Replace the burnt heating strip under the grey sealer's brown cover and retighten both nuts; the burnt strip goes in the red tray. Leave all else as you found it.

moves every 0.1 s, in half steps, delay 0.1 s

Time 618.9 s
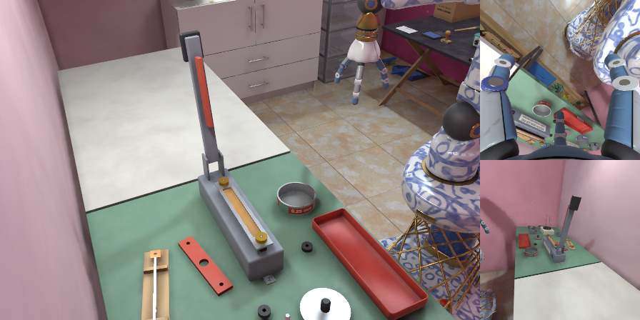C536 R584640537500600500562500422142t500418647i571541647m429541647e662573516

hold
R500496500
R500484500e500484500
R500466500e500466500
R500452500e500456500
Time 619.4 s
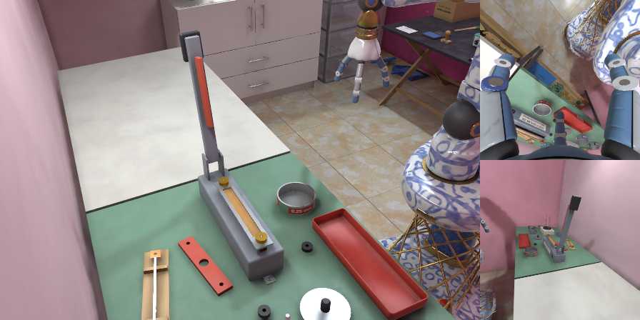C536 R584638537500600500562500422142t500418647i571541647m429541647e662572516

R500448500e500456500
R500450500e500456500
R500454500e500456500
R500456500e500456500
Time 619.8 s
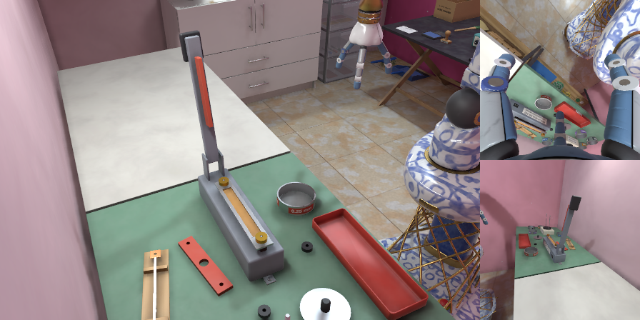C536 R584627537500600500562500422142t500418647i571541647m429541647e663562516

R500458500e500456500
R500458500e500456500
R500462500e500456500
R500470500e498458500
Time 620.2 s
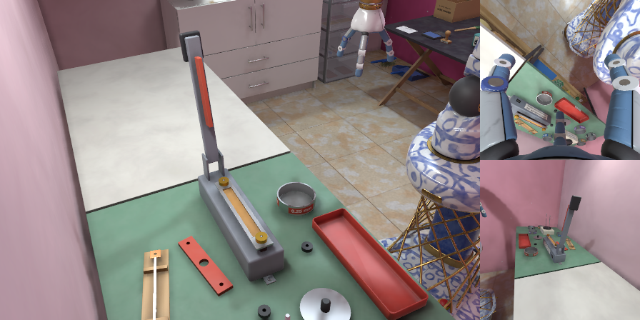C536 R584618537500600500562500422142t500418647i571541647m429541647e663553516

Re498474500
hold
hold
hold
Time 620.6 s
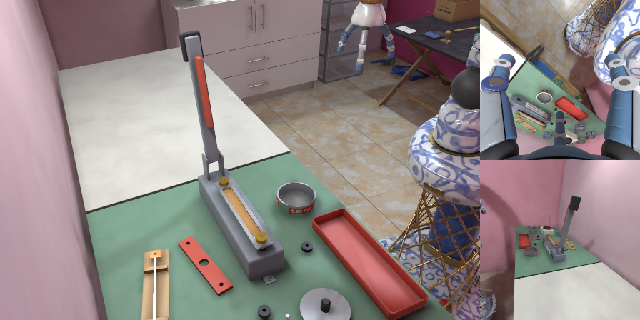C536 R584616537500600500562500422142t500418647i571541647m429541647e662547516

hold
hold
B504501496
R500498500 B512503490
B522506482
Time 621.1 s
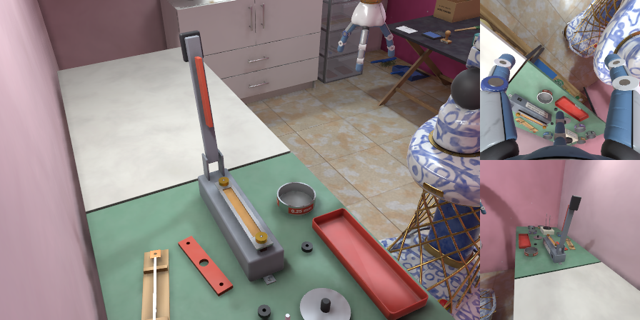C536 R584615537500600500562500421142t500418647i571541647m429541647e662548516

B531509474
B538511468
B543511464
B546511462
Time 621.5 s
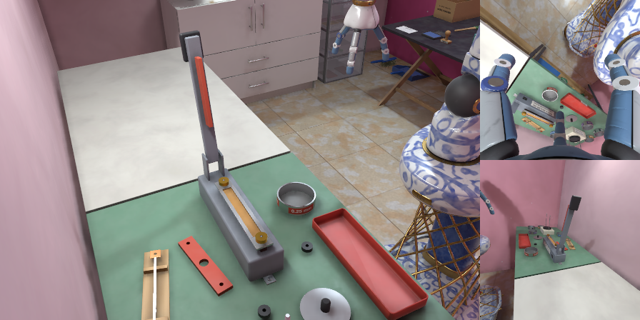C536 R577615531500600500555500417142t500418647i571541647m429541647e655548506

R498500500 B547512460
B546512461
B543511464
B537510469
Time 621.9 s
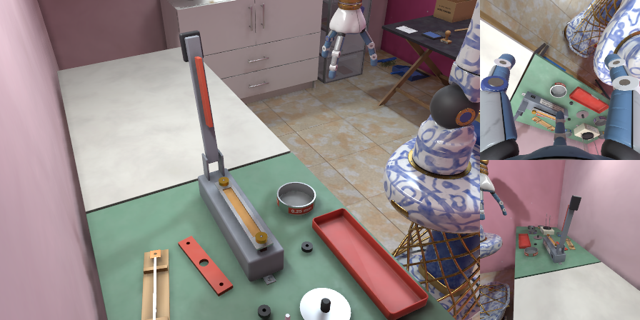C536 R567615525500600500546500411142t500418647i571541647m429541647e641548491

B530508474
B522506481
B513504489
hold
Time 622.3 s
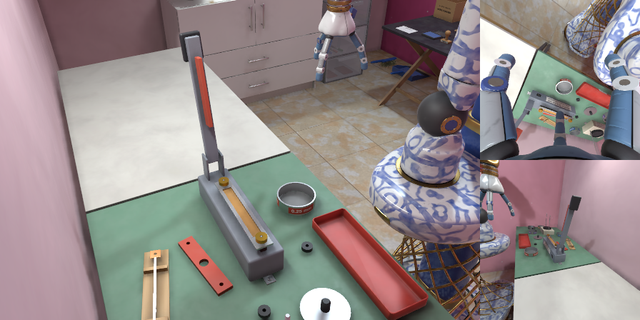C536 R560615522500600500539500408142t500418647i571541647m429541647e631548482

hold
hold
hold
hold
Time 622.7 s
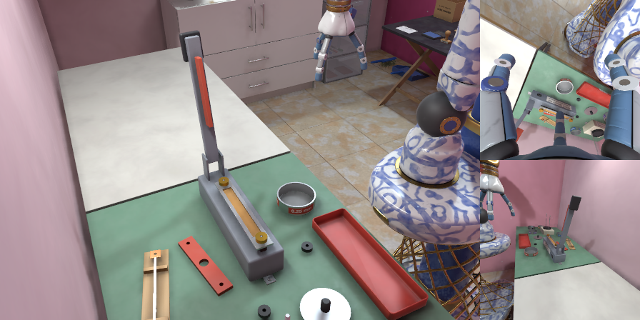C536 R560615522500600500539500408142t500418647i571541647m429541647e630548481

hold
R490504492
R479510481500502500500t500501500
R467518471500514500500t500507502i491495503m509495503
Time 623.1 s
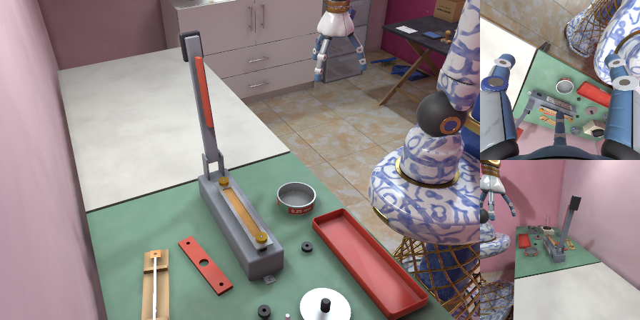C536 R559616521500600500539500408142t500418647i571541647m429541647e629547481

R459522465500528500500t500502500i498499500m502499500
R453524463500542500500t500505501i494496502m506496502
R453524461500552500500t500518503i477487504m523487504
R455522463500558502500t500502499i499499498m501499498
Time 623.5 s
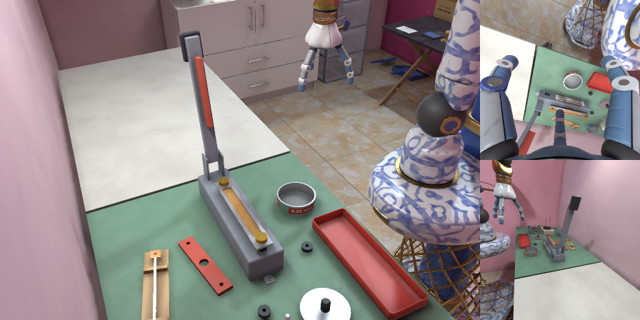C536 R550621514501600500516500401135t500423648i565538648m435538648e624547481

R459522465500558502500t500499498i503502497m497502497
R461520467500558502500t500495497i508505496m492505496
R463518469498558500500t500502500i498499500m502499500
R465516471498558500500t500520502i473485501m527485501
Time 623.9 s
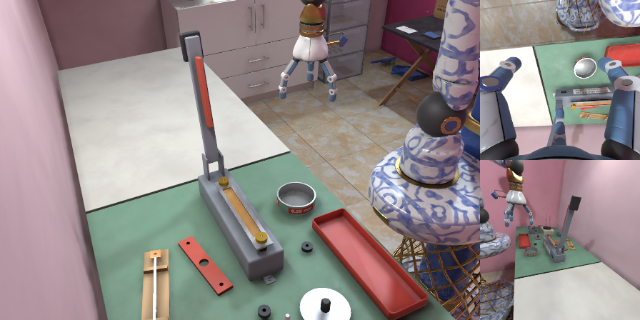C536 R541625507500600500474500403128t500427647i562536647m438536647e616547480

R467516473500558500500t500505499i498499499m502499499
R469516473500558502500t500502499i501501498m499501498
R469516473500558502500t500504499i497498499m503498499
R469516475500560500500t500496500i501500499m499500499
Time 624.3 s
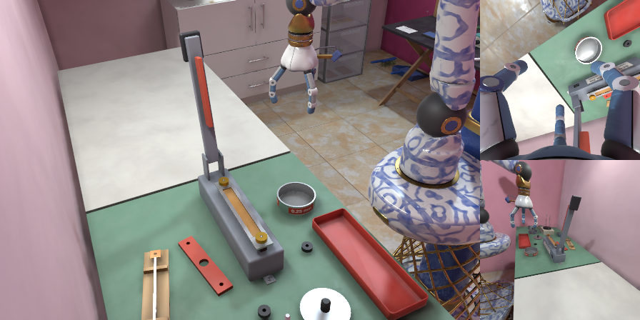C536 R534629501500600500436500423111t500435647i554532647m446532647e610547479

R471516475500558500500t500501499i498499499m502499499
R471516475500558502500t500502499i499500499m501500499
R471514475500558502500t500513500i488493500m512493500
R471514475500558500500t500505500i498499500m502499500
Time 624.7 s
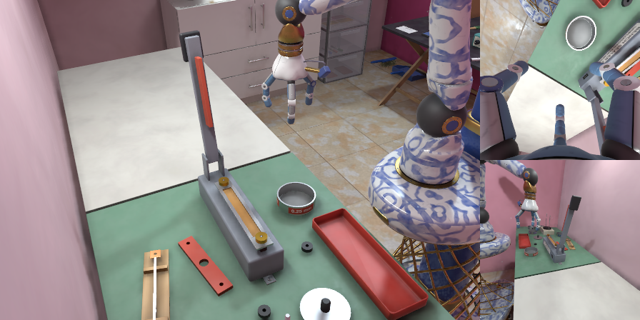C536 R528632496500600500413500452104t500438647i551530647m449530647e604548478

R471516475500558500500t500508500i490494500m510494500
R471514475500558502500t500520498i475485495m525486495
R473514477498558502500t500501500i499499500m501499500
R473514477498558500500t500498500
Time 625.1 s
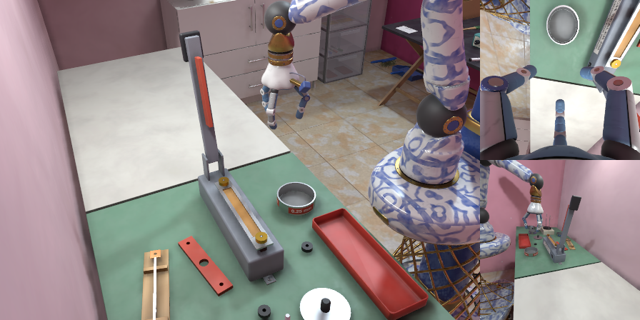C536 R522635491500600501400501492076t500451647i538522646m462522646e598549476

R473514477500558500500t500497500i508505501m492504501
R471516475500558500500i502501500
R471514475500556502500t500502500i498499500
R471516477500556502500t500503500i496498500m504498500
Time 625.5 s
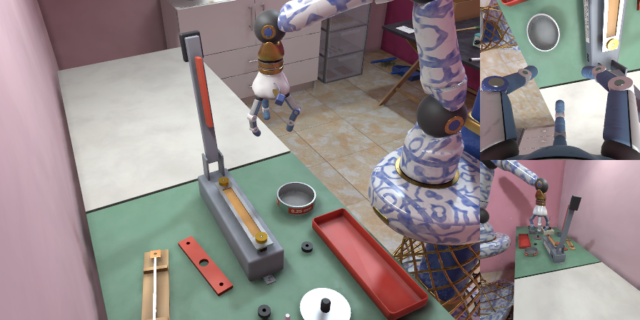C536 R515639486501600500408501539077t500453646i540523647m460523646e591551474

R471516477500558500500t500512499i484491497m516491497
R469516477500558500500t500505500i497498500m503499500
R467514477500556502500t500508499i491494498m509495498
R467514477500556502500t500501500i503502501m497502501
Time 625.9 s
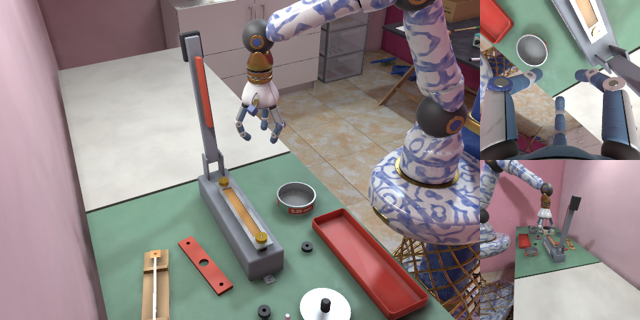C536 R509641481501600500428501569057t500460646i531518645m470518645e585554471

R467516479500556500500t500502501i499500501m500500501
R463518479500556500500t500502500i498499500m502499500
R461518479500556502500t500512497i484491495m515491495
R461518479500556502500t500504500i498498500m503498500
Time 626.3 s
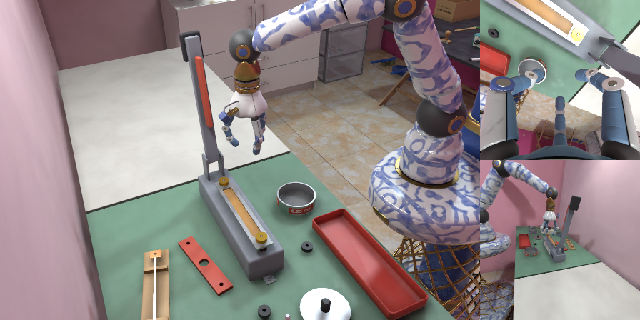C536 R500645476501600500467500594055t500463646i530517646m470518646e577558467

R459518479500556502500t500506499i493496498m506496499
R457524481500554500500t500517495i481489492m519489492
R457530481500554500500t500502501i499500502m501500502
R458540483500554502500t500500502
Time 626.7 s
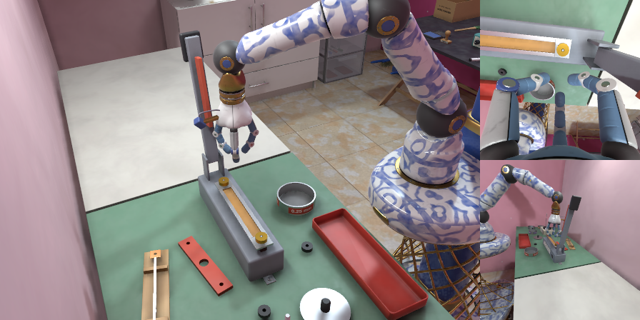C536 R491650472501600500507500600022t500478643i515509641m485509642e569564462

R462550483500550502500t500499501i501500502m499500502
R474550489500534502500t500499502i504502502m496502502
R488544496500516502500t500500501
R498526498
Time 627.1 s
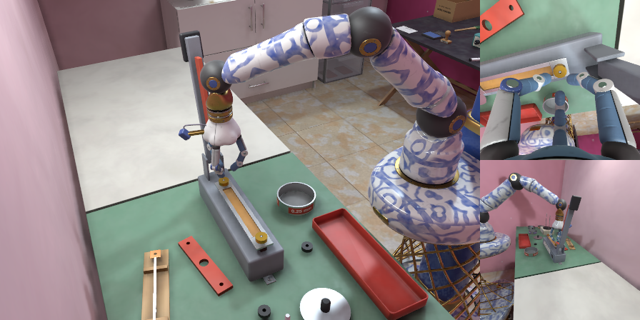C536 R484660469500600500536500593030t500475646i519511646m481511646e561572458

hold
R500500500
hold
R500502502
R496516502
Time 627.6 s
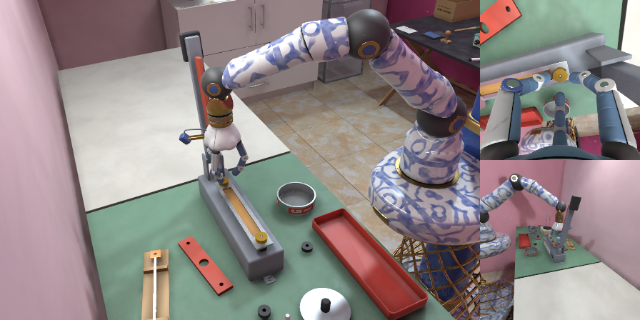C536 R484662469500600500537500593035t500474647i522513647m478513647e560573458

R492530502
R492530500
R498520500
R502510500
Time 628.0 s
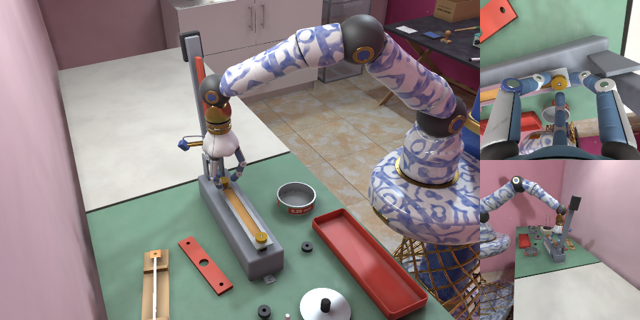C536 R483668469500600500537500593035t500474647i522513647m478513647e558575457

hold
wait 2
Rt500505500i495497500m504497500
hold
Rt500505500i495497500m505497500
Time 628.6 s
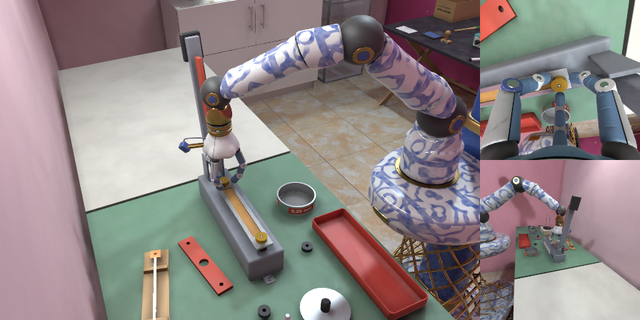C536 R483668469500600500537500593034t500475647i521512647m478513647e558575457

Rt500505500i495497500m505498500
Rt500500499i495497500m505498500
Rt500499500i499499500m502499500
Rt500509496i489494494m510494495
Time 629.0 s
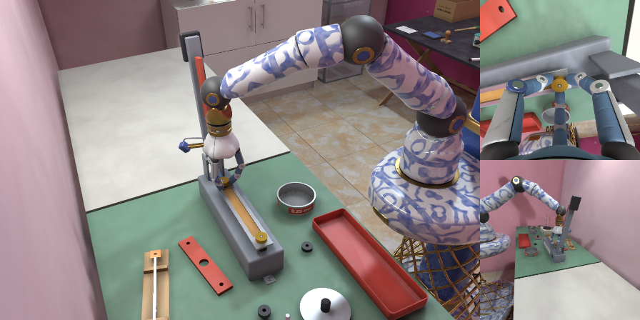C536 R483668469500600500537500593024t500478647i517509648m483510647e558575457

Rt500518492i480489487m519489488
Rt500524488i473485481m526485482
hold
R500498500500476500500i475486483
R500498500500434500500t500521489
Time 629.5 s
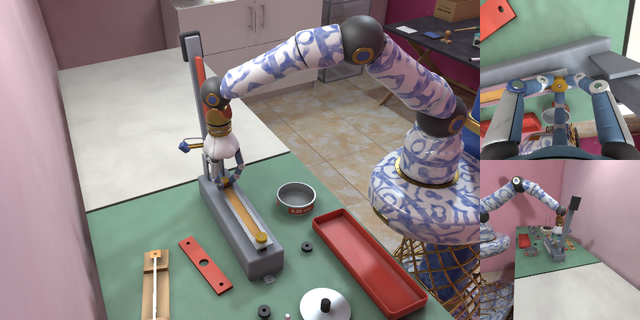C536 R483669469500600500537500593020t500481646i515508646m484508646e558575457

R500498500500402500500i475485483m526487483
R500498500500390500500t500518491i478484485m525490485
R500498500500390500500t500520490i477482483m527489483
R500498500500390500500
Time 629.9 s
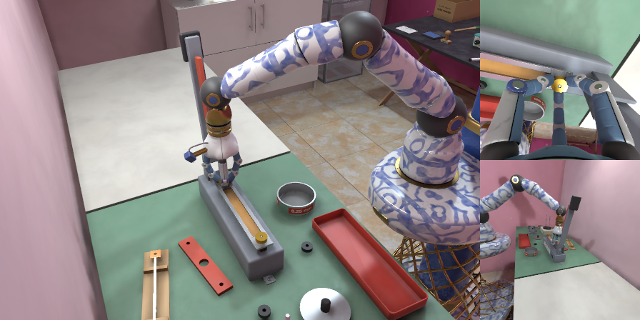C536 R483669469500600500477500597020t500481646i514511646m483507646e557574462

R500498500500390500500m527489483
R500498500500390500500
R500498500500390500500
R500498500500390500500
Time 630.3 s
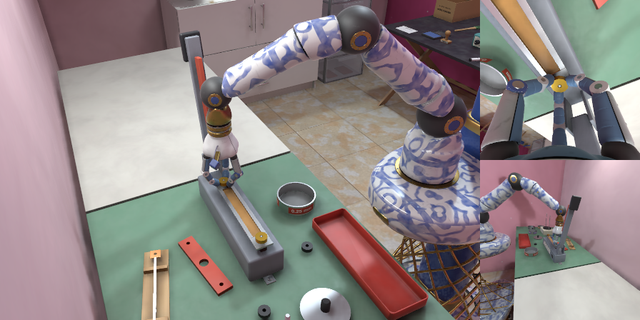C536 R483669469500600500414500552020t500481646i514510646m483507646e557573467

R500498500500390500500i477481483m528490483
R500496500500392498500
R500496500500392500500
R500498500500390500500
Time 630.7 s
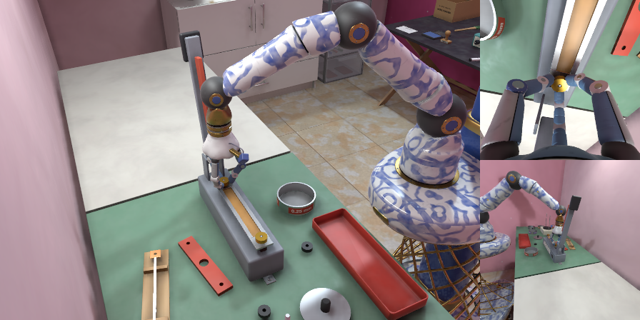C536 R483669469500600501403500475020t500481646i515509646m484508646e557573472

R502498500500390500500
R502498500500390500500
R502496500500392500500
R500496500500392500500
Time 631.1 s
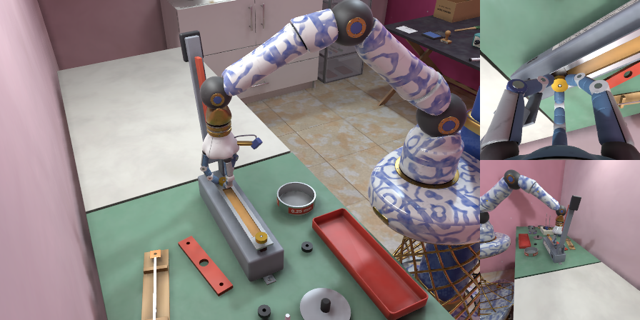C536 R483669469500600500451500413020t500481646i515509647m484508646e557573478

R500496500500390500500
R500496500500390500500
R500496500500390500500
R500496500498390502500
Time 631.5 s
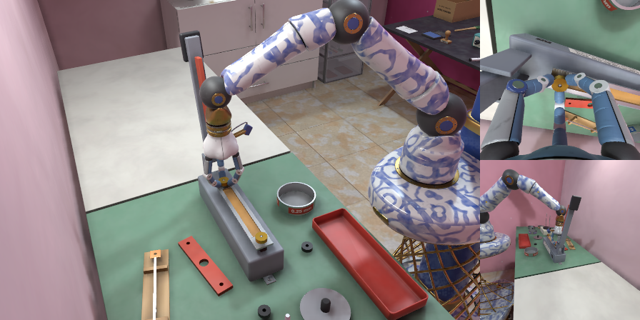C536 R483669469500600500527500404020t500481646i516509647m485508646e556574483

R500496500498414502500t500511495i487490492m514495493
R500496500500458500500t500499500i499500500m500499500
R500498500500488500500i500501500m499500500
Rt500498500i501500500m499500500
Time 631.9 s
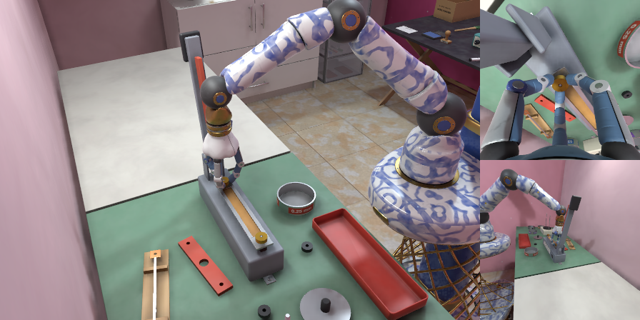C536 R483668469500600500576500435022t500480646i517510647m484509646e556575487

Ri501500499m499501499
Rt500498499i502500499m498501499
Rt500495500i505502499m495503500
Rt500496500i505503499m495503500
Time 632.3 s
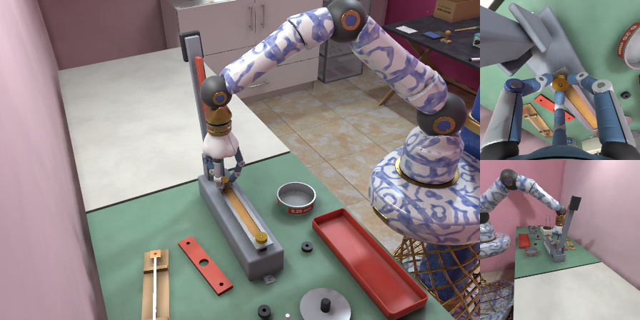C536 R483668469500600500577500436027t500478646i519511647m482510646e556575488

Ri503502500
hold
hold
hold
R500498500500544500500
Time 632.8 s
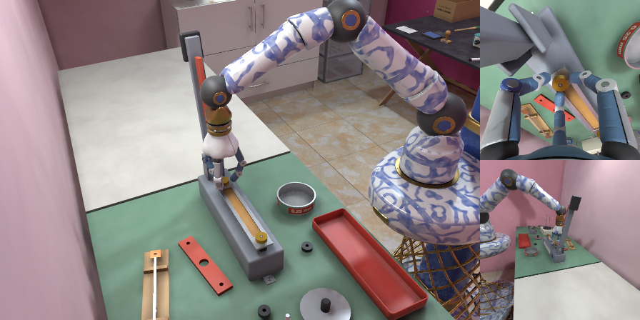C536 R483668469500600500576500436036t500474646i523513647m477512646e556575488

R500496500500588500500
R502494500500608500500
R502496500500610498500
R500498500500608498500
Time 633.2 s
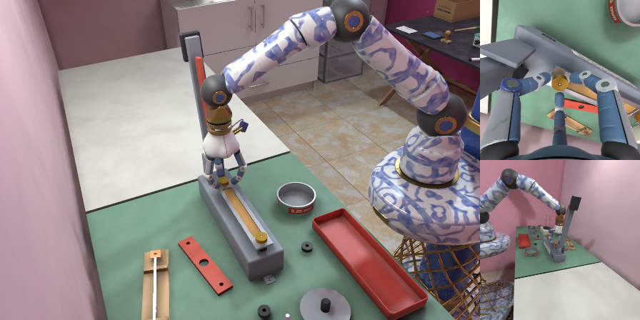C536 R483668469499600500526500403036t500474646i523513647m477512646e557573484

R498500500500610500500
R500498500500610500500
R500498500500610498500
R500500500500610498500
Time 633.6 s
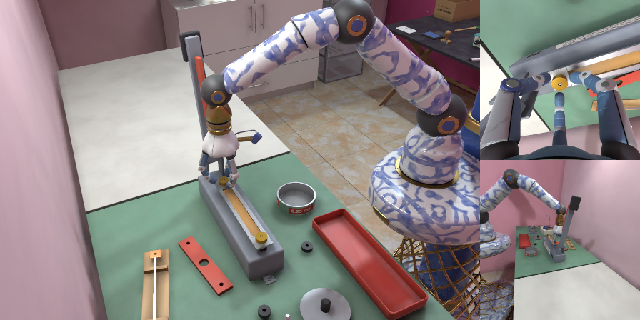C536 R483667469500600500458500409036t500474646i523513647m477512646e557572478

R500500500500610500500
R500500500500608500500
R500500502500608500500
R500500500500610500500
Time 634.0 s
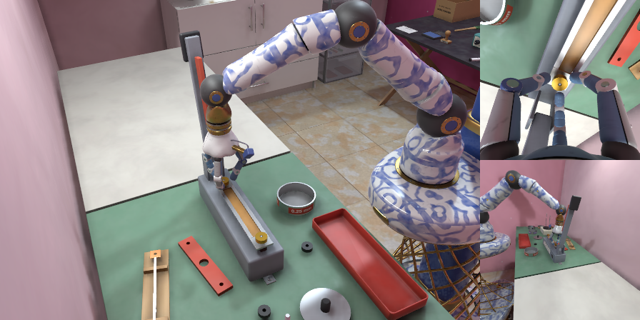C536 R483667469500600500406500467036t500474646i523513647m477512646e557572473

R500498500500610500500
R500500500500610498500
R500500502500610498500
R500500502500608500500
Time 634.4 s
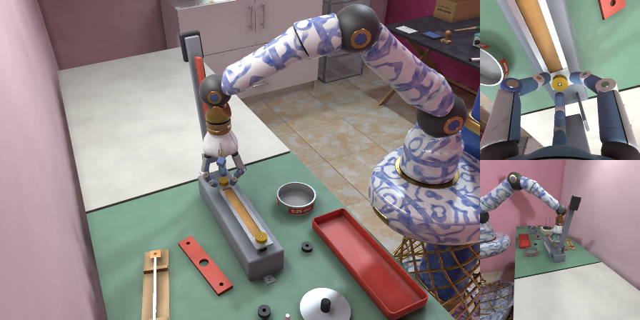C536 R483667469500600500415501553036t500474646i523513647m477512646e558573468

R502500500502608500500
R502502500502608500500
R500502500500610500500
R500504500500610500500
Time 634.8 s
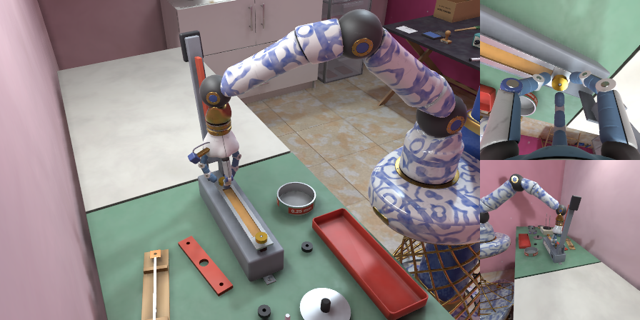C536 R483668469500600500479500598036t500474646i523513647m477512646e558574462

R500504500500602500500t500502500i498499500m502500500
R500502500500564500500t500504500i496497500m504499500
hold
Rt500504500i496497500m503498500
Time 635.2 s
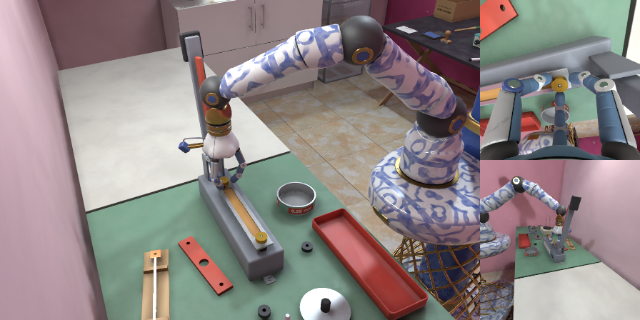C536 R483668469500600499537500593031t500477646i520512647m479512646e557575457

Rt500504500i496498500m503498500
R500500500500500500500t500504500i496498500m503498500
Rt500499500i495498500m503498500
Rt500501500i498499499m501500500
Rt500507497i491494495m508495496
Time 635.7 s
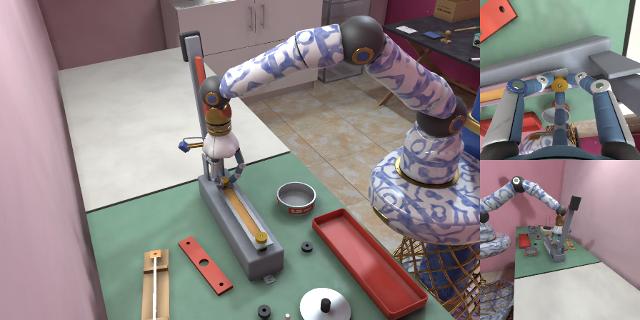C536 R483668469500600499537500593024t500480647i517510647m482510646e557575457

R500500500t500515494i483490490m516491491
R500500500500492500500t500518491i479488486m520488487
R500498500500456500500i480488487m519488488
R500498500500416500500
R502498500500396500500i481487488m519489489
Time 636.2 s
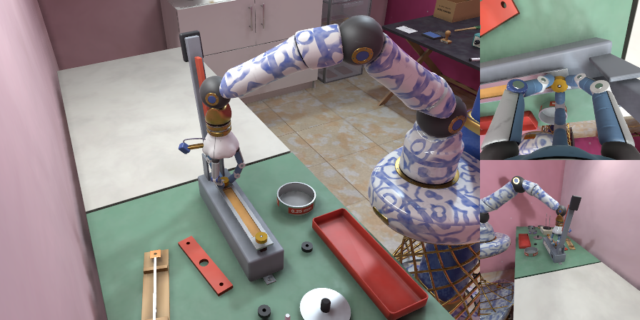C536 R483668469500600500525500597020t500481646i515510646m484509645e557575458

R502498500500390502500
R502498500500390500500
R502498500500390500500
R502498502500390500500
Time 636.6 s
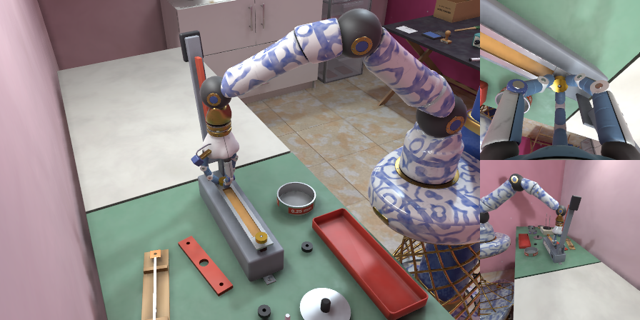C536 R483668469500600500450500586020t500482646i515510646m484510645e557574463

R502498502500392500500
R502498502500392500500i481486488m518488489
R502498502500390500500
R502498502500390500500
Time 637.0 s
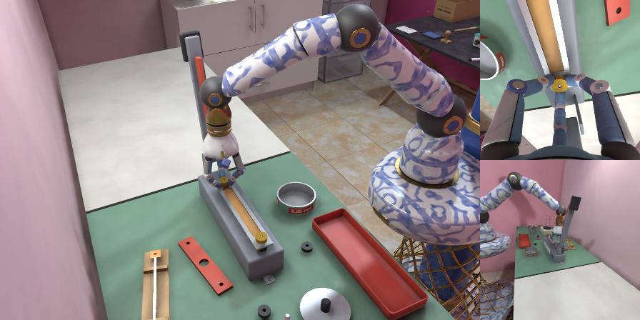C536 R483668469500600500406500534020t500482646i515510646m484510645e557573469

R502498502500390500500
R502498502500390500500
R502498502500390500500
R500498502500392500500
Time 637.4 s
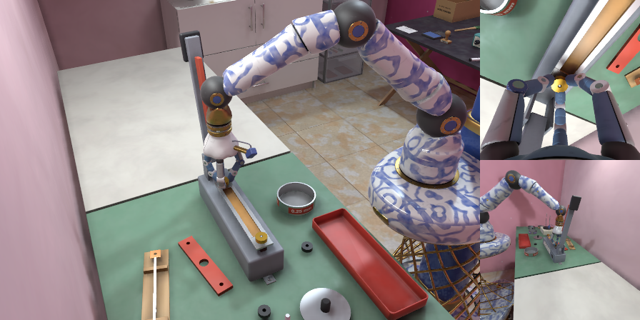C536 R483668469500600500415500447020t500482646i515510646m485510645e557572474

R500498502500390500500
R500498502500390500500
R500500502500392500500i481485487m517487489
R500498502500392500500
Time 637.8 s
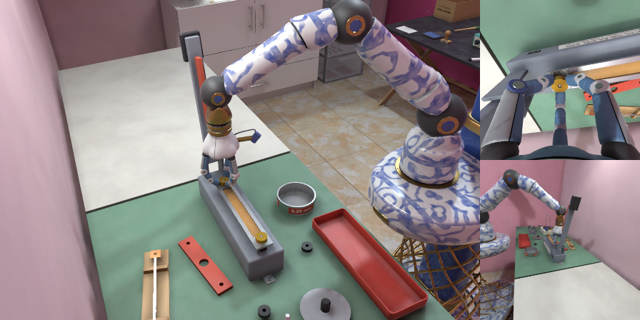C536 R483668469500600500479500402020t500482646i515510646m484510645e557573480

R500498502500390502500
R500498502500390502500
R500498502500398500500t500512494i486488491m514490492
R500498502500436500500t500504499i495496498m505497498
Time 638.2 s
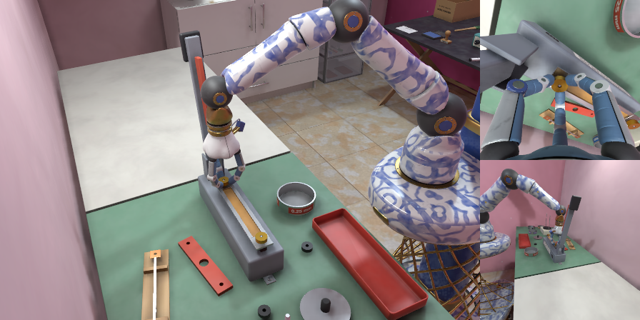C536 R483668470500600500555500416020t500482646i515509646m484509645e556574485

R500500500500474500500t500499500i501500500m500501500
R500500500t500499500i501501500m499501500
Rt500498499i502500499m499501499
Rt500498500i502500500m498501500
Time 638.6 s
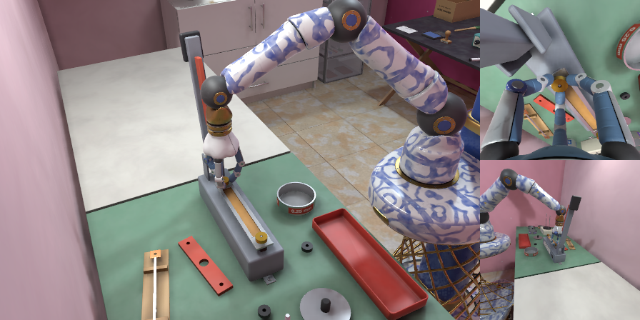C536 R483668470500600500577500436025t500480646i517511647m482511646e556575487

Rt500496500i504501500m497502500
Rt500497500
Ri503502500m498501500
Rt500498500i502501500
Ri502501500m499500500
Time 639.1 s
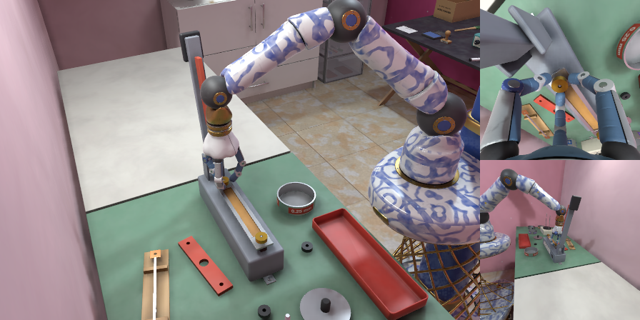C536 R483668470500600500577500436032t500476646i521512646m479513646e556575487

hold
Rm499500500
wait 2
R500498500500544500500
R500496500500590500500m499500501
R500494500500608500500
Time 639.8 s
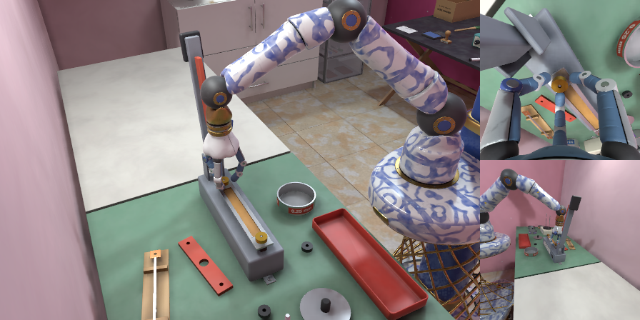C536 R483668470500600500575500433035t500475646i522513646m478513646e556574487

R500496500500608500500
R500496500500610500500
R500498500500610500500
R500500500500608500500
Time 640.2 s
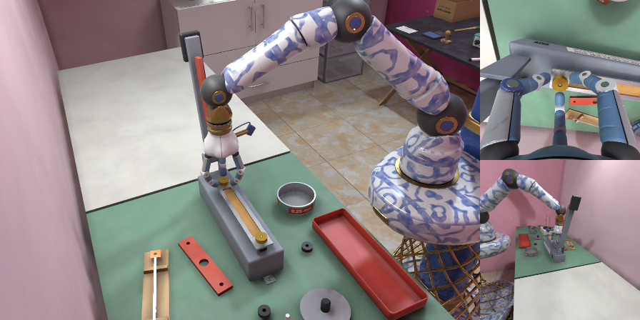C536 R483667470500600500496500400036t500475646i522513646m477513647e557573481

R500500500500610498500
R500500500500610498500
R500500500500608500500
R500500500500610500500
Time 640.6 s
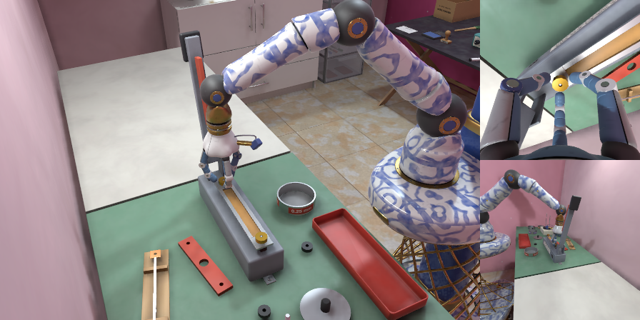C536 R483667470500600500433500426036t500475646i522513646m477513647e557572475

R500498500500608500500
R498500500500610500500
R500500500500608500500
R500500500500608500500
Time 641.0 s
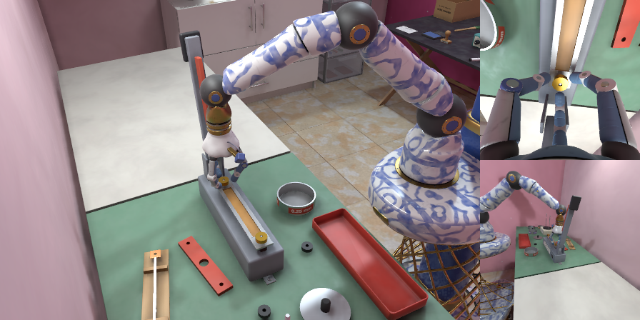C536 R483667470500600500400500506036t500475646i522513646m477513647e558573470

R500498500500610500500
R500500500500610500500
R500500502500610500500
R500502500500608500500
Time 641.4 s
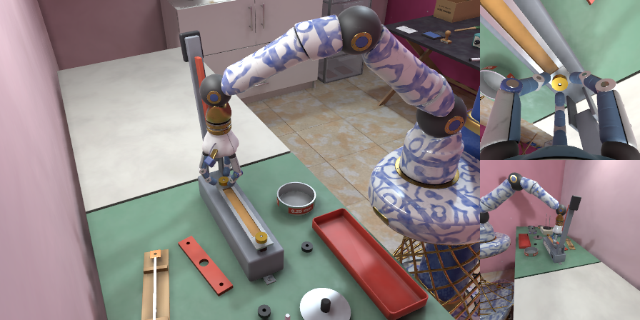C536 R483667469500600500428500569036t500475646i522513646m477513647e558573465

R500502500500608500500
R500502500500610500500
R500502500500602500500t500502501i498498500m503499500
R500502500500566500500t500504501i496497500m505497500
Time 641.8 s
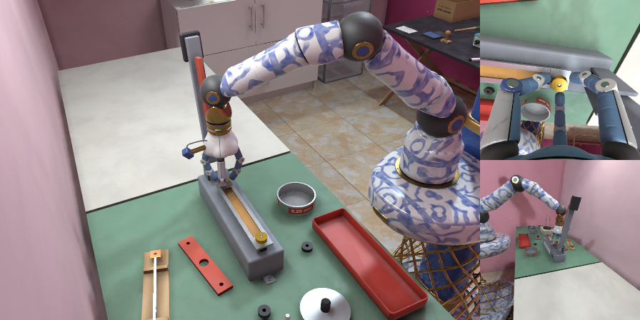C536 R483668469500600499498501600036t500474646i522513646m477513647e558575459

Rt500504500
R502500500500504500500t500506500i496498500m505497500
Rt500506500i496498500m505497500
R500500500t500501500i496498500m505497500
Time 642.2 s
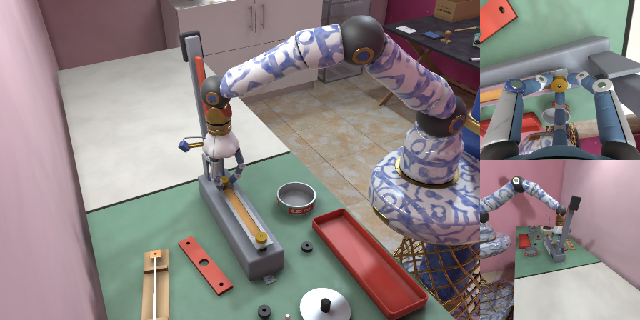C536 R483668469500600499537501593026t500478647i519511647m482510647e558575457

Rt500499499i498499500m501500499
Rt500508496i492495496m510495495
Rt500516493i485491491m517490490
Rt500521491i479488487m523487486
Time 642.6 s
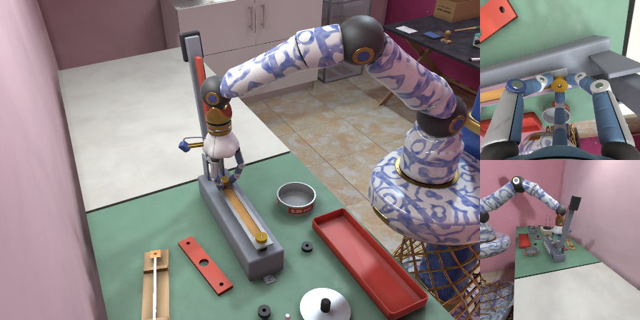C536 R483668469500600499537501593023t500480647i516509646m483509647e558575457

R500498502500492500500t500519491
R500498502502456500500
R500498502502416500500
R502498502500394500500
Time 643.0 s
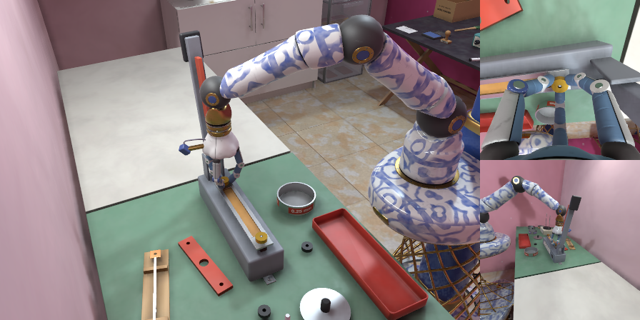C536 R483668469500600500517500599021t500481646i516509646m484509647e558575458

R502498502500390500500
R500498502500390500500
R500498502500390500500
R500498502500390500500
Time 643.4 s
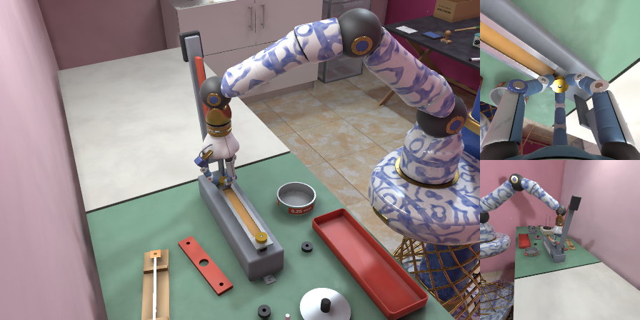C536 R483668469500600500442500581021t500481646i516508646m484509647e558574463

R500500502500390500500
R500500502500388500500
R500498502500388500500i480490488m522486486
R500498502500390500500
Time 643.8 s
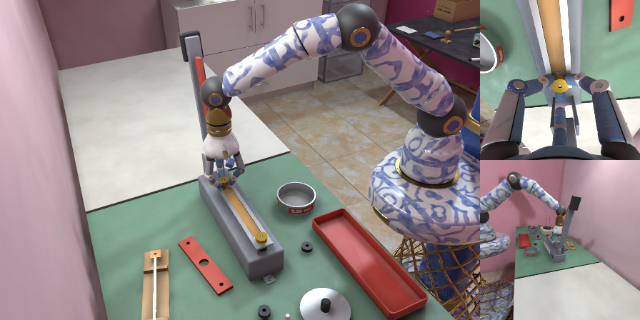C536 R483668469500600500401500514021t500481646i516508646m484509647e557573469

R500500502500390500500
R500500502500392500500
R500498502500390500500
R500500502500390500500
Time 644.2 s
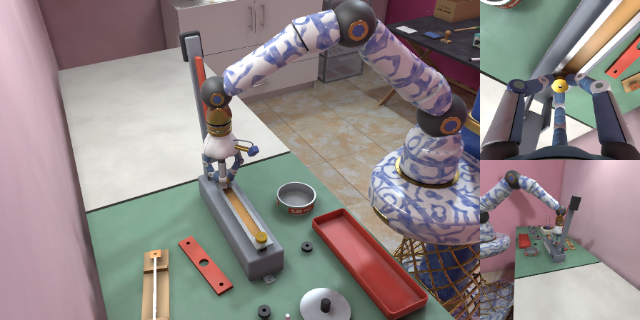C536 R483668469500600500420500439021t500482646i516509646m484509647e557573474

R500500500500390500500
R500500500500392500500
R500500500500390500500
R500500500500390500500
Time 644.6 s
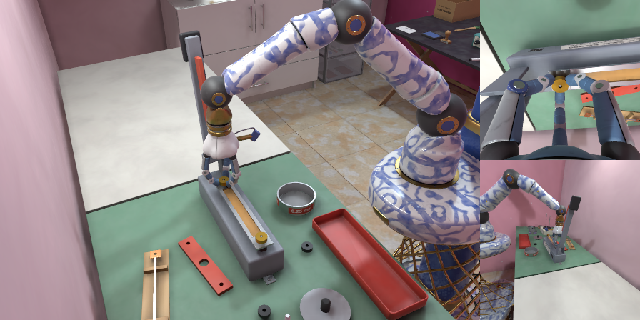C536 R483668470500600501478500402021t500482646i516510646m484509647e557573480

R500500500500390500500
R500500500500390500500
R500500500500398500500t500513494i485491491m517490490
R500500500500436500500t500504498i495497497m506496497
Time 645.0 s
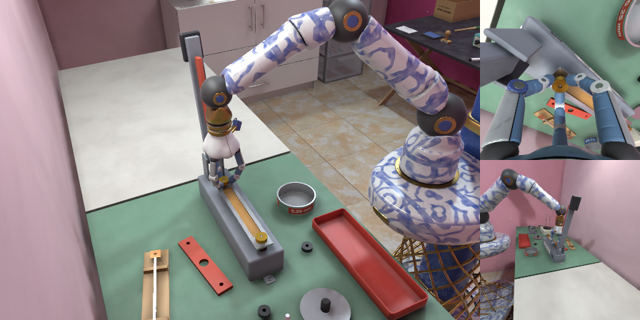C536 R483668470500600500563501422021t500482646i515510646m484509647e556574485

R502500500500476500500t500499500i501500500m499500500
Rt500499500i501500500m499500500
R500500500t500499500i502501500m499501500
Rt500498500i502501500m499501500
Rt500495500i505503500m495504500
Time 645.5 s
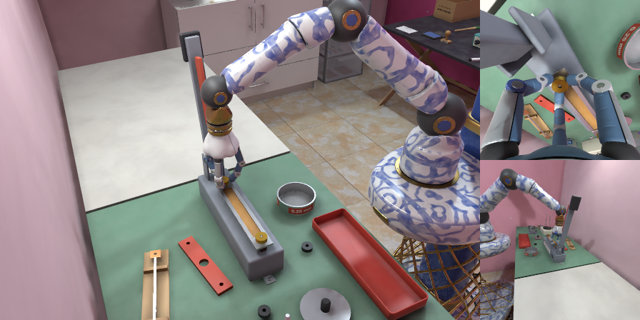C536 R483668470500600500576501435025t500479647i517511646m481510647e556574487

Rt500495499m496503499
Rt500497500
hold
Ri501500500
hold
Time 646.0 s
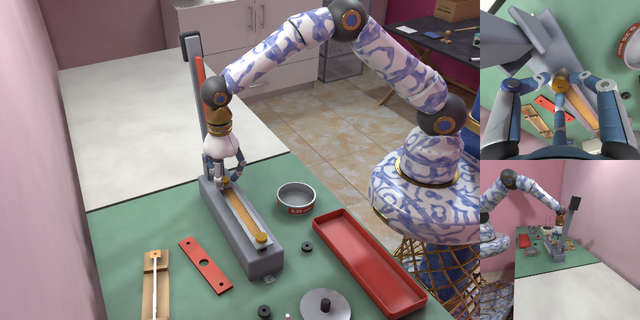C536 R483668470500600500576500435036t500474647i522513646m477513646e556575487

hold
R500498500498544500500
R500496500498588500500
R500496500500608500500
R500496500502610498500
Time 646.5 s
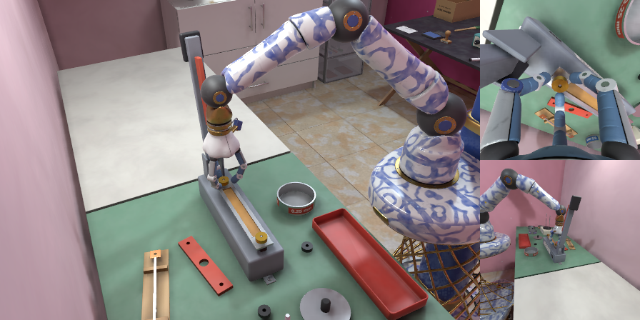C536 R483668470500600500545500410036t500474647i522513646m477513646e557574485

R500496500500610498500
R500498500500610500500
R500500500500608500500
R500500500500608500500
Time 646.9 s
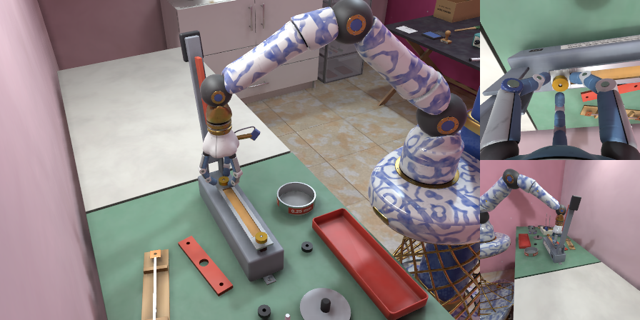C536 R483668470500600500467500406036t500474647i522513646m477513646e557573479

R500498500500610500500
R500498500500610500500
R500500500500608498500
R500500500500608498500
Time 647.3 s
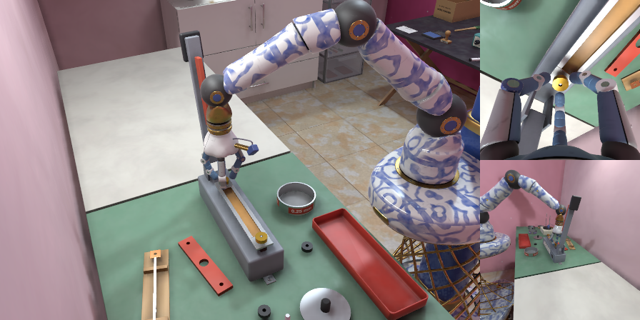C536 R483667470500600500409500458036t500474647i522513646m477513646e558572474

R500500500500610500500
R500500500500610500500
R500500500500610500500
R500500500500610500500
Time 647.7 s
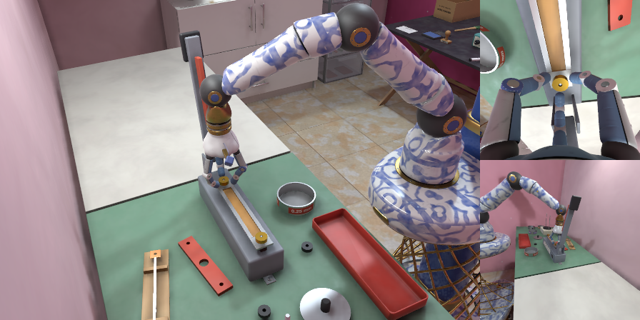C536 R483667469500600500403500526036t500474647i522513646m477513646e558573469

R500500500502610500500
R500500502502608500500
R500500500500608500500
R500502500500608500500
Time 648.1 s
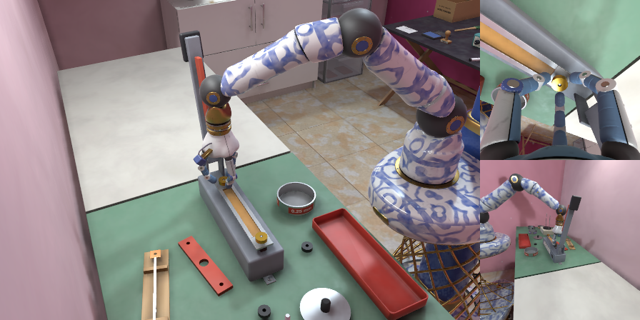C536 R483668470500600500460500592036t500474647i522513646m477513646e558574463

R500502500500610500500
R500504500500602500500t500503500i498499500m502499500
R500502500500564500500t500505500i497498500m504498500
R500500500500524500500t500505500i497498500
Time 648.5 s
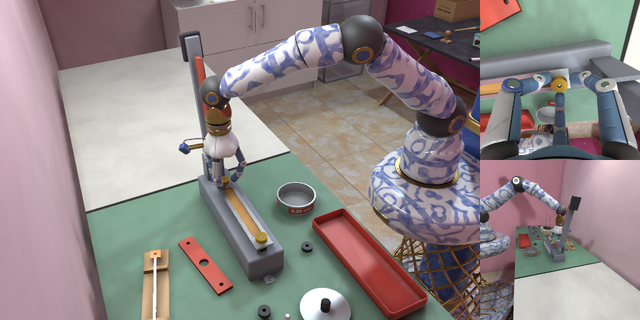C536 R483668469500600500533500594034t500476647i522513646m478512646e557575458

Rt500505500i497498500m504498500
Rt500505500i496498500m504498500
Rt500500499m504498500
Rt500499499i496498500m500501500
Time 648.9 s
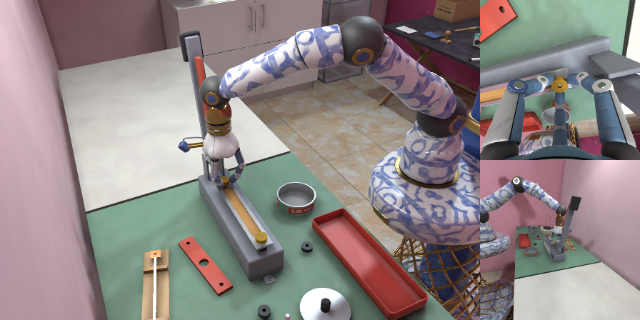C536 R483668469500600500537500593025t500480647i518510646m482510647e557576457

Rt500502499i501500500m501500500
Rt500510497i493496496m508495496
Rt500515494i487492492m515491492
R500500500500492500500t500512495i488493494m513492493
R500500502500456500500t500513494i487492493m514491492
R500498502500416500500i487491493
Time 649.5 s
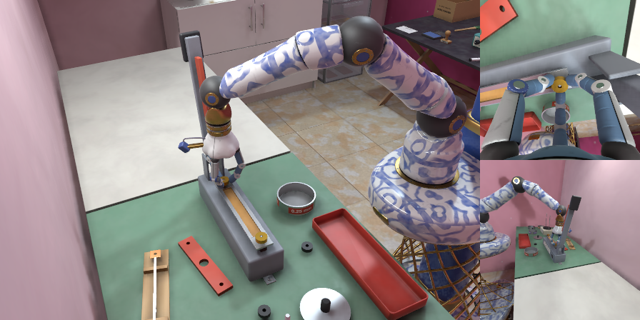C536 R483668469500600500535500594021t500482646i516510645m484510646e557576457

R500498500500396500500t500514494i487490493m515490492
R502498500500390502500t500515493i485489491m517489490
R502498502500390500500t500517492i483488490m519488489
R502498502500390500500t500518491i482487489m520488488
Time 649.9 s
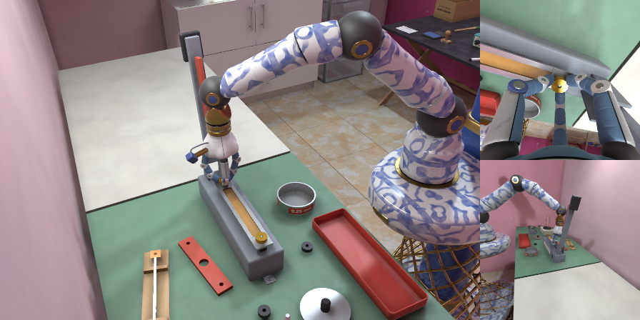C536 R483668469500600500468500595021t500482646i515510645m484510646e558574462

R500498500500390500500
R500498500500390500500
R500498500500390500500
R502498502500390500500
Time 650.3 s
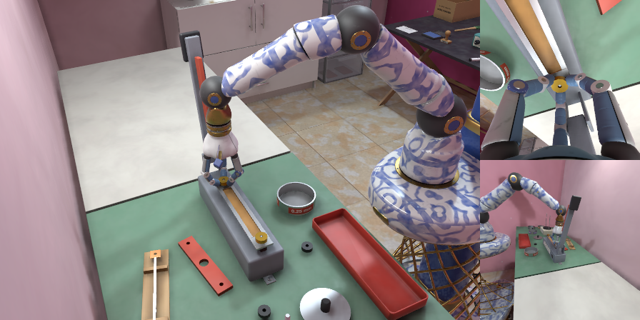C536 R483668469500600500410500543020t500482646i515510645m485510646e557573467

R502498502500390500500
R500498502500392500500
R500498502500390500500m518486488
R500500500500390500500
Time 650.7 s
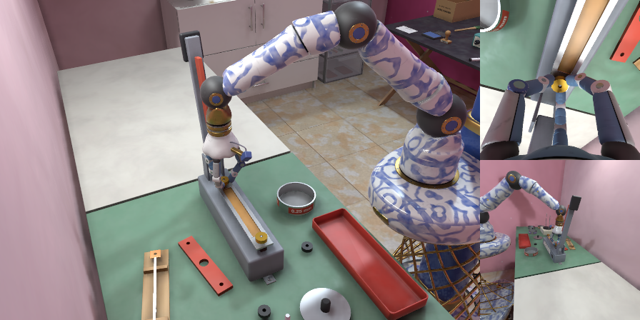C536 R483668469500600500406500465020t500482646i516510646m485510646e557573473

R502500500500392500500
R502498502500390500500
R500498502500392500500
R500498502500390500500
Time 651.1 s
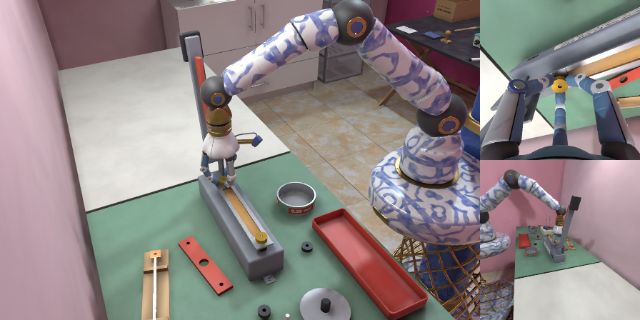C536 R483668469500600500459500409020t500482646i515510646m484510646e557573478

R500498502500390500500i483486488
R500500500498390500500
R500498500498390500500
R500498500500398502500t500513494i487489492m514490492
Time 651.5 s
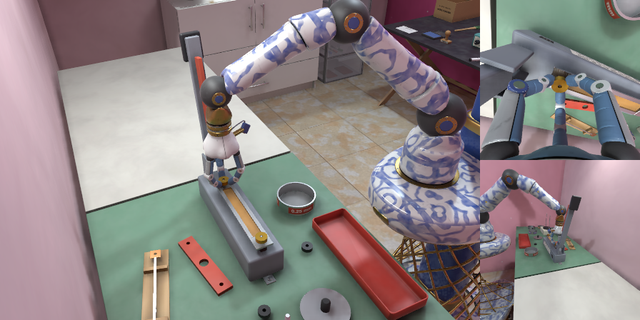C536 R483668470500600500537500407020t500482646i515510645m484510646e556574484

R500498500500436502500t500505498i495496498m505496498
R500498502500476500500t500499500i500501500m499500500
R500500500t500499500i501501500m499501500
Rt500498500i502500500
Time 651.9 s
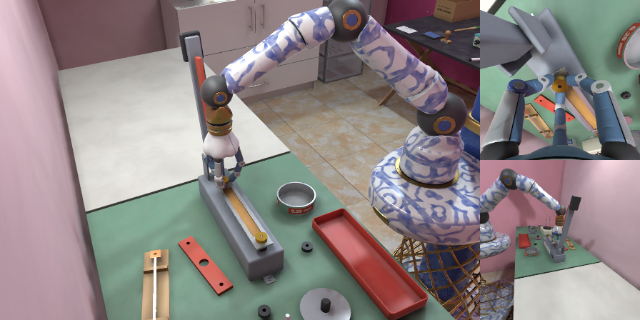C536 R483668470500600500577500436023t500481647i516511646m483510646e556574487

Rt500498499i502500499m499501499
Rt500495500i505501500m496502500
Rt500495500i505502500m495502500
Ri504501501m497501501
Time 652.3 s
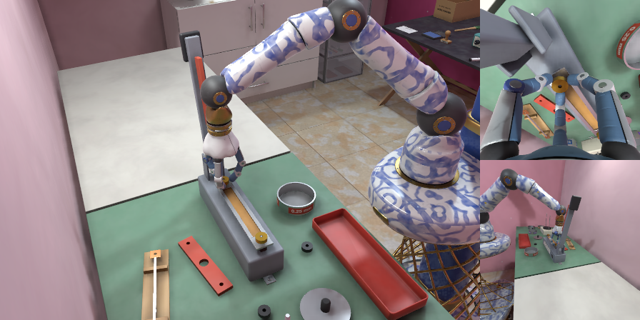C536 R483668470500600500576500436028t500478646i518512646m481512646e556575487

hold
hold
hold
R500498500500544500500
R500496500500588500500
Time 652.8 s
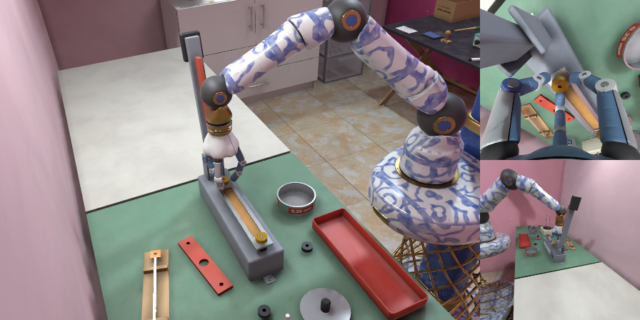C536 R483668470500600500576500436035t500474646i522513646m478513647e556575487

R500494500500608500500
R500496500500610500500
R500498500500610500500
R500498500500610500500
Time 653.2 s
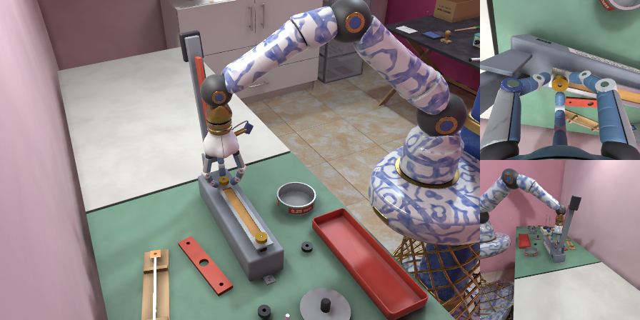C536 R483667470500600500506500400035t500474646i522513646m478513647e557573482

R500498500500610498500
R500500500500610498500
R500500500500610500500e501500482
R500498500500608500500
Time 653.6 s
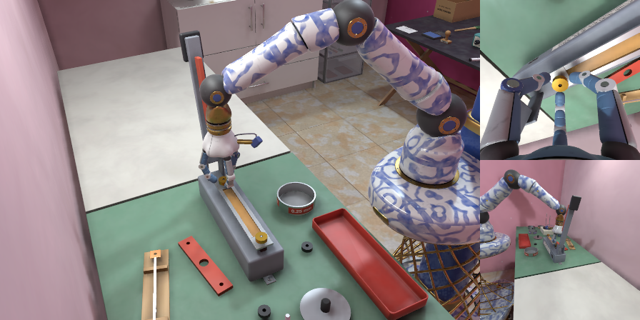C536 R483667469500600500433500426035t500474646i522513646m478513647e557572476

R500498502500608500500
R498500500500610500500
R500500500500610500500
R500500500500610500500
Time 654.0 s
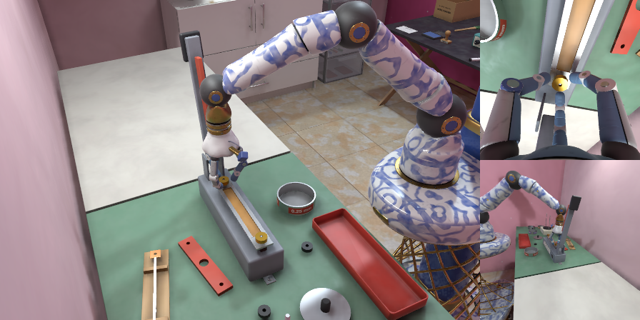C536 R483667470500600500401500486035t500474646i522513646m478513647e558572472

R500500500500610500500
R500500500500610500500
R500500500500608500500
R500500500500608500500
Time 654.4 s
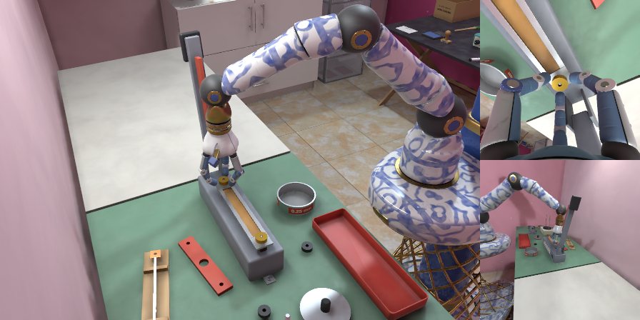C536 R483667469500600500428500569035t500474646i522513646m478513647e558573467

R500500500500610500500
R500502500500610500500
R500504500500610500500
R500504500500602500500t500503500i498499500m503498500
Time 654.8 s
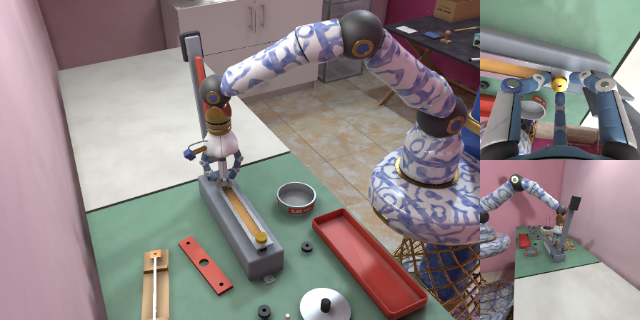C536 R483668469500600500499500600035t500474646i522513646m478513647e558574461

R502502502500564500500t500505500i496498500m505497500
R502500500500524500500
Rt500505500i496498500m505497500
Rt500499500i496498500m505497500
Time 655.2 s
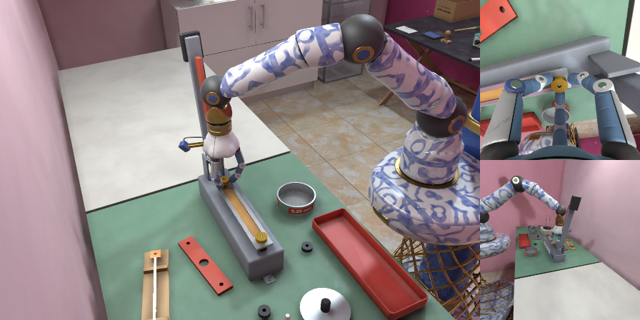C536 R483668469500600499537501593027t500478647i519511647m482510647e558575458

Rt500499500i496497500m503498500
Rt500501500i500499500m502499499
Rt500509497i492495496m510494495
Rt500515494i485492491m517490490
Ri484491491m517490490
R500500502500494500500i485492492
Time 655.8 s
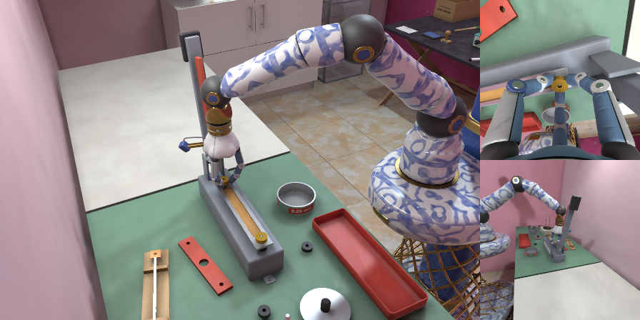C536 R483668469500600500537500593022t500480647i516509646m484509647e558575458

R500498500500456500500t500512495
R500498500500416500500m517491491
R500498502500394500500t500513494i485491492m518491490
R500498500500390500500t500514493i483490490m520490488
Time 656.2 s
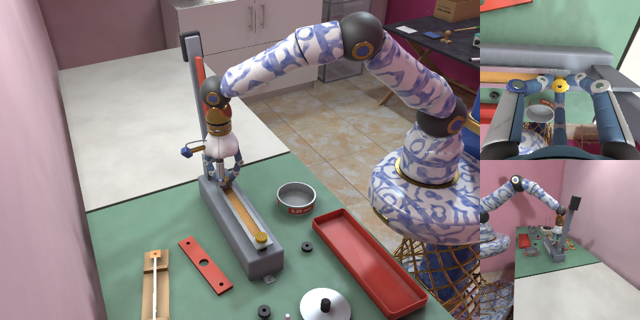C536 R483668469500600500507500600021t500480646i516509646m484508647e558574460

R500498500500390500500t500516492i481489489m522489487
R500498500500390500500t500517492i480489488m523488486
R500498500500390500500
R500498500500392500500i479489488
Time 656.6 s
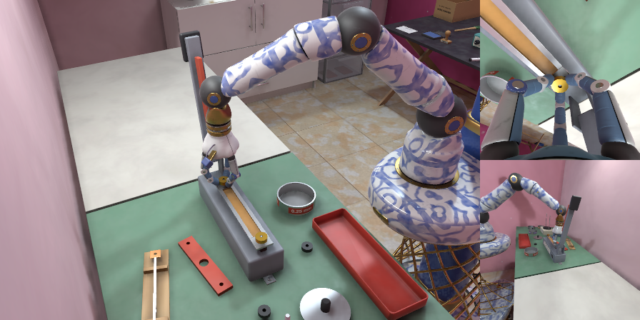C536 R483668469500600500426500568021t500481646i516509646m485509647e557573465

R500498500500390500500
R500498502498390500500
R500498502498390500500
R500498500500390500500
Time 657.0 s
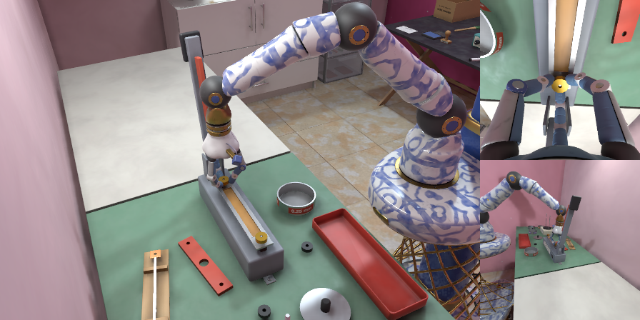C536 R483668469500600500400500504021t500481646i516509646m485509647e557573471

R500498500500390502500
R500498500500390500500
R502498500500392500500
R500498500500390500500
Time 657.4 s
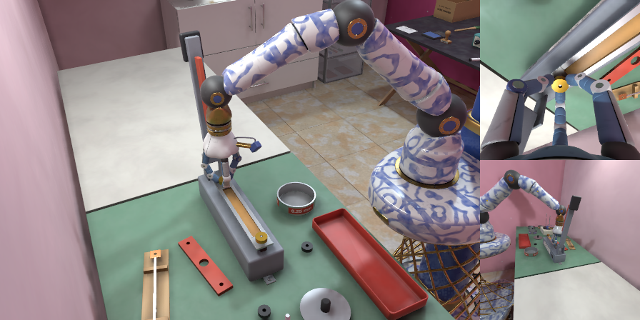C536 R483668470500600500427500432021t500481646i516509646m485509647e557573476

R502498500500390500500
R502498500500390500500
R500498500500392500500
R500498500500390500500i479490488m522487486
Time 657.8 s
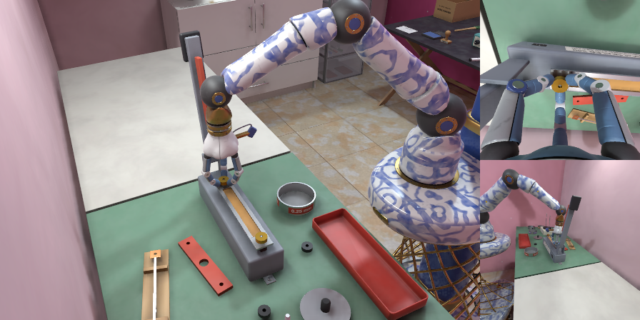C536 R483668470500600500508500400021t500481646i516509646m485509647e557573482

R502498500500392500500
R502498500500398500500t500512494i484492491m517490490
R500498500500434500500t500504498i495497497m506497497
Rt500499500i501500500m500501500
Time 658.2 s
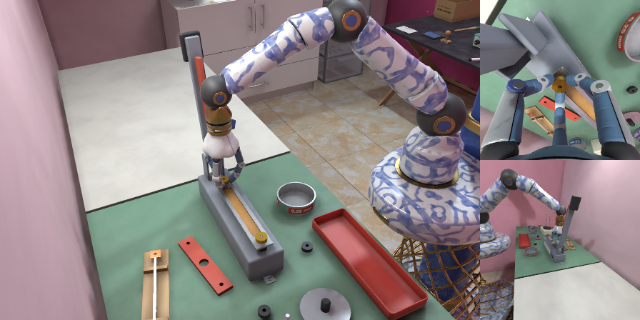C536 R483668470500600501574500432021t500481646i516510646m484509647e556575487

Rt500499500i502500500m500501500
Rt500499500i502500500m499501500
Rt500498500i502500500m499501500
Rt500495500i504502500m495504500
Rt500495500m495503499
Rt500497500
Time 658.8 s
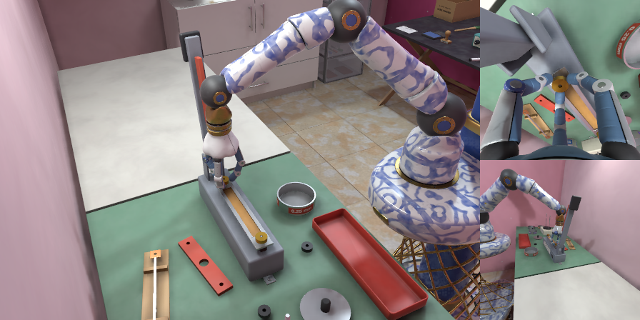C536 R483668470500600500576500435028t500477646i519511646m481511647e556575488

hold
Ri501501500
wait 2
R502498500500544500500
R502498500500588500500
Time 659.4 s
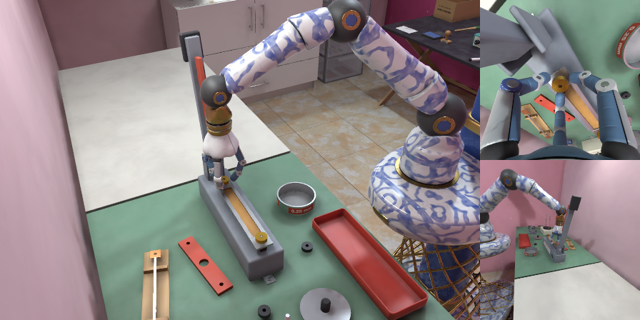C536 R483668470500600500576500435036t500474646i522513646m477513646e556575488

R500496500500608500500
R500496500500608500500
R500496500500608500500
R500498500500608500500
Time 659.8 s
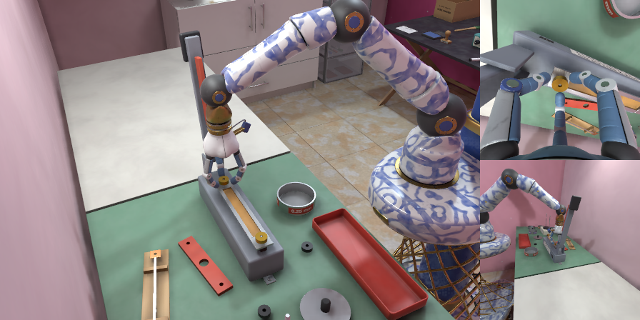C536 R483667470500600500516500401036t500474646i522513646m477513646e557573483

R500500500500610500500
R500500500500608500500
R500500500500608500500
R500498500500608500500
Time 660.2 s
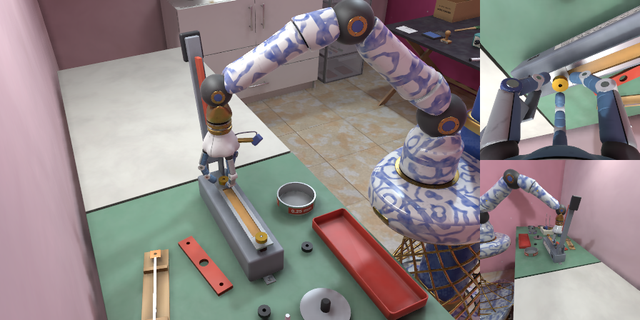C536 R483667470500600500441500419036t500474646i522513646m477513646e558572477

R500498500500608500500
R500500500500608500500
R500500500500608500500
R500500502500610500500
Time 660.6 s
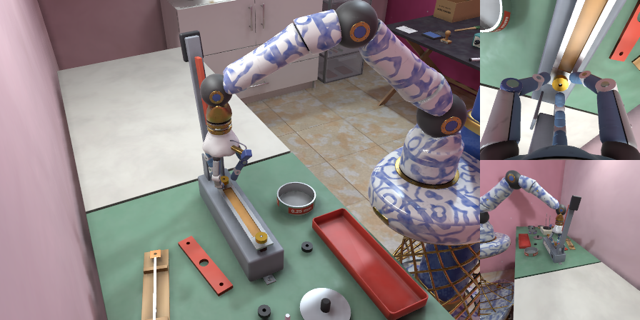C536 R483667470500600500403500475036t500474646i522513646m477513646e558572472

R500500502500610500500
R500500500500608500500
R500500500500608500500
R500502500500608500500
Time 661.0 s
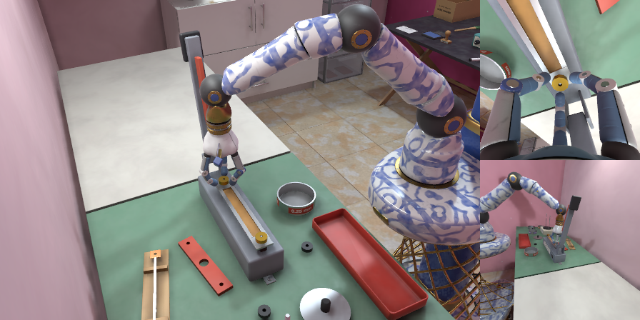C536 R483667470500600500420500560036t500474646i522513646m477513646e558573466

R500504500500610500500
R500504500500602500500t500503500i498499500m502499500
R500502500500564500500t500505500i496498500m504498500
R500500500500524500500
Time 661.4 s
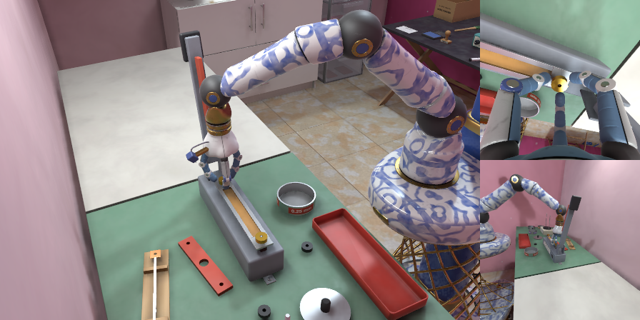C536 R483668469500600500485500599036t500474646i522513646m477513646e558574461

Rt500505500i496498500m504498500
Rt500505500i496498500m504498500
Rt500499500i496498500m504498500
Rt500499500i496497500m504498500
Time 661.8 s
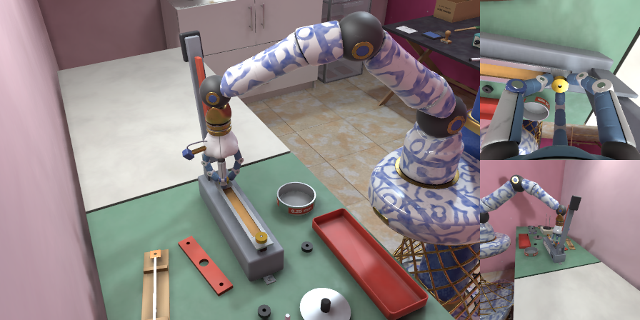C536 R483668469500600500496500600026t500479647i518511647m482511646e558574460

Rt500504499i497498499m502498499
Rt500511496i491495495m509495495
Rt500517493i484491490m516491491
R500500500500494500500t500517492i482489489m518490490
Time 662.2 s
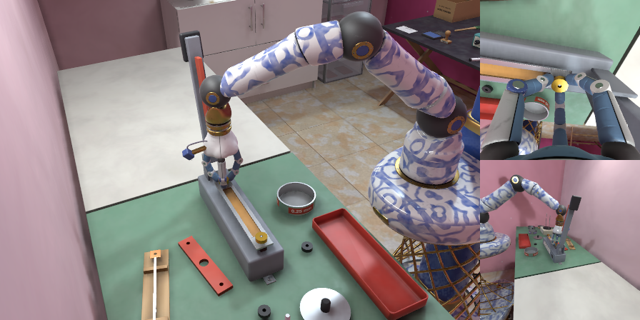C536 R483668469500600500496500600023t500480647i517509647m483509646e558574460

R500500502500456500500
R502498502500416500500i483490490
R502498502500396500500
R500498502500390500500m517489490
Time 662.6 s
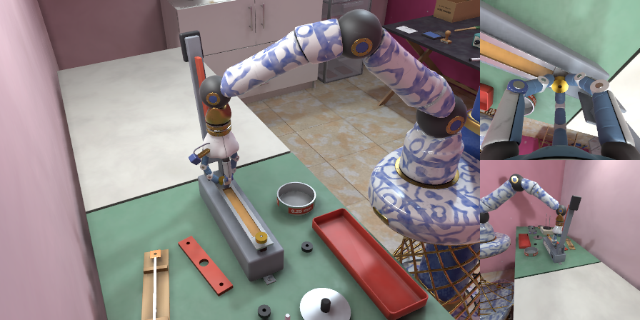C536 R483668469500600500466500594021t500481646i516509646m484510646e558574462

R500498502500390500500
R500498502500392500500
R500498502500390500500
R500498502500390500500
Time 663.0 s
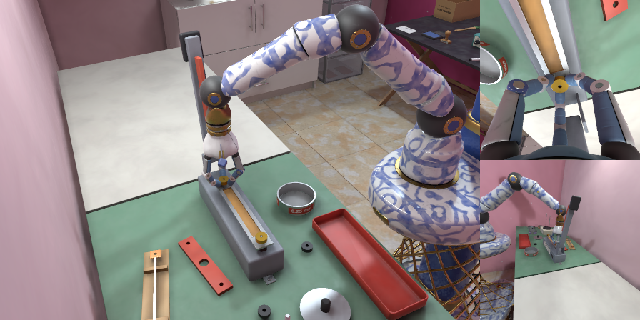C536 R483668469500600500405500533021t500481646i516509646m484509646e557573468

R500498502498392500500
R500498502498390500500
R500498502500390502500
R500498502500390502500
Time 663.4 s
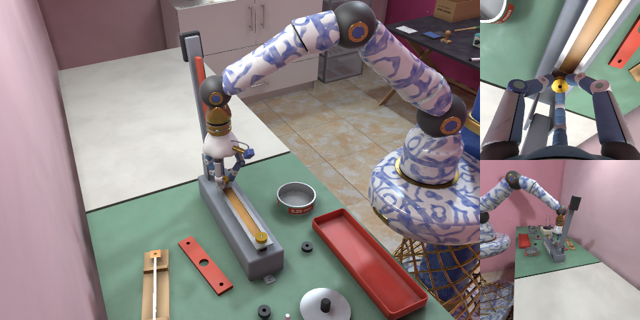C536 R483668469500600500411500455021t500481646i516509646m484509646e557573473

R500498500500392500500
R500498500500392500500
R500498500500392500500
R500496502500390500500
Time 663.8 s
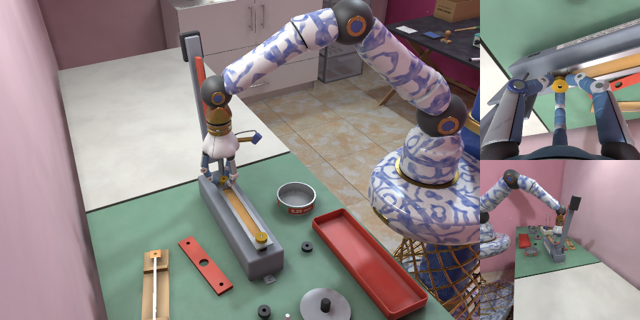C536 R483668470500600500469500405021t500481646i516509646m484510646e557573479

R500496502500390500500
R500494500500392502500
R500494500500390502500
R500494500500398500500
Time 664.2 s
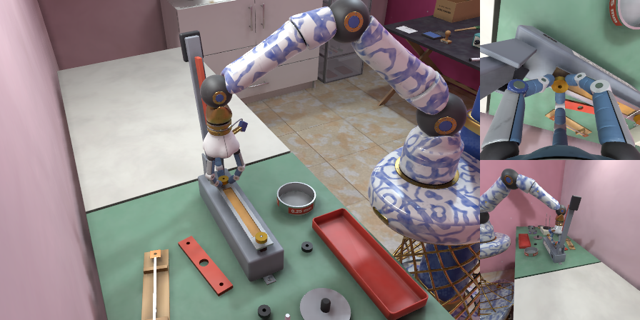C536 R483668470500600500537500407021t500482646i516509646m484510646e557574484

R500498500500436500500i482491490m517488489
R500500500500476500500
Rt500513494i485493492m514490491
Rt500510495i487494494m512491493
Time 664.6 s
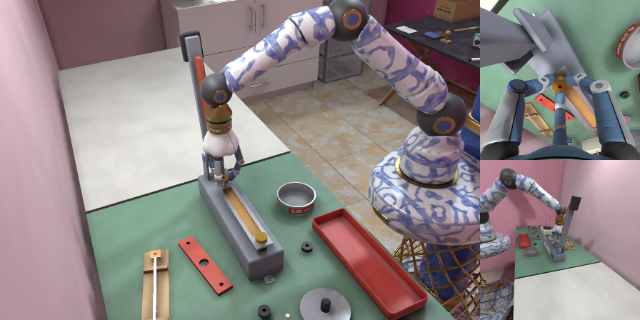C536 R483667470500600500577501436021t500482646i516509646m484510646e557574487

R500498500
R502484500i488494494
R500472500
R500476500
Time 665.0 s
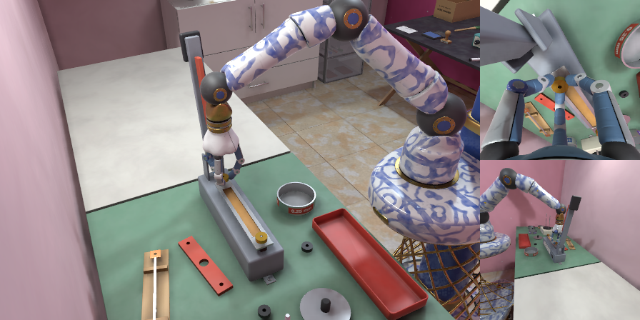C536 R483665470500600500577500436021t500481646i515510646m483509646e557574487

hold
hold
hold
R522488497500508500500
R544478495500516500500
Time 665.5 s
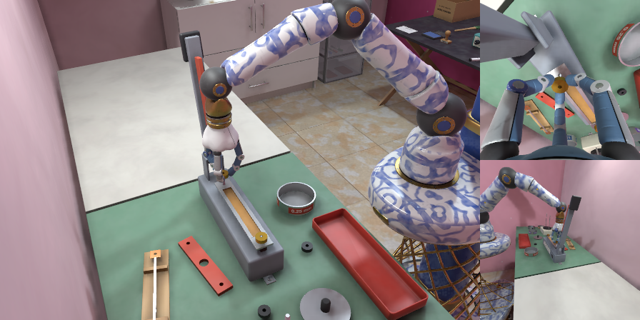C536 R483663470500600500576500436021t500481646i515510646m483509646e558573487

R570480502500532500500t500511495i487493493m514491492
R582492516500548498500t500511496i488494494m513492493
R563498552500562498500t500512495i486492493m515491492
R534498585500572498500t500514494i485491492m516490491
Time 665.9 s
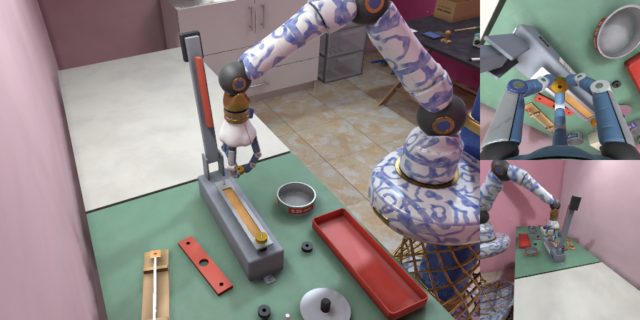C536 R494660470499600500565501424021t500481646i515509646m483509646e568564486

R511500606498580498500t500515493i483490490m518489489
R501500608500586498500
R497500608500590500500
R495500608500592500500
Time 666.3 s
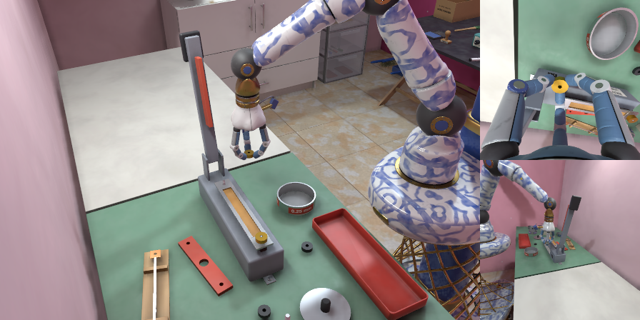C536 R501660487500600500516500401021t500482646i516509646m484510646e573561490

R495500608500594500500
R495500606500594498500e487514530
R497500606502594498500
R497502610502594500500
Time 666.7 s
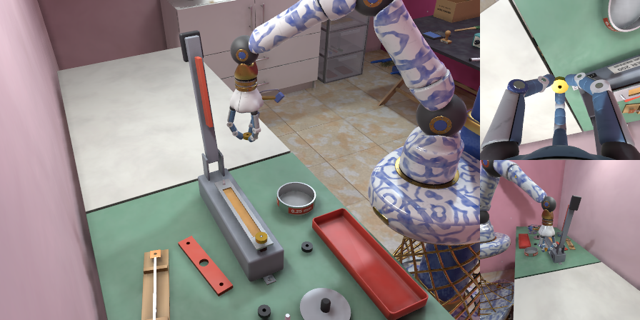C536 R500660512500600499443499418021t500482646i516509646m484510646e572563495

R497516602500588500500
R497532596500584500500
R498562572502580500500
R499584544502574500500i482492491m517488490
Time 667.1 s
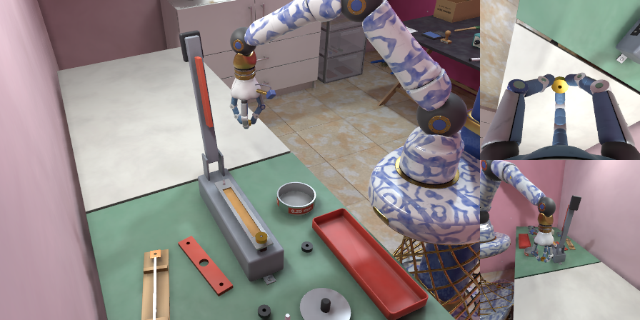C536 R500663534500600499405500469021t500482646i516509646m484510646e567569502

R499596518502562500500
R500592506502550500500
R500574500500534500500
R500556498500520502500
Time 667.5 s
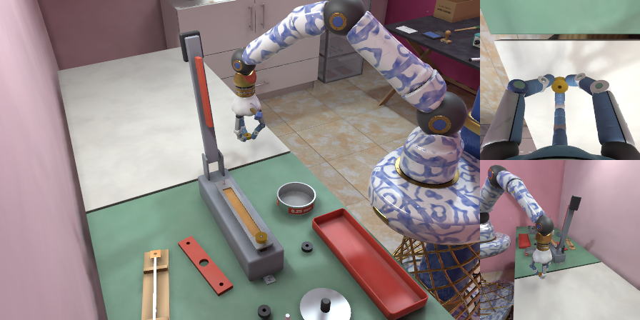C536 R500682540501600500401501516021t500482646i515509646m483509646e559578504

R500536498
R502522498t500510496i489494495m512493494
R500512500500500500500t500503498i496498498m504497498
R500504500t500499500i501500500m499500500
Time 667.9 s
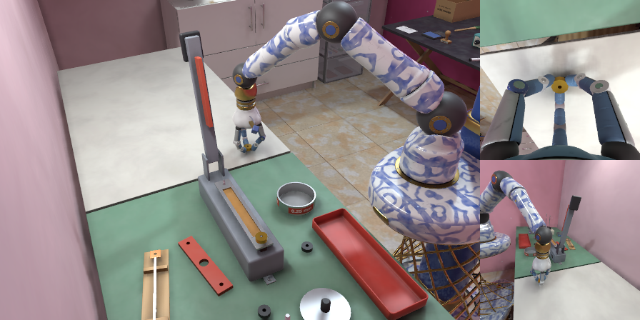C536 R500691540500600500403500525021t500481646i515510646m483509646e556582505

Rt500499500i501501500m499500500
Rt500499500i501501500m499501500
Rt500498500i502501500m498501500
Rt500494500i505503500m495503500
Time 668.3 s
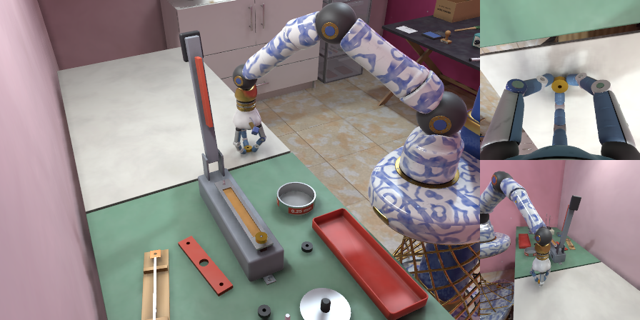C536 R500692540500600500403500525025t500479647i517511647m481510646e555582505

Ri505503500m495503500
Ri505502500m497502500
hold
hold
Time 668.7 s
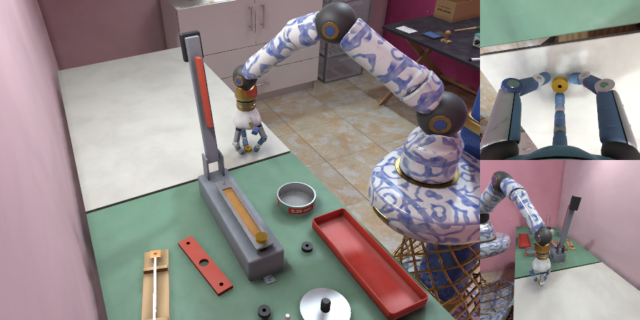C536 R500692540500600500403500525036t500474647i522513646m477513646e556582505

hold
R500486500
R500470500
R500454500500506500500
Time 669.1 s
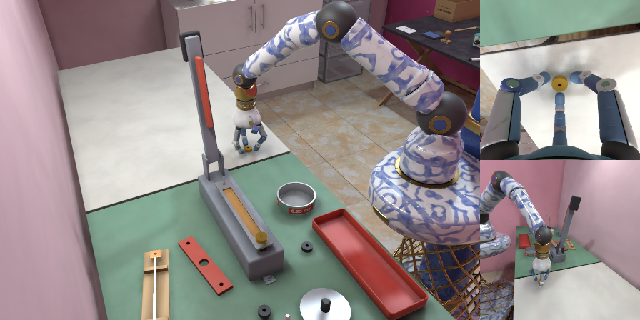C536 R500690540500600500403500525037t500473647i523514647m477513646e556581505

R500440500500514500500
R500420498500524500500
R502404494500536500500
R513404474500544498500
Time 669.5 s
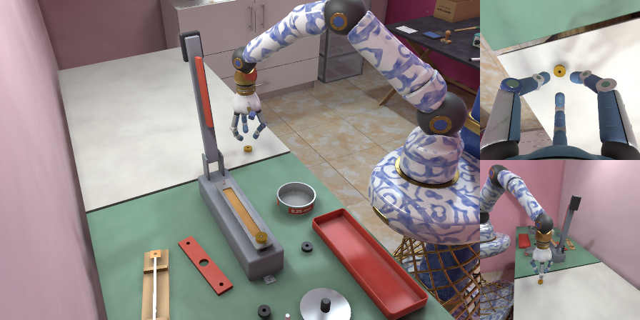C536 R500678540500600500406500534037t500473647i523514647m477513646e560576502

R523416451500550498500
R532444425500556500500
R541472407500560500500
R543490399500564498500
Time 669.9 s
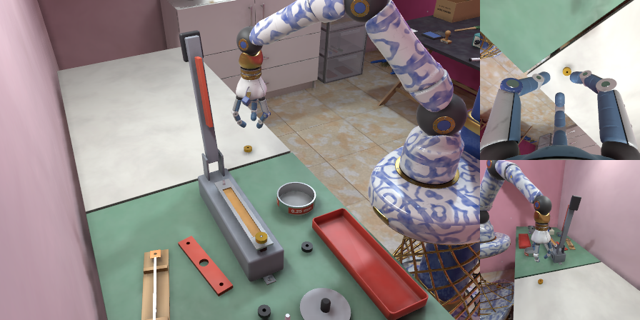C536 R504661530499600500424499565037t500473647i523514647m477513646e568565492

R545496397498568498500
R539500397498570498500
R533500395498572498500
R521500391500574498500
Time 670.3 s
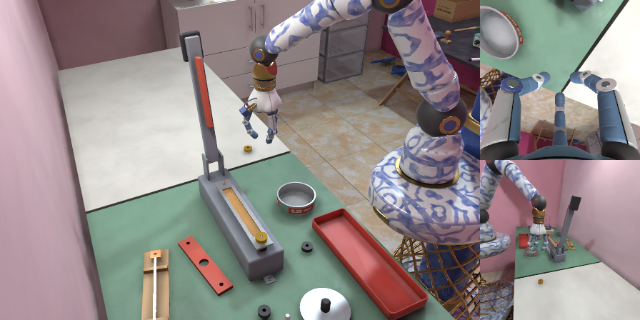C536 R513660506500600500469500595037t500473647i523514647m477513646e577557480

R511500390500576500500
R499500390500576500500
R491500390498576500500i499500500
R487500390498574500500
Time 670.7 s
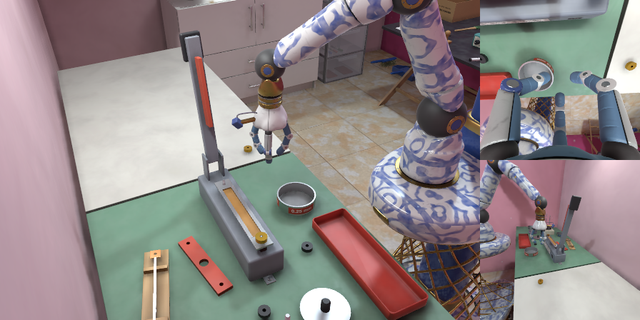C536 R514660483500600501523499597037t500473647i523514647m477513646e582555470

R487500390498572500500
R487500390498568500500
R485500390498566500500
R485500390500564500500
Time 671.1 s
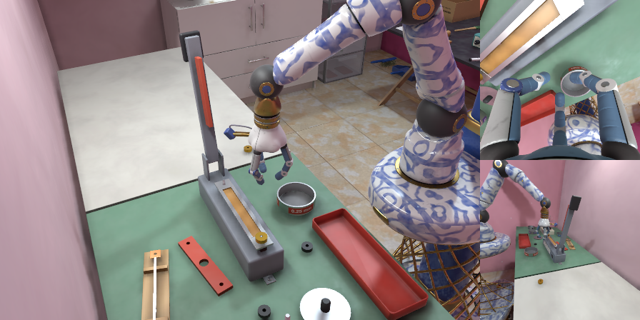C536 R511660462500600500564500577037t500473647i522514646m477513646e582557459

R485500390500560500500e491522452
R485500390498554500500
R485500394498550500500e494530440
R487502400500542500500e502538420
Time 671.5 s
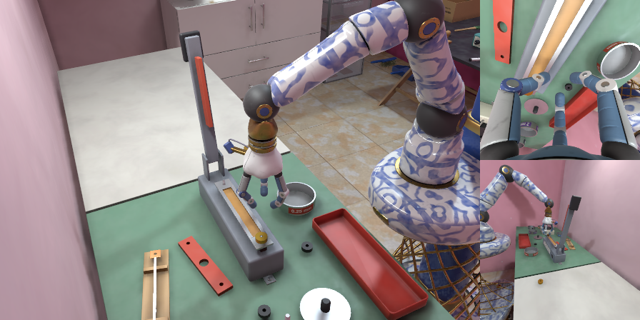C536 R507660436500600500592500539037t500473647i522514646m477513646e580561449

R489502410500532500500e511550402
R492506434500518502500e512548416
R493512458498508502500e507534448
R497510482
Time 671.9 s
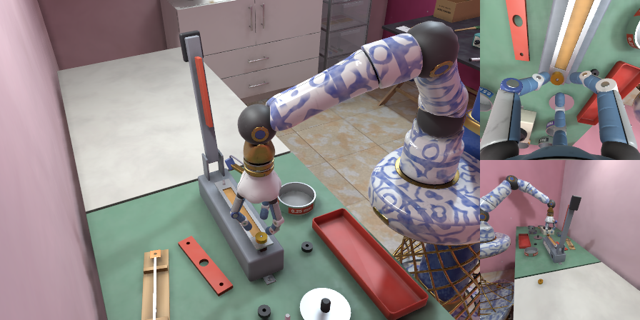C536 R505661419500600501598500520037t500473647i522514646m477513646e581571430

hold
hold
hold
hold
R504518502e502510486
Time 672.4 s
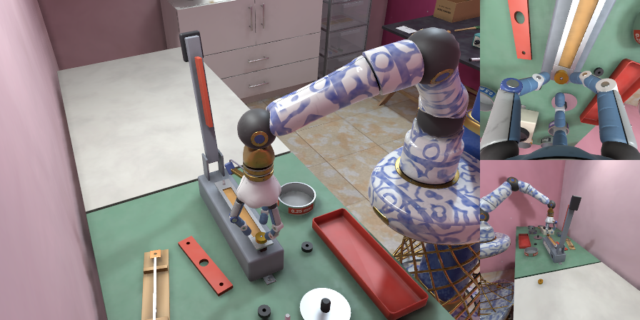C536 R505662418500600500598500519037t500473647i522514646m477513646e581573428

R506534502e505518476
R506534500
R502522502
R500510502
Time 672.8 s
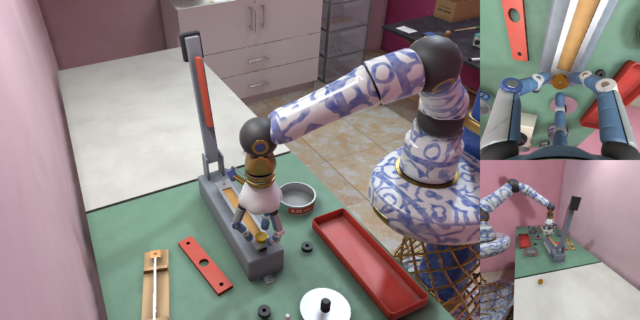C536 R505667418500600500598500520037t500473647i522514646m477513646e581575425

hold
hold
hold
Rt500506500i496497500m504498500
hold
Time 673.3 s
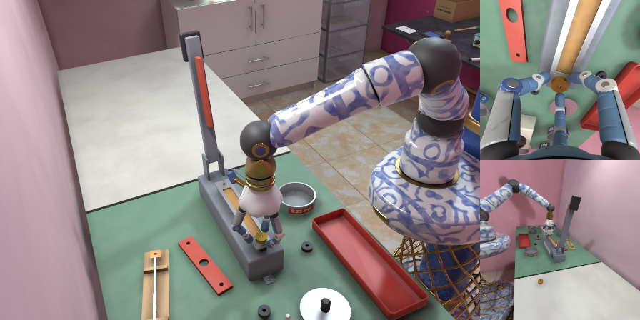C536 R505668418500600500598500520037t500473647i522514646m477513646e581576424

Rt500506500i496497500m504498500
Rt500506500i496497500m504498500
Rt500506500i496498500m504498500
Rt500500499i496498500m504498500
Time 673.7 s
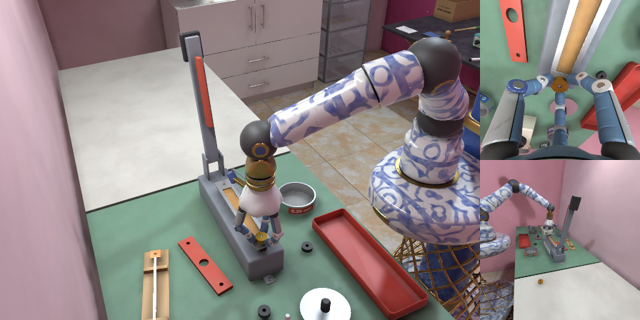C536 R505668418500600500598500520025t500480647i518510647m481511647e581576425

Rt500503498i498499499m501499499
Rt500511495i489493494m511494494
Rt500519491i480488487m520488488
Rt500524487i474485482m526485483
R502498500502476500500t500522488i475486483
R502498500502432500500i475487484
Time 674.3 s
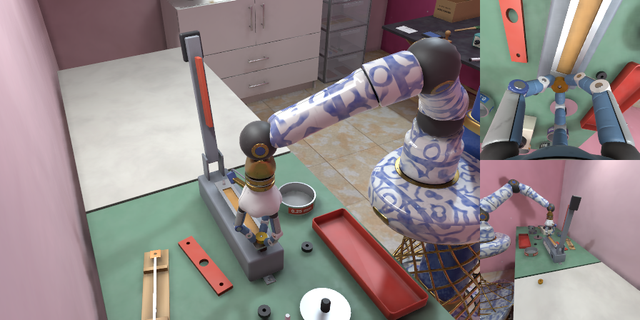C536 R505669418500600500598500520020t500482646i516508646m483510646e581576424

R502498500500400500500
R502498500500390500500
R502498500500388500500
R502498500500388498500
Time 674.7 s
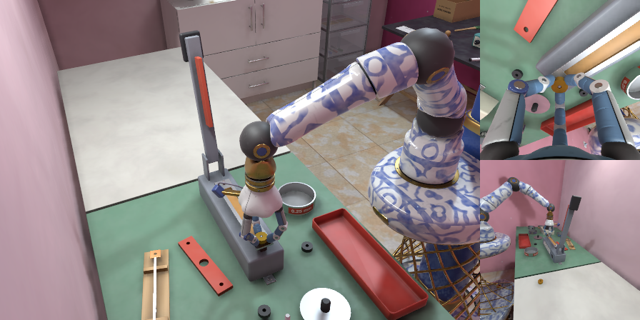C536 R505669418500600500562500579020t500482646i515508646m483510646e579573429

R504498500500388498500
R504498500500388500500
R504498502500386500500
R504498502500386500500
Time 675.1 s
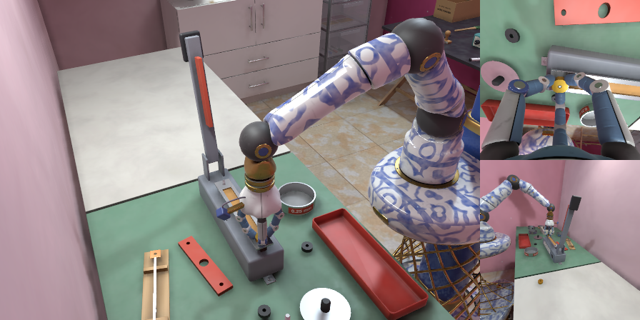C536 R505669418500600500486500599020t500483646i516508646m484510646e576570435

R502498502500388500500i475488484m524484484
R502498502500388500500
R502498502500386500500
R502498502500388498500
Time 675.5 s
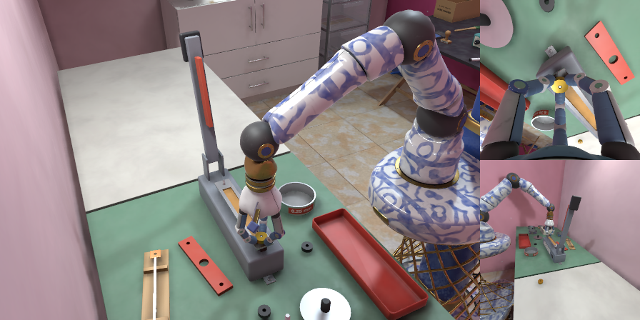C536 R505669417499600500419500558020t500483646i515508646m483510646e574569440

R502498502500388498500
R502498502500388500500
R500498502500388500500
R500498502500388500500
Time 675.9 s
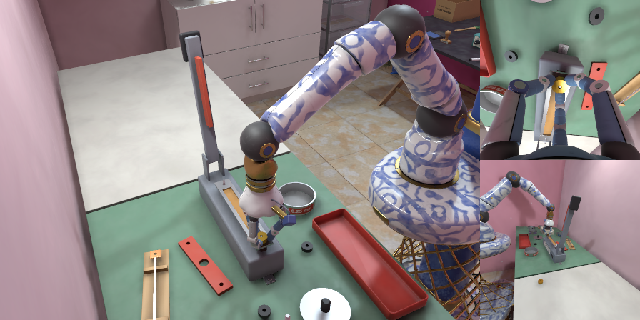C536 R505669418500600500400500491020t500483646i515509646m483510646e571568446

R500498502500388500500
R500498502498390500500e491498520
R498498502500390500500
R498498500500388500500
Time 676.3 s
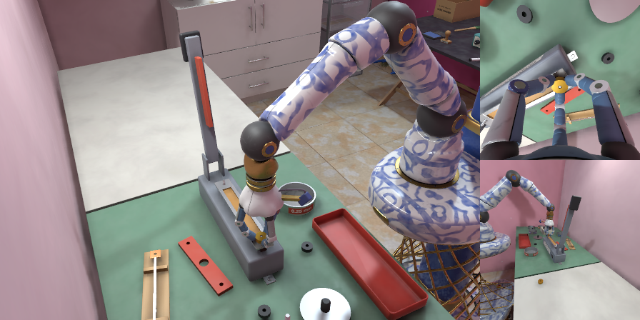C536 R506669418500600500446500416020t500483646i515509646m483510646e569567450

R498496500500390500500
R498496500498390500500
R498498498500388500500
R500498498500388500500
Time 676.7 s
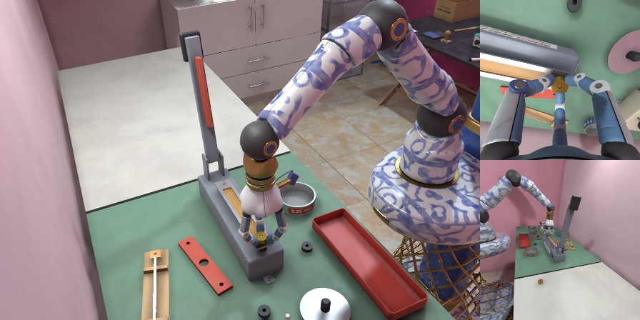C536 R506669418500600500523500403020t500483646i515509646m483509646e567567455

R500496496500388500500
R500496496498390500500
R500496496498390500500
R500496496498388502500
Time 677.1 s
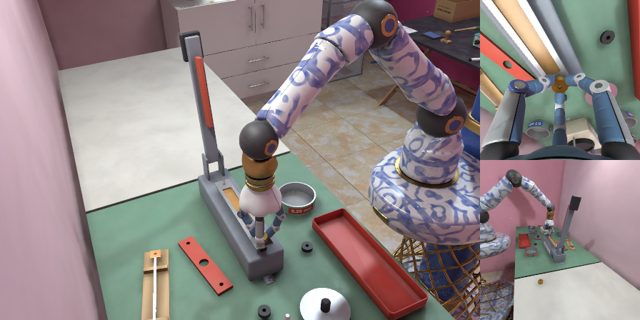C536 R505669419500600500586500450020t500483646i515509646m483509646e564568460

R502496496498390502500
R502496496500388500500
R502496496500412500500t500511495i487493493m514492493
R504496496500456500500t500501500i499500500m501500500
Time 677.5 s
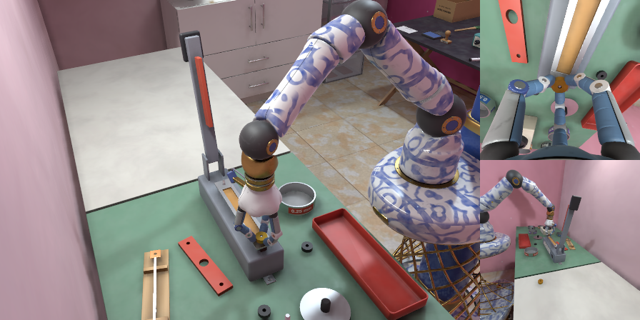C536 R505669418500600501596500526020t500483646i515509646m483509646e561570466

Rt500499500i501500500m499500500
Rt500499500i501501500m498501500
Rt500499499i501501499
Rt500499499i501501499m498501500
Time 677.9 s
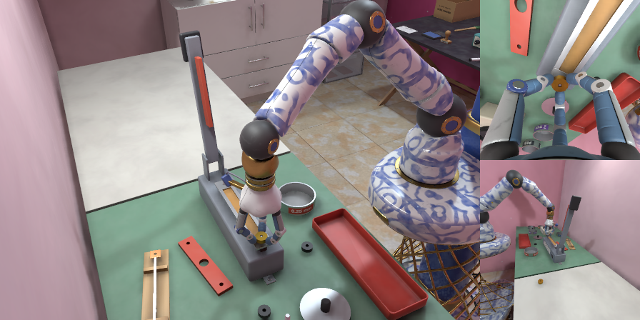C536 R505668418500600501593500537025t500480647i518510647m482510646e560570467

Rt500495499i503503499m496502500
Rt500494499i504504500
R500500500t500495500
Rt500498500i502501500m499501500
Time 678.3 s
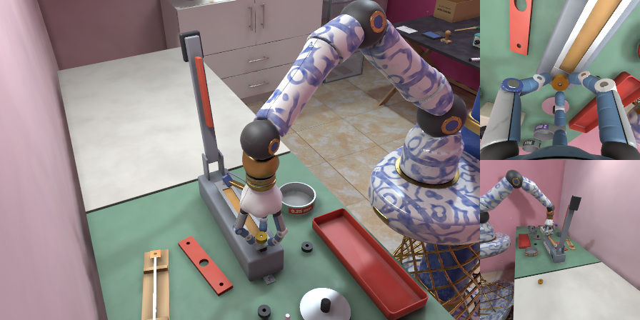C536 R506668418500600500593500537033t500475646i521512646m479512646e560570467

hold
Rt500501500i500499500
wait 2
R500498500500544500500
R500496500500590500500
R500496498500610500500
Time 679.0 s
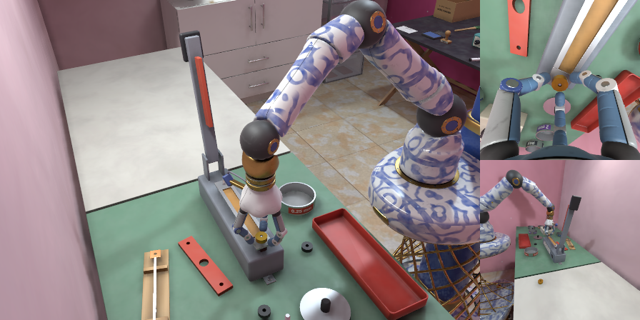C536 R505668418500600500597500525036t500474646i523513646m478513646e560570466

R500496500500610500500
R500498500500610500500
R500498500500610500500
R500498500500610500500
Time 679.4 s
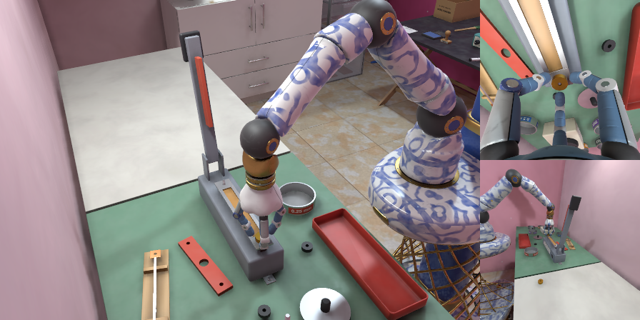C536 R505668418500600500586500448036t500474646i523513646m478513646e564568461

R500500502500610500500
R500500502500610498500
R500500500500612498500
R500500500500610500500
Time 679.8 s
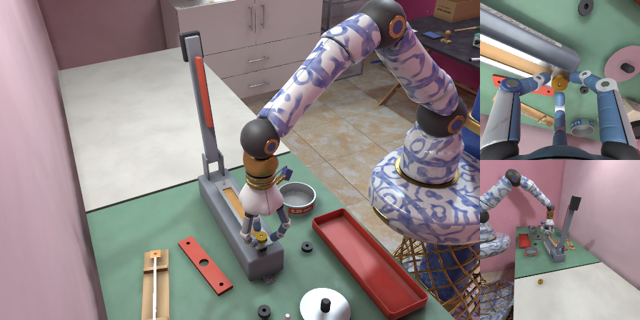C536 R505667418500600500532500405036t500474646i523513646m478513646e566567456

R500500500500610500500
R500500502500610500500
R500500502500612500500
R500500500500612500500
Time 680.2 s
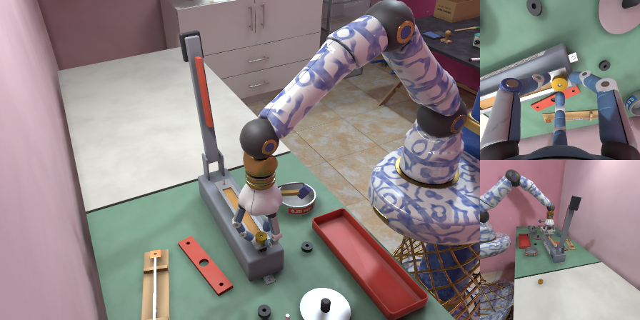C536 R505667418500600500445500417036t500474646i523513646m478513646e569567452

R500498500500610498500
R500500500500610498500
R500500502502610500500
R500500502502610500500
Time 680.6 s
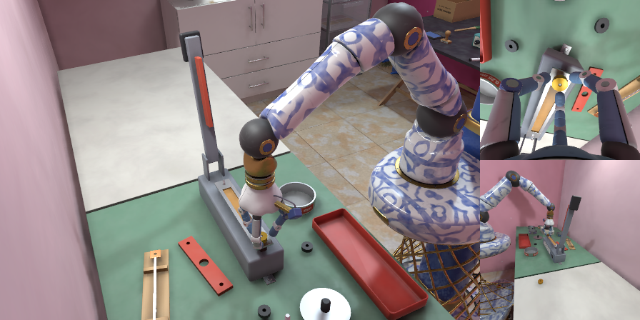C536 R505667418500600500402500482036t500474646i523513646m478513646e571567447

R500500500500610500500
R500500500500612500500
R500500500500610500500e517506468
R500498502500610502500
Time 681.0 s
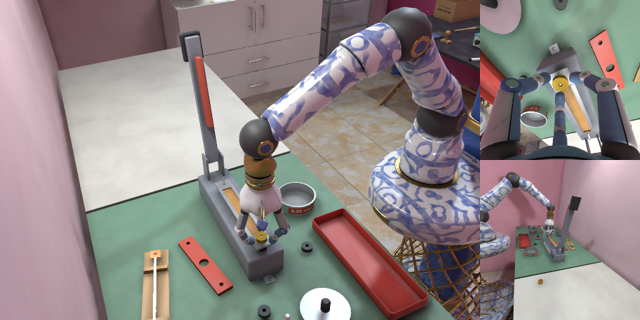C536 R505668418501600500420501559036t500474646i523513646m478513646e574568442

R500500500500610500500
R500500502500610500500
R500500500502610500500
R500500500502610500500
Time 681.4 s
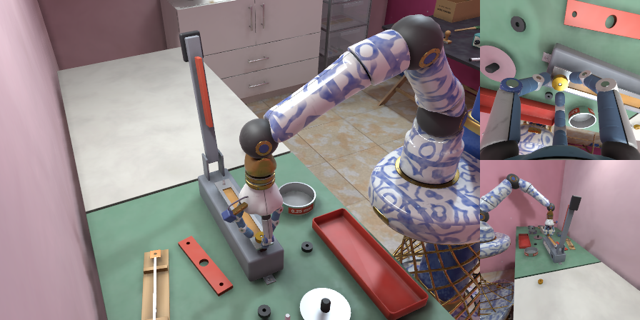C536 R505667418500600499487501599036t500474646i523513646m478513646e577570436

R500500500500610500500
R500500500500612500500
R500502502500610500500
R500504500500610500500
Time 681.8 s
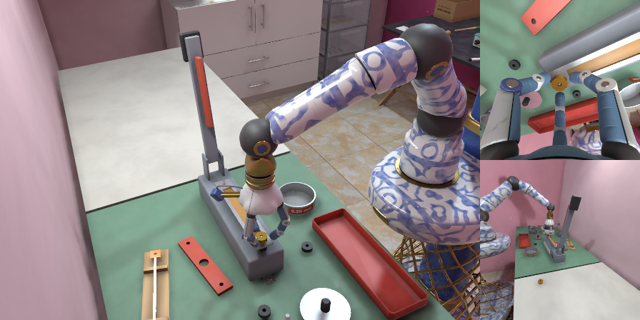C536 R505667418500600500562500578036t500474646i523513646m478513646e579572430

R500504502500602500500t500502500i498499500m502499500
R500502500502566500500t500504500i496498500m504498500
R500502500502526500500
Rt500504500i496498500m504498500
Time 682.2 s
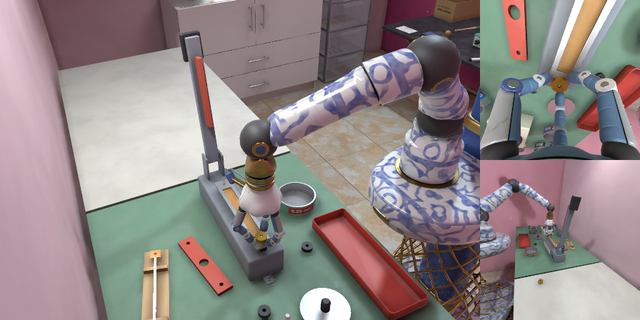C536 R505668418500600500598500522032t500476646i521512646m479512646e581575425

Rt500504500i496498500m504498500
Ri496498500m504497500
Rm499500500
Rt500502499i497498498m504497498
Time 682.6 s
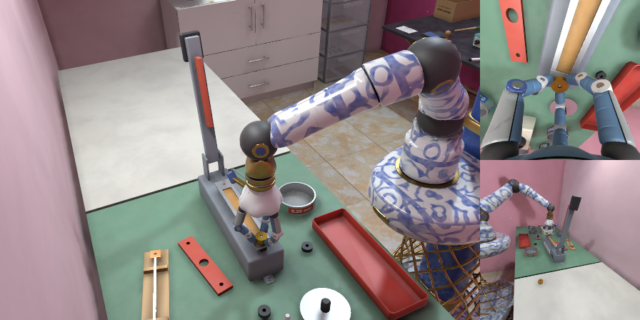C536 R505668418500600500598500520024t500480646i517510647m482510647e581576425

Rt500509496i489494494m513493493
Rt500512495i485492492m517490491
R500498500500494500500
R500498500500456500500i487492493
R500498500500414500500
R500498500498394500500t500512494i486491492m516491491
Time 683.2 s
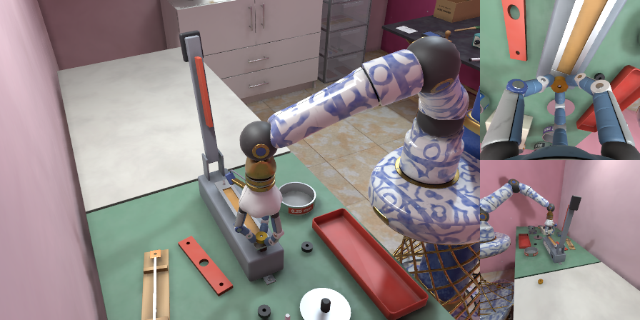C536 R505668418500600500595500532021t500481646i515510646m484510646e580575426

R500498500498390500500t500513494i484489491m518490490
R500498500500390500500t500515492i482488489m520488488
R502498500500388500500t500516492m521488488
R502498500500388500500m520488488
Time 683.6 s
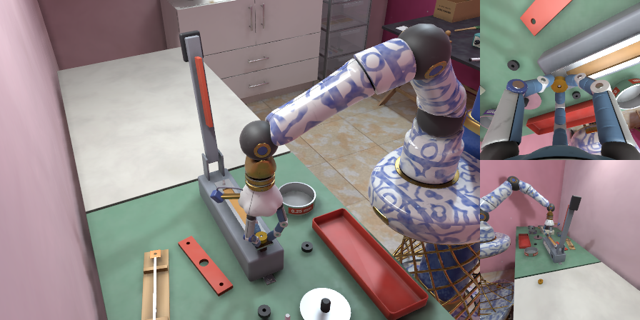C536 R505668418500600500553500585021t500481646i515509646m484510646e578572432

R502498500500388500500
R502498500500388500500
R502498500500388498500
R502498502500390498500
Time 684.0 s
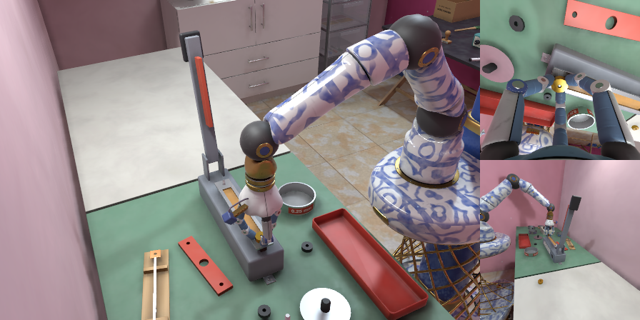C536 R505668418500600500465500594020t500481646i516509646m485510646e575569437

R502498502500390500500
R502498502500388500500
R502498502500390500500
R502500502500390498500i481488488m518486488
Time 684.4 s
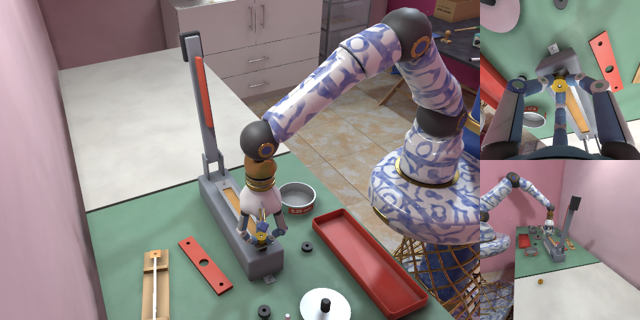C536 R505668418500600500408500540020t500481646i516509646m485510646e573568443

R502500502500390498500
R502498502500390500500
R502498502500388500500
R502500504500388500500e491500518
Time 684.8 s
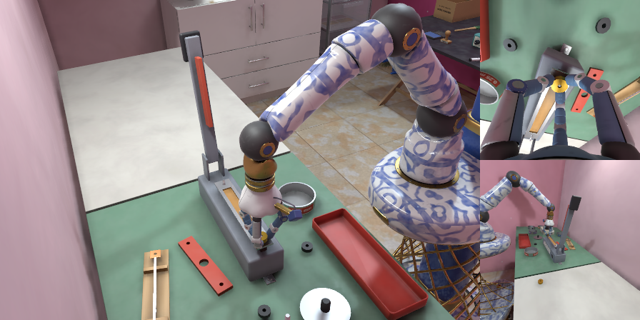C536 R505668418500600500408500462020t500481646i516509646m484510646e570567448

R500500504500390500500
R500500502500390500500
R500500504500390500500
R500500504500390500500
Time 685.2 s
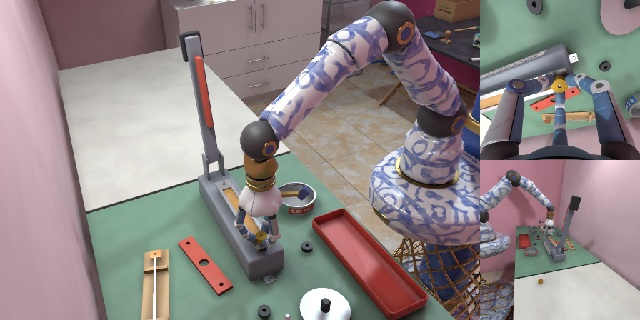C536 R505668418500600500464500407020t500481646i515509646m484509646e568567452

R500500504500390500500
R500500502500388500500
R500500502500390500500
R498500502500390500500
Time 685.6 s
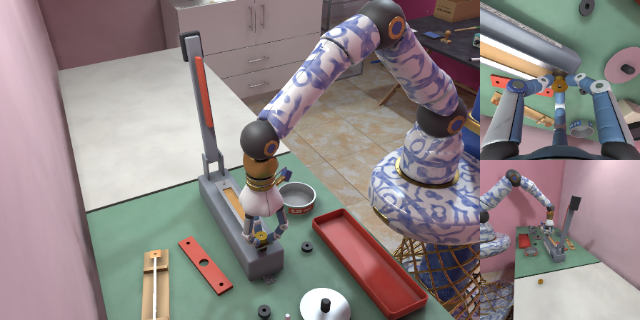C536 R505668418500600500542500409020t500481646i515509646m484509646e566568457

R498500502500390500500i482487489
R498500502500388500500
R498500502500388500500
R500500502500390502500
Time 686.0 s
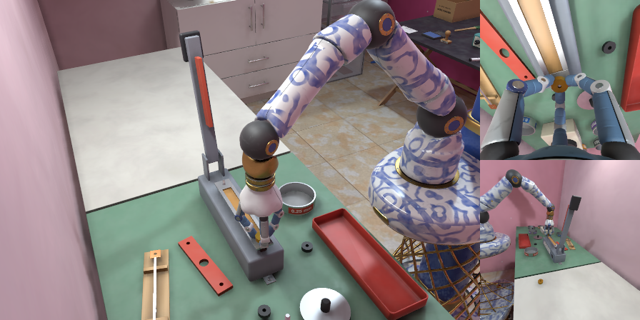C536 R505668418500600500595500468020t500481646i515509646m484509646e562569463

R500498500498396502500t500512494i487489492m515490492
R500498500500434500500t500504498i495496498m505496498
R498500500500476500500t500499500i500501500m500501500
R498500500500496500500t500499500i501501500m499501500
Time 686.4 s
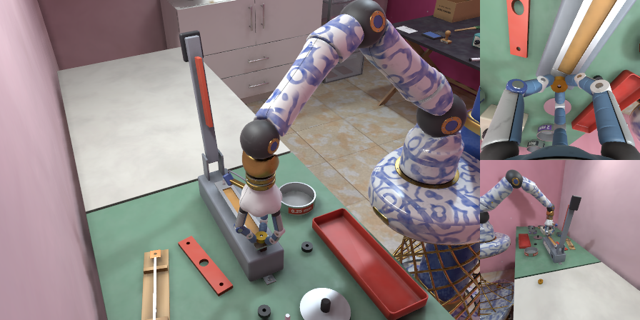C536 R505668419500600500594500535021t500481646i515509646m484509646e560570467

R500500500t500498500i501501500
Rt500498500i502500500m499501500
Rt500496500i504501500m497502500
Rt500498500m497502499
Rt500498500i503502500
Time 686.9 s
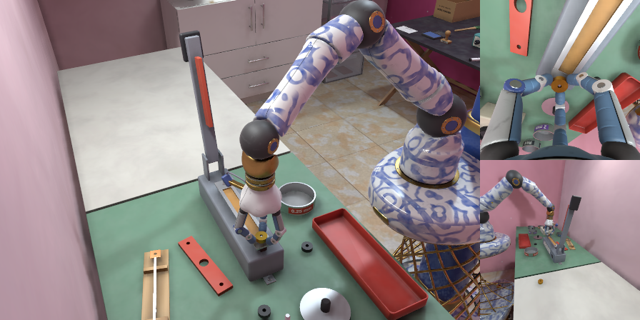C536 R505668418500600500593500537028t500478646i518511646m481511647e560571467

Rt500499500m498501500
Rt500498500i502501500
hold
Rm499500500
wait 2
R500498500500544500500
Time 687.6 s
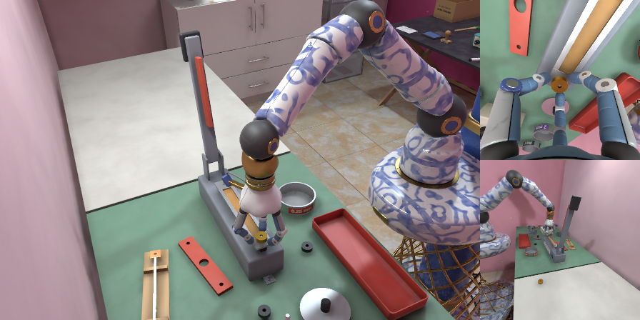C536 R505668418500600500593500536035t500474646i522513646m478513646e560571467

R500496500500590500500
R502496500500610500500
R500496500500610498500
R500498500500610498500
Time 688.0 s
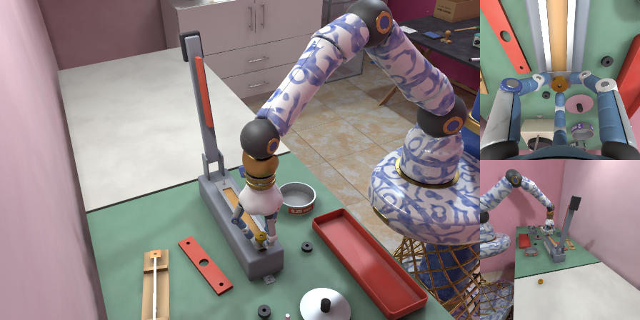C536 R505668419500600500597500476035t500474646i522513646m478513646e562569464

R500498500500612500500
R500498500500610500500
R500498500500610500500
R500500500500610498500
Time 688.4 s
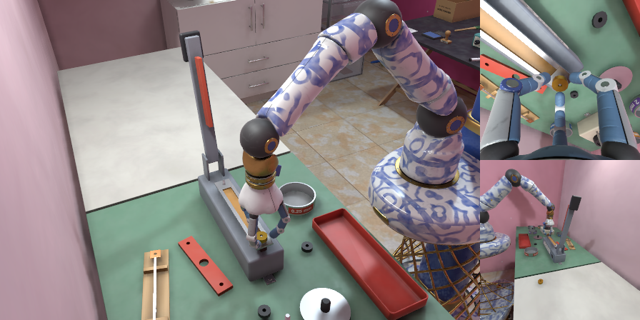C536 R505667418500600500550500413035t500474646i522513646m478513646e565568459

R500500500500610498500
R500500500502610500500
R500500500502612500500
R500500500500612500500
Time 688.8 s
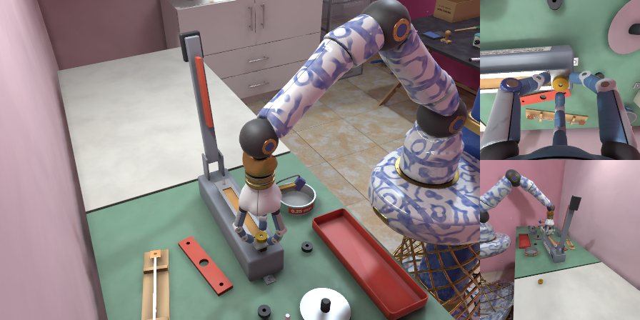C536 R505668418500600500482500402035t500474646i522513646m478513646e568567454

R500500502500610500500
R500500500500610500500
R500500500500610500500
R500500500500612500500
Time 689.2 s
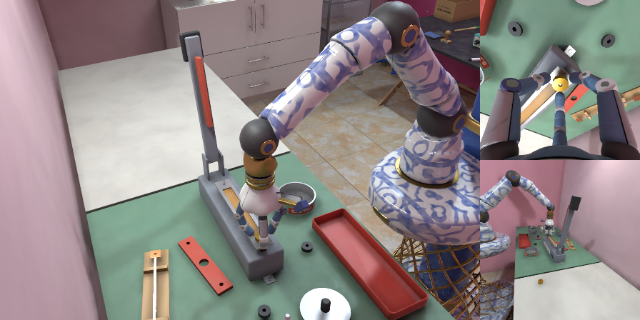C536 R505668418500600500411500454035t500474646i522513646m478513646e570567449

R500500500500612500500
R500498500500612500500
R500498500500610500500
R500500502500610500500
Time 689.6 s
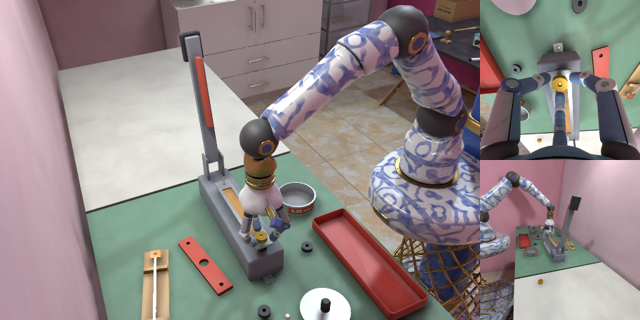C536 R505667418500600500403500523035t500474646i522513646m478513646e572568444

R500500500500610500500
R500500500500610500500
R500500500500610500500e515508468
R502500500500610500500
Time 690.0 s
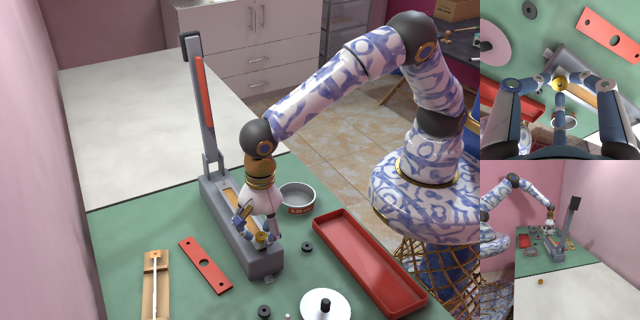C536 R505667418500600500458500591035t500474646i522513646m478513646e575569439

R502500500500610500500
R500500500500612500500
R500500500502610500500
R500500500502610500500
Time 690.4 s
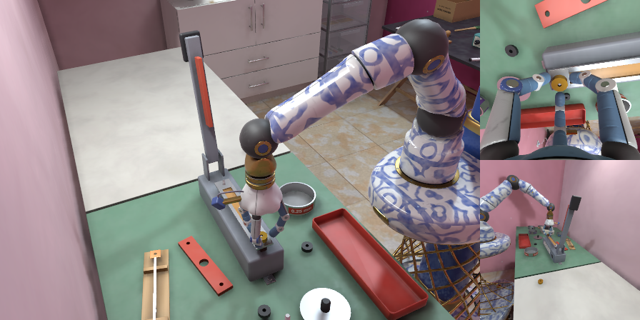C536 R505667418500600499527501596035t500474646i522513646m478513646e578571433

R500502500500610500500
R500504502500612500500
R500504502500602500500t500502500i498499500m502499500
R500502500500566500500t500504500i496498500m504498500
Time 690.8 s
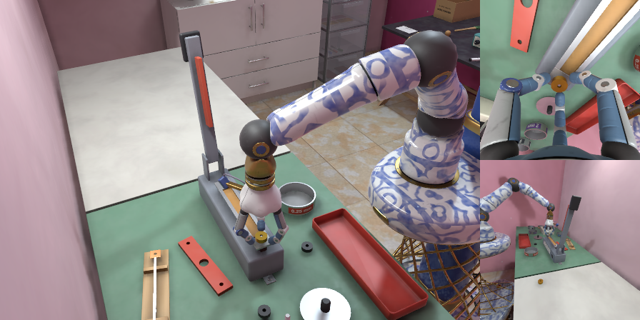C536 R505668418500600500592500539035t500474646i522513646m478513646e580574427

hold
Rt500504500i496498500m504498500
Rt500504500i496498500m504498500
Ri496498500m504498500
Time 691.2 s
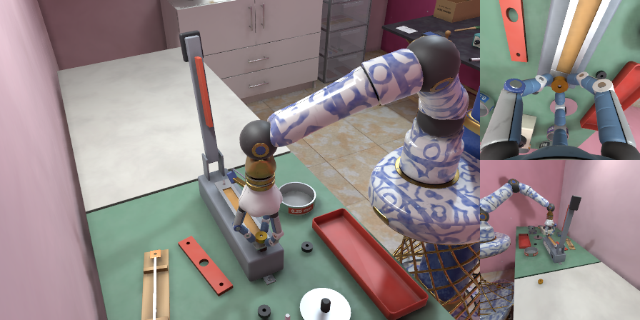C536 R505668418500600500598500520027t500478646i519511646m481511646e580575425

Rt500499500i496498500m499500500
Rt500502499i497498498m504497498
Rt500509496i489493494m513492493
Rt500513495i486492492m517490491
R500500500500494500500m516491492
R500498500500456500500
R500498500500414500500i487492493
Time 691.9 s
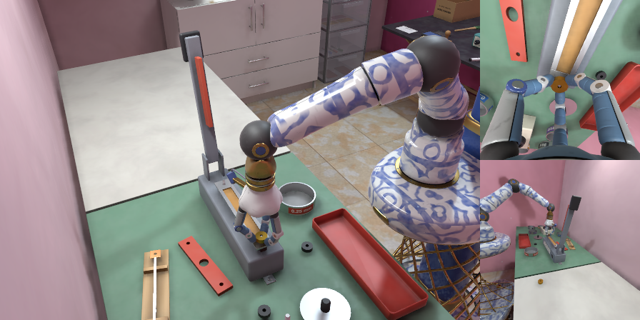C536 R505668418500600500598500522021t500481646i515509646m483510646e580575425

R500498500500394500500t500512495i487490492m516491492
R500498500500390500500t500513494i485489491m518490490
R500500500500388500500t500515492i483488489m520489488
R500498500500390500500t500516492i482488488m520488488
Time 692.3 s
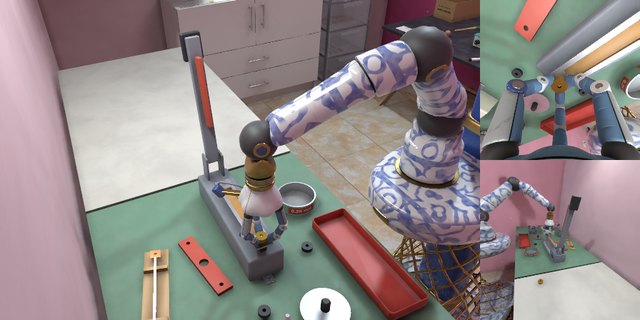C536 R505668418500600500569500573021t500481646i515509646m483509646e578572430

R500498500500388500500
R502498500498388500500
R502498500498390500500
R502498500500390500500
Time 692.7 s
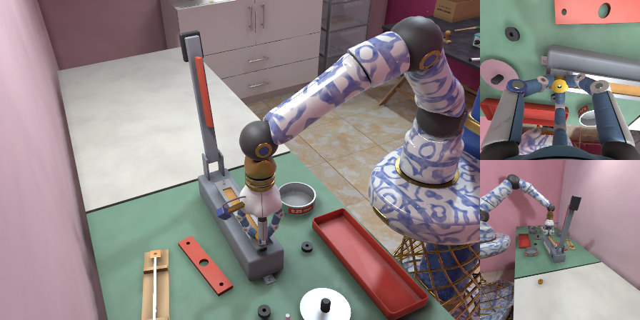C536 R505668418500600500495500600021t500481646i515509646m484509646e576570436

R502498500500390500500
R502498502500388500500
R502498502500390500500
R502498502500390500500
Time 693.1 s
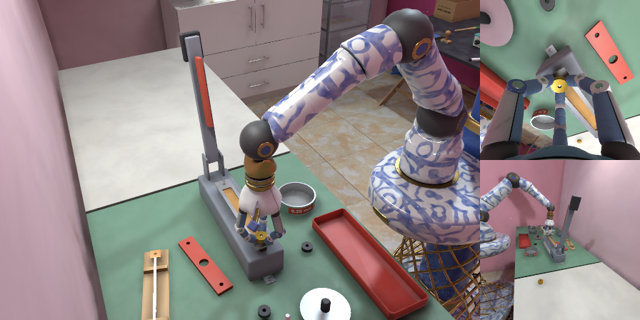C536 R505668418500600500418500558020t500481646i515509646m484510646e573568442

R502498502500388498500
R502498502500388498500i482487488
R502498502500390500500
R502498502500390500500e493498518
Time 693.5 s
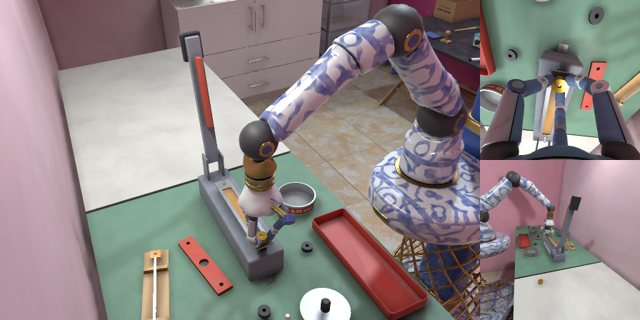C536 R505668418500600500400500491021t500481646i515509646m484510646e571567447

R502498502500390500500
R502500502500390500500
R500498504500390500500
R500498504500388500500i483486488m519487488
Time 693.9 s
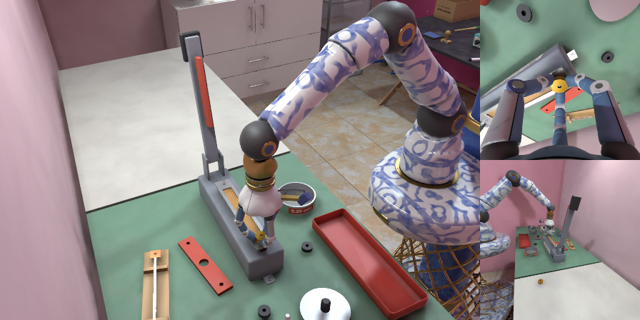C536 R505668418500600500446500416020t500481646i515509646m484510646e569567451

R500500504500388500500
R500498502500390500500
R500498502500390500500
R500498502500390500500
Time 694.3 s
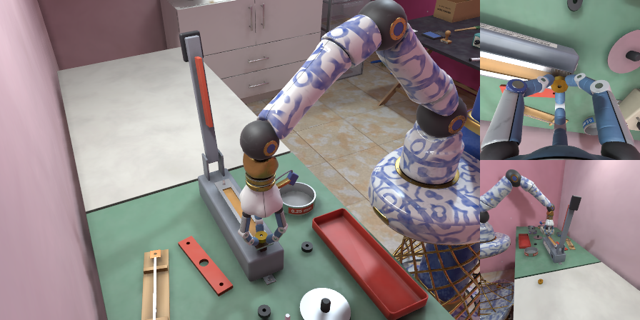C536 R505668418500600500523500403021t500481646i515509646m484509646e566568456

R500498504500390500500
R498498502500388500500
R498498502500388500500
R498498502500390500500
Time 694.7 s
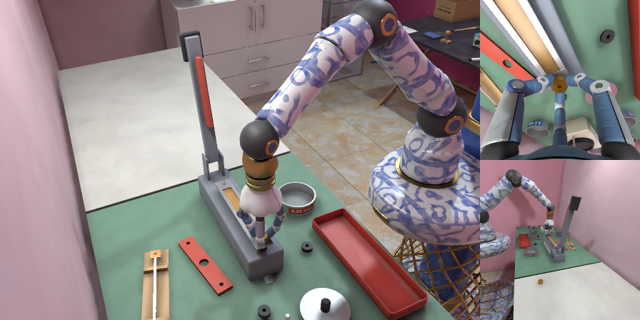C536 R505668418500600500581500441021t500481646i515509645m484509646e563569461

R498498502498390502500
R500498502498396502500t500512494i487489492m515490492
R500498500500434500500t500504499i495496498m505496498
Rt500499500i501500500m500501500
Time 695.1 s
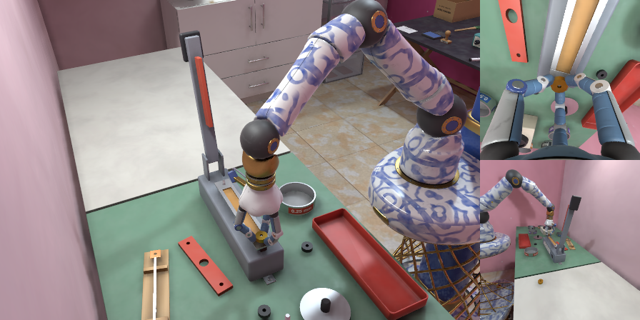C536 R505668418500600500597501526021t500481646i515509646m484509646e560570467

Rt500499500i501501500m499501500
R500500500t500498499i502500499m499501499
Rt500498499i502501499m499501499
Rt500496500i503501500m497502500
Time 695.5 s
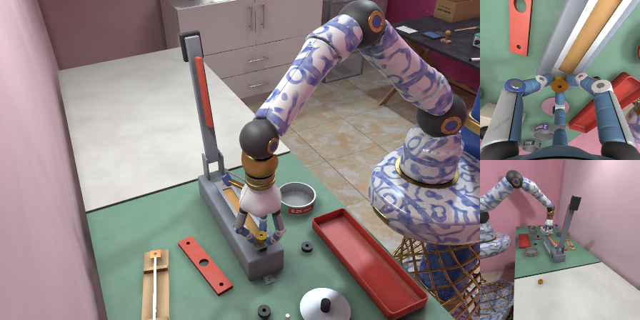C536 R505668418500600500593500536026t500479646i517511646m481511646e560571467

Rt500498500m498501500
Rt500498500i503501500m498501500
Rt500499500i503501500m498501500
Rt500498501i503501501
Ri502501501
hold
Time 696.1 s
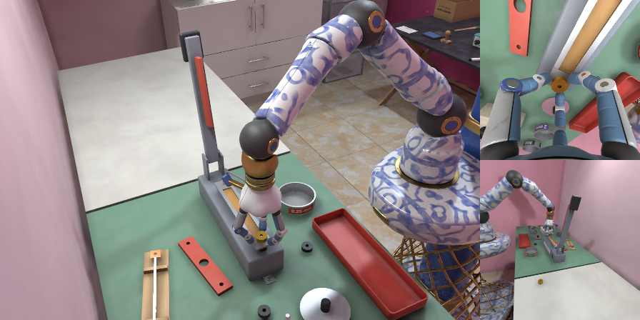C536 R505668418500600500593500536034t500475646i521512646m478513646e560571467

R500500500500506500500
R500498500500544500500
R500496500500586500500
R500496500500608500500
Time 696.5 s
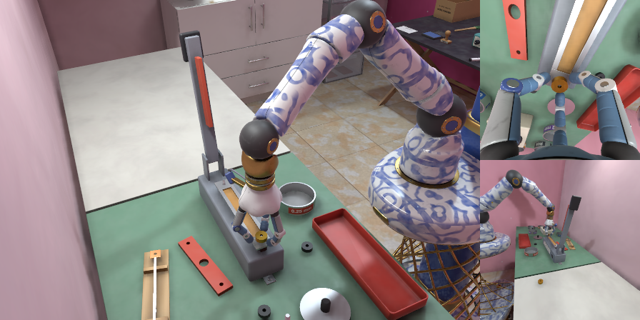C536 R505668418500600500599500516035t500474647i522513646m478513646e560570467

R500496500500610500500
R500496500500610500500
R500498500500610498500
R500500500500612498500
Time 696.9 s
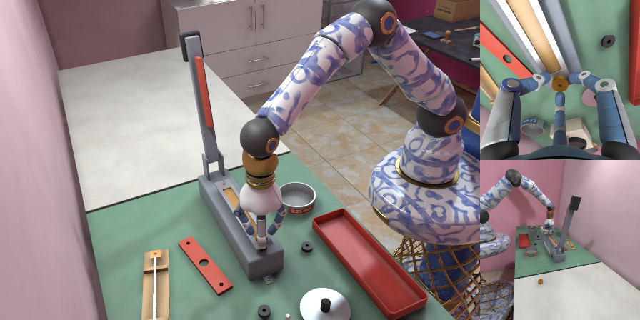C536 R505667418500600500586500448035t500474647i522513646m478513646e564568462

R500500500500610500500
R500498500500610500500
R500500500500612500500
R500500500500610498500
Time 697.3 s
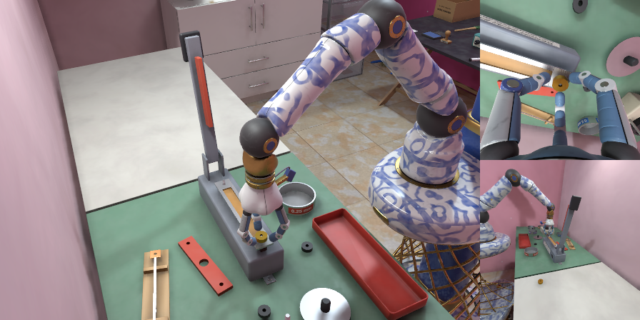C536 R505667418500600500512500401035t500474647i522513646m478513646e566567457

R502500500500610498500
R502500500502610500500
R500500500502612500500
R500498500500610500500
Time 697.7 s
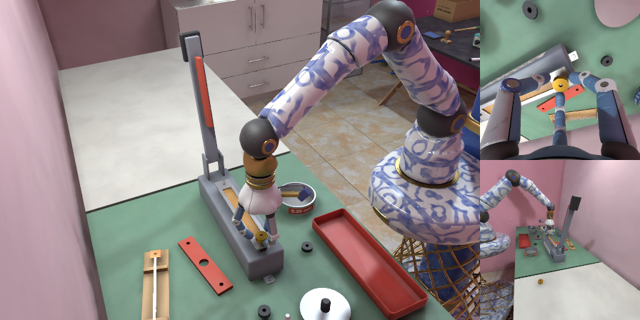C536 R505667418500600500436500423035t500474647i522513646m478513646e569567452

R500498500500610500500
R500500500500610500500
R500500500500610500500
R500500500500610500500
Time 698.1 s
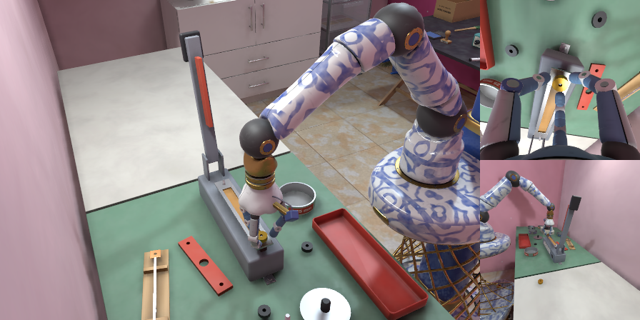C536 R505667418500600500400500493035t500474647i522513646m478513646e571567447

R500500500500610500500
R500500500500610500500
R500500500500612500500
R500500500500612500500e517508468
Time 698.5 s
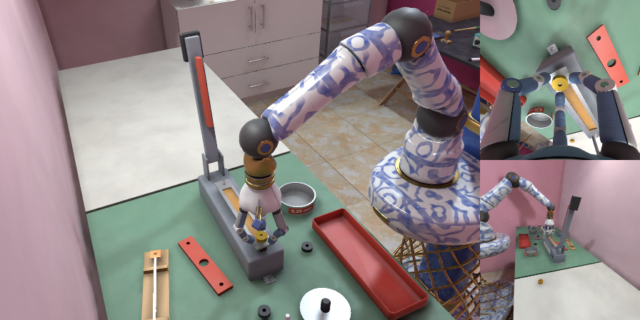C536 R505667418500600500426500567035t500474647i522513646m478513646e573568442

R500500500500610500500
R500498500500610500500
R500498502502610500500
R500500500502610500500
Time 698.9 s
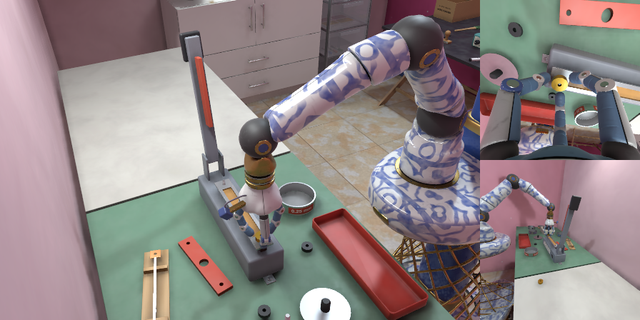C536 R505667418500600499497501600035t500474647i522513646m478513646e576570436

R502502500500610500500
R500502500500610502500
R500502500500612500500
R500504500500612500500
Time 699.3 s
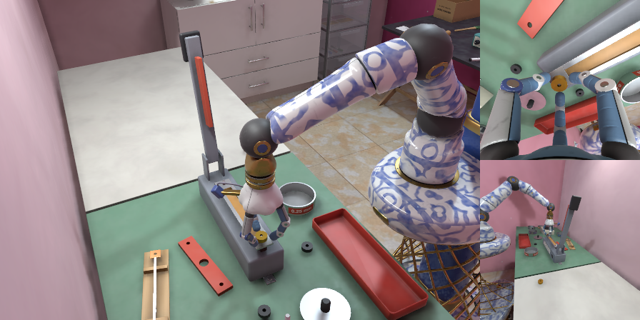C536 R505667418500600500562500578035t500474647i522513646m478513646e579572431

R500502500500604500500t500503500i498499500m502499500
R502502500502566500500t500505500i496498500m504498500
Rt500505500
R500500500500504500500t500505500i496498500m504498500
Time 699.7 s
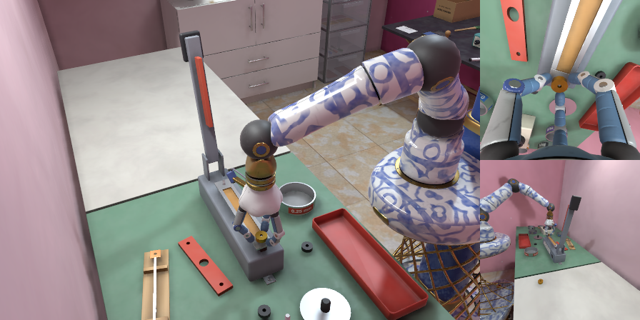C536 R506668418500600500598500520030t500477647i520511647m480512646e581575426

Rt500505500i496497500m504498500
R500500502t500500499i496497500m504498500
Rt500499499i496497500m499500500
Rt500507497i494496497m506496497
Rt500514495i488493493m514492493
Ri488493493
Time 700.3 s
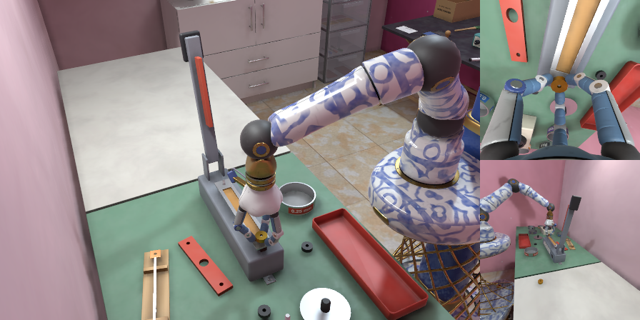C536 R506668418500600500598500519025t500478646i516509647m482510647e581575425

R500500500500492500500m514492493
R500500500500454500500i488493493
R500500500500414500500
R500498500500394500500i488491492m515492492
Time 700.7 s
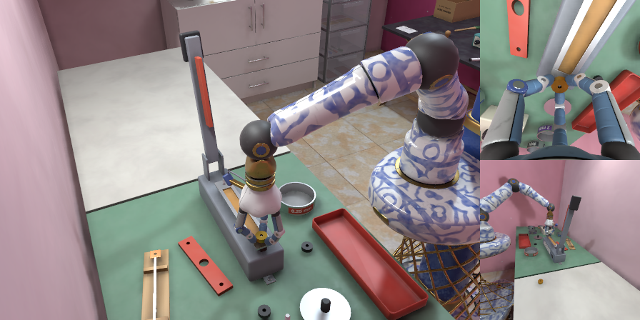C536 R505668418500600500591500540022t500481646i515510646m483509646e580575426

R502498502500390500500t500513494i486490491m517491491
R502500502500388500500t500515493i484489490m518491490
R500498500500388500500i483489490m519490490
R500498500500390500500t500516493m519491490
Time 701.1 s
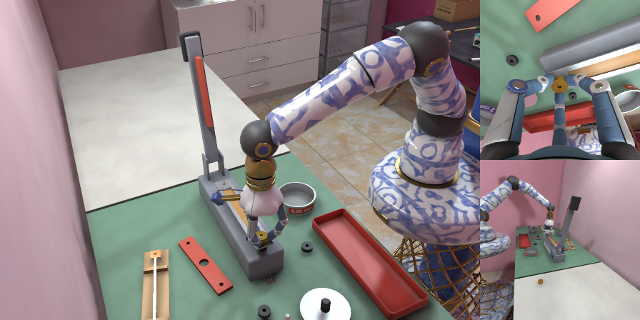C536 R505668418500600500535500594021t500481646i515509646m483509646e578571432

R500498502500390500500
R502498502500388500500
R500498502500388500500
R500500502500390500500
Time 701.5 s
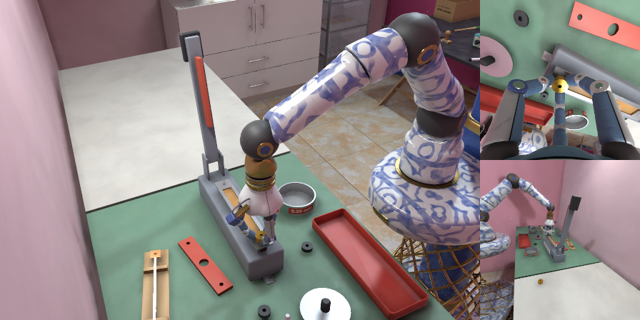C536 R505668418500600500456500590021t500482646i516509646m484510646e575569438

R500500502500390500500
R500498502500390500500
R500498502500388500500
R500500502500388500500
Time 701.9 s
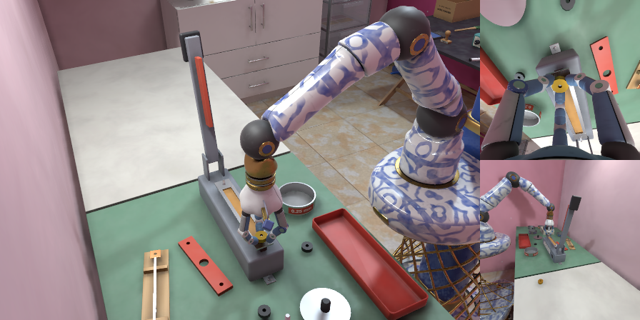C536 R505668418500600500405500531021t500482646i516509646m484510646e573568444

R500500502500390500500
R500498502500390500500
R500498502500390500500
R500500500500390500500
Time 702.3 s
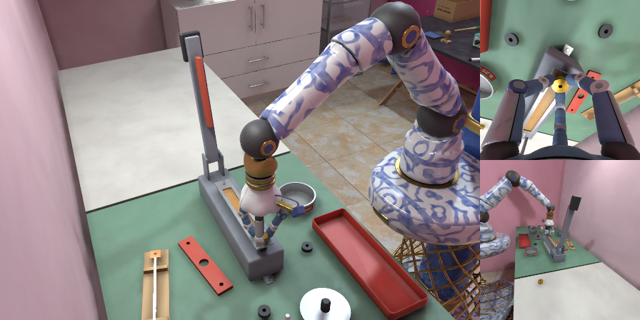C536 R505668418500600500408500462021t500482646i516509646m484510646e570567449

R500500500500388500500
R500498500500388500500t500514493i482488488
R500500500500388500500e492500516
R500500500500390500500
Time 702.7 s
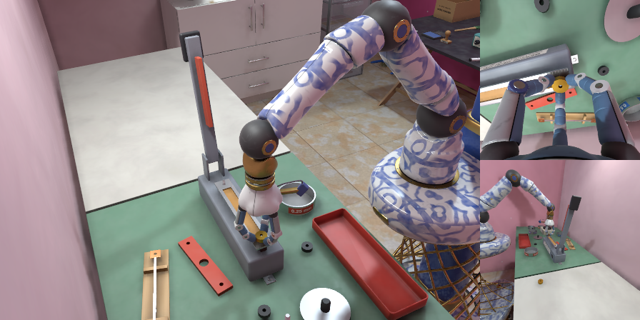C536 R505668418500600500474500404021t500482646i516509646m484510646e568567454

R500498500500390500500
R500498502500388500500
R500498500500390502500
R500498500500390502500
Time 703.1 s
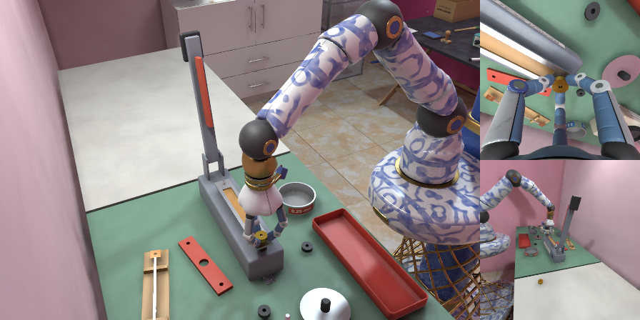C536 R505668418500600500551500414021t500482646i516509646m484510646e565568458

R502496500498388500500
R502494502500388500500
R500494502500390500500
R500494502500390500500
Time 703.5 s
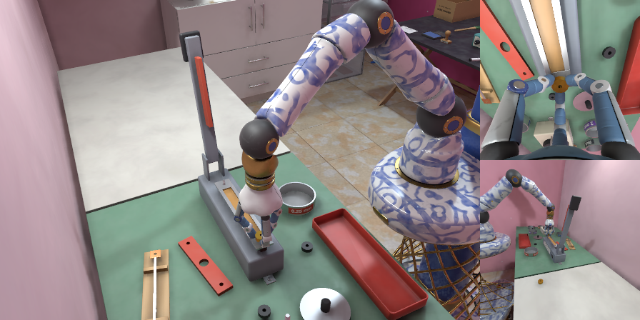C536 R505668418500600500598500478021t500482646i515509646m483510646e563569463

R502494500500396500500
R500498500500432500500
hold
Rt500512494i485490491m516492491
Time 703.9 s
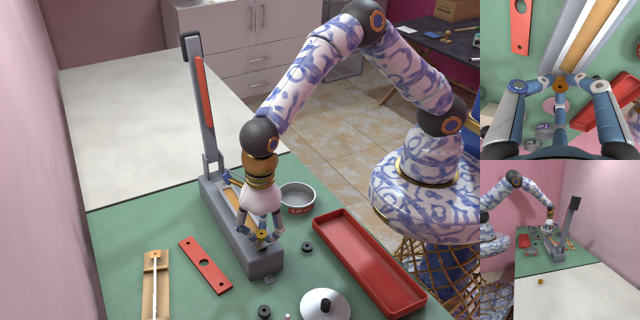C536 R505667418500600500593500537021t500482646i516509646m484510646e560570467

Rt500510496i488492493m513493493
R502498502
R500484502i487492493
R500472500
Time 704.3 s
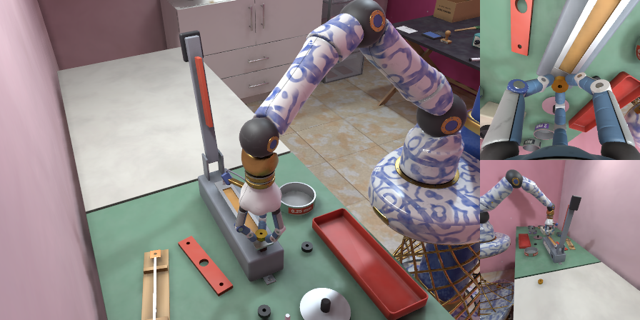C536 R505667418500600500593500536022t500481647i516509646m484510646e560570467

R500476500t500512494i485492492m515492492
Rt500511495i487493493m513493493
hold
hold
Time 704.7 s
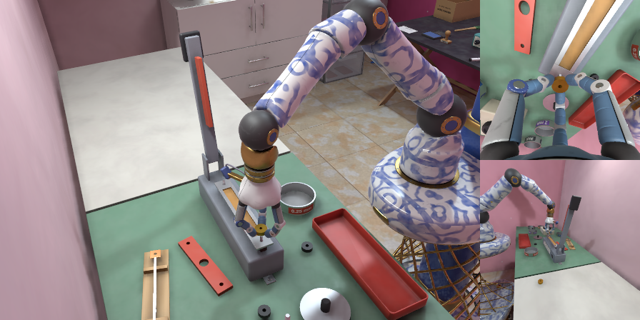C536 R505663418500600500593500536021t500481646i516509646m484510646e561569468

R507488520500504500500
R515476544500510500500
R524480573500518500500
R529492591500528500500i486492493
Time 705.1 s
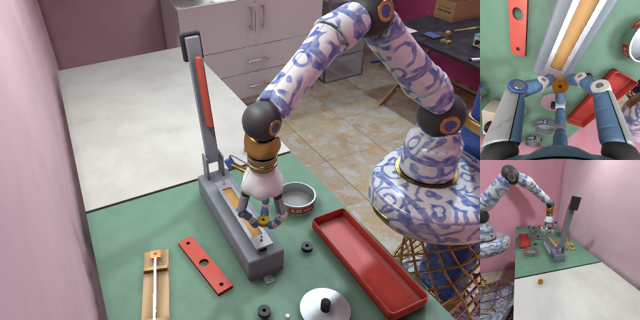C536 R507661423500600500594500533021t500481646i516509646m484510646e564566470

R533498603500536500500
R533498605500542498500t500512494i484491491m515491491
R533500605500546498500t500514494i482490490m517490491
R533500605500548498500t500515493i481489489m518490490
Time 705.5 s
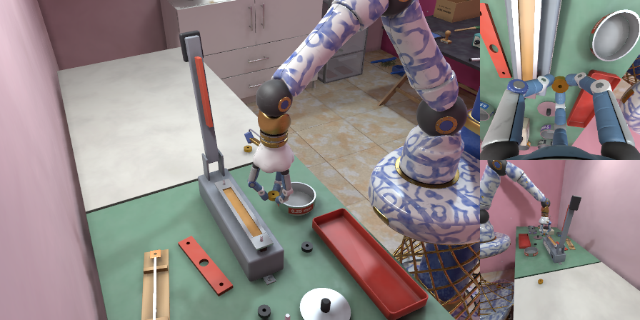C536 R514660446500600500600500505021t500482646i516509646m484510646e576558478

R533498603502550498500t500512495i484491491m515492492
R533500603502552498500t500514494i482490490m517491491
R533500603502554500500t500514493i481489489m518490490
R533500605502556500500
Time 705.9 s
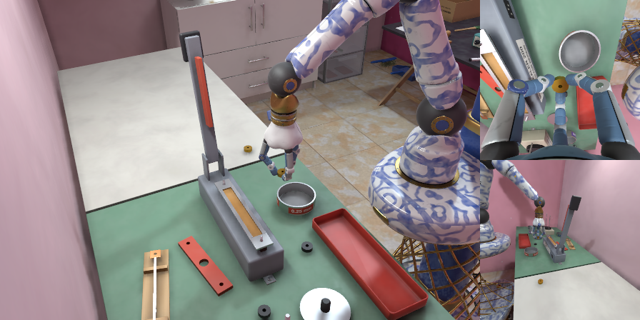C536 R522660467500600500595500468021t500482646i516509646m484510646e587553482

R533498605500554498500
R533502603500552498500
R533512603502552498500t500512495i483491491m515491492
R529528593502550500500t500510495i485492492m513492493
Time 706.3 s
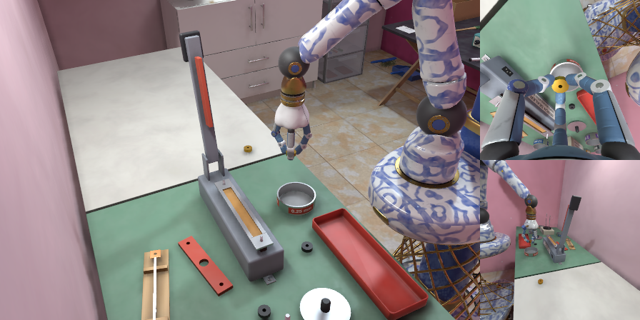C536 R530661489500600499575500434021t500482646i516509646m484510646e595550484

R522558573502546500500t500512495i483491491m515491492
R515584546502542498500t500514494i482490490m517490491
R507596522502536498500i481489489m518490490
R504594506500528500500t500514493
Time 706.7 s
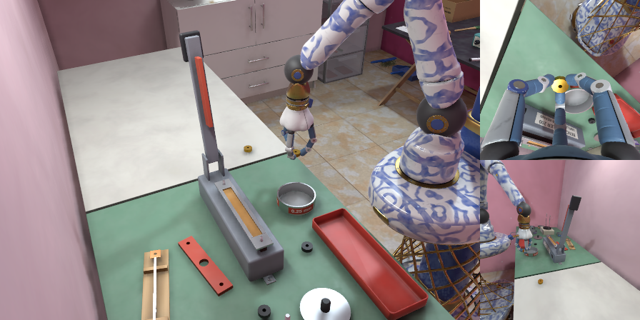C536 R534674503501600500549499413021t500482646i516509646m484510646e591552490

R502576500500518502500
R500558498502512500500
R500538498502506500500
R500524498t500511495i485492492m514492493
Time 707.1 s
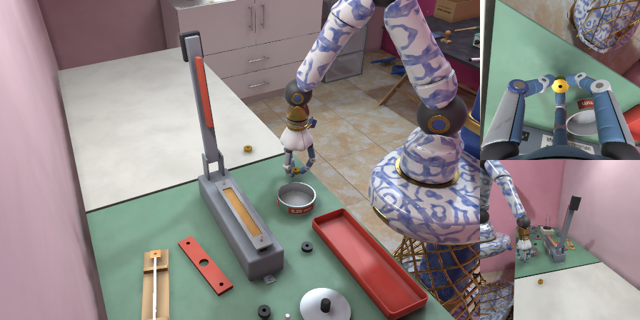C536 R534689503501600500538500407021t500482646i516509646m484510646e579558494

R500512500t500504499i495497498m505497498
Rt500499500i501500500m499500500
Rt500499500i501500500m499501500
Rt500498500i501501500m499501500
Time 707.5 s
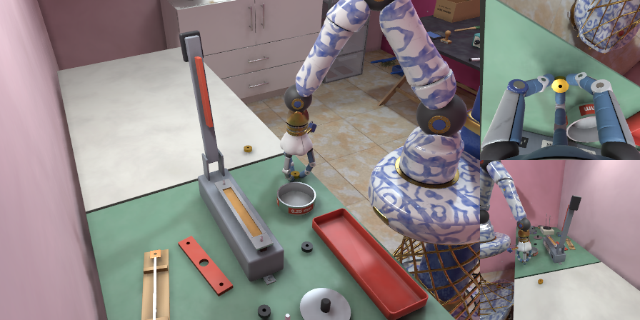C536 R534692503500600500537500407023t500481647i517510646m483510646e576560495

Rt500498499i502501499m499501499
Rt500494499i505503499m495502499
Rt500494500i505503500m495502500
hold
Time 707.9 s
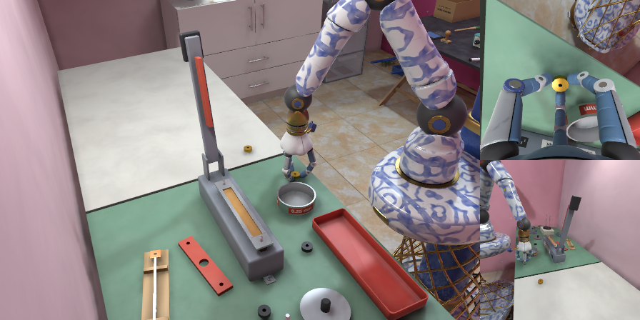C536 R534692503500600500537500407031t500476646i520512646m480512646e576560495

hold
hold
hold
R500486500
R500472500
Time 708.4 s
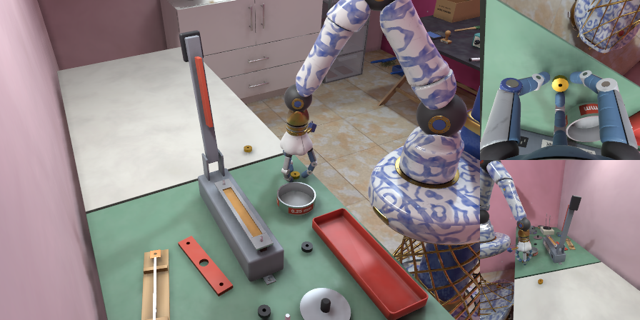C536 R534692503500600500537500407037t500473647i523513646m477513646e576560495

R500458500500504500500
R500446500500510500500t500498500i502501500m498501500
R500428500500522500500
R498412496500532500500t500497500i502501500m497501500
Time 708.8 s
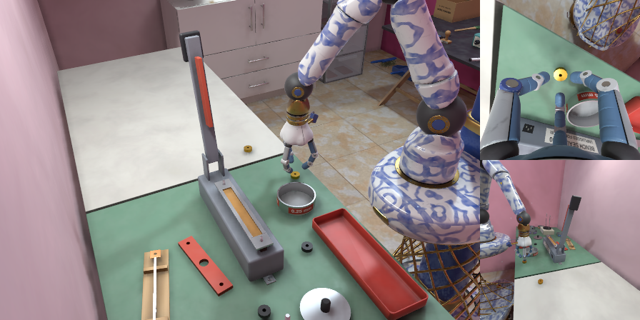C536 R534682503500600500533500405039t500472647i524514646m476514646e582556493

R491408482500542500500i502501500m498501500
R481414463498550498500t500497500i502502500m497502500
R470438437498556498500t500497500i503502500m497502500
R458464417498560498500
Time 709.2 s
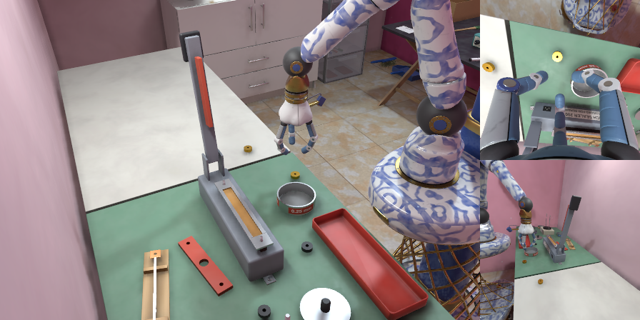C536 R531663497500600500501500400045t500469647i526515646m474515646e594551485

R453484407500564500500t500497500i503502500m497502500
R453496405500564500500
R453500405498564500500t500496500i504502500m496502500
R453502405498564500500i503501500m498501500
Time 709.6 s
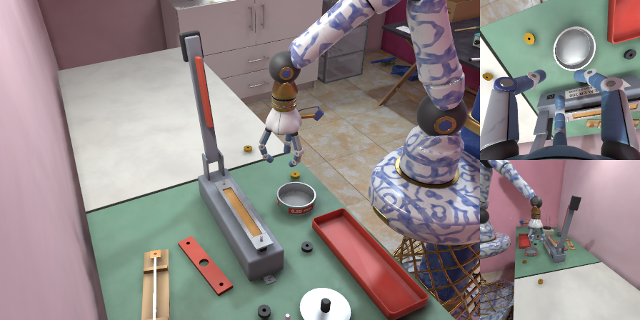C536 R522660478500600501457501410052t500466647i529517646m471517646e590551480

R453500405498564500500t500496500i504502500m496502500
R453500403500560502500i502501500m498501500
R453500405500554502500t500496500i503502500m496502500
R455500407498548502500t500498500m498501500
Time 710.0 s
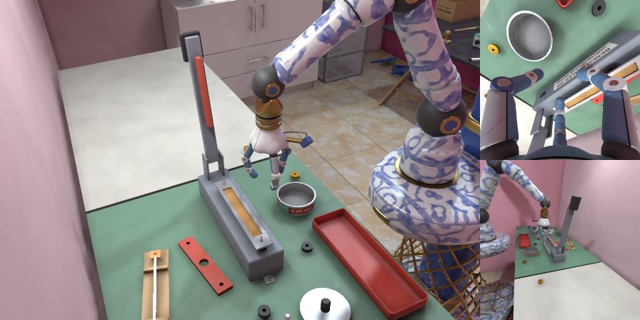C536 R511660458500600501422501437060t500462647i533519646m467519646e580555474

R458502413498540500500t500497500i503502500m497502500
R462506423498530500500
R474514445498518502500
R485522470
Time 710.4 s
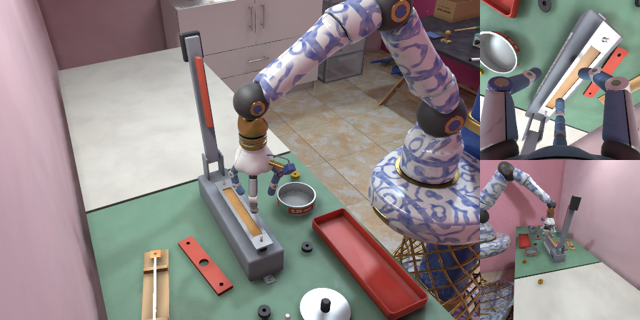C536 R502661441501600500408501460066t500459647i536521646m464521646e571561465

R494516488
hold
R500500500500500500500
hold
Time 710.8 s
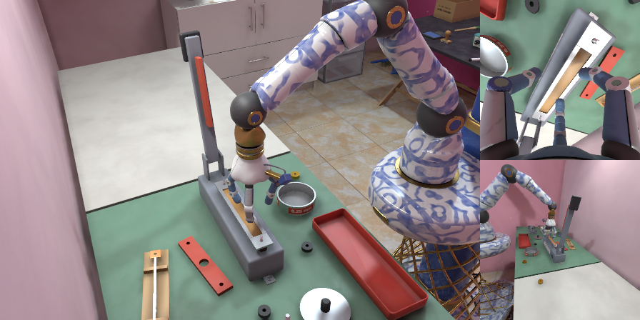C536 R501664438500600500408500461067t500458647i536521646m464521646e569564463

hold
R478508505
R460518509
R458530509500498500500
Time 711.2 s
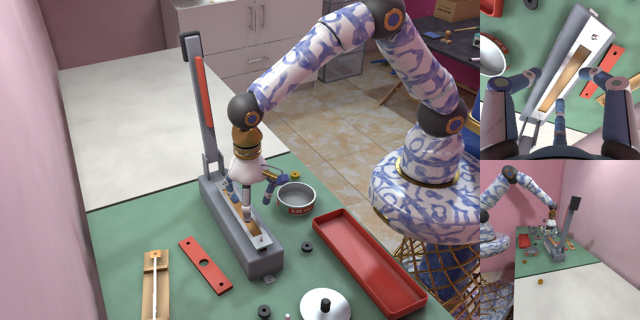C536 R498665439500600500408500461067t500458647i536521646m464521646e567565463

R472534507
R488530504
R496520502
R500510500
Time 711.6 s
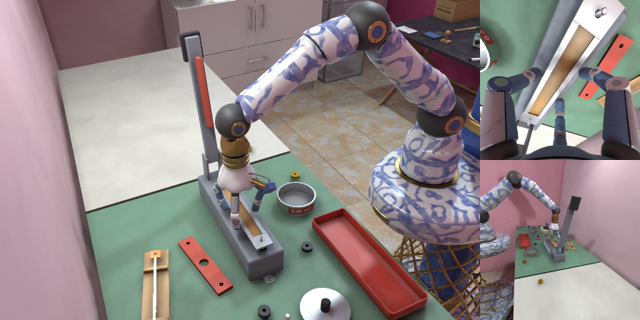C536 R493671440500600500408500461067t500458647i536521646m464521646e561570463

hold
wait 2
Rt500503500i498499500m502499500
Rt500505500i493496500m507496500
Rt500505500i492495500m508495500
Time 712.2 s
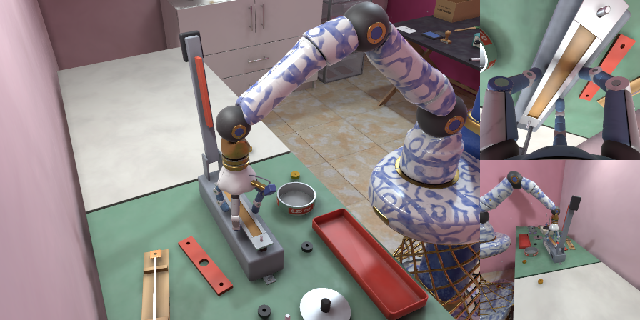C536 R493672440500600500408500461065t500460647i535520646m465520646e561571463

Rt500505500i496498500m504498500
Rt500501500i501500500m504498500
Rt500504499i497498499m503498499
Rt500506498i494495498m505496498
Rm505496498
Rt500506499i495496499m505496499
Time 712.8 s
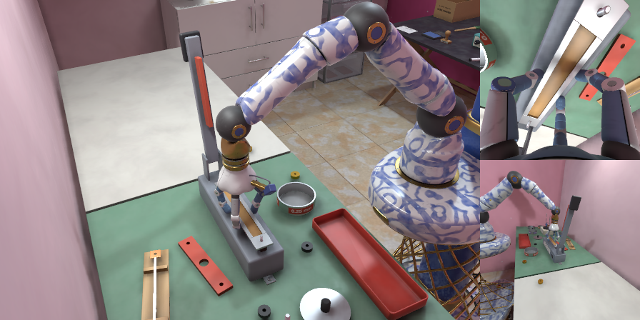C536 R493672440500600500408500461055t500463647i530518646m471518646e561571463

Rm504496499
Rm503496499
R500498500i498496499m502496499
R500490500
R500482500
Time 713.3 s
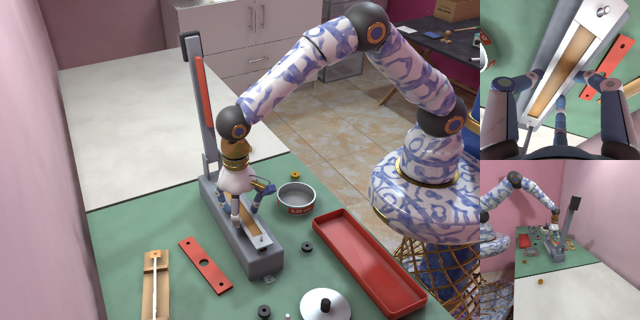C536 R493672440500600500408500461051t500463647i527517646m473517646e561571463

R500478500
R502476500
R500476500i499496499m501495499
R500478500
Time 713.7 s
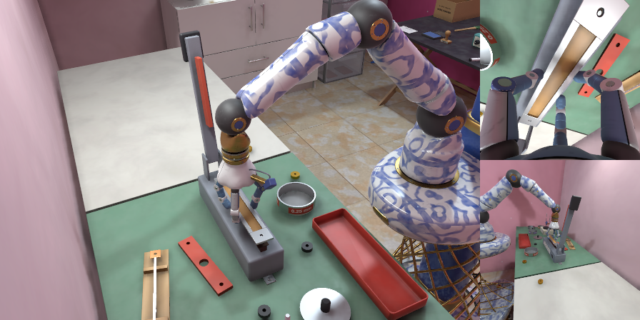C536 R493667440500600500408500461051t500463647i527517646m473517646e562569463

hold
R500494500
hold
hold
R518482509t500507498i500495500
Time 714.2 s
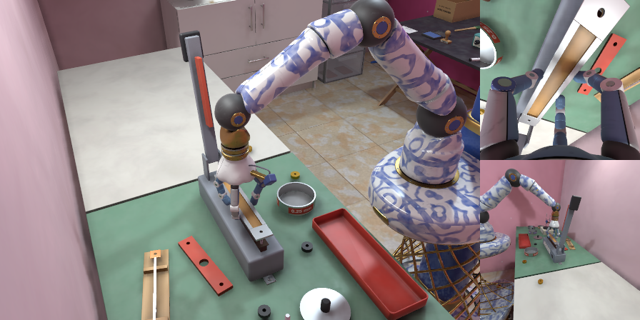C536 R493665440500600500408500461051t500463647i527517646m473516646e563568463

R538468517500498500500
R565472532500494500500
R583488544502492498500
R582496564502492498500
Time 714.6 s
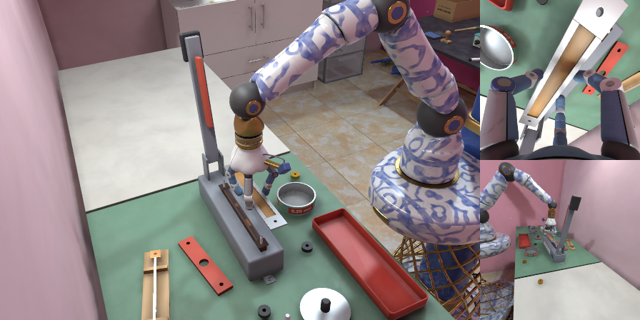C536 R500661443500600500409500459051t500462647i528516646m473516646e570562466

R572498580500490498500
R555498594500490498500
R541498601502488498500
R533500605502488498500
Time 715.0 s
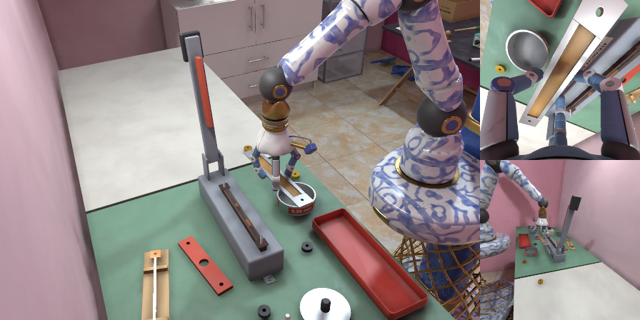C536 R516660459500600500412500453051t500462647i528516646m473516646e583554472

R529500607502488498500
R527498607502488498500
R527498605502486498500
R527500607502486500500
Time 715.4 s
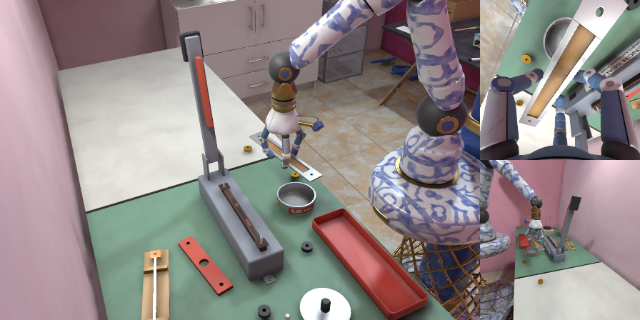C536 R523660481500600500417500445051t500462647i528516646m473516646e589552479

R527500607502488500500
R529498607502488498500
R527502605502488498500
R525518601500490500500
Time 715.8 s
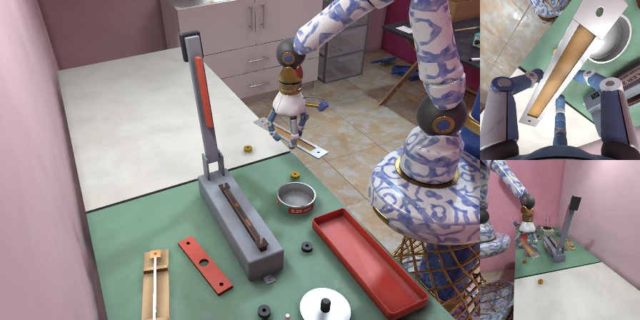C536 R530660506501600501423501436051t500462647i528516646m473516646e592551484

R523536591500492500500
R518558567502494500500
R511570538502494500500
R506564516
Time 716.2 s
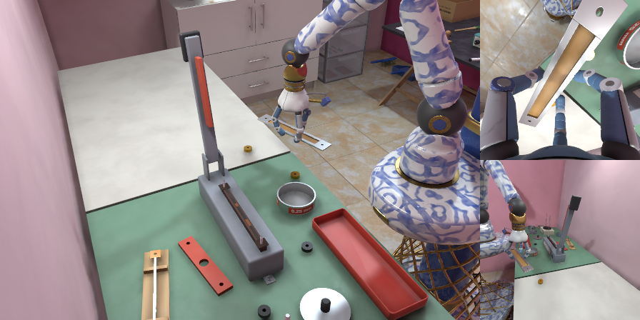C536 R535670523501600500427501432051t500462647i528516646m473516646e588553491

R502548504502498500500
R500524498
R500508498
hold
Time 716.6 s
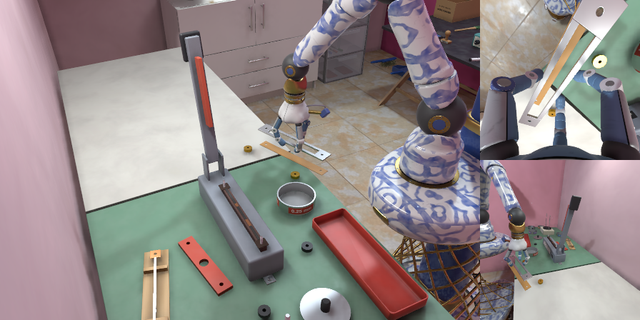C536 R535678524501600501428501431051t500462647i528516646m473516646e582557495

hold
R474508491
R451520481500502500500
R433530474498504500500
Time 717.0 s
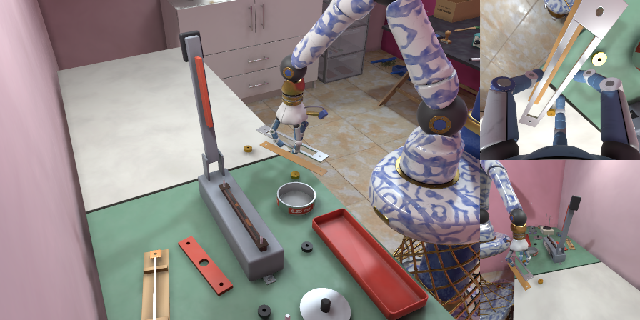C536 R532680523501600501428501431051t500462647i528516646m473516646e581557495

R429532474
R443532480
R462532485500502500500
R484526494
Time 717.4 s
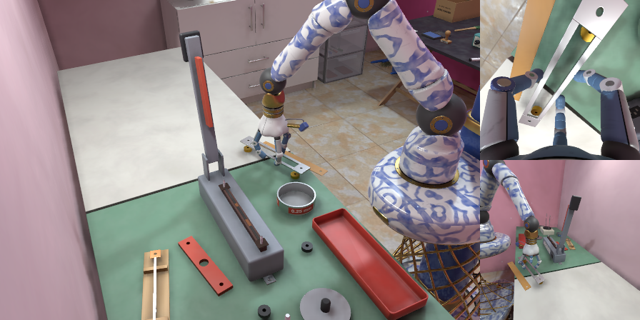C536 R519687518501600500426501432051t500462647i528516646m473516646e570564495

R494520498t500506499i500497500m500497500
Rt500502500i500499500m500499500
Rt500499500i501500500m499500500
Rt500499500i501501500m499501500
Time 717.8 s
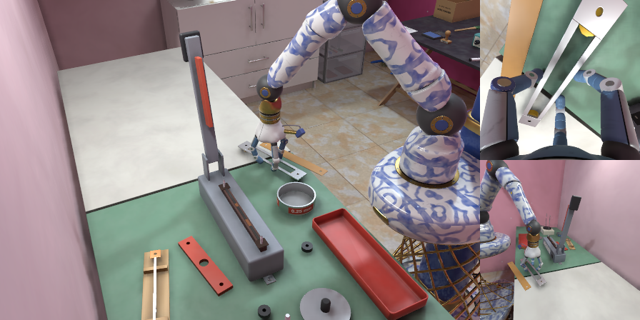C536 R517690518501600500426501433052t500462647i528517646m473517646e566567496

Rt500498500i502501500m498501500
Rt500498500i503501500m497501500
Rt500496500i506503500m494503500
Ri506503500m494503500
Rt500500499
Rm497501501
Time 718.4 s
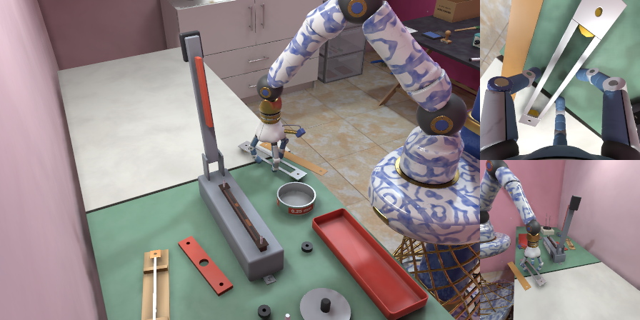C536 R517690518501600500426501433064t500457647i533519647m467520646e566567496

hold
hold
R500488500
R500474500
R500460500
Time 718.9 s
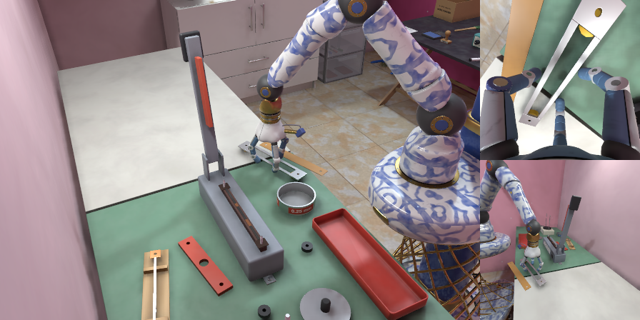C536 R517689518501600500426501433066t500459646i535520647m464521647e567567495

R500450500
R500440500
R500438500
R500460500
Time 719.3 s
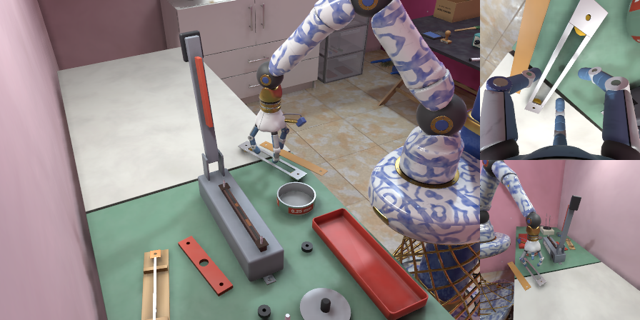C536 R517679518501600500426501433066t500459646i535520647m464521647e572562493

R500486500
hold
hold
R500500500i501500500m499500500
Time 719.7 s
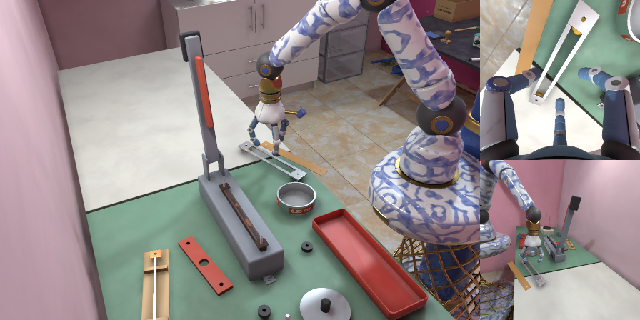C536 R517674518501600500426501433066t500459646i535520647m464521647e574560492

Rt500494502i506503501m495503501
Rt500481504i517510503m483510503
Rt500469503i528516502m472516502
Rt500466498i529517498m471517498
Ri520512497m480512497
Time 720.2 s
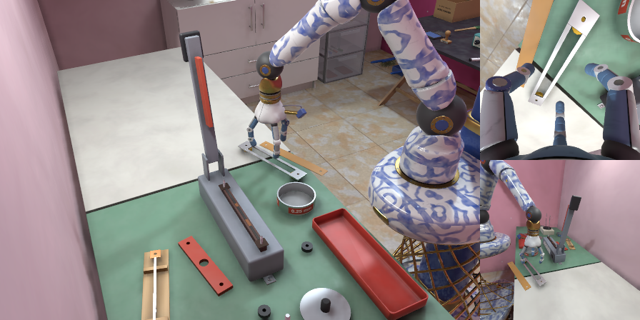C536 R517674518501600500426501433102t500441650i551529650m449529650e574560492

Rt500489497m490506497
hold
hold
hold
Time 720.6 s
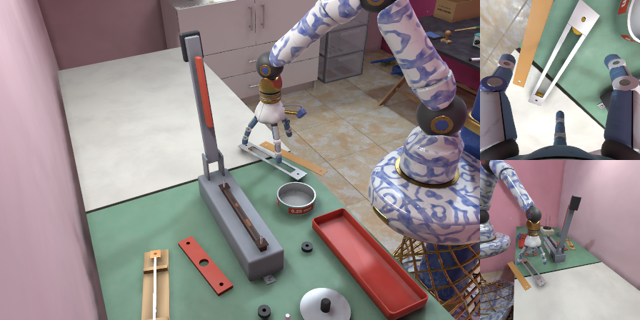C536 R517674518501600500426501433142t500418647i571541647m430541647e574560492

R498472494500502500500t500503500i498499500m502499500
R496446486500504500500t500509502i491494503m509494503
R495442470500504500500t500502500i499499500m501499500
R493456458500506500500t500503499i497498499m502498499
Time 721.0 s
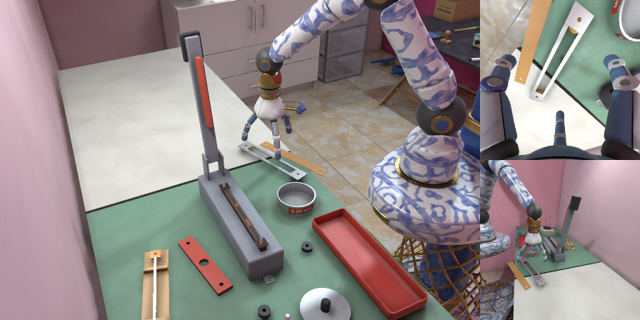C536 R517669516501600500425501434141t500421647i568539647m432539647e577559491

R489472452500506500500m500500498
R489482448500506500500t500503499i498499499m502499499
R489492450500506500500t500504500i497498500m503498500
R491496452500506500500t500504500i496498500m504498500
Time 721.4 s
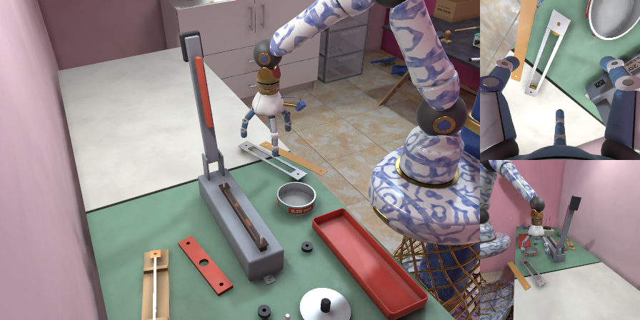C536 R515662508501600500422501437135t500424647i565537647m435538647e580556486

R493500452498504500500t500504500i496498500m504498500
R493500454498504500500t500505500i496498500m504498500
R491500456500506500500t500502500i496498500m504498500
R491500456500506500500t500504500i496498500m504498500
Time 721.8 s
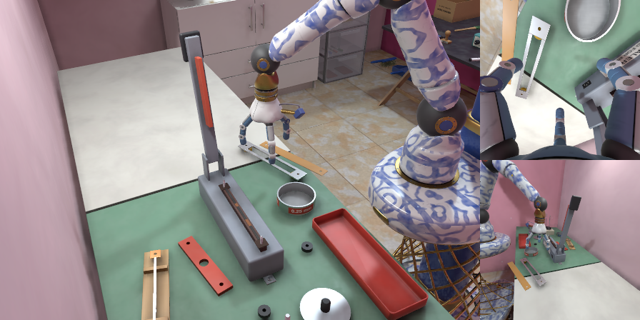C536 R513662497501600500420501440123t500430647i560535647m439535647e580556483

R493500458500506500500t500507500i496498500m504498500
R493500460500506502500t500505500i496498500m504498500
R493500458498506502500t500507500i496498500m504498500
R493498458498506500500t500503500i496498500m504498500
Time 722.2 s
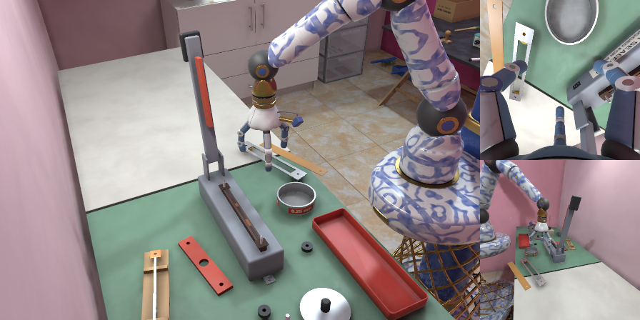C536 R511662488501600501417501444112t500437647i556532647m444533647e579556480

R491498458500506500500t500507500i496497500m504498500
R491500458500504500500t500507500i496497500m506496500
R493500458500504500500t500507500i496497500m504497500
R493500460500506500500t500506500i496498500m505497500
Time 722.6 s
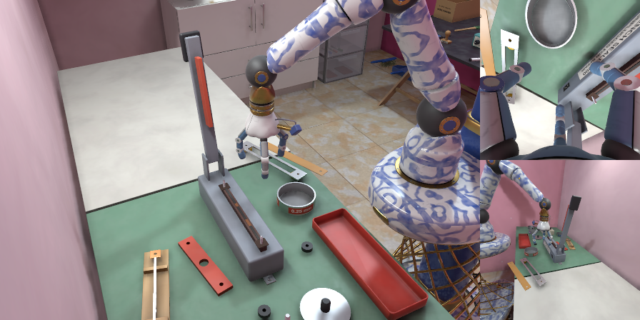C536 R509661479500600500415500447101t500444647i551529647m449530647e578556477

R493500460500506500500t500505500i496498500m504498500
R493500458498506500500t500505500i496498500m504498500
R493500456498506500500t500504500i496498500m504498500
R491500456500506500500t500504500i494496500m504498500
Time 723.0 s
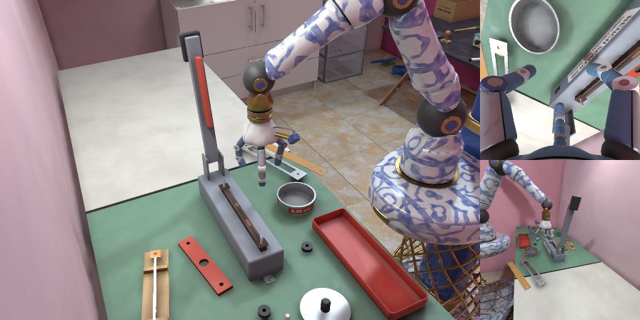C536 R508662470501600500413501451089t500450647i547527647m454527647e577557474

R491500456500506502500t500504500i496498500m504498500
R491500454t500505499i494497500m506496500
R491500452500504500500t500505497m504497500
R491500450500506500500t500505496i494496497m506496497
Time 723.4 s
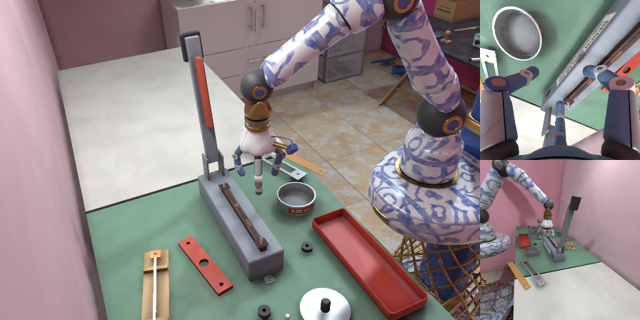C536 R506662460500600500411500455078t500455646i542524647m458524647e575558470

R491500448500506500500t500504494i496497497m504498496
R492500444498506500500t500504494i495497494m505497494
R488504438498506500500t500505494i496498494m504498494
R488510438i496498494m504498494
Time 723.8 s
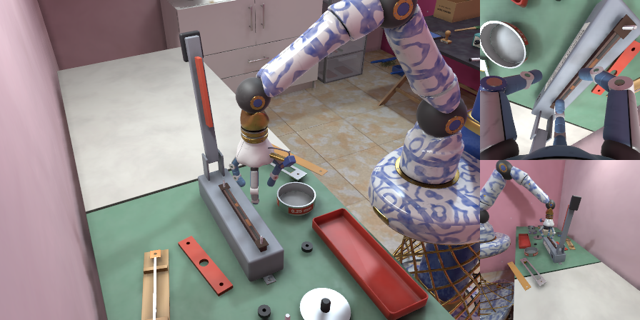C536 R504662449500600500409500458063t500462640i535520643m465520643e573560466

R491522452500502500500t500502497i496498494m504498494
R495530470
R498522488t500500499i498499497m502499497
R500508496t500503500i497498499m503498499
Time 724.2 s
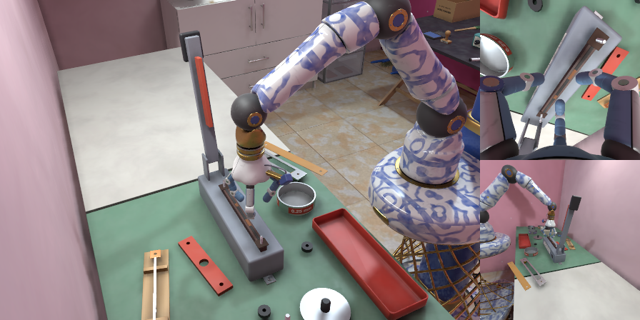C536 R501666439501600500408501460053t500466636i530517636m470517636e569564461

Rt500509500i487492494m513492494
R500500500t500500499i500500499m499500500
R496502502t500498499m497502501
R478506511i507504502
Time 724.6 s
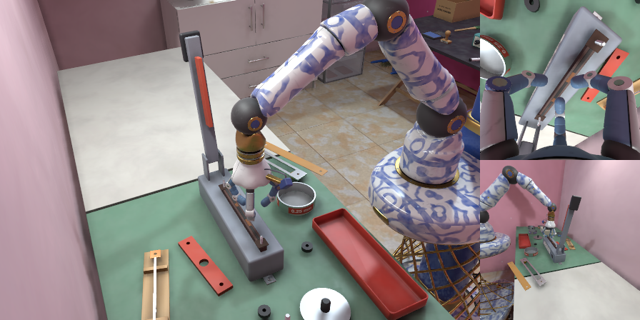C536 R501667438500600500408500460038t500471635i522513632m478513632e568565460

R457512519m497502501
R453524521
R466530515
R482528507
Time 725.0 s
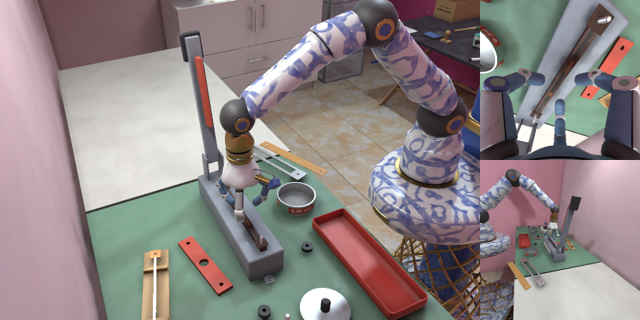C536 R495669441500600500408500460050t500467635i529516634m471517635e563569461

R494522504
hold
hold
hold
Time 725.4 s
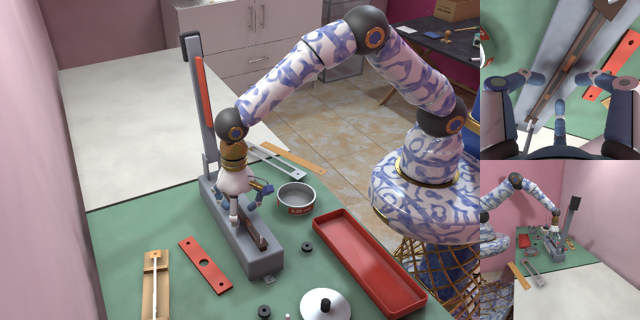C536 R492674443501600500408500460051t500467635i529517634m471517635e560572461

R500500500
Rt500504498i497499499m502499498
Rt500506498i495497499m504498498
hold
Rt500502499m503498499
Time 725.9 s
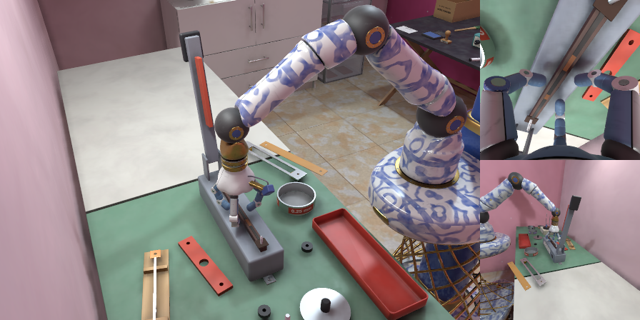C536 R492675443500600500408500460046t500470633i527516633m473516633e560572461

Ri498499500m503498500
hold
Rt500502500i499500499m501500500
Ri499500500m501500500
hold
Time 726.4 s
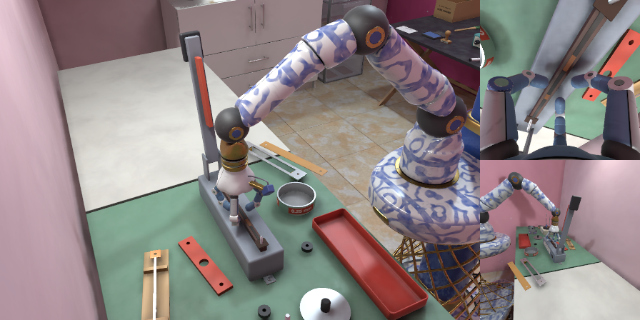C536 R492675443500600500408500460038t500473632i523514633m477514633e560571461

hold
R500490500
R500480500
R500476500
R500478500
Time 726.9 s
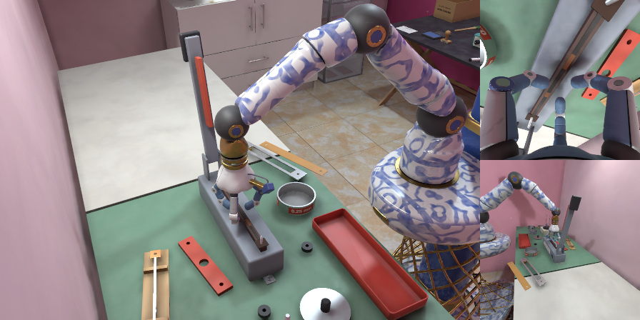C536 R492673443500600500408500460037t500474632i523514633m477514633e561571461

R500478500
R500478500
R500486500
hold
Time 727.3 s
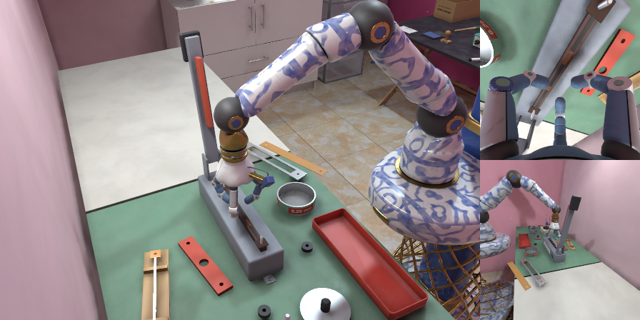C536 R492668443500600500408500460037t500474632i523514633m477514633e562569461

hold
R510500494
R522500491t500501501i499499500m501499500
R526498489t500503499i495497497m505497498
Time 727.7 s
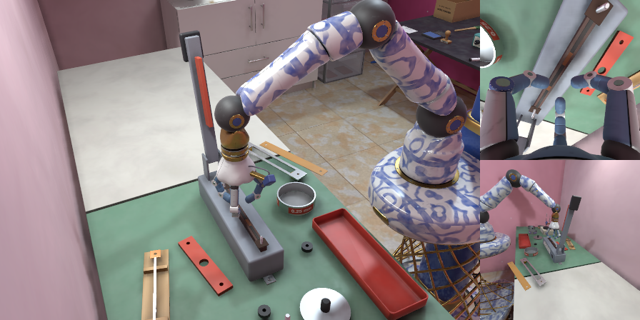C536 R493667442500600500408500460037t500474632i523514633m477514633e563569461

R522498491t500501500i498498500m502499500
R516500492t500502499i496497498m504497498
R512500494t500510495i488493492m512493492
R508498496t500503501i497499501m503498501
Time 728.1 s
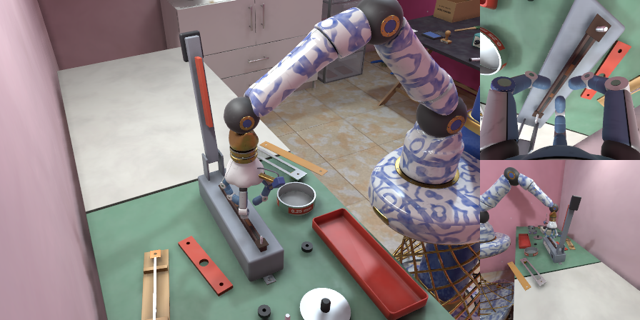C536 R498667440500600500408500460029t500476632i519511631m481511631e566566461

R506500498t500502502i498499503m501499503
R506500498t500500503i502501505m498501505
R508500496t500503501i499499502m501499502
R512500494t500501499i498499499m502499499
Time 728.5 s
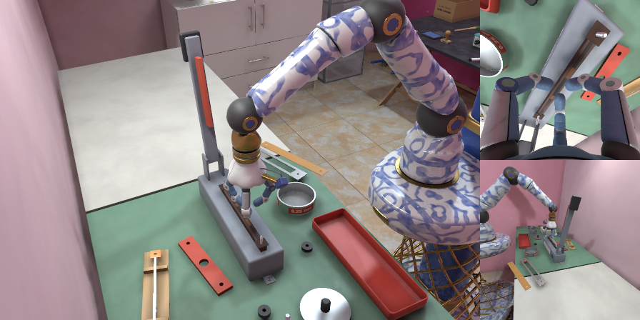C536 R499667440500600500408500460021t500481633i515509633m484509633e567566461

R512500494t500508496i489494493m511494493
R508500496t500502500i499499500m501499500
R504500498t500504498i495497497m506497497
Rt500498502i504502503m496502503
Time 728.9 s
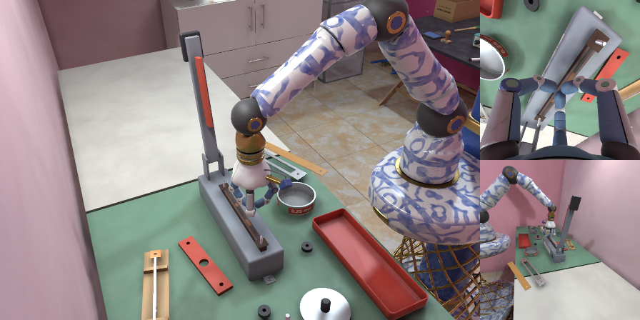C536 R501667439500600500408500460008t500486631i510506630m490506630e568565460

Rm497502502
R496500502
R480506511i502501501
R461514523500500502500
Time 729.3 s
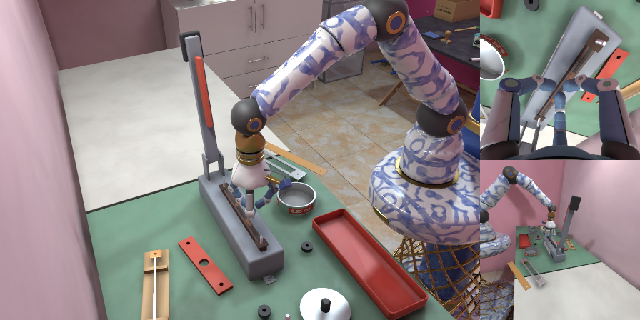C536 R501668439500600500408500460014t500484632i512507632m487507632e568565460

R459524523
R469530517
R486528508
R494520504
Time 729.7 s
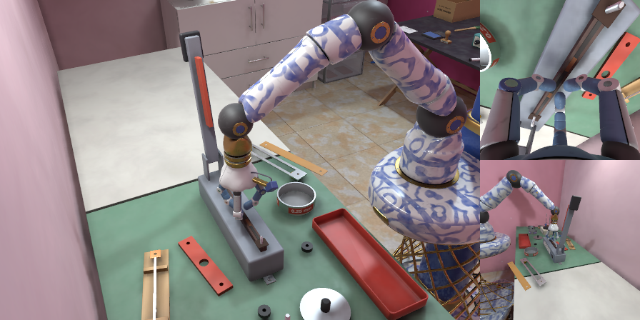C536 R493673443500600500408500460014t500484632i513507632m487508632e562569461

R500510502
hold
hold
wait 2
R500500500
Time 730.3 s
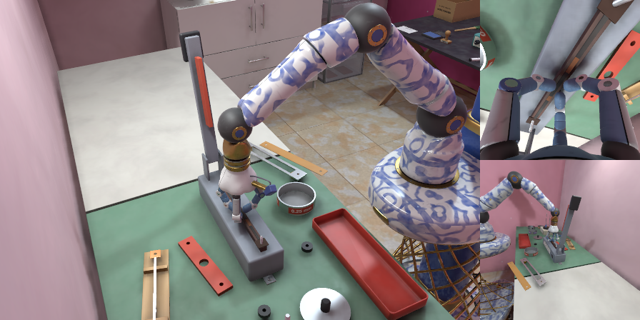C536 R493675443499600500408499460014t500484632i513507632m487508632e561571461

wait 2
R500500500t500505500i496498500m504498500
hold
Rt500505500i496498500m504498500
Rt500504500i496498500m504497500
Rt500499500i496497500m500499500
Ri496497500
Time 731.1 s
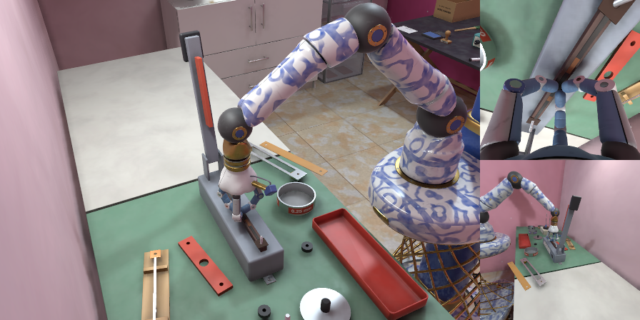C536 R493675443499600500408499460006t500488633i509506633m491506633e561571461

Ri495496499m499500499
Rt500504498i499498498m503498498
Rt500506497i498497496m506497496
Rm506497497
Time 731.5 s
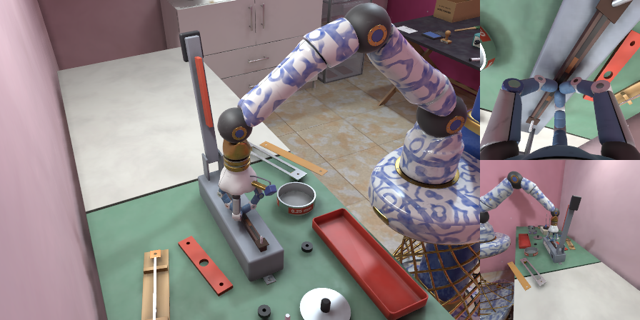C536 R493675443499600500408499460005t500487633i506505633m491505632e561571461

Rt500505498i498496497m504496498
Rm504496498
hold
hold
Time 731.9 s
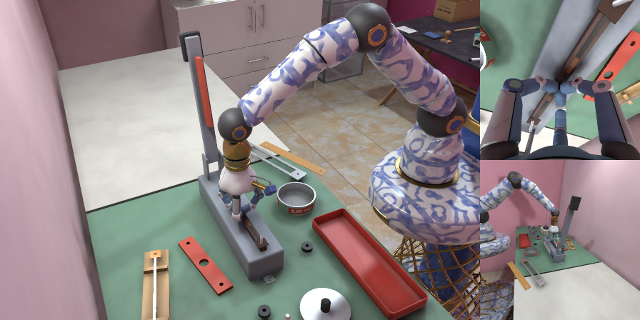C536 R493675443499600500408499460003t500488633i506505633m493506632e561571461

R500496500
R500490500
R500488500
R500488500
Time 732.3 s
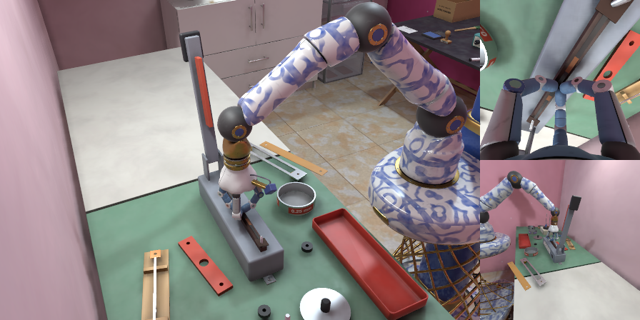C536 R493674443499600500408499460003t500488634i507505632m494505632e561570461

R500492500
R500494500
R500498500
hold
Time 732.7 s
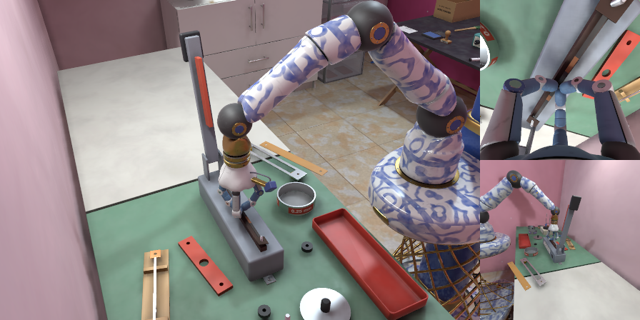C536 R493672443499600500408499460003t500488634i507505632m494505632e562570461

R500498500
R500492500
R500484500
R500478500
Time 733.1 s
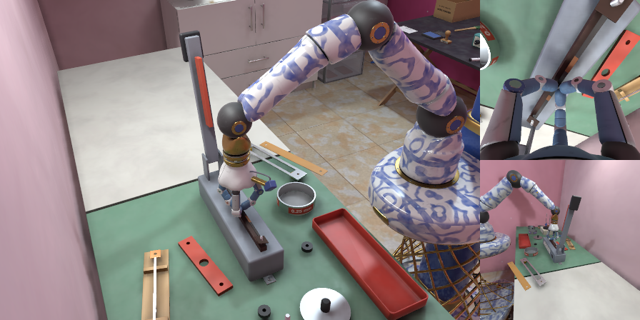C536 R493672443499600500408499460003t500488634i507505632m494504632e562569461

R500478500
hold
hold
R500498500
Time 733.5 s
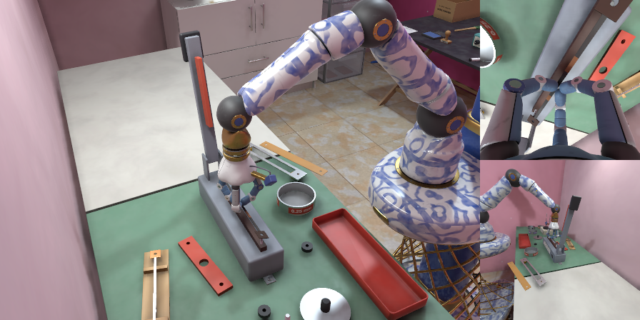C536 R493668443499600500408499460003t500487634i507504632m494504632e563568462

hold
hold
hold
R514480496
R532462489
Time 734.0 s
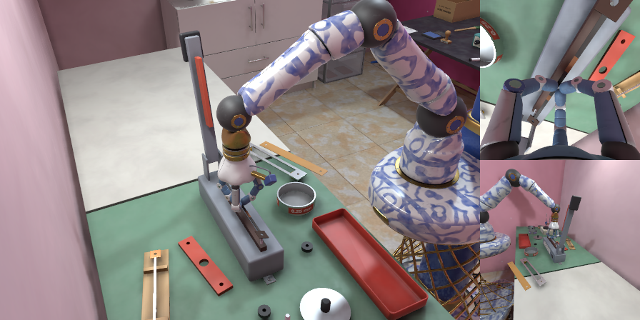C536 R493668443499600500408499460003t500487634i507504632m494504632e563568462

R561464480
R583482470500502500500
R599494467
R603496465
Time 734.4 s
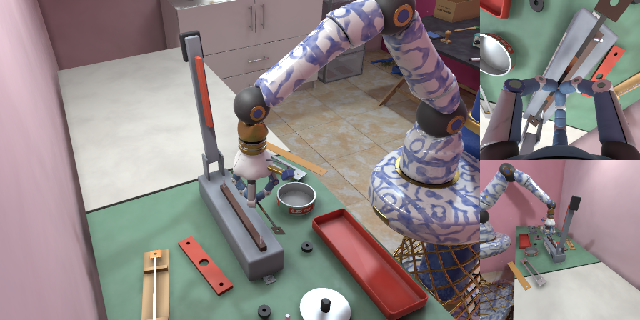C536 R504662439499600500408499461003t500487634i507504632m494504632e573561462

R601498467
R601500467
R603500467
R601498465500502496500
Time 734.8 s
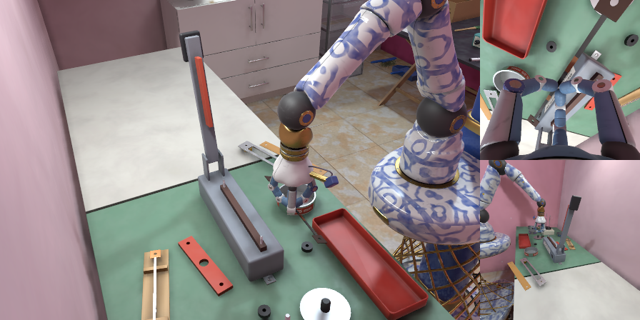C536 R526662431498600500408498461003t500487634i507504632m494504632e587554462

R601498465
R599502465
R599514467
R591530471
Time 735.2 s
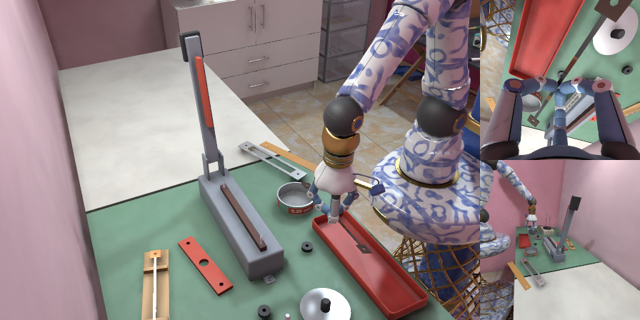C536 R547662424499600500407499462003t500487634i507504632m494504632e599550463

R569550478
R542564485
R520560493
R508546498
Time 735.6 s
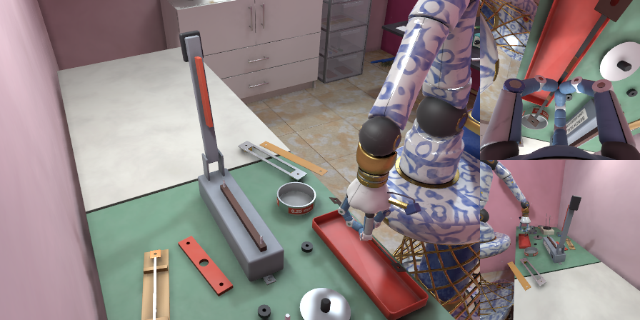C536 R562671418499600500407500462003t500487634i507504632m494504632e600550460

R502524500
R500508500
hold
hold
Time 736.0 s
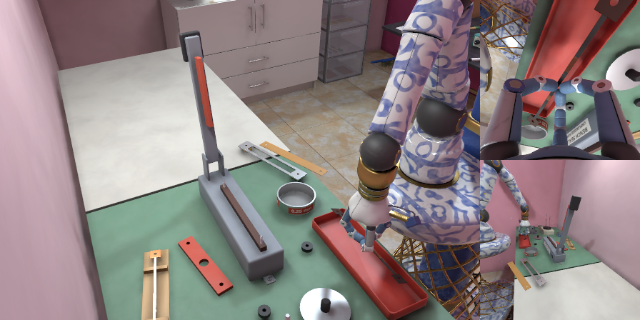C536 R563678418500600500407500462003t500487634i507504632m494504632e596552457

R500520500
R498542500
R498554500
R498554500
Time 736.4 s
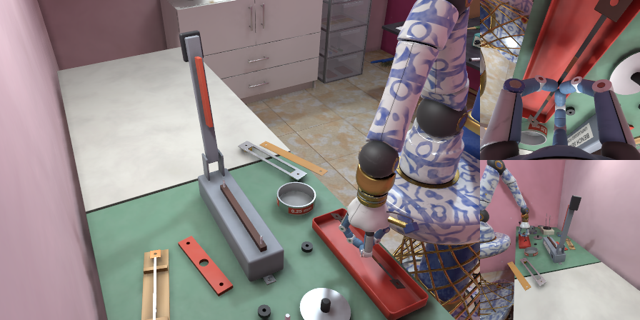C536 R562684418500600500407500462003t500487634i507504632m494504632e593553454

R500544500
R500532500
R500522500
R500516500t500505496i497498497m502498498
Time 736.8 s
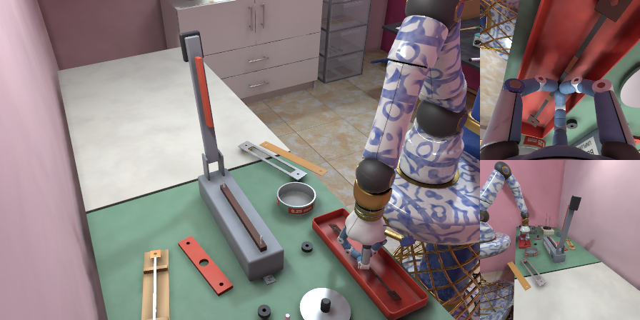C536 R562692418500600500407500462003t500487634i507504632m494504632e587558448

Rt500503496i499499498m500499498
Rt500500498i503501500m496502500
Rt500498499i506503501m494503501
Rt500497499i507503501
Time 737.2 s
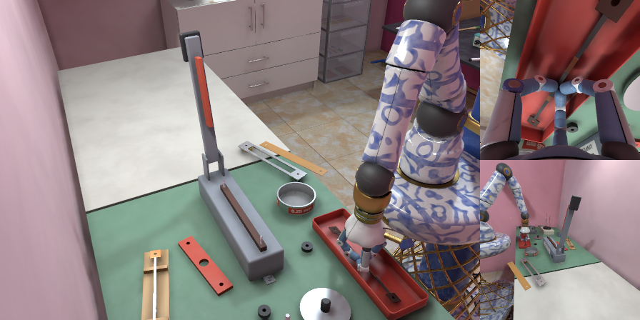C536 R562694418500600500408500462005t500487633i508505632m492505631e586559447

Rm496502501
Rt500499500i502501501
hold
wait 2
R500486500i500500499
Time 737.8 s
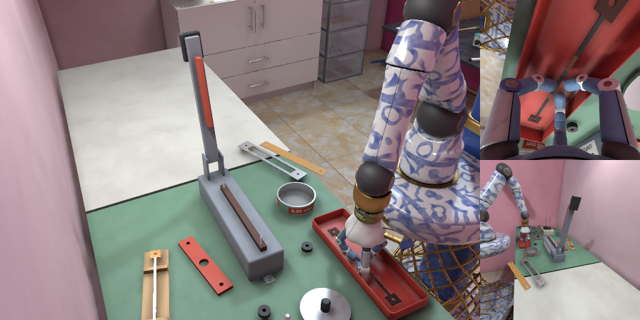C536 R562694418500600500407500462014t500485633i513508633m487508632e586559447

R500470500
R500452500
R500438500500496500500
R498416500500486502500
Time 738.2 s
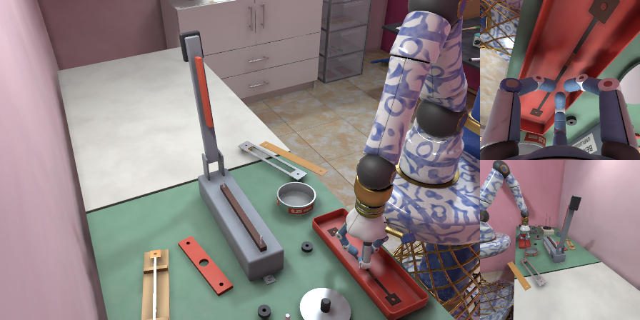C536 R562690418500600500407500462014t500485633i513508632m487508632e589556450

R490400500500474504500
R468402499500460504500
R442416496502450504500
R414446494504442506500
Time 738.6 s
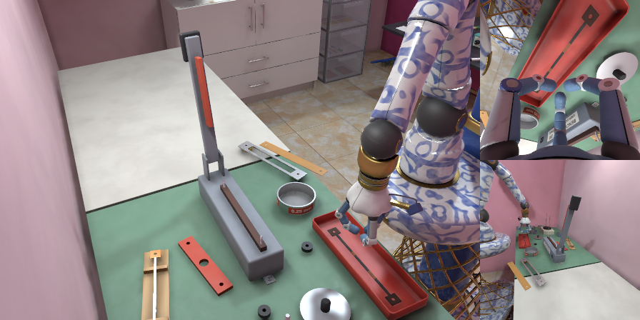C536 R560669418497600499416497446014t500485633i513508632m487508632e600550461

R396474493504436508500
R386494493504430510500
R384500493504428510500t500499500i501500500m499500500
R384502493506424512500
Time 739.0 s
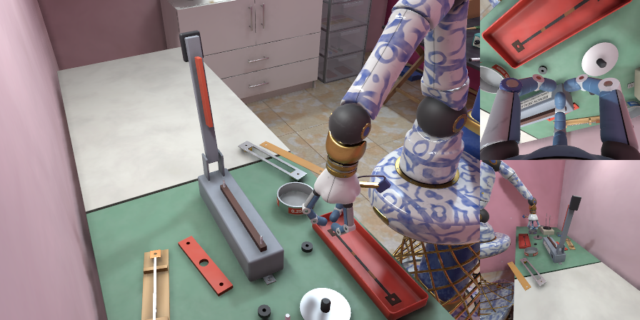C536 R539661417493600499448496415014t500485633i513508632m487508632e594552461

R384502493506422512500
R384502493508418514500
R386502493510418514500t500499500i500501500m499501500
R386500491512416514500
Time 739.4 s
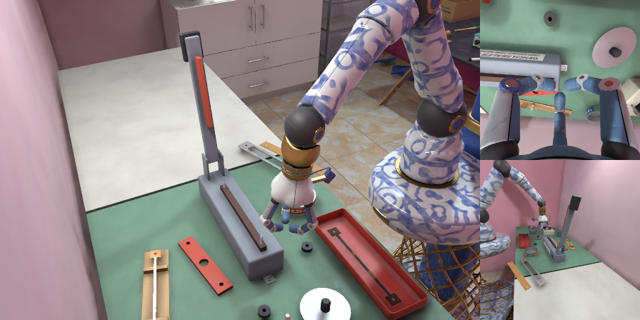C536 R515661416487599498503498400016t500484633i514508632m486508632e579558459

R384502491514416514500i501501500
R382502493514418516500
R384502493514422516500
R384502493516424514500
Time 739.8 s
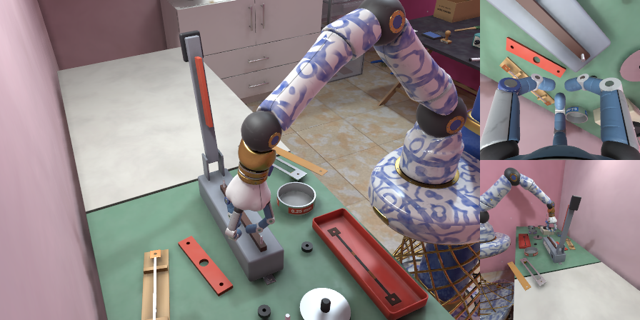C536 R494661415481598498552508415017t500483633i514509632m486509632e565568459

R384502491518426515500t500499500m499500500
R384504491518430515500
R384508493516434514500
R392528493516440514500
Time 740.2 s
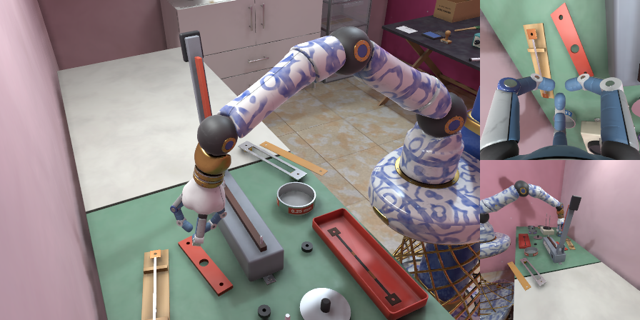C536 R467661414473596497589524462019t500483633i515509632m485509633e551583458

R404550493516446512500
R434572494514454510500
R466586497510466510500
R486574498506480508500
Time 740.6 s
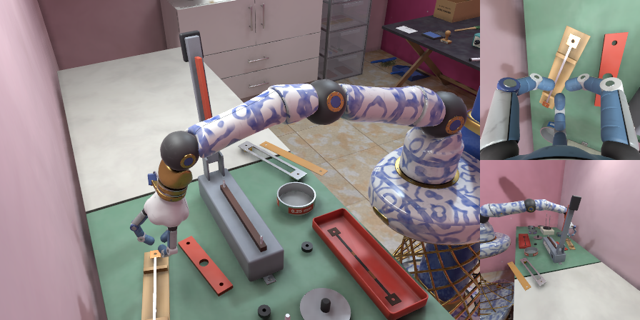C536 R448670413469595496595531502019t500482633i515509632m485509633e541608452

R496554498502490504500
R498530498
R500510500
hold
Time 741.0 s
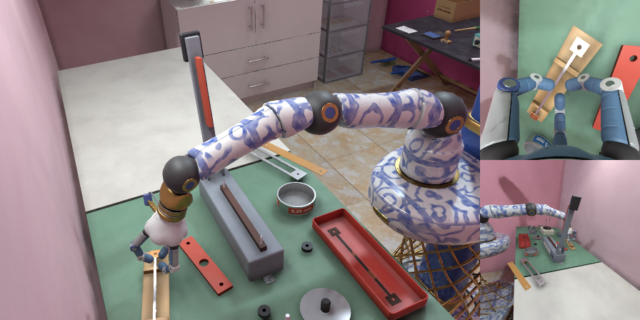C536 R446682413466594495593534513019t500482633i515509632m485509633e539613452

hold
R503516480500500504500
R505532462500500508500
R503540460500500508500
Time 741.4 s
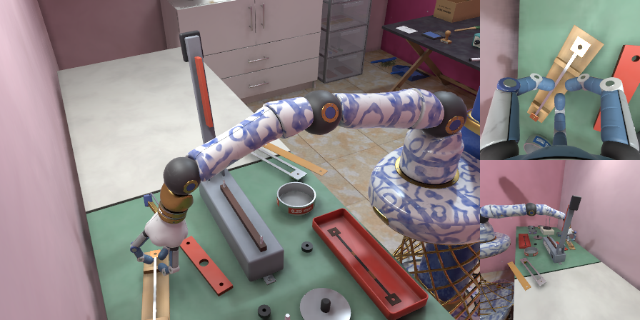C536 R446683412465594495593535512019t500482633i515509632m485509633e539613452

R499538474498500508500
R494532488
R492520496
R494510500
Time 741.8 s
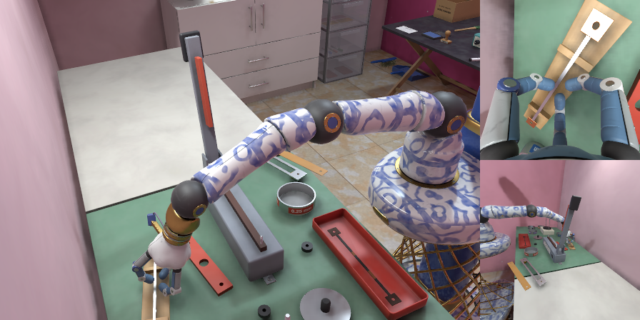C536 R446691405461592494591540512019t500482633i515509632m485509633e540617448

hold
hold
hold
Rt500503500i498499500m502499500
Rt500505500i496498500m504498500
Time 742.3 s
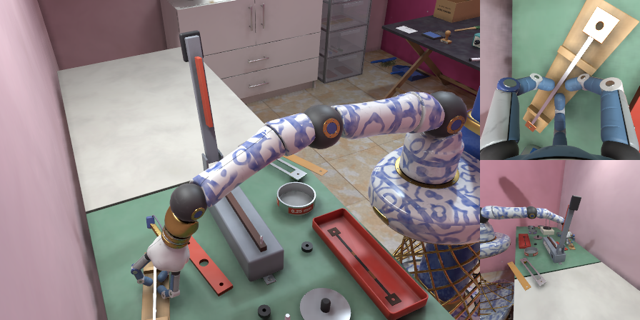C536 R445692405460592494591540512019t500482633i515509632m485509633e540619448

Rt500505500m504498500
Rt500505500i496497500m504498500
Rt500504500i496497500m504498500
Rt500499500i496497500m504498500
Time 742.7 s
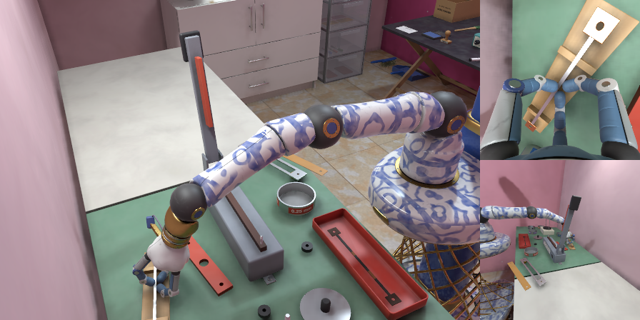C536 R445692405460592494591540512009t500488633i511506632m489506633e540619448

Rt500499500i496498500m504497500
Ri495497500m505497500
Ri496497500m505497500
Rt500502499i499499498m502499498
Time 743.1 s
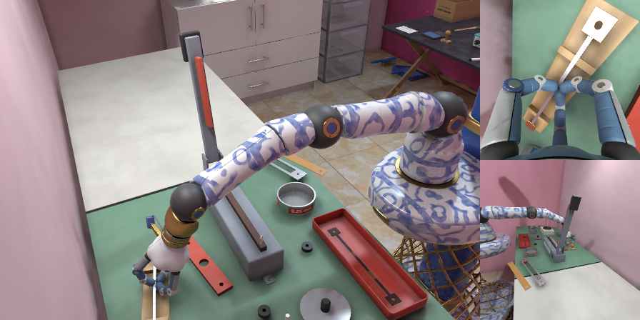C536 R445692405460592494591540512003t500487633i507504633m493504633e540619448

Rt500504497i496498495m504498495
Rt500505497i495498495m505498495
Rt500506496i493497495m506497495
Rt500506496m506497496
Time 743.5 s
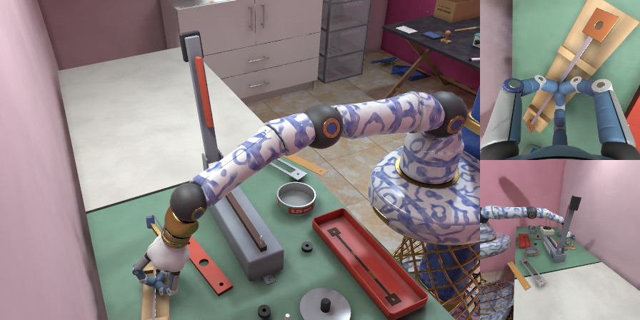C536 R445692405460592494591540512002t500488633i506503631m494503632e539619448

Rt500507496m507496496
hold
hold
R504494500t500506496
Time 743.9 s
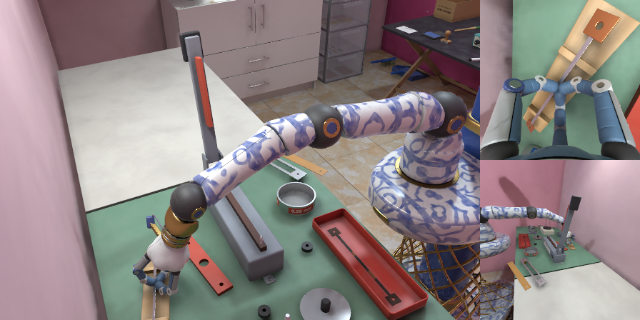C536 R445692405460592494591540512001t500488633i506503631m494503632e540619448

R506488500
R508480502
R510480502
R506484502
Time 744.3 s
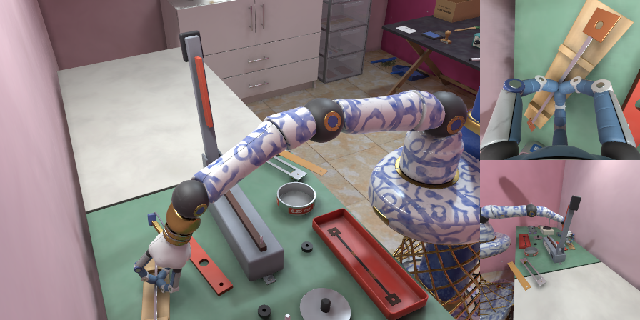C536 R446689405460592494591540512001t500488633i506503631m494503632e540615449

hold
hold
hold
R500468500500498500500
R500436500500496504500
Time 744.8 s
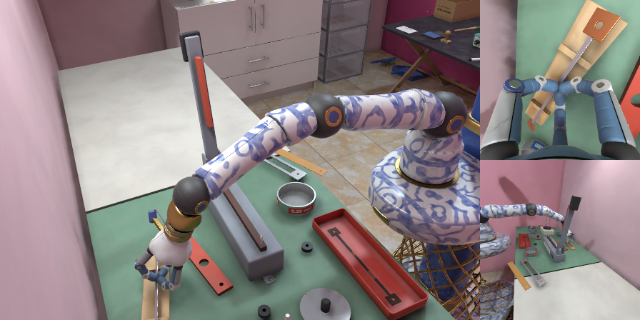C536 R447688406460592494591540512001t500488633i506503631m494503632e540613449

R506408504498494508500
R514400512494490510500
R531408535494488512500
R550428557494488516500e550374585
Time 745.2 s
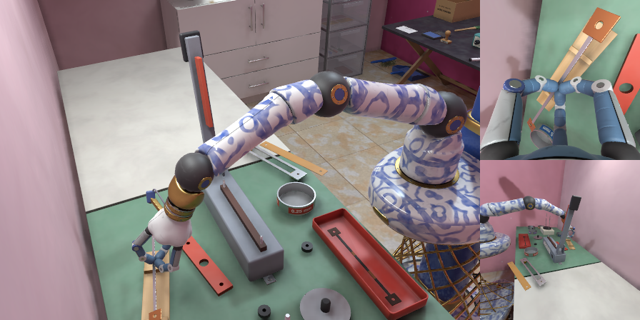C536 R448671406456589491588545516001t500488633i506503631m494503632e543599454

R570458574491486518500e564380588
R578484582491486518500e572398576
R580500586494486516500e574414558
R582502586494486516500e575426542
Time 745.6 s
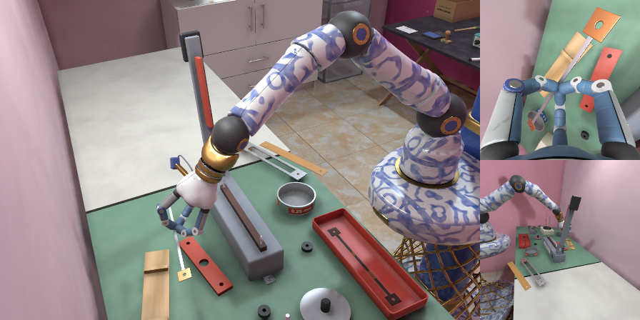C536 R458661418447583483581555520001t500488633i506503631m494503632e556574470

R582504588494488516500
R580504586496490514500
R576508580498490512500
R566512570498492510500
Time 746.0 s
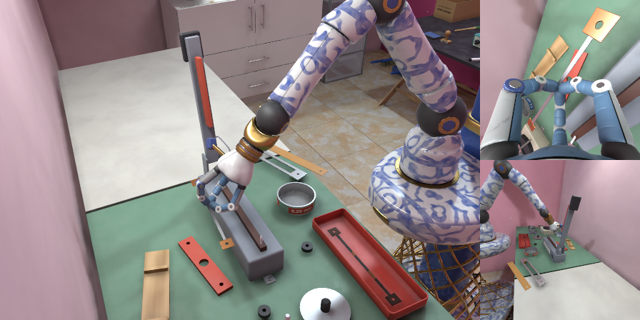C536 R477661438438574473570567525001t500488633i506503631m494503632e573560476

R547522549
R525530529500500502500
R508524512
hold
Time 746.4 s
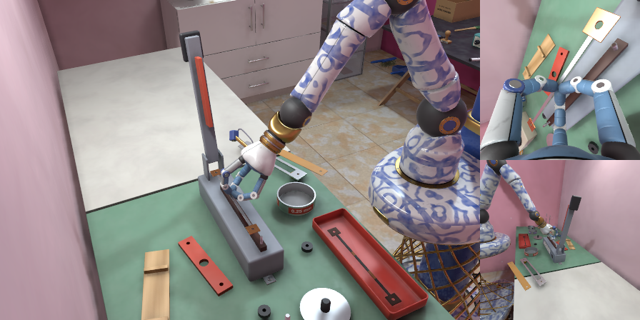C536 R488665449435570470565571526001t500488633i506503631m494503632e578557475

hold
hold
R514506498500500498500
R526514499
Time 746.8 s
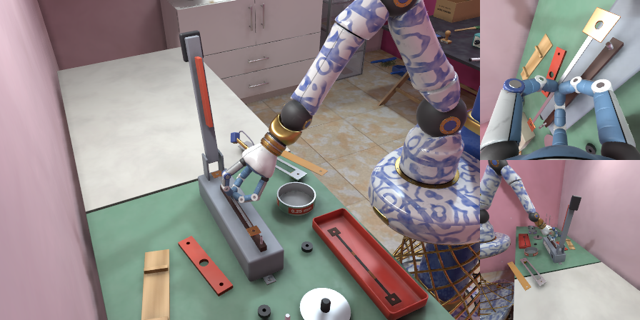C536 R488666449435570471565571526001t500488633i506503631m494503632e577557475

R524514501
R510514500
R504512500
R502512500
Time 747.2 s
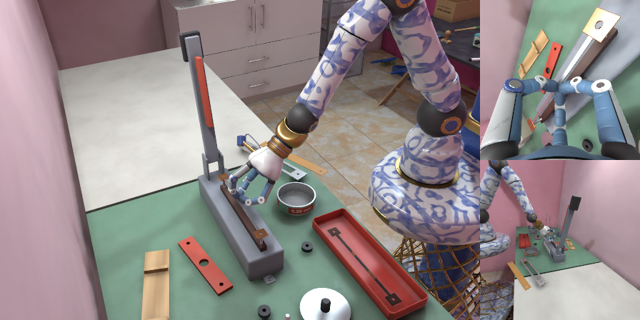C536 R492668449436571470565571526001t500488633i506503631m494503632e577557474

R500510500
R498510500
hold
hold
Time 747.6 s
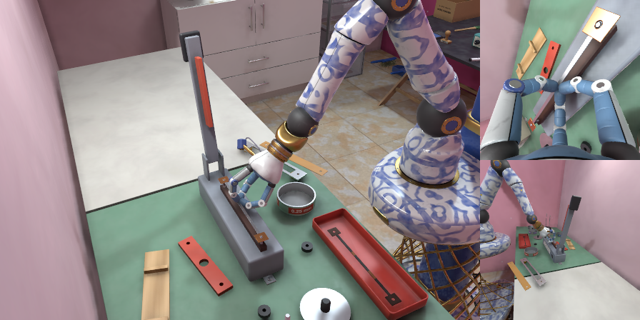C536 R492671449436571470566571526001t500488633i506503631m494503632e575558473

hold
R502506500
R502512500
R500514500
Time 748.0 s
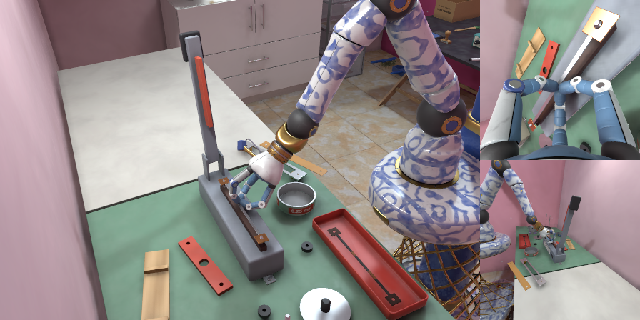C536 R492672449436571470566571526001t500488633i506503631m494503632e575559472

R500510500
Rt500503497i497499498m502499497
Rt500499498i504502500m496502499
Rt500495499i508505501m492505501
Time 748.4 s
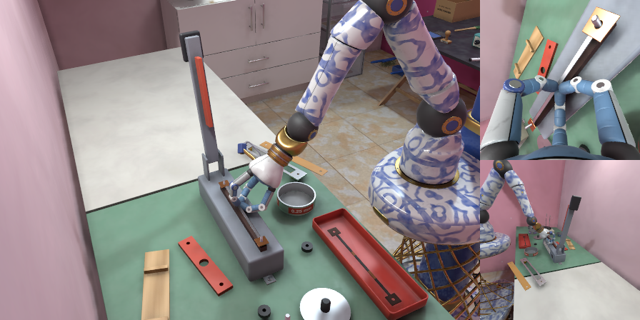C536 R492674449436571470566571526001t500488633i506503631m494504632e573560472

Ri508505501m492505501
Rt500496500i506504501
Ri504502501
Ri502501501
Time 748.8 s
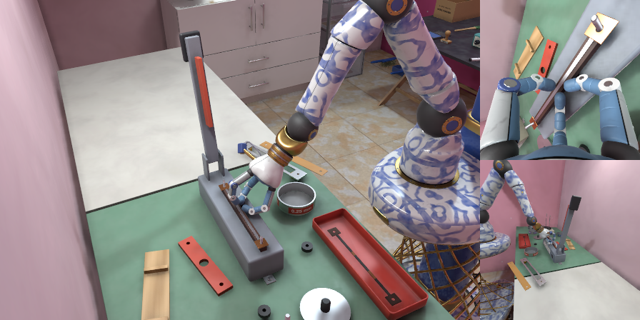C536 R492674449436571470566571526016t500483632i514508632m486508632e573560472

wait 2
R504494502
R508486504
R512478506
R512474506
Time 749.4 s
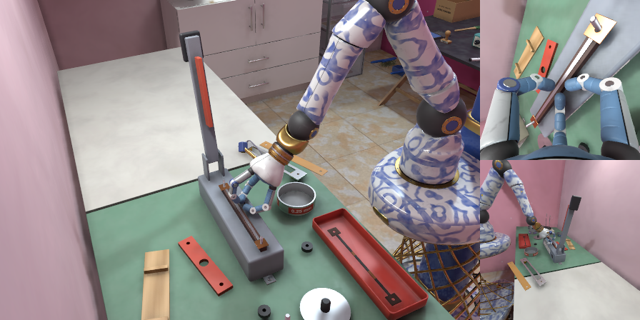C536 R493673450436571471566571526018t500483632i515509633m485509632e575559472

R508484504
hold
R500500500
hold
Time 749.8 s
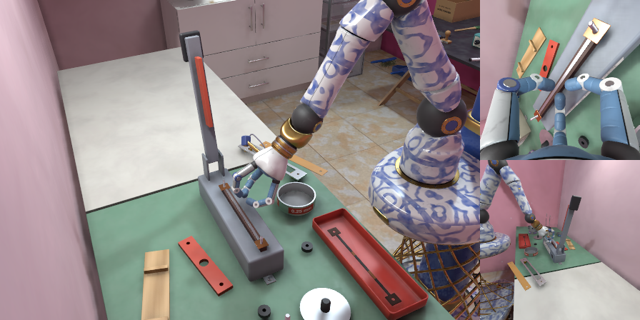C536 R495670450436571471566571526018t500483632i515509633m485509632e578557473

R500496500
R502486502
R504474506
R513466518496504496500
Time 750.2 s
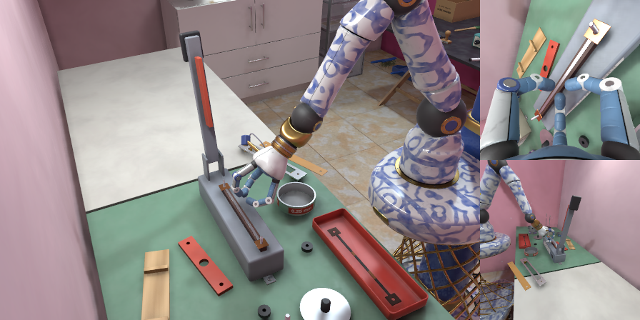C536 R495668451436571471566571526018t500483632i515509633m485509632e579556474

R523466535490512490500t500499501i501501500m499501500
R536474557481526479500
R550486573475538469500t500497500i502501500m497501500
R554494582471548463500i502501500
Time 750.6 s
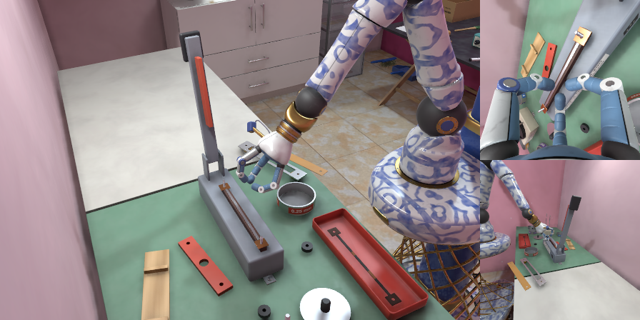C536 R500662458438573471572567515020t500482633i515509633m485509632e588552480

R554500582469554461500t500499500i501500500m499500500
R554502582467564457500t500498500i503501500m498501500
R556502586467574453500t500499500i501501500m499501500
R558502588469580451500t500496500i504502500m497502500
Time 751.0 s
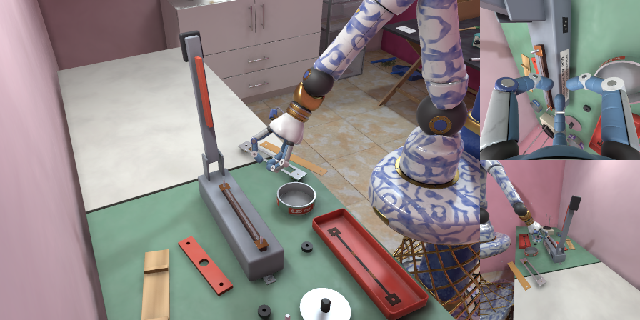C536 R512661475448582476584545470024t500480633i517510633m483510633e598549483

R556502588471584451500t500499500i501501500m499501500
R554502586475586453500t500496500i504502500m496502500
R554500584479590455500t500499500i501500500m499501500
R554500584485590460500t500495500i504502500m496503500
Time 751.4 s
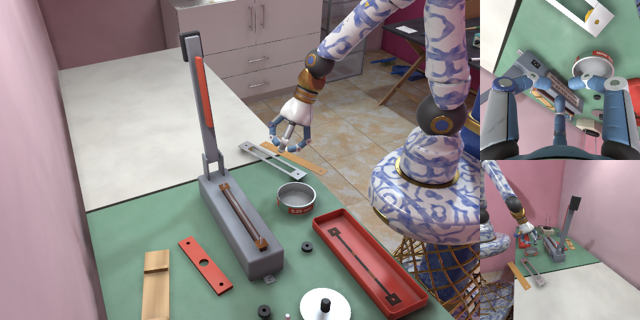C536 R522661491461590482564512424029t500477633i520511633m481511633e602548482

R556500586489592462500t500499500i500501500m499500500
R554504586491590464500t500495500i504503500m496502500
R552510582495586466500e474506501
R546530573499580470500t500496500i504502500m496503500e450512497
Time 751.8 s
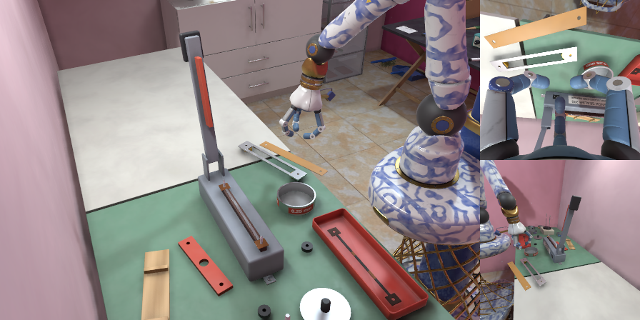C536 R536661511479597491496490401036t500474632i522513633m478513633e602548484

R538560561503578474500t500497500i503501500m497502500e424520496
R527582543505570478500t500497500i503501500m497502500e400532489
R513590520507558482500t500498500e389544477
R504578506506538488500e405546475
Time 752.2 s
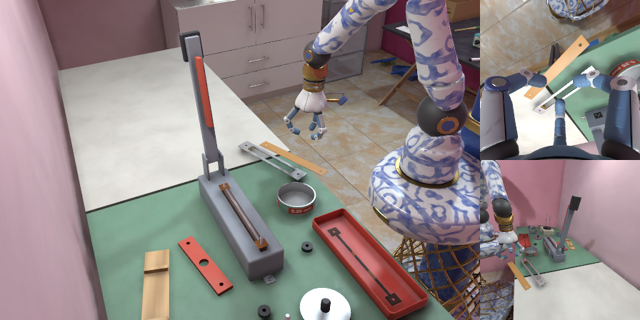C536 R544670523493600496447493415044t500469632i526515633m474515633e587553483

R500560502504518494500
R500536500502506498500
R502516498
hold
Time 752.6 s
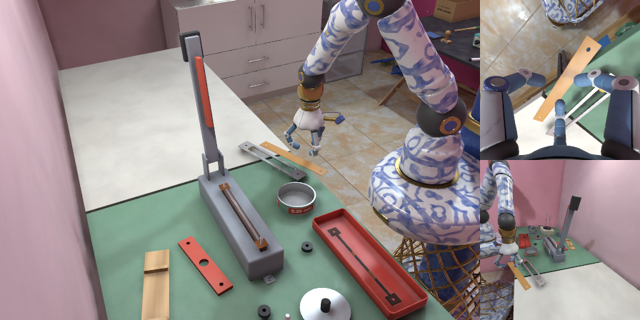C536 R546685525500600500429500430048t500468632i528516633m472516633e573560481

hold
hold
R472508505
R446520510
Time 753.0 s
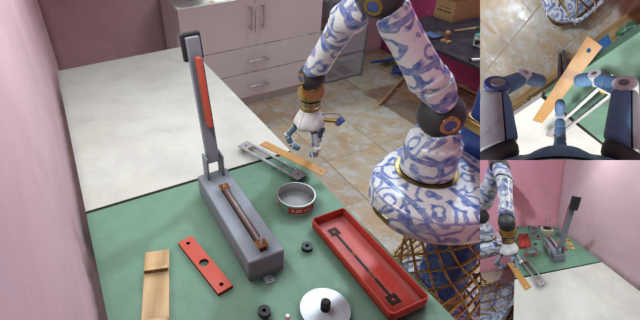C536 R545686524500600500428500430048t500468632i528516633m472516633e573560481

R440532510
R452536509502498502500
R474530505
R490524502
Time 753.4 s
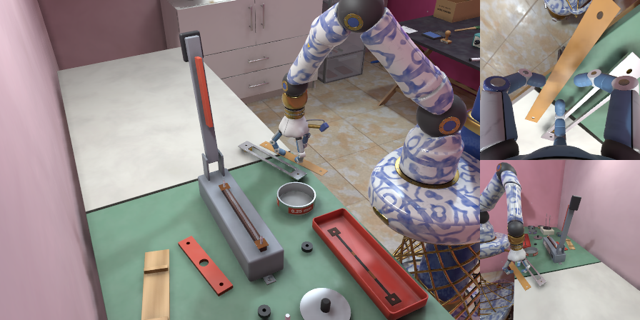C536 R534693527500600501429501429048t500468632i528516633m472516633e563567482

hold
R500504500
hold
hold
R502502500t500502500i498499500m502499500
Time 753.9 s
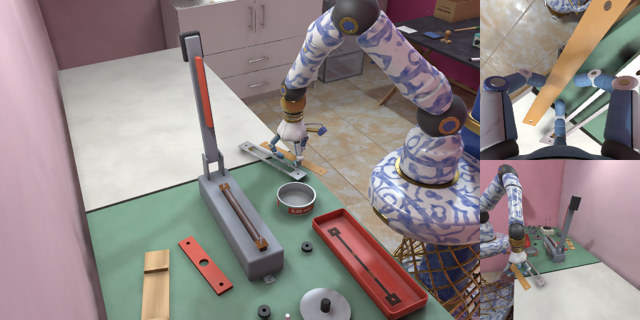C536 R534695527499600501429500429048t500468632i528516633m472516633e561569483

R502504500t500505500i496498500m504497500
R500504500t500504500m504497500
Ri497498500m503498500
Rt500503499i499499499m501499499
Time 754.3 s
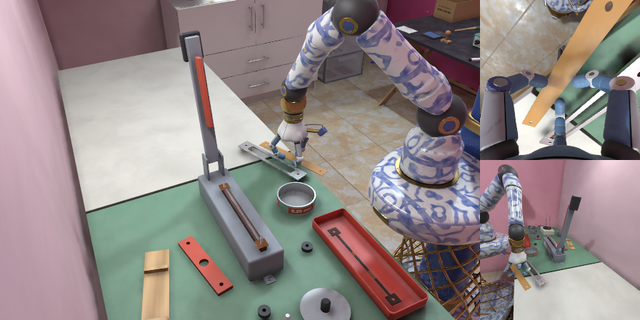C536 R534696527499600501429500429041t500471633i525514633m476514633e561570483

Rt500505498i496498498m503498498
Rt500506498i496497498m504497498
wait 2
R500496500t500505498i499496499m501496499
R500490500
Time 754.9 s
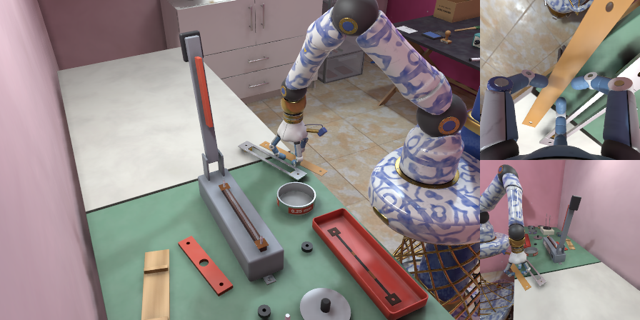C536 R534696527499600501429500429038t500472633i522515632m478515632e561570483

R500486500
R500486500
R500490500
hold
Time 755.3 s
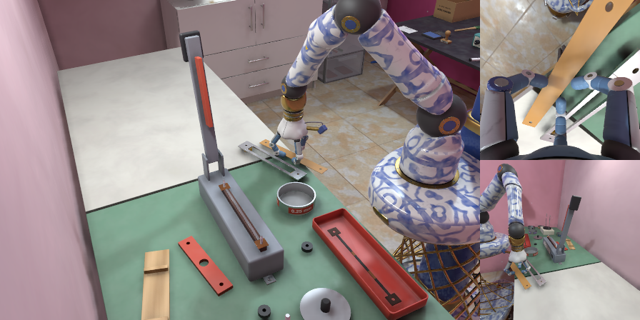C536 R534694527499600501429500429038t500471633i522515632m478514632e562568482

Ri501496499m499496499
hold
R500494500
R500470500500502500500
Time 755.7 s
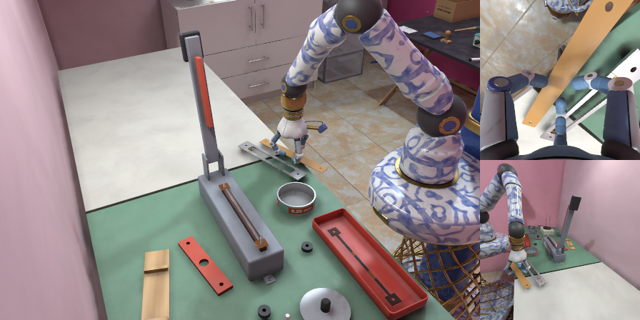C536 R534693527499600501429500429038t500471633i522514632m478514632e562568482

R500440500
R500412500500504500500
R498398496500508498500e545466455
R493398480500510498500e538476435
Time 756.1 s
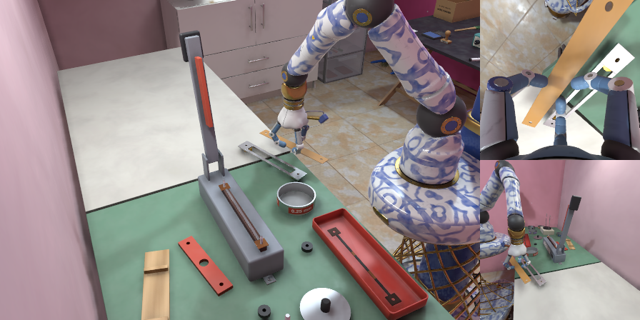C536 R534682527499600501428500431038t500471633i522514632m478514631e568563478

R485406456500510498500e530486421
R476434427500510498500e526496421
R469464407500512498500
R465486395500514496500
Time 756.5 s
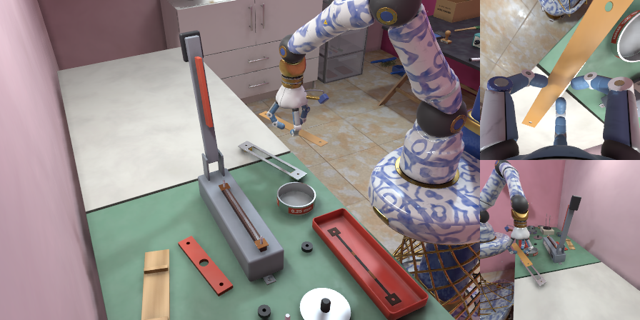C536 R531663518499600501423500436038t500471633i522514632m478514631e576559464

R465496391500514498500
R465500391500512498500
R465500391500512498500
R465500391500514498500
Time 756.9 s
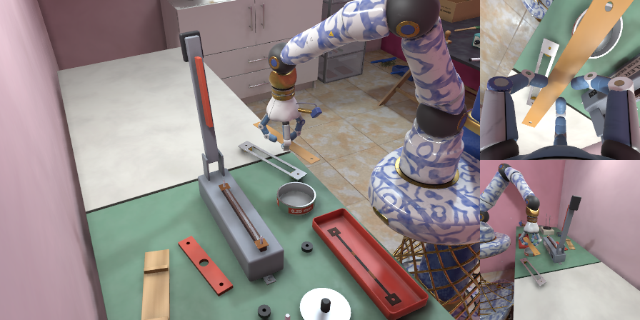C536 R524661499501600501418502443038t500471633i522514632m478514631e579561450

R465500393500514500500
R465500395498512500500e505520458
R465500393498510500500e503522460
R465500393500510500500e499526458
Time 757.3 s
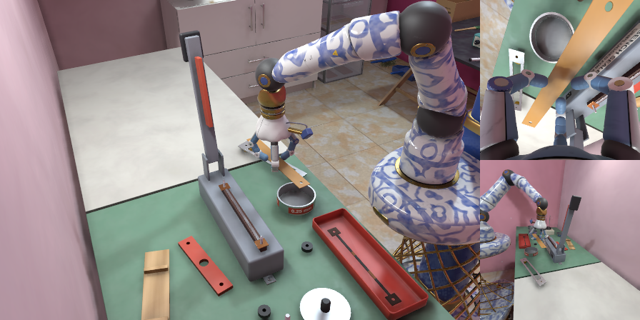C536 R515661473502600502412503453038t500471633i522514632m478514631e580566439

R467502393500510498500
R469504399498508498500
R470506413498506500500
R480516439
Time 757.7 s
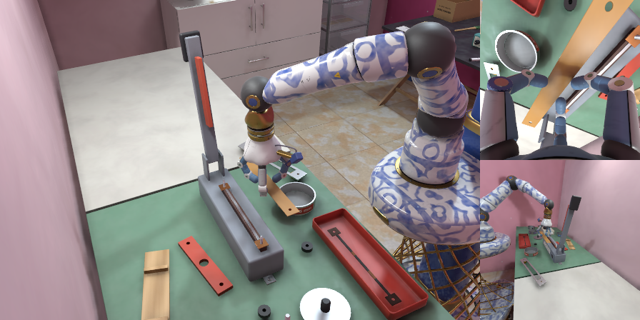C536 R508662451504600502409504459038t500471633i522514632m478514631e580572430

R487524466
R494518486
hold
hold
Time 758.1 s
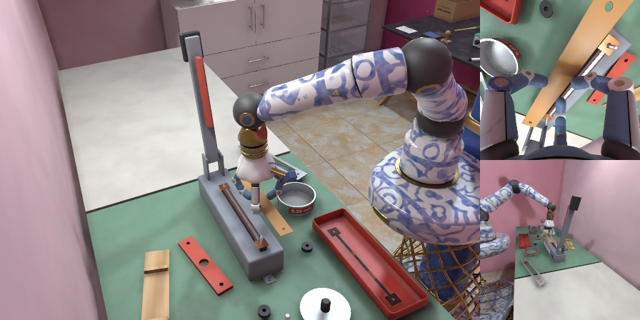C536 R504665442504600501408504460038t500471633i522514632m478514631e578576426

hold
hold
R476502499
R452504499502500500500
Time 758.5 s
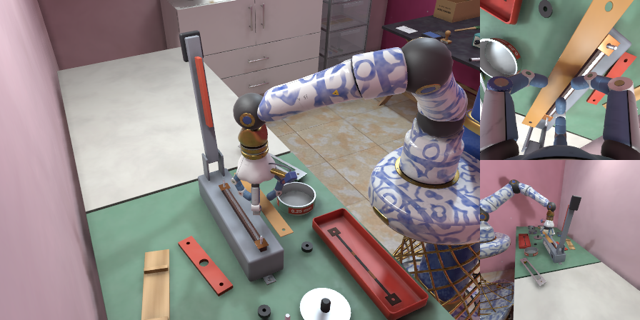C536 R504665441503600501408503460038t500471633i522514632m478514631e578576426

R442506498
R450506499502502498500
R468508501
R482512501
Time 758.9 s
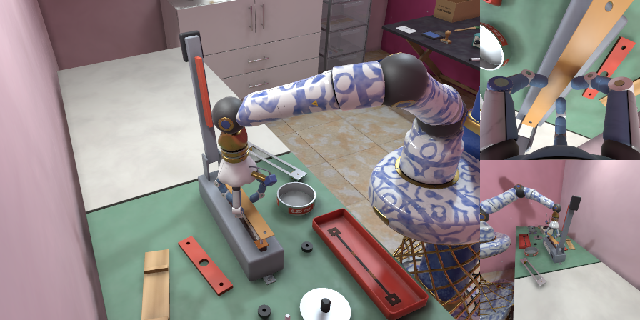C536 R493667441505600503408505461038t500471633i522514632m478514631e569583427

R494510500
R498510500
R500510500
R500510500
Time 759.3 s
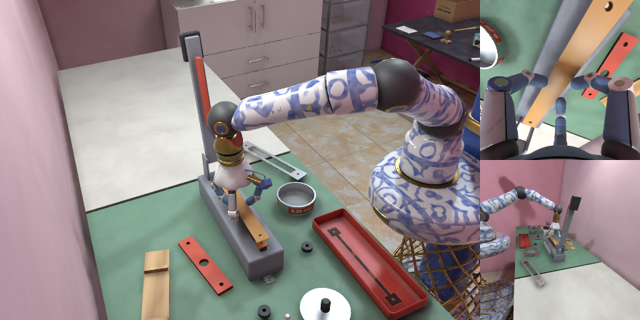C536 R492669441504600503408505461038t500471633i522514632m478514631e567586427

Ri498497499m502497499
R502502500
hold
R500500500
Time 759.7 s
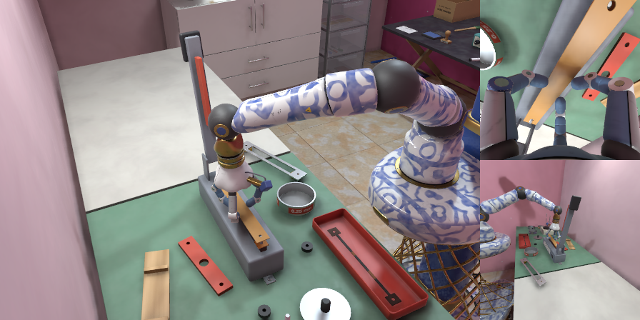C536 R492670441504600502408505461037t500472633i522515632m478513631e566586427

hold
R500492500
R500484500
R502480500t500504498i499497499m499501500
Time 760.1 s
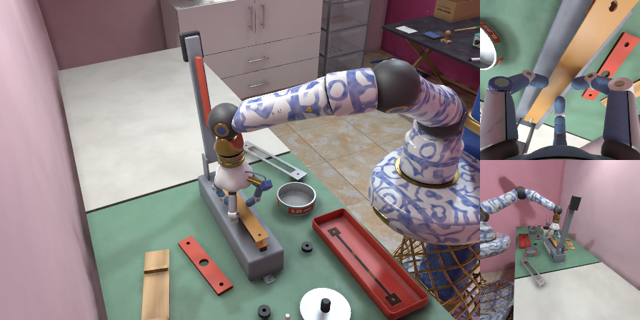C536 R492669441504600503408505461036t500472633i522515632m480511631e567586427

R508480500500498502500
R530484501502498504500t500503499
R552490501504500506500
R558494502t500498501i502500501m498501502
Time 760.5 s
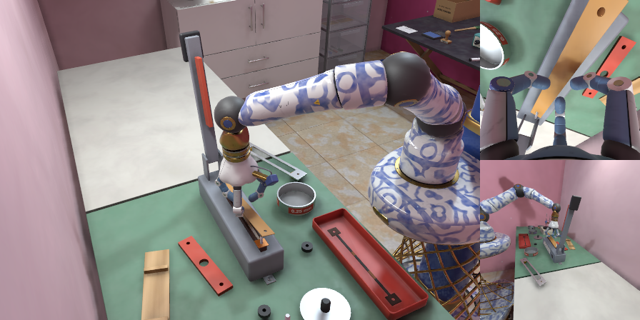C536 R496666441502600503408503460033t500475631i521513631m479512631e570583426

R550496501502500504500t500498501e548466497
R528498501502500502500
R510498500
hold
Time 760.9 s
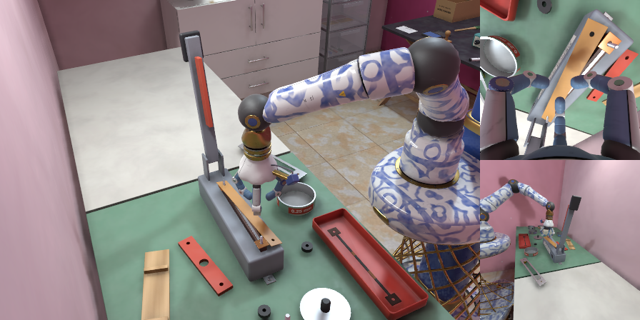C536 R504665441499600504408501461037t500474632i523513632m477513633e580576425

hold
hold
hold
hold
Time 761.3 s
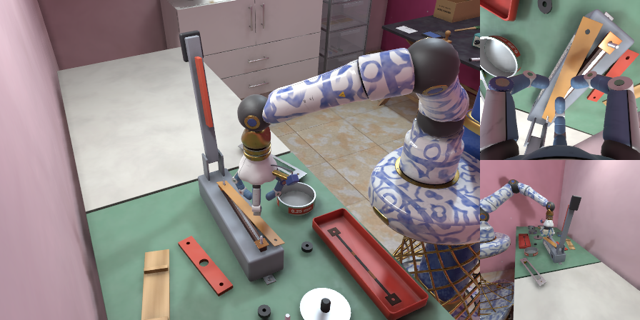C536 R504665441500600505408501461037t500474632i523513632m477513633e580576425

hold
hold
hold
hold
R511500482496494508500t500499500i501501500m499501500
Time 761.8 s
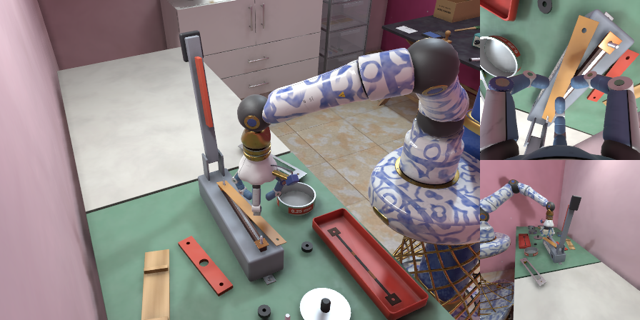C536 R504665441500600505408502461037t500474632i523513632m477513633e580576425

R521500463491488518500t500497500i502501500m498501500
R525504457489484524500m498501500
R523508461487484526500i502501500m498501500
R521514463489484526500t500498500i502501500m497501500
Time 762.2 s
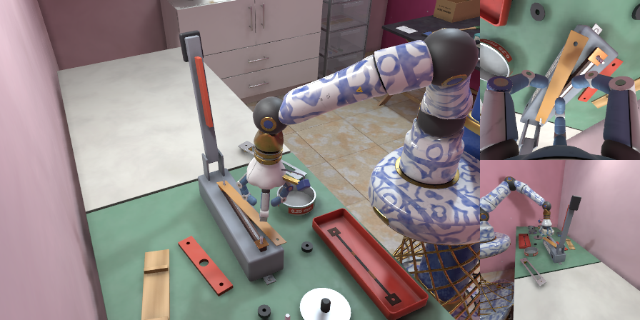C536 R507666435489599500412490454040t500471632i524514632m476514633e588571425

R521518465491484526500m498501500
R519524467493486520500t500498500i502501500m498501500
R517526470494490514500
R511516482496494508500
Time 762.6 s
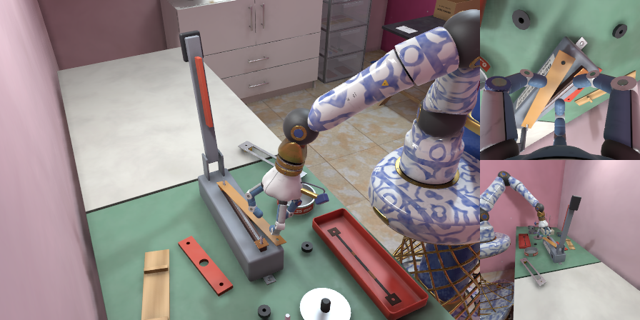C536 R510669428473596492420473447044t500470632i526515632m474515633e596565428

hold
hold
R500500500
R498502500
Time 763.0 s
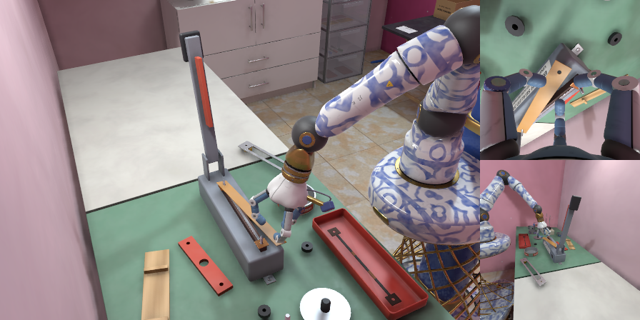C536 R512672425469594489423468444046t500469632i527516632m473515633e597564429

R494514498500502500500
R490526498
R492528498
R494518500
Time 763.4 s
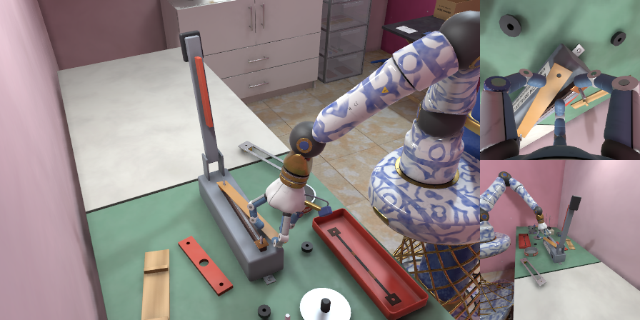C536 R511675425469595489423469445047t500469632i527516632m473515633e595566427

R498508500
hold
R500500500
hold
Rt500502500i498499500m503499500
Rt500504500i496498500m504498500
hold
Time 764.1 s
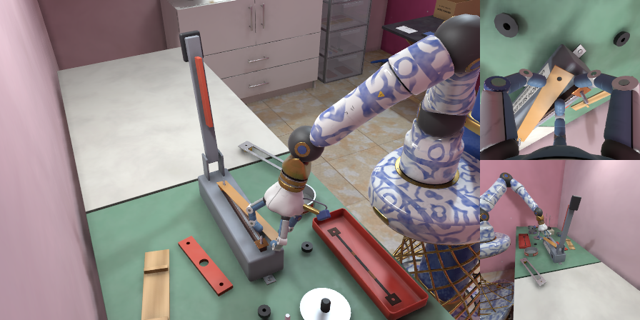C536 R510677424469594489423468445046t500469632i527516632m473515633e593567427

Rt500503500i497498500
Rt500503499i499499499m502498498
Rt500504499i497497498m504497498
Rt500504498
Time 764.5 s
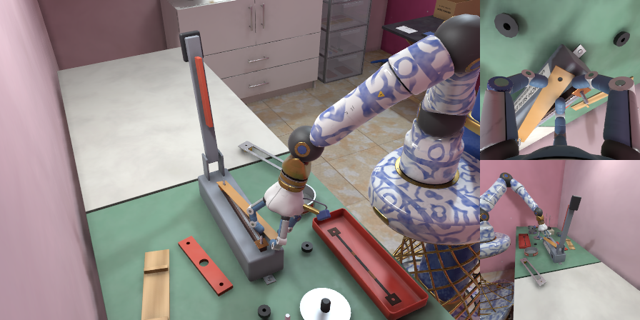C536 R510677424469595489423468445040t500471633i524515633m476514633e593567427

Rt500505498i496497498m504497498
hold
hold
R500494500500500498500
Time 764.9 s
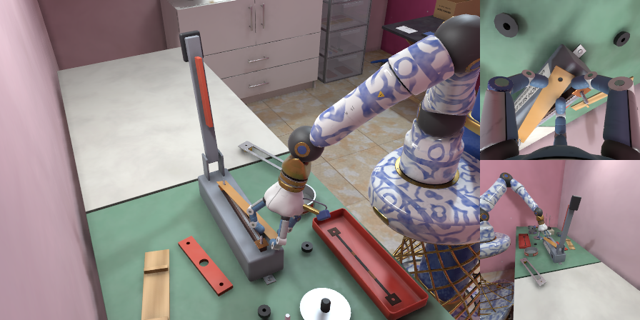C536 R510677424469594489423468445038t500472633i522514632m478514632e593567427

R500490500498500494500
R498486498498502488500
R498486500501502482500
R498484500503500478500
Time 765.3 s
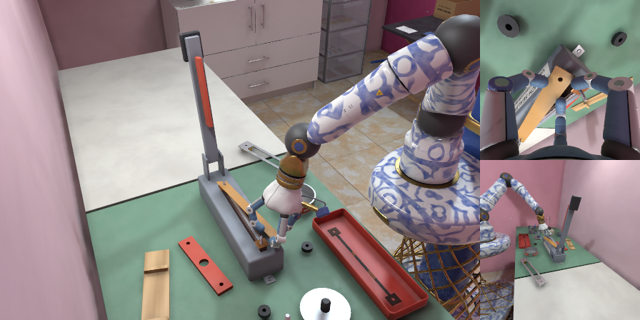C536 R510676424472595488422470445037t500472633i522514632m478514632e593568427

R498482500503500476500
R496482498503500476500
R494484498505502474500
R492484498505502476500
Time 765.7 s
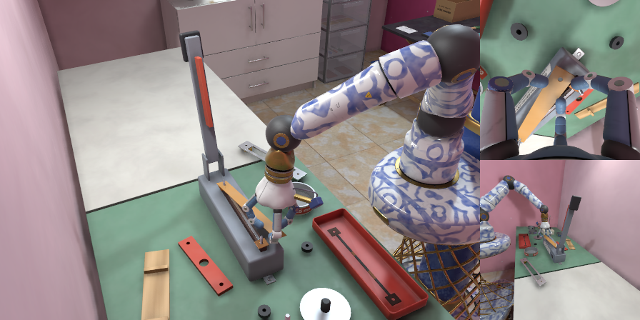C536 R510672424489599490417486445037t500472633i522514632m478514631e588571425

R492486500505502478500
R494488500503502480500
R494490498500502484500
R496494498500500490500
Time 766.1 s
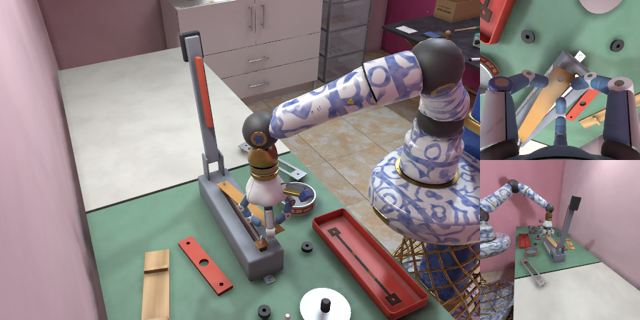C536 R509669424506600493416501446037t500472633i522514631m478514632e581576424

hold
hold
hold
R494500498500504500500
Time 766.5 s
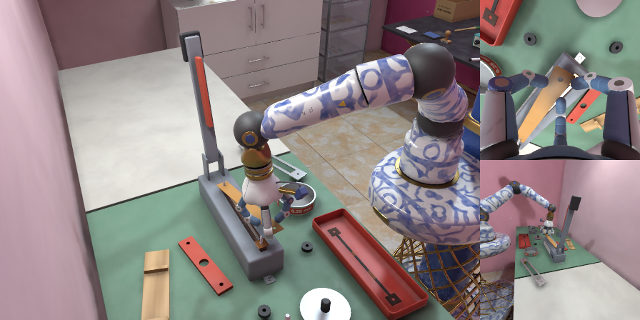C536 R509668424510599493416505447037t500472633i522514631m478514631e579578424

R488498494500508498500
R482500491502510498500
R480500489502510498500
R480500489500512500500
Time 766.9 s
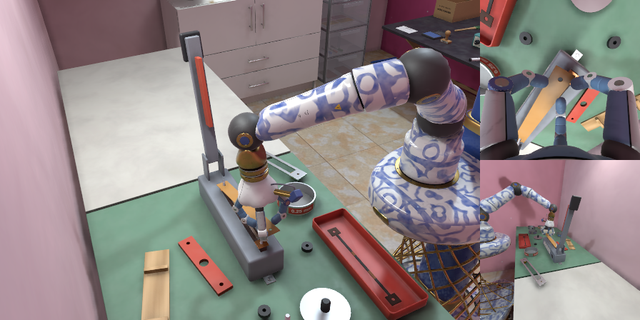C536 R507668423511599494413506450037t500472633i522514631m478514631e577580423

R480502489500512500500
R482504491502512500500
R484506494504510500500
hold
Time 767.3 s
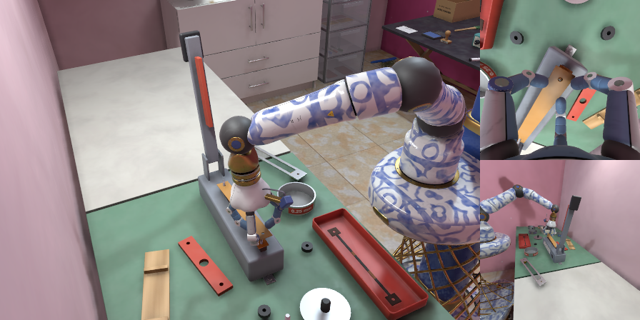C536 R503669421511599494409507458037t500472633i522514631m478514631e574583422

hold
hold
hold
R500502500502500500500
R500506500504500502500
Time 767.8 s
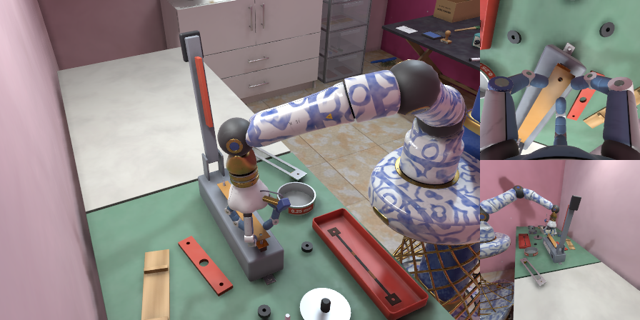C536 R501669420510599494409507460037t500472633i522514631m478514631e573585422

R500510498506500502500
R500510498
hold
R500502500502500502500
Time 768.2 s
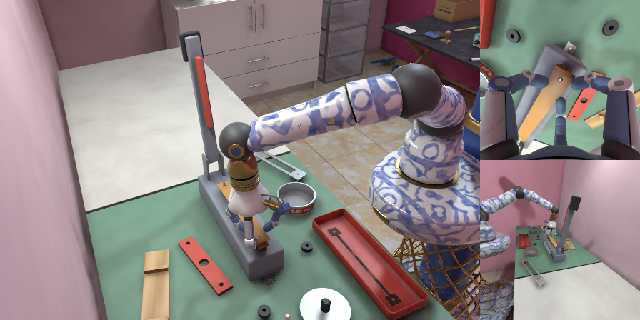C536 R501671420510600497408508461037t500472633i522514631m479514631e573586421

hold
R500500500500500500500
hold
R500506500504500500500
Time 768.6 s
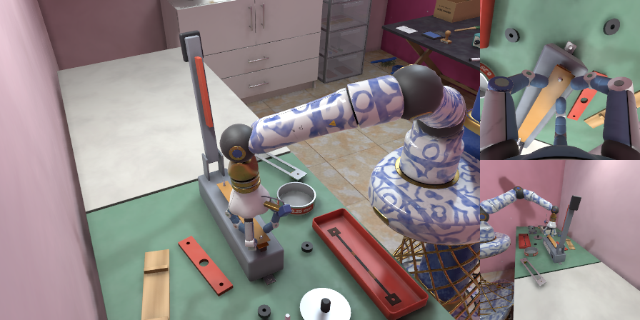C536 R501671420509600498408507461037t500472633i521514631m479514631e574586420

R500512500508500502500
R500516500508500502500
R500512500508500500500i499498499m502497499
R500508500t500502500i501499501m499499501
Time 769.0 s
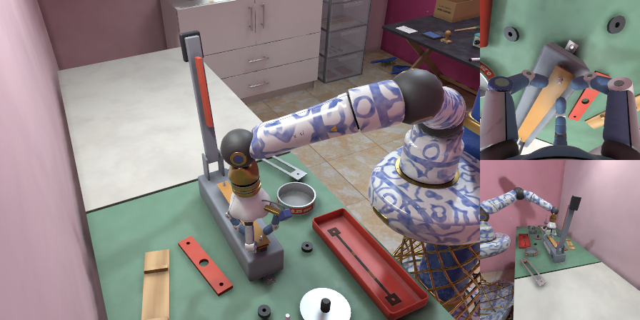C536 R501673420508600502408508461037t500472633i521514631m479514631e574588419

Rt500497502i506502504m495501504
Rt500494503i509504505m491503505
Rt500493502i509504505m491504505
Rt500496501
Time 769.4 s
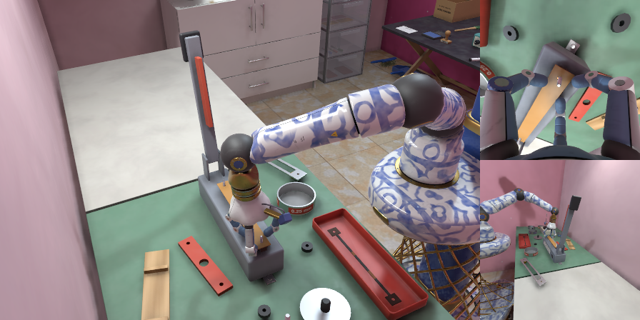C536 R501674420509600504408510461044t500469635i526515634m475515635e574589418

Ri502501501
Rm499500500
hold
Rt500499501
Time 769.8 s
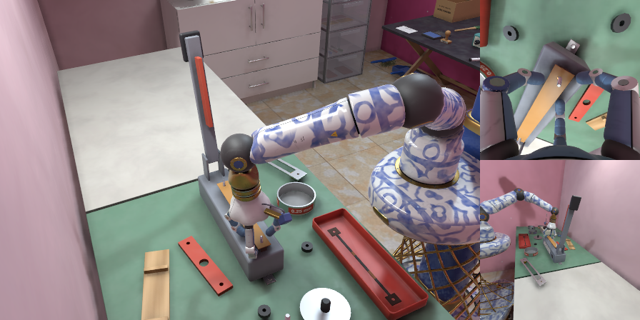C536 R501674420509600504408510461054t500466636i531518637m469518637e574589418

hold
R500496500
R500486500
R500474500
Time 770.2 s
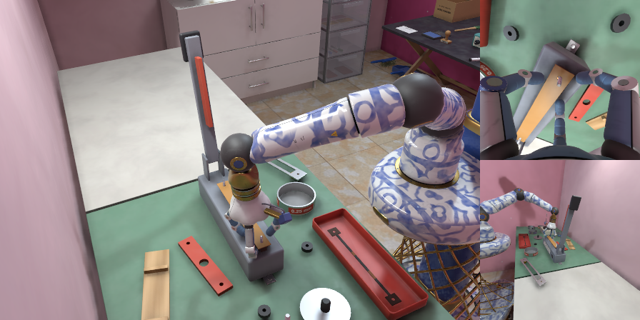C536 R501674420509600504408510461055t500465637i531518637m469517637e574589418

R502460502e508476512
R508448506
R525440523498498502500
R545440537498496502500e554454506
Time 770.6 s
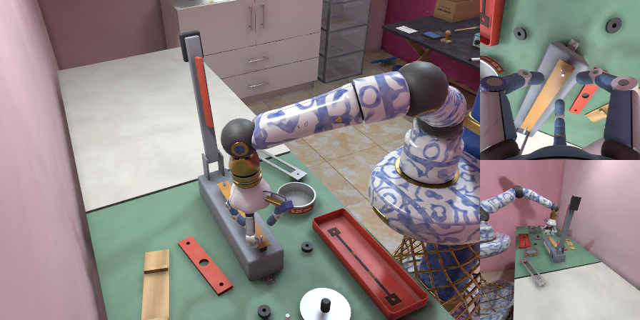C536 R502665421508600504408509461055t500465637i531518637m469517637e576585420

R564456554498494504500e568450506
R574476564498492504500
R580488570498492504500
R582492572500492504500
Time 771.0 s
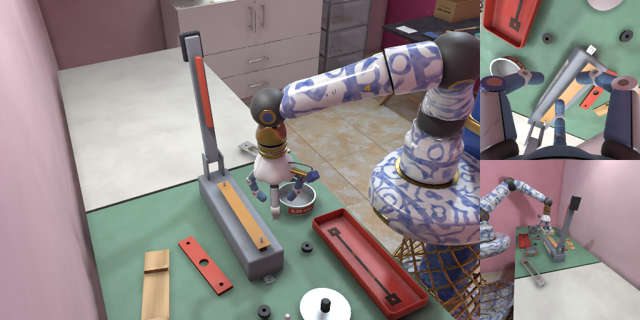C536 R516657433504600502410505457055t500465637i531518637m469517637e589573422

R582492570500492504500
R582492570500492502500e567454542
R580492570500492502500e565466534
R576494566500492502500e565474530
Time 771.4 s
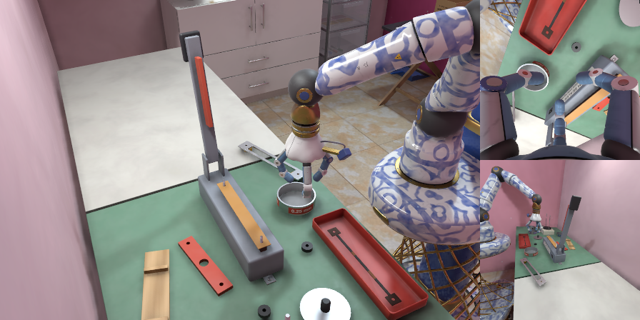C536 R533656447501600500413501451055t500465637i531518637m469517637e604561431

R566494558e556488510
R553496546500498500500e542500495
R529498525
hold
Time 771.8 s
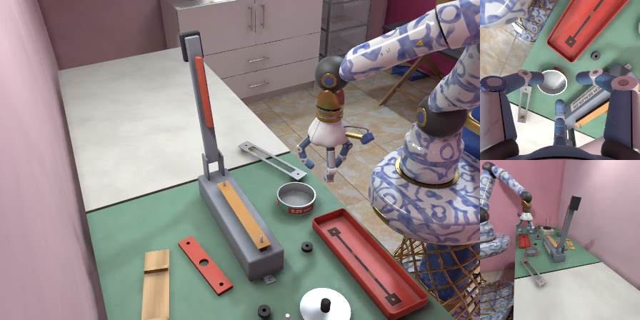C536 R546655458500600499414499449055t500465637i531518637m469517637e616557435

R500498502
hold
hold
Rt500494504i505503504m495503504
Rt500479510i518510510m482511510
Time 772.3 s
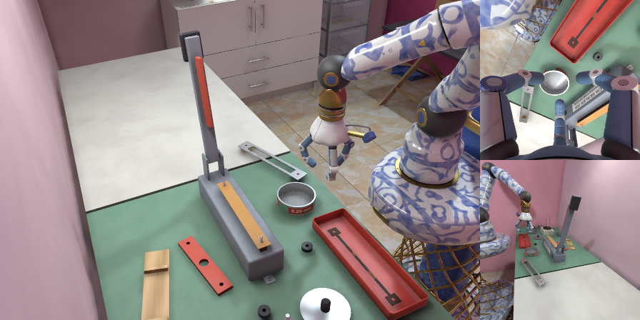C536 R547655458500600500414500449055t500465637i531518637m469517637e617558434

Rt500467511i531518511m469518511
Rt500464506i531518506m470518506
Ri524514500m476514500
Rt500485498
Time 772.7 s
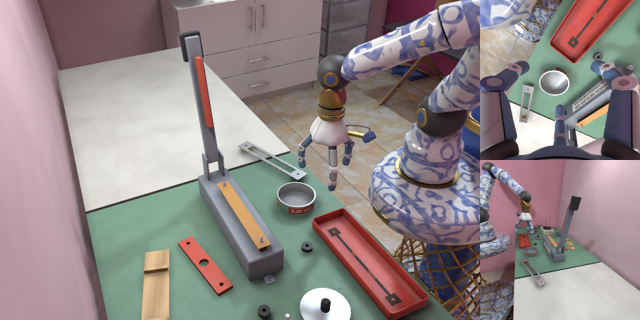C536 R547655458500600500414500449107t500439648i553531648m446531648e617558434

hold
hold
hold
R501502524t500502500i498499500m503499500
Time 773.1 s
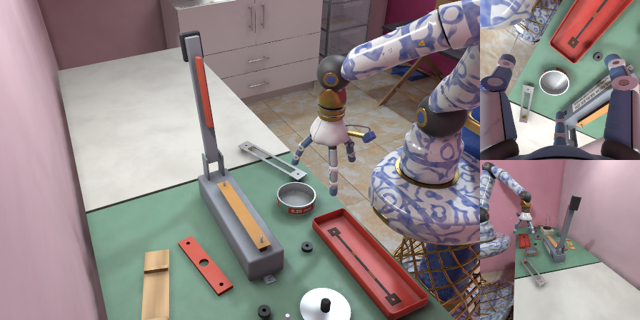C536 R547655458500600500414500449142t500418647i571541647m429541647e617558434

R505506546500498500500t500504500
R504506554500496500500t500505500i496498500m504498500e482494509
R503506548t500504501i495497502m505497502e480502497
R503506542t500519504i475485505m525485505
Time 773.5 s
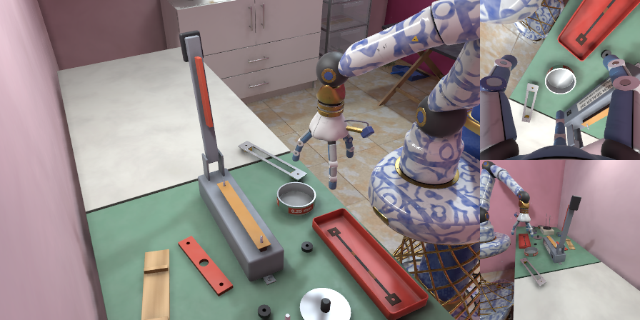C536 R547656464500600500415500448142t500421647i569540647m432540647e614557436

R503506540500498500500t500503499i498499499m502498499
R503504540500496500500t500500498i502501497m498501497e482498503
R503504538t500495497i507504496m493504496e480506491
R503504534502498500500t500500499i501501498m499500498
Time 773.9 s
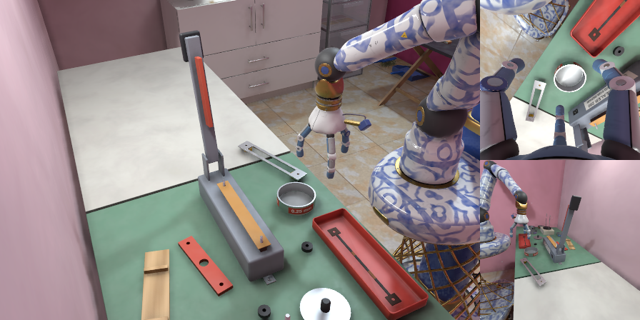C536 R548657473500600499416500446116t500431648i556533650m444532650e610556438

R501504532t500505500i497498500m503498500
R501504534500496500500t500507500i496498500m504498500e480500505
R501504534i496498500m504498500e476504497
R503502532500498500500t500503500i497498500m504498500e480502501
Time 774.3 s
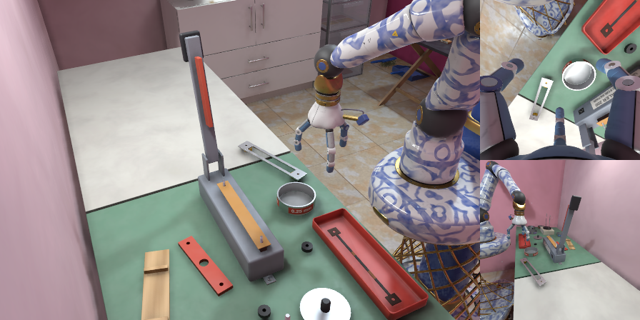C536 R549658482500600500417500444120t500432647i559534647m441534647e606557439

R503502532502498500500t500504500i496498500m504498500e484496512
R503504532502496500500t500501500i496498500m504498500e485494518
R501504532t500504500i496498500m504498500e480498511
R501504532500498500500t500504500i496498500m504498500e480500509
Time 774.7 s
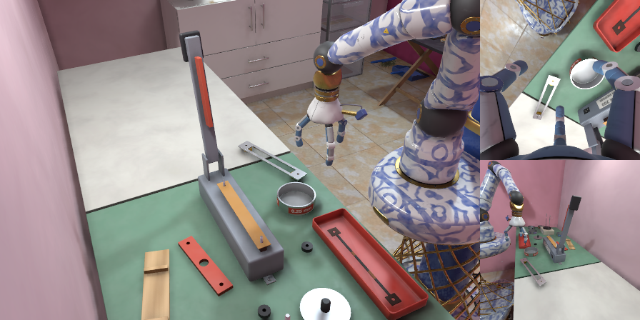C536 R550659489500600500418500442110t500437647i555532647m446531647e602556441

R501504532500498500500t500505500i496498500m504498500e478502507
R503504534500496500500t500508500i496498500m504498500e478502509
R503504534t500509500i496498500m504497500e476502507
R501504534500498500500i496497500m504497500e478500513
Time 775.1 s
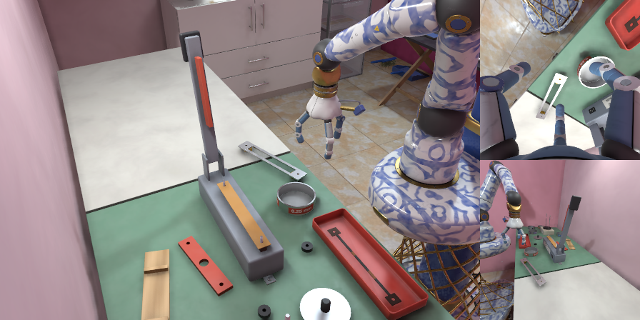C536 R550659495500600500419500441102t500441647i551530647m449529647e597556443

R501504536500498500500t500506500i494496500m504497500e479498519
R503504538t500504500i496497500m504498500e476502515
R503504540502498500500t500506500i496498500m504498500e470506509
R503506542502496500500t500504500i496498500m504498500e469504517
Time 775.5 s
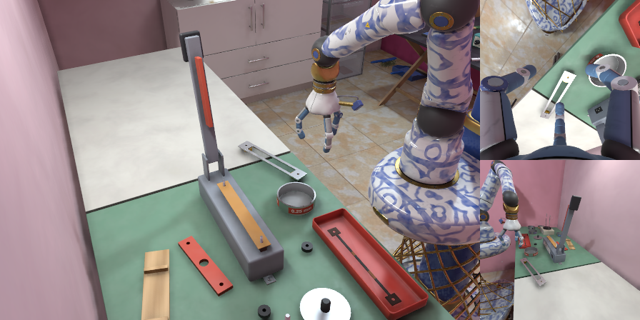C536 R551660502500600500420500440088t500450647i546526647m454526647e592556447

R503506546500496500500t500504500i496498500m504498500
R505506550t500504500i496497500m504498500
R505506550500498500500i496497500m504498500
R503504532i496497500m504497500
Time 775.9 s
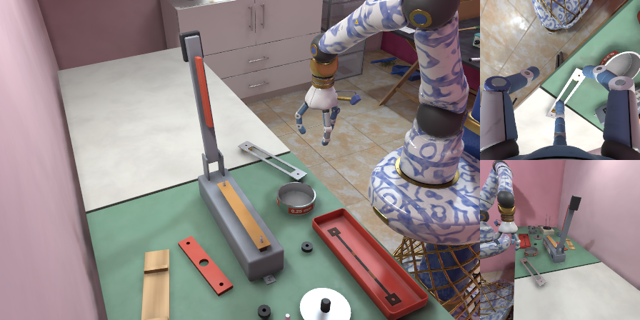C536 R552662513500600500422500438077t500456647i541524647m459524647e586556453

R500500512t500505499i494496499m506496499
Rt500515496i482490495m518489495
Rt500502500i496498500m504498500
Rt500495501i503502501m497502501
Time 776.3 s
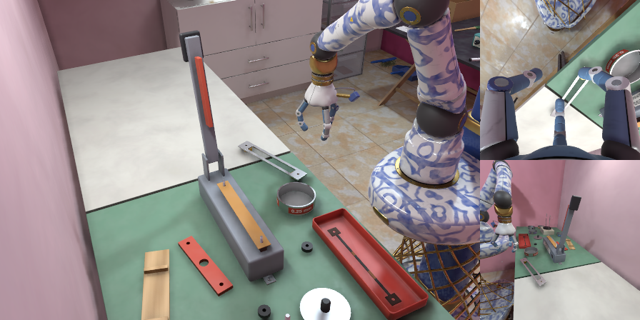C536 R552662517500600500422500437066t500460646i536520646m464520646e584556456

R498502500500498502500
R490504502500496506500
R480506505502492510500e500498510
R470510509502486514500i501501500e496500512
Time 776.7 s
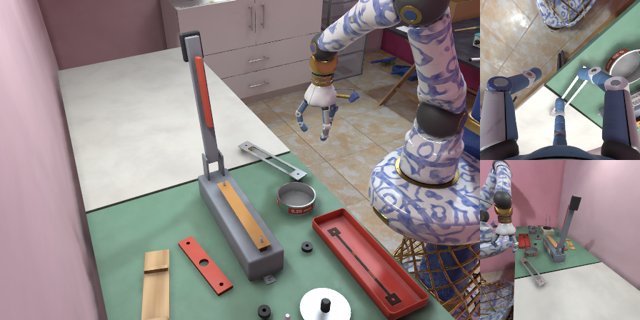C536 R551663517498600500423499436066t500459646i535520647m465520646e584556457

R462514511503482520500e493498518
R453514519505478524500e493496524
R449512525509476528500e495496528
R445510532515476530500e497496532
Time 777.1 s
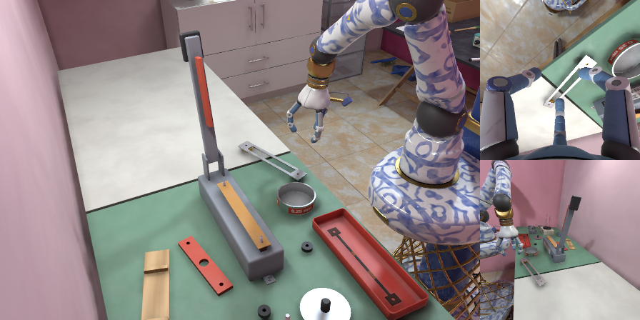C536 R543665520486599501432491427067t500458646i536521647m464521646e583556460

R447508542521476531500e499494536
R453504551527476527500e501494538
R460502561533480523500e505494540
R472500567538482517500e507492542
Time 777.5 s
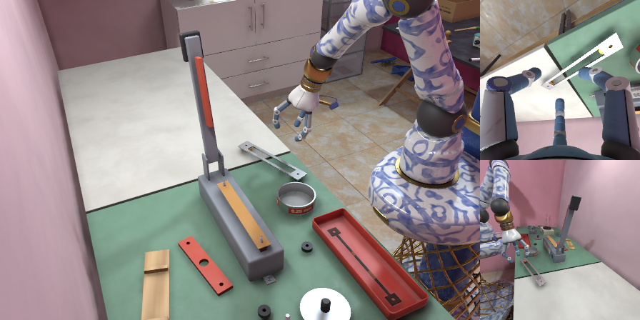C536 R532667529466593511448491415067t500458646i536521647m464521646e582555467

R490498572540486509500e511492544
R508498574542490501500e515492542
R528500573540496491500e517492540
R544502567535500479500e517494539
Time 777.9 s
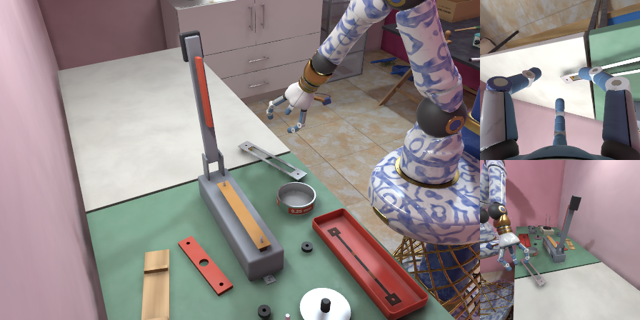C536 R529667544458585532458512410067t500458646i536521647m464521646e583554476

R554504556529504471500e519494537
R557506542519510469500e517496535
R547508519505518470500e513498530
R534512491489528472500e507500526
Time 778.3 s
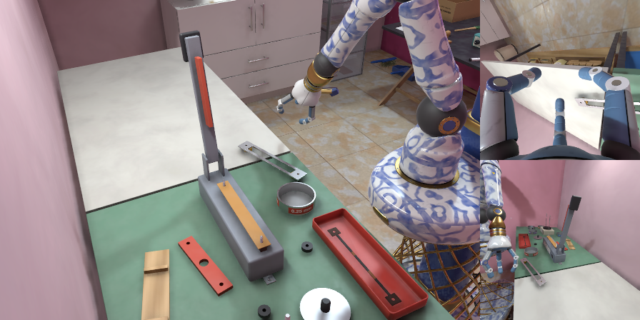C536 R540668557475583550460538416067t500458646i536521647m464521646e587553484

R511510466479532481500
R488506446472534491500
R472502431468534497500
R460500421464534501500
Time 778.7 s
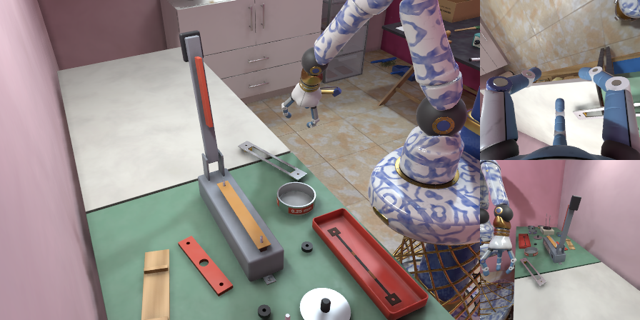C536 R545670552495590543450535421067t500458646i536521647m464521646e588553488

R454496417462530503500
R454492419464524503500
R458490425468518503500e498502516
R466488437472514503500
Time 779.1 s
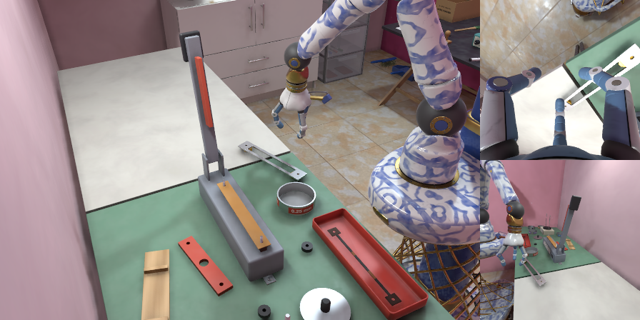C536 R536669533502599516431513428067t500458646i536521647m464521646e586554490

R475490455480510503500
R483494471486506504500
R490496486
R498498498
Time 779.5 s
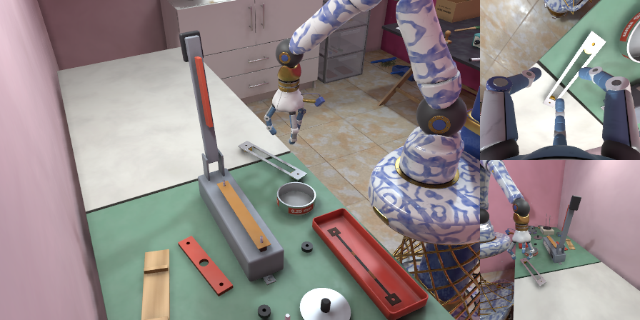C536 R530668522500600501426501433067t500458646i536521647m464521646e586554492

hold
hold
R496504492
R493512482
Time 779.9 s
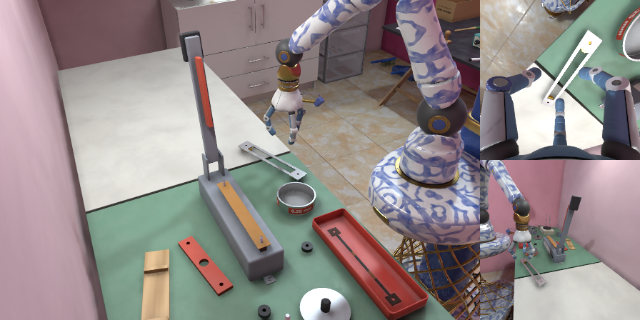C536 R529667521500600500426500433067t500458646i536521647m464521646e586554492

R493528480
R494542486500500498500
R496548492
R498544496
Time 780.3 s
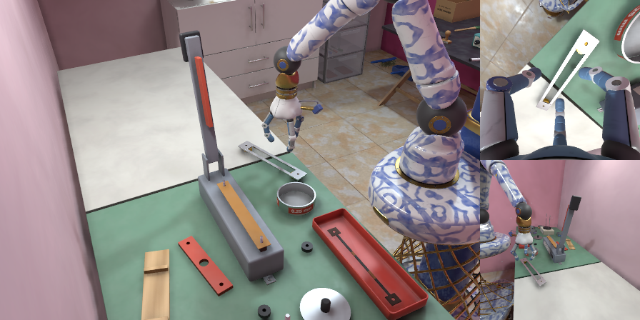C536 R528673518500600500426500433067t500458646i536521647m464521646e583556492

R502526500
hold
hold
hold
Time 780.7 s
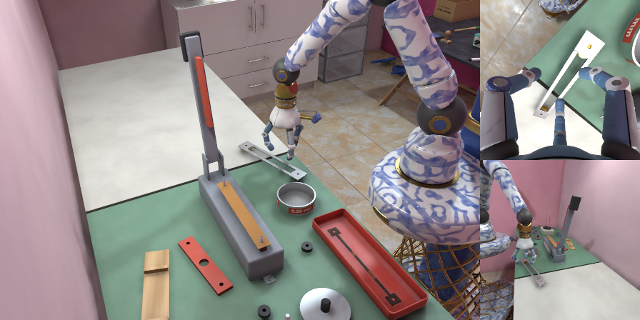C536 R528679518501600500426501433067t500458646i536521647m464521646e579558494

R482510499
R464522499
R454532501
R454536501502500502500
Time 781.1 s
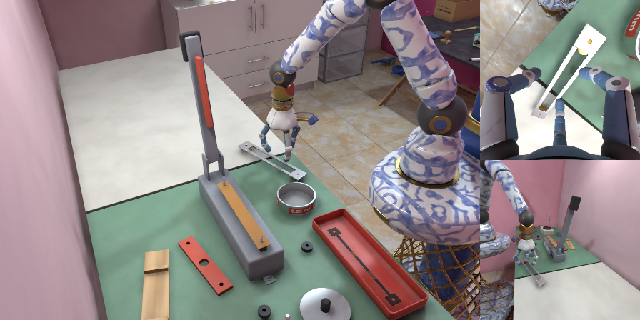C536 R524681518501600500426501433067t500458646i536521647m464521646e576560495

R468534499
R484532500
R494524500
R500518500
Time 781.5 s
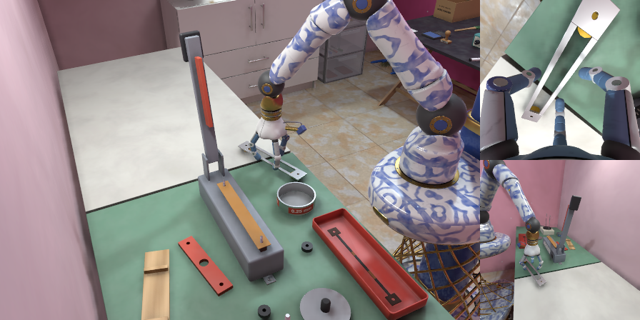C536 R518687518501600501426501433067t500458646i536521647m464521646e568566496

R500508500
hold
hold
hold
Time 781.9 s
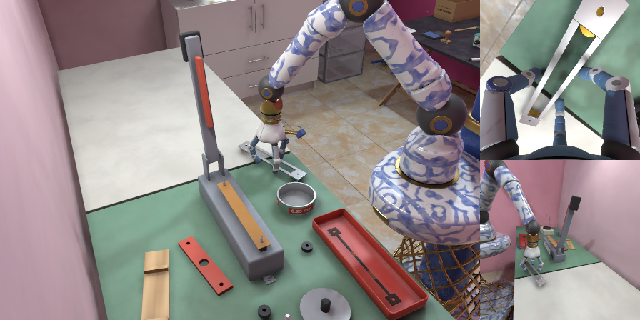C536 R517691518500600501426501433067t500458646i536521647m464521646e567567497

Rt500505500i495497500m505497500
Rt500510500i491495500m509495500
R500500500t500503499i496497499m504498499
Rt500504499i495497499m505497499
hold
Rt500507499i495496499m505496499
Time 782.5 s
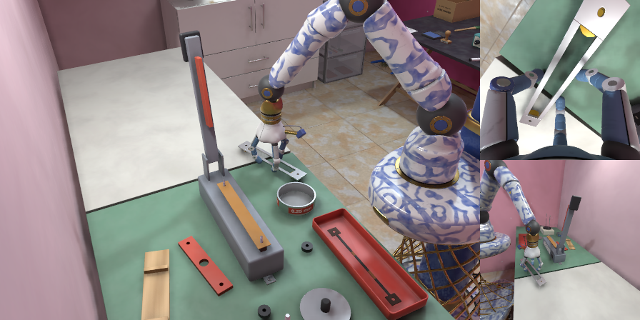C536 R517691518500600501426501433056t500463646i530518646m470518646e567567497

Rm504496499
hold
Rm503495499
Ri498496499
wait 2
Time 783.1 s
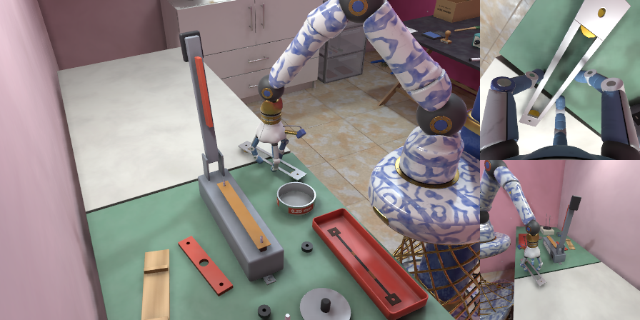C536 R517691518500600501426501433053t500463646i528518646m472517646e567567497

hold
hold
R500492500i499495499m501495499
R500486500
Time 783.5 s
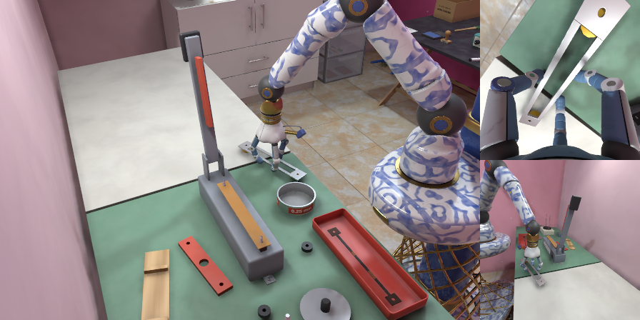C536 R517691518500600501426501433053t500463646i528517646m472517646e567567497

R500478500
R500476500
R500484500
R500494500
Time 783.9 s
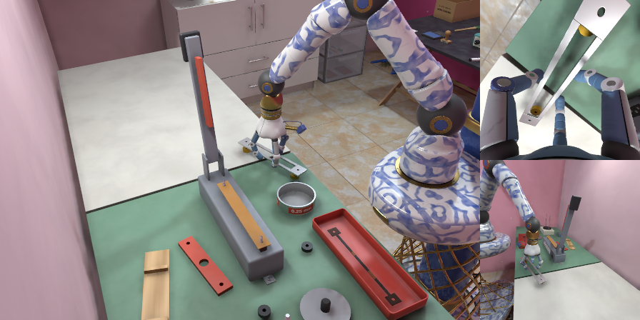C536 R517687518500600501426500433053t500463647i529517646m471517646e569565496

hold
hold
R500472500500502500500
R500444500
R500418496500504500500i496497499m504497499
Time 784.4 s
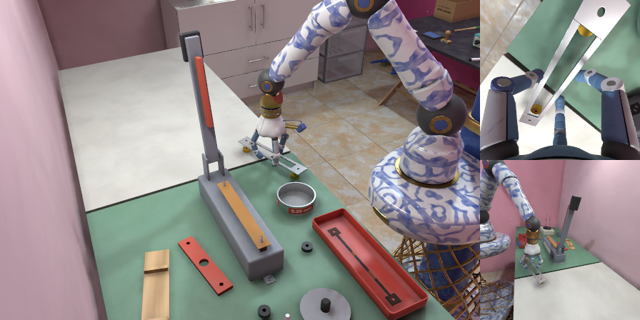C536 R517684518500600501425500433053t500463647i529517646m471517646e570564495

R498408488500508498500
R495412466500510498500
R490428440500510498500
R486454416500510498500
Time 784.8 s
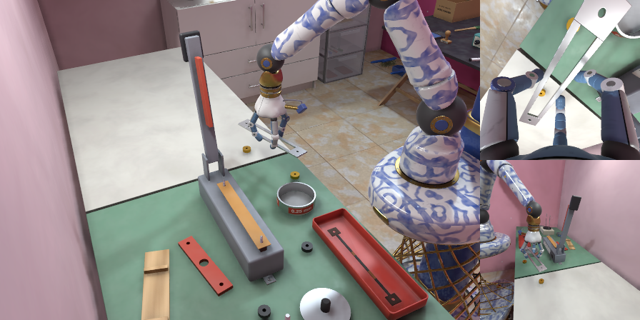C536 R517668516500600501423501437052t500463647i528517646m472517646e579557490

R485478402500512498500
R485494398500514500500
R485500398500514500500
R485500396500512500500
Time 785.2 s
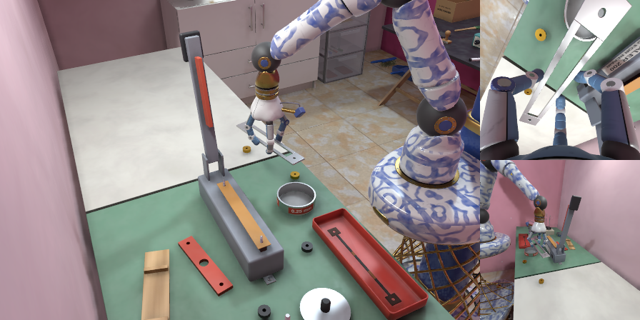C536 R513660495501600502417502444052t500463647i527517646m473517646e581555483

R485500394500512498500
R485500396500512498500
R483500395500512500500
R483500397500512500500i498495499m502496499
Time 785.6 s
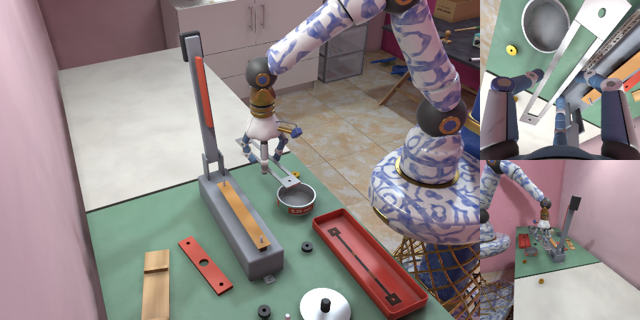C536 R510660476502600502413503451052t500463647i527517646m473517646e578556475

R485500398498510500500
R487500406498508500500
R488502418
R492510440500502500500i497497499m503497499
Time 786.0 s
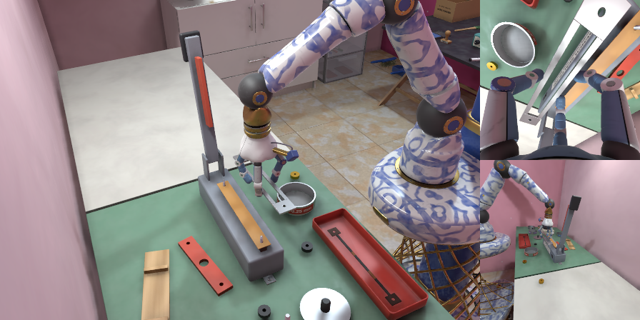C536 R506660452502600502409503459052t500463647i528517646m473517646e574559468

R495518464
R498514486
hold
hold
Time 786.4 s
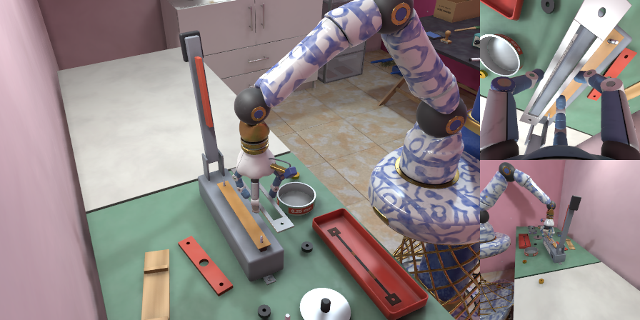C536 R505663443503600502408503460052t500463647i527517646m473517646e571562464

hold
R476502493500500502500
R454504487500500504500
R448508487
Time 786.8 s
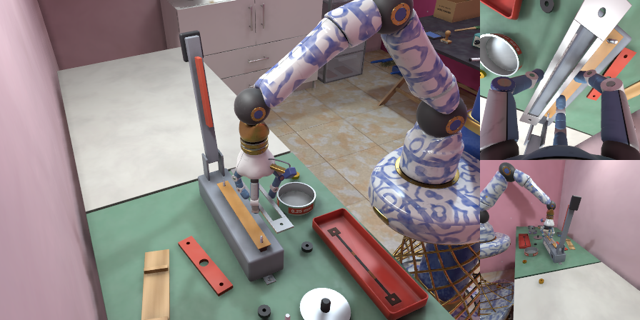C536 R504663443502600502408503460052t500463647i527517646m473517646e570563463

R454506489500500502500
R470506493
R484510496
R496510498
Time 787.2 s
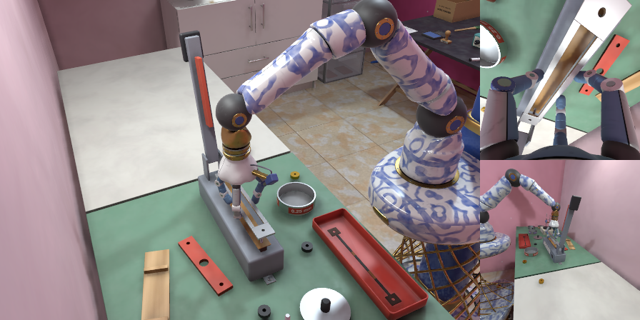C536 R494665440501600502408502460051t500463647i527517646m473517646e563568461

R500510500500500502500
R500510500
R500510500
hold
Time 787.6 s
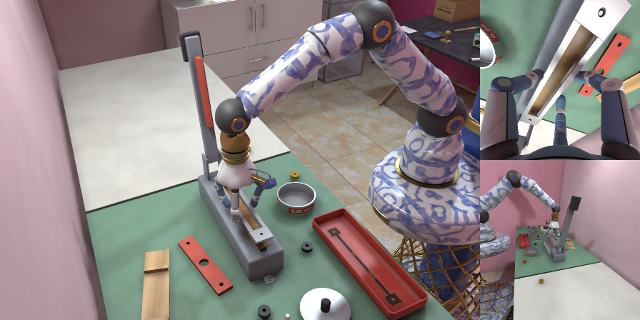C536 R493667440500600502408501460051t500463647i527517646m473517646e563569461

hold
hold
R500506500
R500514500
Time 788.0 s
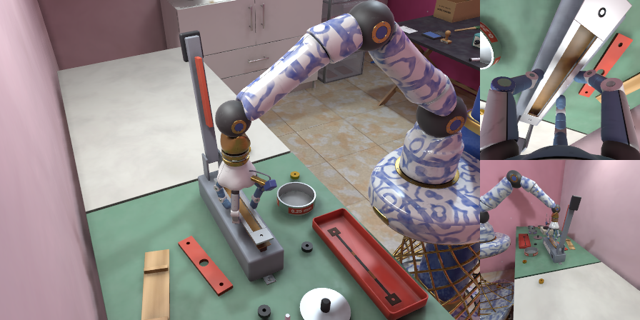C536 R493668440500600502408501460051t500463647i527517646m473517646e562569461

R500516500
R500512500t500505499i498497499m502497499
Rt500502500i499499500m501499500
Rt500499500i501500500m499500500
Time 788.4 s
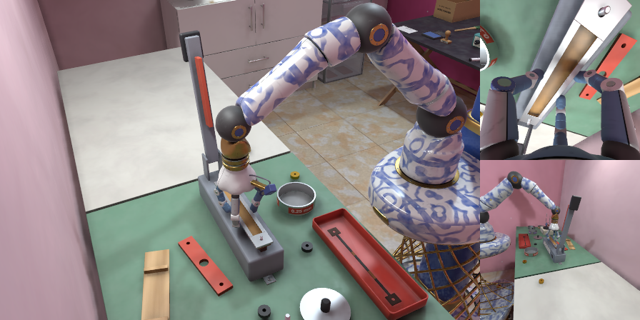C536 R493671440500600502408501460052t500463647i527517646m473517646e561570461

Rt500499500i501501500m499501500
R500500500t500498500i502501500m498501500
Rt500498500i503501500m497501500
Rt500496500i506503500m494503500
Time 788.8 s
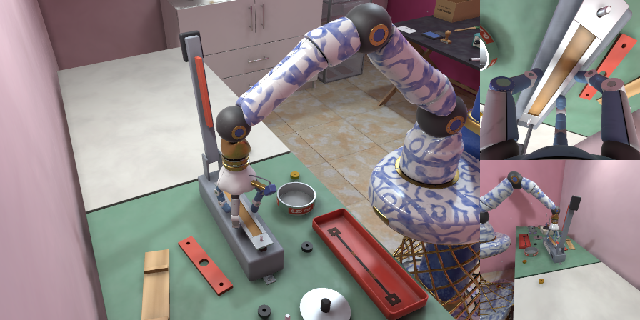C536 R493671440500600502408501460055t500461647i529519646m472518646e561571461

Ri506502500m494502500
Rt500499500m495502501
Ri503500501
hold
Rm499500500
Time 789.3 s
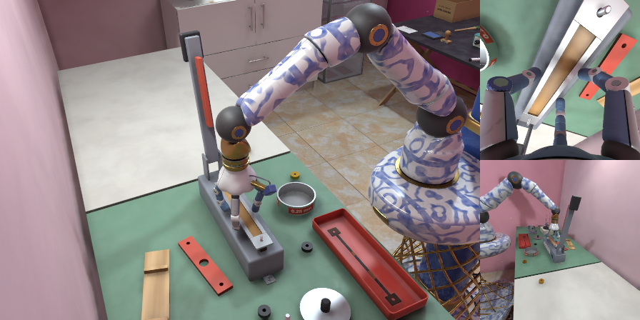C536 R493671440500600502408501460066t500458647i536521647m465521647e561571461

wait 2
R502486502
R502472506
R507458518
R511454532500496500500t500502500i498499500m501499500
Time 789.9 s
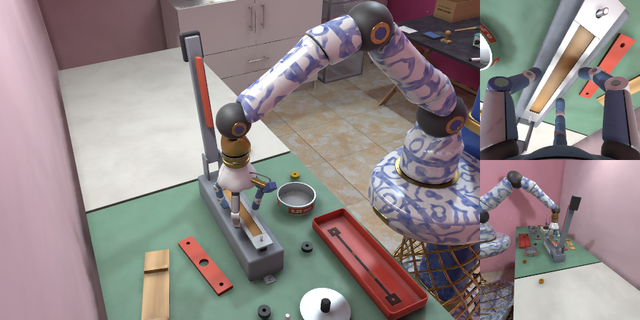C536 R493669441500600502408501460067t500458647i536521647m465521647e562569461

R522460561500490500500t500501500i499500500
R532472585500484498500
R537486599500480498500t500501500i499500500m501499500
R539496603500476498500t500503500i498499500m502499500
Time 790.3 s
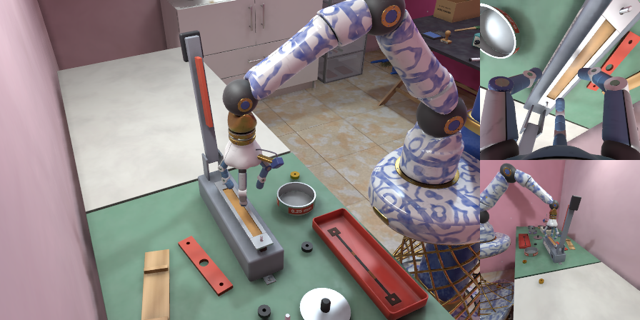C536 R498661452500600502411501454065t500459647i535520647m465520647e569563468

R539498607500474500500t500508498i491494498m509495498
R539498607500472500500t500503500i498498500m502499500
R539500605500470498500t500506499i492495498m507495498
R537500605500468498500t500500501i500500501m500500501
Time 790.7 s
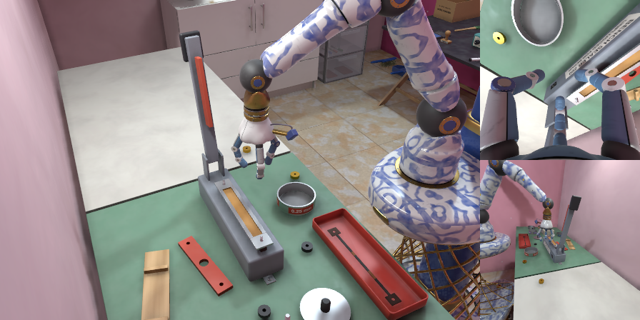C536 R507660475499600501421500438053t500465646i530517646m470517646e577557477

R529500609500466498500t500503499i495497499m505497499
R517500611502466500500t500501500i501501501m500500501
R501500610502466500500t500501500
R485500610500466500500t500501501i500500501m500500501
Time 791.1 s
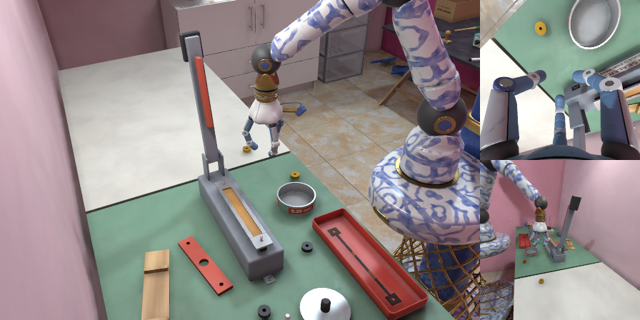C536 R513660497500600501438500421047t500467646i527515646m473516646e581555485

R471500607500466498500t500502500i496497499m504498499
R461500607500468500500t500510497i486492495m513492495
R457506603500470500500t500503499i496498499m504498499
R457516601502470500500t500510497i489494496m511494496
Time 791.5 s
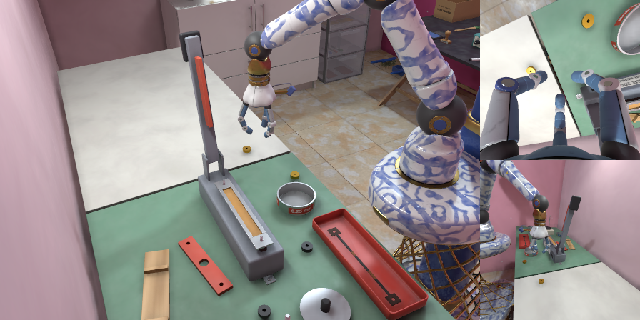C536 R508660520500600500459500409040t500470646i524513645m476514645e576560495

R464544585502472502500t500497502i506503503m495503503
R472570565500476502500t500498502i505503503
R483586538500482502500i507504503
R492590514502486502500
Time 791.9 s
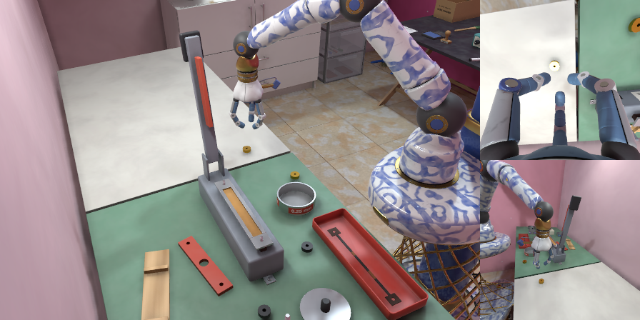C536 R502667537500600500477500403031t500474645i520511645m480511645e567571507

R500574500502490502500
R500552498
R500526498
hold
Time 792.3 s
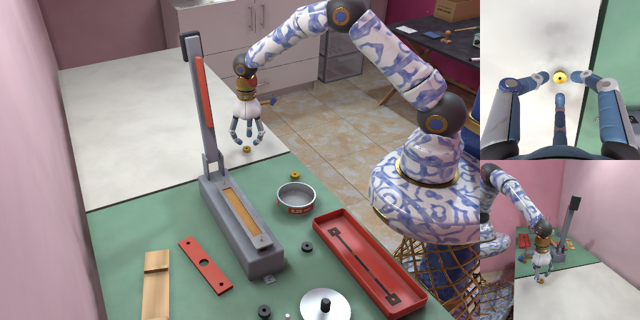C536 R500684540500600500486500401040t500472647i525514647m476514647e562578511

hold
hold
R494516498
R490532496
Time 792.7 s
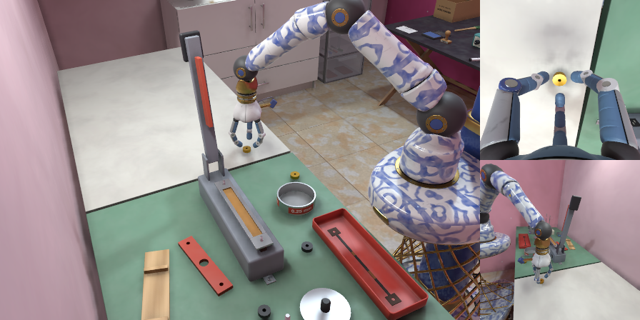C536 R500685540500600500486500401040t500472647i525514647m476514647e562578511

R492534498
R498522500
R502510500
hold
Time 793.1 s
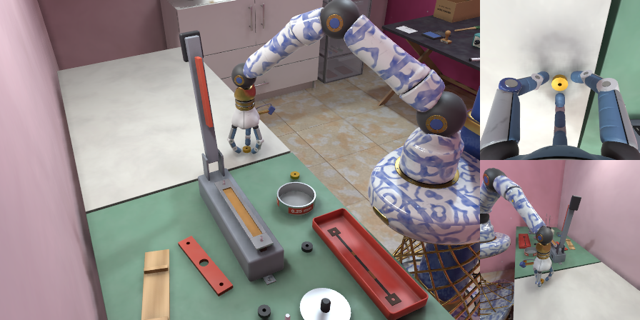C536 R499691540500600500486500401040t500472647i525514647m476514647e559582512

hold
Rt500503500i497498500m503498500
Rt500505500i495497500m504497500
Rt500505500m505497500
Rt500505500i495497500m505497500
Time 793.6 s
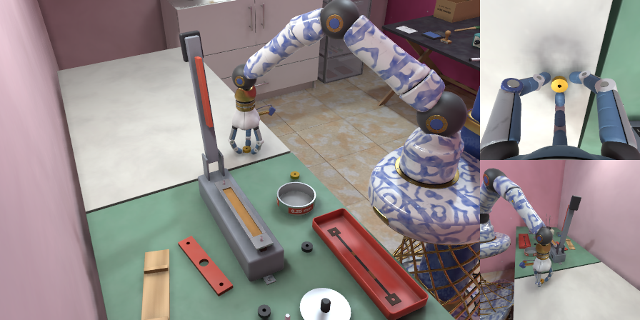C536 R499692540500600500486500401034t500475647i522512647m478512647e559582512

Rt500505500i495497500m505498500
Rt500505500i495497500m505498500
Rt500505500i495497500m505497500
Rt500503499i496498498m504497498
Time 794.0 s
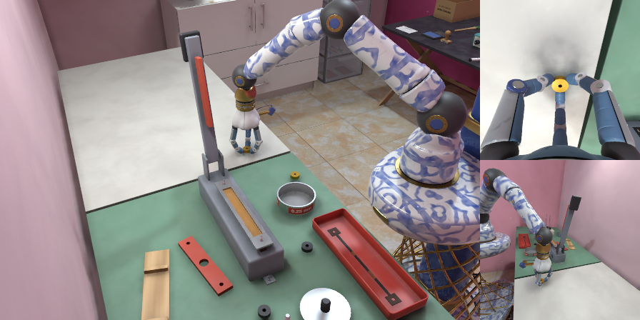C536 R499692540500600500486500401024t500480647i517510647m482511647e559582512

Rt500509496i488493494m511493494
Rt500515492i481489488m519489488
Rt500517491i479488487m521488487
Rt500516492m520488488
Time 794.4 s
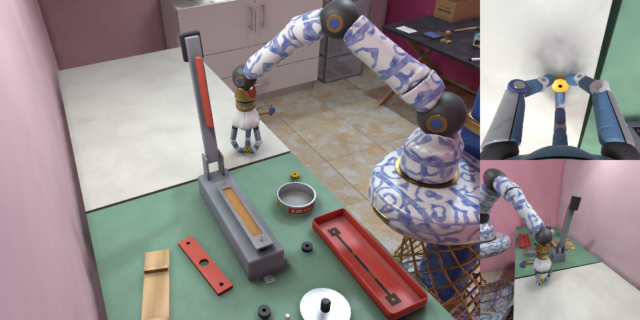C536 R499692540500600500486500401021t500482646i516509647m484510646e559582512

hold
hold
R500486500
R500474500
R500478500
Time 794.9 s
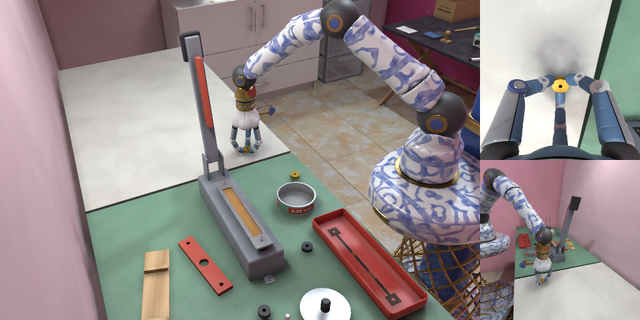C536 R499691540500600500486500401021t500482646i516509647m484510646e560581512

R500490500
hold
hold
R500470500500496500500
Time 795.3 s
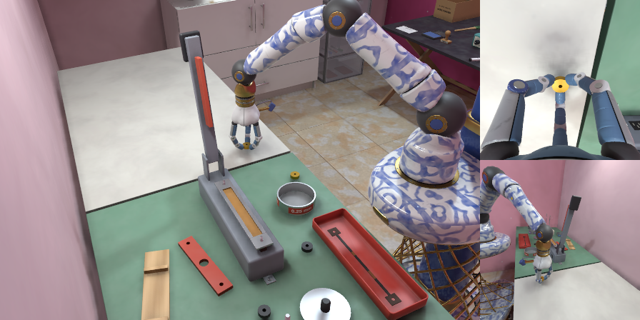C536 R499688540500600500486500401021t500482646i516509647m484510646e560580511

R500436500500492500500
R500408498500486500500
R500398492500478498500
R501400466500470498500
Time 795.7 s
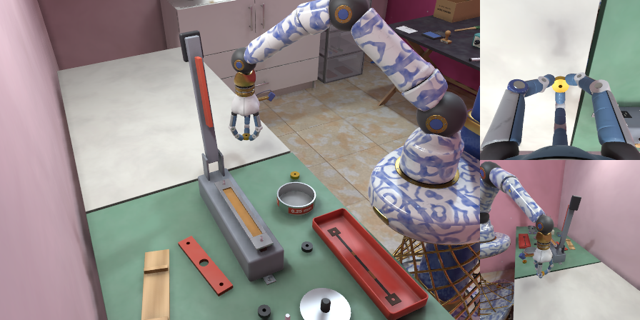C536 R499677540499600500492500400021t500482646i516509647m484510646e564575510

R502414438500466500500i479490487
R505446410500464500500
R505476394500462498500
R505494386498460498500
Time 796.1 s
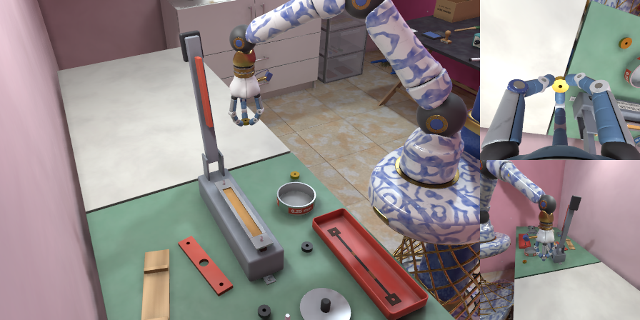C536 R499659528499600500515501401021t500482646i516509646m484510646e571566503

R505498384498460500500
R505500384498458500500
R505498384500460500500
R505500384500462500500
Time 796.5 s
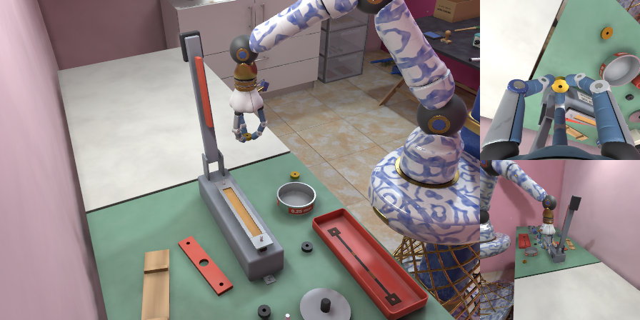C536 R500658504500600500543500410021t500482646i515509646m483509646e573562495

R503498384498462500500
R495500386498464498500
R479500397500470500500
R448500424500474500500i480489488m521490488
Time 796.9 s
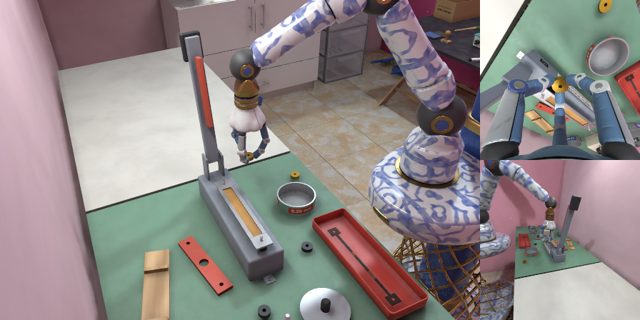C536 R500658480500600500566500425021t500482646i515509646m483509646e572561488

R425500458498480500500
R428502488498488500500
R448500501
R472498505t500512494i483491490m517490490
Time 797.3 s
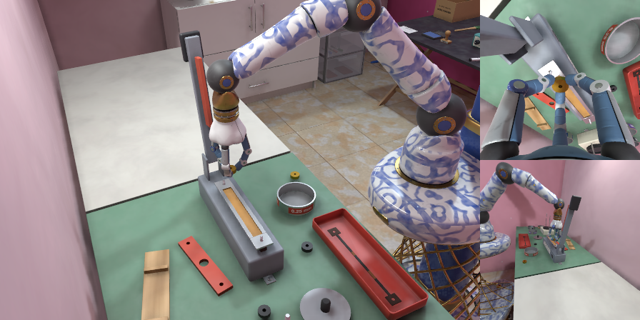C536 R488659469501600500576499435021t500482646i516509646m484510646e561569485

Rt500510495i486493492m514492492
hold
hold
R500516500i485493493
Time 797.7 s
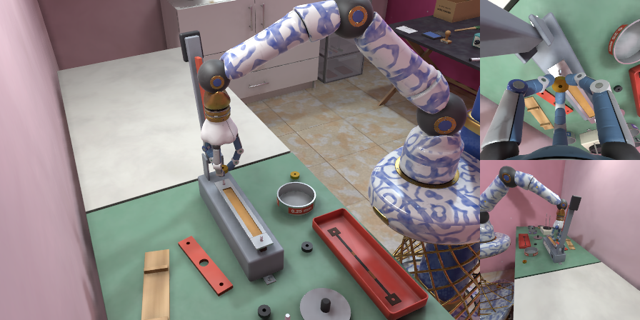C536 R483659470500600500577500436021t500482646i516509646m484510646e559571485

R500532500
R500534500
R502524500
R502518500
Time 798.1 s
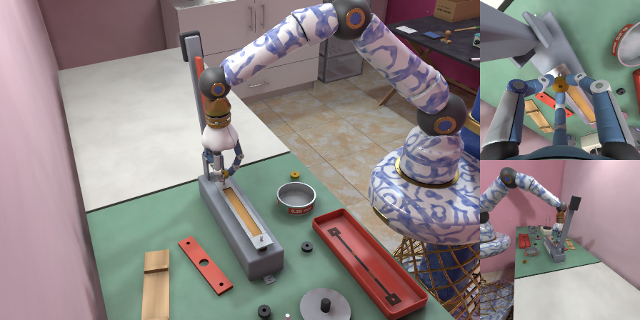C536 R483664470500600500577500436021t500482646i516509646m484510646e558573485

R500516500
R500514500
R500512500
R500508500t500511495i484492492m515491492
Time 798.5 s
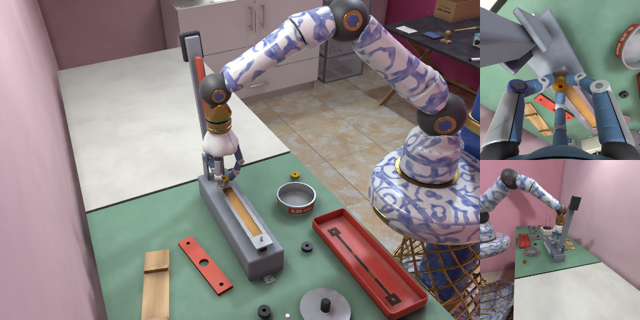C536 R483667470500600500577500436021t500482646i516509646m484510646e557574485

Rt500512494i483492491m517491491
Rt500514494i481491490m518490490
Rt500515493i479490488m520489489
R502502500500506500500t500517492i476488486m523487486
R502502500500542500500t500519490i474487484m525486484
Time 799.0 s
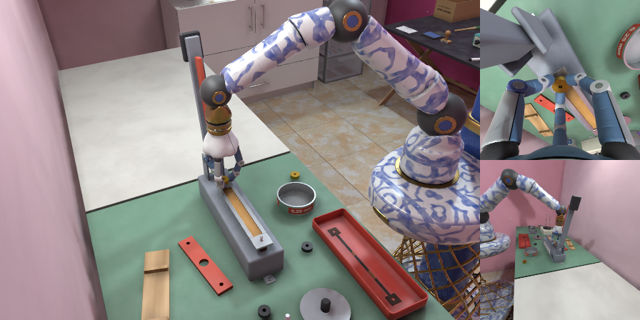C536 R483668470500600500577500436021t500482646i516509646m484510646e556574485

R502502500500582500500t500520490i474487483m526485483
R502502500500604500500
R502502500500610500500
R502502500500610498500
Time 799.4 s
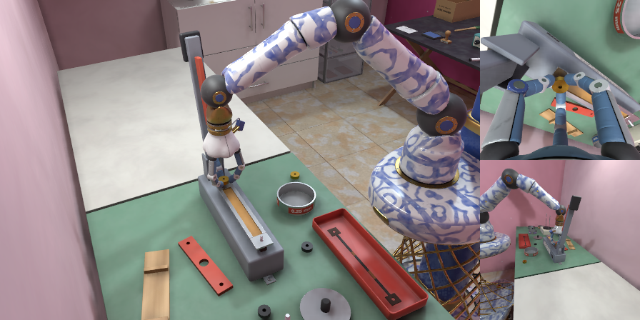C536 R483668470499600500538500408020t500483646i516507646m484511646e557573482

R500502500500610498500
R500502500500610500500i473490483m525482483
R502502500500610500500
R502502500500608500500
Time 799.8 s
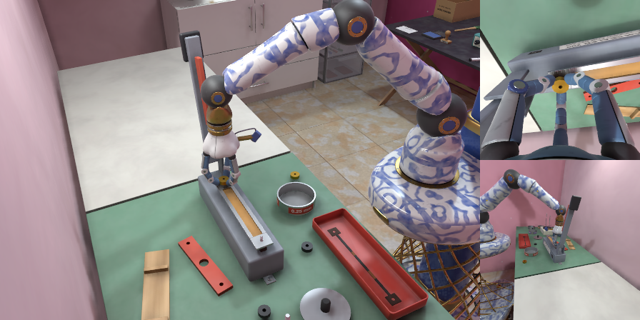C536 R483668470500600500461500408020t500483646i516507646m485512646e557572476

R500502500500608498500
R500502502500610498500
R500502502500610500500t500518490i472491483m524482483
R502502502500610500500
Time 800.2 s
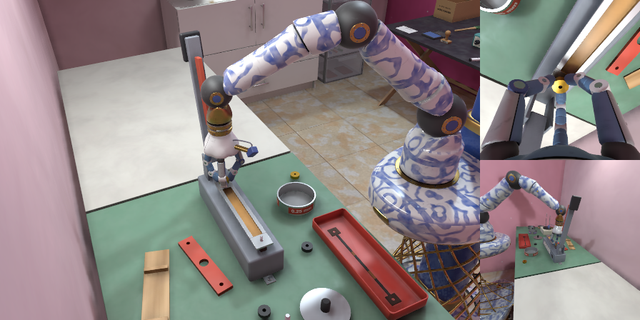C536 R484668469500600500407500462020t500483646i516507646m485511646e558572471

R502502502500610500500
R500502502500608498500
R500502502500608498500
R502502502500608500500i472491483m524481483
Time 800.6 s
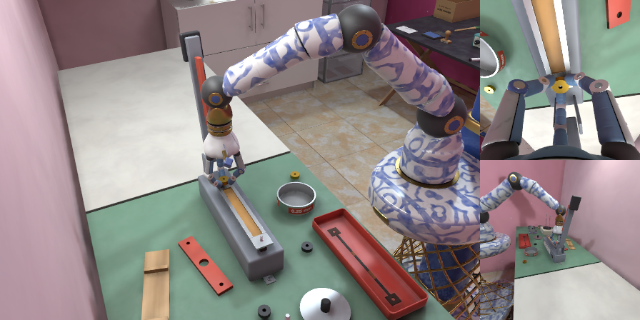C536 R483668469500600500408500539020t500483646i516508646m484511646e558573466

R502502502500610500500
R502502502500610500500
R502502502500612498500
R502502502500610498500
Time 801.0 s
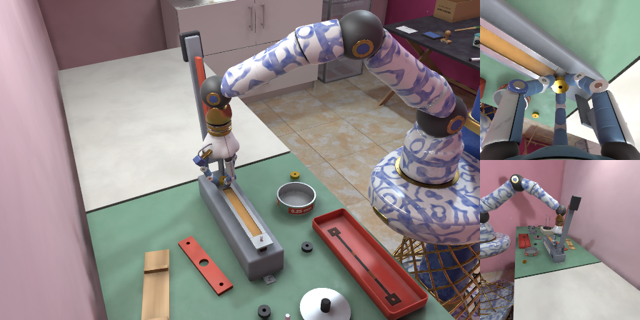C536 R483668469500600500453500588020t500483646i516508646m484511646e558574460

R502502502500610500500i471492483
R502502502500610500500
R502502502500610500500
R502502502500608498500
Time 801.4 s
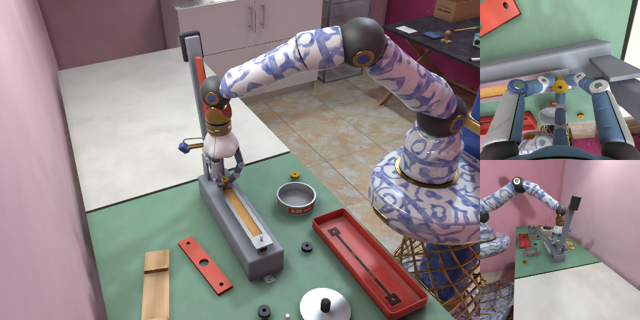C536 R483668469500600500530501595020t500482646i515508646m484510646e558576455

R502502500500602498500t500515493i478494488m519486488
R502502500500566500500t500505498i492498497m507495497
R502502500502526500500t500499500i501500500m500501500
Rt500499500m500501500
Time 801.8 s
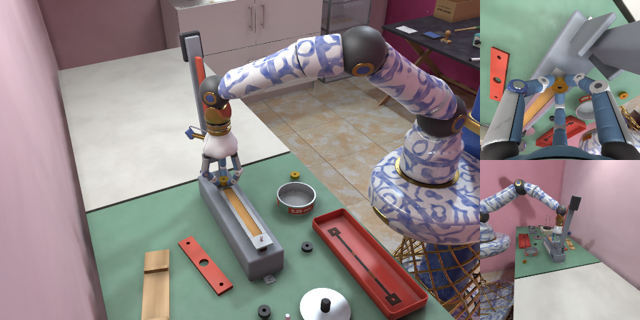C536 R483668469500600499588500548021t500482646i515509646m483510646e557578451

Rt500499500i502501500m499501500
Rt500498500i502502500m499501500
Rt500495500i505504500m496502500
Rt500494500i505504500m496502500
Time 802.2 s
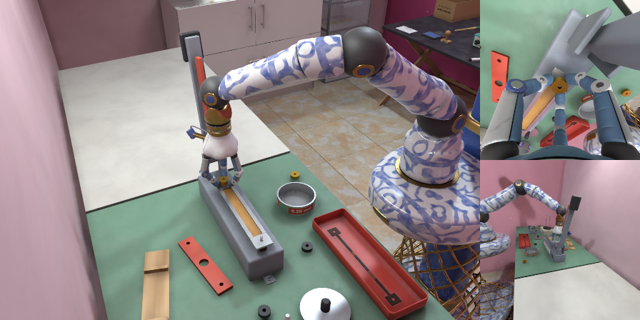C536 R483668469500600500589500546026t500479646i518509646m481511647e557579450

Rt500496500
hold
R500498500500492500500
R500498500500456500500
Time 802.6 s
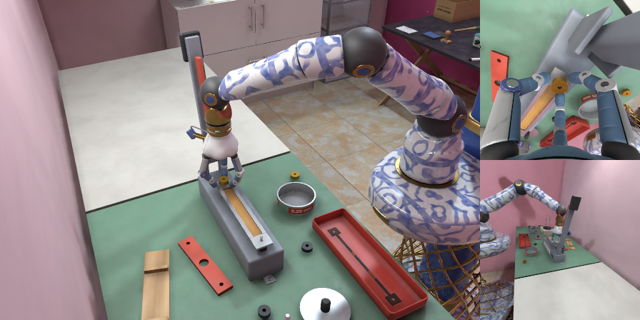C536 R483668469500600500589500546035t500474646i522513646m478513647e557579450

R500496500498416500500
R500496500498396500500
R500496500500392500500
R500496500500392500500
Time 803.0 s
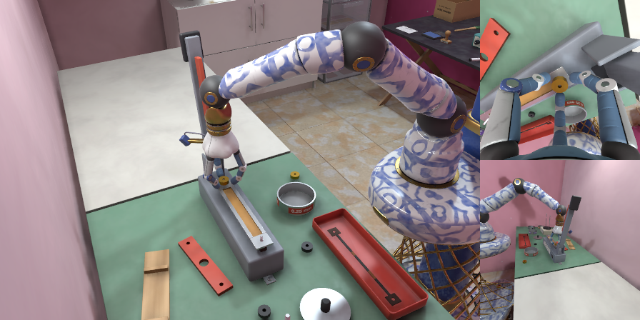C536 R483668469500600500563500577036t500474646i522513646m477513647e557577454

R500498500500394500500
R500500500500394500500
R502500500500392500500
R502500500500392500500
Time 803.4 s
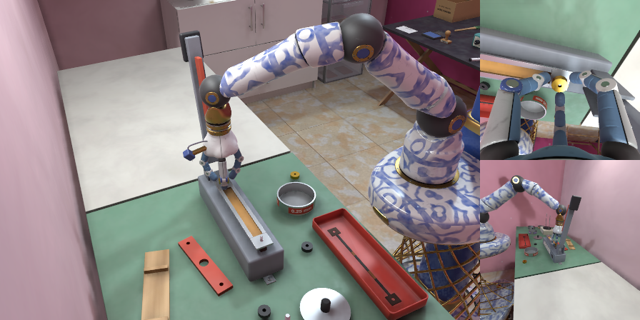C536 R483667469500600500481500598036t500474646i522513646m477513647e558575459

R500498500498392500500
R500498500498392500500
R500500502500392500500
R500500500500394500500
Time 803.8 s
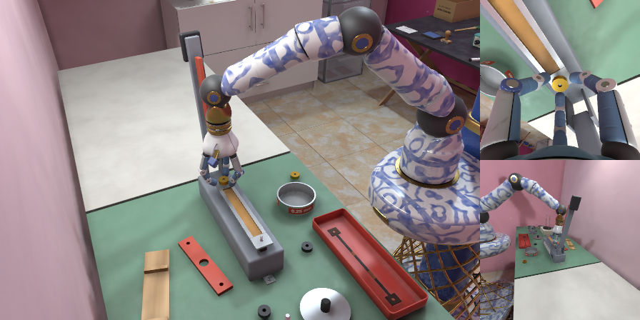C536 R483667469500600500422500563036t500474646i522513646m477513647e558573465

R500500500500394500500
R500500500500392500500
R502500500500392500500
R500498500500392500500
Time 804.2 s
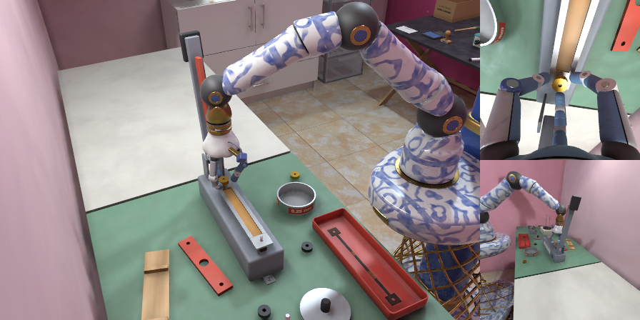C536 R483668469500600500402500481036t500474646i522513646m477513647e558572470

R500498500500392500500
R500500500500392500500
R502500500500392500500
R502498500500392500500
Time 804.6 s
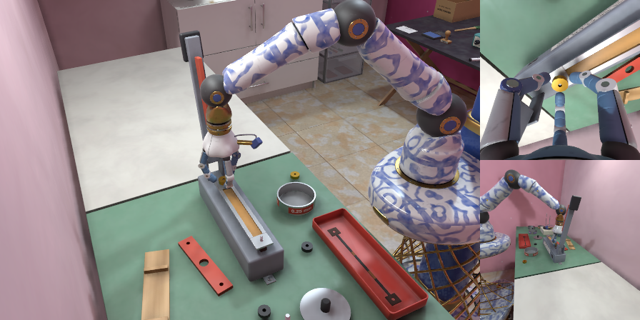C536 R483667469500600500445500417036t500474646i523513646m477513647e557572476

R500498500500392500500
R500502500500394500500
R500504500500392500500
R502504500498392500500
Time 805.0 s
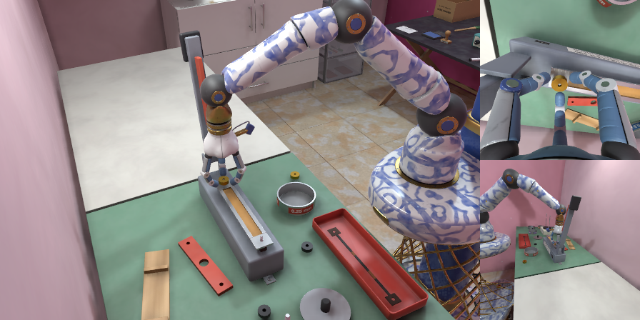C536 R483667470500600500520500402036t500474646i523513646m477513647e557573481

R500502500498400500500
R500500500500438502500
R500500500500476502500
R502500500500496500500
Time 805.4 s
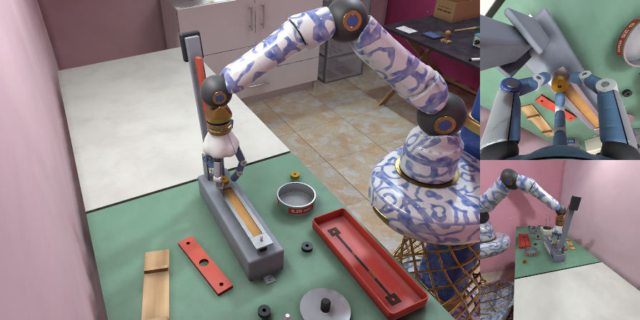C536 R483668470500600500576500435036t500474646i522513646m477513647e557574486

R500500500
hold
Rt500502500i498499500m502499500
Rt500504500i496498500m504498500
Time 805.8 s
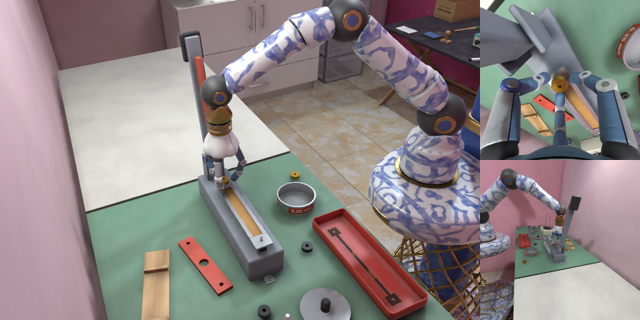C536 R483668470500600500577500436036t500474646i522513646m477513647e556574486

Rt500504500
Rt500504500i496498500m504498500
Rt500504500i496498500m504497500
Rt500504500i496498500m504497500
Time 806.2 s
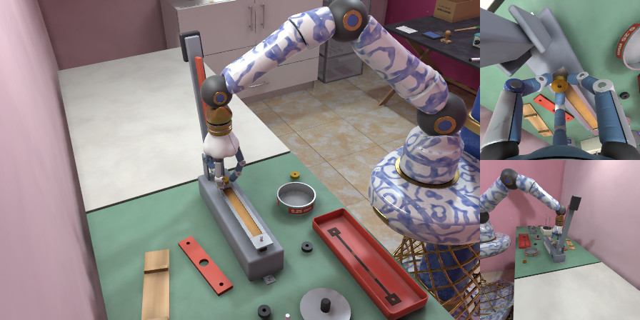C536 R483668470500600500577500436028t500478646i519511646m481511647e556574486

Rt500499500i496498500m502499500
Rt500501500i499499500m502499499
Rt500509496i490494495m512493494
Rt500517492i481489489m521488488
R500500500500506500500i482489489m519488489
R500500500500544500500t500515493
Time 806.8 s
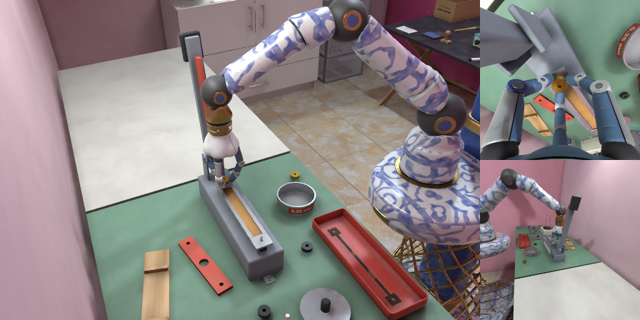C536 R483668469500600500577500436021t500481646i515509646m484510646e556574486

R500500502500584500500
R500498502500604500500t500516493i482489489m519487488
R500498502500608500500t500518491i480488487m521486486
R500500502500608498500t500519490i477486485m523484484
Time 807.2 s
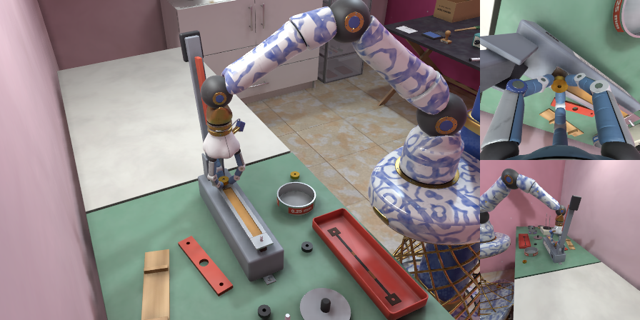C536 R483668469500600500537500407020t500481646i515509646m485510646e557573482

R500500502500608498500t500520490i476485484m524483483
R500498502500608498500
R500498502500608500500
R500498502500608500500
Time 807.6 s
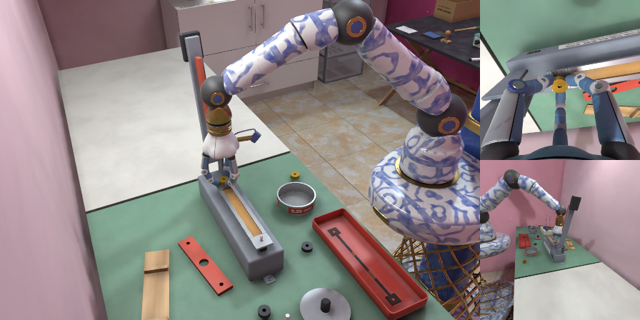C536 R483668469500600500461500408020t500482646i515510646m485510646e557573477

R500498502500608500500
R500500502500608498500
R502498502500608498500
R502498502502608500500
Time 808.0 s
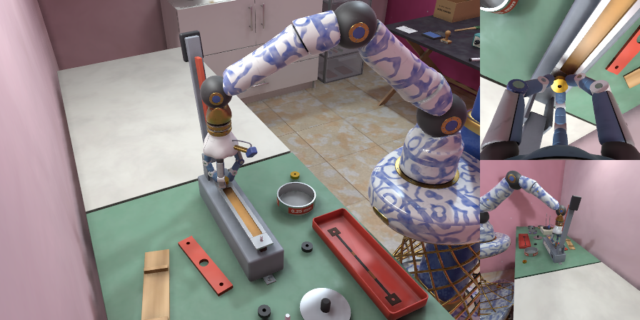C536 R483668469500600500407500463020t500482646i515509646m485510646e557573472

R502500502502608500500
R502498502500608500500
R502498500500608500500
R502500500500608500500
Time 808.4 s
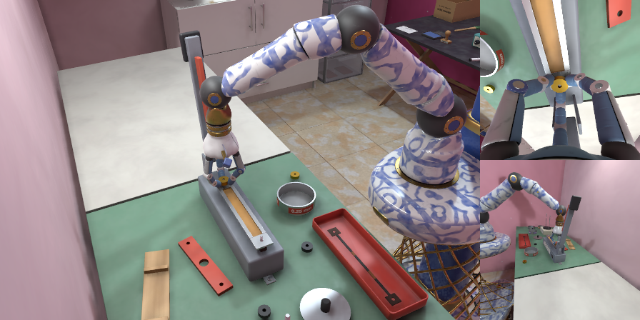C536 R483668469500600500408500539020t500481646i515509646m485510646e557573466

R500500500500608500500t500520489i476485483m522482483
R500498500500608500500
R500498500500608500500
R500498500500608500500
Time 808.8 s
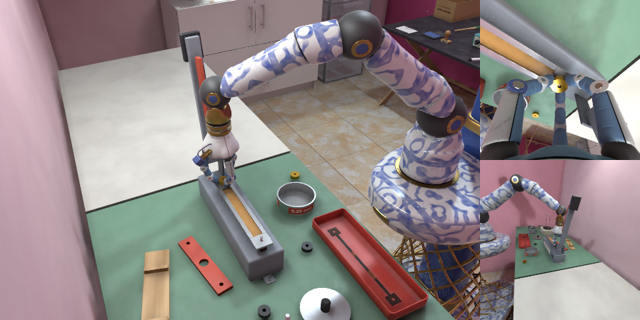C536 R483668470500600500463500593020t500481646i515509646m485509646e557574461

R500498500500608500500
R500498500500610500500
R500498500502608500500
R500498500502608500500
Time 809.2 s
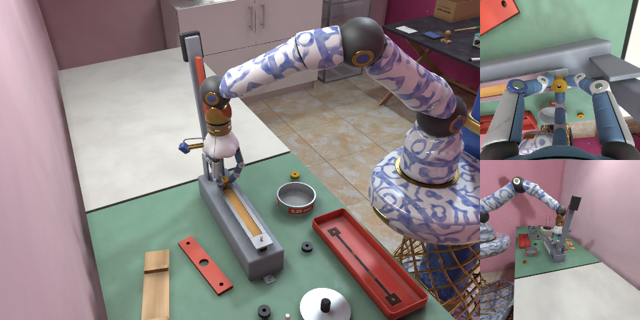C536 R483668470500600499540500592020t500481646i514509646m484509646e557576456

R500498500500602500500t500516492i483488489m518487489
R498498500500564500500t500505498i494496497m506495497
R498498500500524500500t500499500i501500500m499500500
Rt500498500i501500500m499500500
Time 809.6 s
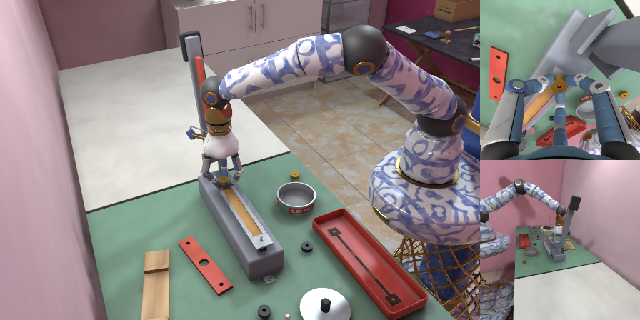C536 R483668469500600500588500548021t500481646i515509646m484509647e557578451

Rt500498500i501500500
Rt500498499i501500499m499500499
Rt500495500i505502500m496502499
Rt500496500i506503500m495502499
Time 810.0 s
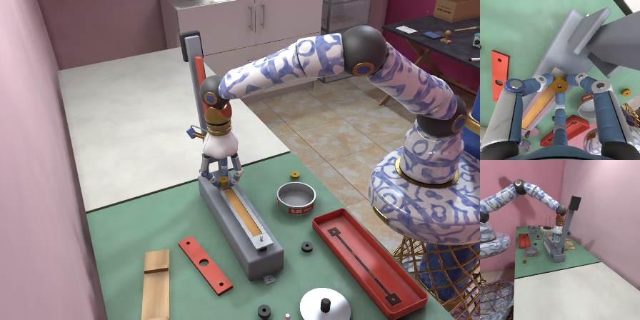C536 R483668469500600500589500546026t500478646i517511646m481511647e557578451

Ri505502501
hold
R500500500500492500500
R500498500500456500500m500500501
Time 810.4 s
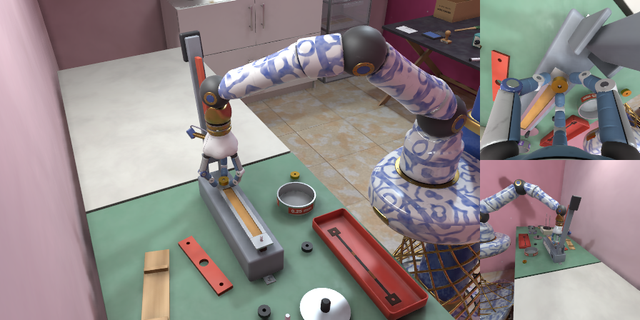C536 R483668469500600500588500547035t500475646i522513647m477513646e557578451

R502496500500418500500
R502496500500398500500
R500496500500392500500
R498498500500392500500
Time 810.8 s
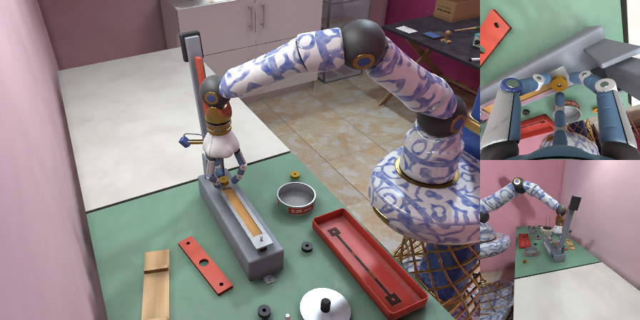C536 R483668469500600500556500583036t500475646i522513647m477513647e558576454

R500498500500392500500
R500498500500392500500
R500500500500392500500
R500500500498394500500
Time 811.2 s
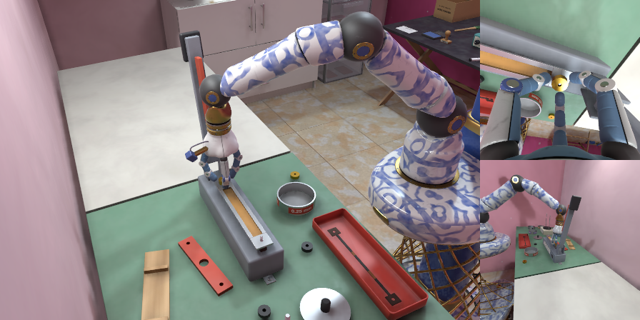C536 R483667469500600500480500598036t500475646i522513647m477513647e558574460

R502500500498392500500
R502498502500392500500
R500500500500392500500
R500500500500392500500
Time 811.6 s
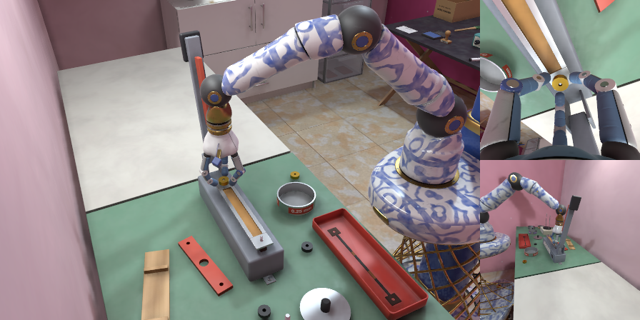C536 R483667470500600500412500547036t500475646i522513647m477513647e558573465

R500500500500394500500
R500500500500394500500
R500500500500392500500
R500500500500392500500
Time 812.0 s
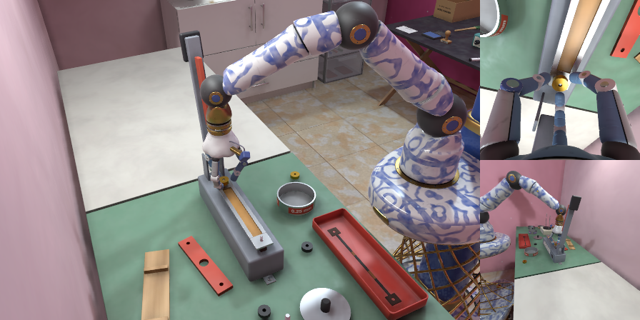C536 R483667470500600501402500481036t500475646i522513647m477513647e558572471

R500498500500394500500
R500498500500392500500
R500500500500392500500
R502500500500392500500
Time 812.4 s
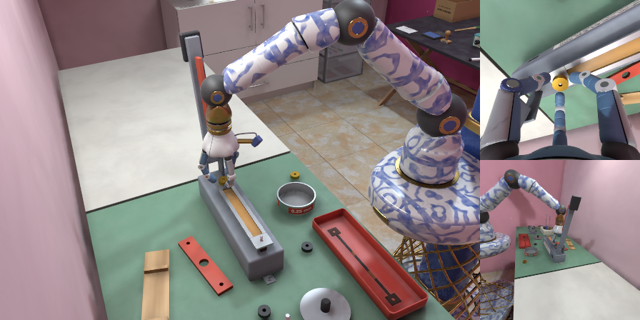C536 R483667470500600500453500412036t500474646i522513647m477513647e557572476

R500500500500392500500
R500502500500392500500
R500504500500394500500
R502504500500392500500
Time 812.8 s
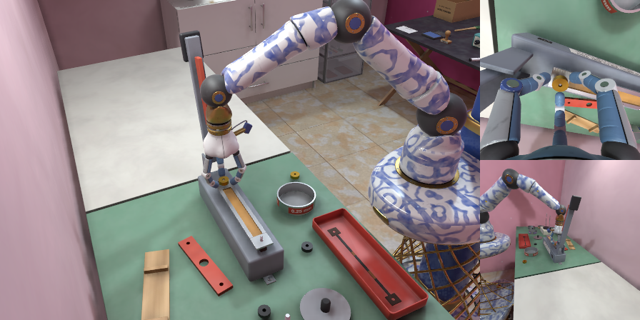C536 R483668470500600500530500404036t500475646i522513647m477513647e557573481

R500502500500400500500
R500500500500436500500
R500500500500476500500
hold
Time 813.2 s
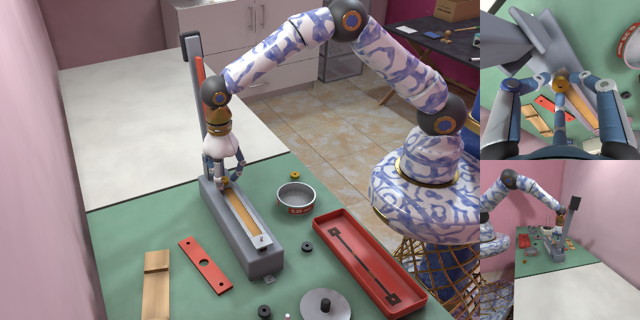C536 R483668470500600500577500436036t500474646i522513647m477513647e556574486

hold
Rt500502501i497499500m503498500
Rt500504501i495497500m505497500
Rt500504500m505497500
Rt500506500i495497500m505497500
Rt500506500i495497500m505497500
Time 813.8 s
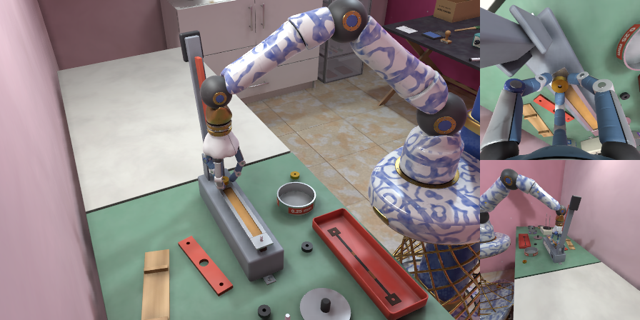C536 R483668470500600500577500436028t500478647i519511647m481511647e556574486

Rt500503500i495497500m503499500
Rt500505497i494496496m507496496
Rt500513493i484491490m517490490
Rt500520489i475486483m526485483
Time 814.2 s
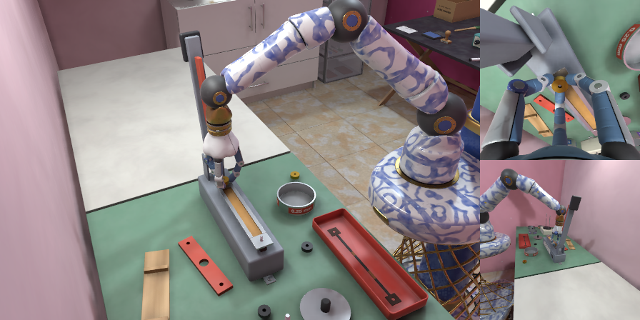C536 R483668470500600500577500436023t500480647i516509647m483509647e556574486

Rt500521489i474486483m527485482
R500498500500506500500
R500498500500544500500
R500498498500584500500
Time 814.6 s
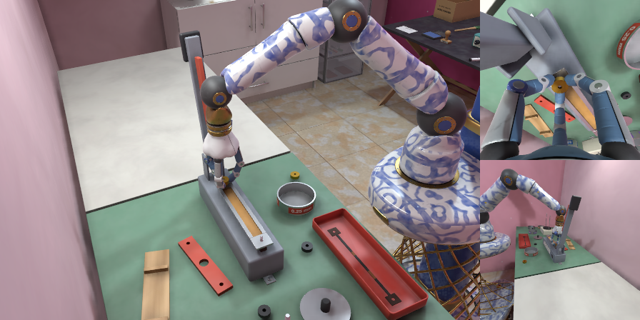C536 R483668470500600500574500432020t500482646i515508646m484509647e556574486

R500498500500604500500m526484482
R500498500500606500500
R500498500500608500500
R500498500500608500500i473489483m525483482
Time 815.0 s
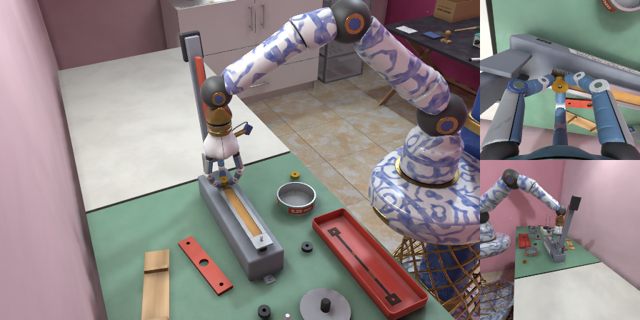C536 R483668470500600500518500402020t500482646i516507646m485510646e557573481

R500498500500608500500
R500498500500608498500
R500498500500608498500
R498498500500608500500
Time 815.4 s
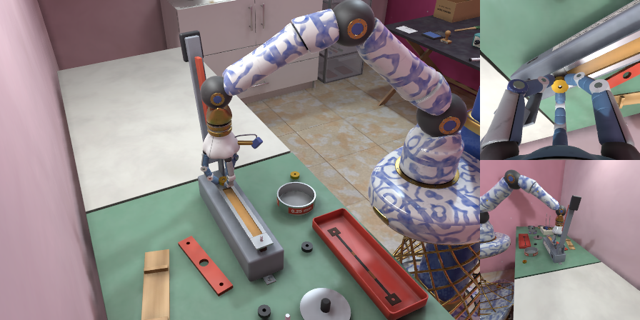C536 R483668469500600500436500423020t500482646i516507646m484510646e557573476

R500498502500608500500
R500498502500608500500i473490483m525483482
R500498502500608500500
R500498502500608500500
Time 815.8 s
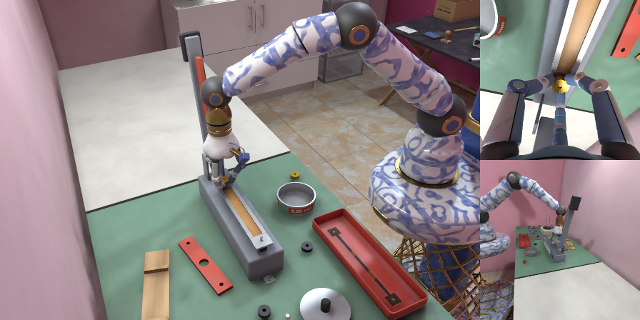C536 R483668469500600500400500492020t500482646i516508646m484510646e557573470

R500498502500608500500
R500498502500608500500
R500498502500608500500
R500498502500606498500
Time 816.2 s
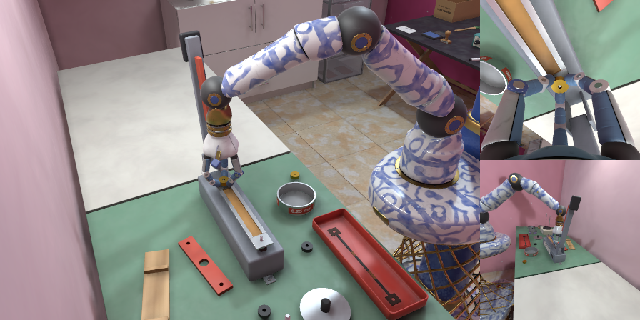C536 R483668469500600500424500565020t500482646i516508646m484509646e558573465

R500498502500608498500i472491483m524482482
R500498502502608500500
R500498502502608500500
R502498502500608500500
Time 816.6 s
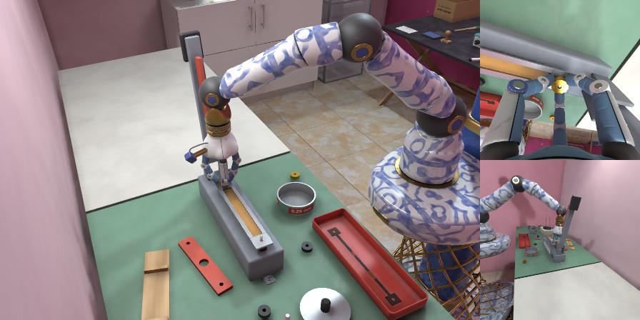C536 R483668469500600500492500600020t500482646i515509646m483509646e557575460

R502498502500608500500
R502498502502606500500
R502498502502606500500i474490483m526484482
R502496502500602500500t500515493i480492489m521488488
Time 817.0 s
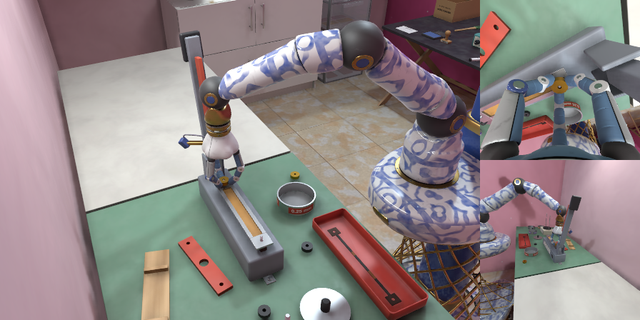C536 R483668469500600500557500582020t500482646i514509646m483508646e557577454

R502496500500564500500t500505498i493497497m508496497
R502498500500524500500t500499500i501500500m500501500
R502498500500504500500t500499500i501501500m499500500
Rt500499499i501501499m498500499
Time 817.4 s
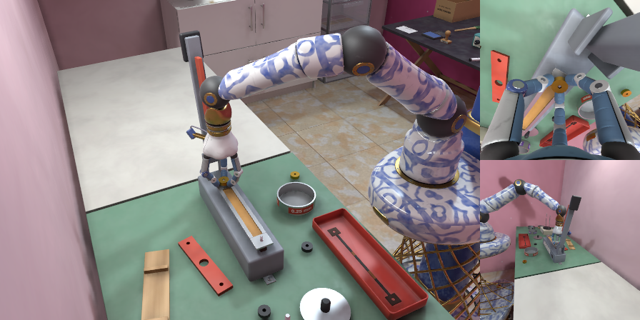C536 R483668469500600500589500546024t500480647i516509647m482510647e557578451

Rt500498499i501502499m498500499
Rt500495500i505503500m496502500
Rt500494500i505503500m497503500
Rt500497500
Rt500499500i502501500
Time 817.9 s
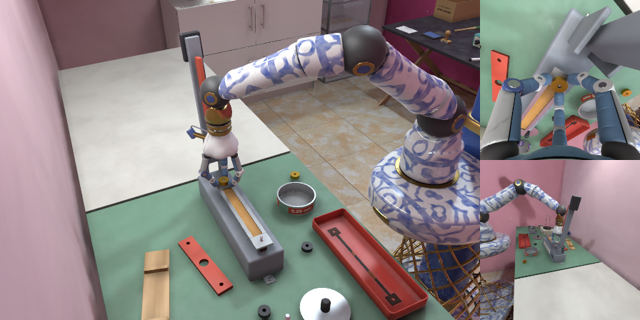C536 R483668469500600500589500546032t500475646i520512646m478511647e557578451

R500498500500492500500
R500498500500456500500m500501500
R500496500500418500500
R500496500500398500500
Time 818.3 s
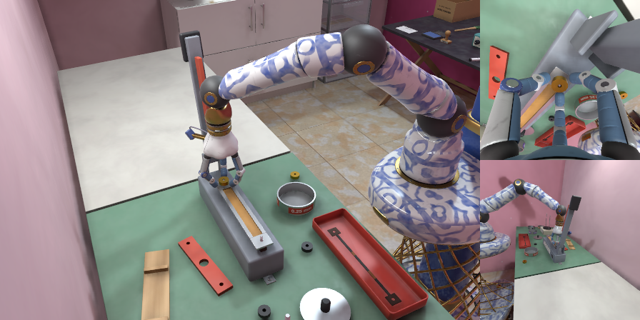C536 R483668469500600500582500557035t500474646i522513646m478512647e557578452

R500496500500392500500
R500498500500390500500
R500498500500392500500
R500498500498392500500
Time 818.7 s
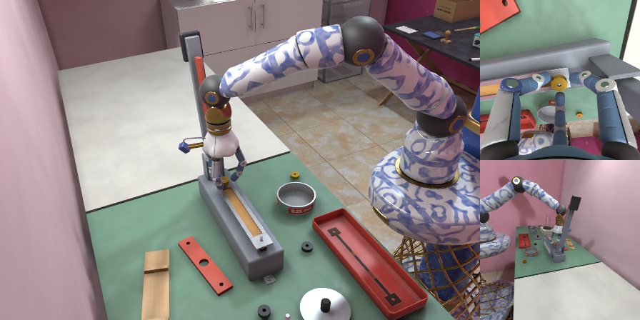C536 R483667469500600500519500598035t500474646i522513646m478513647e558575457

R500500500498392500500
R500500500500394500500
R500500500500392500500
R500498500500392500500e499496518
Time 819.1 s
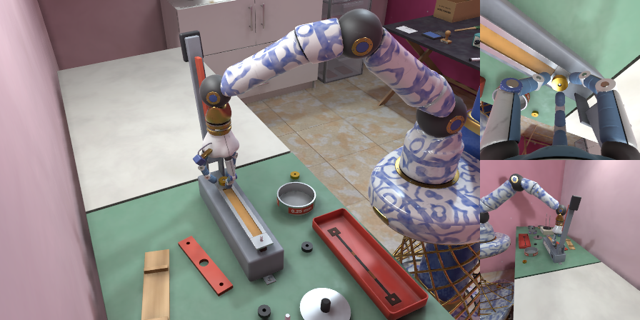C536 R483667469500600500445500583035t500474646i522513646m478513647e558574463

R500500500500392500500
R500500500500394500500
R500500500500392500500
R500500500500392500500
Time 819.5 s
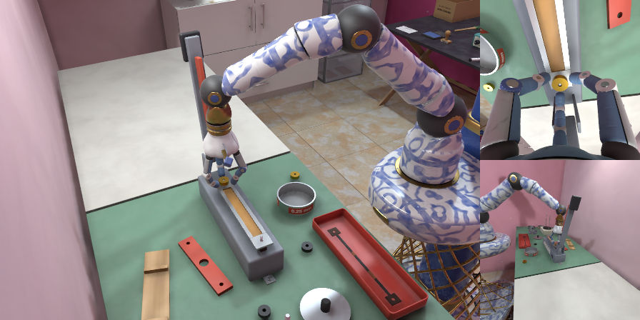C536 R483667469500600500402500519035t500474646i522513646m478513647e558573467

R500500500500394500500
R500498500500394500500
R502498500500392500500
R502500500500392500500
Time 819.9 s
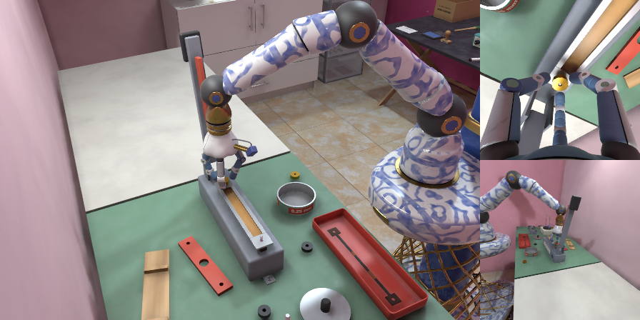C536 R483667469500600500417500444035t500474646i522513646m478513647e558572473

R500500502500392500500
R500500502500392500500
R500500500500392500500
R500502500500394500500
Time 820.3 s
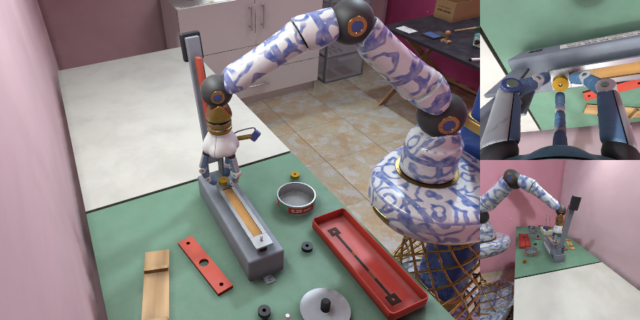C536 R483667470500600500472500404035t500474646i522513646m478513647e557572478

R500502500500392500500
R500504500500392500500
R500504498500400500500
R500502498500436500500
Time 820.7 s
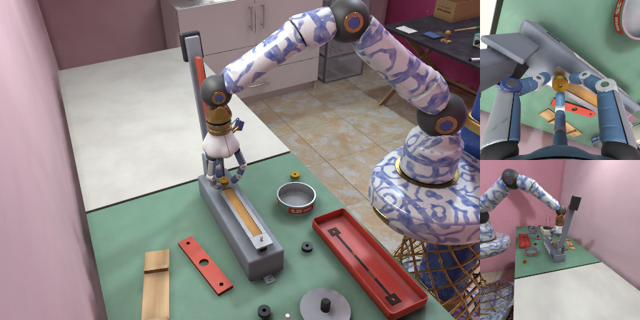C536 R483668470500600500548500412035t500474646i522513646m478513647e556574484

hold
hold
hold
Rt500504500i497498500m504497500
hold
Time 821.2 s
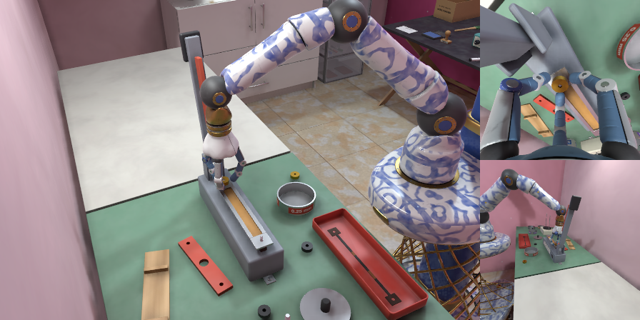C536 R483668470500600500577500436035t500474646i522513646m478513647e556574485

Rt500504500m504497500
Rt500504500i497498500m505497500
Rt500504500i497498500m505498500
Rt500504501i497498501m501500500
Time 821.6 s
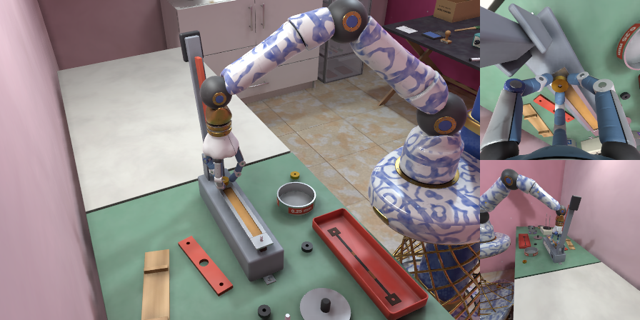C536 R483668470500600500577500436027t500479646i519511646m482510647e556574485

Rt500499500i501500500m502499499
Rt500507496i491494495m512493494
Rt500514493i483490490m520488489
Rt500515493i482490490m520488488
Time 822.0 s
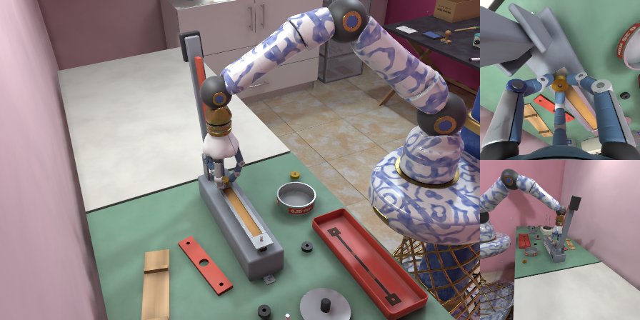C536 R483669469500600500577500436022t500481646i517510646m484509647e556574485

R500498502500522500500
R500498502500564500500
R500498502500596500500t500515493i482489490m519487488
R502498502500608500500t500517492i480488488m522486486
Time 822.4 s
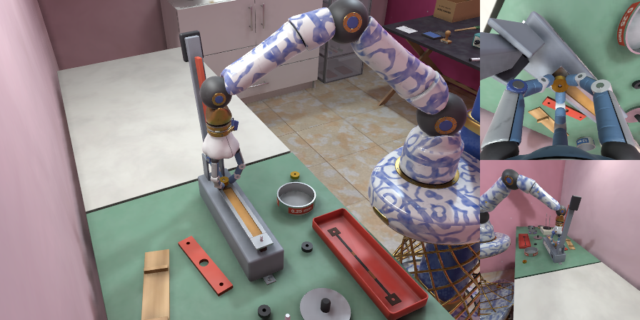C536 R483669469500600500555500416021t500482646i516510646m485510646e556574484

R502498502500610500500t500519490i478487485m524484483
R502498502500608500500i477486484m525483482
R502498500500608498500
R500498500500608498500
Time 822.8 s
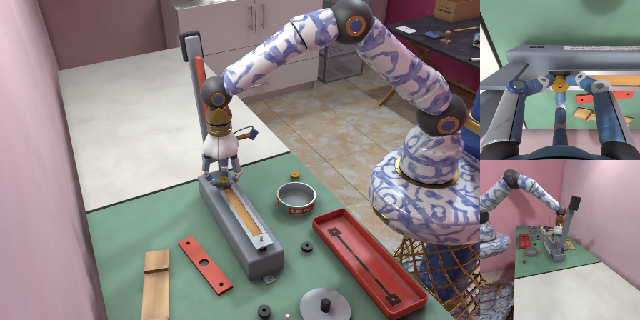C536 R483669469500600500480500402020t500482646i515510645m485510646e557573479

R500498502500610500500
R502498502500610500500
R502498500500608500500
R502498500500608498500
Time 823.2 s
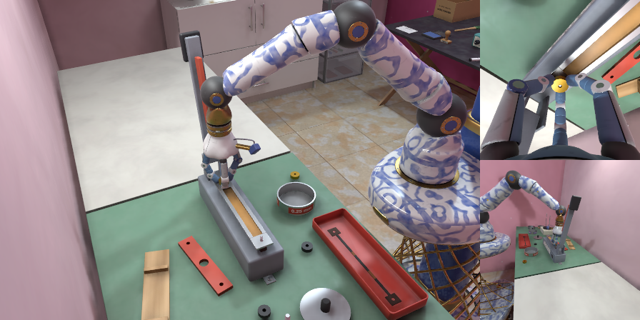C536 R483669469500600500416500446020t500482646i516510645m485510646e557572473

R502498500500608500500
R500498500500608500500
R500496500500608500500
R500498500500608500500
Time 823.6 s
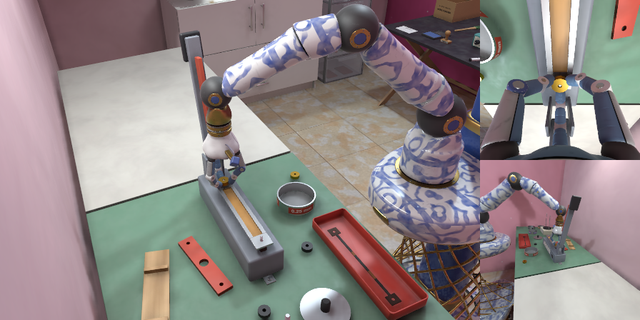C536 R483669469500600500402500521020t500482646i516510645m485510646e557573468

R500498500500608500500t500520489i477486485m524483483
R500496500500608500500
R500496500500608500500
R500498500500608500500
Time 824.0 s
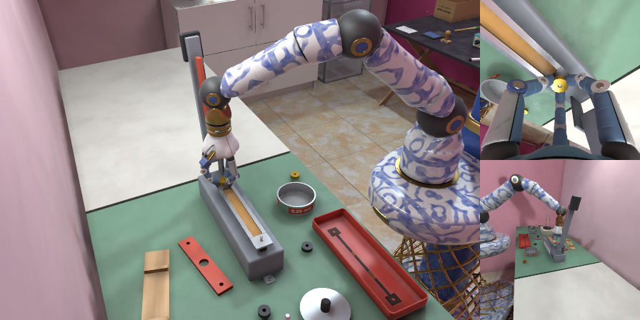C536 R483668469500600500446500584020t500482646i516509645m485509646e557574462

R500498500500608500500
R500496500502608500500
R500496500502608500500
R498496500500608500500
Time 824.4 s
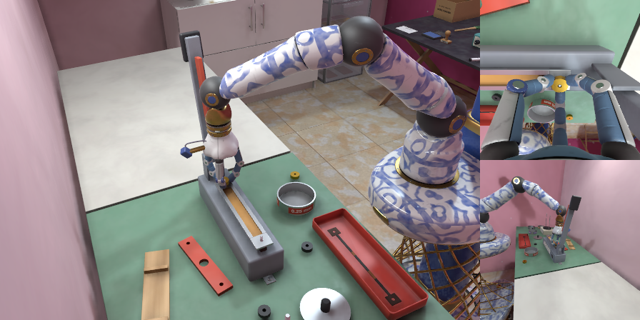C536 R483668469501600500521500598020t500482646i515510645m485509646e557576457

R498496502500608502500
R498496502502608500500
R498496502502584500500t500510496i488492494m513490493
R498496502500544500500t500501500i500499500m501500500
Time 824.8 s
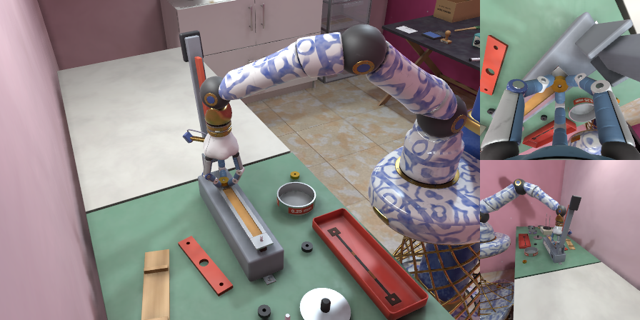C536 R483668469500600500578500562020t500482646i515510645m484509646e557578452

Rt500499500i501500500m500501500
Rt500498499i501500499m500501499
Rt500498499i502501499m500500499
Rt500497500i502501500m499500499
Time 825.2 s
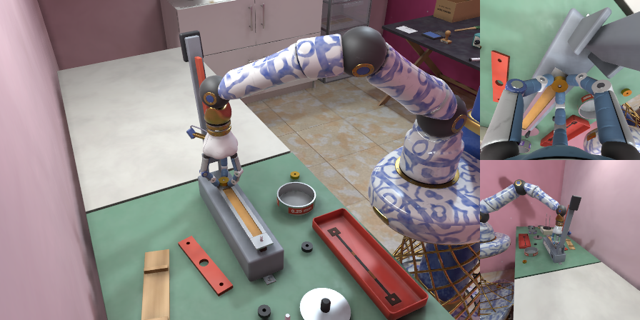C536 R483668469500600500589500546025t500480646i517511646m482511647e557579451

Rt500496501i505502501m496502499
Rt500496501m495502499
hold
Rm498500500
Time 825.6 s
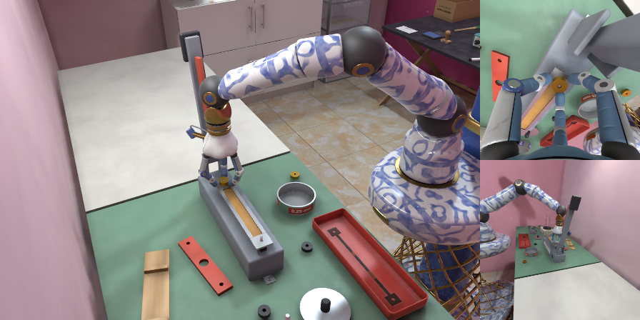C536 R483668469500600500589500546032t500476646i520512646m479513646e557579451

R502500500500476500500t500499500
R502498500500434500500i501500500m501500500
R500496500500404500500
R500496500500394500500
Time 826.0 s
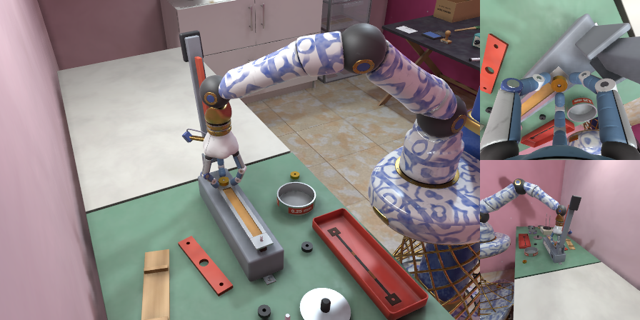C536 R483668469500600500571500571036t500474647i522513646m477513646e557578452

R500496500500392500500
R500498500500392500500
R500500500500392500500
R500500500500392500500
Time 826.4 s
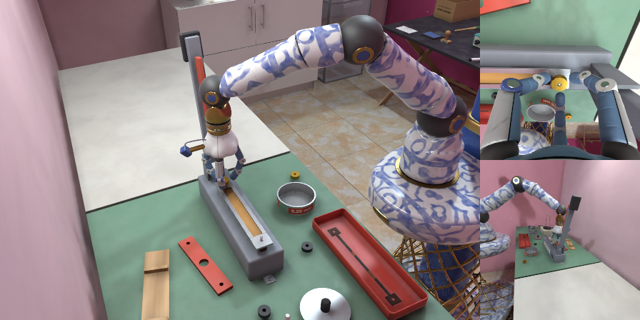C536 R483668469500600500500500600036t500474647i522513646m478513646e558575457

R500498500498394500500
R500500500498392500500
R500500500500392500500
R502498500500392500500
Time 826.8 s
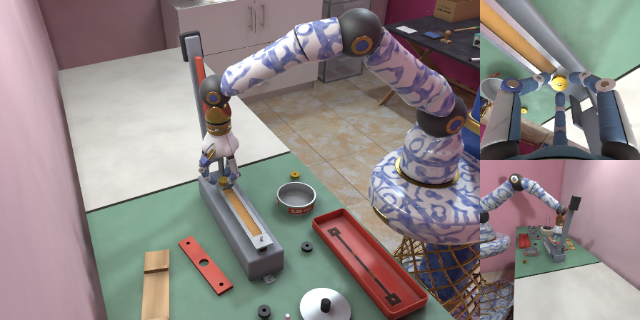C536 R483668469500600500429500570036t500474647i522513646m478513646e558574463

R500498500500392500500
R500500500500392500500
R500500498500392500500
R500500500500392500500
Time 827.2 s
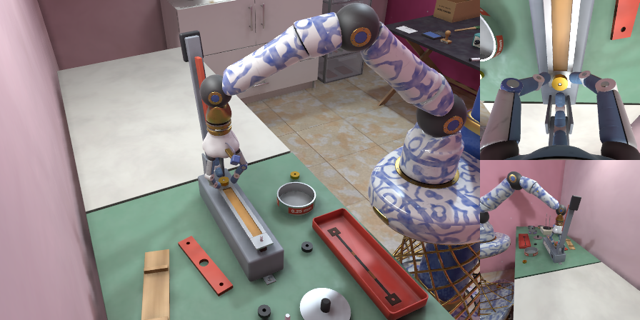C536 R483667470500600501400500509036t500474647i522513646m478513646e558572468

R500500502500394500500
R500500500500394500500
R502500500500392500500
R502500500500392500500
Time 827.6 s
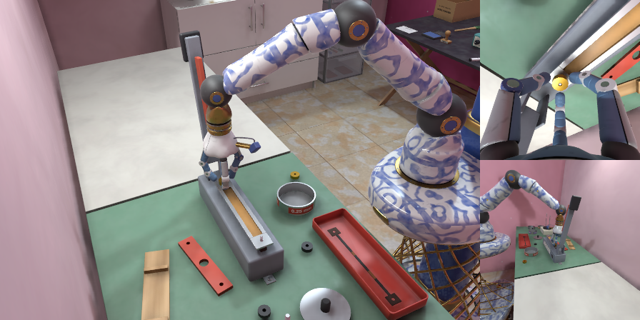C536 R483668469500600500429500429036t500474647i522513646m478513646e557572474

R500498500500392500500
R500498500500392500500
R500500500500392500500
R500504500500392500500
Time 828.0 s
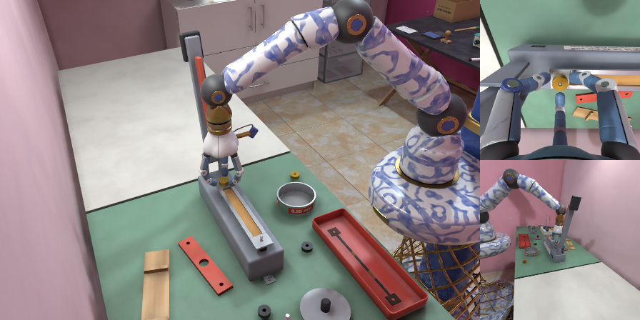C536 R483667470500600500501500400036t500474647i522513646m478513646e557572479

R500504500500392500500
R500504500500394500500
R500502500500416500500
R500500500500458500500
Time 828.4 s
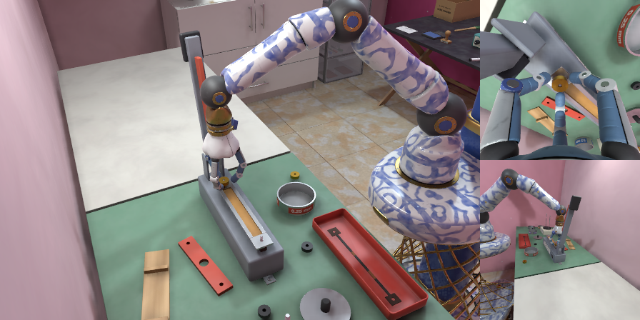C536 R483668470500600500570500428036t500474647i522513646m478513646e556574485

hold
hold
hold
Rt500505500i496498500m503498500
hold
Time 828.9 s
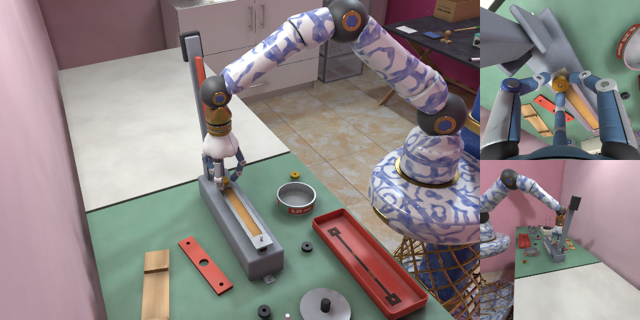C536 R483668470500600500577500436036t500474647i522513646m478513646e556574486

Rt500505500m503498500
Rt500505500i496498500m503498500
Rt500505500i496498500m503498500
Rt500499500m503498501
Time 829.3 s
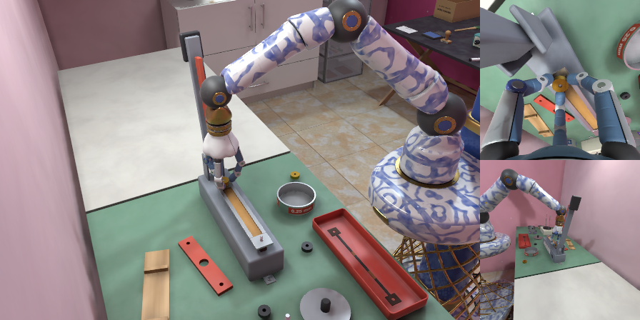C536 R483668470500600500577500436026t500480647i518510646m481511646e556574486

Rt500499499i501500500m503498500
Rt500506498i495497498m504497498
Rt500516494i485491492m514492492
Rt500519492i480489489m517490490
R502500500500522500500t500517492m517490490
R502500500500564500500t500518491i479488487m520489488
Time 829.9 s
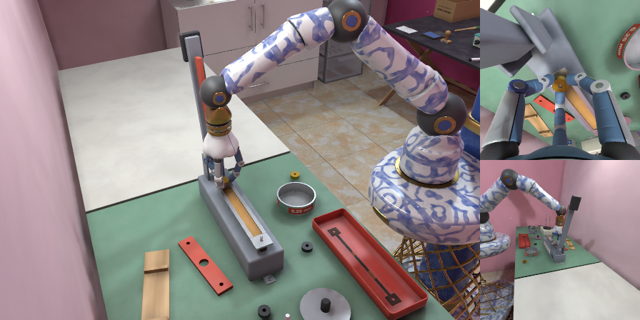C536 R483668470500600500577500436021t500482647i516509646m484509646e556574486

R500500500500596500500t500520490i477487486m522487486
R500500498500608500500t500521488i475487483m524485483
R500498498500608500500i474487483
R500498498500608500500t500521489m523484484
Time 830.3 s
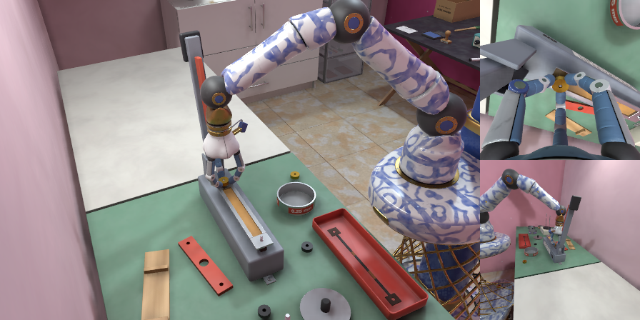C536 R483668470500600500528500404020t500483646i516508646m485510646e557573482

R500498500500608500500i474488483
R500498500500608500500
R500498500500608500500
R498498500500608500500
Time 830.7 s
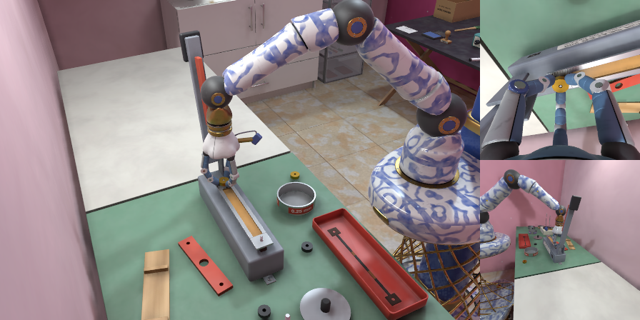C536 R483668470500600500452500412020t500483646i516508646m485510646e557572476

R498498500500608500500
R498498500500608500500i473489483m522483484
R498500500500608500500
R498498502500608500500
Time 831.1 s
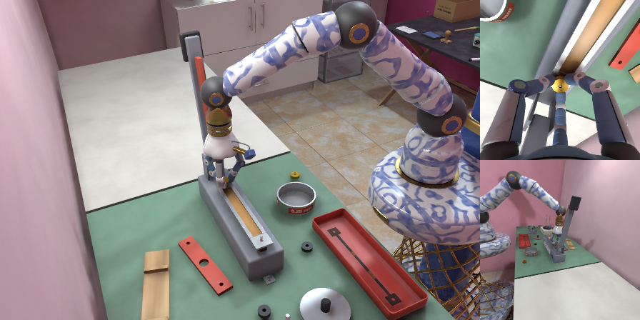C536 R483668469500600500407500463020t500483646i516508646m485510646e557573471

R498498502500608500500
R498498502500608500500
R498498502500608500500
R500498504502608500500
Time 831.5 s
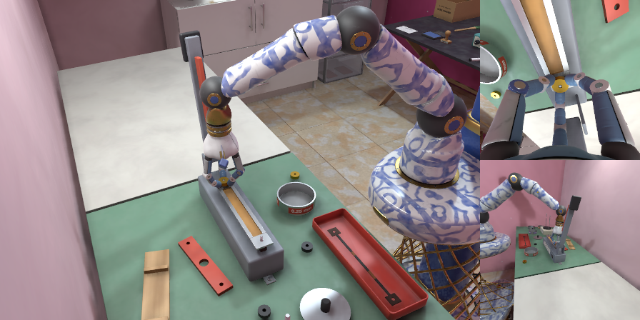C536 R483668469500600500413501548020t500482646i516508646m484509646e557573466

R500498504502608500500
R500498504502608500500
R500498504500608500500
R500498504500608500500e501510468
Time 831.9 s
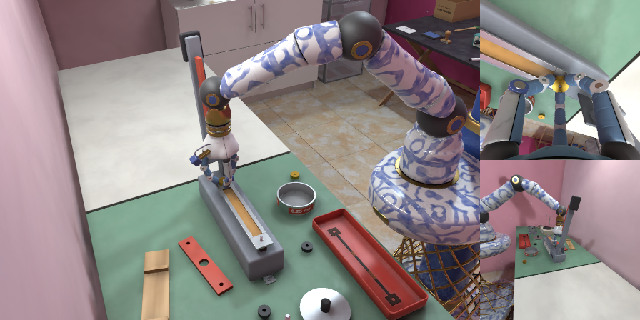C536 R483668469500600500472500596020t500482646i516508646m484509646e557575460

R502498504502608500500
R502498502502608500500
R502498502502608500500i474490484
R502498502500610500500
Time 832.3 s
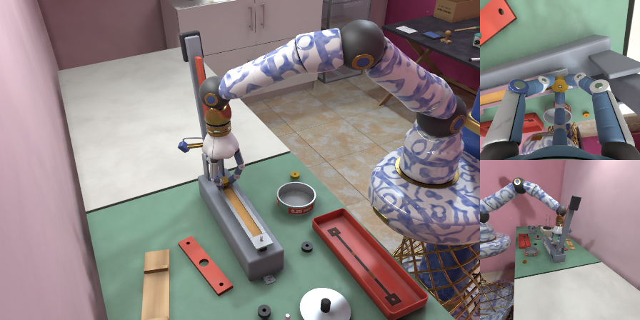C536 R483668469500600500539500592020t500482646i515508646m484509646e557577454

R502498502500584500500t500511495i486494493m513492493
R502498502500542500500t500499500i500499500m501500500
Ri501500500m500501500
Rt500499500i501500500m499500500
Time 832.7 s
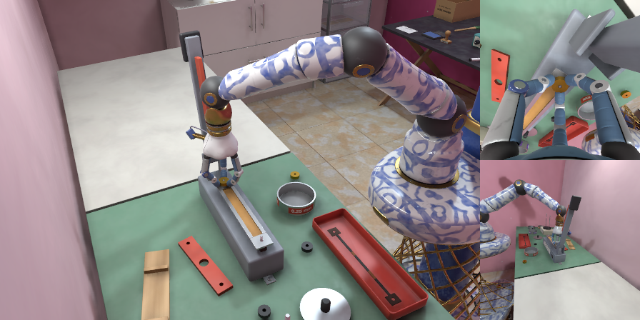C536 R483668469500600499588501547022t500481647i516509646m483510646e557579450

Rt500499499i501501499m499500499
Rt500498499i502501499m498501499
Rt500494500i505504500m495503500
Rt500494500
Rt500496500m498502501
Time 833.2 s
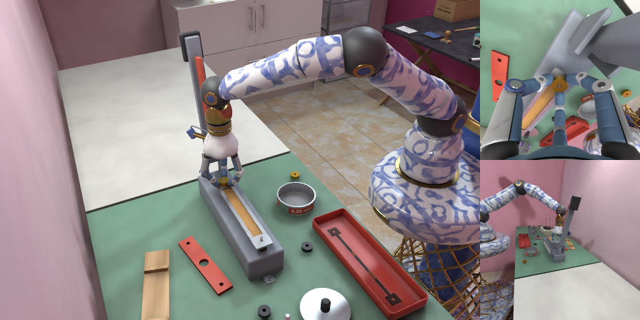C536 R483668469500600500588500547029t500477646i519510646m480511646e557579450

Rt500499500
R500500500500478500500
R500498500500438500500
R500496500500408500500
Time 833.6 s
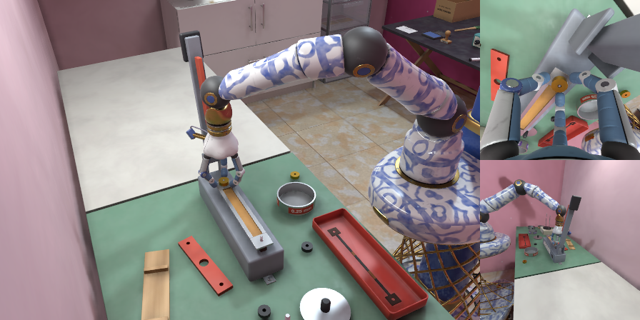C536 R483668469500600500586500552036t500473647i522513646m477513647e557578450

R500494502500396500500
R500496500500394500500
R500498500500396500500
R500500500500396500500
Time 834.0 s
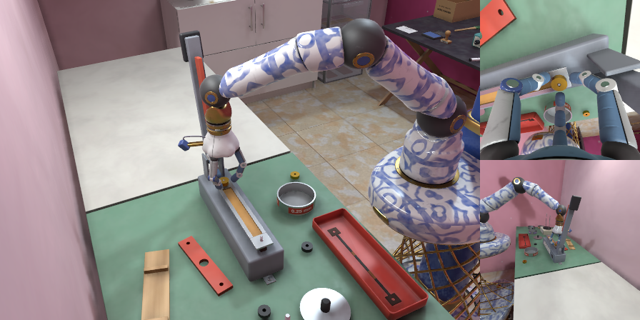C536 R483668469500600500531500595036t500474647i522513646m478513647e558576455

R500500500500396500500
R500498500500396500500
R500500500500394500500
R500500500500396500500
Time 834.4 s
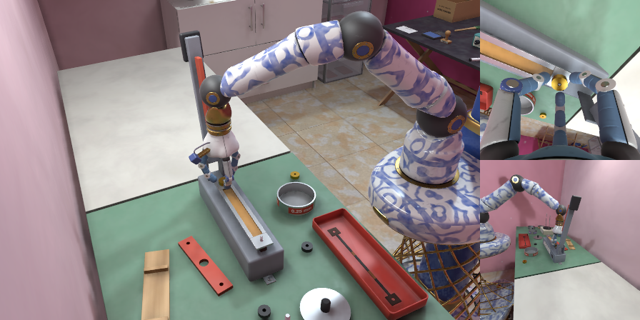C536 R483668469500600500457500590036t500474647i522513646m478513647e558574461

R500502500500396500500
R500502500500396500500
R500504500500394500500
R500502500498418500500
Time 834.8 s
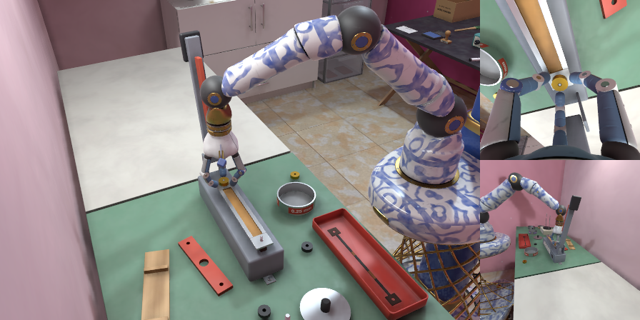C536 R483668470500600501410499544036t500474647i522513646m478513647e558573466

R502502500500460498500
hold
R500500498500498500500
hold
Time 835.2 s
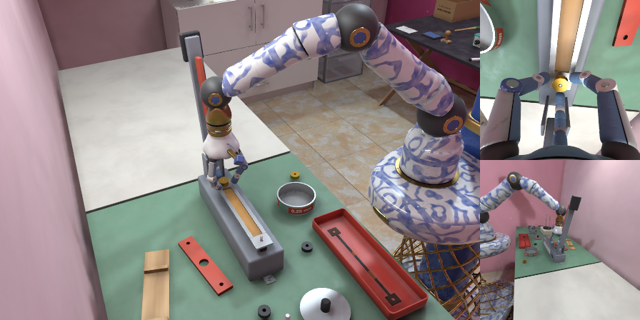C536 R483668470500600500400500499036t500474647i522513646m478513647e557573468

hold
Rt500505500i496498500m504497500
hold
Rt500505500m504497500
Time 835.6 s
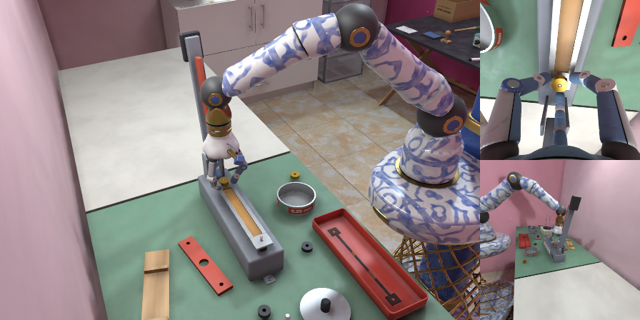C536 R483668469500600500400500498032t500476647i521512646m479512647e557573469

Rt500505500i496498500m505497500
Rt500505500i496498500m505498500
Rt500501500i496498500m502499500
Rt500505498i495496498m507496497
Rt500517491i481489488m521488487
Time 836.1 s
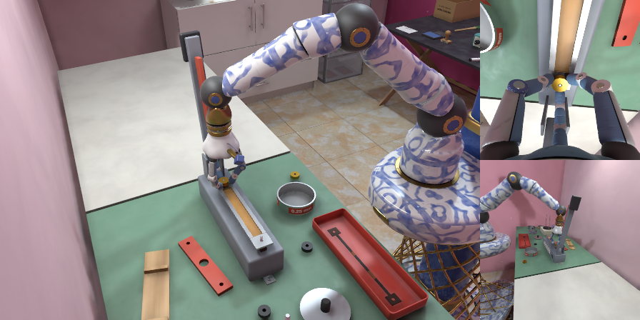C536 R483668469500600500400500499024t500480647i517510647m483510647e557573469

Rt500522488i475485483m527484482
hold
R500498500500524500500m525486483
R500498498500564500500
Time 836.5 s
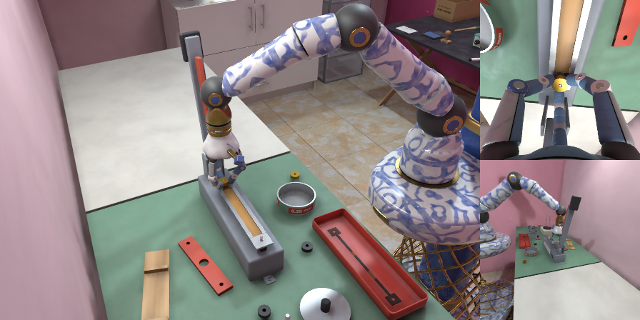C536 R483669470500600500400500499020t500482646i516510646m484508646e557573469

R498498498500594500500
R498498498500604500500t500522488i474485482m526486482
R498498498500606500500t500524486i471484479m529484479
R498498498500606500500t500527484i468483476m531482476
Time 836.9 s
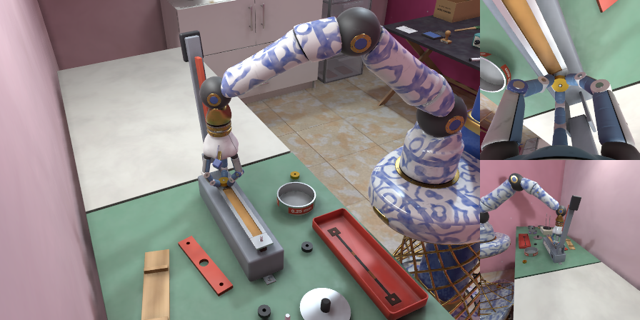C536 R483669470501600500421500562020t500482646i517508646m485509646e557574465

R498498498500606502500t500528483i466483474m532480474
R496498498500606502500
R496496500500584500500
R494496500500544500500
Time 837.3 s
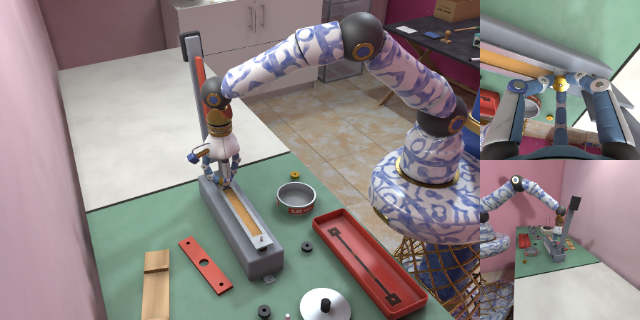C536 R484669469500600500484500599020t500482646i518507646m487510646e557575459

Ri464486473m528478475
hold
Ri462487473m527476475
Rt500515493i479492490m516487490
Rt500501500i500499500m501500500
Rt500499500i501500500m500501500
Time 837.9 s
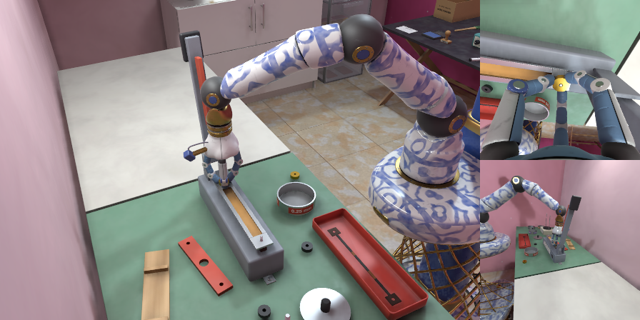C536 R484669469501600500495500600021t500482646i519506646m488512646e557575458

Rt500499499m499500499
Rt500499499i502501500m500500499
Rt500498500i503502500m500500499
Rt500493500i504504500m494502499
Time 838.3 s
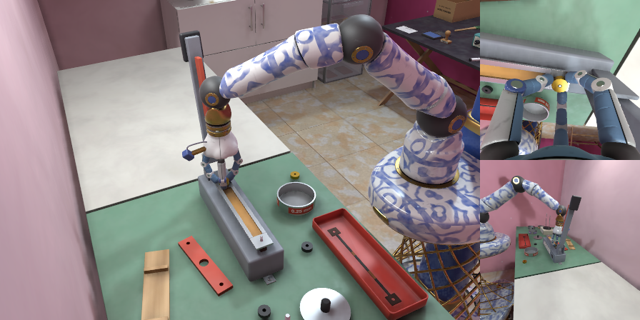C536 R483668469500600500496500600026t500479646i520507646m484514647e557575458

R500500500i503505500m492501499
Rt500496500
Ri501503500m496499500
Rm499499501
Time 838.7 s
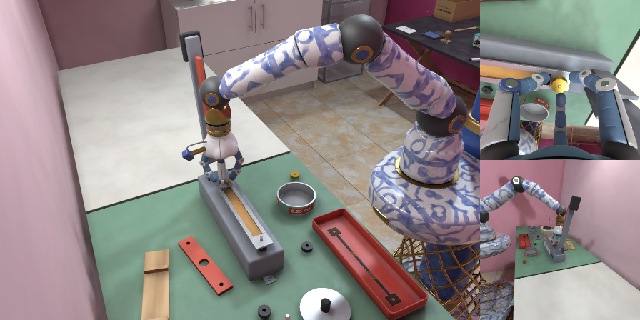C536 R483668469500600500496500600038t500473646i524512646m477514646e557575458

hold
hold
R502486502i500501500
R508472506
R522464515500494500500
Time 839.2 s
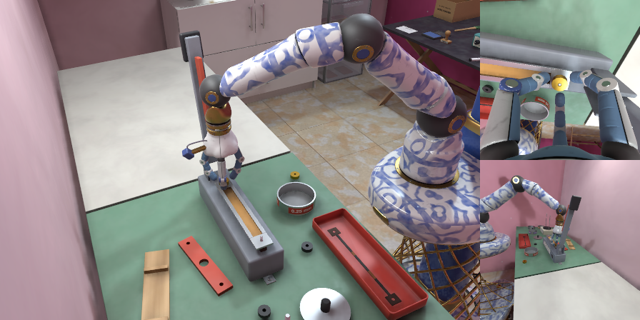C536 R483667469500600500496500600038t500473646i524513646m476514647e558575458

R539466525500482500500
R563474542502456500500
R578486554502428500500
R584494558500410498500
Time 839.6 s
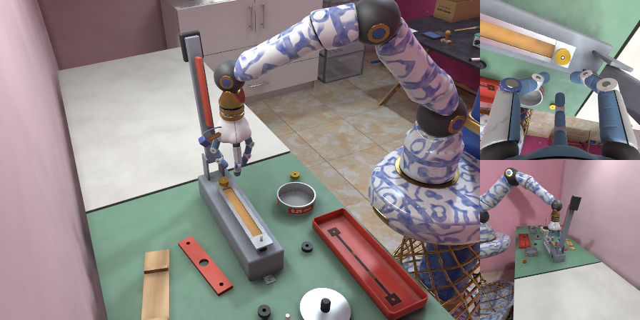C536 R491661474499600500480500598038t500473646i524513646m476514647e565567461

R582498554500400498500t500499500
R579498550500396498500
R573498548500398498500
R569500548502398498500
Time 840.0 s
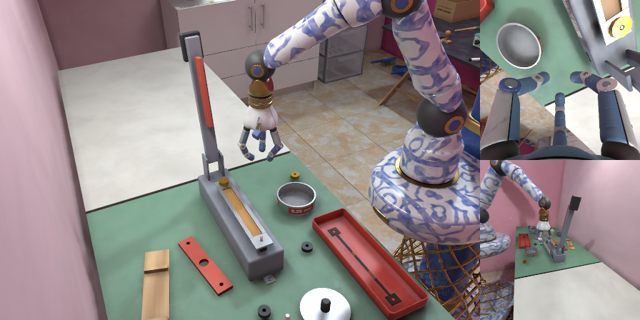C536 R509660486499600500422500562039t500473646i524514646m476514647e578557471

R569502548502398498500
R571506548500396498500
R569516546500398498500
R561540542500398498500
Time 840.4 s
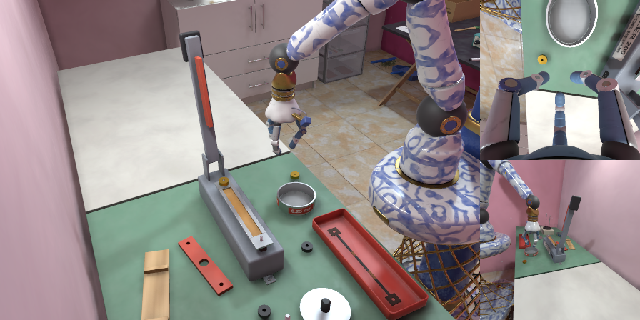C536 R525661497499600500401499483039t500472646i524514646m476514647e588552478

R551566533500398498500
R529584521500410500500
R514588508502426500500
R504574502502456500500
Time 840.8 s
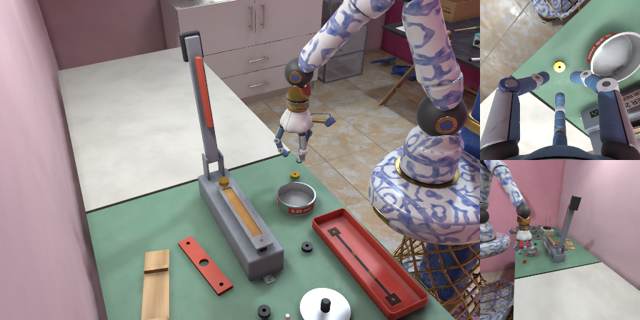C536 R534676503500600499434499425039t500472646i524514646m476514647e587553483

R500554500500480500500
R500528498
hold
hold
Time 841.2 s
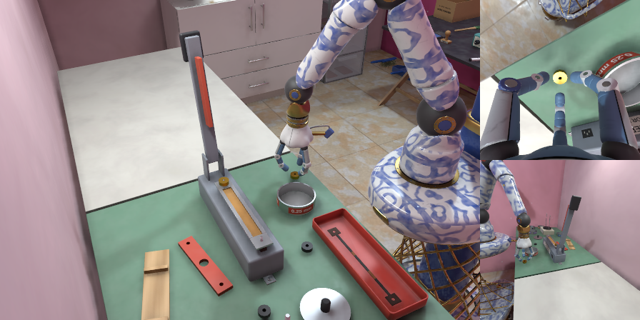C536 R534686503500600500446500416039t500472646i524514646m476514647e579557486

hold
R500516500
R498532500
R498532500
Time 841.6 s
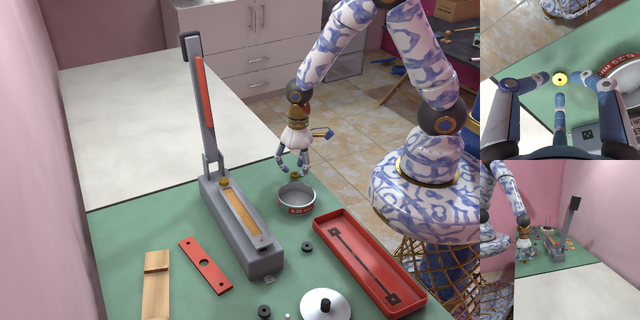C536 R535688502500600500446500416039t500472646i524514646m476514647e578557486

R500522500
hold
hold
hold
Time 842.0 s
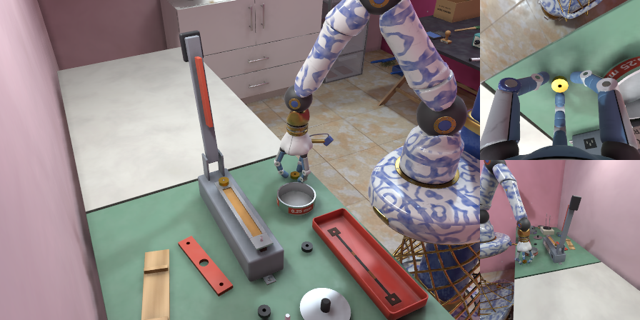C536 R534692502500600500445500416039t500472646i524514646m476514647e574560487

R500500500t500502500i498499500m503499500
Rt500504500i496498500m505497500
hold
Rt500504500i496498500m505497500
Rt500504500i496498500m505497500
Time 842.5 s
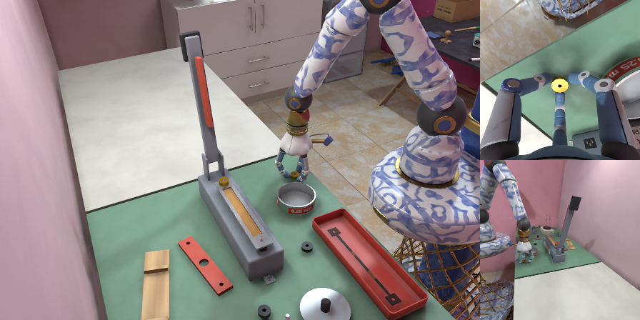C536 R534692503500600500445500416031t500476646i521512646m481511647e574560487

Rt500504500i496498500m505497500
Rt500504500i496498500m505497499
Rt500499500i500499500m502499499
Rt500506497i493496496m509495495
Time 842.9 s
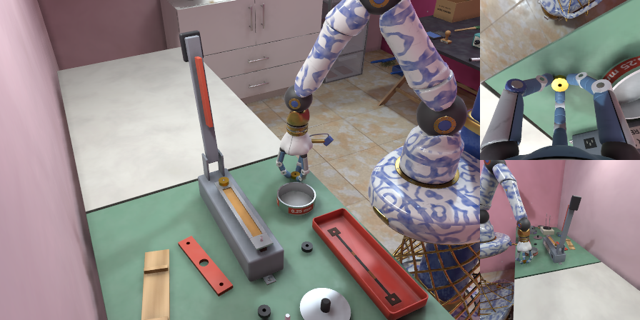C536 R534692503500600500445500416024t500479647i518510647m484509647e574560487

Rt500512495i485491492m516491491
Rt500517492i480489488m520488487
Rt500511495i486493493m514492492
Rt500510496m514492493
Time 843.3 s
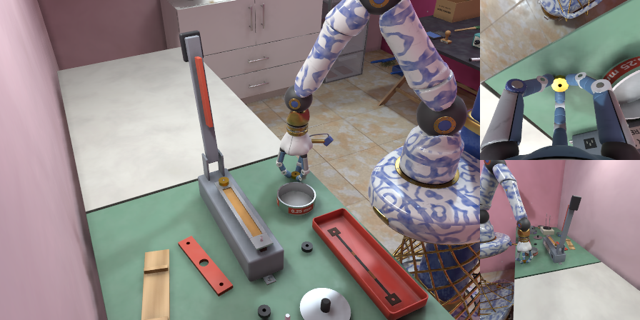C536 R534692502500600500445500416021t500480646i517509646m485508646e574560487

hold
hold
R500484500
R500472500
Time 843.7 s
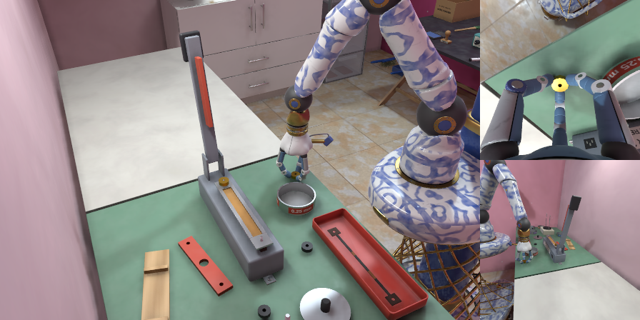C536 R534692502500600500445500416022t500480646i517510646m485509646e574560487

R500478500
hold
hold
hold
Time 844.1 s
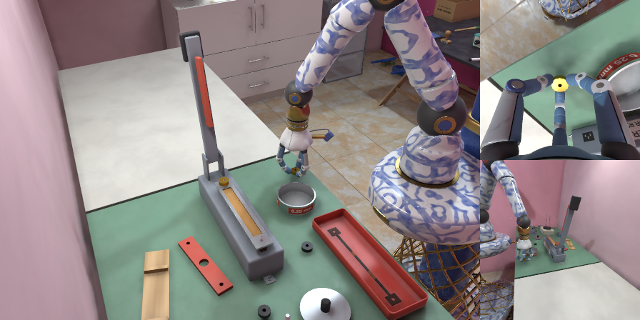C536 R534688502500600500446500416022t500480646i517510646m485508646e577558486

R500472500500494500500
R500440500500484500500
R500414498500468500500
R498404494500452500500t500511495i486492493m515492492
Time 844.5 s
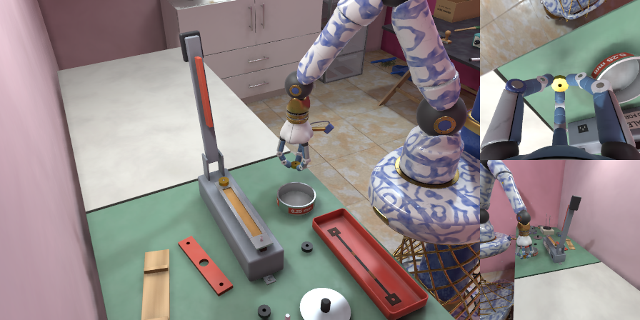C536 R534682502500600500450500414022t500480646i517510646m485508646e581555485

R491404476500438500500t500513494i484491491m517491490
R483412456500430500500t500514493i482490490m519490489
R476440427500422498500t500515493m520489488
R471468407500416498500i481489489
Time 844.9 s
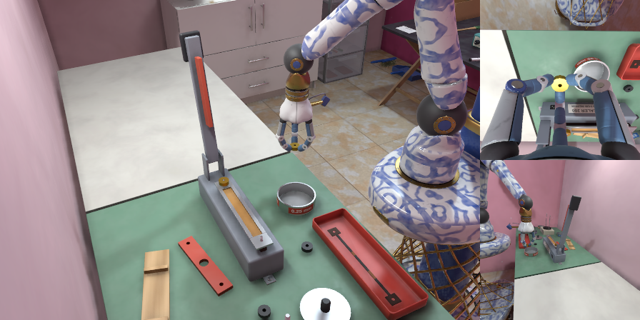C536 R532661496499600500496500400021t500481646i517510646m485509646e595550482

R467488397500412500500
R467496397500410500500
R467500395498408500500
R465502395498410500500
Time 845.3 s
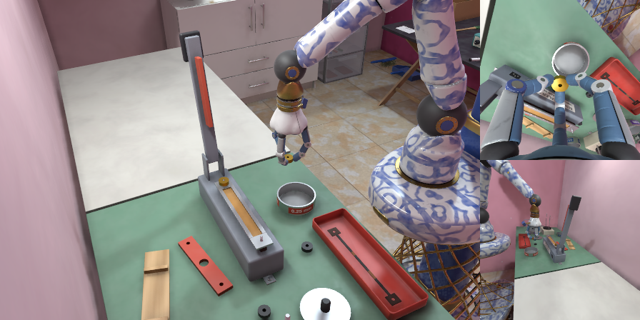C536 R526658477500600501551501414021t500481646i517510646m485508646e593550478

R467500395498410500500
R467500397498412502500e461518477
R467500397498416502500
R467500397498420500500
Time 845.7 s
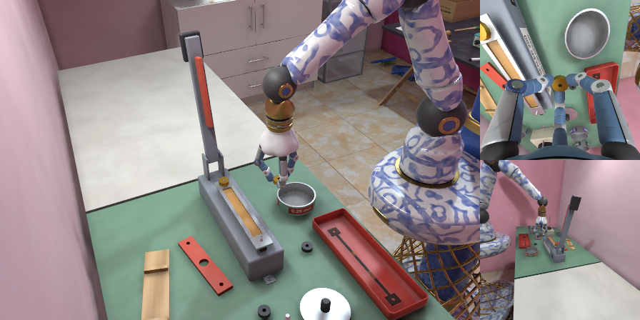C536 R517658453500600500596500470021t500481646i517509646m485508646e584554475

R467500397498428500500
R467500397498434502500
R471500403498446502500
R474500415498458502500
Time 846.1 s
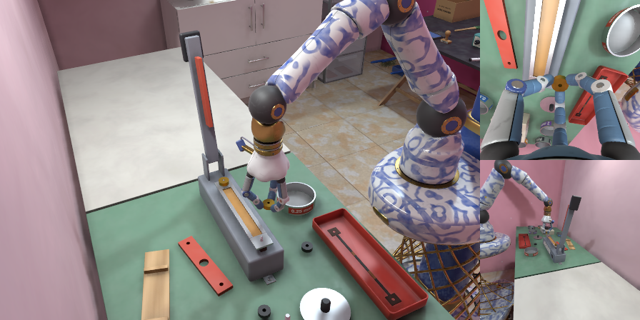C536 R510658431500600500598500522021t500481646i517509646m485508646e574560469

R478500435498476502500
R483500454
R493500476500498500500t500510496i487493494m514493493
hold
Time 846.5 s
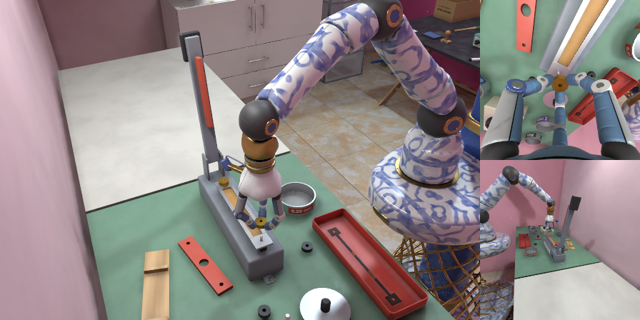C536 R505659419500600500593500536021t500481646i517509646m485508646e566565464

hold
R500498502i486493493
hold
hold
R502516498
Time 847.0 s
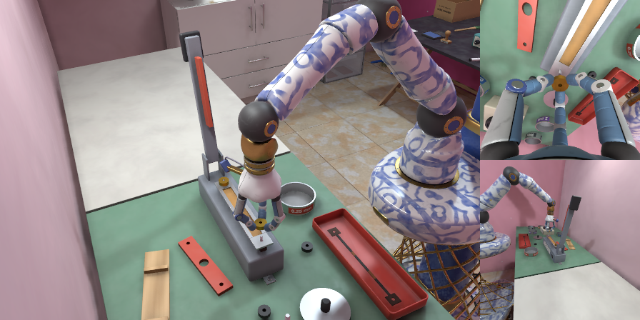C536 R505659418500600500593500537021t500480646i517510646m485509646e566566463

R502532498
R502534498
R502524500
R502518500
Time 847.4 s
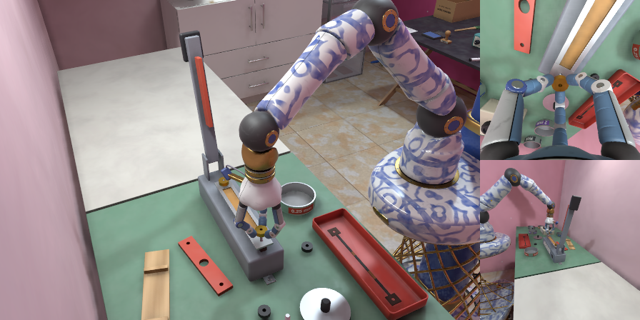C536 R505664418500600500593500537021t500480646i517510646m485509646e564567463

R500514500
R500514500
R500514500
hold
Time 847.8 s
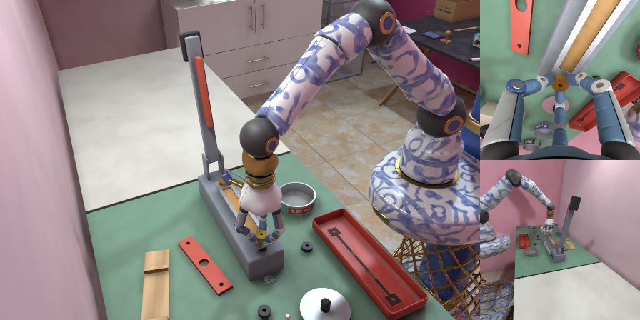C536 R505667418500600500593500537022t500480646i517510646m485509646e563568462

Rt500511495i486492492m515492492
Rt500512494i484491491m517491491
Rt500514493i482490490m519490489
R500502500500508500500t500517491i478488487m523488486
R500502500500546500500t500519490i476486485m525487484
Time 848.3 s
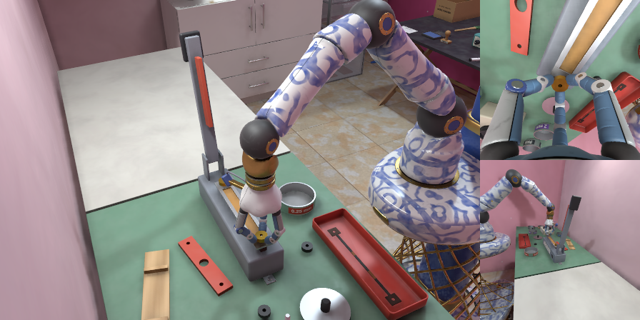C536 R505668418500600500593500536021t500481646i516510646m485509646e563569462

R500502500500586500500i475486484m525486483
R500502502500608500500
R500502502500612500500
R500502502500612498500
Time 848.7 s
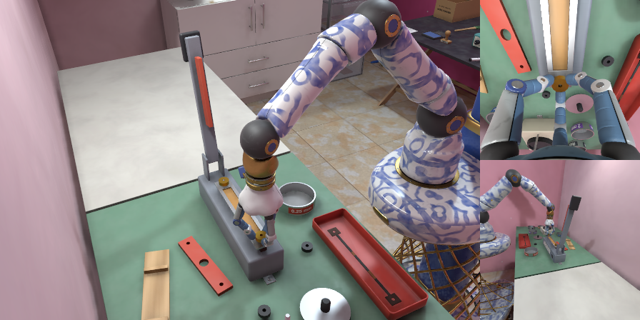C536 R505668418500600500599500487020t500481645i517509645m486509646e565568459

R498502502500612498500
R498502502500612500500
R500502502500614500500i474489484m524484484
R500502502500614500500
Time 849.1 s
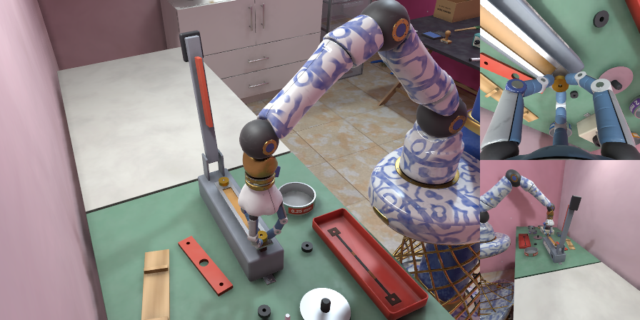C536 R505668418499600500550500414020t500481645i517508645m486510646e567567454

R500502502500612498500e513502468
R500502504500612498500
R500502504502612500500
R500502504502612500500i473490484m523483483
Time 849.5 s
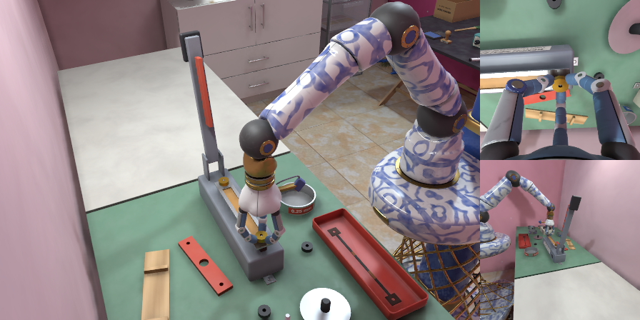C536 R505668418500600500473499404020t500482645i517508645m486510646e570567449

R500502504500614500500
R500502504500614498500
R502502504500612498500
R502502504500612500500
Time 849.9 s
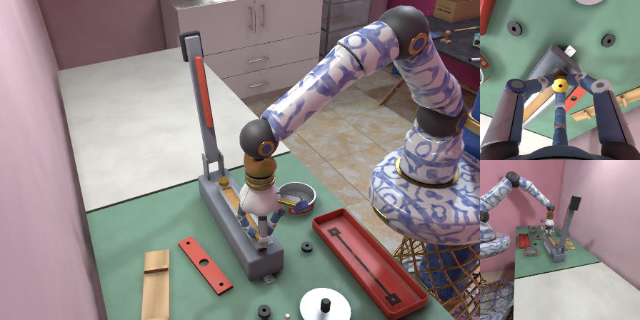C536 R505668418500600500417500445020t500481645i517509645m486509646e572568444

R502502502500614500500
R502502502500612500500i475485484m526488484
R502502502502612500500
R502502502502612498500
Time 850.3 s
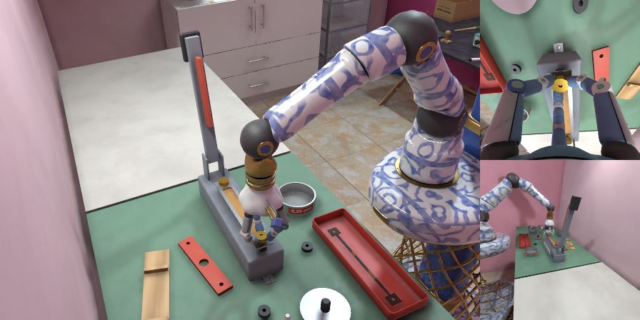C536 R505668418500600500405500532020t500482645i515512645m484506646e575569439

R502502502500612498500i476484484m526490484
R502502502500612500500e515512468
R502502502500612500500
R502502500500612500500i476484484m526491484
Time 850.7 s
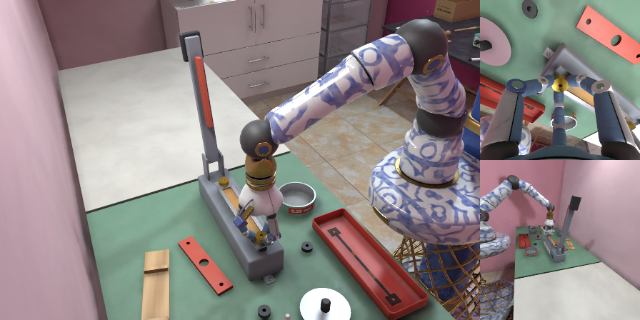C536 R506668418500600500457500590020t500482645i515511645m485506646e577571433

R502502500500614500500
R500502500502614500500
R500502500500612500500
R500502500500612500500
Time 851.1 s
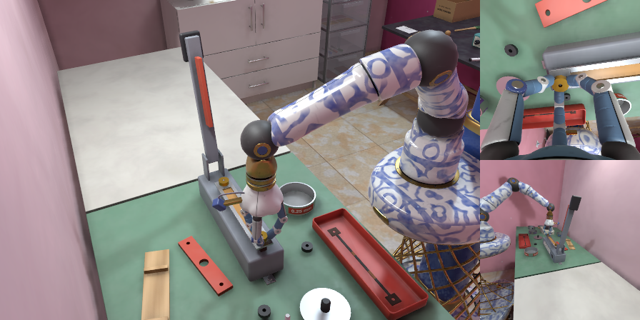C536 R506668418500600500526500596020t500482645i516511645m485507646e580574427

R500502502500612500500i476484484m527491484
R500502502500612500500e511528466
R500502502500606500500t500514493i482487488m520492489
R500502502500568500500t500505498i493496497m508498497
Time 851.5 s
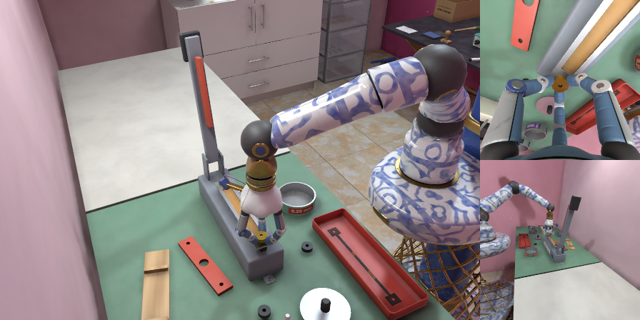C536 R506668417500600499588501548020t500482645i516511645m485507646e582578421

R500502502t500499500i500501500m499500500
Rt500499500i501501500
Rt500499500i501501500m499501500
Rt500498500i502501500m499501500
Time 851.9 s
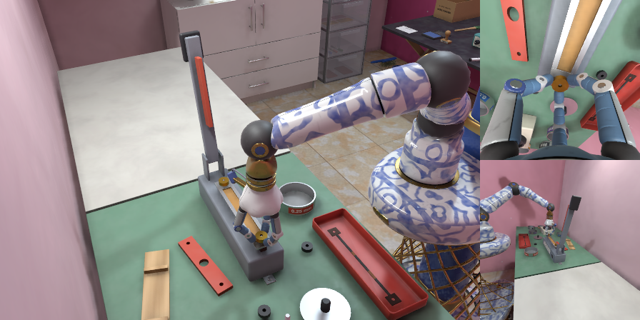C536 R506668417499600500598501520024t500479646i517512646m483508646e583580419

Rt500497500i503502500m498502500
Ri502501500m498502499
R500500500500502500500
Ri501500500m497502500
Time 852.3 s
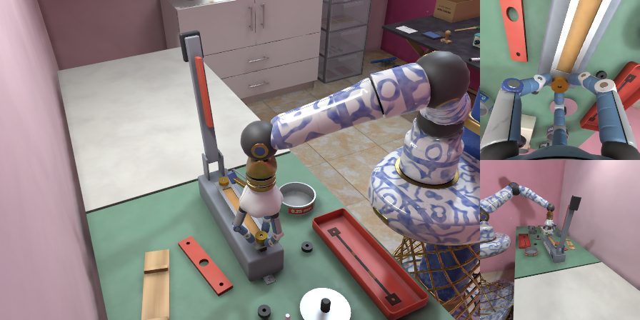C536 R506668418500600500598500520029t500476646i520513646m481509646e583580419

R500498500500492500500i502500501m497503501
R500498500500454500500t500499501
R500496500500414500500t500498501
R500494502500394500500i501500500
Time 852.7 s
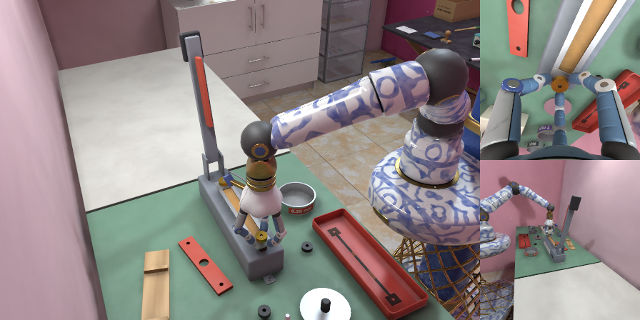C536 R506668417500600500595500532033t500476646i521513646m479512646e583579420

R500496502500390500500m499501500
R500498500500390500500
R500498500500390500500
R500498500500388500500
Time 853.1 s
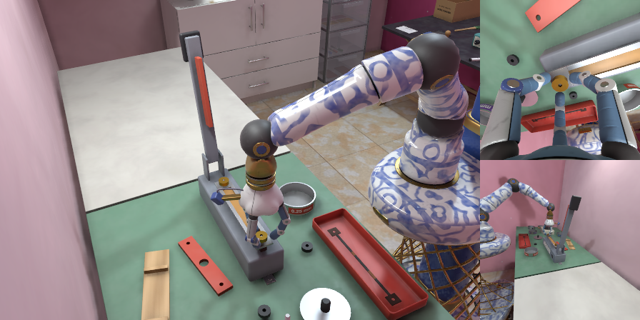C536 R506668418500600500535500594035t500475646i522513647m478513646e580575426

R500498500500388500500
R500498500500390500500
R500500500500390500500e489490522
R500500500500390500500
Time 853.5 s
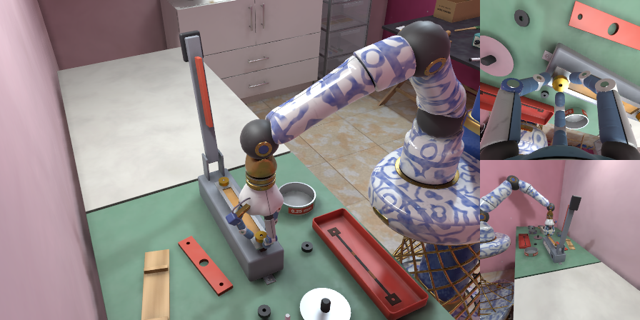C536 R506667418500600500457500590035t500475646i522513647m477513646e578571432

R500500500500388500500
R500500502500390500500
R500498502500390498500
R500498500500390498500
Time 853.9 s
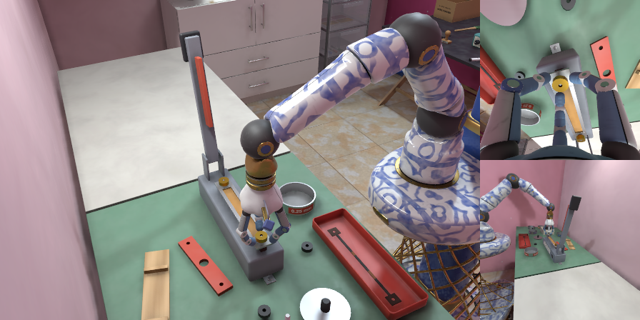C536 R505668418500600500408499540035t500474646i522513647m477513646e576569438

R500500500500390500500
R500500500500390500500
R500498502500388500500
R498500502500390500500e489496520
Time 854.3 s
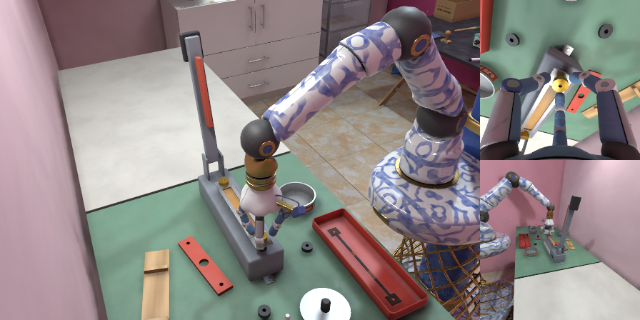C536 R506667418500600501408500462035t500474646i522513647m477513646e573568443

R500500500500390500500
R502500500500390500500
R500500500500388500500
R500498500500388500500
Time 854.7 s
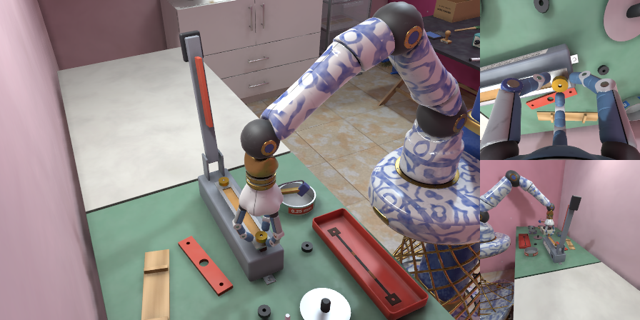C536 R505667418499600500473500404035t500474646i522513647m477513646e571567448

R500498500500390500500
R500500502500390500500
R500500502500390500500
R500500500500388500500
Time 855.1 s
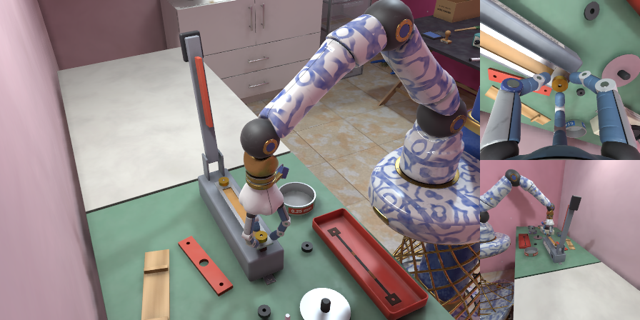C536 R505667418500600500551500414035t500474646i522513647m477513646e568567453

R500500500500388500500e489502518
R500500500500390500500
R500502500500390500500
R500504502500390500500
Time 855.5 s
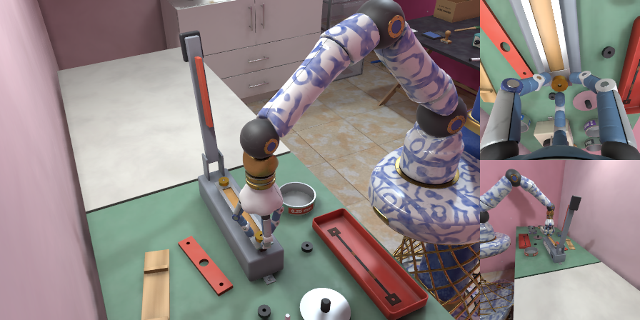C536 R505668418500600500597500478035t500474646i522513647m477513646e566567457

R500504502500396500500
R500500500498434500500
hold
R500500500500496500500
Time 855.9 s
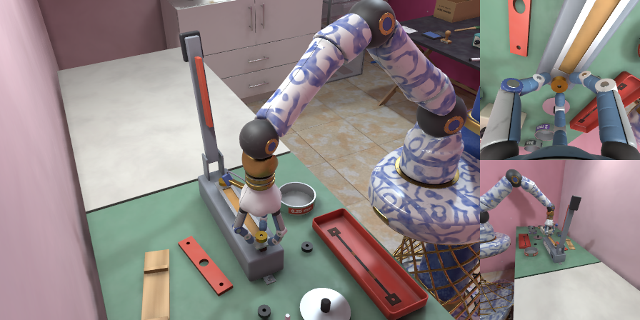C536 R505668418500600500594500535035t500474646i522513647m477513646e563569462

hold
hold
Rt500502500i498499500m502499500
Rt500505500i496497500m504498500
hold
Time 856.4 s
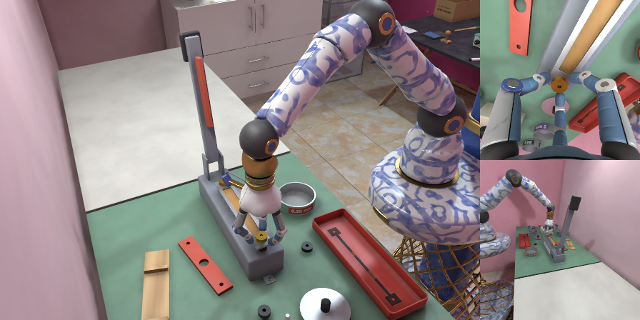C536 R505668418500600500593500537035t500475646i522513647m478513646e563569462

Rt500505500i496497500m504498500
Rt500505500i496498500m504498500
Rt500499500i496498500m504498500
Rt500499500i495498500m499500500
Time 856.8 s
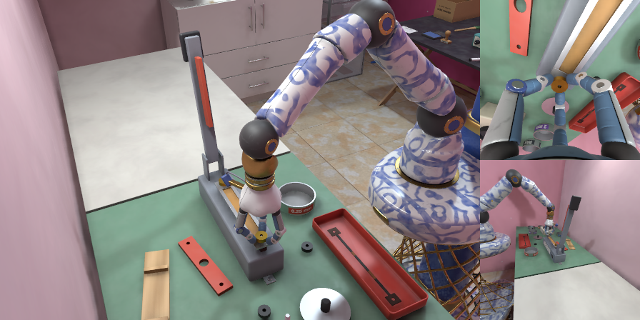C536 R505668418500600500593500537026t500479647i518510647m481511647e563569462

Rt500506497i494497497m506496497
Rt500515494i484491491m516491491
Rt500518492i481489488m520489489
R500500500500508500500t500516493
R500498500500546500500
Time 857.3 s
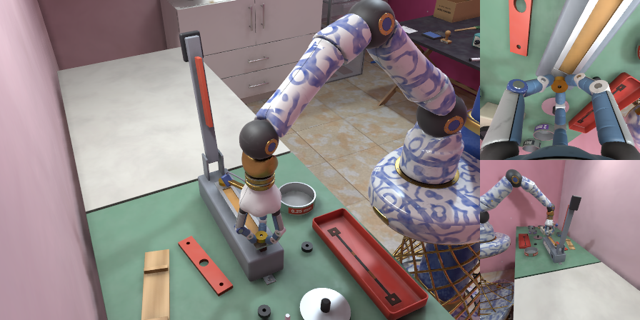C536 R505668418500600500593500536021t500481646i515509646m484511646e563569462

R500498500500586500500m517488490
R500498500500606500500t500516492i481489488m518487489
R500498500500610500500t500518491i479487486m521486487
R500500500500612500500t500520490i476486484m523484485
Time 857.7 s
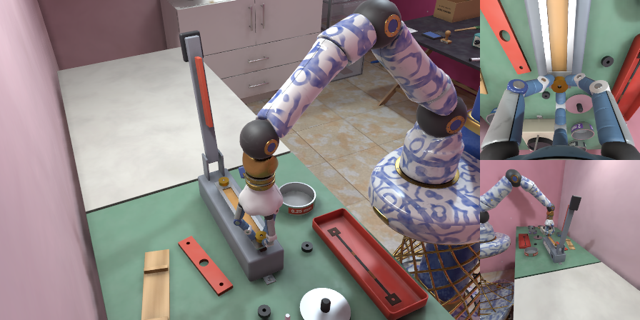C536 R505668418500600500599500486021t500481646i515509646m484511646e565568459

R500498500500612500500t500521489i476485483m524484484
R498498500500610500500
R498498500500610498500
R498498500500610498500e515502470
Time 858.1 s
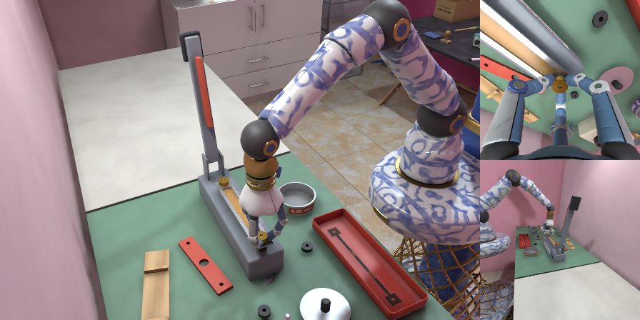C536 R505668418500600500550500413020t500482646i515509646m484511646e567567454

R498500502500612500500
R500498502502612500500
R500498502500612500500
R500498502500610500500
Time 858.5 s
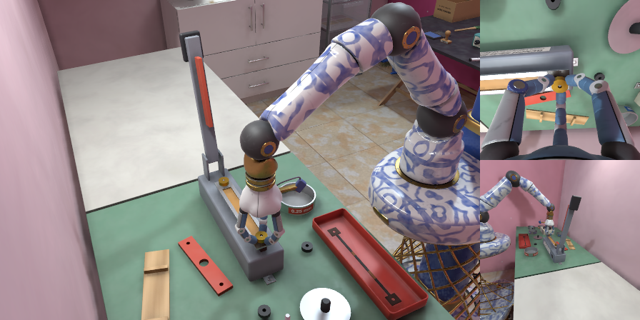C536 R505668418500600500472500404020t500482646i515509646m485511646e570567448

R500498502500610500500
R500498502500610500500
R500498502500612500500
R500498502500610498500
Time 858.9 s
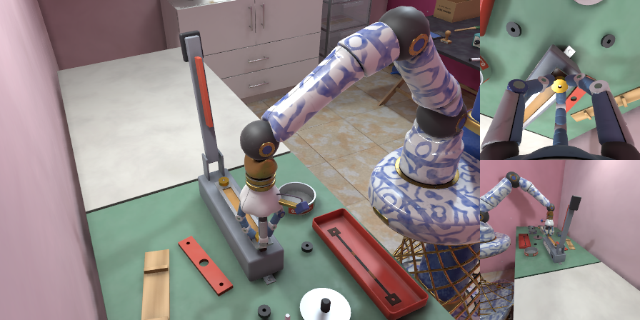C536 R505668418500600500411500454020t500482646i515509646m485511646e573568444

R500498502500610498500
R500498502502610500500m522483484
R500498502502612500500
R502498502500610500500
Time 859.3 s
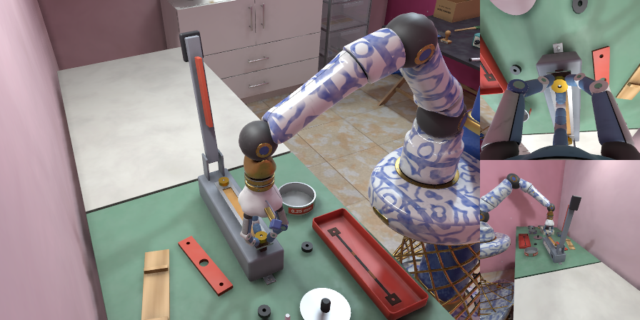C536 R505668418500600500403500523020t500482646i515509646m485511646e575569439

R502498502500612500500e517510468
R502498502500610500500
R502498502502610500500
R502498502502610500500
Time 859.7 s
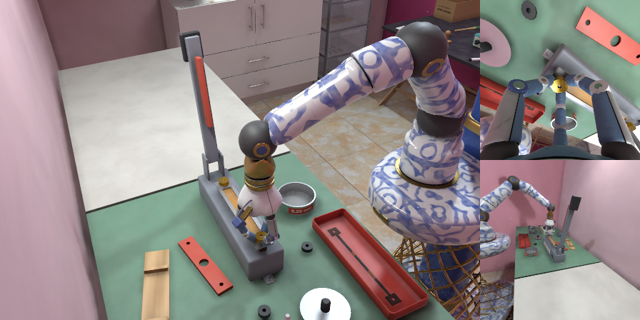C536 R505668418500600499458501591020t500482646i515509646m485510646e577571433

R502498502502610500500
R502498502500612500500
R502498502500612500500
R502498500500612500500
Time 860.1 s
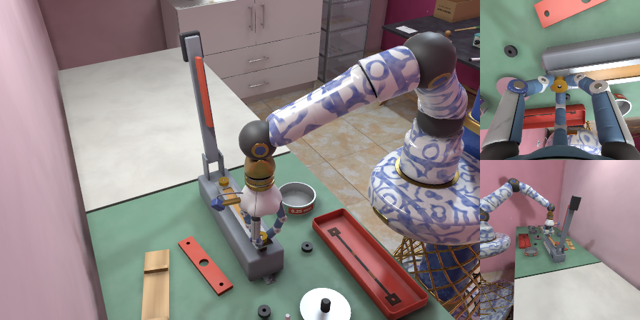C536 R505668418500600499537500593020t500482646i515509646m484510646e580574427

R500498500502610500500
R500498500502610500500
R500498500500604500500t500516492i481488488m518487489
R500498500500566500500t500506498i493496497m506495497e509516480
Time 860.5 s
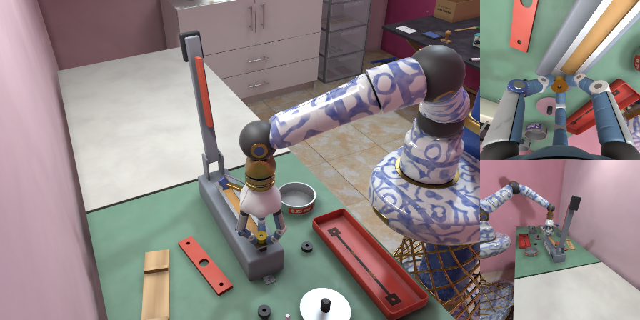C536 R505668418500600500592500538020t500482646i514509646m484510646e582578421

Rt500499500i501500500m499500500
Rt500499500i501500500m499500500
R500500500500500500500t500498500i501500500m499500500
Rt500498499i501501499m499501499
Rt500495499i505503499m496502499
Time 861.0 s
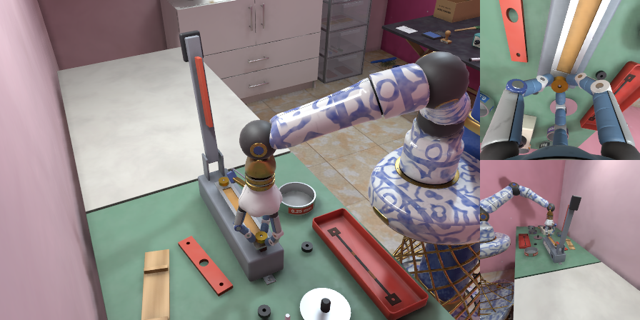C536 R505668418500600500598500519025t500479647i517510647m482512647e583580419

Rt500495500i506503500m495502500
hold
Rm498500501
R500498502500492500500i501500500
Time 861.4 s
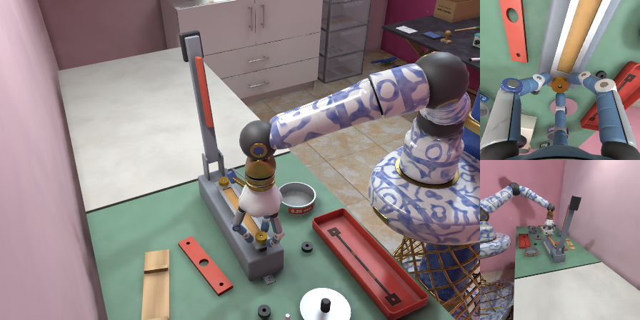C536 R505668418500600500598500519035t500474646i522513646m478513646e583580419

R500498502500456500500
R500496500500414500500
R500494500500394500500
R500496500500390500500
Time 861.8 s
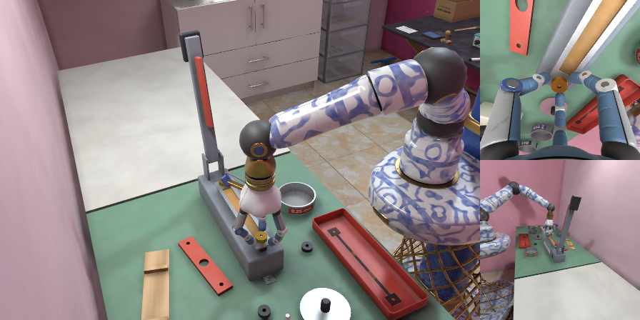C536 R505668418500600500592500540036t500474647i522513646m477513647e582578421

R500498500500390500500
R500498500500388500500
R500498500500388500500
R500498500500390500500e491486524
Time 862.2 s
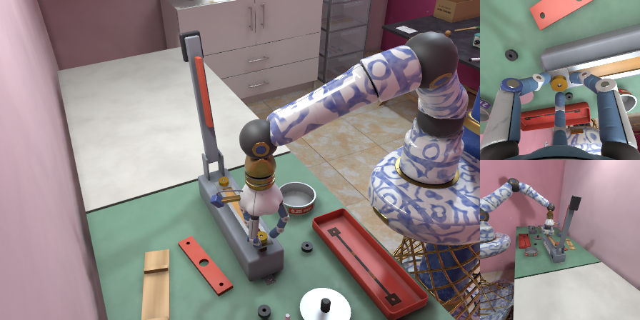C536 R505667418500600500525500597036t500474647i522513646m477513647e580574428

R500500500500390500500
R500500500500390500500
R500500502500390498500
R500498502500390498500
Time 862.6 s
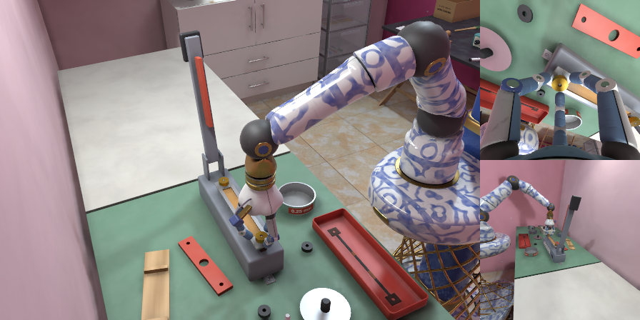C536 R505668418500600500447499585036t500474647i522513646m477513647e578571433

R500500500498390500500
R500500500498390500500
R500498500500388500500
R500498500500390500500e491496518
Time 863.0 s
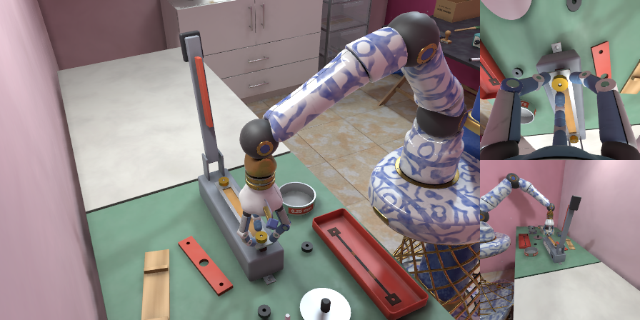C536 R505667418500600500402500521036t500474647i522513646m477513647e575569439

R500500500500390500500
R500500500500390500500
R500500500500388500500
R500500500500388500500
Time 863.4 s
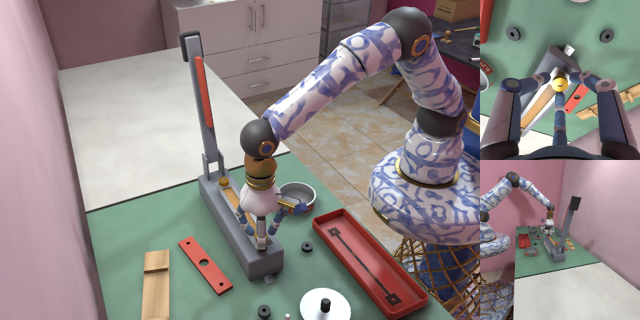C536 R505667418500600500417500444036t500474647i522513646m477513647e573568444

R500500500500390500500
R500500500500390500500
R500498502500390500500
R502498502500390500500
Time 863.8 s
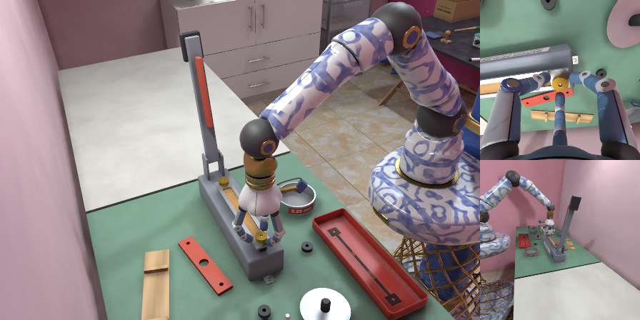C536 R505668418500600500483500401036t500474647i522513646m477513647e570567449

R500500500500390500500
R500500500500390500500
R500500500500388500500
R500500500500388500500
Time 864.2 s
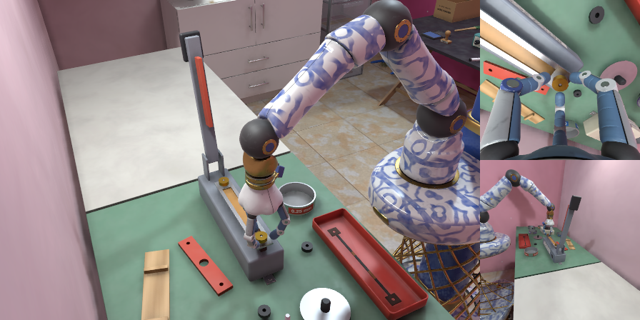C536 R505668418500600500551500414036t500474647i522513646m477513647e568567454

R500502500500390500500e490502516
R500502500500390500500
R502502500500390500500
R500502502498396500500
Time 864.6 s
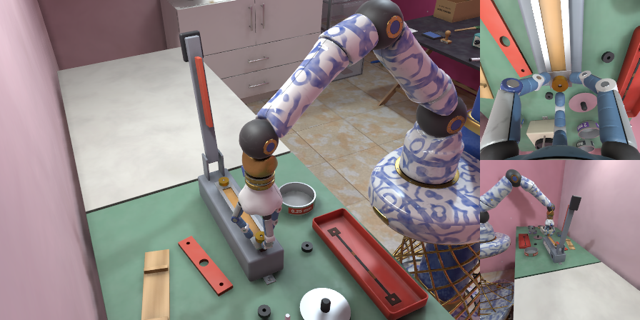C536 R505668418500600500599500487036t500474647i522513646m477513647e565568458

R500502500498434500500
hold
R500500500500496502500
hold
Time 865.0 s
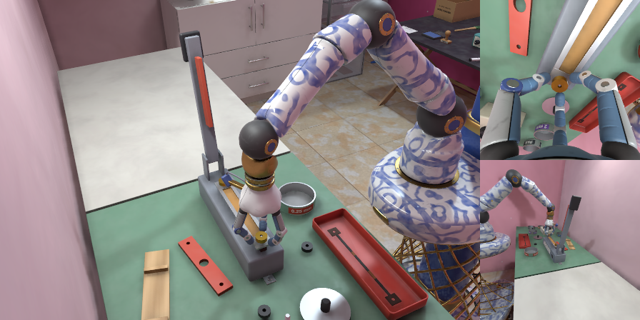C536 R505668418500600500593500536036t500474647i522513646m477513647e563569462

hold
Rt500503500i498499500m503498500
Rt500505500i496498500m505497500
Rt500505500
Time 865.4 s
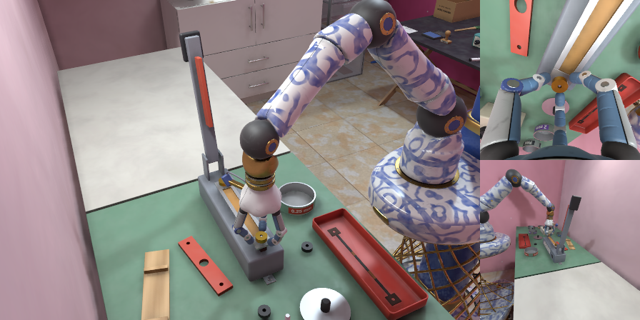C536 R505668418500600500593500537035t500474647i522513646m478513647e563568462

Rt500505500i496497500m505497500
Rt500505500i496497500m505497500
Rt500505500i496497500m501499500
R500500500t500499500i498499500
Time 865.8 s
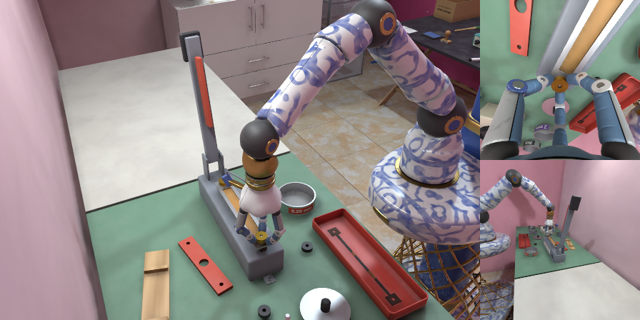C536 R505668418500600500593500536025t500480647i518510647m482510647e563568462

Rt500508496i490495495m512493494
Rt500515493i483490490m520488489
Rt500516492i481489489m521488488
R500500500500508500500
R500498500500546498500i483489490
R500498502500586498500
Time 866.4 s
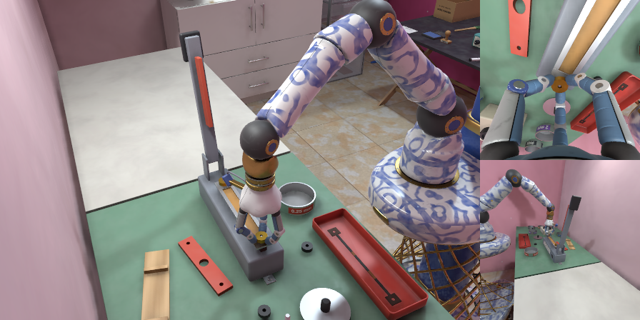C536 R505668418500600500594500534021t500482646i516510646m484510647e563568461

R500500502500606500500t500516492i481489488m519486487
R500498502500610500500t500518491i479488487m522484486
R500498500502610500500t500520489i476486484m524483483
R498498500502610500500t500521489i476486484m525482482
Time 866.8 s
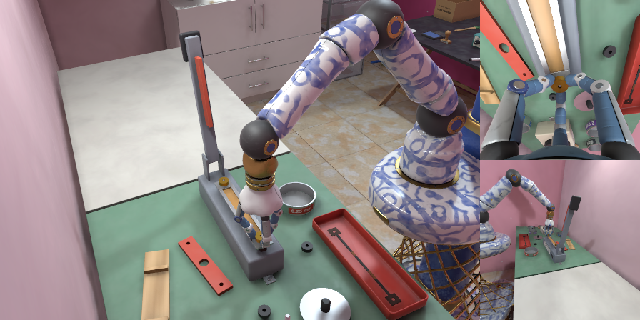C536 R505668418500600499590500457020t500482646i516509646m485510647e566568457

R500498502500610500500
R500498502500612500500
R500498502500612500500
R498498502500612500500
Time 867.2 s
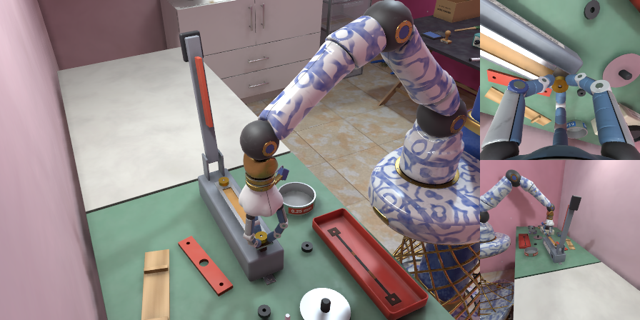C536 R505668418500600500541500409020t500483646i516510646m485511646e568567453

R498498502500610500500e515502470
R500498502500610500500
R500498502500610500500t500520489i475485483m523481482
R500498502500610498500
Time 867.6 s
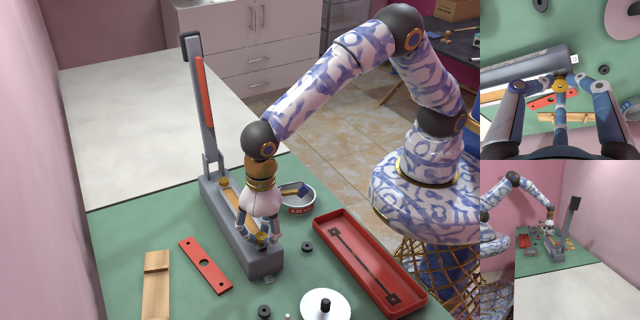C536 R505668418499600500462500407020t500482646i516509646m485511646e571567447

R500498502500612498500
R500498502500612500500
R500498502500612500500
R500498502500610500500i475486483m522480483
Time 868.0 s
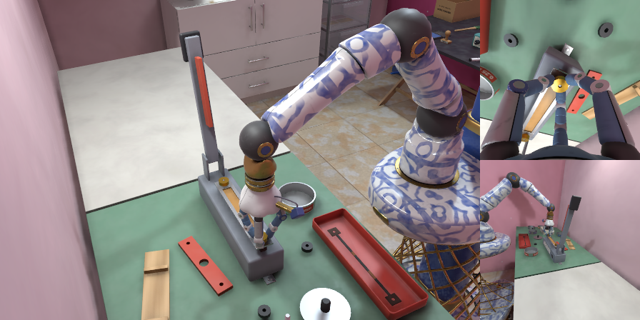C536 R505668418500600500404500473020t500482646i516509646m485510646e573568442

R500498502502610500500
R500498502502612500500
R500498502500612500500
R500498502500612500500
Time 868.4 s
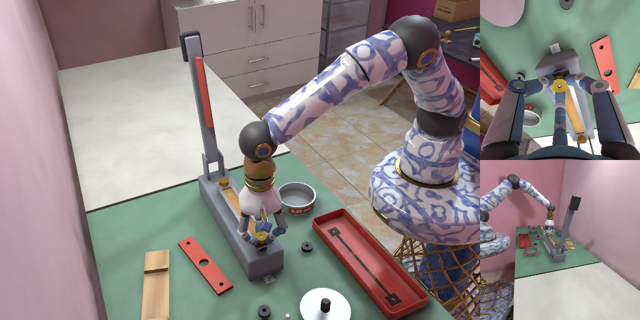C536 R505668418500600500414500551020t500482646i516509646m485509646e575570437

R502498502500610500500e517512468
R502498502500610500500
R502498502502612500500
R500498500502612500500
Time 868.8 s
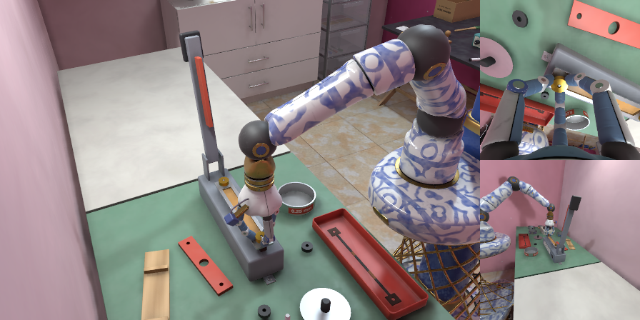C536 R505668418501600499477501597020t500481646i516509646m485509646e578572431

R500496500502612502500
R500496500500610502500
R500498500500610500500
R500498500500610500500i477486485
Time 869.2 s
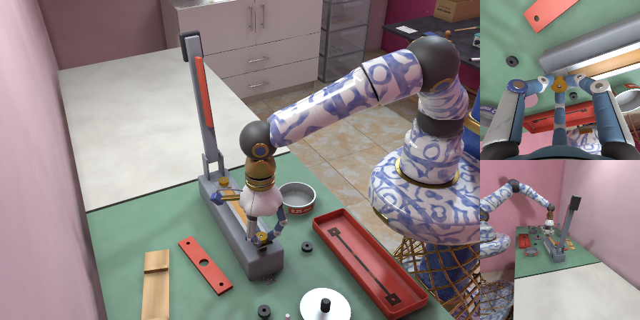C536 R505668418500600500555500584020t500481646i515509646m484509646e580575425

R500496500502610500500
R500496502502604500500t500517492i482489489m519486488
R498496500500566500500t500506498i494496497m506495497
R498496502500526502500t500499500i501500500m499500500
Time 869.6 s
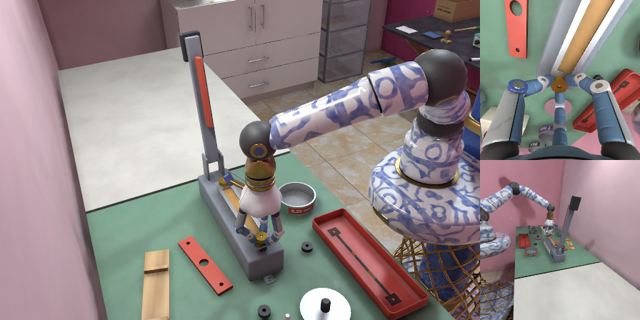C536 R505668418500600500597500524020t500481646i515509646m484509647e582579420

Rt500498500i501500500m499500500
R500498500i501501499m499500499
Rt500498500i501501499m499500499
Rt500495500i504502500m496501499
Ri505502500m495502499
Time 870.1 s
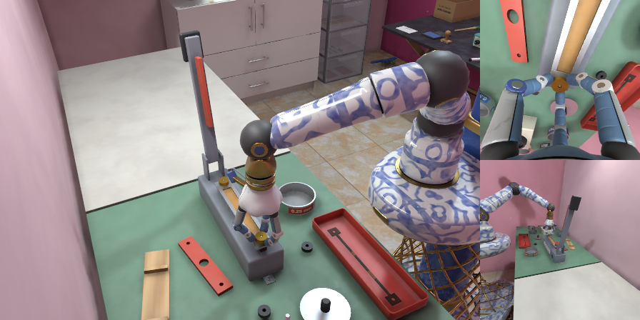C536 R505668418499600500598501519026t500479646i517511646m481511647e583580419

Ri504502501m496502500
Rm499501500
R500500500500492498500
R500498500500456498500e496496506
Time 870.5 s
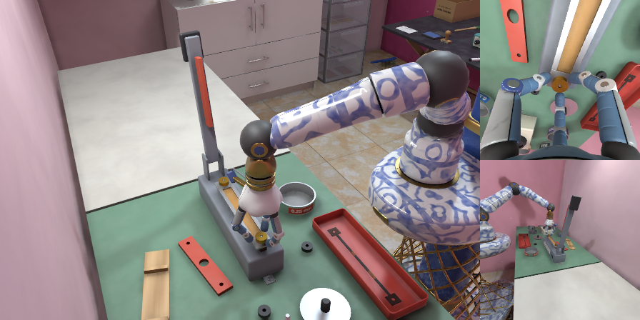C536 R505668418499600500598501520035t500475646i522513646m477513646e583580419

R500496502500414500500
R500496502500394500500
R500496502500390500500
R500496500500388500500
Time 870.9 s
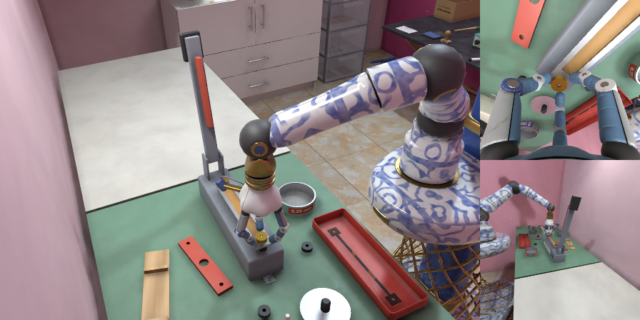C536 R505668418500600500576500565035t500475646i522513647m478513646e581577422

R500498500500388500500
R500500500500388500500
R500500500498390500500
R500498500500390498500e489488524
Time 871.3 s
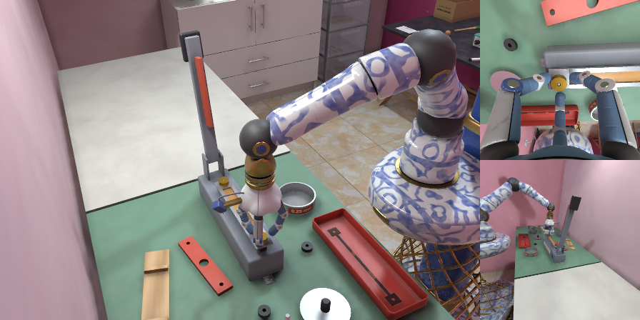C536 R505667418500600500505500600035t500475646i522513647m478513646e579573429

R500498500500390500500
R500500498500390500500
R500500500500390500500
R500500502500390500500
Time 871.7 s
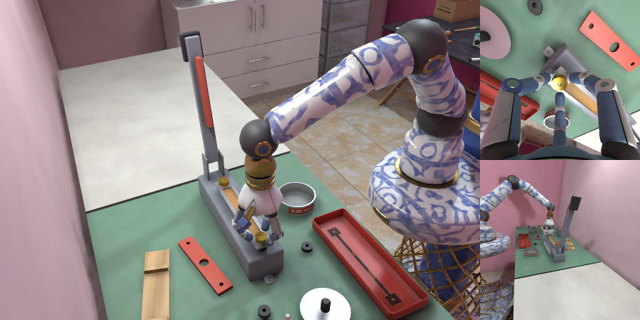C536 R505667418500600500439500579035t500475646i522513647m478513646e577570434

R500500500500390498500
R500498500500390498500
R500500500500390500500
R500500500498388500500e491496520
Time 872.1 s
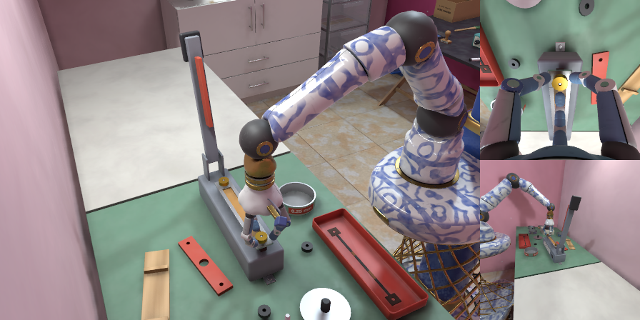C536 R505667418500600501401500511035t500475646i522513647m478513646e574569440

R500498502500388500500
R500498500500390500500
R500500500500390500500
R500500500500390500500
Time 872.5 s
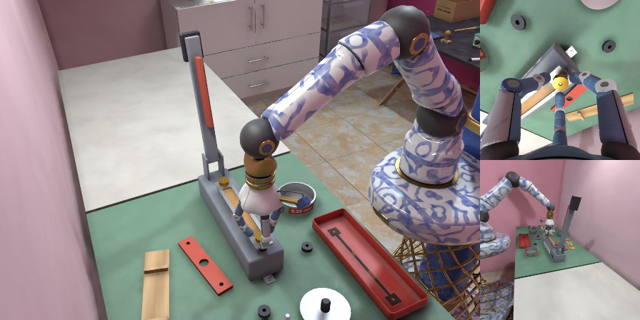C536 R505667418500600500430500428035t500475646i522513647m478513646e573567445

R500500500500388500500
R500500500500388500500
R500500500500390500500
R500498500500390500500
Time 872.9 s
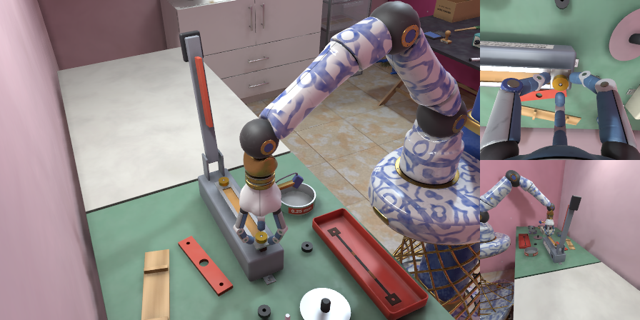C536 R505668418500600500504500400035t500475646i522513647m478513646e570567450

R500498502500390500500
R500500502500390500500
R502500500500390500500
R502502500500390500500
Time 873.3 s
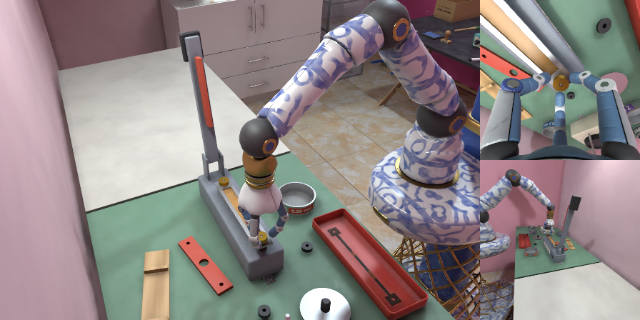C536 R505667418500600500574500433035t500475646i522513647m478513646e567567455

R500504500500390500500e487504518
R500504500500388500500
R500502500500396500500
R500500502498434500500
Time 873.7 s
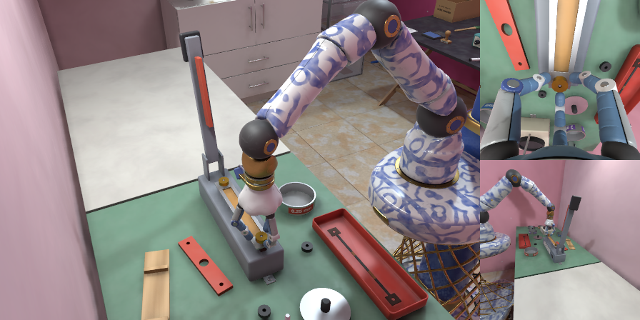C536 R505668418500600500600500508035t500475646i522513647m478513646e564568459

R500500500
R500500498500496500500
hold
hold
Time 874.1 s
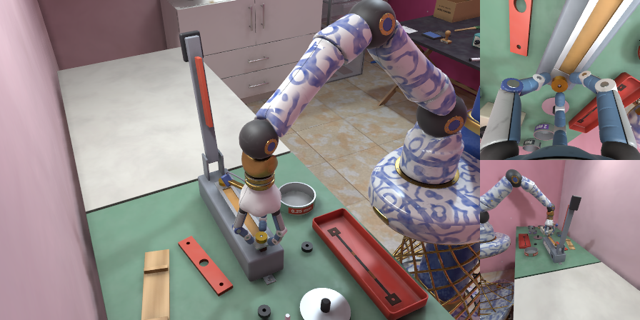C536 R505668418500600500593500537035t500475646i522513647m478513646e563569462

Rt500503500i498498500m502499500
Rt500505500i496497500m504498500
Ri496497500
Rt500505500i495497500m504498500
Rt500505500i495498500m504498500
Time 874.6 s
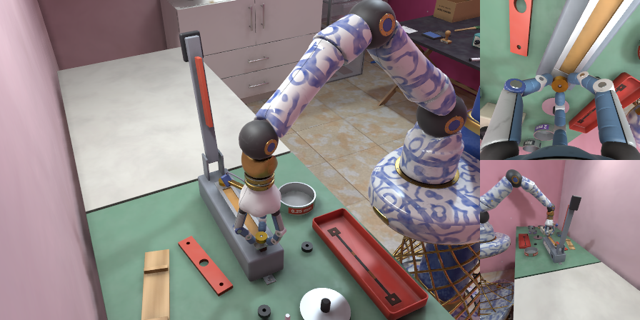C536 R505668418500600500593500536029t500478646i520511647m480512646e563569461

Rt500505500i495498500m504498500
Rt500503498i495497497m504497498
Rt500511494i485491491m514492492
Rt500519489i476486484m523486485
Rt500521488i474486482m525485483
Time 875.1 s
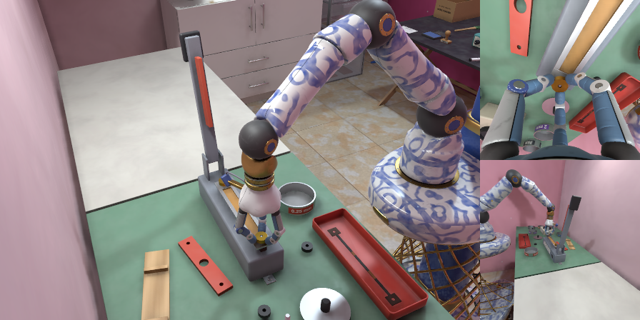C536 R505668418500600500593500536023t500481647i517509647m482510647e563569461

R500498500500508500500t500518491i477488486m522487486
R502498500500544500500t500514494i482491490m518490490
R502498500500584500500
R500498500500606500500t500515493i481491489m519488489
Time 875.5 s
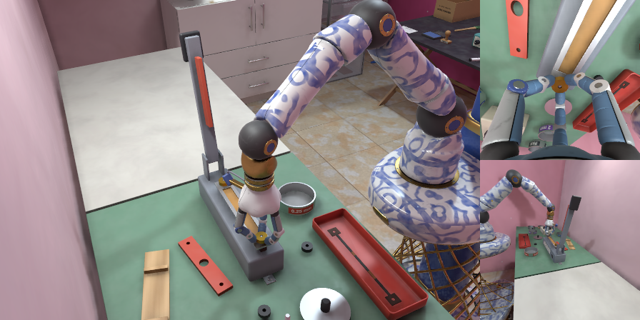C536 R505668418500600500597500524020t500482646i516508646m484510646e563569461

R500500500500610500500t500517491i478490487m521487487
R500500500500610500500t500519490i475488485m523485485
R500498500500610500500t500519489i474487483m524484483
R500498498500610500500
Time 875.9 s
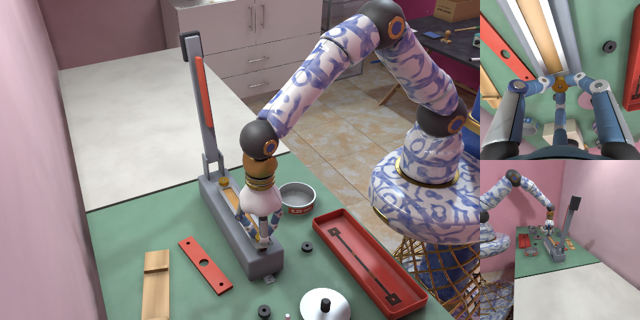C536 R505668418500600500586500448020t500483646i516508646m484510646e566567456

R500500498500610500500t500519490
R498498500500610498500e515502470
R498498500500608498500
R498498500502610500500
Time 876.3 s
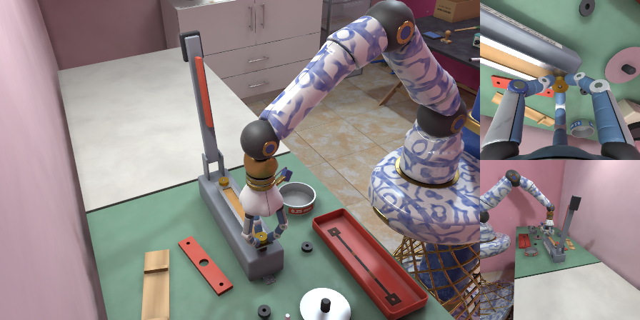C536 R505669418500600500532500405020t500483646i516508646m484510646e569567451

R498498500502610500500i473489483m523484484
R498498500500610500500
R498498502500610500500
R498498502500610500500
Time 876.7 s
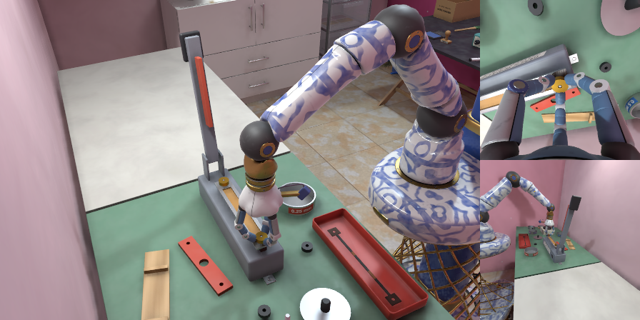C536 R506668418500600500446500416020t500483646i516508646m484510645e572568446

R498498502500610500500
R498498502500610500500
R498498502502612500500
R498498504502610500500
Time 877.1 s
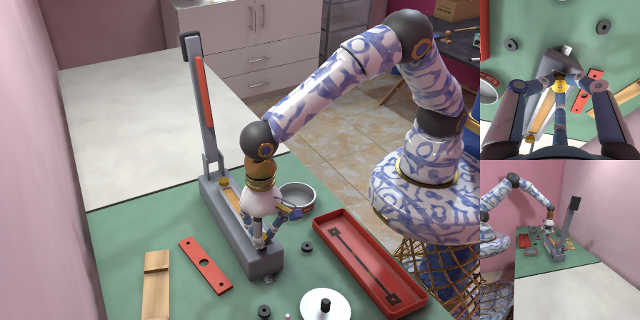C536 R505668418500600500402500480020t500483646i516508646m484510646e574569441

R498498504500610500500
R500498504500610500500e515508470
R500498504502610500500
R500498504502610500500
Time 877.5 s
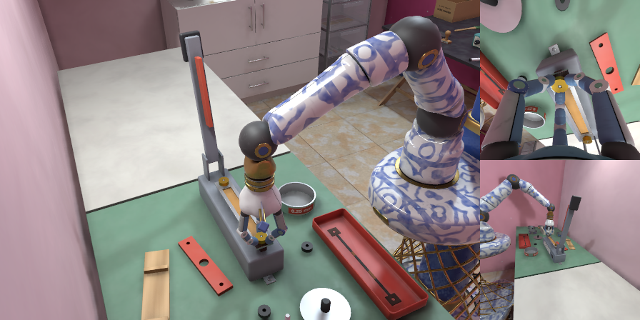C536 R505668417501600499418501557020t500483646i516508646m484510645e576570435

R500498504500610500500
R500498504500610500500i473490483m523484484
R502498504502610500500
R502498504502610500500
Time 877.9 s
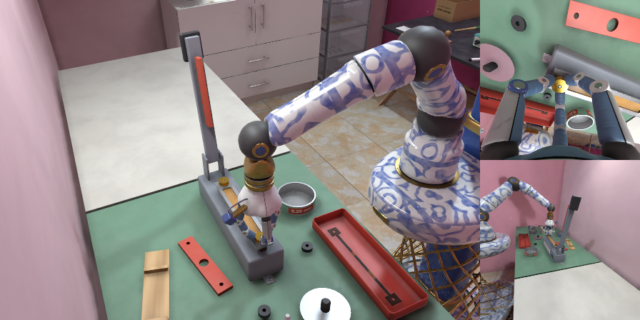C536 R505668418500600499483501599020t500482646i515508646m483509646e578573430

R502498502502610500500
R502498502500610500500
R502498502500610500500t500520489i475489484e513522468
R502498502500610500500
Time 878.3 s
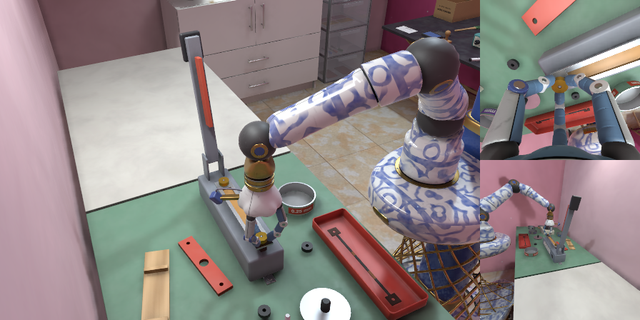C536 R505668418500600500550500586020t500483646i515509646m483509646e580576424

R502498500502602500500t500515493i481491489m519488489
R502498500500566500500t500505498i493497497m507496497
R502498500500526500500t500499500i500501500m499500500
Rt500499500i500501500
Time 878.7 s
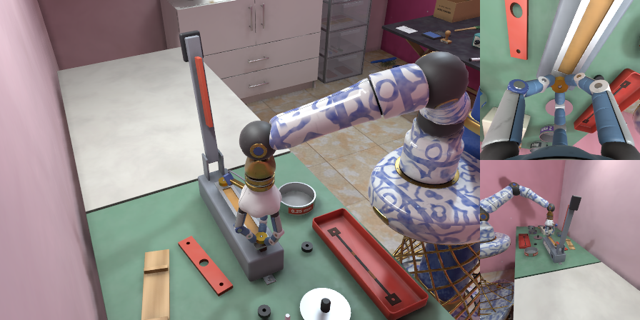C536 R505668418500600500596500526021t500482646i516508646m483510646e583580419

Rt500498500i500502500m498500500
Rt500498499i501502499m498500499
R500500500t500495500i504504500m495502500
Rt500495500i505504499
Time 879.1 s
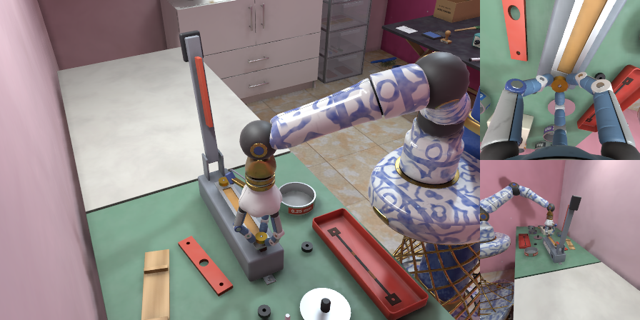C536 R505668418500600500597500524026t500479646i518510646m481511646e583580419

Ri504503500m498502500
Ri502501500m500501500
R500500500500492500500
R500498500500456500500m500500501
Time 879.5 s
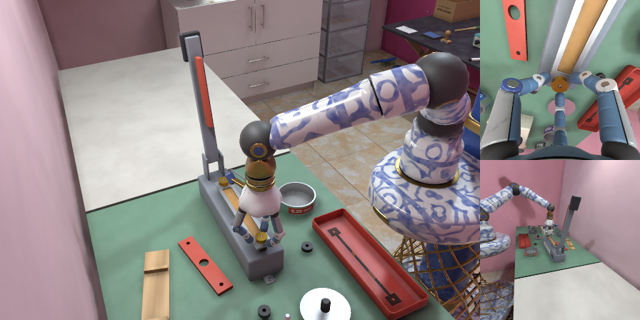C536 R505668418500600500597500525035t500474646i522513646m478513646e583580419

R500496500500416500500
R500494502500394500500
R500494502500390500500
R500496500500390500500
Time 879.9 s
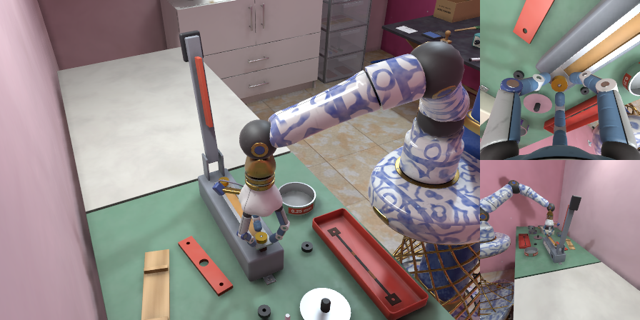C536 R505668418500600500565500576036t500474646i522513646m477513647e581577423

R500500500500392500500
R500500500500392500500e491488522
R500498500500392500500
R500500500500390500500
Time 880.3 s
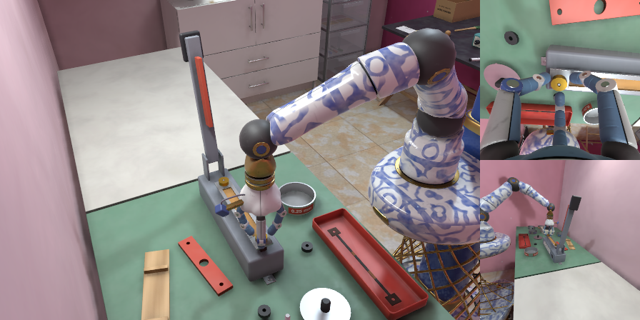C536 R505668418500600500492500600036t500474646i522513646m478513647e579573428

R500502500500390500500
R500504500500390498500
R500504500500398498500
R498502502498434500500
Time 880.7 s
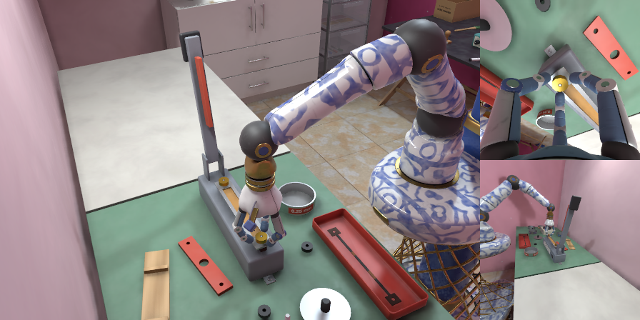C536 R505668418500600501423500564036t500474646i522513646m478513647e577571434

R500500500
hold
hold
Rt500502500i499499500m503498499
Rt500504500i497498500m505497499
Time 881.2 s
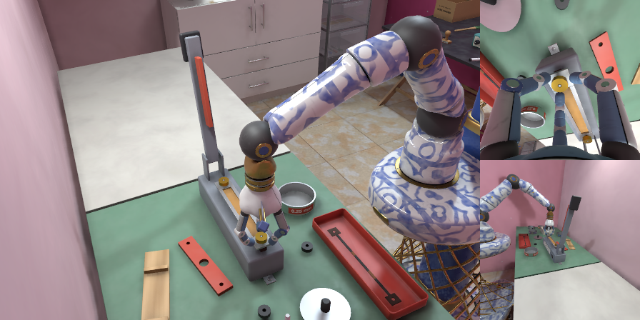C536 R505668418500600500412500548036t500474646i522513646m478513647e576570436

Rt500504500m505498500
Rt500504500i497498500m504498500
Rt500504500i497498500m504498500
Rt500504500i497498500m504498500
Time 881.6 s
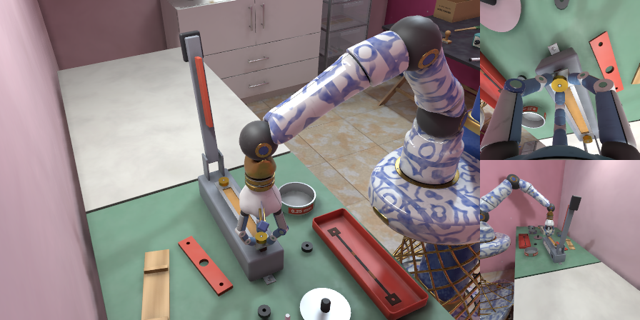C536 R505668418500600500412500548028t500478646i520512646m482511646e576570436

Rt500499500i496498500m500499500
Rt500505498i494497498m506496497
Rt500517492i481489489m520488488
Rt500526485i471483478m531483477
R500500500500506500500t500521489i476486484m525486483
R500498500502536500500
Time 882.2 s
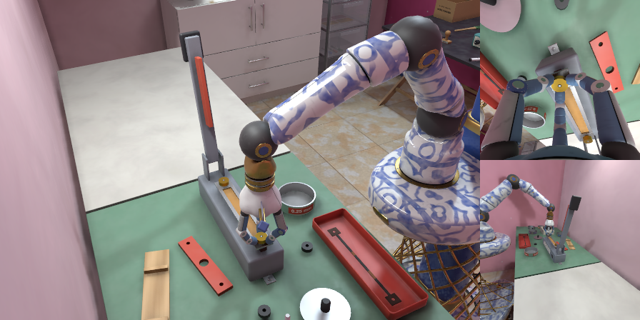C536 R505669418500600500413500548021t500481646i516509646m485509646e576570436

R500498500500568500500t500519490i477488485
R500498500500586500500i476489485m523484484
R500498500500590500500
R498498498500590500500i475489485m521482484e513514472
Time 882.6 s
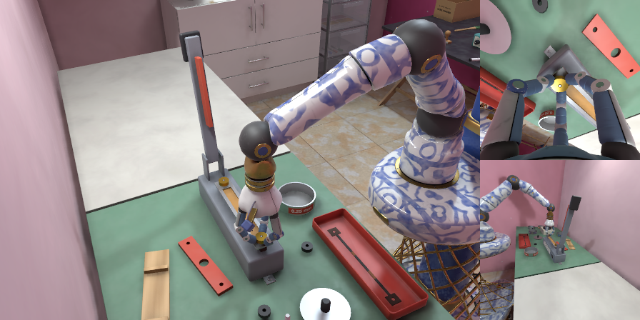C536 R505669418500600500439500579020t500482646i517508645m487511646e577571433

R498498498500590500500t500521489i473489483m522480483
R498498498500590502500t500523487i470488480m524478479
R498498500502584502500t500526485i467487477m527475476
R498498500500554500500t500526484i465487475m527473474
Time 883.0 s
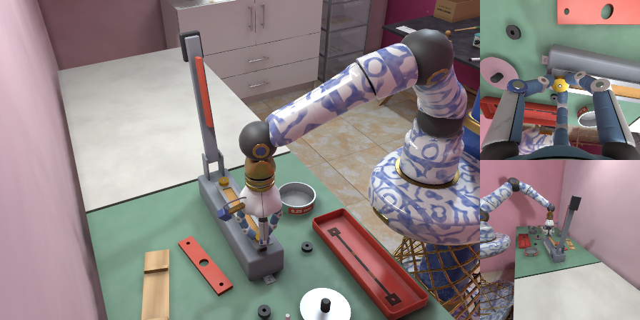C536 R505669418500600500500500600020t500482646i517507645m488513645e579574428

R498498500500522500500m526472474
Rt500526484i464488475m524470475
hold
Rt500520489i473488483m522477481
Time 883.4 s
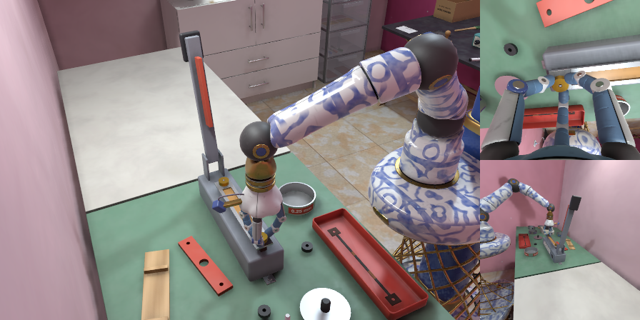C536 R506669418500600500524500597020t500482645i518506645m490514645e580575426

Rt500507497i489497496m507492496
Rt500499500i500501500m500501500
Rt500499500i501501500m499500500
Rt500498500m499500500
Ri501501499m499500499
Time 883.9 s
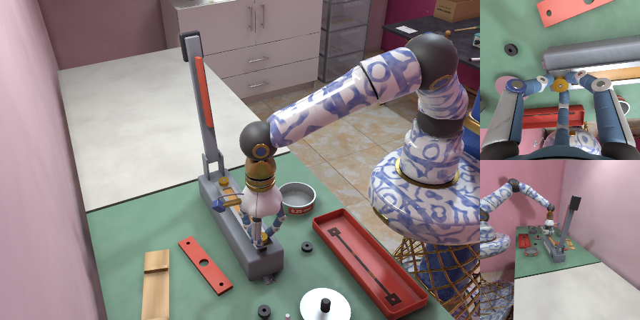C536 R505668418500600500524500597025t500480646i520507646m487516646e580575426

Rt500495500i504504500m494501500
Rt500493500i504505501m491501500
Rt500495500i503505501m490498500
Rm494498501
Rm497498501
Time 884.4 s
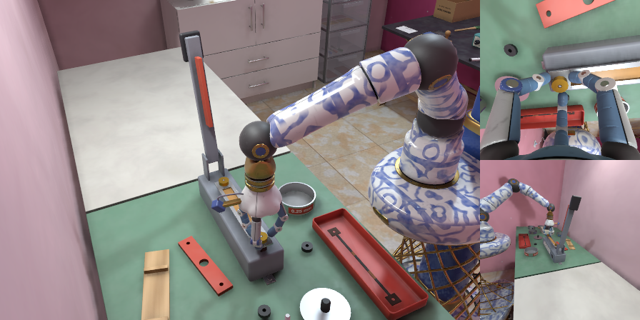C536 R505668418500600500524500597036t500473646i523511646m480516646e580575426

Rt500500501
Ri500501500m500499500
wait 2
R500486500
R500472500t500499500i501501500m499500500
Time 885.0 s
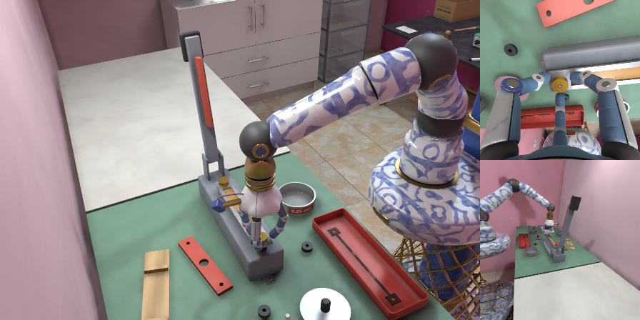C536 R505668418500600500524500597038t500473647i523513646m477514647e580575426

R502460502
R506452504t500497500i502501500m498501500
R516444508t500497500i503502500m497502500
R528440513i502501500m498501500
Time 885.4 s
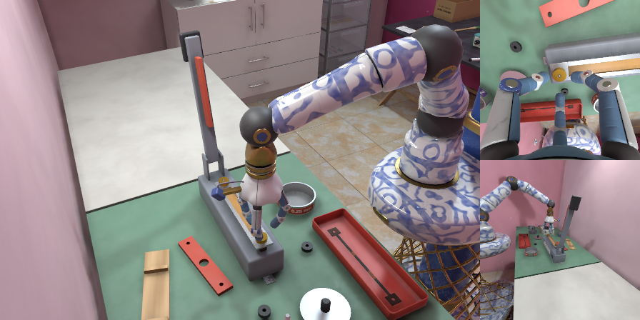C536 R506659418500600500524500597041t500471647i525514646m476514647e582572428

R535446519t500496500i504502500m496502500
R539456521t500498500i502501500m498501500
R541466523t500494500i505503500m495503500
R543472525t500498500i502501500m498501500
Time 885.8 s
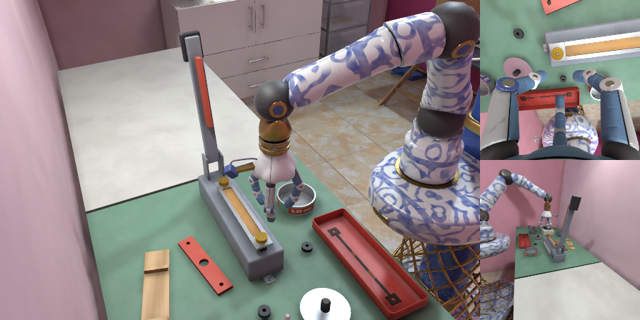C536 R514649422500600499524501597048t500468647i528516646m472516647e590564434

R545474525t500494500i505503500m494503500
R549474525t500498500i502501500m498501500
R551472527t500494500i506503500m494503500
R553470530t500498500i502501500m498501500e545468551
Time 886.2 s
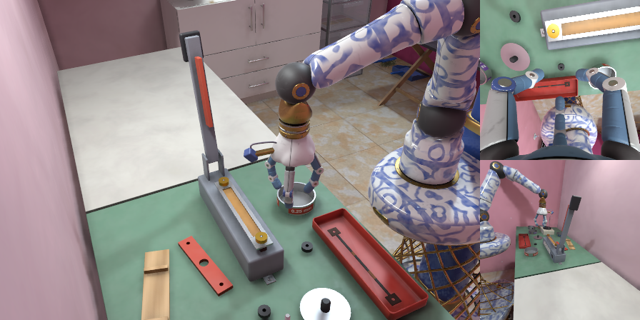C536 R524644427500600499524501597058t500463647i532518646m468518647e599557442

R551472527t500495500i505503500m495503500
R543476523
R526486515
hold
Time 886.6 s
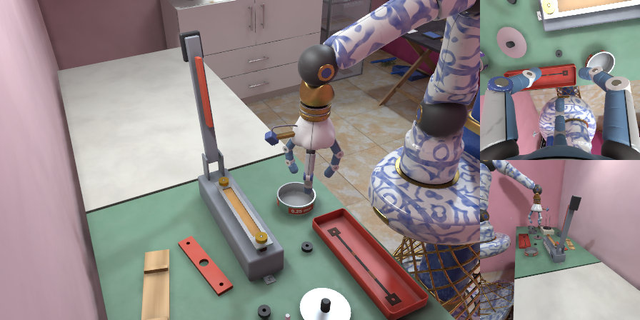C536 R534638433500600499524501597068t500458647i536521646m463521647e607550454

hold
hold
R500498500
hold
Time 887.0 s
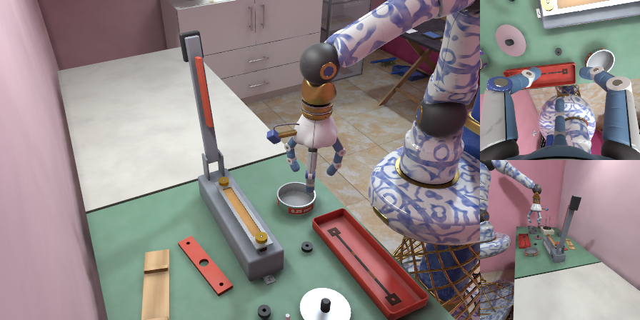C536 R534638433500600500524500597070t500457647i537521646m463521647e608550455

hold
hold
hold
hold
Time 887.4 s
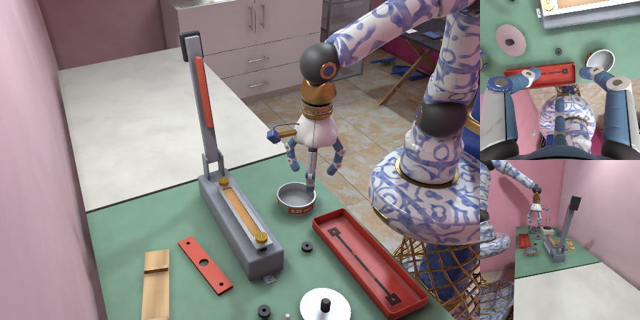C536 R534638433500600500524500597070t500457647i537521646m463521647e608550455

hold
hold
hold
hold
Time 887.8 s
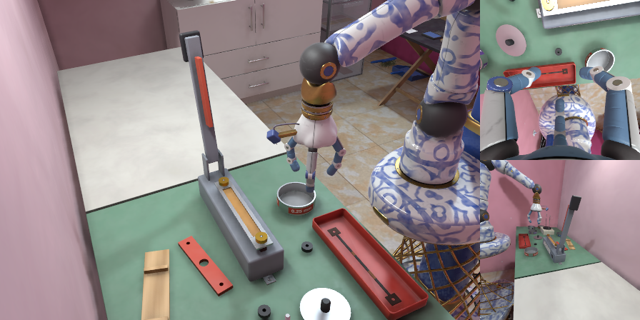C536 R534638433500600500524500597070t500457647i537521646m463521647e608550455

done
